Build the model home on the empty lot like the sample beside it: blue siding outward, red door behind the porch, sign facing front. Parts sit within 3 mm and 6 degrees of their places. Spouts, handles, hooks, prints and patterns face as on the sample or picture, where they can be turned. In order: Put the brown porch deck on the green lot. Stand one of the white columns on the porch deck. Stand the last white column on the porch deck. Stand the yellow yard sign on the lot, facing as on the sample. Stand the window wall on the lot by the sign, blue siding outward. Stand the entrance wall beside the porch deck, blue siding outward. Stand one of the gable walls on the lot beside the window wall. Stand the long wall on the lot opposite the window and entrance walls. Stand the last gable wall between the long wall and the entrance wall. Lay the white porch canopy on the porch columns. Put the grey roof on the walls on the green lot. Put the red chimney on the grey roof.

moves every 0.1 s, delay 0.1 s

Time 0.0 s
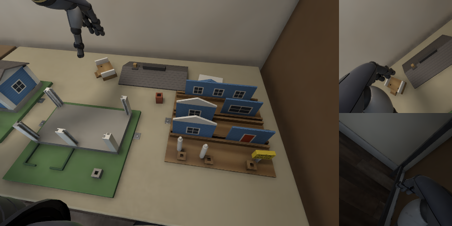C553 R550735290500600500516500599096t515488623i521606624m504606625r487607622l472604602e562633209 L444558357500600500484500401096t515512623i521394624m504394625r487393622l472396602e378546295 E510552

hold
B497500500
B488500500
B476500500
B465500500
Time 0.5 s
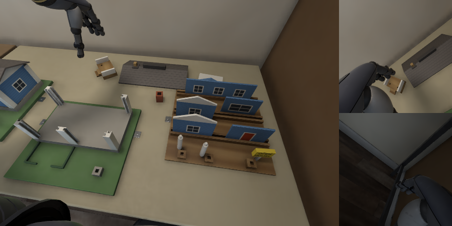C553 R550735289500600499516501599096t515488623i521606624m504606625r487607622l472604602e562633208 L444559356500600499484499401096t515512623i521394624m504394625r487393622l472396602e378546293 E510552

B455500501
B447500501
B441500501
B437500500
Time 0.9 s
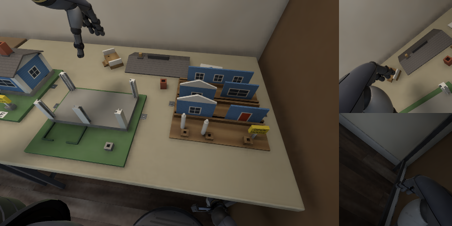C553 R550735290500600500516500599096t515488623i521606624m504606625r487607622l472604602e562633209 L444558357500600500484500401096t515512623i521394624m504394625r487393622l472396602e378546294 E510552

B435500500
B436500501
B439500501
B445500501
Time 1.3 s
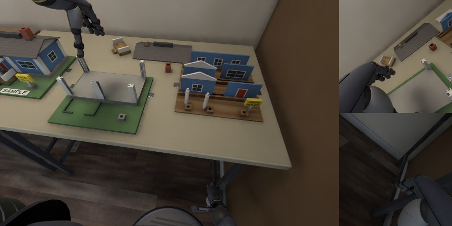C552 R550735291500600500516500599096t515488623i521606624m504606625r487607622l472604602e562633210 L444558357500600500484500401096t515512623i521394624m504394625r487393622l472396602e378546295 E510552

B452500500
B460500500
B470500500
B482500500
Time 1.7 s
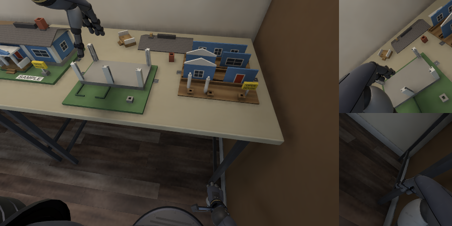C552 R550735291500600500516500599096t515488623i521606624m504606625r487607622l472604602e562633210 L444558357500600500484500401096t515512623i521394624m504394625r487393622l472396602e378546295 E510552

B493500501
B500500505
B501500513
B500500523
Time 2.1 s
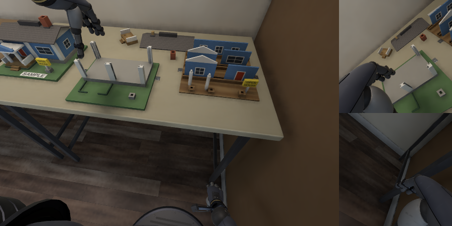C553 R550735290500600500516500599096t515488623i521606624m504606625r487607622l472604602e562633209 L444558356500600500484500401096t515512623i521394624m504394625r487393622l472396602e378546294 E510552

B500500533
L498499498 B500500541
L499500500 B500500548
R499500501 B500500554
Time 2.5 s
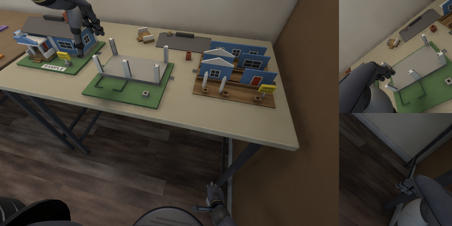C553 R550735290500600500516500599096t515488623i521606624m504606625r487607622l472604602e562633209 L443558357500600500484500401096t515512623i521394624m504394625r487393622l472396602e378546294 E510552

L499500499 B500500561
B500500567
B500500571
B500500575
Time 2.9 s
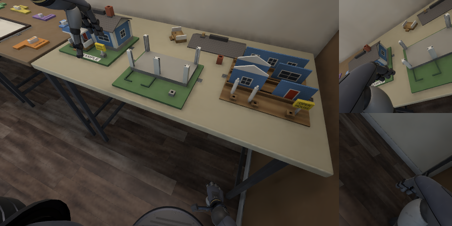C552 R550735291500600500516500599096t515488623i521606624m504606625r487607622l472604602e562633209 L443558356500600500484500401096t515512623i521394624m504394625r487393622l472396602e378546294 E510552

B500500578
B500500580
B500500581
B500500581
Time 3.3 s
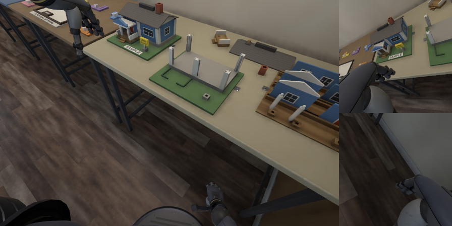C553 R550735291500600500516500599096t515488623i521606624m504606625r487607622l472604602e562633209 L443558356500600500484500401096t515512623i521394624m504394625r487393622l472396602e378546294 E510552

B500500580
B500500577
B500500574
B500500570
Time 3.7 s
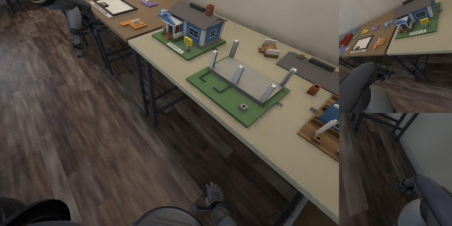C553 R550735291500600500516500599096t515488623i521606624m504606625r487607622l472604602e562633209 L443558356500600500484500401096t515512623i521394624m504394625r487393622l472396602e378546294 E510552

B500500565
B500500559
B500500552
B500500545
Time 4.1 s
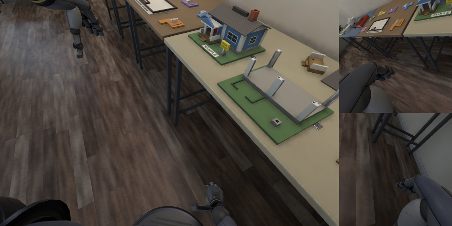C552 R550735291500600500516500599096t515488623i521606624m504606625r487607622l472604602e562633209 L443558356500600500484500401096t515512623i521394624m504394625r487393622l472396602e378546294 E510552

B500500537
L501500500 B500500529
R501500500 B500500520
L502500501 B500500510
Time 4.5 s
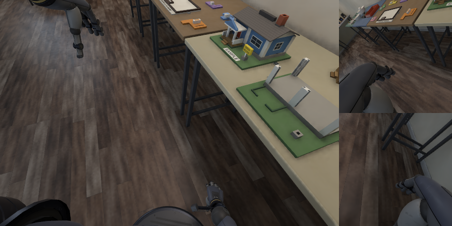C552 R550735291500600500516500599096t515488623i521606624m504606625r487607622l472604602e562633209 L443558356500600500484500401096t515512623i521394624m504394625r487393622l472396602e378546294 E510552

R501500499
hold
hold
hold
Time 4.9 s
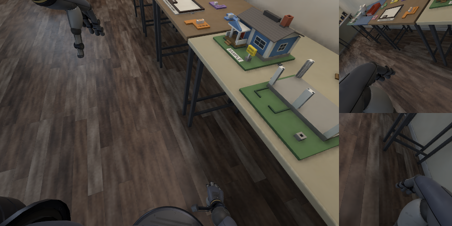C553 R550735290500600500516500599096t515488623i521606624m504606625r487607622l472604602e562633209 L444558357500600500484500401096t515512623i521394624m504394625r487393622l472396602e378546294 E510552

hold
R500497500 L500497500
R500493500e500493500 L500492500e500493500
R500488500e499486501 L501487500e500486500
R500482500e499481501 L500482500e500481500
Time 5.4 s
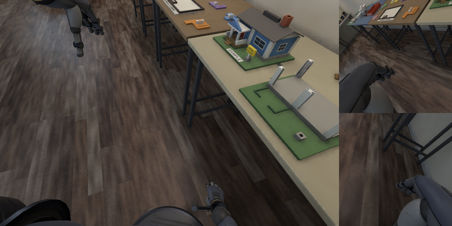C553 R550734290500600500516500599096t515488623i521606624m504606625r487607622l472604602e563632209 L444558357500600500484500401096t515512623i521394624m504394625r487393622l472396602e378545294 E510552

R500477500e501479499 L500478499e500479500
R500473500e504478497 L500474499e501477501
R500476500e502479498 L500476500e501478501
R500480499e500480500 L500479500e500480501
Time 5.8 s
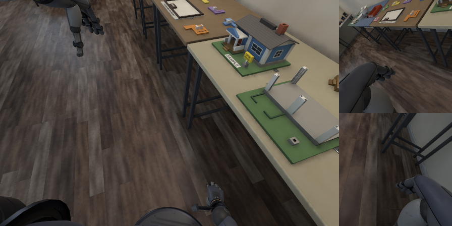C552 R550733291500600500516500599096t515488623i521606624m504606625r487607622l472604602e564631208 L444556357500600500484500401096t515512623i521394624m504394625r487393622l472396602e379545295 E510552

R500481499e499480500 L500480500e500480500
R500480500e500480500 L500480500e500480500
R499481500e500480501 L500481500e500480500
R500480500e500480501 L501480500e500480500
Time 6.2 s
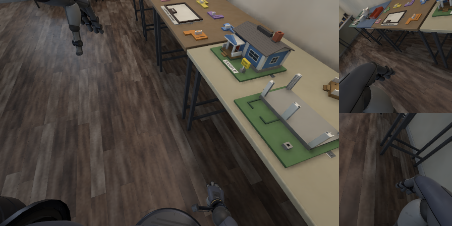C553 R550733290500600500516500599096t515488623i521606624m504606625r487607622l472604602e564631208 L444556357500600500484500401096t515512623i521394624m504394625r487393622l472396602e379545295 E510552

R500479500e500479500 L501479500e500479500
R500479500e500479500 L500479500e500479500
R500479500e500479500 L500479500e500479500
R500480500e499480500 L500480500e500480500
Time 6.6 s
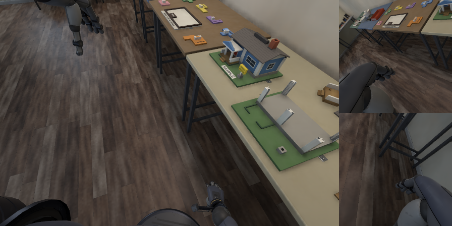C553 R550733290500600500516500599096t515488623i521606624m504606625r487607622l472604602e564631208 L444557357500600500484500401096t515512623i521394624m504394625r487393622l472396602e379545295 E510552

R500481500e499480500 L500481500e500480500
R500481500e500480500 L500480500e500480500
R500480500e500480500 L500480500e500480500
R500479500e500480500 L500480499e500480500
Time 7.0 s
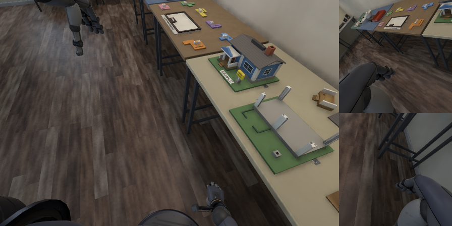C553 R550733290500600500516500599096t515488623i521606624m504606625r487607622l472604602e564631208 L444557357500600500484500401096t515512623i521394624m504394625r487393622l472396602e379545295 E510552

R500480500e500480500 L500480499e500480500
R500483500e499481502 L500482500e499481499
R500488500e496482504 L500488500e498483498
R500493500e496489503 L500494500
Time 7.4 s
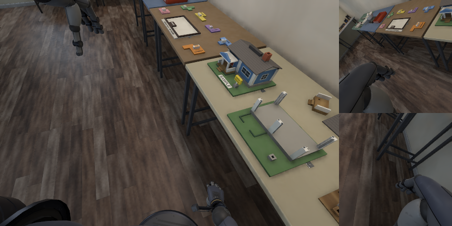C552 R550734290500600500516500599096t515488623i521606624m504606625r487607622l472604602e563632209 L444557357500600500484500401096t515512623i521394624m504394625r487393622l472396602e378545295 E510552

hold
hold
hold
hold
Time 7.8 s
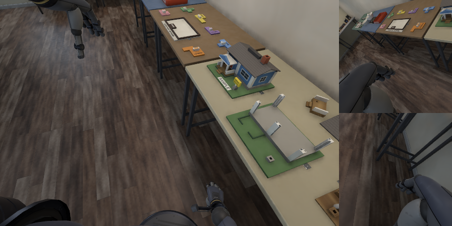C553 R550735290500600500516500599096t515488623i521606624m504606625r487607622l472604602e562633209 L444559357500600500484500401096t515512623i521394624m504394625r487393622l472396602e378546294 E510552

R501494500 L503496499500502500500
R500487500 L507495499501504501500
R500477500 L512496498502508502500
R500468500 L518498497503512503500
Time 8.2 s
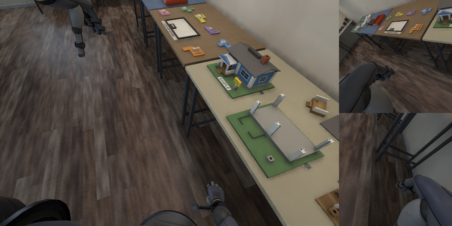C553 R550729290500600500516500599096t515488623i521606624m504606625r487607622l472604602e566632206 L446557356499600501477501403096t515512623i521394624m504394625r487393622l472396602e379546296 E510552

R500461499 L523499497505514503500
R499457499 L525500497505516503500
R500455500e521491486 L526500496505517503500
R500455500e520491489 L526500496506518503500
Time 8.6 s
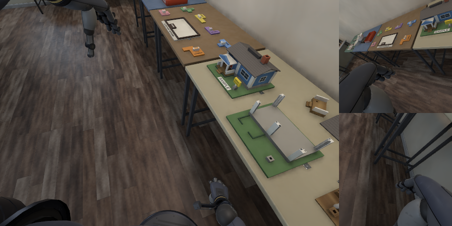C552 R550711290500600500516500599096t515488623i521606624m504606625r487607622l472604602e574628199 L457557355495599509455506411096t515512623i521394624m504394625r487393622l472396602e382546299 E510552

R500455500e516492490 L526500496506518503500
R500455500e514492492 L525500496506517502500
R501455500 L525500496506517501500
R501455501 L525500496506517501500
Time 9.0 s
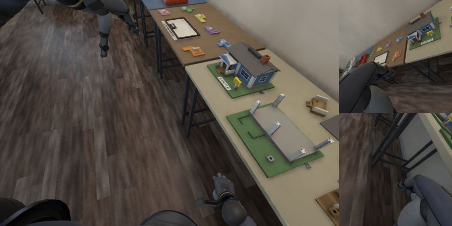C552 R550691290500600500516500599096t515488623i521606624m504606625r487607622l472604602e581624195 L468557354495598520433512427096t515512623i521394624m504394625r487393622l472396602e385547303 E510552

R502456503500499500500 L525501496506517501500
R504456507501498500500 L525504496506517500500
R511455515503495500500 L524511496506517499500
R515458520504493501500 L523518496506517499500
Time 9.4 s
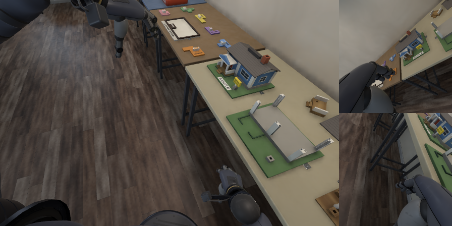C552 R552671294500600502512498599096t515488623i521606624m504606625r487607622l472604602e587622197 L479559353501595530416517448096t515512623i521394624m504394625r487393622l472396602e388550306 E510552

R513471517504494501500 L517517498504512500500e498498498
R508484511503496500500 L510512499502506500500e493482493
R505490508502497500500 L506509498501504499500e493471490
R505491507501498500500 L505509497501504499500e494465488
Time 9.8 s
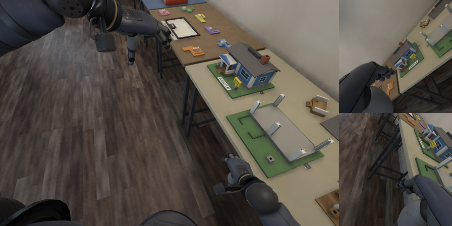C553 R556662300499600507505493600096t515488623i521606624m504606625r487607622l472604602e595620201 L485566352505594533410519461096t515512623i521394624m504394625r487393622l472396602e386544304 E510552

R506492507502498500500 L506509498501504499500e497461488
R506492507502498501500 L507510499501504499500e502454487
R506491507501497501500 L506511499501504500500e506451486
R506491507501497500500 L505511499501504500500e511454487
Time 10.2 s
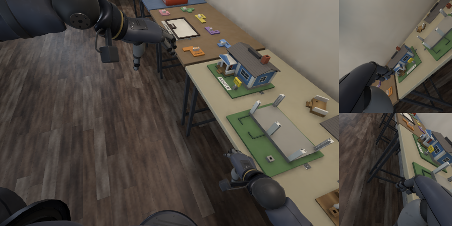C553 R559658303498600509502491600096t515488623i521606624m504606625r487607622l472604602e599619204 L488570351509593535408521467096t515512623i521394624m504394625r487393622l472396602e387525298 E510552

R506490508502497500500 L505512499502504500500e517455488
R509485513503496501500 L507518499503506499500e527453491
R513481517504495501500 L510525499503508499500e529466500
R515478520504494501500 L513528499503510499500
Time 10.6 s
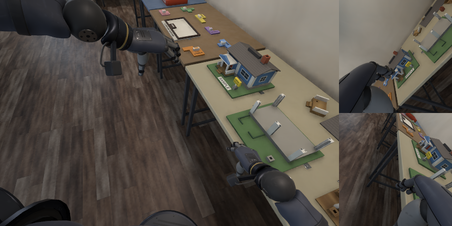C552 R563651309497599513496487599096t515488623i521606624m504606625r487607622l472604602e606615209 L492577351513592538406523477096t515512623i521394624m504394625r487393622l472396602e398506296 E510552

R518474524505492502500 L518535499504513498500
R521468529506490502500 L520543499504516497500
R522465531506489503500 L519543498504515497500e507537529
R523464532506489503500 L519539497504513497500e505537525
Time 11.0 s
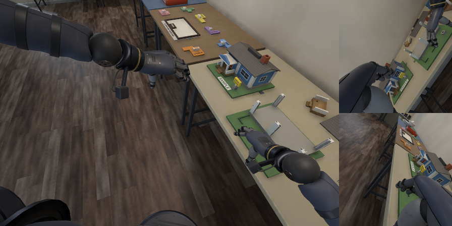C553 R571638320491598520482479596096t515488623i521606624m504606625r487607622l472604602e619605217 L501594350524589539404527499096t515512623i521394624m504394625r487393622l472396602e402518307 E510552

R524465531506489503500 L514529498503510497500
R524464530506489504500 L509518498502507498500
R523464529506490504500 L504508499
R521464527506491504500 L500503499501501500500
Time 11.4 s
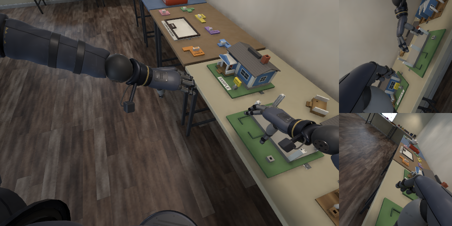C553 R581622335483595526468469590096t515488623i521606624m504606625r487607622l472604602e628591227 L505603350531587539405529510096t515512623i521394624m504394625r487393622l472396602e403527312 E510552

R515473520504493503500 L499500500
R509483513503496502500
R504492506
hold
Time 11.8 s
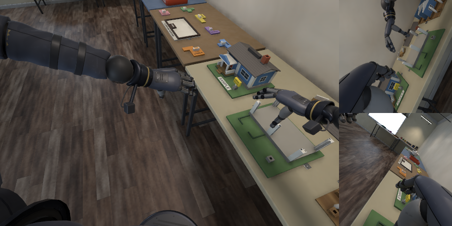C553 R586614341478593529463464586096t515488623i521606624m504606625r487607622l472604602e629589232 L505603350531587539405529511096t515512623i521394624m504394625r487393622l472396602e403527312 E510552

hold
hold
R499500500500499500500
hold
B502500499
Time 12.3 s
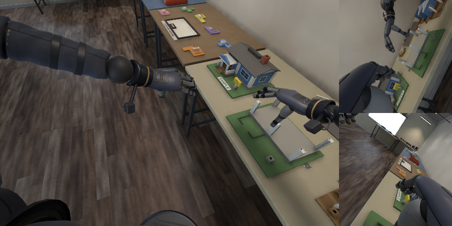C552 R586614341478593529462464585096t515488623i521606624m504606625r487607622l472604602e629589232 L505603350531587539405529511096t515512623i521394624m504394625r487393622l472396602e403527312 E510552

B509500495
B520500487
B532499478
R503503505 B543499471
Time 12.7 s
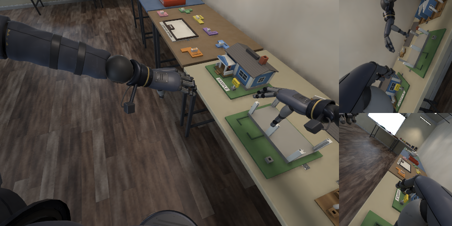C552 R586613342478593530462464585096t515488623i521606624m504606625r487607622l472604602e631589234 L505602350531586540405529511096t515512623i521394624m504394625r487393622l472396602e405528318 E510552

L503503505 B552498467
R502502503 B559498462
B563498459
B564498459
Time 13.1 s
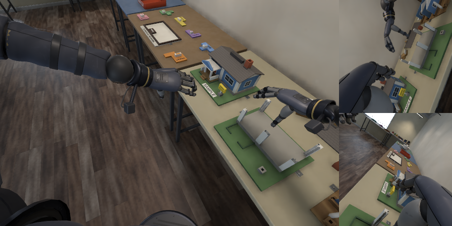C553 R586614341478593529462464585096t515488623i521606624m504606625r487607622l472604602e630589233 L505603350531587539405529511096t515512623i521394624m504394625r487393622l472396602e405527317 E510552

B563498458
B560498460
B555498464
B548498469
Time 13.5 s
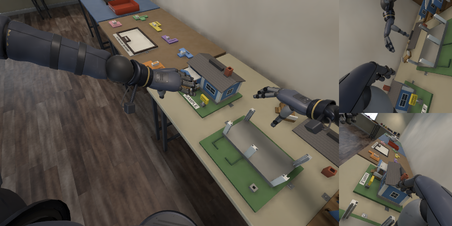C553 R586614341478593529462464585096t515488623i521606624m504606625r487607622l472604602e630589232 L505603349531587539405529510096t515512623i521394624m504394625r487393622l472396602e405527316 E510552

B539499475
B528499483
R498498497 B516499490
hold
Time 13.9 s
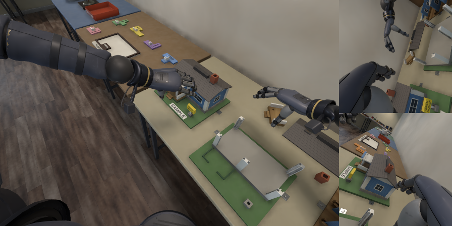C553 R586614341478593529462464585096t515488623i521606624m504606625r487607622l472604602e629589231 L505604349531587539405529510096t515512623i521394624m504394625r487393622l472396602e403527312 E510552

hold
L498498497
hold
hold
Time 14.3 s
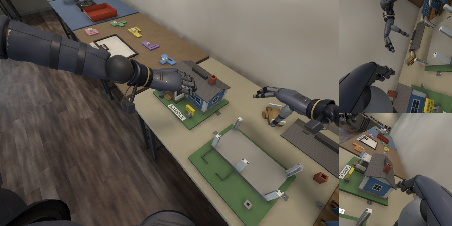C552 R586614342478593529462464585096t515488623i521606624m504606625r487607622l472604602e630589233 L505603350531587539405529511096t515512623i521394624m504394625r487393622l472396602e403527313 E510552

hold
R500500500
hold
hold
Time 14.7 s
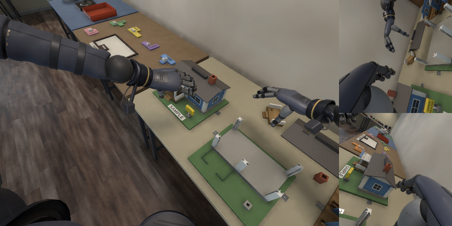C553 R586614341478593529462464585096t515488623i521606624m504606625r487607622l472604602e629589232 L505603350531587539405529510096t515512623i521394624m504394625r487393622l472396602e403527312 E510552

hold
E495500
E477499
E447498
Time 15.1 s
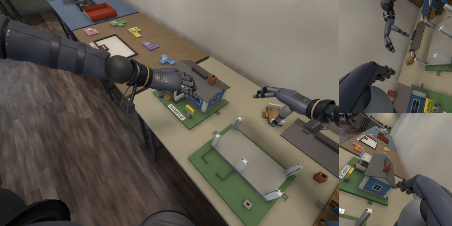C553 R585614342477593529461464585096t515488623i521606624m504606625r487607622l472604602e629589233 L504603350530587539405529509096t515512623i521394624m504394625r487393622l472396602e402527311 E509552

E414497
E385496
E366495
E359494
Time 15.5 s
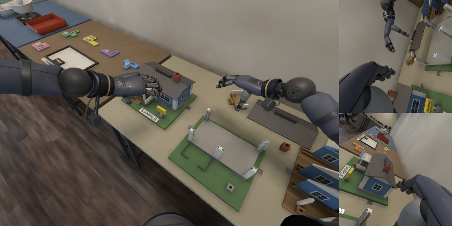C552 R538614366468593519433464565096t515488623i521606624m504606625r487607622l472604602e619589281 L460603343514587548408529474096t515512623i521394624m504394625r487393622l472396602e380528270 E487552

E365495
E385496
E415497
E450498
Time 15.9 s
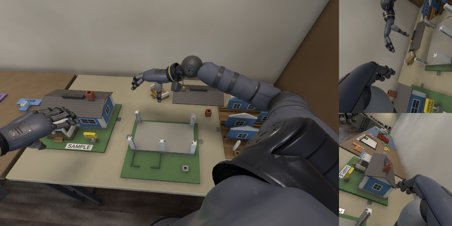C550 R460615365463593499409464519096t515488623i521606624m504606625r487607622l472604602e574590338 L406604304486587548436529429096t515512623i521394624m504394625r487393622l472396602e377528200 E455550

hold
hold
hold
hold
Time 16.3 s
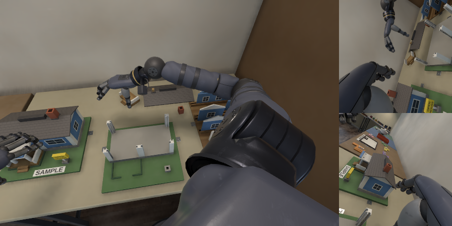C550 R444615360464593494407464507096t515488623i521606624m504606625r487607622l472604602e561590346 L398604292480587546446529421096t515512623i521394624m504394625r487393622l472396602e382528185 E448550

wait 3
Rt500496499i500505498m500502499r500501500
Rt500488495i500514493m500509495r500506497l500502499
Rt499482489i500520487m500517489r500511493l499509494
Rt501481486i500519486m500518487r500519486l499513490
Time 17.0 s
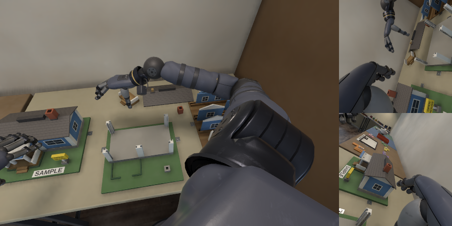C550 R444615359464593494407464507096t515477618i521618619m504615620r487612619l472607601e560590346 L398604292480587546446529421096t515512623i521394624m504394625r487393622l472396602e382528185 E448550

Rt499487488r500515489l498517484
Rt499493493i500506493m500509492
Rt498497497m500505496r500506495
Rt501499499l499504495
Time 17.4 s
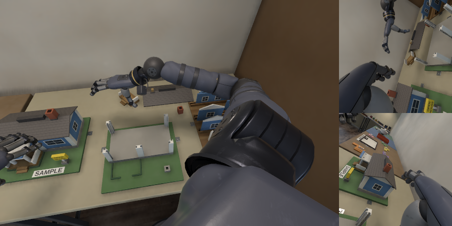C550 R444615359464593494407464507096t514464607i521629607m504630609r487628607l470622587e560590346 L398604292480587546446529421096t515512623i521394624m504394625r487393622l472396602e382528185 E448550

R500499501t501504504i500494506m500495505r500495504l502495506
R499497504501502499500t501512510i500488510m500488510r500489509l502495506
R498496508502504498500t500512509l501495506
R497497516503506496500i500495502m500497501r500495503l500498502
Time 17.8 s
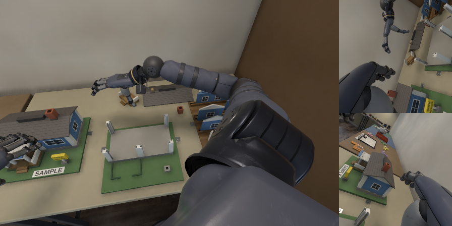C550 R443614361465594497407465509096t515473615i521620616m504620617r487620613l472617592e559589346 L398604292480587546446529421096t515512623i521394624m504394625r487393622l472396602e382528185 E448550

R496498524505509495500t500497498i500498502m500497502r500498501l500498502
R495499531506513493500t500497498i500499501
R493500535507515491500t500499499
R493503537507515490500t500503501
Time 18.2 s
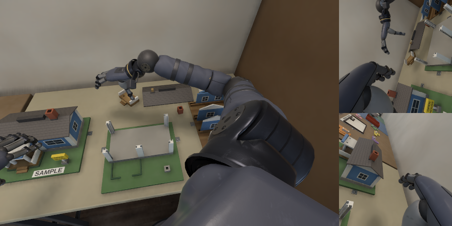C550 R441613375476596510406474524096t515473614i521618617m504618619r487618614l472615594e552590349 L398604292480587546446529421096t515512623i521394624m504394625r487393622l472396602e382528185 E448550

R493507537506515490500t500505502i500496501m500498500
R493516538506515490500t501515506i500491503m500495501
R492526538506515490500t501500501i500501500m500501500
R492534537505515489500t500497500
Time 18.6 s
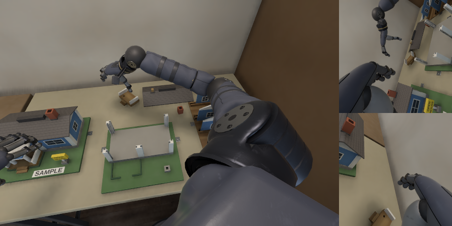C550 R439620392494598521411485543096t516483619i521612619m504615619r487618614l472615594e538594350 L398604292480587546446529421096t515512623i521394624m504394625r487393622l472396602e382528185 E448550

R493539537504514489500m500503499
R493542536504514489500
R493542534504513490500t500499499
R494539527503510492500
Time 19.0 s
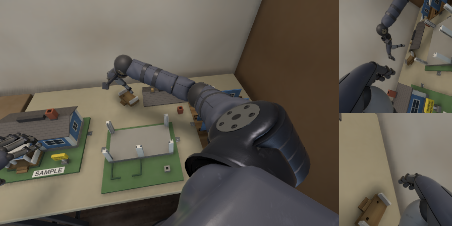C550 R436638408515596525421497561096t515476617i521617618m504618618r487618614l472615594e521597348 L398604292480587546446529421096t515512623i521394624m504394625r487393622l472396602e382528185 E448550

R496534520502508494500
R498524512
R500515505501502499500
R500507501
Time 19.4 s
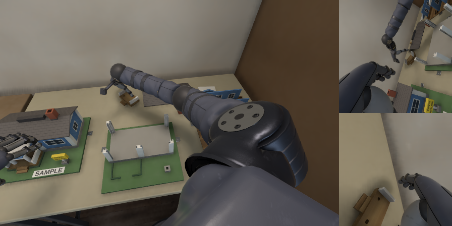C550 R436649414523594525426501567096t515476616i521617618m504618618r487618614l472615594e512598346 L398604292480587546446529421096t515512623i521394624m504394625r487393622l472396602e382528185 E448550

R500502500
hold
hold
hold
Re503492506
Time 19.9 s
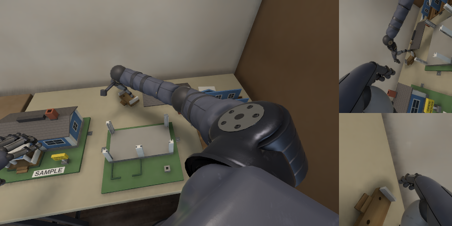C550 R436649414523594525426500567096t515476616i521617618m504618618r487618614l472615594e512598346 L398604292480587546446529421096t515512623i521394624m504394625r487393622l472396602e382528185 E448550

R500500500e504485511
Re504483511
Re503484510
Re502484509
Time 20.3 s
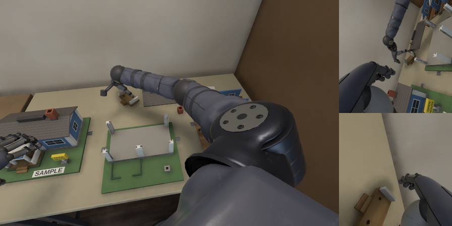C550 R435649414523594525426500567096t515476616i521617618m504618618r487618614l472615594e513591350 L398604292480587546446529421096t515512623i521394624m504394625r487393622l472396602e382528185 E448550

Re501483509
Re500483508
Re500484507
Re499484506
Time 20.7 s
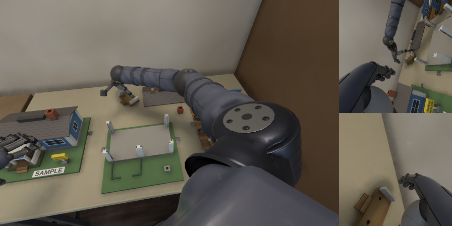C550 R435649414523594525426500567096t515476616i521617618m504618618r487618614l472615594e514584354 L398604292480587546446529421096t515512623i521394624m504394625r487393622l472396602e382528185 E448550

Re498483506
Re497483506
hold
hold
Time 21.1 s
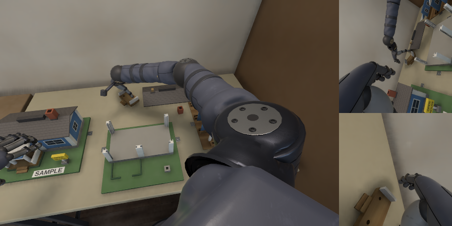C550 R436649414523594525426500567096t515476616i521617618m504618618r487618614l472615594e513578356 L398604292480587546446529421096t515512623i521394624m504394625r487393622l472396602e382528185 E448550

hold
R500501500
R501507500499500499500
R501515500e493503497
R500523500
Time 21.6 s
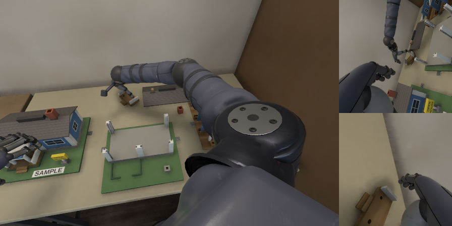C550 R436652414524594524426501567096t515476616i521617618m504618618r487618614l472615594e511579355 L398604292480587546446529421096t515512623i521394624m504394625r487393622l472396602e382528185 E448550

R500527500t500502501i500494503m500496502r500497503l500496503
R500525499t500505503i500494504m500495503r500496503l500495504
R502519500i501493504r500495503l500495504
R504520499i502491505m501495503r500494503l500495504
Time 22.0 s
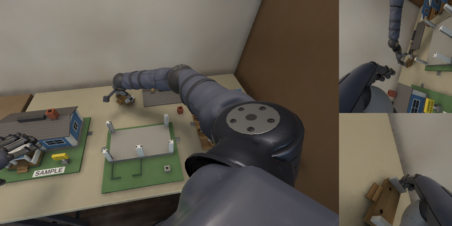C550 R434659416521594527426498567096t515480619i518619617m502618619r487615617l472611598e508583354 L398604293480587546446529421096t515512623i521394624m504394625r487393622l472396602e382528186 E448550

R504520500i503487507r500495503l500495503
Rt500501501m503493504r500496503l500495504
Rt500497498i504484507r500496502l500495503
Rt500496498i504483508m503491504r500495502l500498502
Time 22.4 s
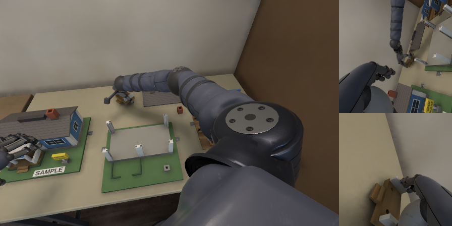C550 R433660416519594529426494566096t515481620i517619618m501618620r488609621l472604602e508584354 L398604293480587546446529421096t515512623i521394624m504394625r487393622l472396602e382528186 E448550

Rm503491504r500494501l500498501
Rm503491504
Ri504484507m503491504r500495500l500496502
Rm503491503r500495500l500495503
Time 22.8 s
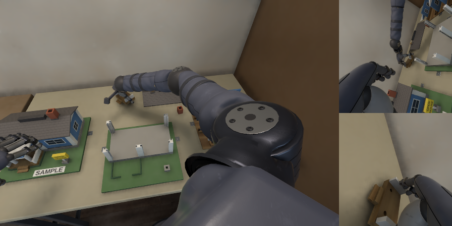C550 R433660416518594529426494567096t515478618i517615620m501615622r488603622l472599605e508584354 L398604293480586546446529421096t515512623i521394624m504394625r487393622l472396602e381528187 E448550

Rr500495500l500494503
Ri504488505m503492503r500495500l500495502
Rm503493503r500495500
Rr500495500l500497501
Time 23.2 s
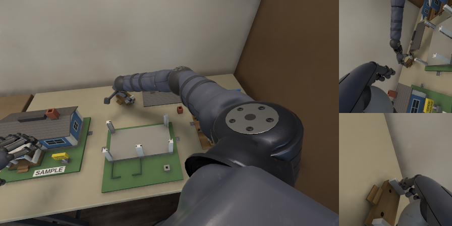C550 R433659416518594529426493566096t515478618i517613621m501613622r488596622l472592608e508584354 L398604293480586546446529421096t515512623i521394624m504394625r487393622l472396602e381528187 E448550

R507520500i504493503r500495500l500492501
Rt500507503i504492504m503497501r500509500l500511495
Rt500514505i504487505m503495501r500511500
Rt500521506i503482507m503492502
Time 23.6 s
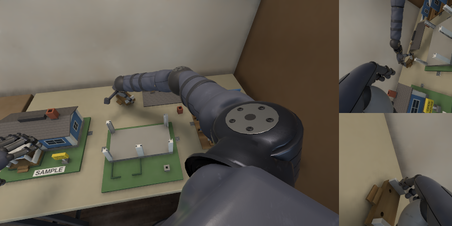C550 R433660416518594529425494566096t515484620i517615620m501614622r488601622l472599605e508584354 L398604293480586546446529421096t515512623i521394624m504394625r487393622l472396602e382528187 E448550

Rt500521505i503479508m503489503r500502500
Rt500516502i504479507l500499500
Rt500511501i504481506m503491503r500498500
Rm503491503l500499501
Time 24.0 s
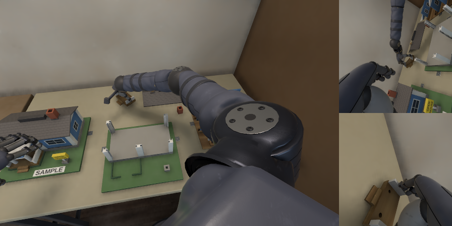C550 R433659417518594529425493566096t515497624i516609622m501610623r488603622l472601604e508584354 L398604293480586546446529421096t515512623i521394624m504394625r487393622l472396602e382528187 E448550

R508520500t500519504i504475505m503484503r500491500l500494503
R508516500
R507509498494500492500m503484502
R504497492494499493500
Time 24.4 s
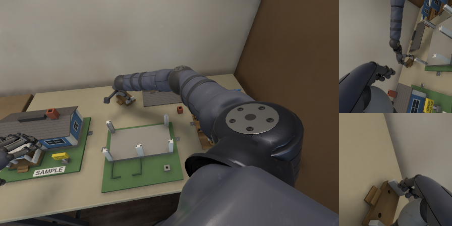C550 R434658416519594529425495566095t515498626i518609622m501605624r488594622l472595607e509583354 L398604293480587546446529421096t515512623i521394624m504394625r487393622l472396602e382528186 E448550

R499482483495497495500
R493467474497494497500e513480510
R490458466498492498500
R489459461498492499500t503520502i498477504
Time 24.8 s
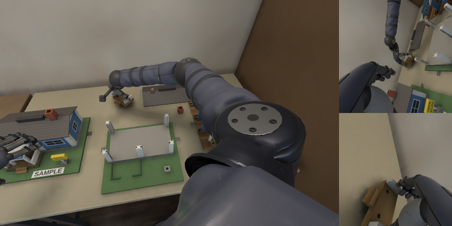C550 R432647404521594527420501560089t514497625i522608623m504594625r488594622l472595607e516576356 L398604292480587546446529421096t515512623i521394624m504394625r487393622l472396602e382528184 E448550

R489461460499491500500
R490463460499491500500t504521503
R491463460499491500500
R493464458499490500500e507483504
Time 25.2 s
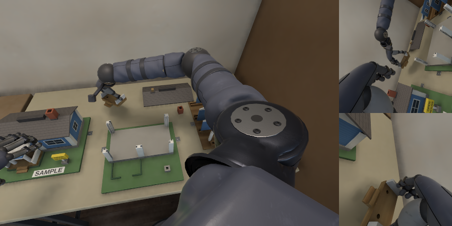C550 R427631387517594528413501549090t517495625i520607623m504594625r488594622l472595607e520570359 L398604292480587546446529421096t515512623i521394624m504394625r487393622l472396602e382528185 E448550

R495466456499490500500
R498473452499489500500
R502481450499488501500
R506489451499488501500
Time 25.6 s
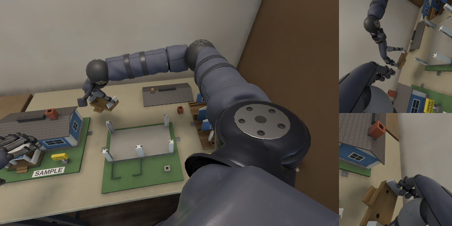C550 R427619367511595530406501533090t517495625i520607623m504594625r488594622l472595607e523566360 L398604292480587546446529421096t515512623i521394624m504394625r487393622l472396602e382528185 E448550

R509494451499488500500
R514496452499488500500
R517496452499488501500e512498501
R521496452498489501500t502523503i498479504e513496501
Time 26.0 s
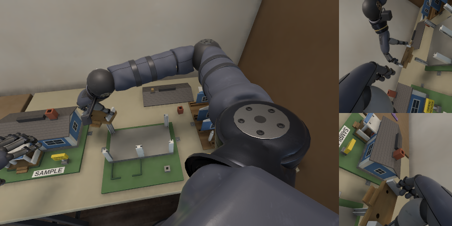C550 R432617345505595531401500515090t517495625i520607623m504594625r488594622l472595607e527565360 L398604292480587546446529421096t515512623i521394624m504394625r487393622l472396602e382528185 E448550

R524496453498489500500
R528500454499488500500
R530505455499488500500
R531514457499489500500
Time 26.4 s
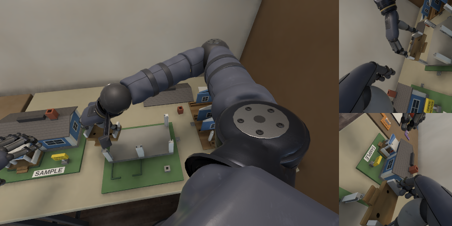C550 R444617325499596530400499498090t518496626i519608623m504594625r488594622l472595607e533566360 L398604292480587546446529421096t515512623i521394624m504394625r487393622l472396602e382528185 E448550

R530522461499490500500
R527531466499491500500e510516496
R522538473499493500500e508518495
R515543482499496500500
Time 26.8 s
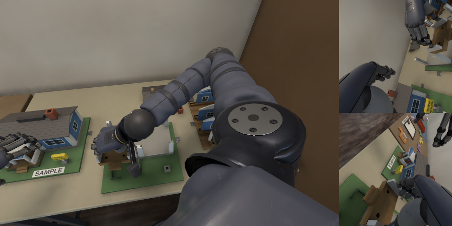C550 R455630310494596528401499484090t518496626i519608623m504594625r488594622l472595607e538573358 L398604292480587546446529421096t515512623i521394624m504394625r487393622l472396602e382528185 E448550

R509543490500498500500t500522502i500478504
R505539495
R503533498
R501522499
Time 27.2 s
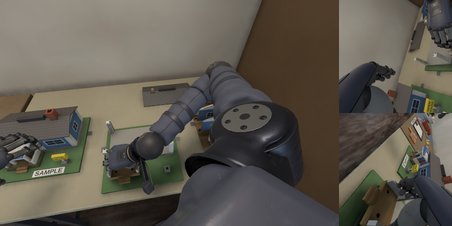C550 R458647307494596528402499483089t518496625i519607623m504594625r488594622l472595607e539582355 L398604292480587546446529421096t515512623i521394624m504394625r487393622l472396602e382528185 E448550

R501512499
hold
R500501500
hold
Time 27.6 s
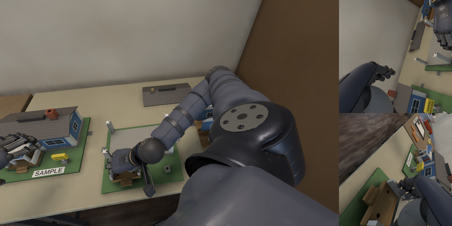C550 R458651307494596528402499483089t517496625i519607623m504594625r488594622l472595607e539584354 L398604292480587546446529421096t515512623i521394624m504394625r487393622l472396602e382528185 E448550

hold
R499501503502500502500
R498502506505500503500
R498503507506500503500t499522502i501479504
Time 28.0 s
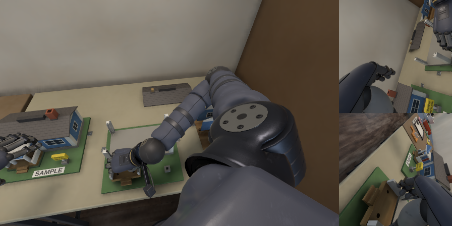C550 R458651308492595531402497483089t517496625i519607623m504594625r488594622l472595607e540585354 L398604292480587546446529421096t515512623i521394624m504394625r487393622l472396602e382528185 E448550

R497503506505500503500
R498503506503500502500
R499502505
R500503503t502522502i498478504
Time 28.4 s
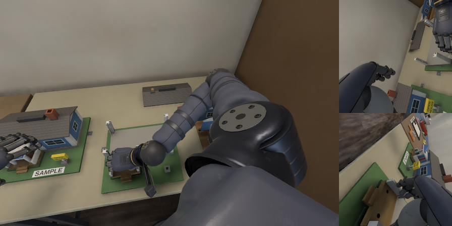C550 R457653311489593536402495482089t516497625i521608623m504594625r488594622l472595607e540586354 L398604292480587546446529421096t515512623i521394624m504394625r487393622l472396602e382528185 E448550

R500504501e498499501
R500505500
R499504500
R500503499
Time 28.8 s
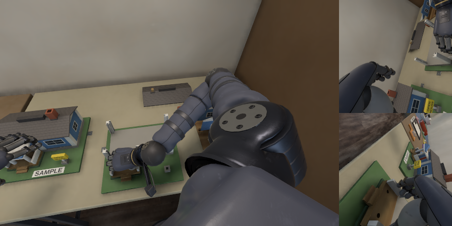C550 R456654311489593536402495482089t517497626i519608623m504594625r488594622l472595607e540586354 L398604292480587546446529421096t515512623i521394624m504394625r487393622l472396602e382528185 E448550

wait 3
R500500500t501511502i500489503
Rt500501500i500501500
R500499500t500499500i500502499m500502500r500502500l500502500
Rt500498499i500503498m500503500r500503500l500503499
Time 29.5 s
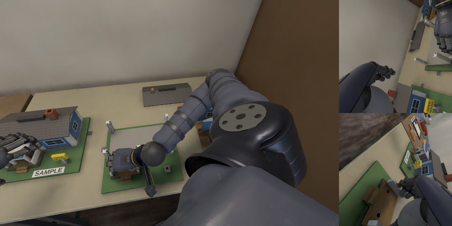C550 R456654311489593536402495482091t517495625i519609622m504594625r488594622l472595607e540586354 L398604292480587546446529421096t515512623i521394624m504394625r487393622l472396602e382528185 E448550

Rt500496499i500504497m500505500r500505500l500504498
Rt499491496i501508494m500512499r500510499l500508496
R500500500t499484493i501514490m500521493r500520494l500514491
Rt497486493i502510494m500517494r500518493l499518488
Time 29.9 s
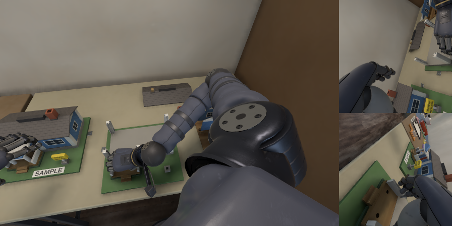C550 R456654311489593536402495482096t516486622i519617616m504607624r488606620l472603603e540586354 L398604292480587546446529421096t515512623i521394624m504394625r487393622l472396602e382528185 E448550

Rt498490495i501504499m500511495
R500499500t499502502i501496504m500494504r500494504l499494504 L500499499
R500495500t500511506i501487509m500488506r500489506l500486509 L498497498500499499500
R500488500i500486509m500487505r500488505l500490507 L495496495499497498500
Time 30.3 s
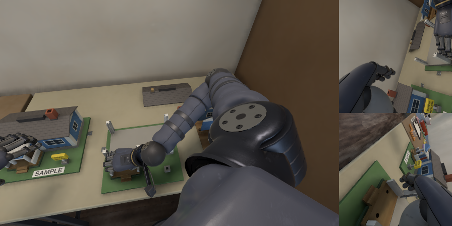C550 R456654311489593536402495482096t515482621i521618617m504610623r488610620l472605602e540585354 L397603292480587546446529421096t515512623i521394624m504394625r487393622l472396602e383527184 E448550

R500478500t500515504i500486508m500488502r500488502l501491505 L490497490498494497500
R500469500t500512502i500484505m500488501r500488500l500495502 L486498485498491495500
R497462500i500487502m500488500r500488500l500492504 L482499480498489493500
R491459500500499500500t500502500i500491501m500488500r500488500l500492503e491481507 L480500478498488492500
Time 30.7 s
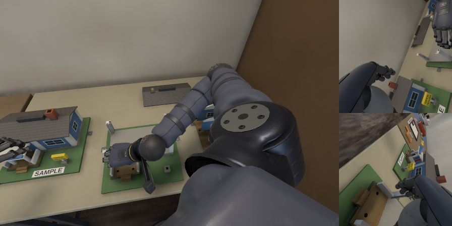C550 R456641311489593536402495482083t515498625i521598626m504595626r488595621l472596607e540580356 L392602286481589541459530414096t515512623i521394624m504394625r487393622l472396602e384525178 E448550

R480457502500498500500t500501500i500489500m500488500r500487500l500488503e481479508 L478502477498488492500
R470458503500497499500t500509500i500488500m500488500r500488500l501484501e472479508 L477506477498487492500
R461462504500496498500t500511500i500490500m500488500r500488500l500487500 L477514478498487492500
R456466505500495498500t500510500i500489500m500488500r500488500l500490500 L478523478499487492500
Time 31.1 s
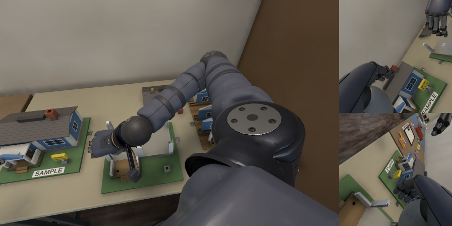C550 R444623312488593536403496478062t515505625i521585626m504580626r488579621l473578609e529572359 L382606275486593535480532407096t515512623i521394624m504394625r487393622l472396602e385526169 E448550

R453472505499494499500t500510500i500489500m500488500r500488500l500495500 L478532477500487492500
R451478504499494499500t500510500i500489500m500495500r500495500l500495500 L478539476501487492500
R448485504500494499500t500510500i500488500m500494500r500495500l500495500 L478542477501487492500
R446491505500494499500t500511500i500494500m500497500e458490492 L478542477501487492500
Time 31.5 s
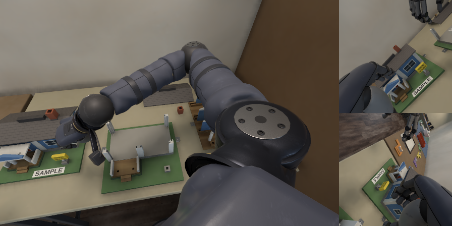C550 R422613314488593534405498469038t515517625i521571626m504569626r488569622l472571609e512566358 L373622265491594533503534406096t515512623i521394624m504394625r487393622l472396602e385545158 E448550

R446496505500494499500t500504500i500498500m500499500 L478542477502488492500
R447499504500493499500t501507499i500495499m500497499 L478541477503488493500
R449500503500493499500t500505500i500498500m500499500 L481537480503489494500
R450500502500493499500t501507498i500496499m500498499 L485533482502491495500
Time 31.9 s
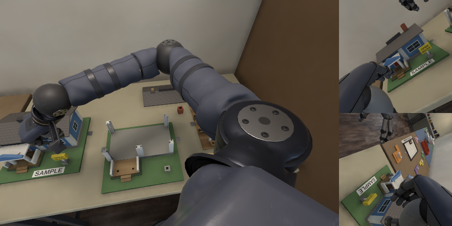C550 R399612316487594532408501460025t515525624i521565625m504566625r488567621l472569609e495563353 L364640256495593536524536410096t515512623i521394624m504394625r487393622l472396602e388561152 E448550

R452500502500493499500t501514497i500493498m500497499 L490523488501494496500
R453501502500493499500t500501500i500501500m500501500 L494513493501496498500
R453501501500494499500 L498505498
R455500500500494499500
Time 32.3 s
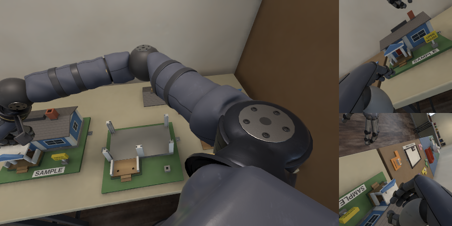C550 R377612316486594531413503451020t515530624i521565625m504566625r488567621l472569609e478563342 L361647252496593537531536412096t515512623i521394624m504394625r487393622l472396602e389566150 E448550

R458500500500494499500
R463501500501494499500
R473504500501495499500t500499500
R482505500
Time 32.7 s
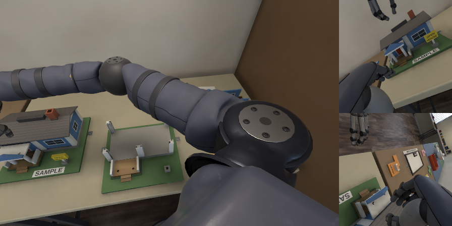C550 R361612316486594530418505443023t515528624i521566625m504566625r488567621l472569609e465563329 L361647252496593537531536412096t515512623i521394624m504394625r487393622l472396602e390566151 E448550

R491504501500499500500
hold
hold
hold
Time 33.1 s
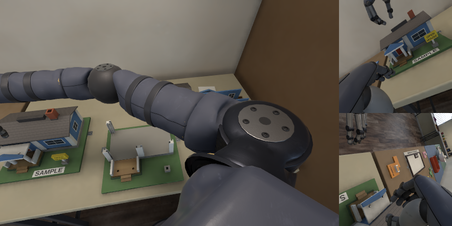C550 R359613316486595529418505443024t515527624i521566625m504566625r488567621l472569609e462564325 L361646252496593537531536412096t515512623i521394624m504394625r487393622l472396602e389566150 E448550

L500500500
hold
R500500500 B499500499
R500500500 B491500495
B479500487
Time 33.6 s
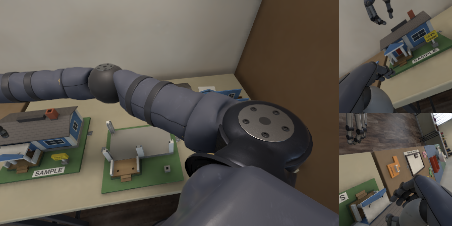C550 R359614316486595529418505443024t515527624i521566625m504566625r488567621l472569609e463564324 L361647252496593536531536412096t515512623i521394624m504394625r487393622l472396602e390566150 E448550

B465501472
R506495497 L505496497 B454503457
R508495500 L507496500 B446504452
B441504453
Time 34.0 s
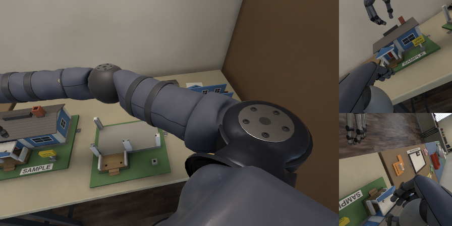C550 R359613316486594530418506443024t515527624i521566625m504567625r488567621l472569609e463564325 L361647253496593537531536412096t515512623i521394624m504394625r487393622l472396602e390567151 E448550

B439504455
B441505457
B447504462
B456504471
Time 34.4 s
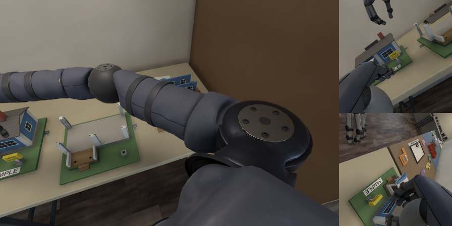C550 R358613316485594530418505443024t515527624i521566625m504567625r488567621l472569609e462564326 L361646253496593537531536412096t515512623i521394624m504394625r487393622l472396602e389567151 E448550

B468503480
R498503502500500500500 L498501502 B481503489
L496503501
R495503501 L495503500
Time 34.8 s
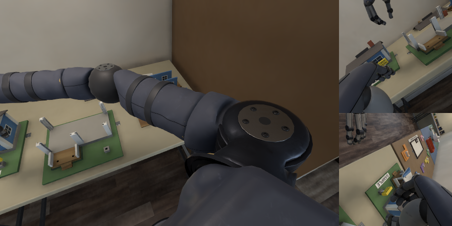C550 R358613316485594530418505443024t515527624i521566625m504567625r488567621l472569609e461564326 L360646252496593537531536412096t515512623i521394624m504394625r487393622l472396602e388567151 E448550

hold
hold
hold
hold
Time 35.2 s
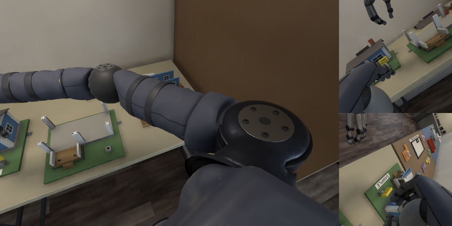C550 R359613316485594530418505443024t515527624i521566625m504567625r488567621l472569609e463564326 L361647252496593537531536412096t515512623i521394624m504394625r487393622l472396602e389566151 E448550

hold
hold
L499501500
hold
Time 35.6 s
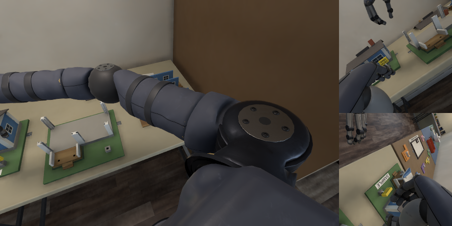C550 R359613316485594530418505443024t515527624i521566625m504567625r488567621l472569609e463564325 L361647252496593537531536412096t515512623i521394624m504394625r487393622l472396602e390566151 E448550

Ri500501500 B500500500
Rt500493502i501509502m500504501r500497499 L501499500
Rt500480502i501521502m501516502r501483488l503490496
Rt500471501i502533500m501525503r502475470l507474482
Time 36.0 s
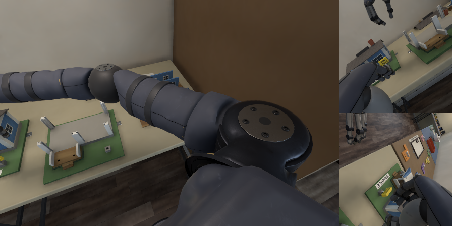C550 R358613316485594530418505443039t515520626i522576627m504572626r488561618l473566609e462564325 L361646252496593537531536412096t515512623i521394624m504394625r487393622l472396602e389566151 E448550

Rt501471498i502530497m502528501r502477455l507470463
Rt500478497m502522499r501491463l501481459
Rm501516497r501498479l502496473
Rr500500492l501502487
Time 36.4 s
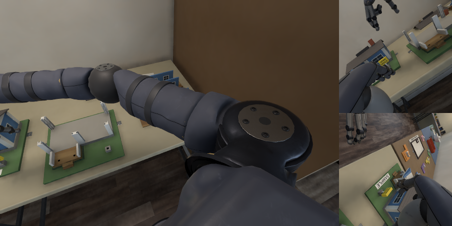C550 R359613316485594530418505443096t515489624i523605624m506602627r490539572l478537565e462564326 L361647252496593537531536412096t515512623i521394624m504394625r487393622l472396602e389566151 E448550

Rr500500495l501502494
R502499501500501500500t500507501i500493501m500494499r500501496
R506497504499504500500t500515501i500488501m500488500
R513495508499508500500t500515501i500487500m500488500
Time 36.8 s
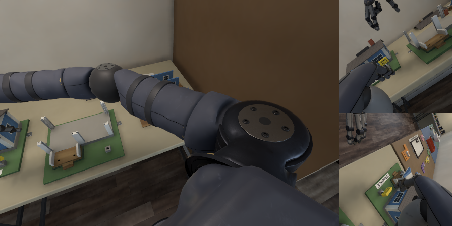C550 R360613317486595529417505445089t515495624i523598626m506600625r490540567l479539559e464564327 L361647252496593537531536412096t515512623i521394624m504394625r487393622l472396602e389566151 E448550

R524497514498514500500t500512500i500489500m500487500
R534499520497521500500t500513500i500488500m500488500
R542500524496525500500t500514500i500487500m500488500
R546500526495528500500t500513500i500488500m500488500
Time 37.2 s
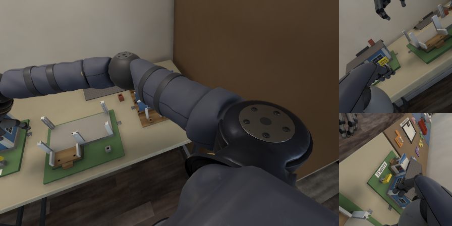C550 R374612325494596529405503470056t515512624i523583625m506584625r490540567l479539559e476563340 L361647252496593537531536412096t515512623i521394624m504394625r487393622l472396602e389566151 E448550

R547500527495529500500t500510500i500488500m500488500e537497528
R547500527495529500500t500509500i500488500m500488500e536496524
R547500527495529501500t500502500i500499500m500495500e536497521
R547500527496529502500t501506499i500497499m500497499r500500498
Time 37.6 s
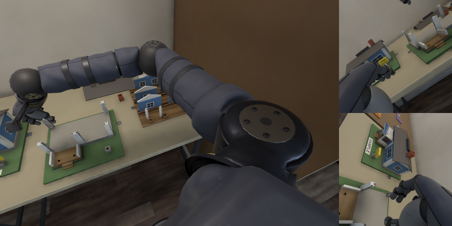C550 R395612337504597522401501514032t515523624i523570625m506571625r490540567l479539559e492562352 L361647252496593537531536412096t515512623i521394624m504394625r487393622l472396602e389566151 E448550

R548500527496529502500t500503500i500497500m500496500r500500499
R548500528496530502500t500503500
R547500528497530502500i500501500m501500500
R547500527497529502500t501511498i500496499m500496499r500501499l500500499
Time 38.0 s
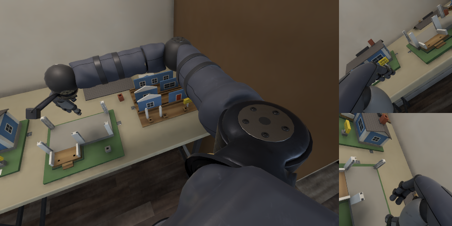C550 R415612348507599514416498555026t515526624i523567625m506568625r490540566l479539559e508563358 L361646252496593537531536412096t515512623i521394624m504394625r487393622l472396602e389566151 E448550

R548500527497529503500t500501500i500499500m500499500r500500501l500499500e534498507
R548502528498529503500t500507498i500495499m500495499r500500499l500500499
R548505528499529503500t499495501i500501501m500501501r500500501l500500501
R547512527499529503500
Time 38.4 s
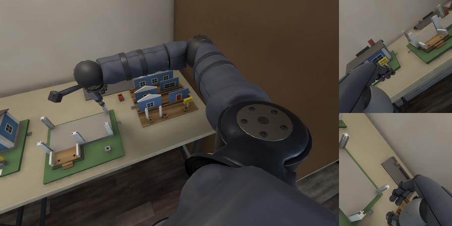C550 R436613360506599508448496585018t515532623i523565625m506565625r490540565l479539559e524563360 L361646252496593537531536412096t515512623i521394624m504394625r487393622l472396602e389566151 E448550

R545520525499527503500m500502501
R541527523500525503500
R539532522501524503500e523506498
R537536520501522503500
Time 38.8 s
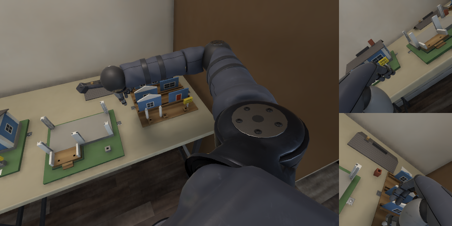C550 R455624371503600506485495599024t515527624i523567626m506567625r490540566l479539560e536567360 L361646252496593537531536412096t515512623i521394624m504394625r487393622l472396602e389566151 E448550

R535539519501521503500
R530538516501518502500
R520530511501512501500
R511520506500507501500
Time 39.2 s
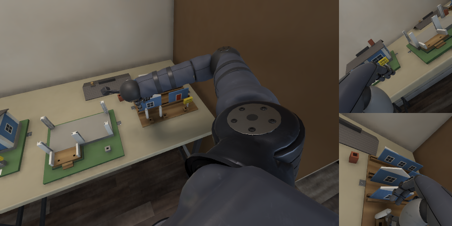C550 R467639378501600507511493599024t515527624i523567626m506567625r490540566l479539560e542571358 L361646252496593537531536412096t515512623i521394624m504394625r487393622l472396602e389566150 E448550

R504510502
hold
hold
hold
R500500500e501506498
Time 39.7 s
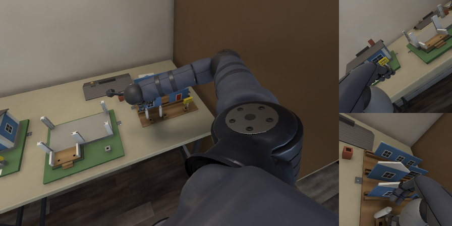C550 R469642378501600506513493599024t515527624i523567626m506567625r490540566l479539560e542572358 L361646252496593537531536412096t515512623i521394624m504394625r487393622l472396602e389566151 E448550

Re504515495
Re505520493
Re505521492
Re504521492
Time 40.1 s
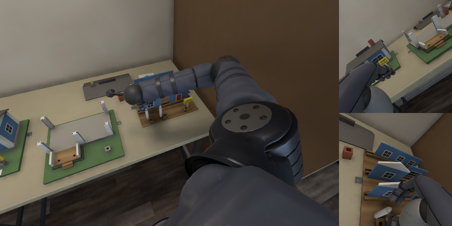C550 R469642378501600506513494599024t515527624i523567626m506567625r490540566l479539560e544580355 L361647252496593537531536412096t515512623i521394624m504394625r487393622l472396602e389566151 E448550

Re504522491
Re503524489
Re502524488
R500500500e501525487
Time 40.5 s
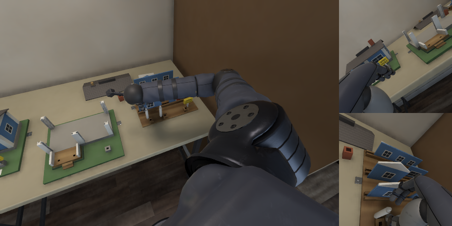C550 R469642378501600506513494599024t515527624i523567626m506567625r490540566l479539560e546590351 L361646252496593537531536412096t515512623i521394624m504394625r487393622l472396602e389566151 E448550

Re500526485
R500500500501500500500e499527483
Re497527482
Re495528480
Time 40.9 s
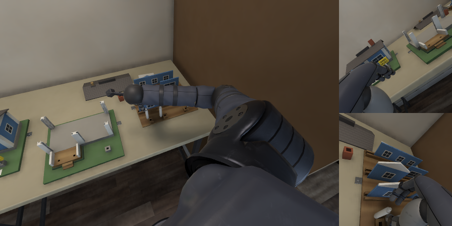C550 R469642378501600507513493599024t515527624i523567626m506567625r490540566l479539560e546602344 L361646252496593537531536412096t515512623i521394624m504394625r487393622l472396602e389566151 E448550

Re494528478
Re492528476
Re490525477
hold
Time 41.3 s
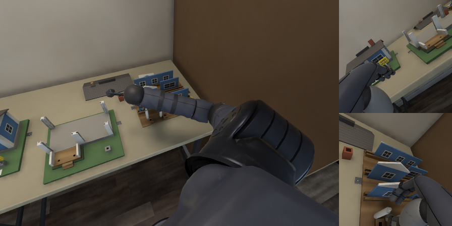C550 R469642378501600507513493599024t515527624i523567626m506567625r490540566l479539560e542613334 L361647252496593537531536412096t515512623i521394624m504394625r487393622l472396602e389566151 E448550

Re497505495
hold
hold
hold
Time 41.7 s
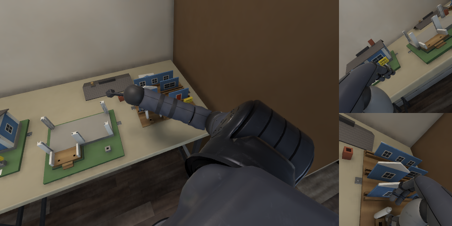C550 R469642378501600507513493599024t515527624i523567626m506567625r490540566l479539560e542615332 L361647252496593537531536412096t515512623i521394624m504394625r487393622l472396602e389566151 E448550

R502503501
R504508502499499500500
R503513501
R501516501t500505500i500494500m500495500
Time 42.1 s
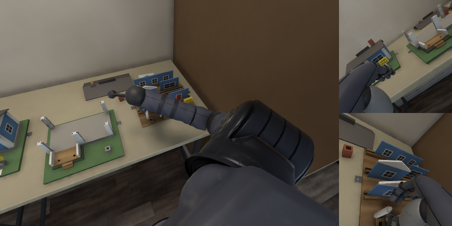C550 R470645379501600506512494599024t515527624i523567626m506567625r490540566l479539560e543615332 L361647252496593537531536412096t515512623i521394624m504394625r487393622l472396602e389566151 E448550

R500515500t500506500
R500512499i500493500m500494500
R500507499t500505500i500493500m500494500
R500503500t500504500i500493500m500494500
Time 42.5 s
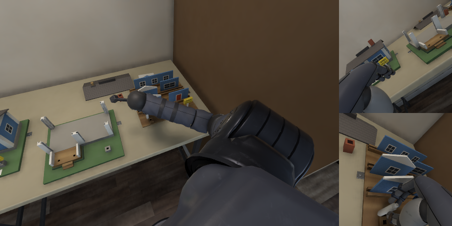C550 R470651379501600506512494599011t515533624i524559626m506560626r490540566l479539560e544616330 L361647252496593537531536412096t515512623i521394624m504394625r487393622l472396602e389566151 E448550

Rt500504500i500493499m500494500
Rt500499500i500498499m500494500
Rt501507498i499495498m500498498r500500499
Rt502514495i498494498m499497497r500500497l500500497
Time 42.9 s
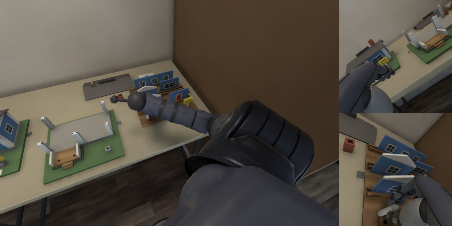C550 R470651379501600506512494599008t515532625i524555626m506555626r490540566l479539560e544616330 L361647252496593537531536412096t515512623i521394624m504394625r487393622l472396602e389566151 E448550

Rt502515495i499494498l501500497
Rt501513496m500496498r500500497
Rt501511497i499492497m500495498r500500497l501501498
Rl500500498
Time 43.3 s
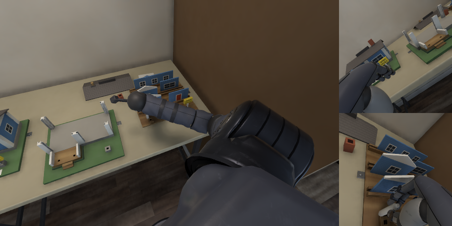C550 R470651379501600506512494599006t514535624i525555626m506556625r490540562l479540556e544616330 L361647252496593537531536412096t515512623i521394624m504394625r487393622l472396602e389566151 E448550

R500499500t502512496r500500497l500500498
R500495500r500500497l500500498
R500488500
R499478499r500501497l500501498
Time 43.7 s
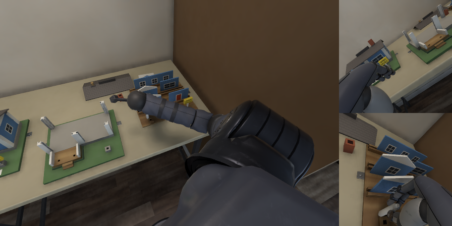C550 R469648379501600506512494599005t514535624i525555626m506556625r491540559l479540554e544616330 L361647252496593537531536412096t515512623i521394624m504394625r487393622l472396602e389566151 E448550

R496469497
R488462492500498500500
R479459486500496500500r499501499l500501498e477493512
R472461481500495500500
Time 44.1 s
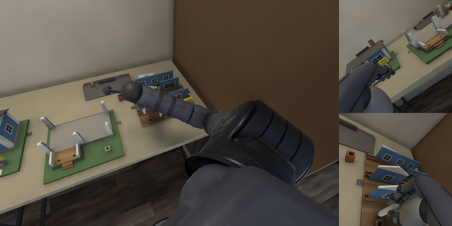C550 R464633375500600506510494599005t514535624i525555626m506556625r490541557l479541552e537614334 L361646252496593537531536412096t515512623i521394624m504394625r487393622l472396602e389566151 E448550

R468466478500495500500
R470476479500495500500i497493497r500502499
R472485482500495500500e477487512
R475489484499496500500e489466530
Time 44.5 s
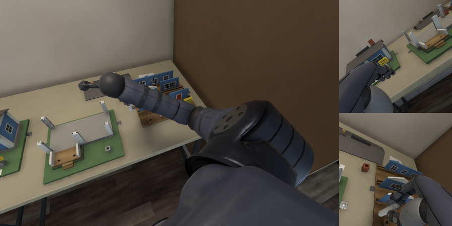C550 R451621366500600507502493600006t514535624i524555626m506556625r490543556l478542551e524610338 L361647252496593537531536412096t515512623i521394624m504394625r487393622l472396602e389566151 E448550

R474492482499496500500t503513496i498492497e486463529
R466497477499494500500t503515495i498491497m500494497e474477514
R458500471500493500500t503516495i498490497m500493497e464491500
R455499469500492501500e461497491
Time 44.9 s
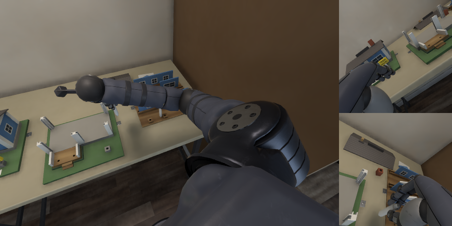C550 R436619356500600506494494600005t515535624i524556626m506556625r490543556l478542551e512599345 L361646252496593537531536412096t515512623i521394624m504394625r487393622l472396602e389566150 E448550

R455499469500492501500i498490496e461499487
R456500470500492500500
R457500470500492500500
R457500470499493501500
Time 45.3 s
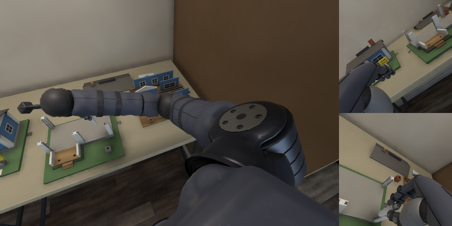C550 R417619343499600506482494598005t515535624i524555626m507556625r490543556l478542551e495599338 L361647252496593537531536412096t515512623i521394624m504394625r487393622l472396602e389566151 E448550

R456503470500493501500
R456508470500492501500e467495479
R457515471500492501500e471496478
R461523473500493501500e475499476
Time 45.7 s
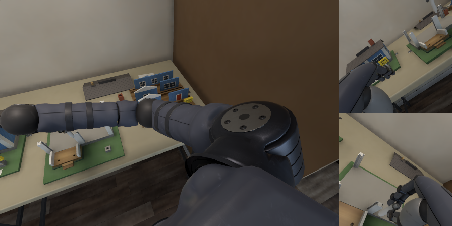C550 R398623330498600506471494595005t515535624i524555626m507556625r490543556l478542551e480597328 L361647252496593537531536412096t515512623i521394624m504394625r487393622l472396602e389566151 E448550

R465531476500494501500
R469537479500495501500
R476536483500496501500
R485528489500497501500
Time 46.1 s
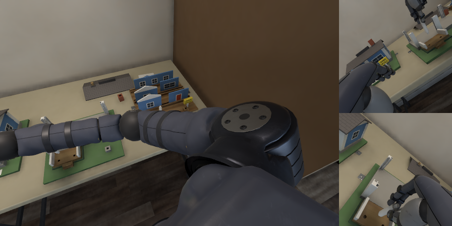C550 R384638320497600506463494593005t515535624i524555626m507556625r490543556l478542551e472598317 L361647252496593537531536412096t515512623i521394624m504394625r487393622l472396602e389566151 E448550

R493518495
R498509500
hold
hold
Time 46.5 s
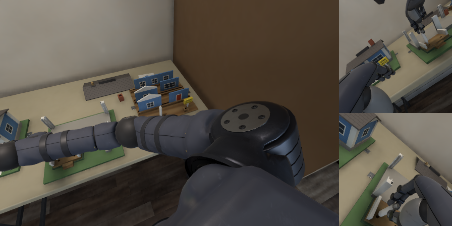C550 R381642319497600506462493592005t515535624i524555626m507556625r490543556l478542551e471599314 L361647252496593537531536412096t515512623i521394624m504394625r487393622l472396602e389566151 E448550

hold
hold
R501503498e500498502
R502505497e500497503
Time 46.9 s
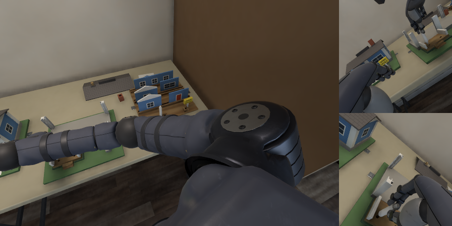C550 R382643318496600506462493592005t515535624i524555626m507556625r490543556l478542551e471599315 L361647252496593537531536412096t515512623i521394624m504394625r487393622l472396602e389566151 E448550

R501504499e499497503
R500503500e499497503
R500505500e500499501
R500508500
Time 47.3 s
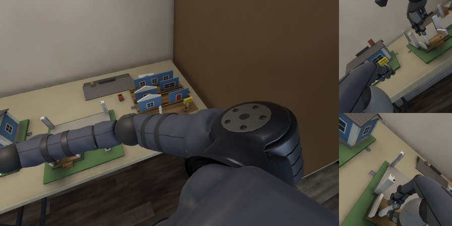C550 R382645318496600506462493592005t515535624i524555626m507556625r490543556l478542551e471598316 L361647252496593537531536412096t515512623i521394624m504394625r487393622l472396602e389566151 E448550

hold
R501502500
hold
hold
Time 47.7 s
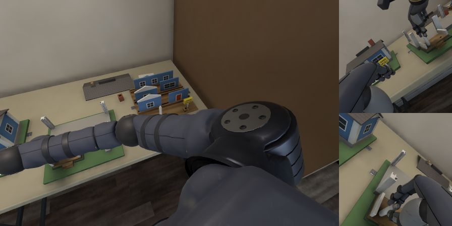C550 R382647318496600506462493592005t515535624i524555626m507556625r490543556l478542551e471599315 L361647252496593537531536412096t515512623i521394624m504394625r487393622l472396602e389566151 E448550

R500503501499500500500
R501505501498500500500
R501506501497500501500
R501506501
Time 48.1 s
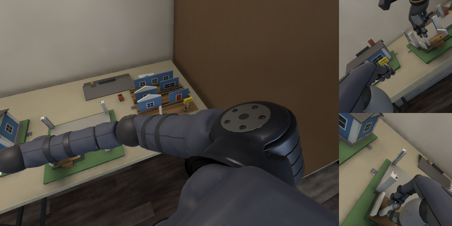C550 R382648318496600504462495592005t515535624i524555626m507556625r490543556l478542551e472599316 L361647252496593537531536412096t515512623i521394624m504394625r487393622l472396602e389566151 E448550

R501506501
hold
R500506500499500499500
hold
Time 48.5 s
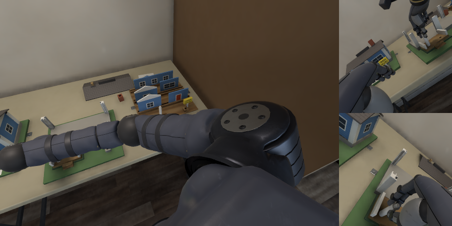C550 R382648319495600503462496592005t515535624i524555626m506556625r490543556l478542551e472600316 L361647252496593537531536412096t515512623i521394624m504394625r487393622l472396602e389566151 E448550

Rt502512496i498493498m499496498
R501503500t501504499i499498499m500498499
R501500500t500499500i500501500m500501500
Rt500498500i500502500m500502500
Rt500497500i500503500m500503500
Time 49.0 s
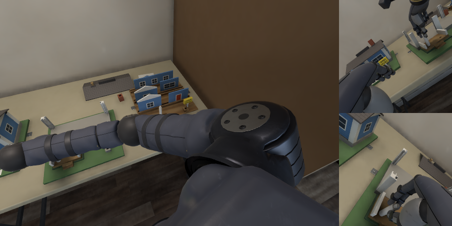C550 R382647318496600502462496592008t515534624i524557626m506557625r490543556l478542551e472599316 L361647252496593537531536412096t515512623i521394624m504394625r487393622l472396602e389566151 E448550

Rt500496500i500504500m500504500
Rt500492500i500510499m500510500r500498504l500499504
Rt500495500m500508500r500499503l500499503
Ri500505500m500505500r500498507l501498506
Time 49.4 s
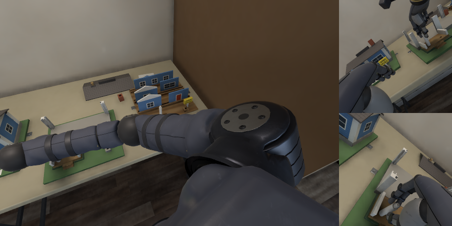C550 R382648318496600502462496592021t514528624i524564625m506564625r490542558l478541553e472600316 L361647252496593537531536412096t515512623i521394624m504394625r487393622l472396602e389566151 E448550

R500498500r500499504l500500503
R500493500r500500504l500500503
R500486500r500500502l500500502
R501475500r500500502
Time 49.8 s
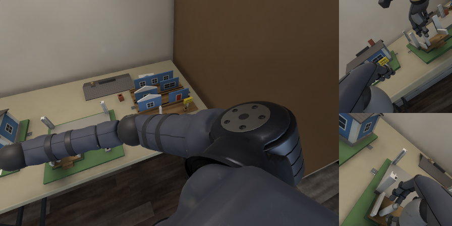C550 R382646318496600502462496592025t514527624i524567626m506567625r490541563l478540557e472599317 L361647252496593537531536412096t515512623i521394624m504394625r487393622l472396602e389566151 E448550

R503465502r500500502
R508460508500498500500r500500502l500500501e503487518
R515461516500497500500r500499501e510487526
R524468526500496500500
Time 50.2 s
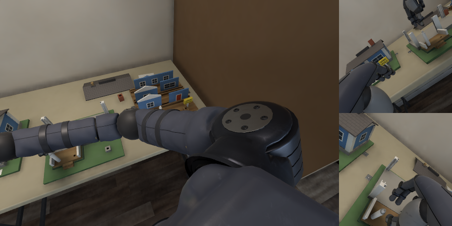C550 R385630321495600502460496592025t514527624i524567626m506567625r490541566l478540559e474594324 L361647252496593537531536412096t515512623i521394624m504394625r487393622l472396602e389566151 E448550

R532478533500495500500
R537489538500494499500l501499501
R539496540501493499500
R540499540501493500500e548499531
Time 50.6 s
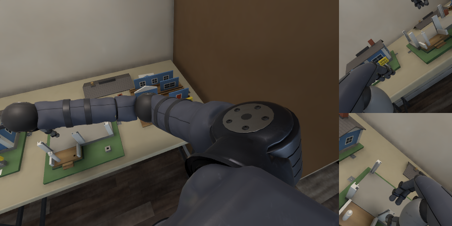C550 R399622335496600503453496588025t514527624i524567626m506567625r490540566l479539559e490594338 L361647252496593537531536412096t515512623i521394624m504394625r487393622l472396602e389566151 E448550

R539500540500494500500e550496528
R539500540500494500500e550494524
R539501540500493499500
R539500541501493499500
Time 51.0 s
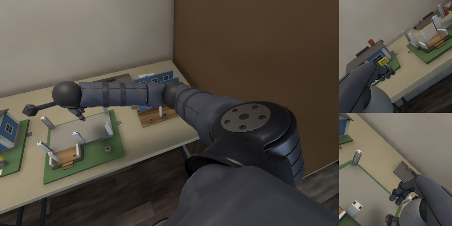C550 R416622353495600503444495583025t514527624i524567626m506567625r490540566l479539560e512592349 L361647252496593537531536412096t515512623i521394624m504394625r487393622l472396602e389566151 E448550

R539500541501494500500
R540500540500494500500
R539500539500493500500
R534500535501494500500e541482505
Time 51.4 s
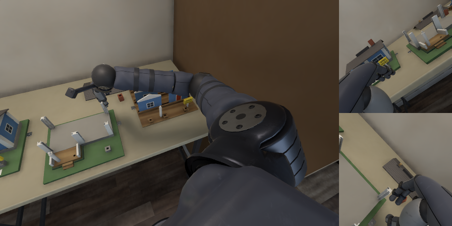C550 R433622371496600503436495577025t514527624i524567626m506567625r490540566l479539560e534587354 L361647252496593537531536412096t515512623i521394624m504394625r487393622l472396602e389566151 E448550

R529500530501496500500
R520502521500497500500
R511505512500498500500
R505504505
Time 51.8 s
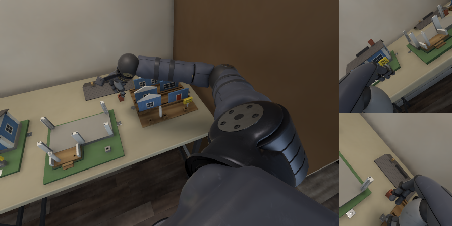C550 R444623383495600504431494572025t514527624i524567626m506567625r490540566l479539560e544582355 L361647252496593537531536412096t515512623i521394624m504394625r487393622l472396602e389566151 E448550

hold
hold
hold
hold
Re498512496
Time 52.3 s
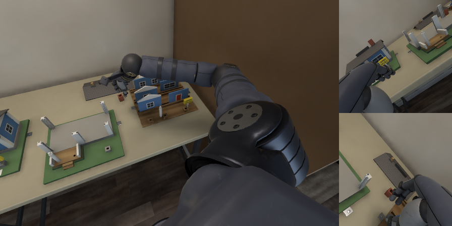C550 R445624383495600504431494572025t514527624i524567626m506567625r490540566l479539560e545582355 L361647252496593537531536412096t515512623i521394624m504394625r487393622l472396602e389566151 E448550

R499500500e495524491
Re493529488
R500500500e492529487
Re490530485
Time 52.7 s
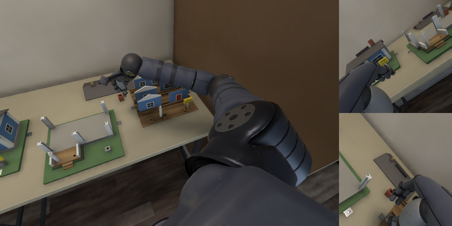C550 R444623383495600504431494572025t514527624i524567626m506567625r490540566l479539560e542593350 L361647252496593537531536412096t515512623i521394624m504394625r487393622l472396602e389566151 E448550

Re487530483
Re485530481
R500500500e482529480
Re479528478
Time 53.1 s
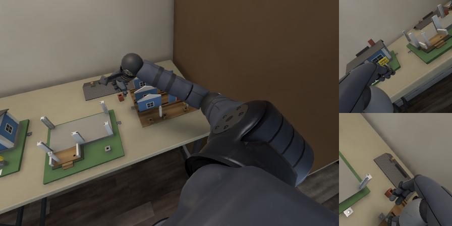C550 R444623383495600504431494572025t514527624i524567626m506567625r490540566l479539560e535606342 L361646252496593537531536412096t515512623i521394624m504394625r487393622l472396602e389566151 E448550

Re477526477
Re475524476
Re472521475
Re476515479
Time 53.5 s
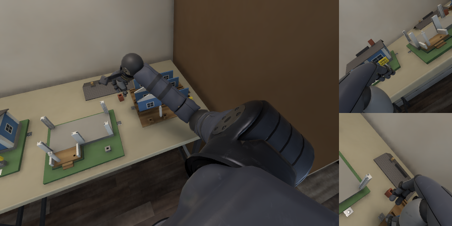C550 R445623383495600504431494572025t514527624i524567626m506567625r490540566l479539560e525617331 L361647252496593537531536412096t515512623i521394624m504394625r487393622l472396602e389566151 E448550

hold
R501500500
hold
hold
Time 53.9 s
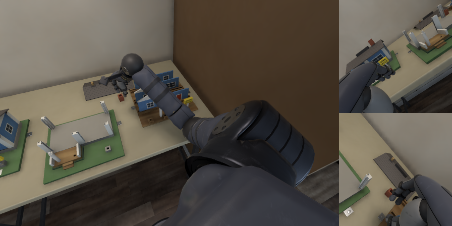C550 R445624383495600504431494572025t514527624i524567626m506567625r490540566l479539560e522619329 L361647252496593537531536412096t515512623i521394624m504394625r487393622l472396602e389566151 E448550

R501499500
R505497500500499500500
R513496500
R526497500500497500500
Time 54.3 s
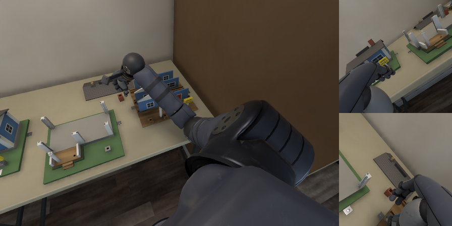C550 R448623383495600504431494572025t514527624i524567626m506567625r490540566l479539560e524619329 L361647252496593537531536412096t515512623i521394624m504394625r487393622l472396602e389566151 E448550

R538499500500496500500
R548503500500495500500
R553507500500494500500e544505487
R552515501501494500500
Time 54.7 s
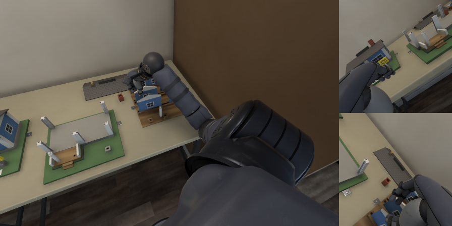C550 R467624383495600504425493566025t514527624i524567626m506567625r490540566l479539560e541620326 L361647252496593537531536412096t515512623i521394624m504394625r487393622l472396602e389566151 E448550

R549524501501495500500
R542532500500496500500
R533535500500497500500
R521529500500498500500
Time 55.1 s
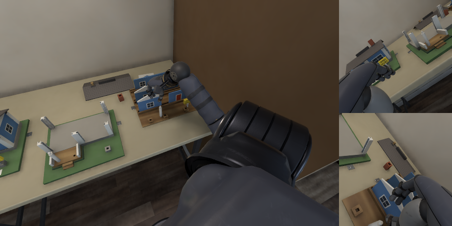C550 R485637384494600504421492561025t514527624i524567626m506567625r490540566l479539560e557622315 L361647252496593537531536412096t515512623i521394624m504394625r487393622l472396602e389566151 E448550

R510520500
R503510500
R501503500500500499500
R500500500
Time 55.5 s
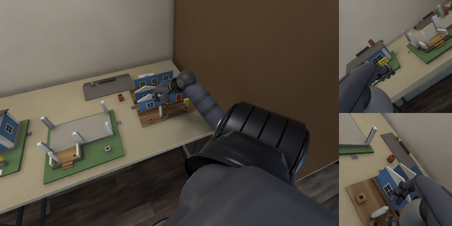C550 R488642384494600504421493560025t514527624i524567626m506567625r490540566l479539560e559623312 L361647252496593537531536412096t515512623i521394624m504394625r487393622l472396602e389566151 E448550

hold
hold
R498503498
R496508497499500500500
R497514498
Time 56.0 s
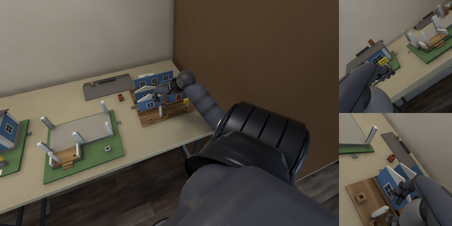C550 R488643383495600504421493560025t514527624i524567626m506567625r490540566l479539560e558623311 L361647252496593537531536412096t515512623i521394624m504394625r487393622l472396602e389566151 E448550

R499516499t501504500i500495500m500496500
R500515499t501505500i500494500
R501512500t500505500i500494500m500496500
R501507500t500504500i500494500m500495500
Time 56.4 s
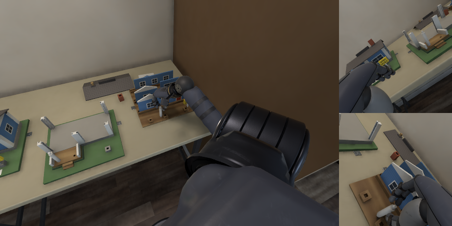C550 R487649383495600503421494560017t515530624i524562626m506563625r490540566l479539560e558624309 L361647252496593537531536412096t515512623i521394624m504394625r487393622l472396602e389566151 E448550

R500503500t500504500i500494500
Rt500504500i500493499m500495500
Rt500504500i499493499m500495500
Rt500499500i499499500m500495500
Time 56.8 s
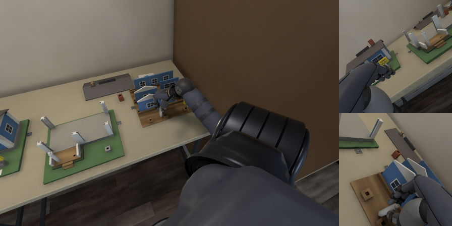C550 R487651383495600503421494560008t515534625i524555626m506558625r490540566l479539560e558624309 L361647252496593537531536412096t515512623i521394624m504394625r487393622l472396602e389566151 E448550

Rt500504498i499498499m500499499
Rt501511496i499496498m500498498r500501498l500501498
Rt501515496i499495498m500497498r500500497l501500497
Rt502512497i499494498r500500497l501500497
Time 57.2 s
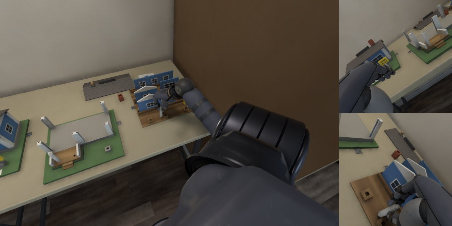C550 R487651383495600503421494560006t515535624i524555625m506557625r490540565l479539559e558624309 L361647252496593537531536412096t515512623i521394624m504394625r487393622l472396602e389566151 E448550

Rm499495498r500500497l501500497
R500499500r500500497
R500495500r500500497l500500498
R500488500r500500497l500500498e498500502
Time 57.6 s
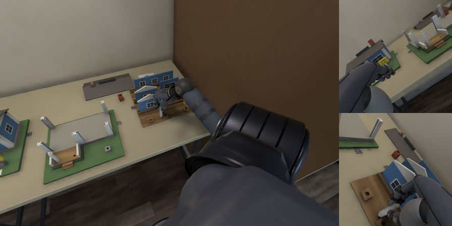C550 R487650383495600503421494560005t515536624i524555626m506557625r490540561l479539555e558624309 L361647252496593537531536412096t515512623i521394624m504394625r487393622l472396602e389566151 E448550

R499478499
R495468496500501500500r500501497l500501498
R487460492500502500500
R478458486500503500500
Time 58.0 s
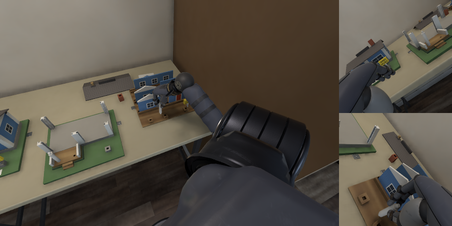C550 R486639382495600504421493561005t515535624i524554626m506557625r491540558l479540553e556623313 L361647252496593537531536412096t515512623i521394624m504394625r487393622l472396602e389566151 E448550

R470461481500505500500t501512496i498493497m500494497r499501499l500501499
R465466478500506500500t502514496i498492497m500493497
R460474475500506500500t502515495r499501499l500501499e464503512
R457481473500507500500m500493497r500502499
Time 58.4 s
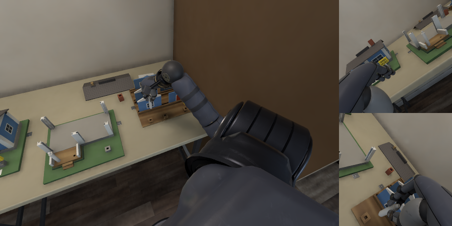C550 R472623373495600505426493567005t515536624i524554625m506557625r490541557l478541552e544623320 L361647252496593537531536412096t515512623i521394624m504394625r487393622l472396602e389566151 E448550

R455489471500507500500
R454496471501507500500i497492497
R454500471501507500500
R455501470500508500500
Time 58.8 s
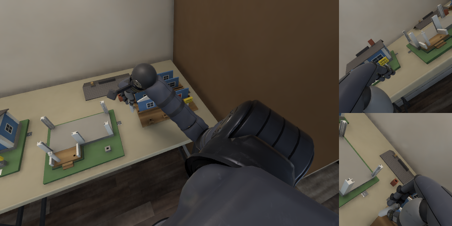C550 R452619361496600506434493575005t515536624i524554625m506557625r490543556l478542551e526625320 L361646252496593537531536412096t515512623i521394624m504394625r487393622l472396602e389566151 E448550

R455500470500508501500
R454500471500507501500
R454500471500507500500e462491499
R454500470501507500500e467483510
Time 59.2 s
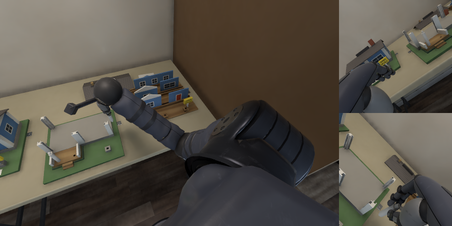C550 R432619347496600506443492582005t515536624i524554626m506557625r490543556l478542551e508623316 L361646252496593537531536412096t515512623i521394624m504394625r487393622l472396602e389566151 E448550

R455505471501508500500e468482510
R455512472500508500500e465487496
R458520473500507500500e468494482
R461526474500506501500e473498476
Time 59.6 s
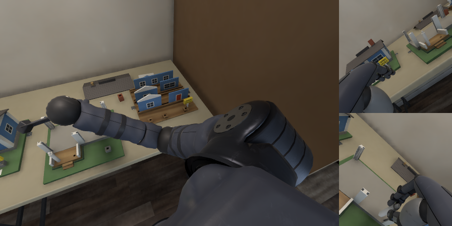C550 R412623335497600508454492588005t515536624i524554626m506557625r490543556l478542551e493618314 L361647252496593537531536412096t515512623i521394624m504394625r487393622l472396602e389566150 E448550

R465533477500505501500
R470537480500505500500
R479533486500503500500e489498489
R488524492500502501500e495496501
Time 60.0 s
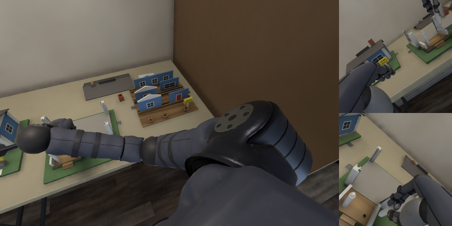C550 R398638325499600508461492592005t515536624i524554626m506557625r490543556l478542551e485617306 L361647252496593537531536412096t515512623i521394624m504394625r487393622l472396602e389566151 E448550

R495512498e499498504
R499504500
hold
hold
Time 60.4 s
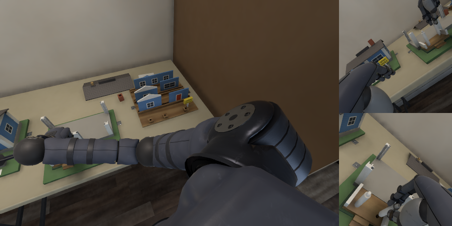C550 R396642324498600509462491592005t515536624i524554626m506557625r490543556l478542551e484616307 L361646252496593537531536412096t515512623i521394624m504394625r487393622l472396602e389566150 E448550

hold
R501502499
R501504499
R500504499
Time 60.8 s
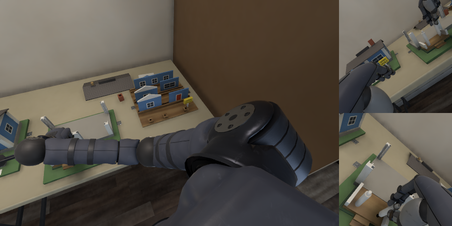C550 R396643324498600509462491592005t515536624i524554626m506557625r490543556l478542551e485617307 L361646252496593537531536412096t515512623i521394624m504394625r487393622l472396602e389566151 E448550

R500504499
R500506499
R500507500
R501505500
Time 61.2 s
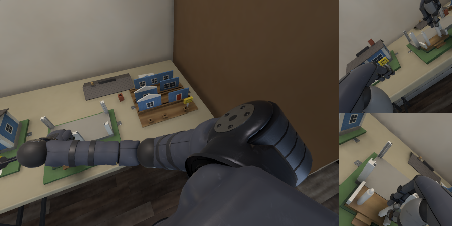C550 R396646323498600509462491592005t515536624i524554626m506557625r490543556l478542551e485617306 L361646252496593537531536412096t515512623i521394624m504394625r487393622l472396602e389566151 E448550

hold
hold
hold
R500503501
R500505502498499500500
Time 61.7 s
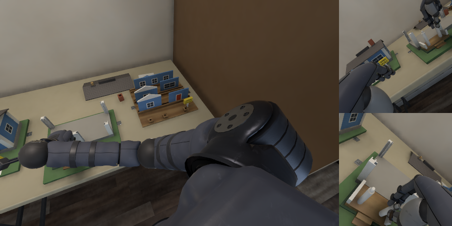C550 R396646323498600509462491592005t515536624i524554626m506557625r490543556l478542551e485617306 L361646252496593537531536412096t515512623i521394624m504394625r487393622l472396602e389566151 E448550

R501506502t501514495m500492496
R501506502498500499500
hold
hold
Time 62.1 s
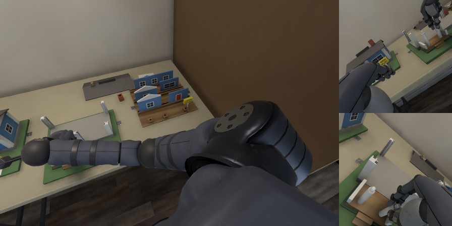C550 R395647324498600506461494592005t515536624i524554625m507557625r490543556l478542551e485617307 L361646252496593537531536412096t515512623i521394624m504394625r487393622l472396602e389566151 E448550

hold
R501502500t501507498i499496499m499496499
R501500500t500501500i500501500m500500501
Rt500499500i500501500m500501500
R500500500t500497500i500503500m501503500
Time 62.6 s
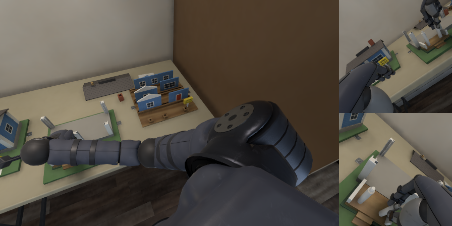C550 R396647324498600506461494592007t515534624i524556626m506558626r490543556l478542551e486617306 L361646252496593537531536412096t515512623i521394624m504394625r487393622l472396602e389566151 E448550

Rt500496500i500504500m500504499
Rt500492500i501511500m500508500r500499502l500499501
Rt500495500i500512499m500509500r500497503l500499504
Ri500507499m500505500r500499505l500499503
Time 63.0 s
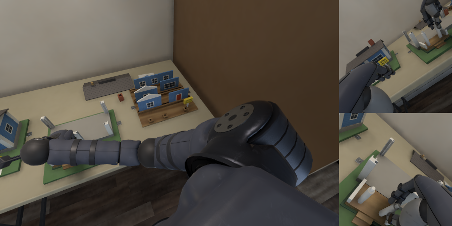C550 R396647324499600506461494592023t514528624i524565625m506566625r490542558l478541552e485617306 L361646252496593537531536412096t515512623i521394624m504394625r487393622l472396602e389566151 E448550

R500499500i499502500m500501500r500499503l501499505
R500494500i500499500r500500502l501499504
R501488500r500500502l501499504
R500479500i500499500r500500502
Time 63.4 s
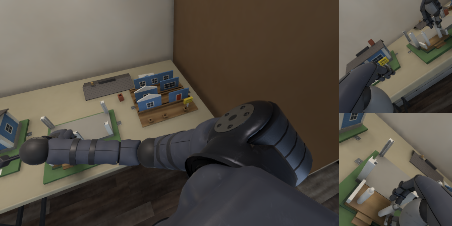C550 R396645324498600506461494592024t514527624i524567625m507567625r490541562l479539558e485617307 L361646252496593537531536412096t515512623i521394624m504394625r487393622l472396602e389566151 E448550

R500473501r500500502
R500476500r500500502l500500501
R501485500r500500502
R500492500r500500502
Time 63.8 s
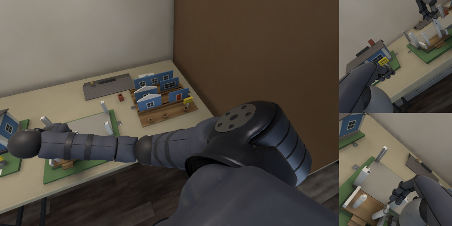C550 R396635324499600506461494592024t514527624i524566625m507567625r490541564l479539559e483615308 L361646252496593537531536412096t515512623i521394624m504394625r487393622l472396602e389566151 E448550

hold
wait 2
Rt500499500i500502500
Rt500491502i500512503m500506502r500500503l500499501
Rt500477502i499522503m499519503r499500525l502497513
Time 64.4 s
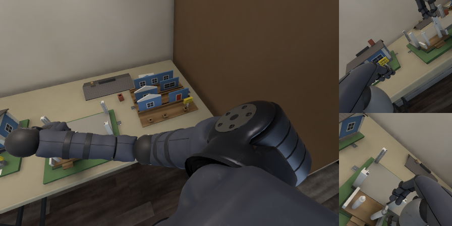C550 R396635324499600506461494592025t514527624i524568625m507567625r490541565l479539559e482615308 L361646252496593537531536412096t515512623i521394624m504394625r487393622l472396602e389566151 E448550

Rt501467499i498532499m498529501r496526551l499509538
Rt501470497i497527496m498531499r497555551l495542547
Ri498517496m498522497r498559530l491561530
Rr500542506l494551506
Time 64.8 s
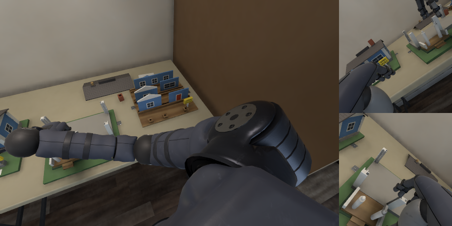C550 R396635324499600506461494592093t515493624i521602625m505599627r487576622l476561607e482614308 L361646252496593537531536412096t515512623i521394624m504394625r487393622l472396602e389566151 E448550

Rr501517498l499525495
Rt500499500m500501500r500509498l501510496
Rr500504499l500506497
Rl499505497
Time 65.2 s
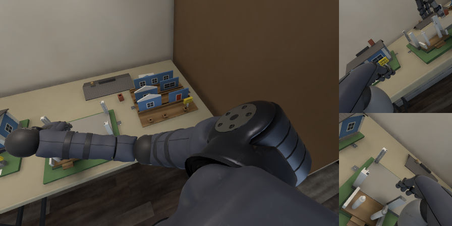C550 R396635324499600506461494592096t515488623i521606624m504606625r487605622l473601604e482615308 L361646252496593537531536412096t515512623i521394624m504394625r487393622l472396602e389566151 E448550

R500498500t500508501i500487501m500491500r500490500l500493503
R501493500t500513501i500484501m500488500r500488500l500490505
R501485500t500514501i500486501m500488500r500488500l500489505
R500476500t500512500i500488500m500488500r500488500l500488502e493490508
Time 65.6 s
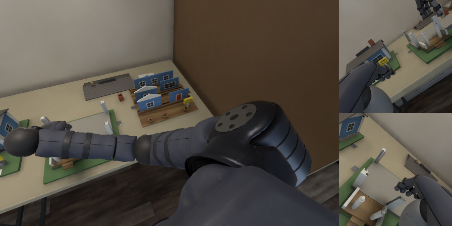C550 R396633324499600506461494592082t515498624i521592625m504597625r487596621l473593608e482614308 L361646252496593537531536412096t515512623i521394624m504394625r487393622l472396602e389566151 E448550

R500468500t500512500i500488500m500488500r500488500l500488501e491483517
R500462500t500513500i500489500m500488500r500488500l500490500e489480516
R500462501t500512500i500488500m500488500r500488500l500491499e488482510
R500466500t500511500i500489500m500488500r500488500l500491500
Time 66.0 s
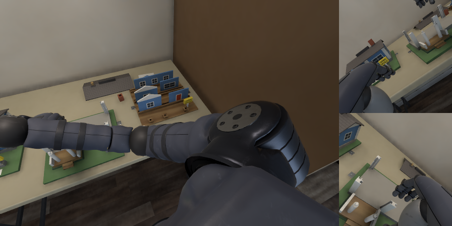C550 R396618324498600506461494592053t515513624i521578626m504582625r487582622l473579609e477606314 L361647252496593537531536412096t515512623i521394624m504394625r487393622l472396602e389566151 E448550

R501473500t500510500i500494500m500488500r500489500l500496500
R500482500t500508500i500496500m500495500r500495500l500497500
R500493500t500503500m500496500r500497500
R500501500
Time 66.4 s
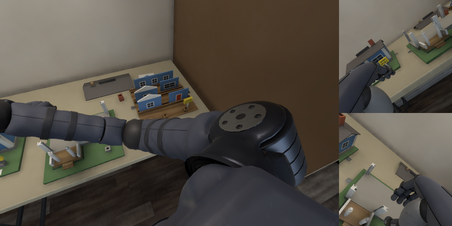C550 R396608324498600506461494592031t515524624i521569626m504571625r487570622l472572609e474603315 L361647252496593537531536412096t515512623i521394624m504394625r487393622l472396602e389566151 E448550

R500504500t500505499i500496499m500496499
Rt500501500i500500499m500499500
Ri500501500
hold
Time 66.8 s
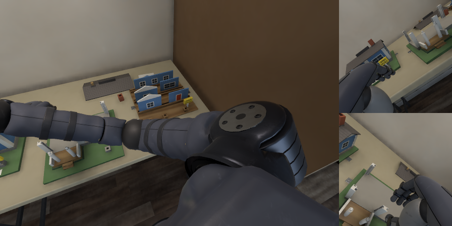C550 R396609324499600506461494592027t515526624i521568625m504568625r487569622l472571609e474603314 L361647252496593537531536412096t515512623i521394624m504394625r487393622l472396602e389566151 E448550

hold
R501500501
R502501503499501501500
R504504508497502502500
R507506513495503502500
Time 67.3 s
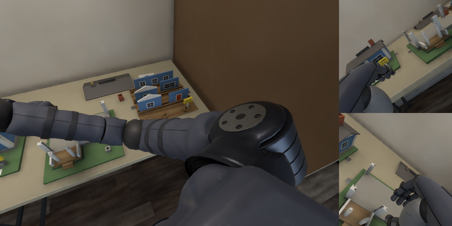C550 R397610325497600504463496593028t515525624i521569625m504568625r487569622l472571609e475604315 L361647252496593537531536412096t515512623i521394624m504394625r487393622l472396602e389566151 E448550

R510508519493504503500
R513511525492506504500
R518513530491507505500
R523513535490509507500
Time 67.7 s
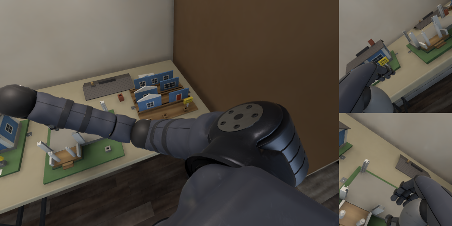C550 R402614335491599492471505595028t515525624i521569625m504568625r487569622l473571609e482608318 L361647252496593537531536412096t515512623i521394624m504394625r487393622l472396602e389566151 E448550

R528513540489511508500
R533514545489512509500
R539513550491514510500
R546510554492516511500
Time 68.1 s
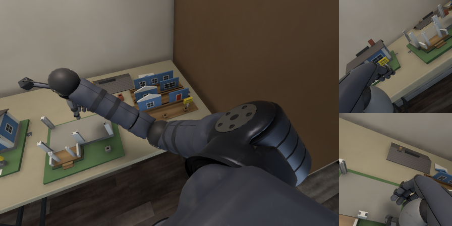C550 R416620354475595480487518598028t515525624i521569625m504568625r487569622l473571609e496615322 L361647252496593537531536412096t515512623i521394624m504394625r487393622l472396602e389566151 E448550

R554506556494517512500e543512510
R563503557496519512500e549511510
R572500556498521512500e552510506
R581497552501522511500e557508502
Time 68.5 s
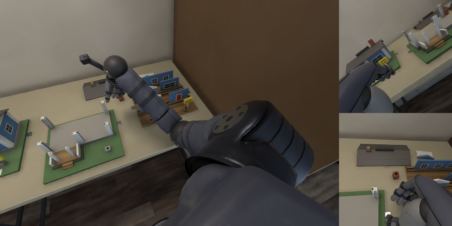C550 R442621380453586483511525596028t515525624i521569625m504568625r487569622l473571609e517620325 L361647252496593537531536412096t515512623i521394624m504394625r487393622l472396602e389566150 E448550

R589492547504522509500e561505499
R593485540507520508500e563501497
R591478532510515504500e564495496
R580481521510501495500e561488497
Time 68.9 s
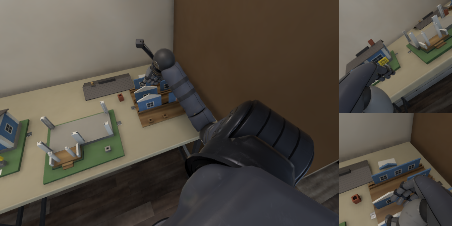C550 R481615399441581507536518592028t515525624i521569625m504568625r487569622l473571609e544620324 L361646252496593537531536412096t515512623i521394624m504394625r487393622l472396602e389566151 E448550

R560492509508486486500e551484498
R543500501505477482500e540484499
R533501498504474481500e532484500
R528499498505475482500
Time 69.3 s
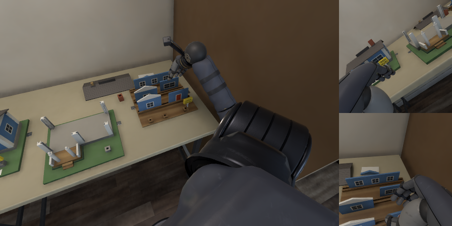C550 R503613401460592501509503600028t515525624i521569625m504568625r487569622l473571609e563614324 L361647252496593537531536412096t515512623i521394624m504394625r487393622l472396602e389566151 E448550

R526497498505476484500
R524494498505477486500
R520492499505479488500
R516492499505481489500
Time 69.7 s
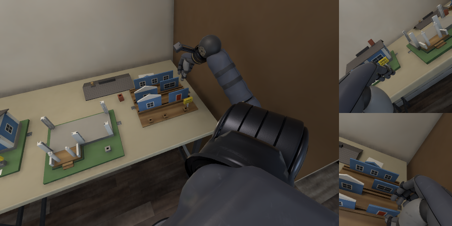C550 R514611400481598498475497597028t515525624i521569625m504568625r487569622l473571609e573606324 L361647252496593537531536412096t515512623i521394624m504394625r487393622l472396602e389566151 E448550

R513492499505483490500e515486501
R511492499504485492500e514486501
R500500500500500500500
hold
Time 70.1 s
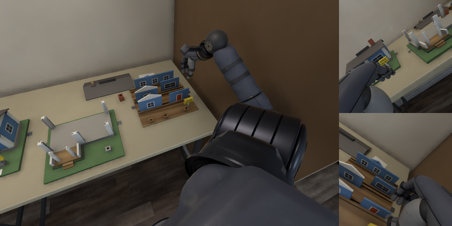C550 R518610400489599500462495592028t515525624i521569625m504568625r487569622l473571609e577604324 L361647252496593537531536412096t515512623i521394624m504394625r487393622l472396602e390566151 E448550

R502500500
hold
hold
hold
Re493506500
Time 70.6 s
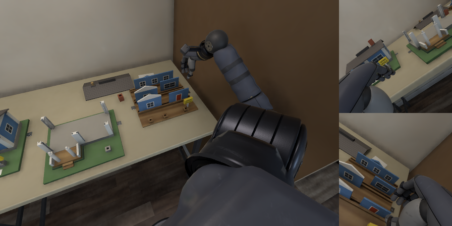C550 R518610400489599500462495592028t515525624i521569625m504568625r487569622l473571609e577604324 L361647252496593537531536412096t515512623i521394624m504394625r487393622l472396602e389566151 E448550

Re482515500
Re475520500
Re472520500
Re470519500
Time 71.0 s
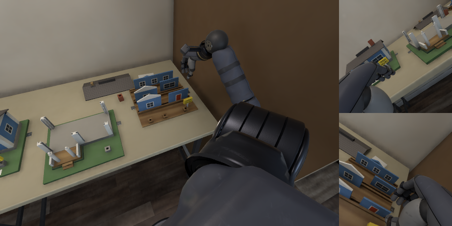C550 R517610400488599500462495592028t515525624i521569625m504568625r487569622l472571609e567611324 L361647252496593537531536412096t515512623i521394624m504394625r487393622l472396602e389566151 E448550

Re474514501
hold
hold
R501498500
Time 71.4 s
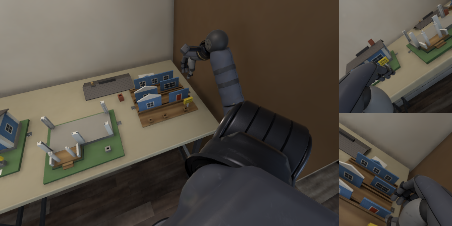C550 R517610400489599500462495592028t515525624i521569625m504568625r487569622l473571609e560615324 L361647252496593537531536412096t515512623i521394624m504394625r487393622l472396602e389566151 E448550

R501496500500499499500
R501501500501497499500
R502509499501496498500
R503520499501496498500
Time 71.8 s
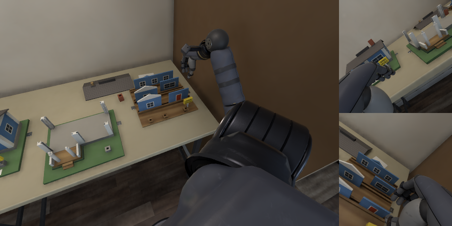C550 R518611400491600501459495591028t515525624i521569625m504568625r487569622l472571609e561615324 L361647252496593537531536412096t515512623i521394624m504394625r487393622l472396602e389566151 E448550

R504528500501495498500
R504536500502495497500
R504541500502495497500
R503542500502495497500
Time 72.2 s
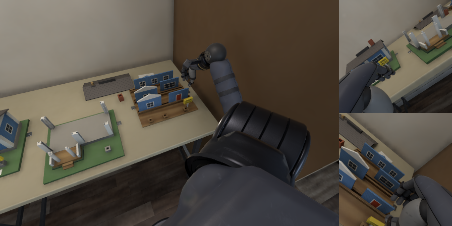C550 R520626400494600502452495587028t515525624i521569625m504568625r487569622l473571609e562619316 L361647252496593537531536412096t515512623i521394624m504394625r487393622l472396602e389566151 E448550

R503541499502495497500
R503538499501496498500
R503533500501497499500
R501523500
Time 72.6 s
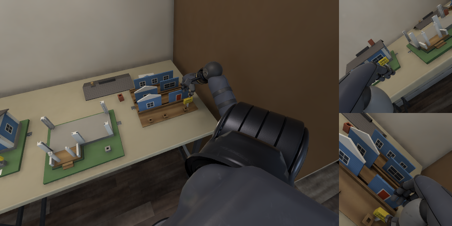C550 R521642400497600504446495584028t515525624i521569625m504568625r487569622l473571609e563622309 L361647252496593537531536412096t515512623i521394624m504394625r487393622l472396602e389566151 E448550

R500514500
R500506500
hold
hold
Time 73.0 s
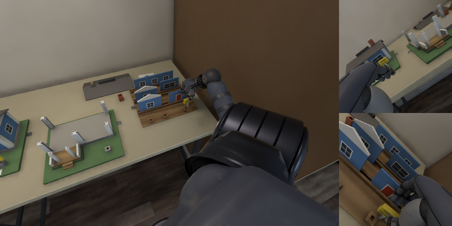C550 R521646400497600504446495584028t515525624i521569625m504568625r487569622l473571609e563623307 L361647252496593537531536412096t515512623i521394624m504394625r487393622l472396602e389566151 E448550

hold
R500503500
R500507500500499500500e496503498
R500512500
R500514500t500504500i500496500m500496500r500496500l500496500
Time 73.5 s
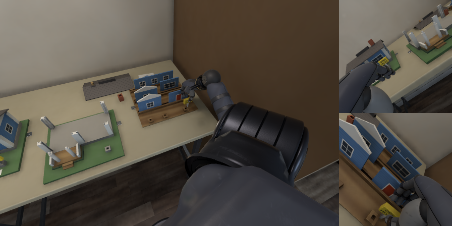C550 R521649400497600504445495584028t515525624i521569625m504568625r487569622l472571609e561624307 L361647252496593537531536412096t515512623i521394624m504394625r487393622l472396602e389566151 E448550

R500513500t500505500i500495500m500495500r500495500l500495500
R500510500t500505500i500495500m500495500r500495500l500495500
R500507500t500505500i500495500m500495500r500495500l500495500
Rt500504500i500495500m500495500r500495500l500495500
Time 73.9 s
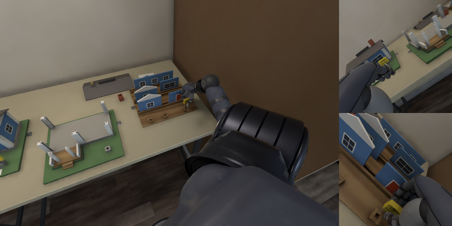C550 R521654400497600504445495584017t515531624i521563625m504562626r487563622l472565609e561625305 L361646252496593537531536412096t515512623i521394624m504394625r487393622l472396602e389566151 E448550

Rt500504500i500495500m500495500r500495500l500495500
R500500500t500504500i500495500m500494500r500495500l500495500
Rt500505500i500494500m500494500r500495500l500495500
Rt500502499i500499499m500499499r500493500l500494500
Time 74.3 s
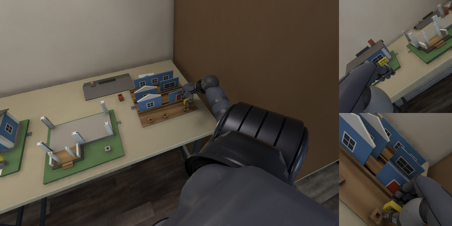C550 R521654400497600504445495584009t515533625i521558626m504557626r487557622l472559609e561625305 L361646252496593537531536412096t515512623i521394624m504394625r487393622l472396602e389566151 E448550

Rt501517494i500492497m500497498
Rt503532485i499485493m501493496r500497500
Rt505541478i499478490m501490495r501494497
Rt504538479i498477489m501489494r501493497
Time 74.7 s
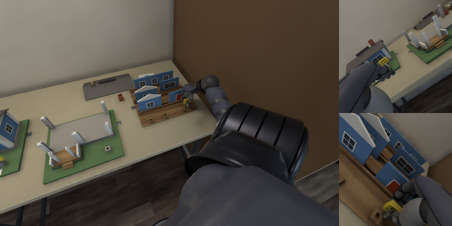C550 R521654400497600504445495584006t516537624i519559626m504556625r487554622l472554609e561625305 L361646252496593537531536412096t515512623i521394624m504394625r487393622l472396602e389566150 E448550

R500499500i500476489l500499500
R500495500i501474488r501497499
R500489500t501536480r501496498
R498479499
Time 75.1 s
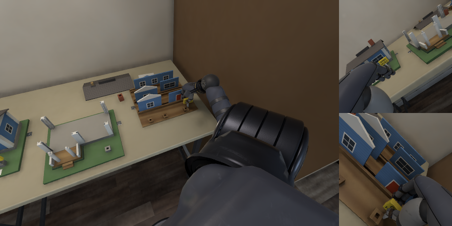C550 R521652400497600504445495583005t518537624i522559626m505556625r488552622l472553609e561624306 L361646252496593537531536412096t515512623i521394624m504394625r487393622l472396602e389566151 E448550

R496471497
R489469492
R481472486
R471481479500501499500 L500500500
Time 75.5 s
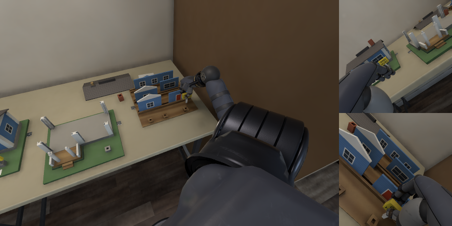C550 R516639396497600505445495584005t518537624i523559626m505556625r488553622l472553609e561623308 L361646252496593537531536412096t515512623i521394624m504394625r487393622l472396602e389566151 E448550

R463490474
R458497471
R457499470
R457500470500501500500e476511490
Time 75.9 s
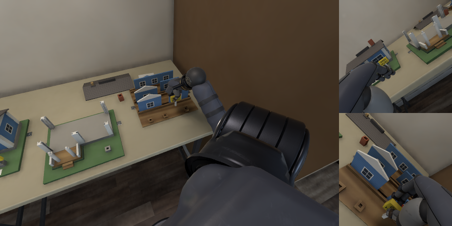C550 R499637384498600505446495584005t518537624i523559626m505556625r488553622l472553609e555627305 L361646252496593537531536412096t515512623i521394624m504394625r487393622l472396602e389566151 E448550

R457500470
R456500470t500536480m500489495r501494497
R456500470
R457501470499501500500
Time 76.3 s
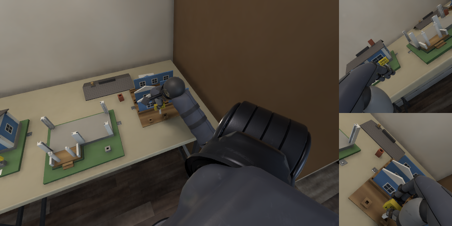C550 R480637371499600505447495585005t518537624i523559626m505556625r488553622l472553609e544631302 L361647252496593537531536412096t515512623i521394624m504394625r487393622l472396602e389566151 E448550

R457500470
R457500470
R457500469500500500500e479501501
R457500469e485498511
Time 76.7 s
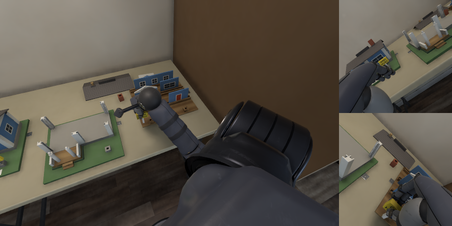C550 R461637357499600505448495585005t518537624i523559626m505556625r488553622l472553609e532633300 L361647252496593537531536412096t515512623i521394624m504394625r487393622l472396602e389566151 E448550

R458500471500501500500e481497511
R457500471e475496509
R457501470t499536481e476494515
R459504470e477493515
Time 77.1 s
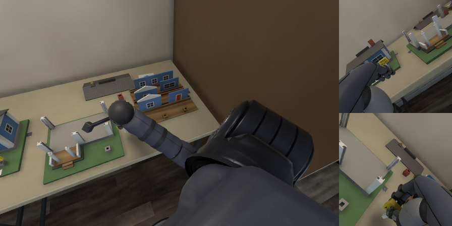C550 R442637344499600505449495586005t518537624i523559626m505556625r488553622l472553609e523631305 L361647252496593537531536412096t515512623i521394624m504394625r487393622l472396602e389566151 E448550

R462509473500501500500e477493512
R469517478e483494507
R477523484e491496507
R487520491e497498504
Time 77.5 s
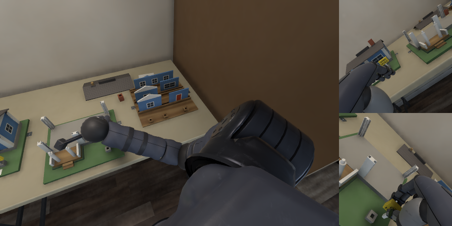C550 R428644334500600505450495586005t518537624i523558626m505556625r488553622l472553609e515629309 L361646252496593537531536412096t515512623i521394624m504394625r487393622l472396602e389566151 E448550

R495513496
R499506498
R500502499
hold
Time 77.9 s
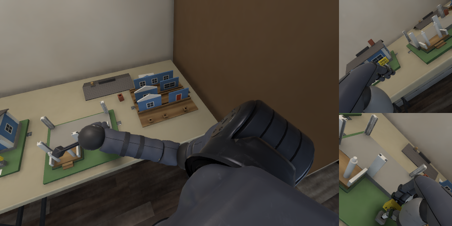C550 R426647333499600505450495586005t518537624i523558626m505556625r488553622l472553609e515629309 L361646252496593537531536412096t515512623i521394624m504394625r487393622l472396602e389566151 E448550

hold
R502501500501497500500
R503501499503495501500
R502503499t498536480m500490495
R501504500
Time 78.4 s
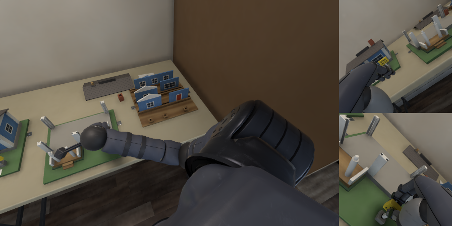C550 R427648332498600508446493584005t517537624i523558626m505556625r488553622l472553609e518629309 L361646252496593537531536412096t515512623i521394624m504394625r487393622l472396602e389566151 E448550

R500505500
R500505500
R500504500
hold
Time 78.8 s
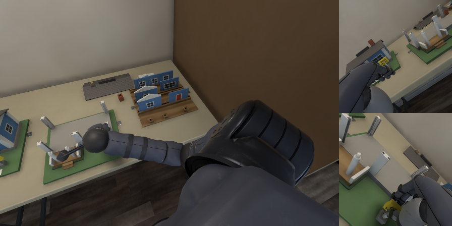C550 R427650333498600508446492584006t517536624i523558626m505556625r488553622l472553609e519629309 L361646252496593537531536412096t515512623i521394624m504394625r487393622l472396602e389566151 E448550

hold
R501505500
R501507500
R501509501
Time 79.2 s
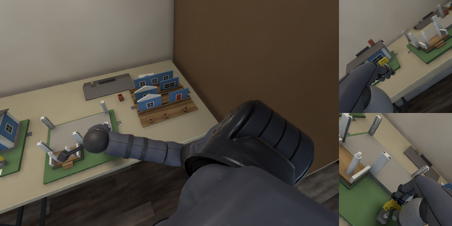C550 R427650333498600508446492584005t517536624i523558626m505556625r488553622l472553609e519629309 L361646252496593537531536412096t515512623i521394624m504394625r487393622l472396602e389566151 E448550

R501510501
R501510501501501499500
R501510501
hold
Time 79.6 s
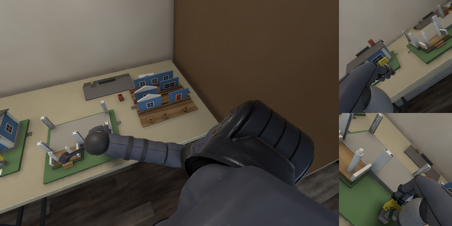C550 R427653333498600509446491584005t517536624i523558626m505556625r488553622l472553609e519630308 L361646252496593537531536412096t515512623i521394624m504394625r487393622l472396602e389566151 E448550

hold
hold
R501503501t498528487i497480491m500493496r501495498
R501500501t499510497i499493498m500497499r500498499
Rt500499500i501501500m500501500r500501500l500501500
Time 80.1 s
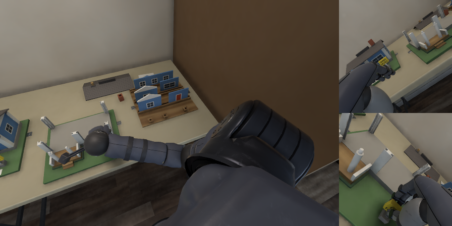C550 R427652333498600509446492584006t517536624i521559626m505556625r488553622l472553609e519630308 L361646252496593537531536412096t515512623i521394624m504394625r487393622l472396602e389566151 E448550

R501500501t500498500i502502500m500502500r500502500l500503500
Rt500498500i501503500m500503500r500504500l500504500
Rt499497500i500504500m500504500r500505500l500505500
Rt498490500i499510500m500510500r500508499l500514500
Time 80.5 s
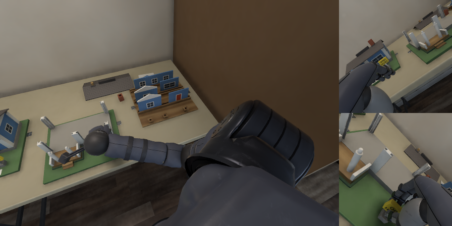C550 R427652333499600509446492584013t517533624i523562626m505559625r488557622l472557609e519630308 L361646252496593537531536412096t515512623i521394624m504394625r487393622l472396602e389566151 E448550

Rt498491500i499507500m499509500r500509500l500512500
Rt499494500r500510500l501510500
Rt499499500
R500498500t499504500i499497499m500499500r499500500l500499500
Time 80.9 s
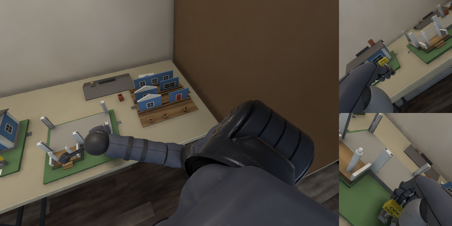C550 R427652333499600509446492584029t516525624i522569626m504568625r488568621l473570609e519630308 L361646252496593537531536412096t515512623i521394624m504394625r487393622l472396602e389566151 E448550

R500494500t500510499i499495499m500498500
R500487500t500502500i499498500m500499500r500498500
R500477501t501508498i500495499m500497499
R502469503t500497501i500500501m500499500e491494510
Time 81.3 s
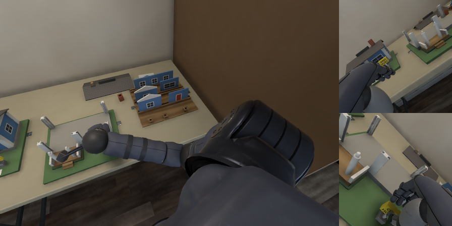C550 R427647333498600509446492584020t515531624i521565625m504566625r488566621l472568609e517629309 L361646252496593537531536412096t515512623i521394624m504394625r487393622l472396602e389566151 E448550

R506464508500500499500i500501500e492492515
R512466516i500502500
R518473526501500498500
R524483535501500496500
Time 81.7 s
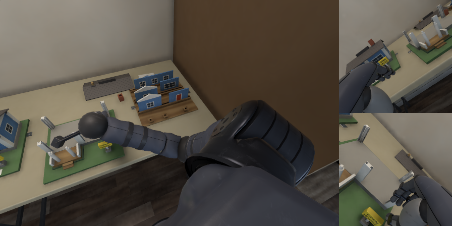C550 R432633340500600510446492584022t515528625i521565625m504566625r488566621l472568609e516626316 L361647252496593537531536412096t515512623i521394624m504394625r487393622l472396602e389566151 E448550

R528492540501499496500
R529498543501499496500
R530500543502500496500
R530500543502500496500e527488519
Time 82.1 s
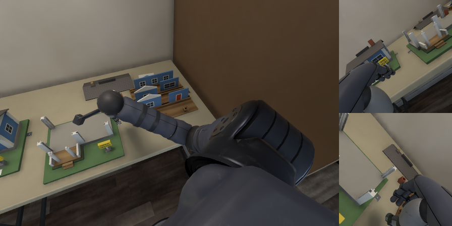C550 R445631358506599511445494583022t515528625i521565625m504566625r488566621l472568609e526622324 L361646252496593537531536412096t515512623i521394624m504394625r487393622l472396602e389566150 E448550

R530500543502500496500
R530501543502500496500
R530501543501499496500
R529500543501499496500
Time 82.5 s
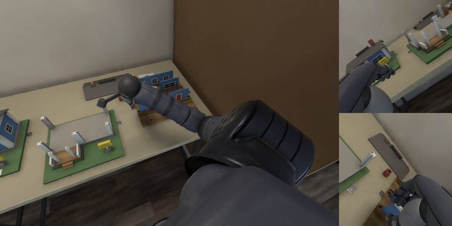C550 R458631377512598514444496583022t515528625i521565625m504566625r488566621l472568609e537616331 L361646252496593537531536412096t515512623i521394624m504394625r487393622l472396602e389566151 E448550

R529500543502500496500
R530500543502500496500
R530500543502500496500
R530500543502500496500
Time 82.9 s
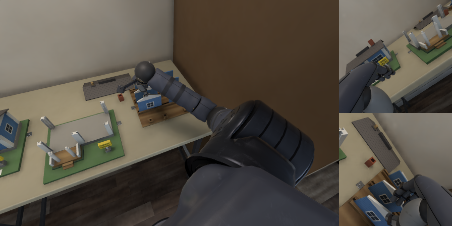C550 R471631397518597516444497583022t515528625i521565625m504566625r488566621l472568609e545610336 L361647252496593537531536412096t515512623i521394624m504394625r487393622l472396602e389566151 E448550

R530500543502499496500
R529500543502499497500
R529500543502500497500
R529501543502500496500
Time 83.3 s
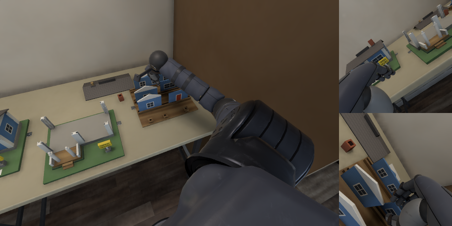C550 R484631416523596518443498582022t515528625i521565625m504566625r488566621l472568609e549604341 L361646252496593537531536412096t515512623i521394624m504394625r487393622l472396602e389566151 E448550

R529505541502500496500
R526510537502500497500
R521518530502499497500
R514523521
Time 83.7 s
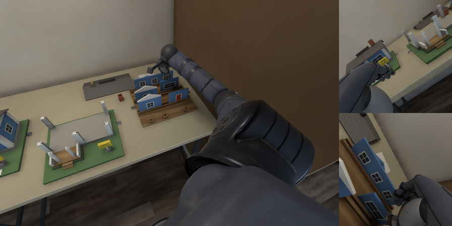C550 R496635432528594520442500582022t515528625i521565625m504566625r488566621l472568609e549600344 L361646252496593537531536412096t515512623i521394624m504394625r487393622l472396602e389566150 E448550

R507520511501500499500
R502512504
R501505501
hold
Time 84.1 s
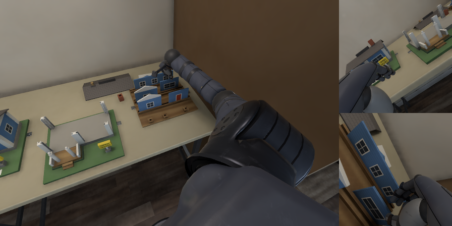C550 R498642436529593521442500582022t515528625i521565625m504566625r488566621l472568609e547601344 L361647252496593537531536412096t515512623i521394624m504394625r487393622l472396602e389566150 E448550

hold
hold
R500504499500500499500
R499508499
R499513499
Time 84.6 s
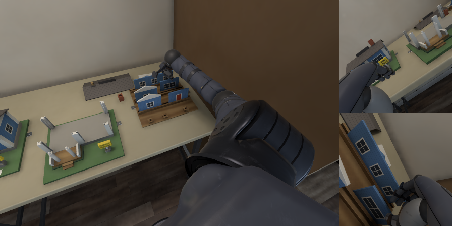C550 R498643435530593521442500582022t515528625i521565625m504566625r488566621l472568609e547601343 L361646252496593537531536412096t515512623i521394624m504394625r487393622l472396602e389566151 E448550

R500516500t500505500i500497500m500496500r500496500l500495500
R500515500t500506500i500496500m500495500
R500512500t500506500m500495500r500495500l501494500
R500507500t500506500i500496500m500495500r500495500l501494500
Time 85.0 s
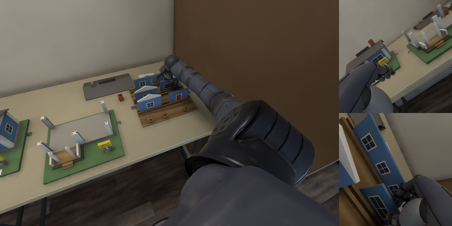C550 R498649436530593521442500582014t515533625i521562625m504562625r488563621l472564609e546603342 L361646252496593537531536412096t515512623i521394624m504394625r487393622l472396602e389566151 E448550

Rt500505500i500496500m500495500r500495500l500494500
Rt500505500i500496501m500495500r500495500l500495500
R500500499t500506500i500496500m500495500r500495500l500495500
Rt500502500i500499500m500495500r500495500l500495500
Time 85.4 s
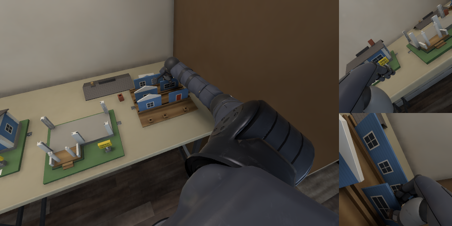C550 R498650436530593521442500582004t515538625i521559626m504556626r488557622l472557609e546603342 L361647252496593537531536412096t515512623i521394624m504394625r487393622l472396602e389566151 E448550

Rt500504499i500497499m500499500r500494500
Rt501512496i500494498m500498498
Rt501519492i499490496m500497497
Rt502523490i499488495m500495497r500497499
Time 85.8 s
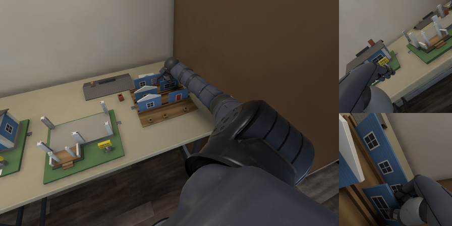C550 R498650435530593521442500582002t515539625i521558626m504555625r488551622l472553609e546603342 L361647252496593537531536412096t515512623i521394624m504394625r487393622l472396602e389566151 E448550

hold
R500499500t501520492i500487496r501496498
R500495500
R500488500
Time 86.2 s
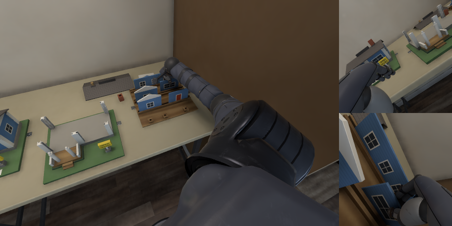C550 R498650435530593521442500582001t516541624i521558626m504555625r488551622l472553609e546603342 L361647252496593537531536412096t515512623i521394624m504394625r487393622l472396602e389566151 E448550

R500477500
R500468500
R498461497
R494457493
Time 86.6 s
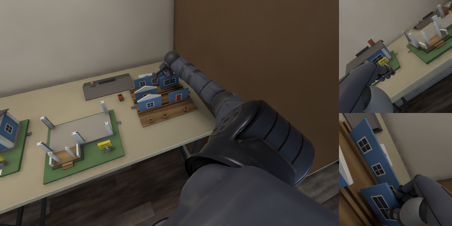C550 R498639435530593521442500582001t516540625i522557626m504554625r488551622l472553609e548600344 L361647252496593537531536412096t515512623i521394624m504394625r487393622l472396602e389566150 E448550

R486456486
R479460478
R472469470
R467478465
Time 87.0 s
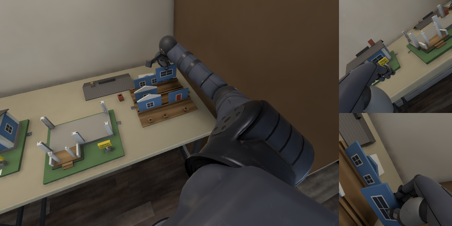C550 R491621428530593522442500582001t516540625i522557626m504554625r488551621l472553609e547597346 L361646252496593537531536412096t515512623i521394624m504394625r487393622l472396602e389566150 E448550

R464488462
R463496461e483507498
R463499461
R463500461
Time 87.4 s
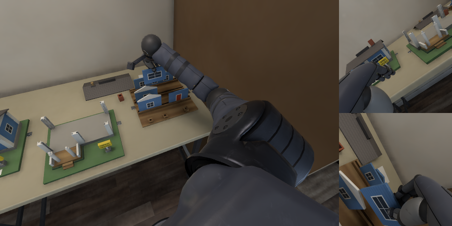C550 R475617411530593522442500582001t516540625i522557626m504554625r488551621l472553609e539601345 L361647252496593537531536412096t515512623i521394624m504394625r487393622l472396602e389567151 E448550

R463501461
R463500461
R463500461
R463500461
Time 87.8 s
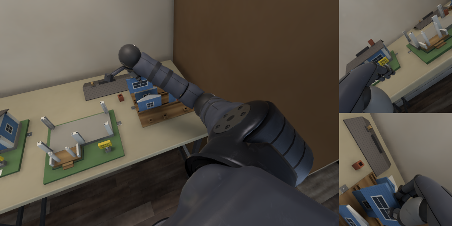C550 R459617394530593522442500582001t516540625i522557626m504554625r488551621l472553609e527606342 L361647252496593537531536412096t515512623i521394624m504394625r487393622l472396602e389567151 E448550

R463500461
R463500460
R463500460499500500500
R463500461
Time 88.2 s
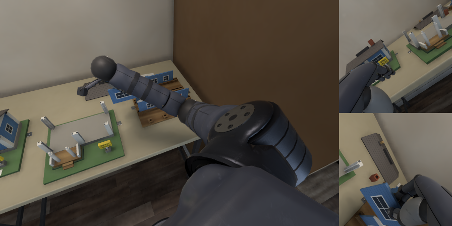C550 R443617376530593521442500582001t516540625i522557626m504554625r488551621l472553609e511608337 L361647252496593537531536412096t515512623i521394624m504394625r487393622l472396602e389567151 E448550

R463500461
R463500461
R464500462e465497485
R466501464e468495485
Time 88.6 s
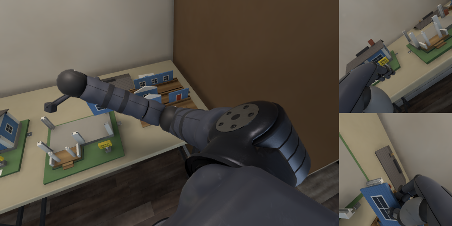C550 R426617359530593521442500582001t516540625i522557626m504554625r488551621l472553609e495608330 L361647252496593537531536412096t515512623i521394624m504394625r487393622l472396602e389567151 E448550

R472505470
R479510478
R488513487
R495512494
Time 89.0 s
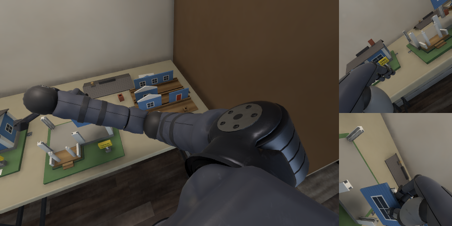C550 R415620347530593521442500582001t516540625i522557626m504554625r488551621l472553609e488608324 L361647252496593537531536412096t515512623i521394624m504394625r487393622l472396602e389566151 E448550

R499507498
hold
R500500500
hold
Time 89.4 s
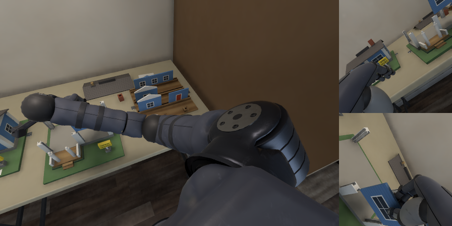C550 R414622346530593521442500582001t516540625i522557626m504554625r488551621l472553609e488608323 L361647252496593537531536412096t515512623i521394624m504394625r487393622l472396602e389566151 E448550

R500500500500499500500
R501500500499497499500
R502500500498496499500
R501502500499497499500
R500505500t500521491i498487494
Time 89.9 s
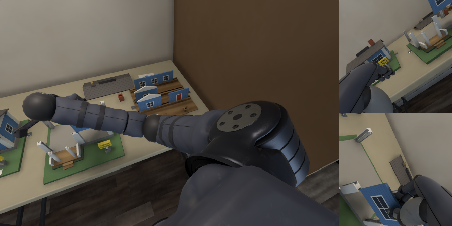C550 R414623346530593520439502579001t516540625i522557626m504554625r488551621l472553609e488609324 L361647252496593537531536412096t515512623i521394624m504394625r487393622l472396602e389566151 E448550

R499505499
R498503499
R500503500499500503500
R504503502498500505500
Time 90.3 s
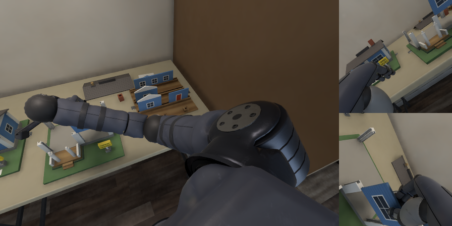C550 R414625345530593521438502579001t515540624i520558625m504554625r488550621l472553609e489610323 L361647252496593537531536412096t515512623i521394624m504394625r487393622l472396602e389566151 E448550

R504502502498500504500
hold
hold
hold
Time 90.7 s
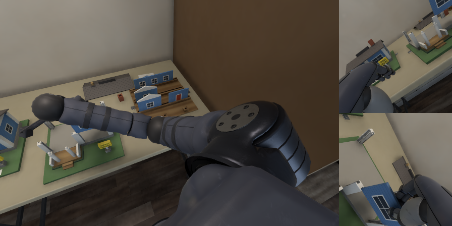C550 R415626346526595519438501579001t515540624i520558625m504554625r488550621l472553609e491611323 L361646252496593537531536412096t515512623i521394624m504394625r487393622l472396602e389566150 E448550

hold
R500497500500500499500
R501494500500499499500
R500493499500499499500
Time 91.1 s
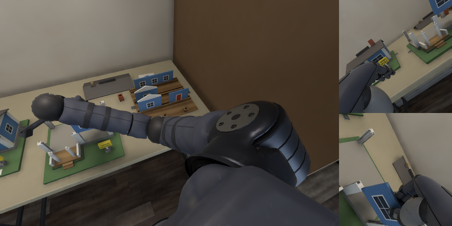C550 R415625346526595519438502579001t515540624i520558625m504554625r488550621l472553609e491610324 L361647252496593537531536412096t515512623i521394624m504394625r487393622l472396602e389566151 E448550

R500493500500499498500
hold
R500499500
Rt499520492r500498499
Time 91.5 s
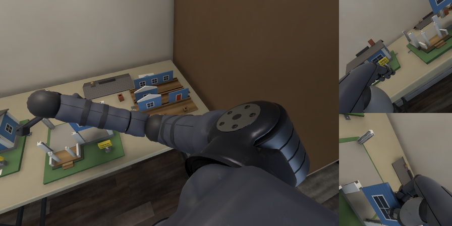C550 R415623346528594519437503578001t515540624i520558625m504554625r488550621l472553609e490609324 L361647252496593537531536412096t515512623i521394624m504394625r487393622l472396602e389566151 E448550

hold
hold
R500499500500500498500
R499499499500499496500
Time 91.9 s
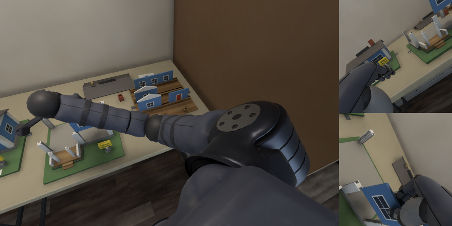C550 R415623346528594519437503578001t515540625i520557625m504554625r488550621l472553609e489609324 L361647252496593537531536412096t515512623i521394624m504394625r487393622l472396602e389566151 E448550

R498502499500499496500
R499506500
R499505500
R499503499500500501500
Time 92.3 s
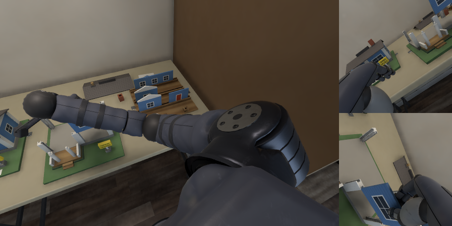C550 R414624346532593519437506577001t515540625i520557625m504554625r488550621l472553609e488608324 L361647252496593537531536412096t515512623i521394624m504394625r487393622l472396602e389566151 E448550

R501503500499500503500
R504504501498500505500
R503503502
R501502501
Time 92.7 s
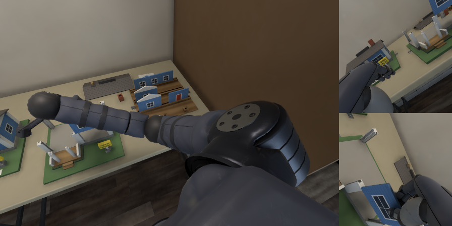C550 R415625346528594518437504577001t515540625i520557625m504554625r487551621l472553609e491610324 L361647252496593537531536412096t515512623i521394624m504394625r487393622l472396602e389566151 E448550

hold
R500501500500500500500i501488496m500496499
R500500500
R500498499501500499500
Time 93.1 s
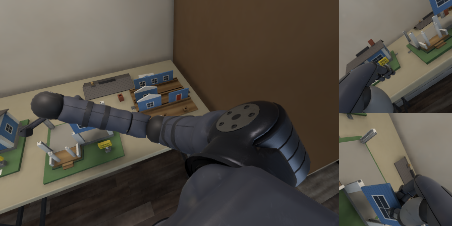C550 R415625346527595517437504577001t515540625i521558625m504555625r487551622l472553609e491610324 L361647252496593537531536412096t515512623i521394624m504394625r487393622l472396602e389566151 E448550

R499495499502501498500
R499493500502501497500
R500493500502501496500
hold
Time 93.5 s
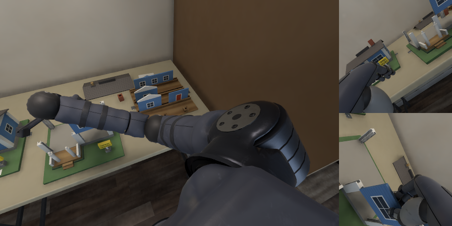C550 R415623346531593519438504578001t515540625i522557626m504555626r487551622l472553609e488609324 L361647252496593537531536412096t515512623i521394624m504394625r487393622l472396602e389566151 E448550

R500498500
hold
hold
R499500500502503499500
R497501500503506498500
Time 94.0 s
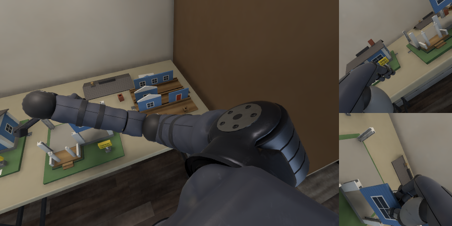C550 R415622346532593520438504579001t515540625i522557626m504555626r487551622l472553609e487608323 L361647252496593537531536412096t515512623i521394624m504394625r487393622l472396602e389566151 E448550

R497504500502505499500
R498506499501502499500
R499505499
R498502499500500501500t500520492m501495498r501496498
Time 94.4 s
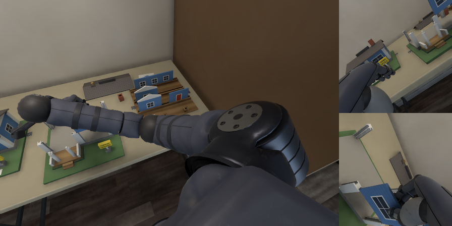C550 R414624346536591521443504582001t515540625i522557626m504555626r487551622l472553609e485608322 L361647252496593537531536412096t515512623i521394624m504394625r487393622l472396602e389566151 E448550

R501503501499500503500
R504504502498500505500
hold
hold
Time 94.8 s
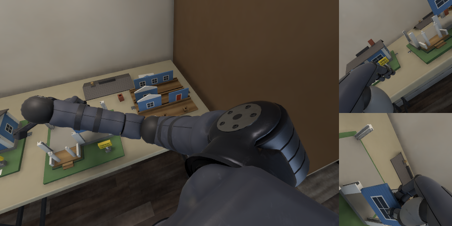C550 R414626346531593519443502582001t515540625i522557626m504554626r488551621l472553609e488610322 L361647252496593537531536412096t515512623i521394624m504394625r487393622l472396602e389566151 E448550

R500499500500500501500
hold
hold
R500504500
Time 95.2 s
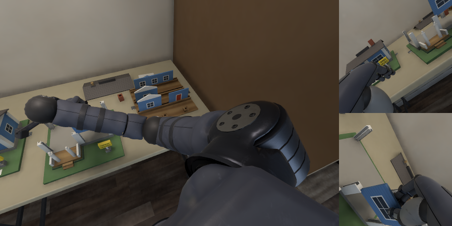C550 R414626346530593519443502582001t515540625i522557626m504554626r488551621l472553609e488610322 L361647252496593537531536412096t515512623i521394624m504394625r487393622l472396602e389566151 E448550

R500510500
R500516500500499500500
R500520500
R500523500
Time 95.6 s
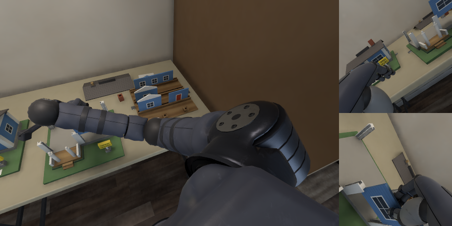C550 R414631346530593519442502582001t515540625i522557626m504554626r488551621l472553609e490612321 L361647252496593537531536412096t515512623i521394624m504394625r487393622l472396602e389566151 E448550

R500524500
R500522500e506505499
R500519500
R500514500
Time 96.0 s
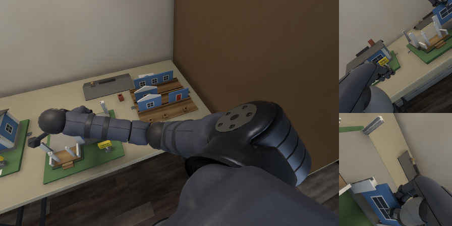C550 R414641346530593519442502582001t515540625i522557626m504554626r488551621l472553609e492614320 L361646252496593537531536412096t515512623i521394624m504394625r487393622l472396602e389566151 E448550

R500510500t500516494i499491497m500497498r500498499
Rt500505498i500497499m500499499r500499500
R500501500t500499500i500501500m500501500r500501500l500501500
Rt500498500i500502500m500502500r500502500l500503500
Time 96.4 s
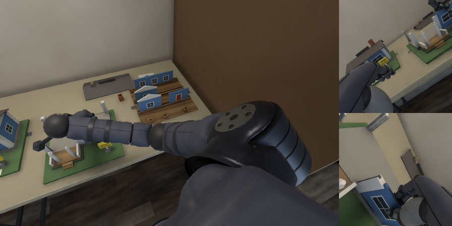C550 R414644346530593519442502582002t515539625i522558626m504555625r488551622l472553609e493615320 L361646252496593537531536412096t515512623i521394624m504394625r487393622l472396602e389566151 E448550

Rt500497500i500503500m500504500r500504500l500504500
Rt500496500i500504500m500505500r500505500l500505500
Rt500490500i500509500m500509500r500508499l500511500
Rt500492500i500505500r500509500
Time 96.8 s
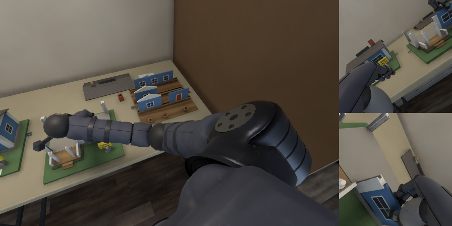C550 R414644346530593519442502582010t515535625i522562626m504559625r488556621l472558609e493615319 L361646252496593537531536412096t515512623i521394624m504394625r487393622l472396602e389566151 E448550

Rr500509500l500508500
hold
hold
hold
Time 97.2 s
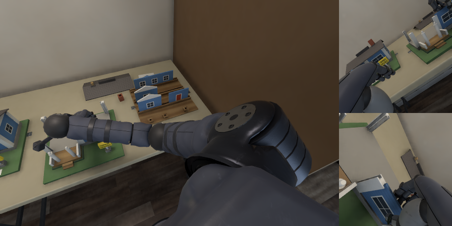C550 R414644346530593519442502582022t515528625i522566626m504565625r488566621l472567609e493615319 L361646252496593537531536412096t515512623i521394624m504394625r487393622l472396602e389566151 E448550

hold
hold
R501495500
R501489500
R502479500
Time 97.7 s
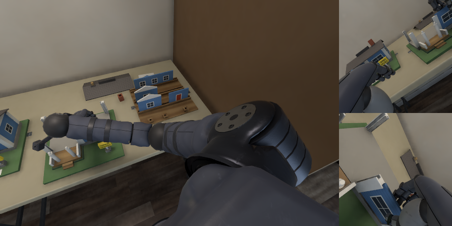C550 R414642346530593519442502582022t515528625i522566626m504565625r488566621l472567609e493614320 L361646252496593537531536412096t515512623i521394624m504394625r487393622l472396602e389566151 E448550

R505473500
R514474499499500501500
R526481498499500502500
R539490497499500502500i499500500
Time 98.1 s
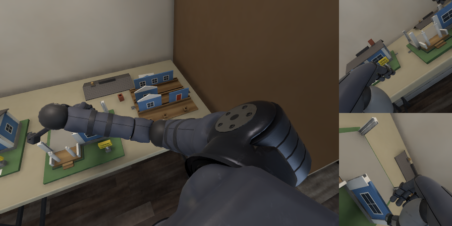C550 R420632345528594519442501582022t515528625i522566626m504565625r488566621l472567609e496614323 L361647252496593537531536412096t515512623i521394624m504394625r487393622l472396602e389566151 E448550

R549496497499500503500
R554499498498500503500e550512508
R555500499498501503500e553509507
R553500501499501504500
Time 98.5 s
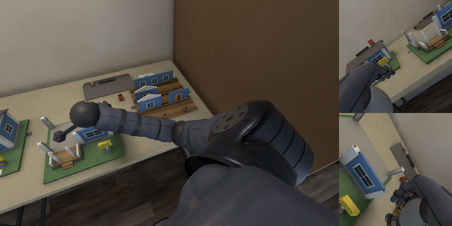C550 R442631344523596517442500582023t515528625i521566626m504565625r488566621l472567609e517620326 L361646252496593537531536412096t515512623i521394624m504394625r487393622l472396602e389566151 E448550

R551500503499500504500
R550500506498500503500
R548500509498500503500
R545500513498500503500
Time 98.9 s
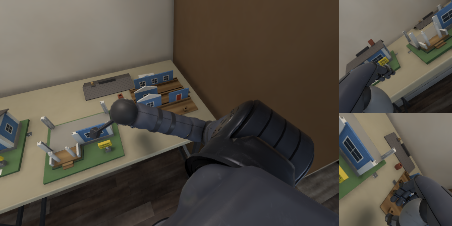C550 R464631347517597515442498582023t515528625i521566626m504565625r488566621l472567609e542620326 L361647252496593537531536412096t515512623i521394624m504394625r487393622l472396602e389566151 E448550

R543500517499500503500
R541500521499500504500
R538500524499500504500
R535500527499501503500
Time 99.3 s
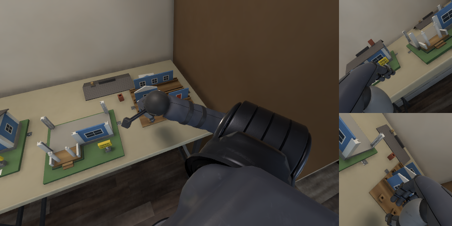C550 R482631356511599513442496581023t515528625i521566626m504565625r488566621l472567609e566612324 L361646252496593537531536412096t515512623i521394624m504394625r487393622l472396602e389566151 E448550

R533500531499501503500
R530500536499500504500
R528500539499500504500
R527500543499500504500
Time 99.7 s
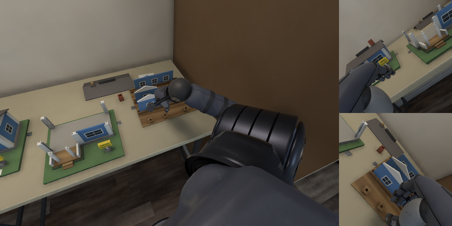C550 R493631368507599511442495582023t515528625i521566626m504566625r488566621l472567609e579605320 L361647252496593537531536412096t515512623i521394624m504394625r487393622l472396602e390566150 E448550

R502498500500500501500 L503498500 B500500500
R503498500500500501500
R501500500
hold
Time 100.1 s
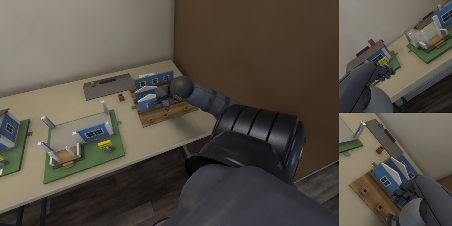C550 R493630368506599511443495582023t515528625i521566626m504566625r488566621l472567609e579605320 L361647252496593537531536412096t515512623i521394624m504394625r487393622l472396602e389567151 E448550

hold
Re497504497
Re490517489
Re482528482
Re476531479
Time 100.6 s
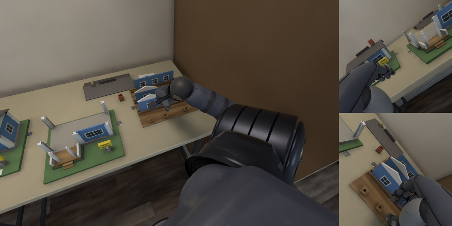C550 R493630368506599511443495582023t515528625i521566626m504566625r488566621l472567609e574612315 L361646252496593537531536412096t515512623i521394624m504394625r487393622l472396602e389567150 E448550

Re473529478
Re471527478
Re470525479
Re468522480
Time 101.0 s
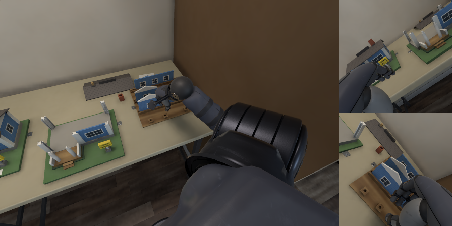C550 R493630368506599511443495582023t515528625i521566626m504566625r488566621l472567609e562624306 L361647252496593537531536412096t515512623i521394624m504394625r487393622l472396602e389567151 E448550

Re466520480
Re475513486
hold
hold
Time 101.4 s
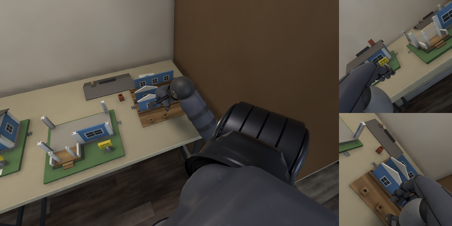C550 R493630368506599511443495582023t515528625i521566626m504566625r488566621l472567609e552630300 L361647252496593537531536412096t515512623i521394624m504394625r487393622l472396602e389567151 E448550

hold
R503498505
R505496510500500501500
R508496519
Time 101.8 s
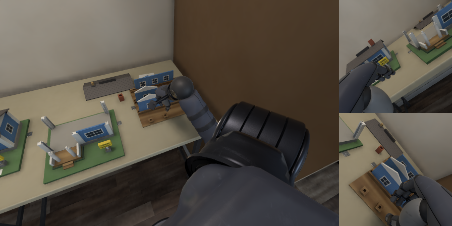C550 R494630370506599511443495582023t515528625i521566626m504566625r488566621l472567609e552629301 L361646252496593537531536412096t515512623i521394624m504394625r487393622l472396602e389567151 E448550

R512498528499500502500
R517500537499500503500
R520500543499500504500
R521500546499500504500
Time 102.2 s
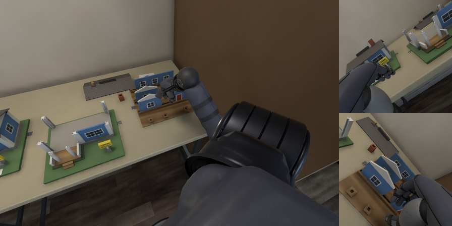C550 R499629383503600509443494582023t515528625i521566626m504566625r488566621l472567609e554626309 L361646252496593537531536412096t515512623i521394624m504394625r487393622l472396602e389567151 E448550

R521501546499500503500
R520507544500501503500
R518514540500501503500
R514521531500500502500
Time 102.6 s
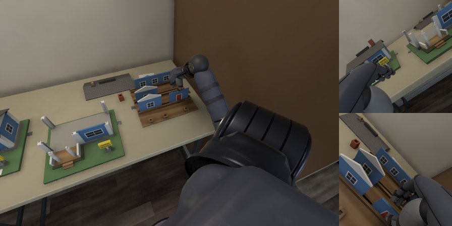C550 R508631403497600508443492582023t515528625i521566626m504566625r488566621l472567609e554621318 L361646252496593537531536412096t515512623i521394624m504394625r487393622l472396602e389567150 E448550

R511524523500500502500e495500504
R506521513
R502513505
R500506501
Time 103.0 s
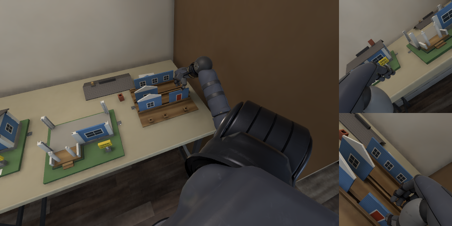C550 R512640411495600507443491582023t515528625i521566626m504566625r488566621l472567609e553621319 L361646252496593537531536412096t515512623i521394624m504394625r487393622l472396602e389566150 E448550

R500502499
hold
hold
R500504500
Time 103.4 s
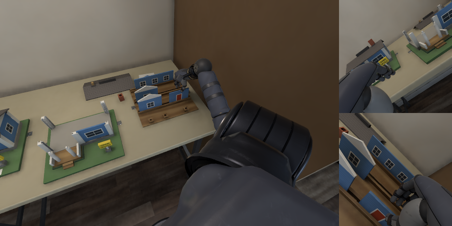C550 R512641412495600507444491582023t515528625i521566626m504566625r488566621l472567609e553621319 L361646252496593537531536412096t515512623i521394624m504394625r487393622l472396602e389566151 E448550

R499508499
R499512499
R500514500t500506500i500495500m500496500r500497500l500495500
R500513500t500507500i500494500m500495500r500496500l500494500
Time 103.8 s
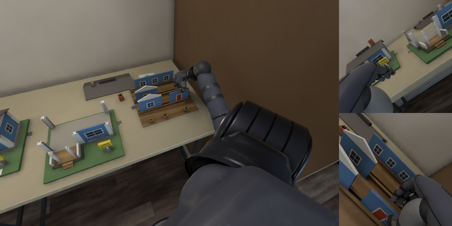C550 R512645411495600507444491582022t515528625i521566626m504565625r488566621l472567609e553622317 L361646252496593537531536412096t515512623i521394624m504394625r487393622l472396602e389566150 E448550

R500510500i500494500m500495500r500496500l501494500
R500505500t500506500i500493500m500495500r500496500l501494500
R500502500t499506500i500494500m500495500r500496500l500494500
Rt499506500i500493500m500495500r500496500l500494500
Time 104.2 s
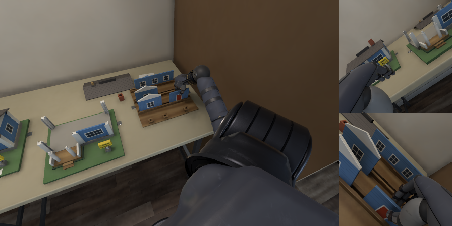C550 R512649411495600507444491582007t516536625i521558626m504559625r488561621l473559609e552623316 L361646252496593537531536412096t515512623i521394624m504394625r487393622l472396602e389566150 E448550

Rt500501499i500498499m500495500r500496500l500495500
Rm500495500r500496500
Rt500508498i500493498m500499499r500493500l500495500 L500500500
Rt501516496i500490498m500499499r500491500
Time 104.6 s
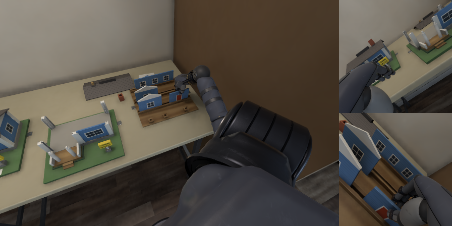C550 R512649411495600507444491582004t515536625i521556626m504553626r488556621l472553610e552623316 L361646252496593537531536412096t515512623i521394624m504394625r487393622l472396602e389566151 E448550

Rt502523492i499487496m500498498r500493500
Rt502524490i499484494m500495497
Rr501496498
R500500500t501523491
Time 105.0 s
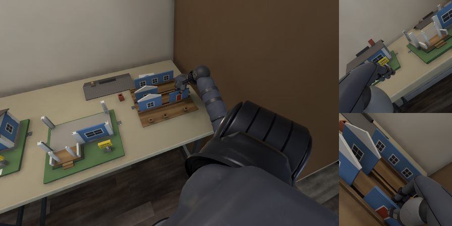C550 R512649411495600507444491582001t516539625i522556627m504553625r487550622l472550610e552623316 L361646252496593537531536412096t515512623i521394624m504394625r487393622l472396602e389566151 E448550

R500495500
R500488500
R500477500
R499467499
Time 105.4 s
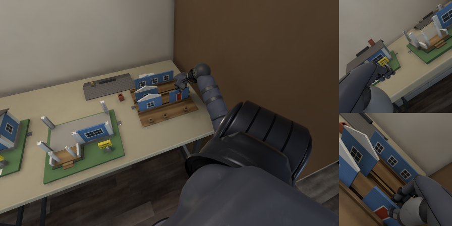C550 R512644411495600507444491582001t516539625i522555627m504553624r488550622l472550610e553622318 L361646252496593537531536412096t515512623i521394624m504394625r487393622l472396602e389566150 E448550

R496460498
R492457495
R483457489
R473460483
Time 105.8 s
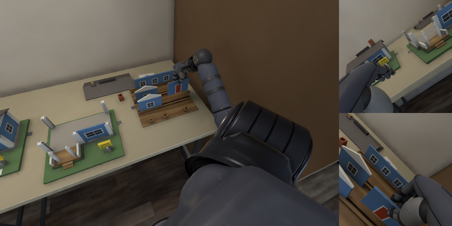C550 R507625409495600507444491582001t516539625i522555627m504553624r487550622l472550610e553618324 L361646252496593537531536412096t515512623i521394624m504394625r487393622l472396602e389566150 E448550

R464469478
R458479475m500497499e479501506
R454489473
R453496472
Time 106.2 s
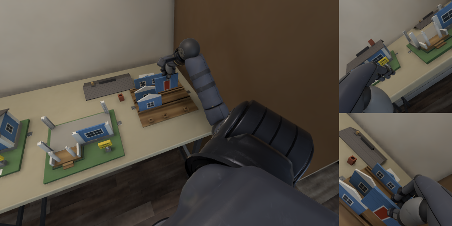C550 R490616398495600507444491582001t516539625i522555627m504554625r487550622l472550610e545619326 L361647252496593537531536412096t515512623i521394624m504394625r487393622l472396602e389567150 E448550

R453500472499500500500
R453500472
R453500472
R453500472
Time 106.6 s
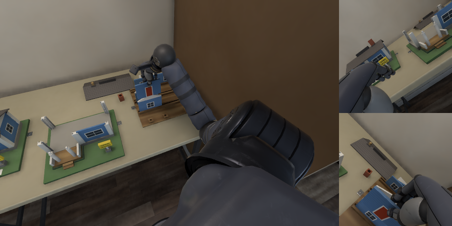C550 R469616386496600507444492582001t516539625i522555627m504554625r487550622l472550610e534621326 L361647252496593537531536412096t515512623i521394624m504394625r487393622l472396602e389567150 E448550

R453500472
R453500472
R453500472
R453500472
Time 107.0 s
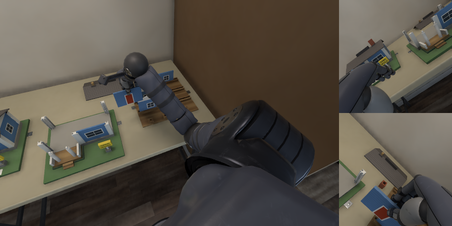C550 R449616373496600507444492582001t516539625i522555627m504554625r487550622l472550610e519622324 L361647252496593537531536412096t515512623i521394624m504394625r487393622l472396602e389567150 E448550

R453499472t499523491i497483493r501495498
R454500472499500500500
R453500471e467493495
R453500471e472489501
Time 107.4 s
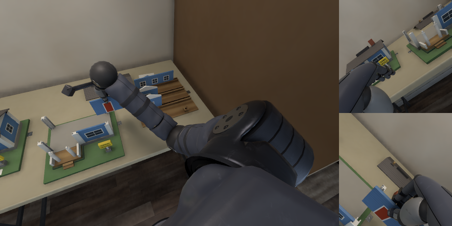C550 R428616360496600506444493582001t515539625i519556627m504553625r488549622l472550610e504619321 L361647252496593537531536412096t515512623i521394624m504394625r487393622l472396602e389567151 E448550

R454499472e475484507
R454499472e475479511
R454500472e474475512
R454500473e472473510
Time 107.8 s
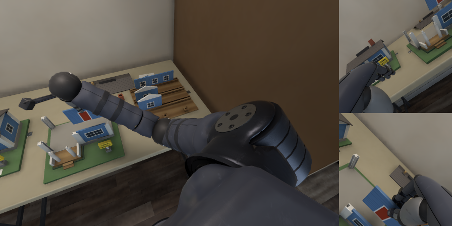C550 R407616348496600506444493582001t515539625i519556627m504553625r488549622l472550610e492611324 L361647252496593537531536412096t515512623i521394624m504394625r487393622l472396602e389567150 E448550

R454500473e469472506
R456501474e467477495
R464504478499500501500
R473509483
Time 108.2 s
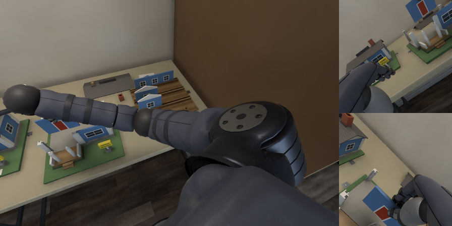C550 R389617337496600506444493583001t515539625i519556627m504553625r488549622l472550610e479601323 L361647252496593537531536412096t515512623i521394624m504394625r487393622l472396602e389567151 E448550

R484512490
R494512496
R499508499
hold
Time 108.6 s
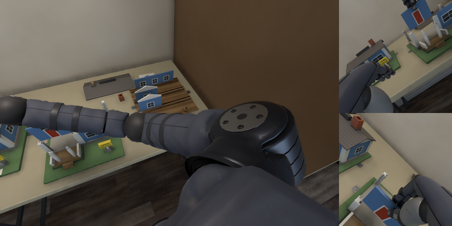C550 R384621334496600505444493583001t515539625i519556627m504553625r488549622l472550610e476601319 L361647252496593537531536412096t515512623i521394624m504394625r487393622l472396602e389567150 E448550

hold
hold
hold
hold
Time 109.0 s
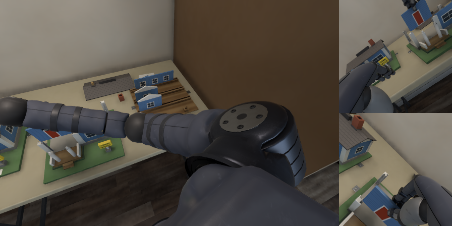C550 R384621334495600505444493583001t515539625i519556627m504553625r488549622l472550610e476601319 L361647252496593537531536412096t515512623i521394624m504394625r487393622l472396602e389567151 E448550

R501499501
hold
hold
hold
R499500499499498498500
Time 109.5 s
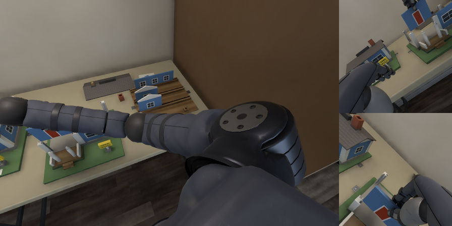C550 R384621334495600505444493583001t515539625i519556627m504553625r488549622l472550610e476601319 L361647252496593537531536412096t515512623i521394624m504394625r487393622l472396602e389567151 E448550

R499501499498496496500
R499504499498497497500
R499506499
R499505499t499522491i501484494m501498499
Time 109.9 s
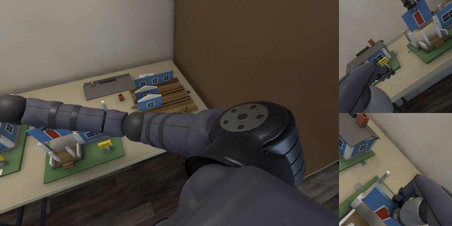C550 R384623334499600503441497580001t515539625i519556627m504553625r488549622l472550610e476601319 L361647252496593537531536412096t515512623i521394624m504394625r487393622l472396602e389567151 E448550

R498503499
R501503500499500503500
R504503501498500505500
R504503501
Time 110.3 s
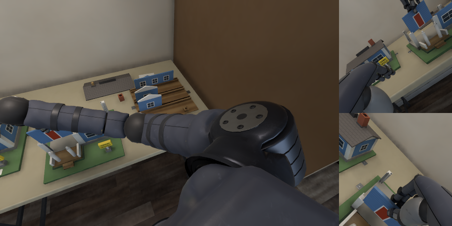C550 R384624334496600502441496581001t516538625i523556627m505553625r488548621l472550610e477603320 L361647252496593537531536412096t515512623i521394624m504394625r487393622l472396602e389567151 E448550

hold
hold
hold
hold
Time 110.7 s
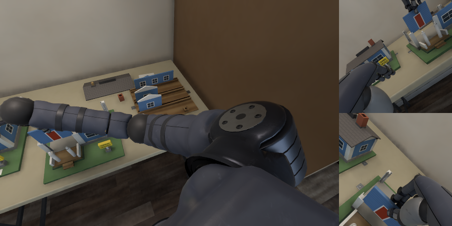C550 R384624334495600501441496581001t516538625i523556627m505553625r488548622l472550610e478603320 L361647252496593537531536412096t515512623i521394624m504394625r487393622l472396602e389567151 E448550

hold
R500504501499500500500
R500509501498501499500
R501516500
R500520500499500500500
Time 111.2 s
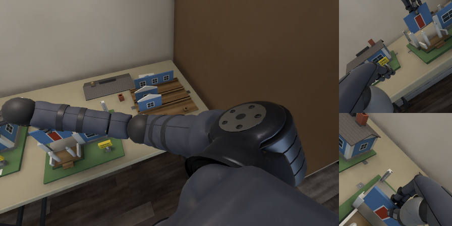C550 R384627334496600500442498581001t516538625i523555627m505553625r488549622l472550610e478604319 L361646252496593537531536412096t515512623i521394624m504394625r487393622l472396602e389567150 E448550

R500523500i497483493m500499500r501496497
R501524500
R501522500
R501519500r500497498
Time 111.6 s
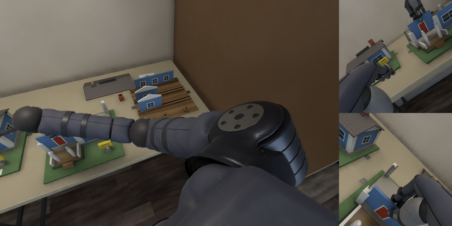C550 R384637334496600499442499581001t516539625i522555627m505554625r488549621l472550610e480607317 L361647252496593537531536412096t515512623i521394624m504394625r487393622l472396602e389567150 E448550

R500514499
R500510500t498517493i498487495r500498499
Rt499506499i499496499m500499500r501499500
Rt500499500i500501500m500501500r500501500l500501500
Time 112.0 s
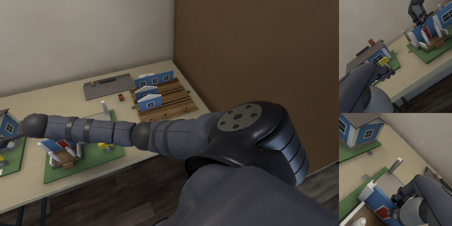C550 R384643334496600499442498581001t515538625i521555627m505554625r487549621l472550610e481608316 L361647252496593537531536412096t515512623i521394624m504394625r487393622l472396602e389567151 E448550

Rt500498500i501502500m500502500r500502500l500503500
Rt500497500i501503500m500504500r500503500l500504500
Rt500496500i500504500m500505500r500504500l500505500
Rt500490499i500511499m500511500r500511500l500514500
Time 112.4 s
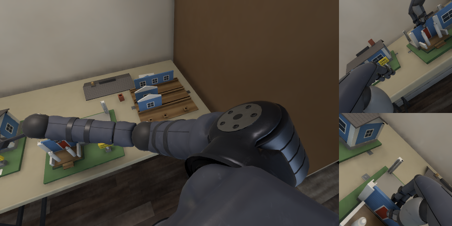C550 R384643334496600499442498581007t516535625i522559627m505556625r488552621l472553609e481609316 L361647252496593537531536412096t515512623i521394624m504394625r487393622l472396602e389567151 E448550

Rt500492499i499508499m500508500r500509500
Rt499495499i500504499r500510500l500508500
Rl500505500
Rt500501500
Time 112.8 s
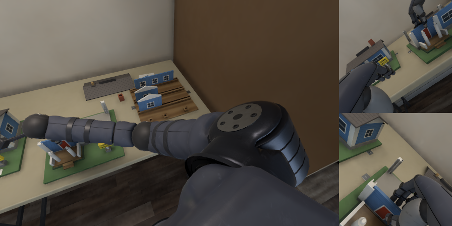C550 R384643334496600499442498581023t515527624i521566626m504565625r488563621l472565610e481608316 L361647252496593537531536412096t515512623i521394624m504394625r487393622l472396602e389567151 E448550

hold
hold
R500495500r500501500e500497504
R501489500
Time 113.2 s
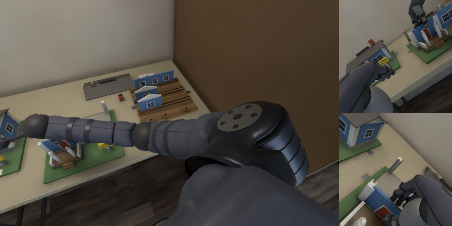C550 R384643334496600499442498581022t515528625i522566626m504565625r488565621l472568610e481608317 L361647252496593537531536412096t515512623i521394624m504394625r487393622l472396602e389567151 E448550

R505480504
R509475509501500499500
R518479516502500498500
R526487523502501497500
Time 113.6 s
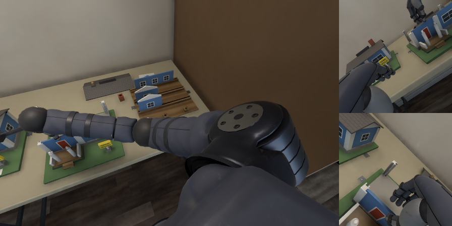C550 R387634337497600500442498581022t515528625i522566626m504565625r488566621l472568610e483607321 L361647252496593537531536412096t515512623i521394624m504394625r487393622l472396602e389566151 E448550

R533495531502501495500
R537499535503500495500
R539500537503500495500e531500523
R540500536503500495500e531498523
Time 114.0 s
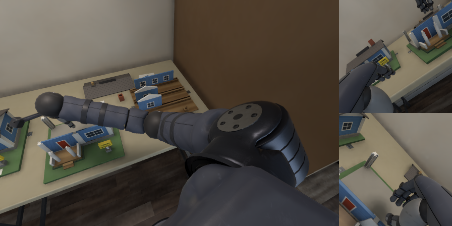C550 R402632351503600504442498582022t515528625i522566626m504565625r488566621l472568610e495607330 L361647252496593537531536412096t515512623i521394624m504394625r487393622l472396602e389566150 E448550

R539500536503500495500
R539500536503501495500
R539500536503501495500
R539500536503500495500
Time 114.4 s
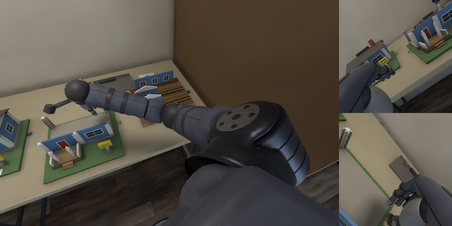C550 R420632367510599509443499582022t515528625i522566626m504565625r488566621l472568610e508607338 L361646252496593537531536412096t515512623i521394624m504394625r487393622l472396602e389566151 E448550

R539500536503500495500
R539500537503500495500
R539500536503500495500e530489513
R539500536503501495500e530488512
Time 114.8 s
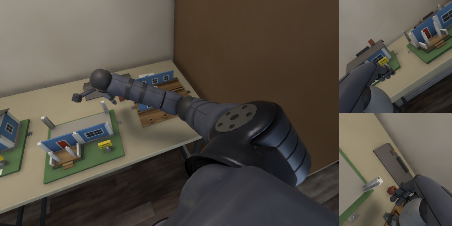C550 R437632383518598513443499582022t515528625i522566626m504565625r488566621l472568610e522603344 L361646252496593537531536412096t515512623i521394624m504394625r487393622l472396602e389566150 E448550

R539500536503501495500
R539500536503500495500
R538500536504500495500
R535500533503500496500
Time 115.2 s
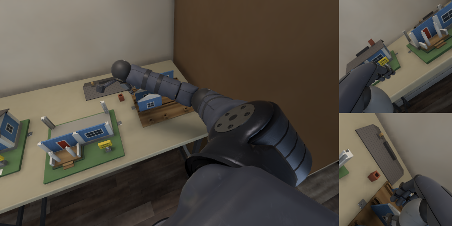C550 R455632400525595518443500582022t515528625i522566626m504565625r488566621l472568610e534599347 L361647252496593537531536412096t515512623i521394624m504394625r487393622l472396602e389567151 E448550

R529500527502501497500
R522500520502501497500
R513503511
R506506505
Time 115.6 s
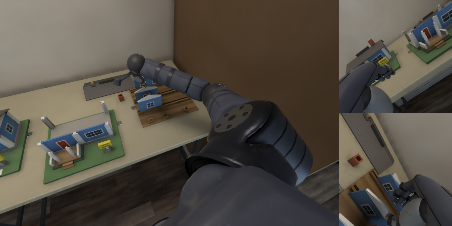C550 R466632410530593521444500583022t515528625i522566626m504565625r488566621l472568610e539596348 L361647252496593537531536412096t515512623i521394624m504394625r487393622l472396602e389567150 E448550

hold
R500501500
hold
hold
hold
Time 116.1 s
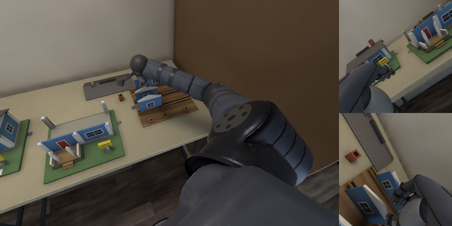C550 R467633411530593521444499583022t515528625i522566626m504565625r488566621l472568610e540596348 L361647252496593537531536412096t515512623i521394624m504394625r487393622l472396602e389567151 E448550

R499507501500499500500
R498514501
R499520501
R500522500t500505500i499494500m500496500r500497500l500495500
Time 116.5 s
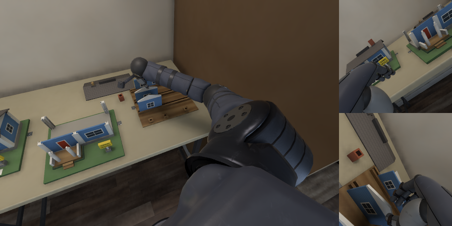C550 R466639412530593521443500582022t515528625i522566626m504565625r488566621l472568610e539598347 L361647252496593537531536412096t515512623i521394624m504394625r487393622l472396602e389567151 E448550

R500521500i499493500m500495500r500496500l500494500
R500516500t500505500i500493500m500495500l501494500
R500509500501500500500t500505500i500493500m500495500r500496500l501494500
R500504500t500505500i500493500m499495500r500496500l500494500
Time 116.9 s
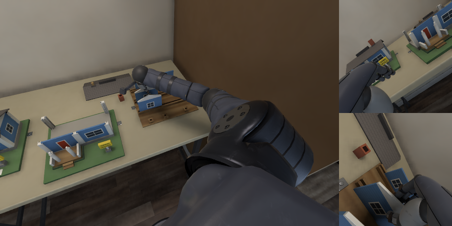C550 R467646412530593521443499582010t515534625i521558626m505560626r488562621l473561610e539600346 L361647252496593537531536412096t515512623i521394624m504394625r487393622l472396602e389567150 E448550

Rt500505500i500493499m499495500r500496500l500494500
Rt500500499i500497499m500494500r500496500l500494500
Rm500494500r500496500
Rt500508498i500494498m500499499r500490500l500495499
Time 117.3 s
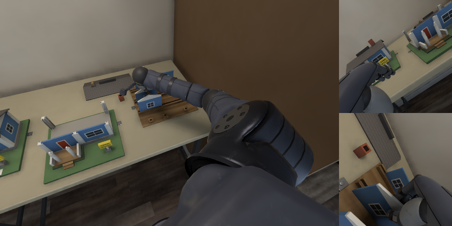C550 R466646412530593522443499582004t515535625i521554626m504553626r488557621l472553610e539601346 L361647252496593537531536412096t515512623i521394624m504394625r487393622l472396602e389567151 E448550

Rt501517495i499491497m500499498
Rt502524492i499488496m501498498
Rt503523491i499487495m501496497r501497499
Ri499485494r501496498
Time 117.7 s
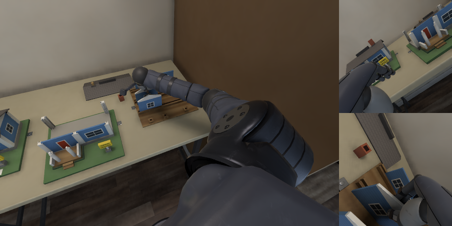C550 R466646412530593522443499582001t516538624i522554626m504553625r488551622l472550609e539601346 L361647252496593537531536412096t515512623i521394624m504394625r487393622l472396602e389567151 E448550

R500499500t502521492
R500495500m500496498
R500489500
R499479500500499500500
R497469500500498500500e501487509
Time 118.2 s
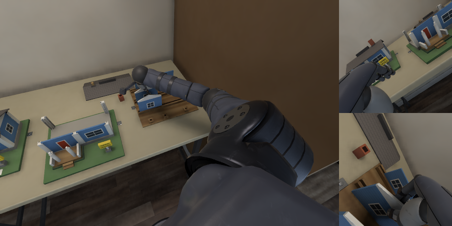C550 R466643411530593522443499582001t516538625i522554626m504553624r488550622l472550609e539599346 L361647252496593537531536412096t515512623i521394624m504394625r487393622l472396602e389567150 E448550

R491461499500496500500
R485459498500492499500
R478458498500488500500
R473460498500485500500
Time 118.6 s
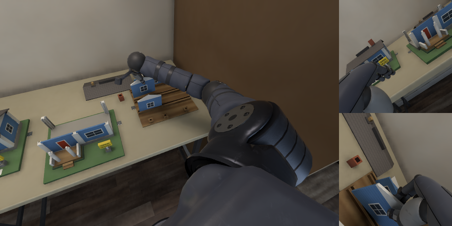C550 R461626411528593525435499576001t516538625i522554626m504553624r488550622l472550609e536593351 L361646252496593537531536412096t515512623i521394624m504394625r487393622l472396602e389566150 E448550

R470466497500483500500
R469475495500482500500
R470487494499481500500
R473495493500481500500m500497499
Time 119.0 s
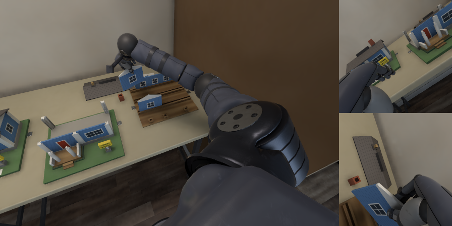C550 R448613410521593531418499557001t516538625i522554626m504553624r488550622l472550609e528589353 L361646252496593537531536412096t515512623i521394624m504394625r487393622l472396602e389566150 E448550

R475498491500482501500
R476499489500482501500
R478500487500482501500
R480500484500482501500
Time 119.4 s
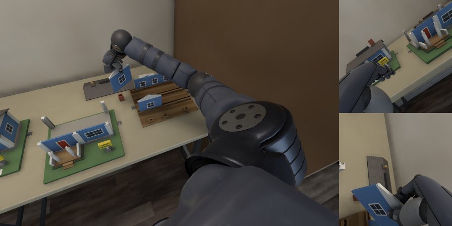C550 R436612406511593535405499532001t516538625i522554626m504553625r488550622l472550609e524589353 L361646252496593537531536412096t515512623i521394624m504394625r487393622l472396602e389566150 E448550

R483500482500482500500
R485500480500482500500
R488500478500482500500
R490500476499482500500
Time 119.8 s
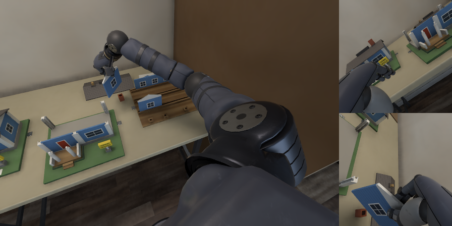C550 R429612397501593537400499505001t516538625i522554626m504553625r488550622l472550609e523589353 L361646252496593537531536412096t515512623i521394624m504394625r487393622l472396602e389566150 E448550

R492500474499482501500r501495498
R493500472500482501500
R495499471500482500500
R496499470499482500500
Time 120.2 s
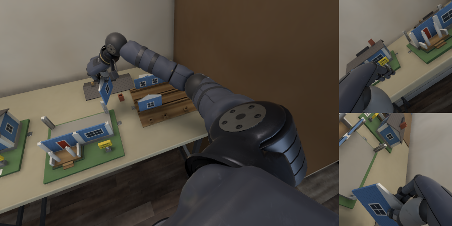C550 R425612386490593536403499477001t516538625i522554626m504553625r488550622l472550609e523590352 L361646252496593537531536412096t515512623i521394624m504394625r487393622l472396602e389566150 E448550

R497500469499483500500
R498501471500484500500
R499506476500486500500
R499511482499490500500
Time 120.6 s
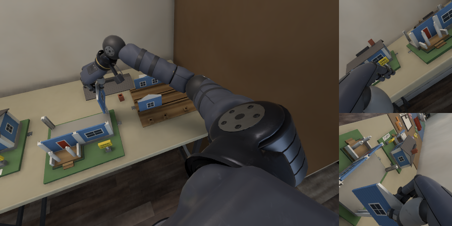C550 R423613373481593532412499453001t516538625i522554626m504553625r488550622l472550609e524592351 L361646252496593537531536412096t515512623i521394624m504394625r487393622l472396602e389567151 E448550

R499512490499494500500
R500511496
R501507499i498484493m500498499r501495497
hold
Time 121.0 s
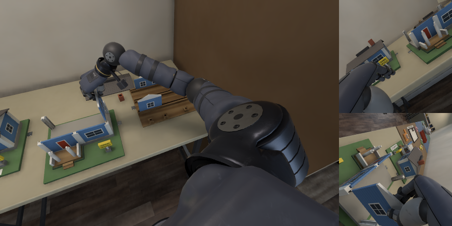C550 R423618369479593530416498446001t516538625i522554626m504553625r488550622l472550609e525594350 L361646252496593537531536412096t515512623i521394624m504394625r487393622l472396602e389566150 E448550

R500499500
hold
hold
hold
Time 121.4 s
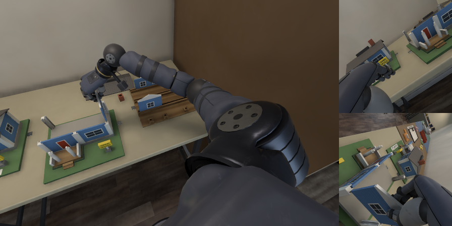C550 R423618369479593530415498447001t516537625i524553626m504553625r488550621l472550609e525594350 L361646252496593537531536412096t515512623i521394624m504394625r487393622l472396602e389566151 E448550

R499501500503503499500
R499502499505506498500
R499504499504505498500
R500506499
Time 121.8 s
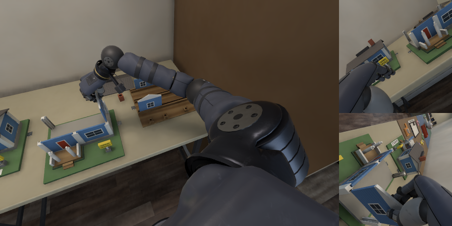C550 R422619369483592536412503452001t516537625i524553626m504553625r488550621l472550609e524594350 L361646252496593537531536412096t515512623i521394624m504394625r487393622l472396602e389567151 E448550

R501505498
R502503498m500499500r500496498
R501503501497500499500
R499504504495500498500
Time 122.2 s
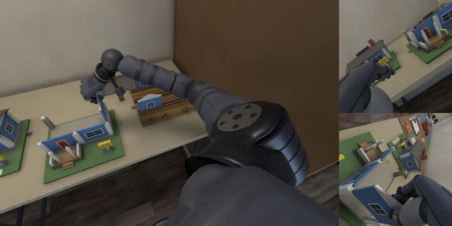C550 R423621368484593534412503452001t516537625i524553626m504553625r487550621l472550609e525594350 L361646252496593537531536412096t515512623i521394624m504394625r487393622l472396602e389566150 E448550

R498502503
Ri496484493r501495497
hold
hold
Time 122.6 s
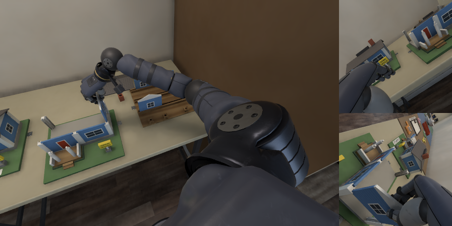C550 R422621369485594532412502452001t517536625i527552626m504553625r488549621l472550609e523594350 L361647252496593537531536412096t515512623i521394624m504394625r487393622l472396602e389566150 E448550

Rt500523491i493483493r501496498
Rt500523491i492483492m500497498
R500500499
R500500499i496484493
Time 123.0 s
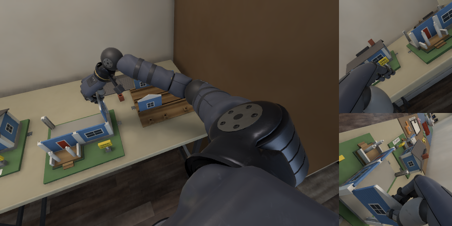C550 R422621369485594532412502452001t517536625i525552626m504552624r488549621l472550609e523594350 L361646252496593537531536412096t515512623i521394624m504394625r487393622l472396602e389566150 E448550

hold
hold
Rt503523491i503490496
hold
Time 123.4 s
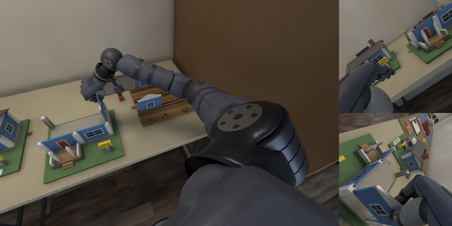C550 R422621369485594532412503452001t515537625i517553626m504552624r488550621l472550609e523594350 L361646252496593537531536412096t515512623i521394624m504394625r487393622l472396602e389566151 E448550

R500502500
R500507498i500486494
R501513498
R501518499
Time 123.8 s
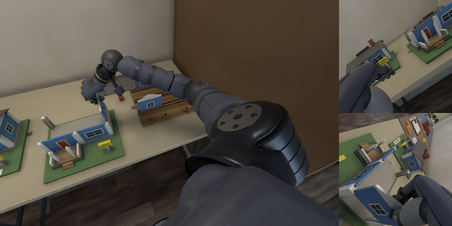C550 R423624369485594532412503452001t516537625i521553626m504552624r488550621l472550609e524595349 L361646252496593537531536412096t515512623i521394624m504394625r487393622l472396602e389566151 E448550

R501522500
R500525499
R500524499
R500521499
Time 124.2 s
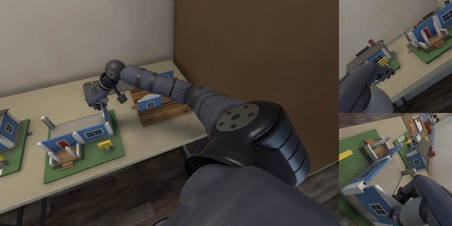C550 R423634369485594532412502452001t516537625i521553626m504552624r488550621l472550609e525599347 L361646252496593537531536412096t515512623i521394624m504394625r487393622l472396602e389566150 E448550

R501517499
R501512499
R501507498t501512496i499493497m500499499r500498499
Rt499500500i500499500m500499500r500499500
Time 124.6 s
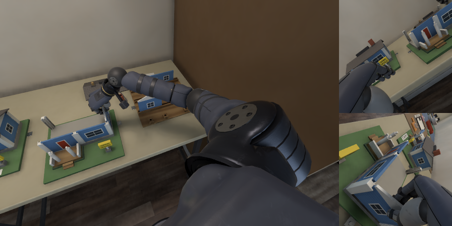C550 R423640369485594532412502452001t516537625i521553626m504552624r488550621l472550609e525601346 L361646252496593537531536412096t515512623i521394624m504394625r487393622l472396602e389566150 E448550

Rt500498500i500501500m500502500r500502500l500502500
R500501499t500498500i500503500m500503500r500503500l500503500
Rt501497500i500504500m500504500r500505500l500505500
Rt501494499i500512500m500508500r500511500l500511500
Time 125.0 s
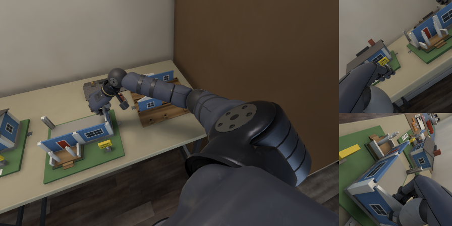C550 R423640368485594532412503452007t515534625i521556626m504555624r487553621l472553609e525601346 L361646252496593537531536412096t515512623i521394624m504394625r487393622l472396602e389567151 E448550

Rt500493499i500510499m500509500r500512500l499511500
Rt500496500m500508501r500510500l500511500
Ri500502500l500507500
hold
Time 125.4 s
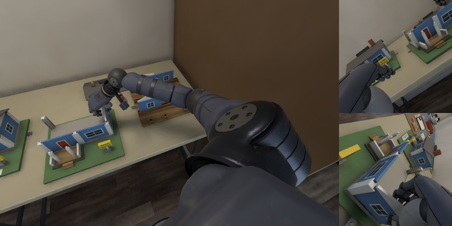C550 R423640368485594532412502452022t515528625i521566625m504565625r487565621l472566609e525601346 L361646252496593537531536412096t515512623i521394624m504394625r487393622l472396602e389566150 E448550

Rl501502500
hold
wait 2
R500495500 L499495504500501501500
R500489500 L497488510499503502500
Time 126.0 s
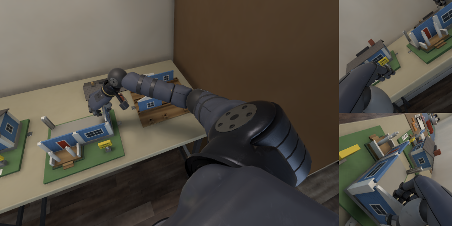C550 R423640368485594532412502452022t516528625i521566626m504565625r487566621l473568609e525601346 L361646253496593537530536412096t515512623i521394624m504394625r487393622l472396602e389566151 E448550

R500479500 L495477520498505505500
R501470501 L493468529498506507500
R503462504501501500500 L492464534498507508500
R506459507502503500500 L490461536498509509500
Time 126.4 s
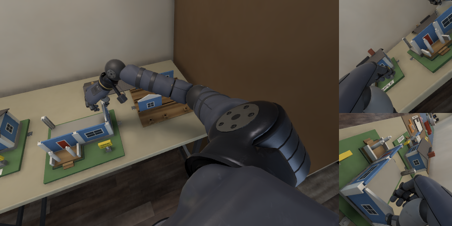C550 R423627369485593533412503452022t516528625i521566626m504565625r487566621l473568609e525596349 L358633264490593535519536409096t515512623i521394624m504394625r487393622l472396602e384555161 E448550

R511460513503507501500 L490461537498509510500
R516464520504511502500 L489461538499509511500
R520473524506514502500 L489467540499509511500
R522483527507515502500 L489473542500510511500
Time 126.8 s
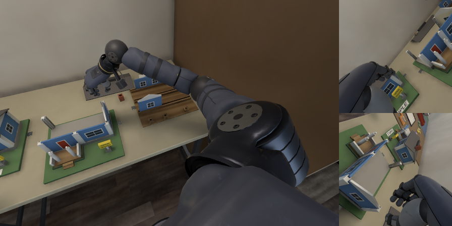C550 R430612377489591541406503467022t516528625i521566626m504565625r487566621l473568609e530591352 L352617281481592535500535406096t515512623i521394624m504394625r487393622l472396602e380537179 E448550

R523492528508516502500 L490484540501510510500
R523498528508516501500 L491494536501508509500
R520501525507514501500 L492502526501506508500
R516501520506512500500 L494504517501504505500
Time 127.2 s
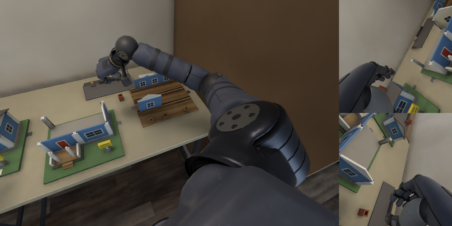C550 R440610390497585552401503490022t516528625i521566626m504565625r487566621l473568609e538589352 L348613296473588538483535408096t515512623i521394624m504394625r487393622l472396602e380535195 E448550

R511502513504508500500 L497503508501502502500
R507504508503505500500
R504503504 L500499500500500501500
hold
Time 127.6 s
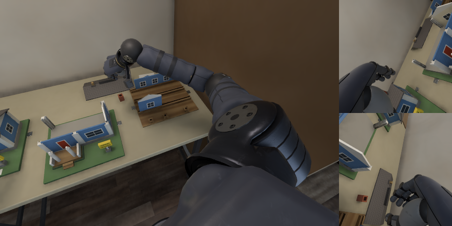C550 R443611394502583556400503499022t516528625i521566626m504565625r487566621l473568609e540589352 L347614299472587539480535408096t515512623i521394624m504394625r487393622l472396602e380536198 E448550

hold
hold
hold
B507500500
B519500500
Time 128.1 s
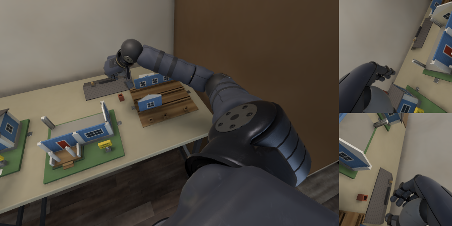C550 R443611395502583556400503499022t516528625i521566626m504565625r487566621l473568609e540589353 L347614299471587539480535408096t515512623i521394624m504394625r487393622l472396602e380536198 E448550

B532500500
B543500500
B552500500
L497503502 B557500500
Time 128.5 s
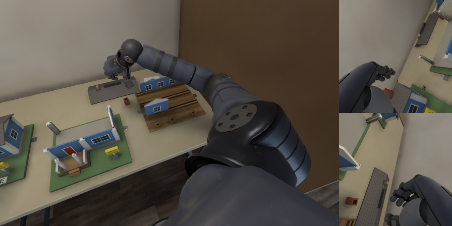C550 R443611394502583556400503498022t516528625i521566626m504565625r487566621l473568609e540589352 L347614299471587539480535408096t515512623i521394624m504394625r487393622l472396602e380536198 E448550

B559500500
B557500500
B552500501
B544500501
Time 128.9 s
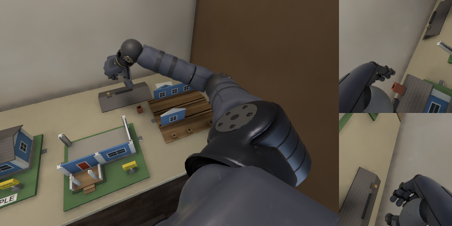C550 R443611394502583556400504499022t516528625i521566626m504565625r487566621l473568609e541589352 L347614299471587539480535408096t515512623i521394624m504394625r487393622l472396602e381536197 E448550

B534500500
B522500500
B509500500
hold
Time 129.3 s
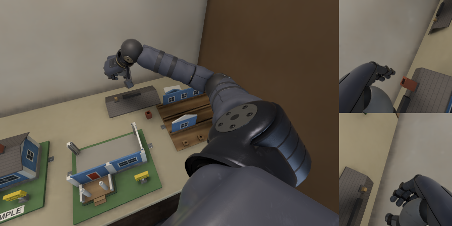C550 R444611394503583556400504499022t516528625i521566626m504565625r487566621l473568609e542589351 L347615298472588539480534408096t515512623i521394624m504394625r487393622l472396602e382536197 E448550

hold
hold
hold
hold
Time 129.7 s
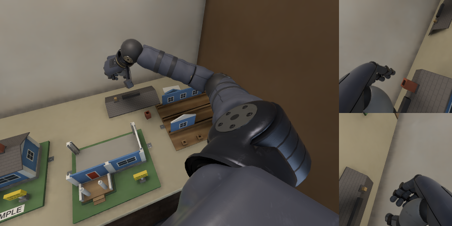C550 R443611394502583556400503498022t516528625i521566626m504565625r487566621l473568609e540589352 L347614299471587539480535408096t515512623i521394624m504394625r487393622l472396602e380536198 E448550

Re498504498
Re495511495
Re493515493
hold
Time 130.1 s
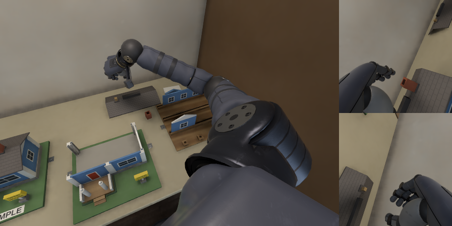C550 R443611394502583556400503498022t516528625i521566626m504565625r487566621l473568609e538593350 L347614299471587539480535408096t515512623i521394624m504394625r487393622l472396602e380536198 E448550

hold
hold
hold
hold
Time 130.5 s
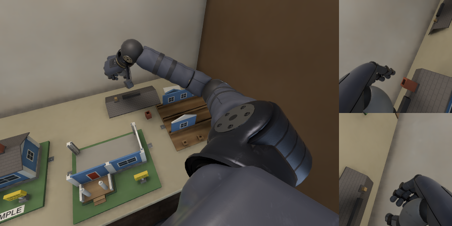C550 R443611394502583556400504498022t516528625i521566626m504565625r487566621l473568609e538594350 L347614299471587539480535408096t515512623i521394624m504394625r487393622l472396602e381536198 E448550

R501499500
R504497501500502500500
R510495502499504500500
R519496505498507500500
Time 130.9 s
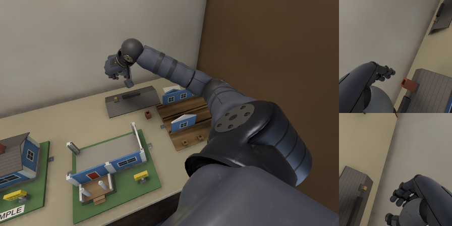C550 R445610395504583556400504501022t516528625i521566626m504565625r487566621l473568609e540593350 L347614299471587539480535408096t515512623i521394624m504394625r487393622l472396602e381536198 E448550

R528499508498510501500e518499497
R537500510497514501500
R542500511496516501500
R545499512496517501500
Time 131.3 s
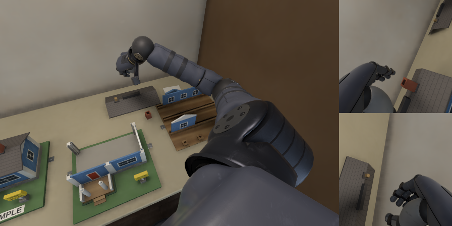C550 R461610399513586550402502521022t516528625i521566626m504565625r487566621l473568609e550592349 L347614299471587539480535408096t515512623i521394624m504394625r487393622l472396602e380536198 E448550

R545500512497518501500
R544500512497518502500
R545502512497517502500
R545509512497517502500
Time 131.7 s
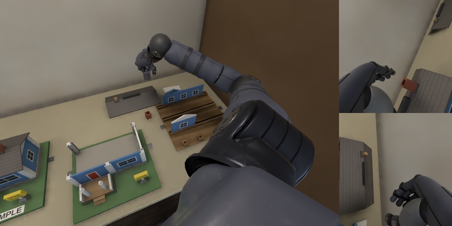C550 R481610404522588541411501546022t516528625i521566626m504565625r487566621l473568609e564586346 L347614299471587539480535408096t515512623i521394624m504394625r487393622l472396602e380536198 E448550

R545518513497517502500
R544526513497517502500e523504484
R542532512497516502500
R540536510498515502500
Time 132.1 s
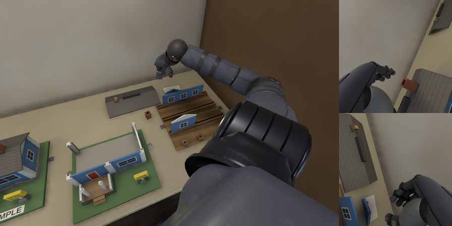C550 R500621409528591530425501567022t516528625i521566626m504565625r487566621l473568609e574587340 L347614299471587539480535408096t515512623i521394624m504394625r487393622l472396602e380536198 E448550

R538537510499514502500
R533537509499513502500
R527534507499510502500
R517527504499506501500
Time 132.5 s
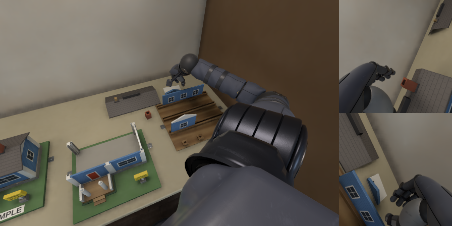C550 R515637413529593523439500579022t516528625i521566626m504565625r487566621l473568609e577594332 L347614299471587539480535408096t515512623i521394624m504394625r487393622l472396602e380536198 E448550

R509518502500504500500
R503509500
R500502500500500500500
hold
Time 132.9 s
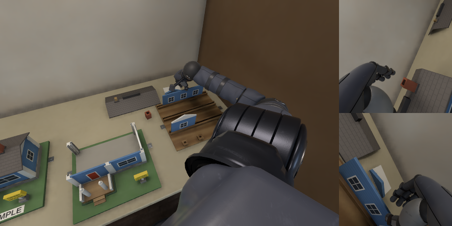C550 R518642414530593521442500581022t516528625i521566626m504565625r487566621l473568609e577596330 L347614299471587539480535408096t515512623i521394624m504394625r487393622l472396602e380536198 E448550

hold
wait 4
R499500500
hold
hold
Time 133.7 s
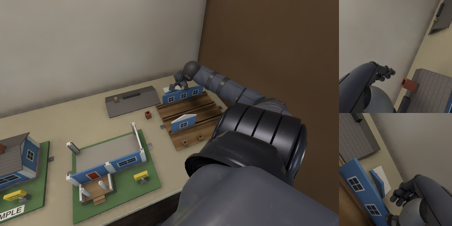C550 R517642414530593521442500581022t516528625i521566626m504565625r487566621l473568609e577596331 L347614299471587539480535408096t515512623i521394624m504394625r487393622l472396602e380536198 E448550

hold
R502503498
R503508496
R502513497
R500516499t499506500i500494500m500496500r500497500l500497500
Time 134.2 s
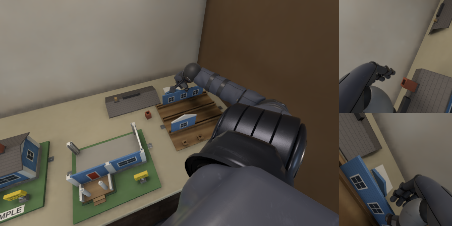C550 R518645413530593521442500581022t516528625i521566626m504565625r487566621l473568609e577598329 L347614299471587539480535408096t515512623i521394624m504394625r487393622l472396602e380536198 E448550

R500515500t499507500m500495500r500496500l500496500
R499511500t500507500i500493500m500495500r500496500l500496500
R500507500t500507500i500493500m500495500r500496500l500496500
Rt500506500i500493500m500495500r500496500l500496500
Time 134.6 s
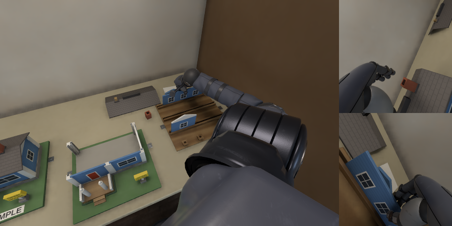C550 R518650413530593521442500581008t515536625i521558626m504559625r487561621l473563609e576600328 L347614299471587539480535408096t515512623i521394624m504394625r487393622l472396602e380536198 E448550

Rt500506499i500493499m500495500r500496500l500496500
R500500500t500501499i500498499m500494500r500496500l500496500
Rm500494500r500496500l500496500
Rt501512497i499492498m500499499r500491500l500491500
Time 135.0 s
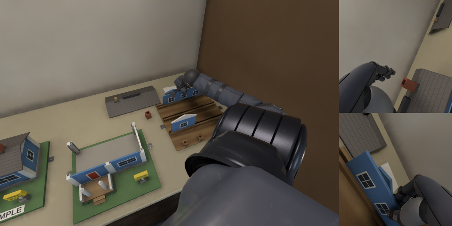C550 R518650413530593521442500581004t515536625i522556626m504553626r487556621l472558609e576600328 L347614299471587539480535408096t515512623i521394624m504394625r487393622l472396602e380536198 E448550

Rt502522493i499487496m501499498
Rt502528489i498484494m501497497
Rt502525490i498483493m501495497r501497499
Rm500494497r501496498
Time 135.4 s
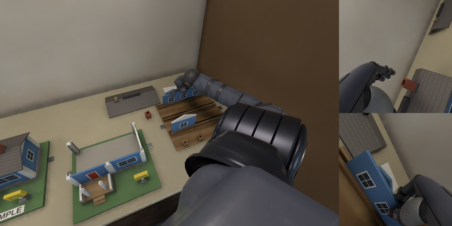C550 R518650413530593521442500581001t515540625i521556627m504554625r487551622l472551609e576600328 L347614299471587539480535408096t515512623i521394624m504394625r487393622l472396602e380536198 E448550

hold
R500495500m500495497
R500489500
R499478499
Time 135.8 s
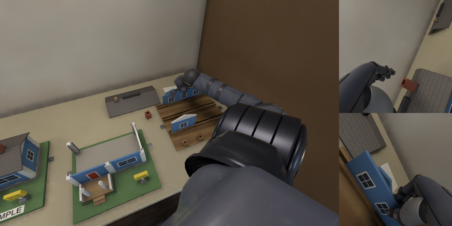C550 R518648413530593522442500581000t515539625i521556627m504553625r487550621l472551609e577599328 L347614299471587539480535408096t515512623i521394624m504394625r487393622l472396602e380536198 E448550

R496468498500498500500
R489460497500492500500
R481457494500486500500
R474457492500480500500
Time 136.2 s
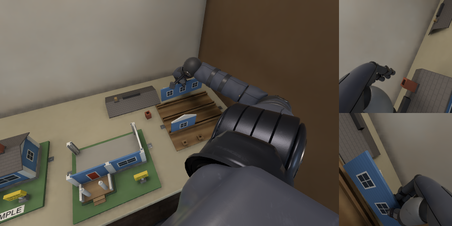C550 R513632411527593525433500574000t515539625i521556627m504554625r487550621l472551609e579592332 L347614299471587539480535408096t515512623i521394624m504394625r487393622l472396602e380536198 E448550

R468460491500476500500
R464467489500473500500
R463476488500471500500
R463486488500471500500
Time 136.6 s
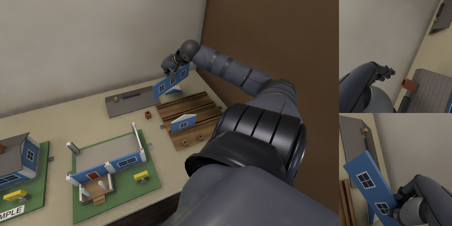C550 R498618407516593534409500542000t515539625i521556627m504553625r487550621l472551609e578581339 L347614299471587539480535408096t515512623i521394624m504394625r487393622l472396602e380536198 E448550

R464494488500471500500
R465498487500470500500
R466500486499471500500
R466501485499471501500
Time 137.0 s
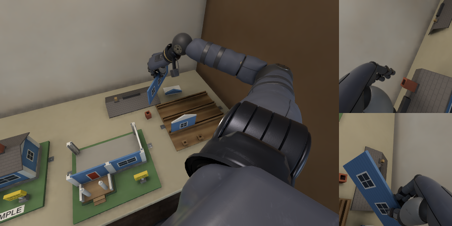C550 R482616401501593537400501499000t515539625i521556627m504553625r487550621l472551609e573576345 L347614299471587539480535408096t515512623i521394624m504394625r487393622l472396602e380536198 E448550

R466501483499470501500
R468500481500470500500t501524490i499483493m500496498
R469499480500471500500
R470500479500471500500
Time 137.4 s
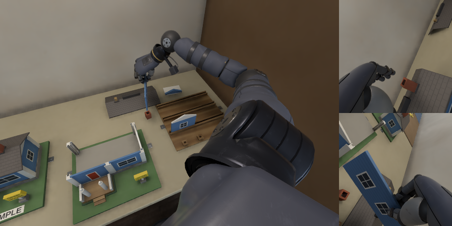C550 R467616393485593533410501456000t515539625i521556627m504554625r487550621l472551609e559585349 L347614299471587539480535408096t515512623i521394624m504394625r487393622l472396602e380536198 E448550

R472500478500471500500
R473500477500471500500
R474500476500471500500
R475500474500471500500
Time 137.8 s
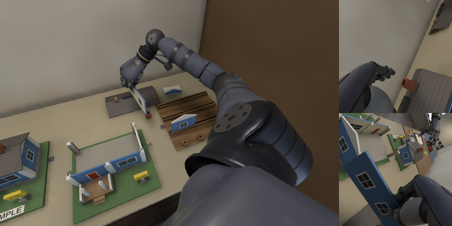C550 R454616382472593523438501421000t515539625i521556627m504554625r487550621l472551609e544589351 L347614299471587539480535408096t515512623i521394624m504394625r487393622l472396602e380536198 E448550

R477500472500471500500
R478499471500471500500
R478499470500471500500
R479500469500471500500
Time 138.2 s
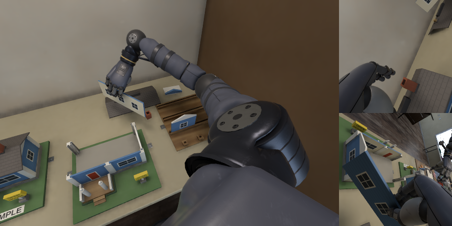C550 R444616369464593509478501402000t515539625i521556627m504554625r487550621l472551609e528590352 L347614299471587539480535408096t515512623i521394624m504394625r487393622l472396602e380536198 E448550

R480500468500471500500
R480500467500471500500e468489501
R480500466500471500500m501497499e471481504
R482499466500472499500e471478503
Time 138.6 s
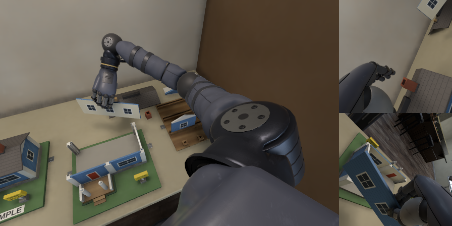C550 R435616354464593493523501403001t515539625i521556627m504554625r487550621l472551609e513586353 L347614299471587539480535408096t515512623i521394624m504394625r487393622l472396602e380536198 E448550

R483500467500473499500e470478501
R486505473500478500500e475485498
R489510480500484500500e481492496
R494512488500490500500e488498496
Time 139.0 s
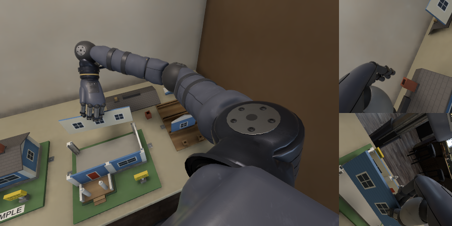C550 R429619342469593481554501416001t515539625i521556627m504554625r487550621l472551609e502579352 L347614299471587539480535408096t515512623i521394624m504394625r487393622l472396602e381536198 E448550

R498511495500495501500
R500508498
R500502499500500500500
R500499500
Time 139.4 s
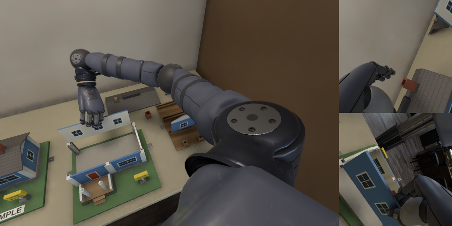C550 R428622340470593480558501418001t515539625i521556627m504554625r487550621l472551609e501580351 L347614299471587539480535408096t515512623i521394624m504394625r487393622l472396602e380536198 E448550

hold
hold
R501500501
R501502501500501501500
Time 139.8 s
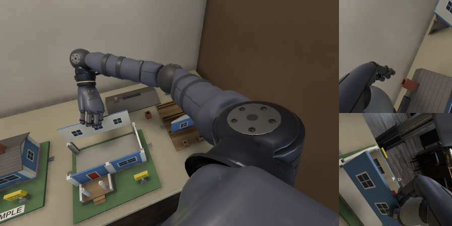C550 R428622340470593480558501418001t515539625i521556627m504554625r487550621l472551609e501580351 L347614299471587539480535408096t515512623i521394624m504394625r487393622l472396602e380536198 E448550

R501505501
R501506500
R502505500
R502503500
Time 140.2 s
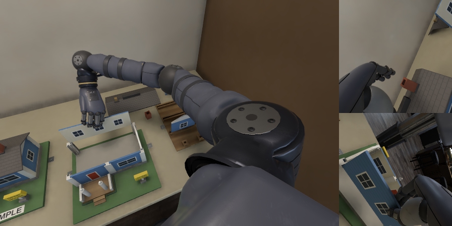C550 R429624340469593480557502418001t515539625i521556627m504554625r487550621l472551609e502581351 L347614299471587539480535408096t515512623i521394624m504394625r487393622l472396602e380536198 E448550

R500503500501500498500
R498503499502500497500
R499502499
hold
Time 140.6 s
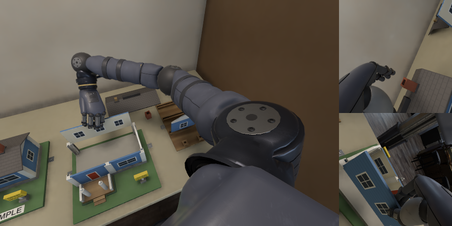C550 R429626340471594482557502418001t515539625i521556627m504554625r487550621l472551609e500581350 L347614299471587539480535408096t515512623i521394624m504394625r487393622l472396602e380536198 E448550

hold
R500500500
hold
R500500500
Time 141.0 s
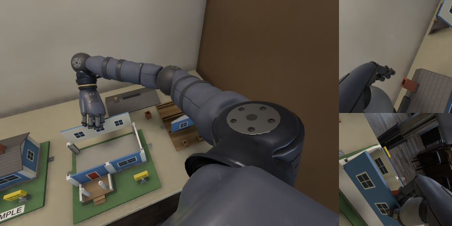C550 R428626340471594482557502418001t515539625i521556627m504554625r487550621l472551609e500581350 L347614299471587539480535408096t515512623i521394624m504394625r487393622l472396602e380536198 E448550

R500504500
R501509500
R501515500
R501520500
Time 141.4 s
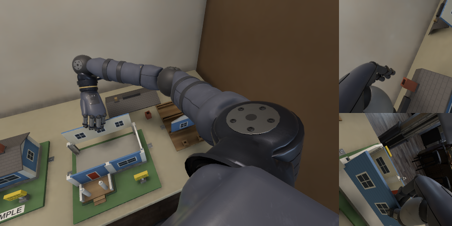C550 R429630341471594482557502418001t515539625i521556627m504554625r487550621l472551609e500583350 L347614299471587539480535408096t515512623i521394624m504394625r487393622l472396602e380536198 E448550

R500523500
R500524500
R501522500
R501518500
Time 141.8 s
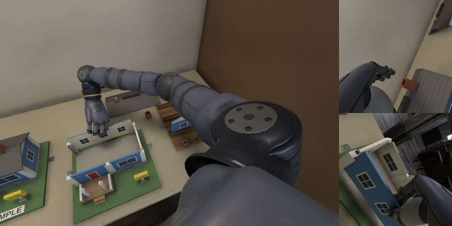C550 R429640340471594482557502418001t515539625i521556627m504554625r487550622l472551609e500587348 L347614299471587539480535408096t515512623i521394624m504394625r487393622l472396602e381536198 E448550

R501514500
R500510500t500518493i499487495m500498499
Rt500506498i500496499m500499500r500499500
Rt500499500i500501500m500501500r500501500l500501500
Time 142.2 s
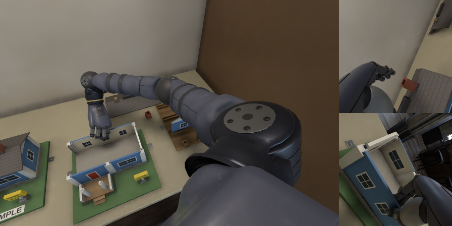C550 R429644340471594482557502418001t515539625i521556627m504554625r487550622l472551609e499588347 L347614299471587539480535408096t515512623i521394624m504394625r487393622l472396602e380536198 E448550

Rt500498500i500502500m500502500r500502500l500502500
Rt500497500i500503500m500504500r500504500l500504500
Rt500496500i500504500m500505500r500505500l500505500
Rt500490499i500509499m500511500r500513500l499513500
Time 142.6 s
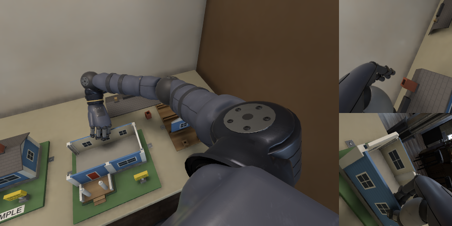C550 R429644340471594482557502418009t515535625i521560627m504558625r487554622l472554609e499588347 L347614299471587539480535408096t515512623i521394624m504394625r487393622l472396602e380536198 E448550

Rt500492499i500507499m500507500l500510500
Rt500495499i500504499m500505500r500509500l500508500
Rt500499500l501505500
hold
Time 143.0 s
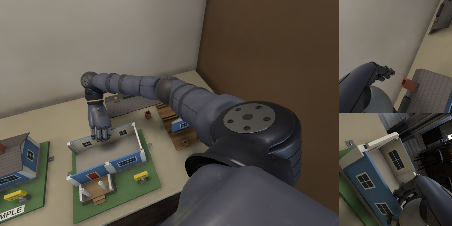C550 R429644340471594482557502418023t515528624i521566626m504565625r487566622l472565609e499588347 L347614299471587539480535408096t515512623i521394624m504394625r487393622l472396602e380536198 E448550

hold
R500495500
R501488500
R506478501e510490509
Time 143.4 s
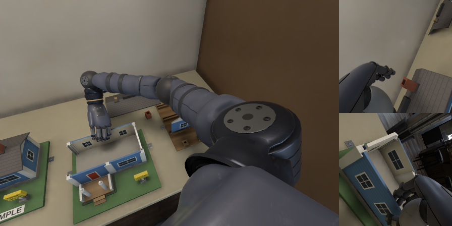C550 R429642340471594482557502418023t515528625i521566626m504566625r487566622l473567609e499588347 L347614299471587539480535408096t515512623i521394624m504394625r487393622l472396602e380536198 E448550

R513470503501500499500
R525470506501500497500 L501499500
R535476508501500496500
R544486511501500495500e537488514
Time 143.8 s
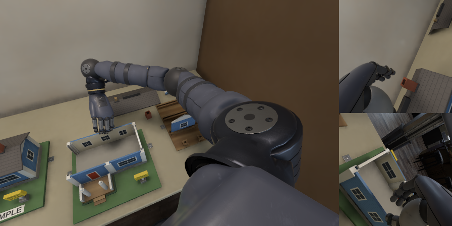C550 R439630343474595484557502418023t515528625i521566626m504566625r487566622l473567609e509583353 L347614299471587539480535408096t515512623i521394624m504394625r487393622l472396602e381536198 E448550

R550494513501500494500e541485513
R552498513502500493500e541486510
R552500512502500493500e540491506
R552500512501500494500
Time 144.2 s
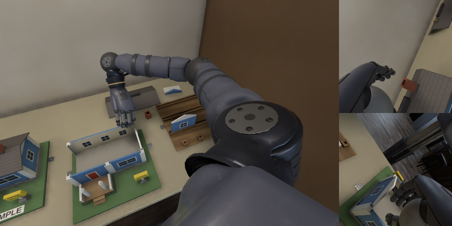C550 R461628349483598487557499418023t515528625i521566626m504566625r487566622l473567609e527577357 L347614299471587539480535408096t515512623i521394624m504394625r487393622l472396602e380536198 E448550

R551500513501500494500
R551500513502500493500
R552500513502500493500
R552500513502500494500
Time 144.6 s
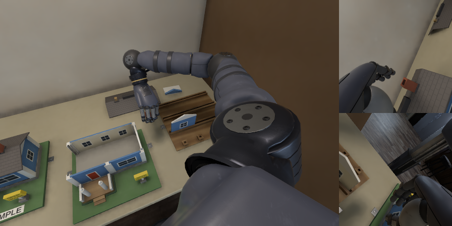C550 R485628355492599489557496418023t515528625i521566626m504566625r487566622l473567609e545573357 L347614299471587539480535408096t515512623i521394624m504394625r487393622l472396602e380536198 E448550

R551499513502500494500
R550500512502500494500
R547501511501500494500
R539505509501499495500
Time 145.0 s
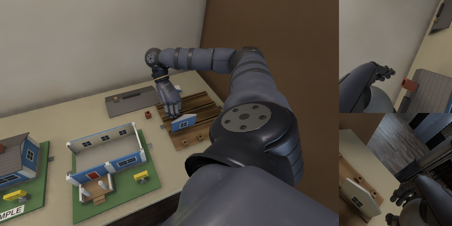C550 R507628360500600492556493417023t515528625i521566626m504566625r487566622l473567609e559567354 L347614299471587539480535408096t515512623i521394624m504394625r487393622l472396602e380536198 E448550

R529510507501499496500
R517513504501500497500
R507512503
R501507501
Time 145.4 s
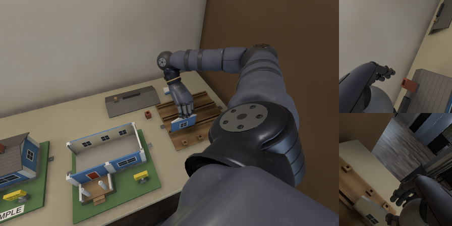C550 R516633363505600493556492418023t515528625i521566626m504566625r487566622l473567609e563566353 L347614299471587539480535408096t515512623i521394624m504394625r487393622l472396602e380536198 E448550

hold
hold
hold
R500504500499500499500
R499510501
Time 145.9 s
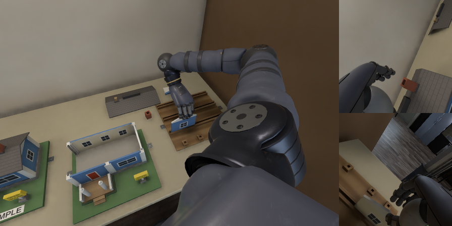C550 R516634363505600493556492418023t515528625i521566626m504566625r487566622l473567609e562567353 L347614299471587539480535408096t515512623i521394624m504394625r487393622l472396602e380536198 E448550

R499516501
R500520501t500505500i500495500m500496500r500496500l500497500
R501519500t500506500i500494500m500495500r500495500l500496500e495505501
R501514499t500506500i500494500m500495500r500495500l500496500e496502501
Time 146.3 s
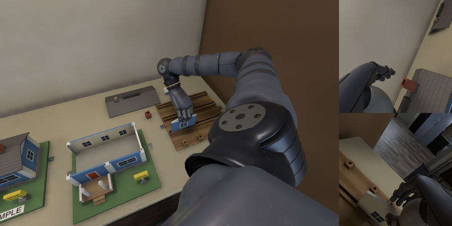C550 R515641363506600492556491418018t515530625i521563626m504564625r487564622l473566609e560569353 L347614299471587539480535408096t515512623i521394624m504394625r487393622l472396602e381536198 E448550

R500508500t500505500i500494500m500495500r500495500l500496500e497501501
Rt500505500i500494500m500495500r500495500l500496500
Rt500505500i500494500m500495500r500495500l500496500
R500500499t500503500i500495500m500495500r500494500l500496500
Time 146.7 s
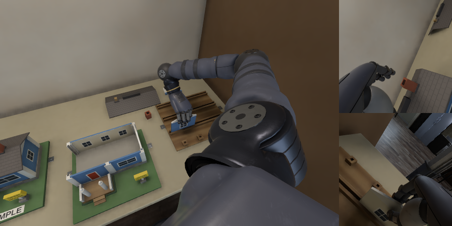C550 R516645363506600493556491418006t515536625i521557626m504557625r487558622l473561609e560570354 L347614299471587539480535408096t515512623i521394624m504394625r487393622l472396602e380536198 E448550

Rt500500499i500498499m500495500r500494500l500496500
Rt500505498i499494498m500499499r500493500l500493500
Rt501514495i499491496m500499498l500493500
Rt502522493i499488496m500498498
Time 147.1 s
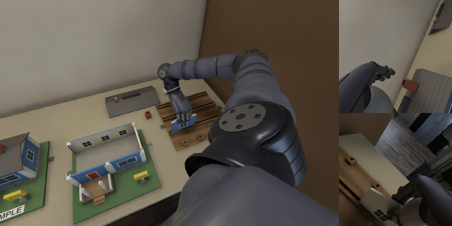C550 R516645363506600493556491418003t515536625i521555626m504553625r487550622l472554609e560570354 L347614299471587539480535408096t515512623i521394624m504394625r487393622l472396602e380536198 E448550

Rt502523491i499487495m500496498r501496498
Ri499486494
R500499500
R500495500
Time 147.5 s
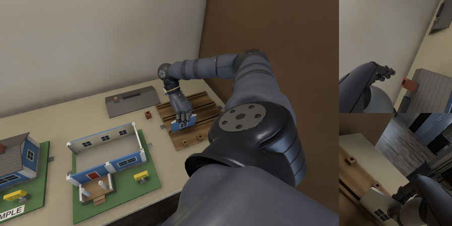C550 R516645363506600493556491418000t516539624i522555626m504553624r487549622l472551609e560570354 L347614299471587539480535408096t515512623i521394624m504394625r487393622l472396602e380536198 E448550

R500489500
R498478499
R495468498499502500500
R488460494499505500500
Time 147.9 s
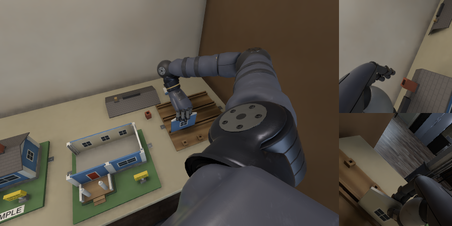C550 R515638363505600492556491418000t516539624i522555626m504553624r487549622l472551609e561567353 L347614299471587539480535408096t515512623i521394624m504394625r487393622l472396602e380536198 E448550

R479458490500509500500
R471459487500512500500
R466462484500514500500
R464464483500515500500
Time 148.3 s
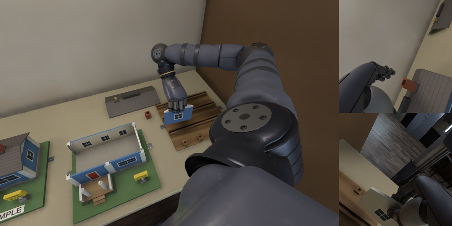C550 R505620358504600492543491410000t516539624i522555626m504553624r487549622l472551609e559565355 L347614299471587539480535408096t515512623i521394624m504394625r487393622l472396602e380536198 E448550

R463465483500515500500t500520492
R461468482499516500500e480498507
R458472480499517500500
R456481480500518500500
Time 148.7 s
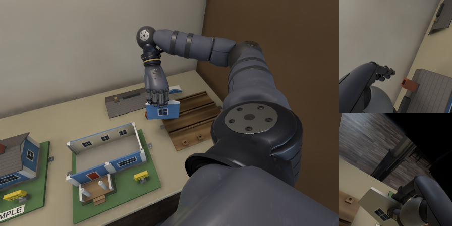C550 R488605350502600491521491403000t516539624i522555626m504553624r487549622l472551609e550565358 L347614299471587539480535408096t515512623i521394624m504394625r487393622l472396602e380536198 E448550

R455490479500519500500
R455497479500519500500
R455500479500519501500
R455500479500519501500e480503502
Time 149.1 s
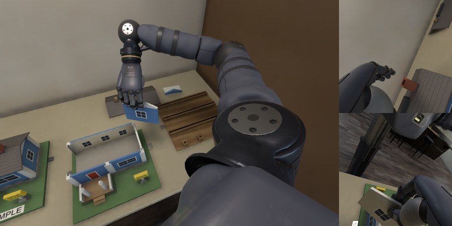C550 R468601341500600491493491401000t516539624i522555626m504553624r487549622l472551609e540567359 L347614299471587539480535408096t515512623i521394624m504394625r487393622l472396602e380536198 E448550

R455500479501519501500
R455501479501519500500
R455502479500519500500
R455501479500519501500
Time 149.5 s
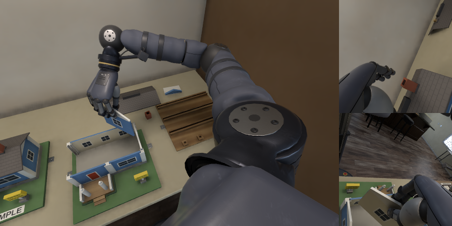C550 R448601331498600491465491407000t516539624i522555626m504553624r487549622l472551609e529569360 L347614299471587539480535408096t515512623i521394624m504394625r487393622l472396602e380536198 E448550

R455501479501519501500
R455501479501519501500e472500498
R455502479501519501500e471498497
R455506479500519501500e470500495
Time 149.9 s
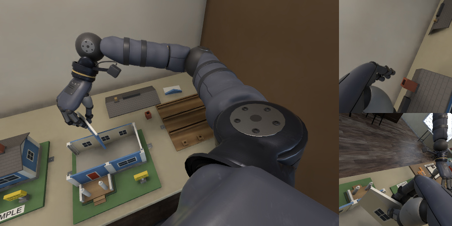C550 R428601322496600493440492420000t516539624i522555626m504553624r487549622l472551609e516570358 L347614299471587539480535408096t515512623i521394624m504394625r487393622l472396602e380536198 E448550

R455513480500519501500
R460523482501517501500
R467531485501514501500
R478531490501509500500
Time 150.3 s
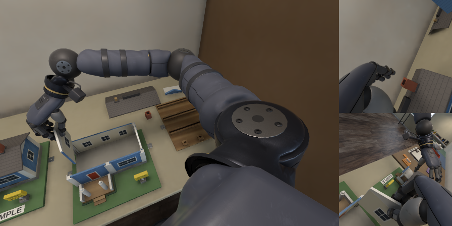C550 R410608313494600494422491438000t516539624i522555626m504553624r487549622l472551609e504573355 L347614299471587539480535408096t515512623i521394624m504394625r487393622l472396602e381536198 E448550

R488525495501505500500
R495515499501503501500
R499506500
hold
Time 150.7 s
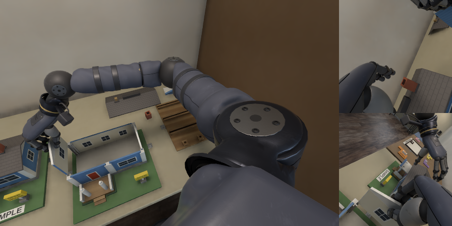C550 R405616311493600495417492444000t516539624i522555626m504553624r487549622l472551609e502576353 L347614299471587539480535408096t515512623i521394624m504394625r487393622l472396602e380536198 E448550

hold
Rt499520492m501495498r501495498
hold
R500501501
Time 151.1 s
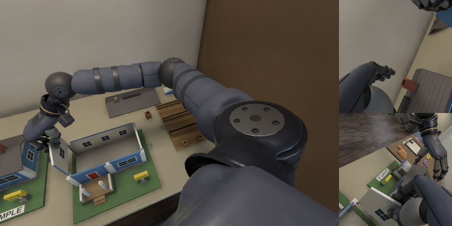C550 R405617311493600495417492444000t516538624i522555626m505553624r487549622l472551609e502576353 L347614299471587539480535408096t515512623i521394624m504394625r487393622l472396602e380536198 E448550

R499502502498500498500
R498503502496501497500
R499504501497501498500
R500506501499500499500
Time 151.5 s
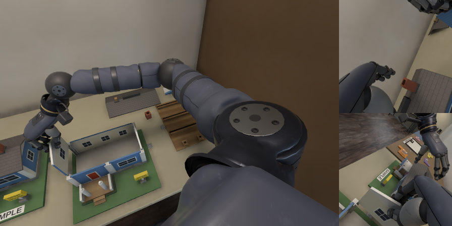C550 R404618311496600492417492445000t516538624i522555626m505552624r487549622l472551609e501577352 L347614299471587539480535408096t515512623i521394624m504394625r487393622l472396602e380536198 E448550

R500505501
R499503502
R500503499503500501500
R502504496505500502500
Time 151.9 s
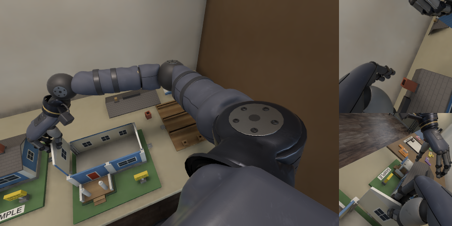C550 R404620312496600493417493445000t516538624i522555626m505552624r487549622l472551609e501578352 L347614299471587539480535408096t515512623i521394624m504394625r487393622l472396602e380536198 E448550

R502502497
hold
R500500500
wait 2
R500504499
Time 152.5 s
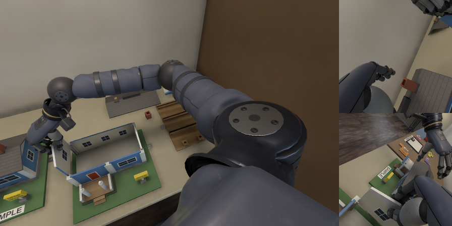C550 R404621311495600496417493445000t516538624i522555626m505552624r487549622l472551609e501578352 L347614299471587539480535408096t515512623i521394624m504394625r487393622l472396602e380536198 E448550

R500509499501500500500e499500500
R500515500
R500519501
R500523500
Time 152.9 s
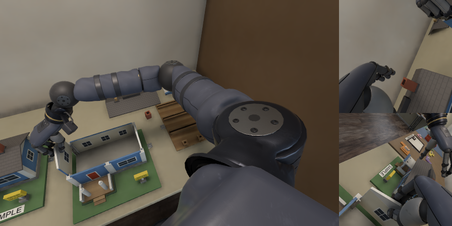C550 R404627311495600496417494445000t516538624i522555626m505552624r487549622l472551609e501579352 L347614299471587539480535408096t515512623i521394624m504394625r487393622l472396602e380536198 E448550

R501524500
R501522500
R500519500
R500514499
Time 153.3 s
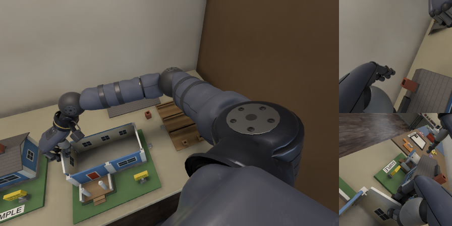C550 R405636311495600496417494445000t516538624i522555626m505552624r487549622l472551609e502584350 L347614299471587539480535408096t515512623i521394624m504394625r487393622l472396602e380536198 E448550

R500509500t499515495i498490497m500497498r501496498
R500504500t500505498i499497499m500499499r500499499
Rt500499500i500501500m500501500r500501500l500501500
Rt500498500i501502500m500502500r500502500l500503500
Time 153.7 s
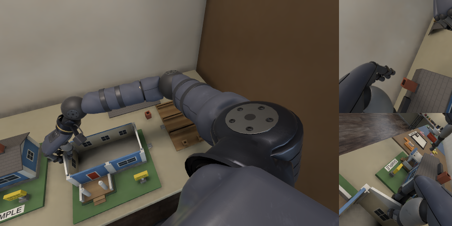C550 R404639311494600496417493445002t516537625i521556626m505553624r487549622l472551609e501585350 L347614299471587539480535408096t515512623i521394624m504394625r487393622l472396602e380536198 E448550

Rt500497500i501503500m500504500r500504500l500504500
Rt500496500i501504500m500505500r500505500l500505500
Rt499491499i500510499m500510500r500515500l501510500
Rt499493500i499508500m500508501r500514500l500512500
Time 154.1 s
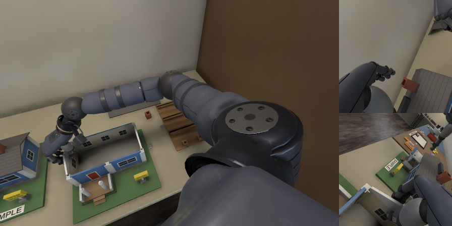C550 R405639311495600496417494445013t516532625i522561626m505559624r487556622l473557609e502585349 L347614299471587539480535408096t515512623i521394624m504394625r487393622l472396602e381536198 E448550

Rt499496500i499505500m499506501r500509500l500510500
Ri499501500
hold
Rl500501500
hold
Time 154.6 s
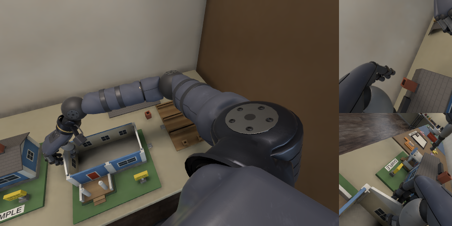C550 R404639311495600496417494445022t515528625i521566626m504565625r487566622l472567609e502585349 L347614299471587539480535408096t515512623i521394624m504394625r487393622l472396602e380536198 E448550

hold
R500495500
R500489500
R501478501
R503470503500501500500t500497500i500503500m500503500r500503500l500503500
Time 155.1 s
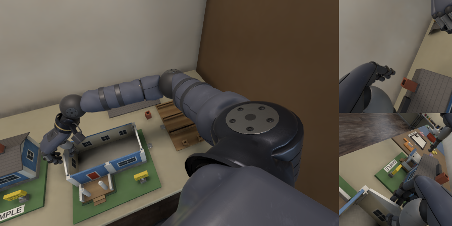C550 R405634311495600496417494445022t515528625i521566626m504565625r487566622l472568609e502583350 L347614299471587539480535408096t515512623i521394624m504394625r487393622l472396602e381536198 E448550

R507468509500504500500e508482510
R514472516500507500500m500503500e517482512
R522481526500510500500
R528491534500514500500
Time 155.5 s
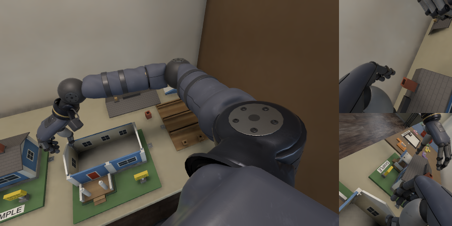C550 R410622318494600497412493453028t515525625i521569626m504568625r487568622l472570609e510576355 L347614299471587539480535408096t515512623i521394624m504394625r487393622l472396602e381536198 E448550

R532497539500516500500
R534499541500517500500
R534500541500517500500
R534500541500517499500
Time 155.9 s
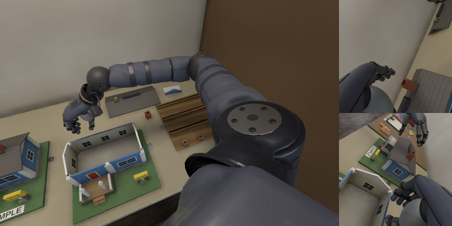C550 R425621336493600499403493477028t515525625i521569626m504569625r487568622l472570609e529574358 L347614299471587539480535408096t515512623i521394624m504394625r487393622l472396602e380536198 E448550

R534500541500517499500e540486501
R534500541500517500500
R534500541500517500500
R534500541500517500500
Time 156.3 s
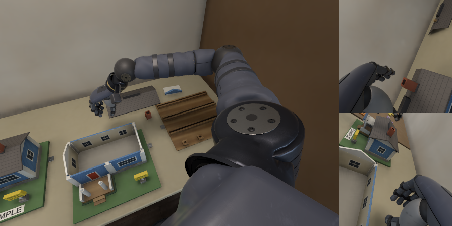C550 R440621354493600500400493503028t515525625i521569626m504569625r487568622l472570609e546568358 L347614299471587539480535408096t515512623i521394624m504394625r487393622l472396602e380536198 E448550

R534500541500517500500
R533499541500518500500
R533500541500518499500
R533500541500517500500
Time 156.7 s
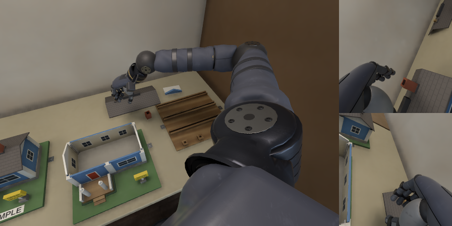C550 R454621373494600502405494530028t515525625i521569626m504569625r487568622l472570609e559564355 L347614299471587539480535408096t515512623i521394624m504394625r487393622l472396602e380536198 E448550

R534500542500517500500
R534500542501517500500
R534501541501517500500
R534503540500517499500
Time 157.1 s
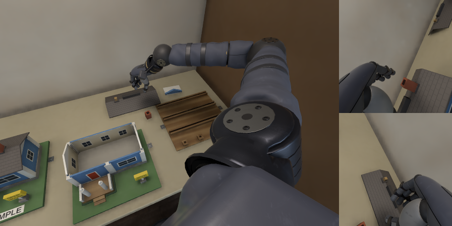C550 R469621391494600504416493553028t515525625i521569626m504569625r487568622l472570609e567560352 L347614299471587539480535408096t515512623i521394624m504394625r487393622l472396602e380536198 E448550

R533510540500517499500
R532518539500517500500
R530526537500515500500
R528531535501514500500
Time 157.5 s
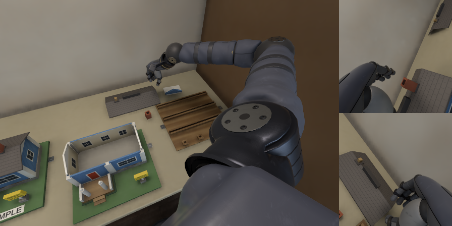C550 R483629409496600504431494572028t515525625i521569626m504569625r487568622l472570609e569560351 L347614299471587539480535408096t515512623i521394624m504394625r487393622l472396602e380536198 E448550

R527533533501514500500
R526534532501514500500e489509505
R525537530500513500500
R522537528500512500500
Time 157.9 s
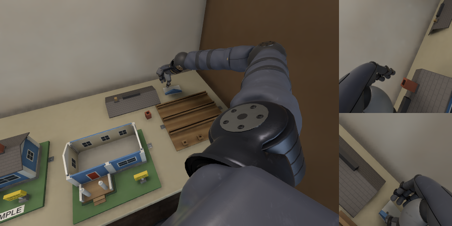C550 R495644423496600505448493585028t515525625i521569626m504569625r487568622l472570609e565565352 L347614299471587539480535408096t515512623i521394624m504394625r487393622l472396602e380536198 E448550

R517533521501509499500
R511525513501506499500
R505515506
R501506502
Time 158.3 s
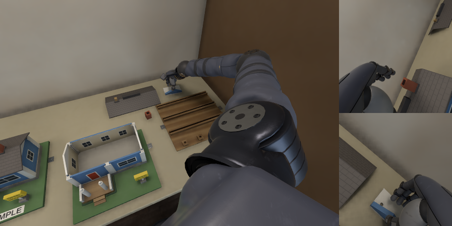C550 R500656429498600506456494590028t515525625i521569626m504569625r487568622l472570609e560570353 L347614299471587539480535408096t515512623i521394624m504394625r487393622l472396602e380536198 E448550

hold
hold
hold
hold
R500504498500500501500
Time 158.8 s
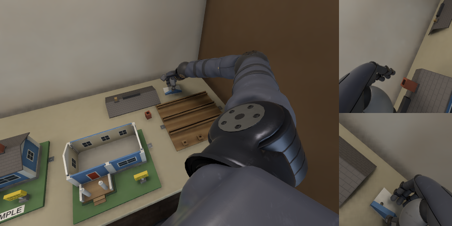C550 R500656430498600506456493590028t515525625i521569626m504569625r487568622l472570609e560571353 L347614299471587539480535408096t515512623i521394624m504394625r487393622l472396602e380536198 E448550

R500508497
R500512498500500501500
R500515500t500506500i500495500m500496500r500495500l500496500
R500514500i500494500m500495500r500494500l500495500
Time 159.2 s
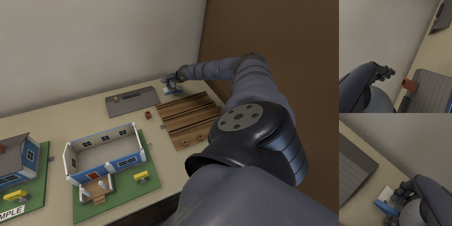C550 R500661429496600506457493590027t515526625i521568626m504568625r487568622l472570609e559573353 L347614299471587539480535408096t515512623i521394624m504394625r487393622l472396602e380536198 E448550

R500510500t500506500i500494500m500495500r500494500l500495500
R500506500t500505500i500494500m500495500r500494499l500495500
Rt500505500i500494500m500495500r500494500l500496500
R500500500t500505500i500493500m500495500r500494500l500495500
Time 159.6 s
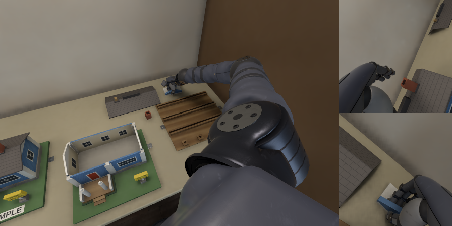C550 R500664429496600506456493590012t515533625i521560626m504561625r487559622l472563609e557575353 L347614299471587539480535408096t515512623i521394624m504394625r487393622l472396602e380536198 E448550

Rt500500499i500498500m500495500r501495500l500496500
Rt500500499i500499499m500495500r501494500l500496500
Rm500495500r500495500l500496500
Rm500494500l500496500
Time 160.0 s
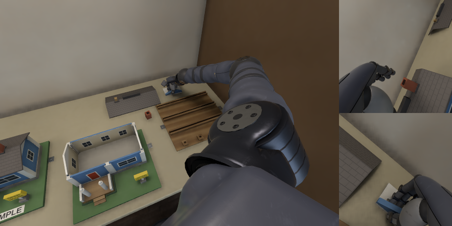C550 R500664429496600506456493590010t515532624i521559626m504555626r488553622l472558609e557575353 L347614299471587539480535408096t515512623i521394624m504394625r487393622l472396602e380536198 E448550

Rt501506499i500496499m500499499r500499499l500495500
Rt501515496i499492498m500498498r500498499
Rt502522492i499489496m501497497r501497499
Rt502522491i499488495m501495497
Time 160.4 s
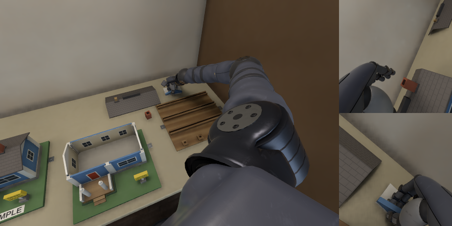C550 R500664429496600506456493590007t515534624i521558626m504555625r487552622l472553609e557575353 L347614299471587539480535408096t515512623i521394624m504394625r487393622l472396602e380536198 E448550

R500495499t501522492i499487495m501494497l501499500
R499488498r500496498
R496477492
R493468485i500486495
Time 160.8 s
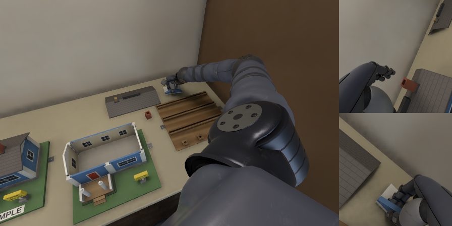C550 R499659427496600506457493590007t516535624i520558626m505555625r487551621l473552609e560572353 L347614299471587539480535408096t515512623i521394624m504394625r487393622l472396602e380536198 E448550

R489463475500499500500
R485461468
R482462463500499500500
R480463461
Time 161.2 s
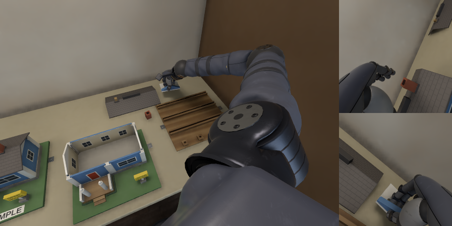C550 R493642415496600507456492589007t516534624i522557626m505554625r487551621l473552609e569563351 L347614299471587539480535408096t515512623i521394624m504394625r487393622l472396602e380536198 E448550

R480465461499498500500
R481466461
R481468460
R480471458500499500500
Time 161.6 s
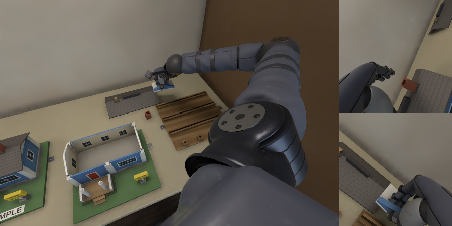C550 R485628397496600506454492589007t516534624i522557626m505554625r487551621l473552609e573558349 L347614299471587539480535408096t515512623i521394624m504394625r487393622l472396602e380536198 E448550

R477478456500498500500
R476486453499498500500
R476493452499498500500t499521492m500495498
R476498452e480513509
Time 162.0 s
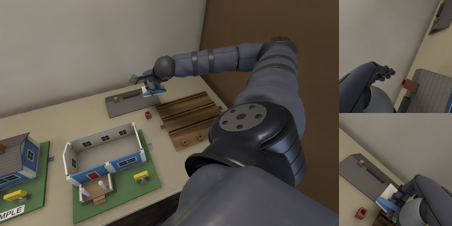C550 R475620377496600506452492587007t516534624i522557626m505555625r487551621l473552609e569561351 L347614299471587539480535408096t515512623i521394624m504394625r487393622l472396602e380536198 E448550

R476501452500499499500e475516511
R476500452500498500500e470519510
R476500451499498500500e466520510
R476501451e459523509
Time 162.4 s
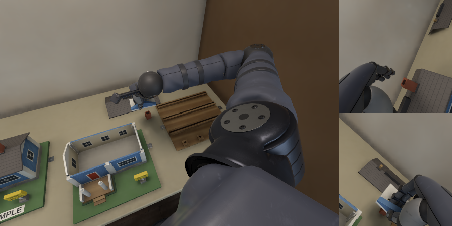C550 R465620356496600506450493586007t515534624i522557626m504555625r487551621l473552609e557568355 L347614299471587539480535408096t515512623i521394624m504394625r487393622l472396602e380536198 E448550

R476500452500498500500e455523507
R476500452
R476500452500498500500
R476500452
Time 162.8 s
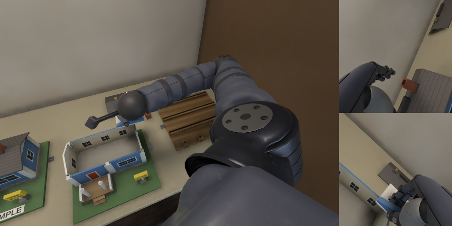C550 R454620334495600506448492585007t515534624i522557626m504555625r487551621l473552609e536579357 L347614299471587539480535408096t515512623i521394624m504394625r487393622l472396602e380536198 E448550

R476500451
R476500451500498499500e440520486
R476500451e438509484
R476501451499498500500e435486487
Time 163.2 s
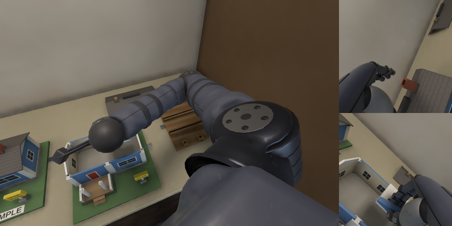C550 R444621313496600506446493584007t515534624i522557626m504555625r487551621l473552609e509588351 L347614299471587539480535408096t515512623i521394624m504394625r487393622l472396602e380536198 E448550

R476503452e434471486
R477507454500499500500e437471479
R478517456e446481474
R481526460500498500500e456489472
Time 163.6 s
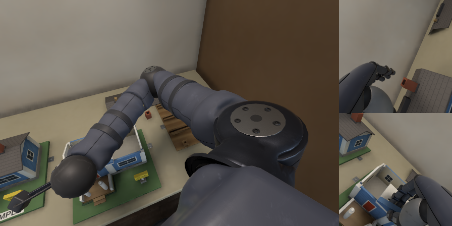C550 R434625292496600506445492583007t515534624i522557626m504555625r487551621l473552609e482577342 L347614299471587539480535408096t515512623i521394624m504394625r487393622l472396602e381536198 E448550

R486528470e471500476
R491526481e485509483
R496517491t498521492r501496498
R500508498
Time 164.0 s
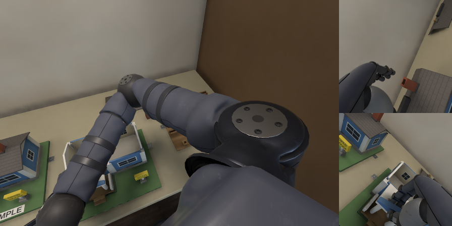C550 R429635283496600506444492582007t515534624i522557626m504555625r487551621l473552609e474579334 L347614299471587539480535408096t515512623i521394624m504394625r487393622l472396602e381536198 E448550

R501503500
hold
hold
hold
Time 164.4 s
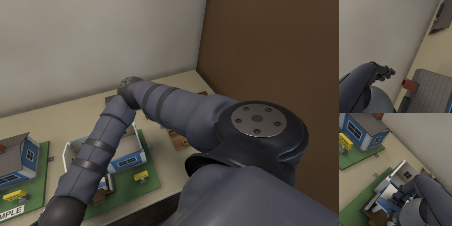C550 R429636283495600506444492582007t515534624i522557626m504555625r487551621l473552609e474579334 L347614299471587539480535408096t515512623i521394624m504394625r487393622l472396602e380536198 E448550

R500500501499500501500
R501502502498500501500
R501503502
R501503501
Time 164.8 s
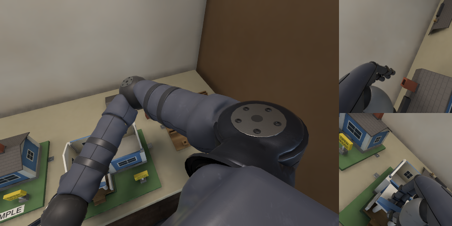C550 R429637283495600504444493582007t515534624i522557626m504555625r487551621l473552609e475580335 L347614299471587539480535408096t515512623i521394624m504394625r487393622l472396602e380536198 E448550

R500504500
R500506499
R500504499
R500501500
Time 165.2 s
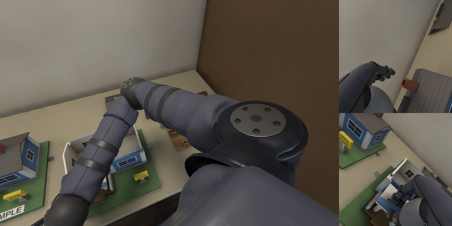C550 R429639283495600504444493582007t515534624i522557626m504555625r487551621l473552609e475581334 L347614299471587539480535408096t515512623i521394624m504394625r487393622l472396602e381536198 E448550

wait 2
R500501500
R500503501
R500503501500501501500
R500502500t498516495i499489496m500497499r501497499
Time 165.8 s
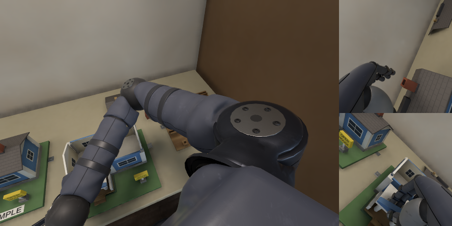C550 R429640284494600504444493583007t515534624i522557626m504555625r487551621l473552609e476581334 L347614299471587539480535408096t515512623i521394624m504394625r487393622l472396602e381536198 E448550

R500501500500500500500t499505499i500496499m500499500r500499500
Rt500499500i500501500m500501500r500501500l500501500
Rt500499500i500503500m500502500r500502500l500502500
Rt500498500i500504500m500504500r500504500l500504500
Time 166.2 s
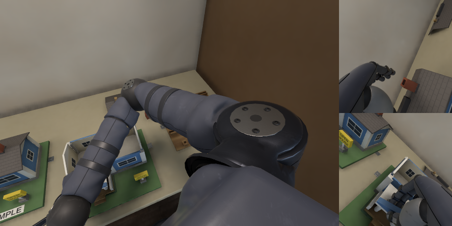C550 R429640284494600504444493583010t515532625i522558626m504555626r487552622l473553609e475581334 L347614299471587539480535408096t515512623i521394624m504394625r487393622l472396602e380536198 E448550

Rt500497500i500504500m500505500r500505500l500505500
Rt500491500i500511500m500512500r500513500l500513500
Rt500494500i499511500m500510500r500510499
Ri499510500r500509500l500509500
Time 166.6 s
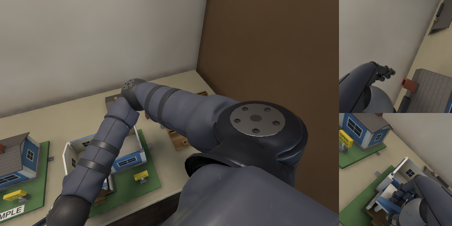C550 R429640284494600504444493583024t515526625i522565626m504564626r487561622l473562609e475581334 L347614299471587539480535408096t515512623i521394624m504394625r487393622l472396602e380536198 E448550

Ri499507500r500506500l500506500
Rt500501500i500501500l500504500
Ri500497500
Ri500496500
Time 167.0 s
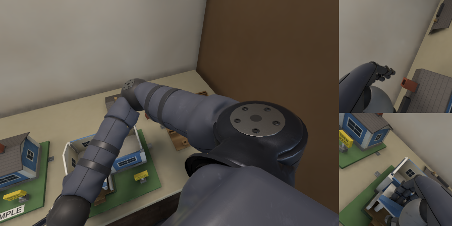C550 R429640284494600504444493583030t515525625i521572625m504568626r487569622l473570609e476581334 L347614299471587539480535408096t515512623i521394624m504394625r487393622l472396602e381536198 E448550

hold
hold
hold
R500499500499503497500
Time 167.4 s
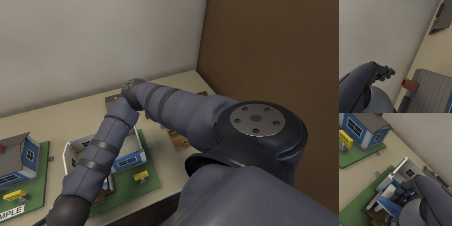C550 R429640284494600504444493583028t515525625i521569625m504569626r487569622l473570609e476581334 L347614299471587539480535408096t515512623i521394624m504394625r487393622l472396602e380536198 E448550

R499497501498505494500
R499498500498503495500
R499499500499501498500
R500500500
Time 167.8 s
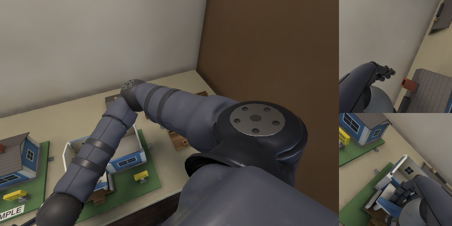C550 R429639284500600502448498585028t515525625i521569625m504569626r487569622l473570609e475582334 L347614299471587539480535408096t515512623i521394624m504394625r487393622l472396602e381536198 E448550

hold
Rt500505500i500496500m500495500r500496500l500496500
Rt500506500i500495500m500494500r500495500l500495500
Rt500506500i500495500m500494500r500495500
Rt500506500i500495500m500494500r500495500l500495500
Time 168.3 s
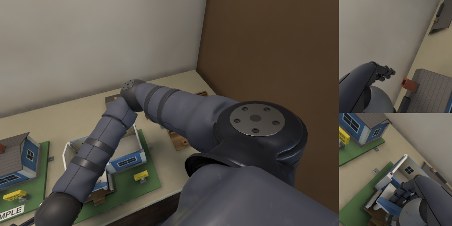C550 R429639284500600502448498585019t515530625i521565625m504564626r487565622l473567609e475582334 L347614299471587539480535408096t515512623i521394624m504394625r487393622l472396602e380536198 E448550

Rt500505500i500495500m500494500r500495500l500496500
Rt500505500i500495500m500494500r500495500l500496500
Rt500506500i500494500m500494500r500495500l500496500
Rt500503499i500499499m500499499r500493500l500493500
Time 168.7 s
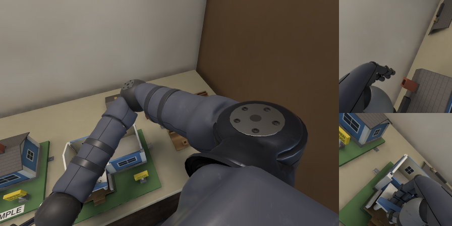C550 R429639284500600502448498585010t515534625i521560626m504558626r487559622l472562609e475582334 L347614299471587539480535408096t515512623i521394624m504394625r487393622l472396602e380536198 E448550

Rt501511496i500496498m500498498
Rt502520492i500492496m500496497
Rt502523491i500488496m500494497
Rr501496498
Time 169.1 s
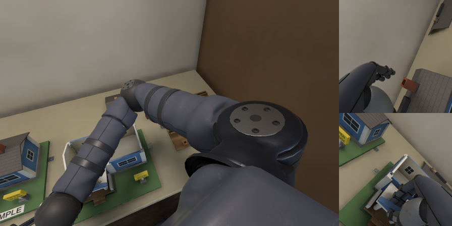C550 R429639284500600502448498585007t516537624i521560625m504557625r487554622l472555609e475582334 L347614299471587539480535408096t515512623i521394624m504394625r487393622l472396602e381536198 E448550

Rt501520492i499487496m501493497
hold
Rr501497499
hold
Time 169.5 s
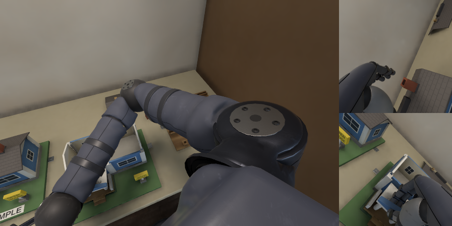C550 R429639284500600502448498585007t516537624i520560626m505557625r487554621l472555609e475582334 L347614299471587539480535408096t515512623i521394624m504394625r487393622l472396602e381536198 E448550

hold
hold
R501499499500498501500
R502499498501496501500
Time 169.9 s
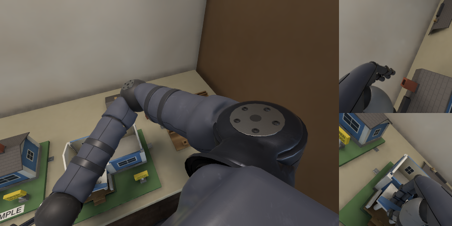C550 R429639284500600502448498585007t516537624i520560626m505557625r488554621l472555609e475582334 L347614299471587539480535408096t515512623i521394624m504394625r487393622l472396602e381536198 E448550

R502499498501495501500
R502499498501496502500
R501500499501497501500e499496501
R501501500e499497500
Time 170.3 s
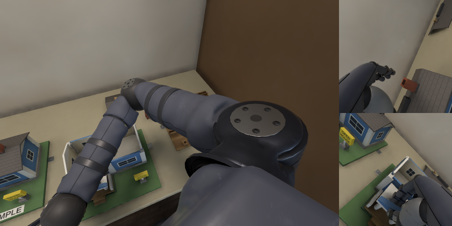C550 R430639283498600503443496582007t516537624i520560626m505557625r488554621l472555609e475580334 L347614299471587539480535408096t515512623i521394624m504394625r487393622l472396602e380536198 E448550

R500501500500500500500e500499500
hold
hold
hold
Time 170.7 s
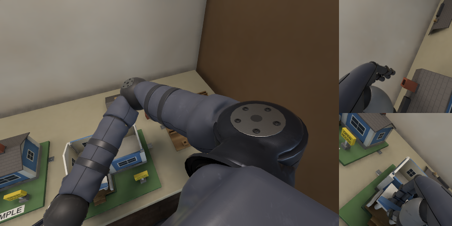C550 R430640283498600504442496581007t516537624i520560626m505557625r488553621l472555609e475581334 L347614299471587539480535408096t515512623i521394624m504394625r487393622l472396602e380536198 E448550

R500499500t500511497i500493498m500497499r500499500
Rt500501500i500499500m500499500r500499500
R500499500t500499500i500501500m500501500r500502500l500502500
Rt500498500i500503500m500503500r500503500l500503500
Rt500497499i500504499m500504499r500505500l500505500
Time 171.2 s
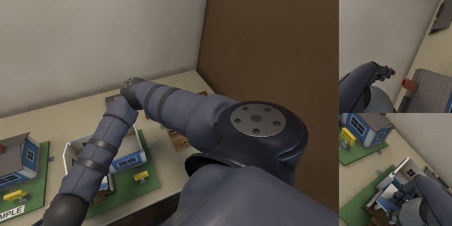C550 R430640283498600504442496581010t516534625i521561626m505558626r488555622l472556609e475580334 L347614299471587539480535408096t515512623i521394624m504394625r487393622l472396602e380536198 E448550

Rt500492499i500508499m500508499r500512500l498512500
Rt499491500m500509500r500512500l500512500
Ri500504500l500509500
Rt499497500l501504500
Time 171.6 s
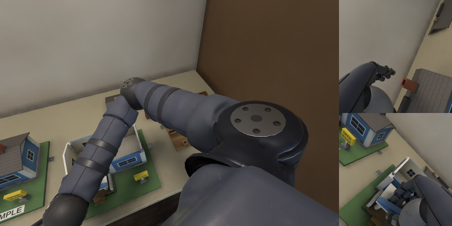C550 R430639283498600504442496581026t516527624i521569625m505567625r488567622l472568609e475580334 L347614299471587539480535408096t515512623i521394624m504394625r487393622l472396602e380536198 E448550

R501499500
R501494500i500499500
R500488501
R501480506
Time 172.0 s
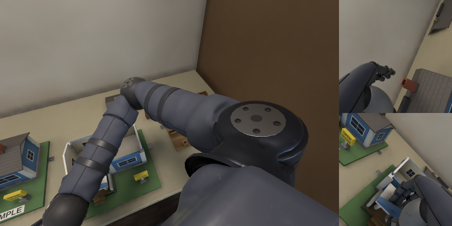C550 R430638283498600504442496581028t515525624i521569625m505569625r488569622l472571609e475579335 L347614299471587539480535408096t515512623i521394624m504394625r487393622l472396602e380536198 E448550

R502475512t500498500i500502500m499502500r500502500l500502500e502475512
R503478524e507461519
R504484534e518465524
R505491544500501500500e532478529
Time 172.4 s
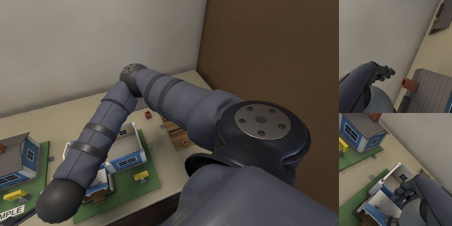C550 R430628291498600504442496581031t515524624i521570625m504570625r488570622l472572609e479566343 L347614299471587539480535408096t515512623i521394624m504394625r487393622l472396602e381536198 E448550

R506497550e540486529
R507499552e544488527
R507500552500501500500e546491524
R506499552e546496519
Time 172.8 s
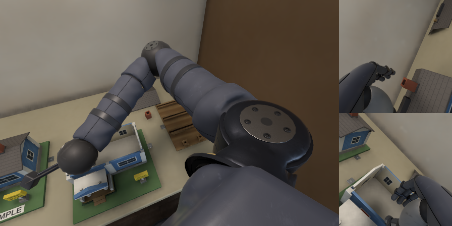C550 R433627312498600503443496582032t515523624i521570625m504571625r488570622l472572609e498561354 L347614299471587539480535408096t515512623i521394624m504394625r487393622l472396602e380536198 E448550

R506500552e544495515
R506500552500501500500
R506500552
R506500552
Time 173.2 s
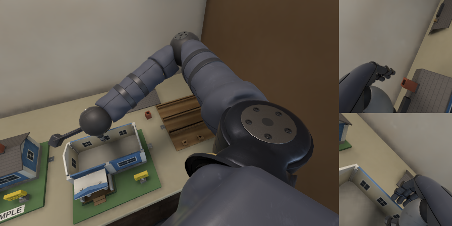C550 R435627335498600503444496583032t515523624i521570625m504571625r488570622l472572609e516559360 L347614299471587539480535408096t515512623i521394624m504394625r487393622l472396602e380536198 E448550

R506499552
R506499552500501500500e528493503
R506500552e521494501
R506500552e518497500
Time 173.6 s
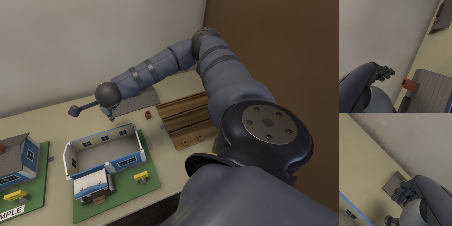C550 R438627359498600503445497583032t515523624i521570625m504571625r488570622l472572609e528557361 L347614299471587539480535408096t515512623i521394624m504394625r487393622l472396602e380536198 E448550

R506500552500501501500e516498500
R507501552e511497500
R507503552
R506509552
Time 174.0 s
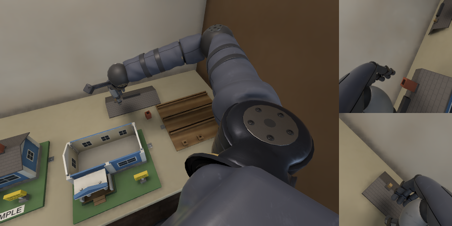C550 R440627382498600502445497584032t515523624i521570625m504571625r488570622l472572609e533556361 L347614299471587539480535408096t515512623i521394624m504394625r487393622l472396602e380536198 E448550

R506518550500501500500
R505526546
R504532542501501500500
R504536536
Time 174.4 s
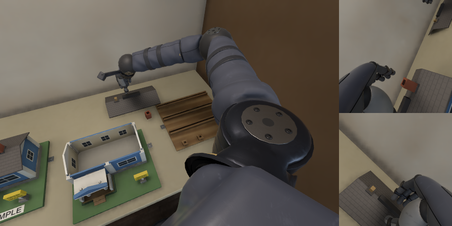C550 R443636403498600502446497584032t515523624i521570625m504571625r488571622l472572609e529561361 L347614299471587539480535408096t515512623i521394624m504394625r487393622l472396602e380536198 E448550

R503535528e482515497
R502527517e483510498
R500517507e490508498
R500508501
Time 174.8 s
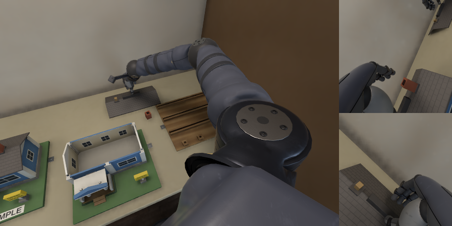C550 R444649414498600503446497584032t515523624i521570625m504571625r488571622l472572609e523566360 L347614299471587539480535408096t515512623i521394624m504394625r487393622l472396602e380536198 E448550

R500502500
hold
hold
R499504499
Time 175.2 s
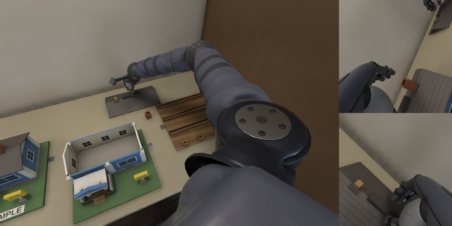C550 R444650415498600503446496584032t515523624i521570625m504571625r488571622l472572609e522567360 L347614299471587539480535408096t515512623i521394624m504394625r487393622l472396602e380536198 E448550

R499508498
R499511498
R500512500500501500500t500504500i500497500m500496500r500495500l500496500
R500510500t500505500i500496500m500495500l500495500
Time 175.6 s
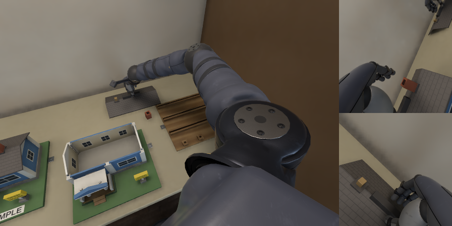C550 R444655414498600503447497585031t515524624i521570625m504570625r488570622l472572609e521569359 L347614299471587539480535408096t515512623i521394624m504394625r487393622l472396602e380536198 E448550

R500508500m500495500r500495500l500495500
R500504500t500504500i500496500m500495500r500494500l500495500
R500502500t500503500i500496500m500495500r500495500l500495500
Rt500503500i500496500m500495500r500494500l501495500
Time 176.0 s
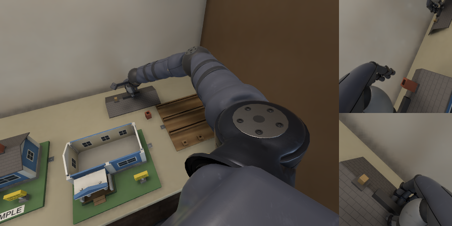C550 R444657414498600503447496585019t515530624i521565625m504563625r488562622l472565609e520571359 L347614299471587539480535408096t515512623i521394624m504394625r487393622l472396602e380536198 E448550

Rt500503500i500496500m500495500r500494500l501495500
Rt500504500i500496500m500495500r500494500l500495500
Rt500504500i500495500m500494500r500494500l500495500
Rt500504499i500498499m501499499r500498500
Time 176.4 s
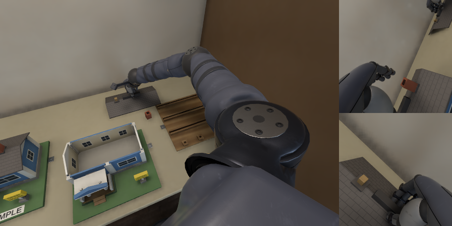C550 R444657414498600503447496585013t515531625i521561626m503558626r488556622l472558609e520571359 L347614299471587539480535408096t515512623i521394624m504394625r487393622l472396602e380536198 E448550

Rt501514496i500494498m501497498r500499499
Rt502524491i500490496m501495497r500500499
Rt502525490i500488496m500493497r500498499
R500499500t502525490i499486495m500492496r500496498l500499500
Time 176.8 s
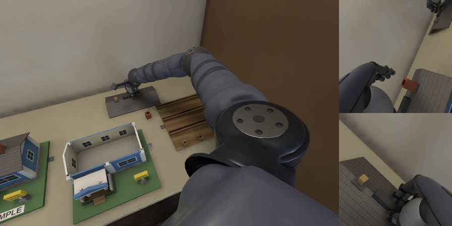C550 R444657414498600503447497585011t516534624i521561625m504558625r487556622l473557609e520571359 L347614299471587539480535408096t515512623i521394624m504394625r487393622l472396602e380536198 E448550

R500494499i499486495
R500487498500499500500
R499476495500495500500r501497499
R499466490500490500500
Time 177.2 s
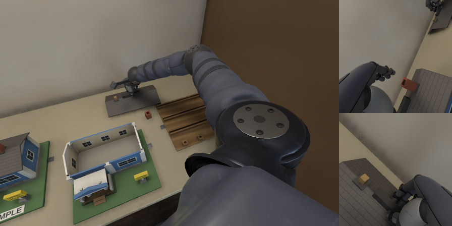C550 R444652413498600503444497583010t516534624i520561625m504558625r487555621l472556609e523568359 L347614299471587539480535408096t515512623i521394624m504394625r487393622l472396602e381536198 E448550

R499458483500483500500e522474505
R498455476500477500500
R498454472500473500500
R498455470499470500500
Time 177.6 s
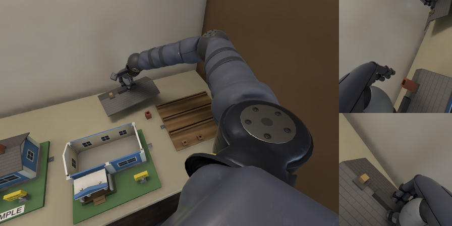C550 R443633404497600503421496561010t516534624i520561625m504558625r488555621l472556609e534557361 L347614299471587539480535408096t515512623i521394624m504394625r487393622l472396602e380536198 E448550

R497456470499469500500
R496458469500469500500
R496466469500470500500
R497476470499470500500
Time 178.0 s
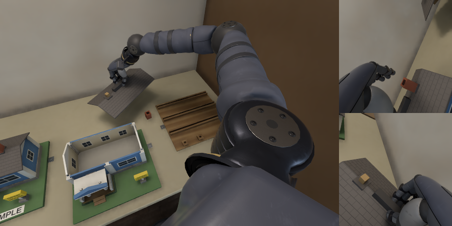C550 R442616391497600502402496520010t516534624i520561625m504558625r488555621l472556609e541553360 L347614299471587539480535408096t515512623i521394624m504394625r487393622l472396602e380536198 E448550

R497487470499469500500
R497495470499469500500
R496500469499470499500t500524490m501492497e490503501
R496500469499470499500e487501501
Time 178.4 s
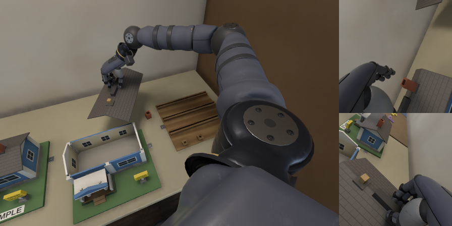C550 R440613377497600500403497475010t516534624i520561625m504558625r488555621l472556609e538555360 L347614299471587539480535408096t515512623i521394624m504394625r487393622l472396602e380536198 E448550

R497500470500470500500
R497500470500470500500
R497500470500470500500
R497500470499470500500
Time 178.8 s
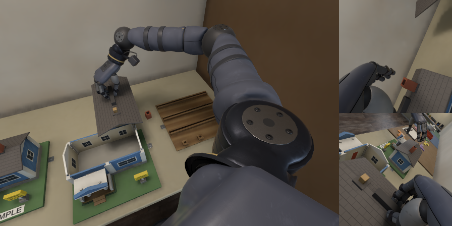C550 R439612364497600498425497434010t516534624i520561625m505558625r488555621l472556609e531557361 L347614299471587539480535408096t515512623i521394624m504394625r487393622l472396602e380536198 E448550

R497500470499470500500e475502500
R497499470500470500500e476499499
R497499470500470500500e475499498
R497499470500470499500
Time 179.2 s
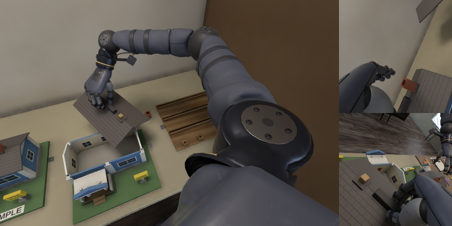C550 R438613351498600497462496408010t516534624i520561625m505558625r488555621l472556609e521557360 L347614299471587539480535408096t515512623i521394624m504394625r487393622l472396602e380536198 E448550

R497499470500470499500
R497500470500471500500
R497500470500471500500
R497500470500470500500e470500492
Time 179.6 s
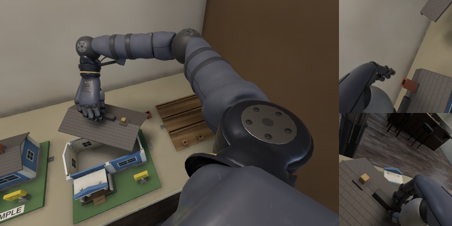C550 R437613338500600497506497400010t516534624i520561625m505558625r488555621l472556609e509558358 L347614299471587539480535408096t515512623i521394624m504394625r487393622l472396602e381536198 E448550

R497503470500471500500e469499491
R497507472500473500500e471502490
R498515477500478499500e476508490
R499522483500483500500e483509492
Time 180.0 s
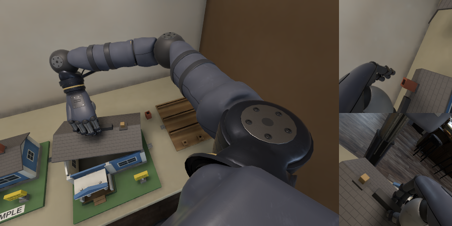C550 R436617326502600497545497411010t516534624i520561625m505558625r488555621l472556609e497560354 L347614299471587539480535408096t515512623i521394624m504394625r487393622l472396602e381536198 E448550

R500522490500490500500
R500514496500496500500
R500506499t499524491i500485495
R501501500500500500500
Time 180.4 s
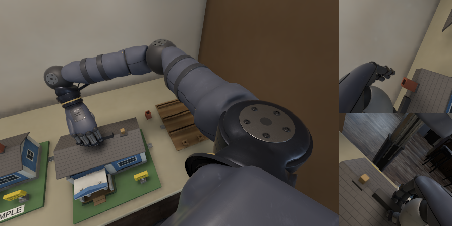C550 R435623323502600497554497416010t516534624i521561625m505558626r488555621l472556609e494562352 L347614299471587539480535408096t515512623i521394624m504394625r487393622l472396602e381536198 E448550

hold
R500500500
hold
hold
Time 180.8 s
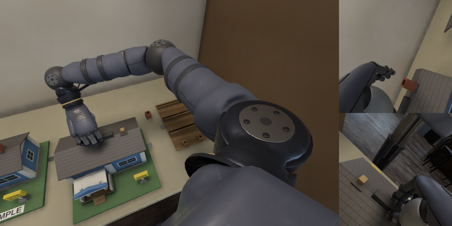C550 R435623323502600497554497416011t516533624i521560625m505558625r488555622l472556609e494563352 L347614299471587539480535408096t515512623i521394624m504394625r487393622l472396602e381536198 E448550

R500502501501500499500
R499505501
R499505500501499499500
R499503500
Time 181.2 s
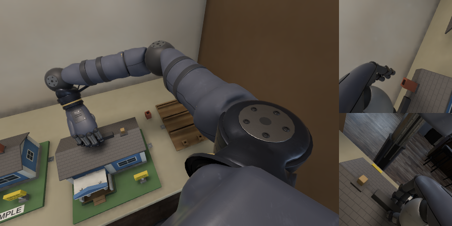C550 R435625324503600499554497416011t516533624i521560625m505558625r488555622l472556609e492563352 L347614299471587539480535408096t515512623i521394624m504394625r487393622l472396602e380536198 E448550

R500504500500500500500
R500507500
R500508500
R500507500
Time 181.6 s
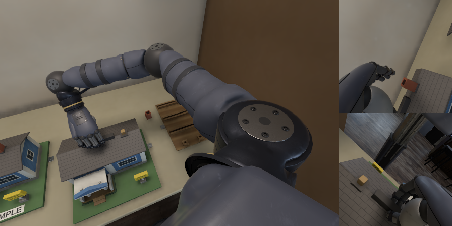C550 R435628324503600499554497416011t516533624i521560625m505558625r488555622l472556609e492565351 L347614299471587539480535408096t515512623i521394624m504394625r487393622l472396602e380536198 E448550

R501504500
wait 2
R500501500
Rt500519493i499490497m500494498r500498499
Rt500507498i500497499m500498499r500499500
R500500500t500499500i500501500m500501500r500501500l500501500
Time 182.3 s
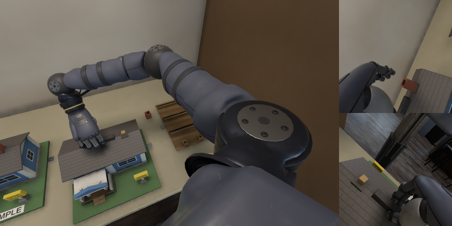C550 R435629324503600499554497416012t516532624i521561626m504558626r488555622l472556609e492565351 L347614299471587539480535408096t515512623i521394624m504394625r487393622l472396602e380536198 E448550

Rt500498500i500502500m500502500r500502500l500503500
Rt500497500i500503500m500503500r500504500l500504500
Rt500496500i500504500m500504500r500505500l500505500
Rt499491500i500509500m500510500r500509500l500510500
Rt499493500i500506500r500510500l500509500
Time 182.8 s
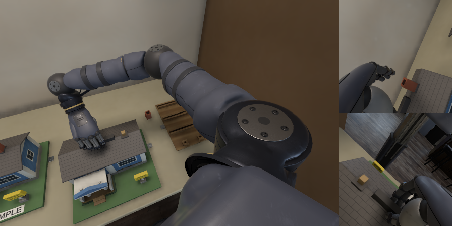C550 R435629324503600499554497416020t516528625i521565626m504562626r488560622l472561609e492565351 L347614299471587539480535408096t515512623i521394624m504394625r487393622l472396602e380536198 E448550

Rt500496500r500509500l500510500
hold
R500499500
R500494500
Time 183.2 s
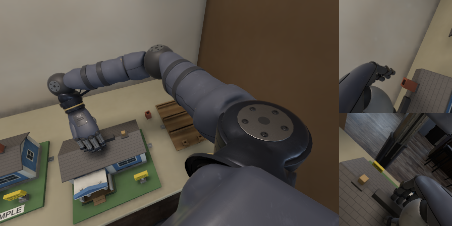C550 R435629324503600499554497416032t515523625i521570626m504570626r488570622l472572609e492565351 L347614299471587539480535408096t515512623i521394624m504394625r487393622l472396602e380536198 E448550

R501488500
R502479502500502500500e505488504
R504474506500505500500t500497500i500504500m500504500r500504500l500504500e508486506
R507477511500509500500t500495500i500506500m500506500r500506500l500506500e514489508
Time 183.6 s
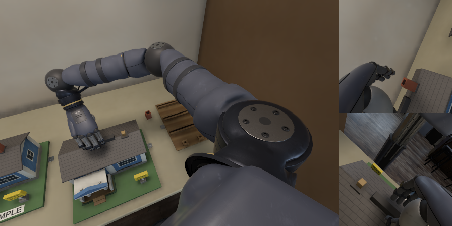C550 R436622324503600499552497415032t515523625i521570626m504570626r488571622l472572609e494561353 L347614299471587539480535408096t515512623i521394624m504394625r487393622l472396602e381536198 E448550

R510484516500512500500r500505500e519493509
R512492520499515500500e524495510
R514498523499517500500
R515500524500518500500
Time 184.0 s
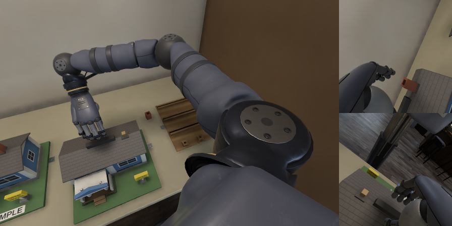C550 R440617332503600497535497406042t515518625i521576626m504576626r488576622l472578609e505559357 L347614299471587539480535408096t515512623i521394624m504394625r487393622l472396602e380536198 E448550

R514499524500519500500
R514500523500519500500
R515500523500518500500
R515500523500518501500
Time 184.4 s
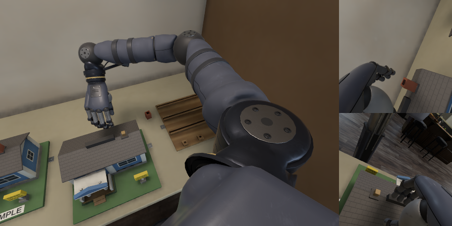C550 R446616342502600497507497400043t515518625i521576626m504576626r488576622l472578609e518560360 L347614299471587539480535408096t515512623i521394624m504394625r487393622l472396602e380536198 E448550

R514500524500518501500e528497503
R514500524500518500500e525495502
R514499523500518500500
R515500523500518500500
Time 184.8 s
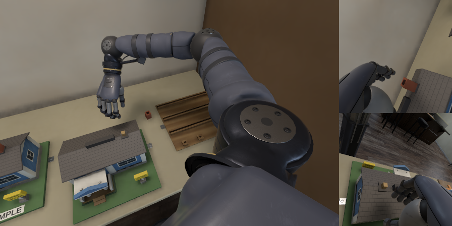C550 R452616353501600496479496402043t515518625i521576626m504576626r488576622l472578609e530558361 L347614299471587539480535408096t515512623i521394624m504394625r487393622l472396602e380536198 E448550

R515501523500518501500
R514505523500518501500
R514511523500518500500
R514521524500518500500
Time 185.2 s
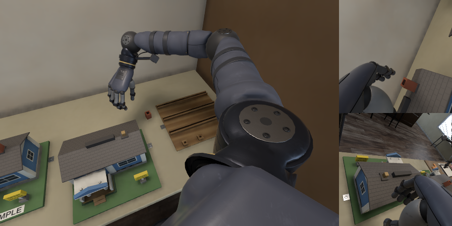C550 R458618363499600496453496412043t515518625i521576626m504576626r488576622l472578609e540559360 L347614299471587539480535408096t515512623i521394624m504394625r487393622l472396602e380536198 E448550

R514530524500518501500
R515538523500519500500
R515542523501518500500e511507497
R515543523501517501500
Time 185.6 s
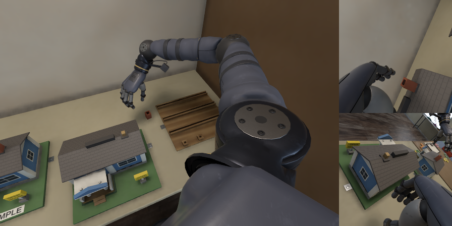C550 R465632373498600496430496429043t515518625i521576626m504576626r488576622l472578609e546563359 L347614299471587539480535408096t515512623i521394624m504394625r487393622l472396602e380536198 E448550

R513541521500516501500
R510539516500513500500
R507534512501510500500
R504523507501506500500
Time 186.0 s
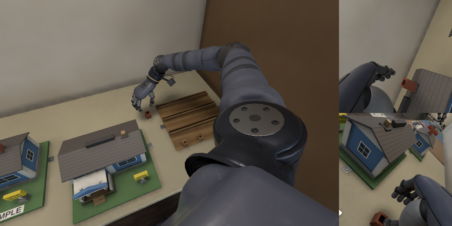C550 R470649382496600497416495446043t515518625i521576626m504576626r488576622l472578609e546569358 L347613299471587539480535408096t515512623i521394624m504394625r487393622l472396602e380536198 E448550

R502513503
R500505500
R500501499
hold
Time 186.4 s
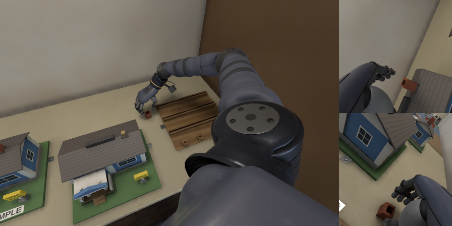C550 R471655383496600498414496449043t515518625i521576626m504576626r488576622l472578609e546571358 L347614299471587539480535408096t515512623i521394624m504394625r487393622l472396602e380536198 E448550

R500500500
R500501500
R500504499500500501500
R500508499
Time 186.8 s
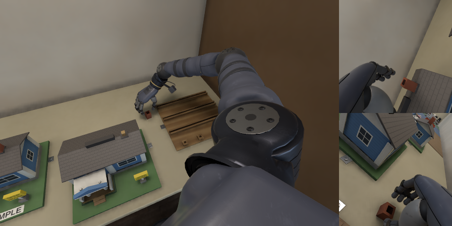C550 R471655383496600498414495449043t515518625i521576626m504576626r488576622l472578609e546571358 L347614299471587539480535408096t515512623i521394624m504394625r487393622l472396602e381536198 E448550

R500512499
R500513500t500507500i500494500m500494500r500495500l500495500
R500511500
R500509500i500494500m500494500r500495500l500495500
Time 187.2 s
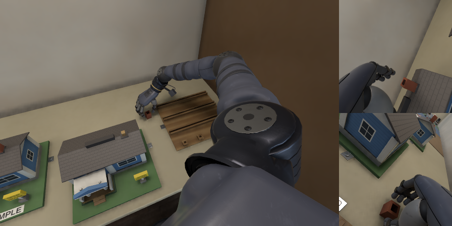C550 R471661383496600498414495449034t515523625i521571626m504571626r488573622l472574609e544574357 L347614299471587539480535408096t515512623i521394624m504394625r487393622l472396602e381536198 E448550

R500505500t500505500i500494500m500494500r500495500l500495500
Rt500504500i500494500m500494500r500495500l500495500
Rt500504500i500494500m500494500r500495500l500495500
Rt499500500m500494500r500495500l500495500
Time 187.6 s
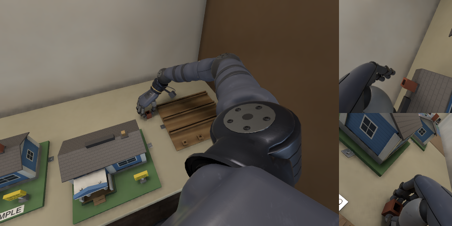C550 R470662383495600498414495448024t515526625i521565626m504565626r488567622l472569609e543575357 L347614299471587539480535408096t515512623i521394624m504394625r487393622l472396602e380536198 E448550

Rt500506499i500497499m500498499r500493500l500493500
Rt501515496i499494498m500498498
Rt502523493i499491497m500497498
Ri499490497m500495498
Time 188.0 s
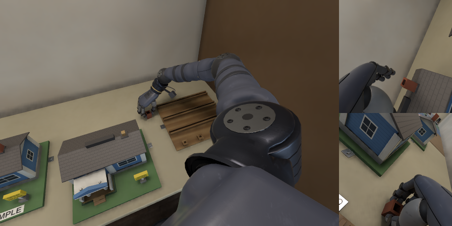C550 R470662383495600498414495449022t515529624i521565626m504565626r488560622l472562609e543575357 L347614299471587539480535408096t515512623i521394624m504394625r487393622l472396602e380536198 E448550

Ri500487496m500492497r500498500l500498500
hold
R500499500
R500494500
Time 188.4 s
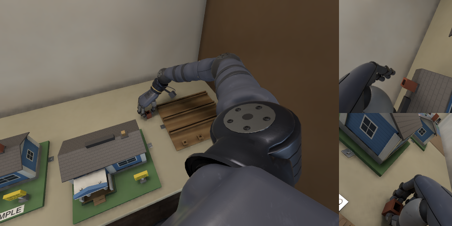C550 R471662383495600498414495449021t515529624i521565626m504565626r488558622l472560609e543575357 L347614299471587539480535408096t515512623i521394624m504394625r487393622l472396602e380536198 E448550

R500486500e504489502
R500475499
R500465498
R500458496
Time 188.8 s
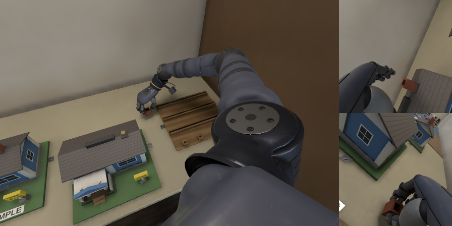C550 R470652383495600498414495449021t515529624i522565626m504565626r488558622l472560609e547569358 L347614299471587539480535408096t515512623i521394624m504394625r487393622l472396602e381536198 E448550

R498455491
R494455481500501500500
R491457471500502500500
R490461464499503500500
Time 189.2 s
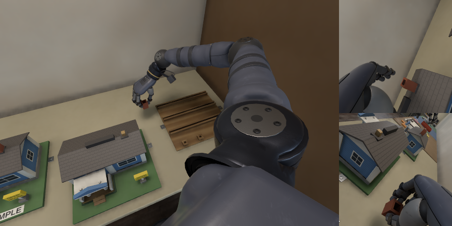C550 R468632375495600498414495450021t515529624i522565626m504565626r488558622l472560609e556561356 L347614299471587539480535408096t515512623i521394624m504394625r487393622l472396602e380536198 E448550

R489464460499503500500e515484496
R488467458499503501500
R487470457499503501500
R486477453499503500500
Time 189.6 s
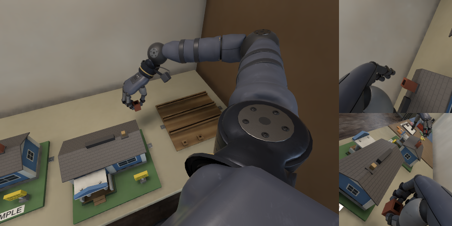C550 R463618357494600498411494454021t515529624i522565626m504565626r488558622l472560609e561556355 L347614299471587539480535408096t515512623i521394624m504394625r487393622l472396602e380536198 E448550

R485484451499504500500
R486493452499504500500
R487500457499503500500
R491510468
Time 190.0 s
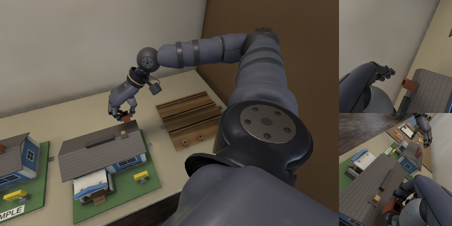C550 R457614336494600498409494459021t515529624i522565626m504565626r488558622l472560609e559556356 L347614299471587539480535408096t515512623i521394624m504394625r487393622l472396602e380536198 E448550

R495515481500501500500
R497512491
R499506497
R501502500
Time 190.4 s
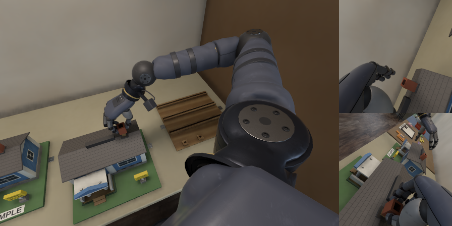C550 R455619331494600498409494459021t515529624i522565626m504565626r488558622l472560609e556557357 L347614299471587539480535408096t515512623i521394624m504394625r487393622l472396602e380536198 E448550

hold
R500500500
hold
R500500500500501500500
R500501500500502501500
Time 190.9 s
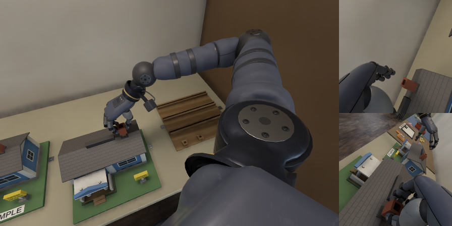C550 R455619331494600498409494460021t515529624i522565626m504565626r488558622l472560609e556557357 L347614299471587539480535408096t515512623i521394624m504394625r487393622l472396602e380536198 E448550

R499502500500502501500
R499504500
R500505500
R500505500
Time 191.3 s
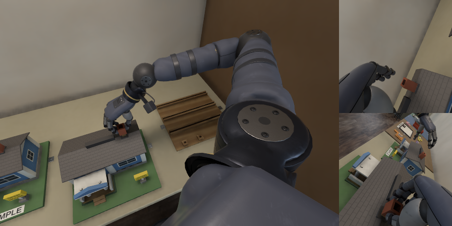C550 R455620331494600498408493462021t515529624i522565626m504565626r488558622l472560609e556558357 L347614299471587539480535408096t515512623i521394624m504394625r487393622l472396602e380536198 E448550

R500505500
hold
R500501500
hold
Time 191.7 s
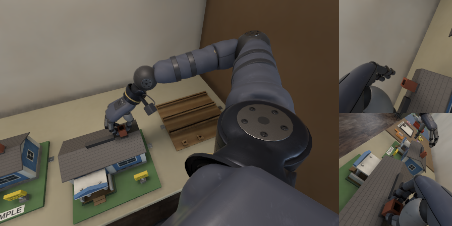C550 R455622331494600498408493461021t515529624i522565626m504565626r488558622l472560609e556558357 L347614299471587539480535408096t515512623i521394624m504394625r487393622l472396602e380536198 E448550

hold
R500503500
R500507500
R500509500
R500508500
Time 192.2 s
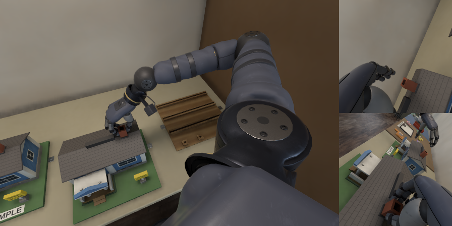C550 R455624331493600498408493462021t515529624i522565626m504565626r488558622l472560609e556559357 L347614299471587539480535408096t515512623i521394624m504394625r487393622l472396602e380536198 E448550

R500505500
hold
R500504501499500499500
hold
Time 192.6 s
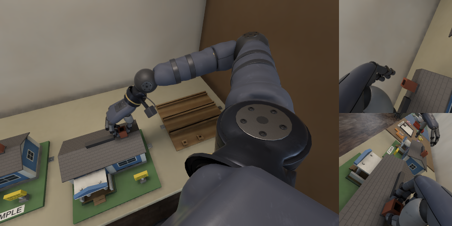C550 R455625331493600498408493462021t515529624i522565626m504565626r488558622l472560609e555559357 L347614299471587539480535408096t515512623i521394624m504394625r487393622l472396602e380536198 E448550

hold
R500502500t501515496i499490497m500494498
R500500500t500505499i500497499m500498499
Rt500499500i500501500m500501500r500501500l500501500
Rt500498500i500502500m500502500r500503500l500503500
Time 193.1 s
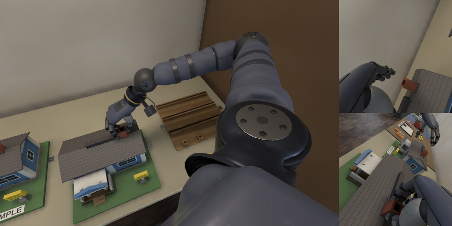C550 R455624331494600497408493462022t515528624i521565626m504566626r488558622l472560609e555559357 L347614299471587539480535408096t515512623i521394624m504394625r487393622l472396602e380536198 E448550

Rt500497500i500503500m500503500r500504500l500504500
Rt500496500i500504500m500504500r500505500l500505500
Rt500491500i500509500m500509500r500512500l500512501
Rt500493500i500507500m500507500l500512500
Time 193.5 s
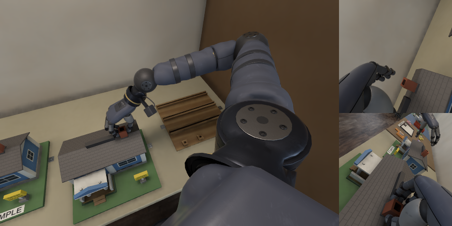C550 R455625331494600497408493462030t515524624i521570626m504570626r488563622l472565609e555559357 L347614299471587539480535408096t515512623i521394624m504394625r487393622l472396602e380536198 E448550

Rr500511500l501511500
hold
R500498500
R500495500
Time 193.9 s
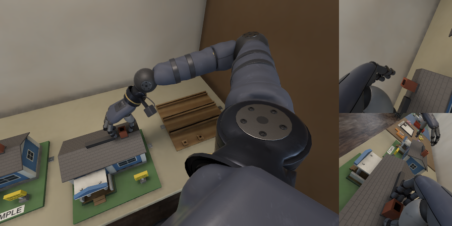C550 R455624331494600497408493462042t515518624i521576626m504576626r488576622l473578610e555559357 L347614299471587539480535408096t515512623i521394624m504394625r487393622l472396602e380536198 E448550

R501489500
R501481500e504490500
R504473501e508489498
R510466504
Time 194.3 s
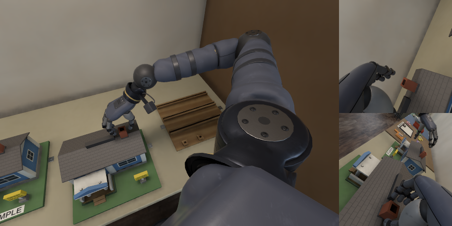C550 R455618331494600497408493462042t515518624i521576626m504576626r488576622l473578610e557556356 L347614299471587539480535408096t515512623i521394624m504394625r487393622l472396602e381536198 E448550

R519464507
R528468511
R533476513
R533485513
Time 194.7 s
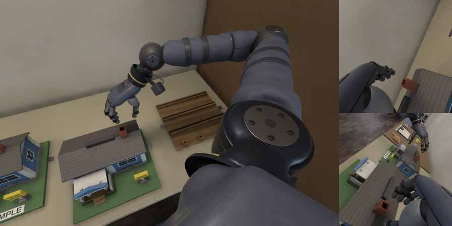C550 R465604335494600498408493462042t515518624i521576626m504576626r488576622l473578610e570553351 L347614299471587539480535408096t515512623i521394624m504394625r487393622l472396602e381536198 E448550

R528493511
R518500507
R510504504
hold
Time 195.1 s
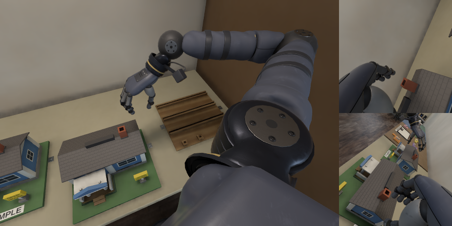C550 R475601339494600497408493462042t515518624i521576626m504576626r488576622l473578610e578553345 L347614299471587539480535408096t515512623i521394624m504394625r487393622l472396602e380536198 E448550

R501501501
hold
R500500500
hold
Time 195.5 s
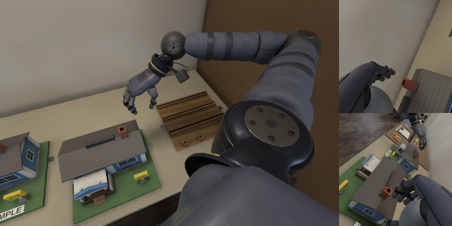C550 R476602340494600497408493462042t515518624i521576626m504576626r488576622l473578610e579553345 L347614299471587539480535408096t515512623i521394624m504394625r487393622l472396602e380536198 E448550

hold
hold
hold
hold
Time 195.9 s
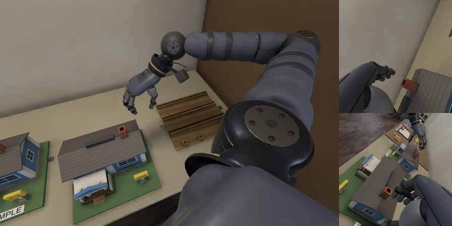C550 R476602340494600497408493462042t515518624i521576626m504576626r488576622l473578610e579553345 L347614299471587539480535408096t515512623i521394624m504394625r487393622l472396602e380536198 E448550

hold
hold
hold
hold
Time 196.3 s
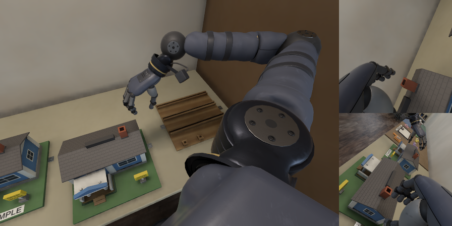C550 R476602340494600497408493462042t515518624i521576626m504576626r488576622l473578610e579553345 L347614299471587539480535408096t515512623i521394624m504394625r487393622l472396602e380536198 E448550

done
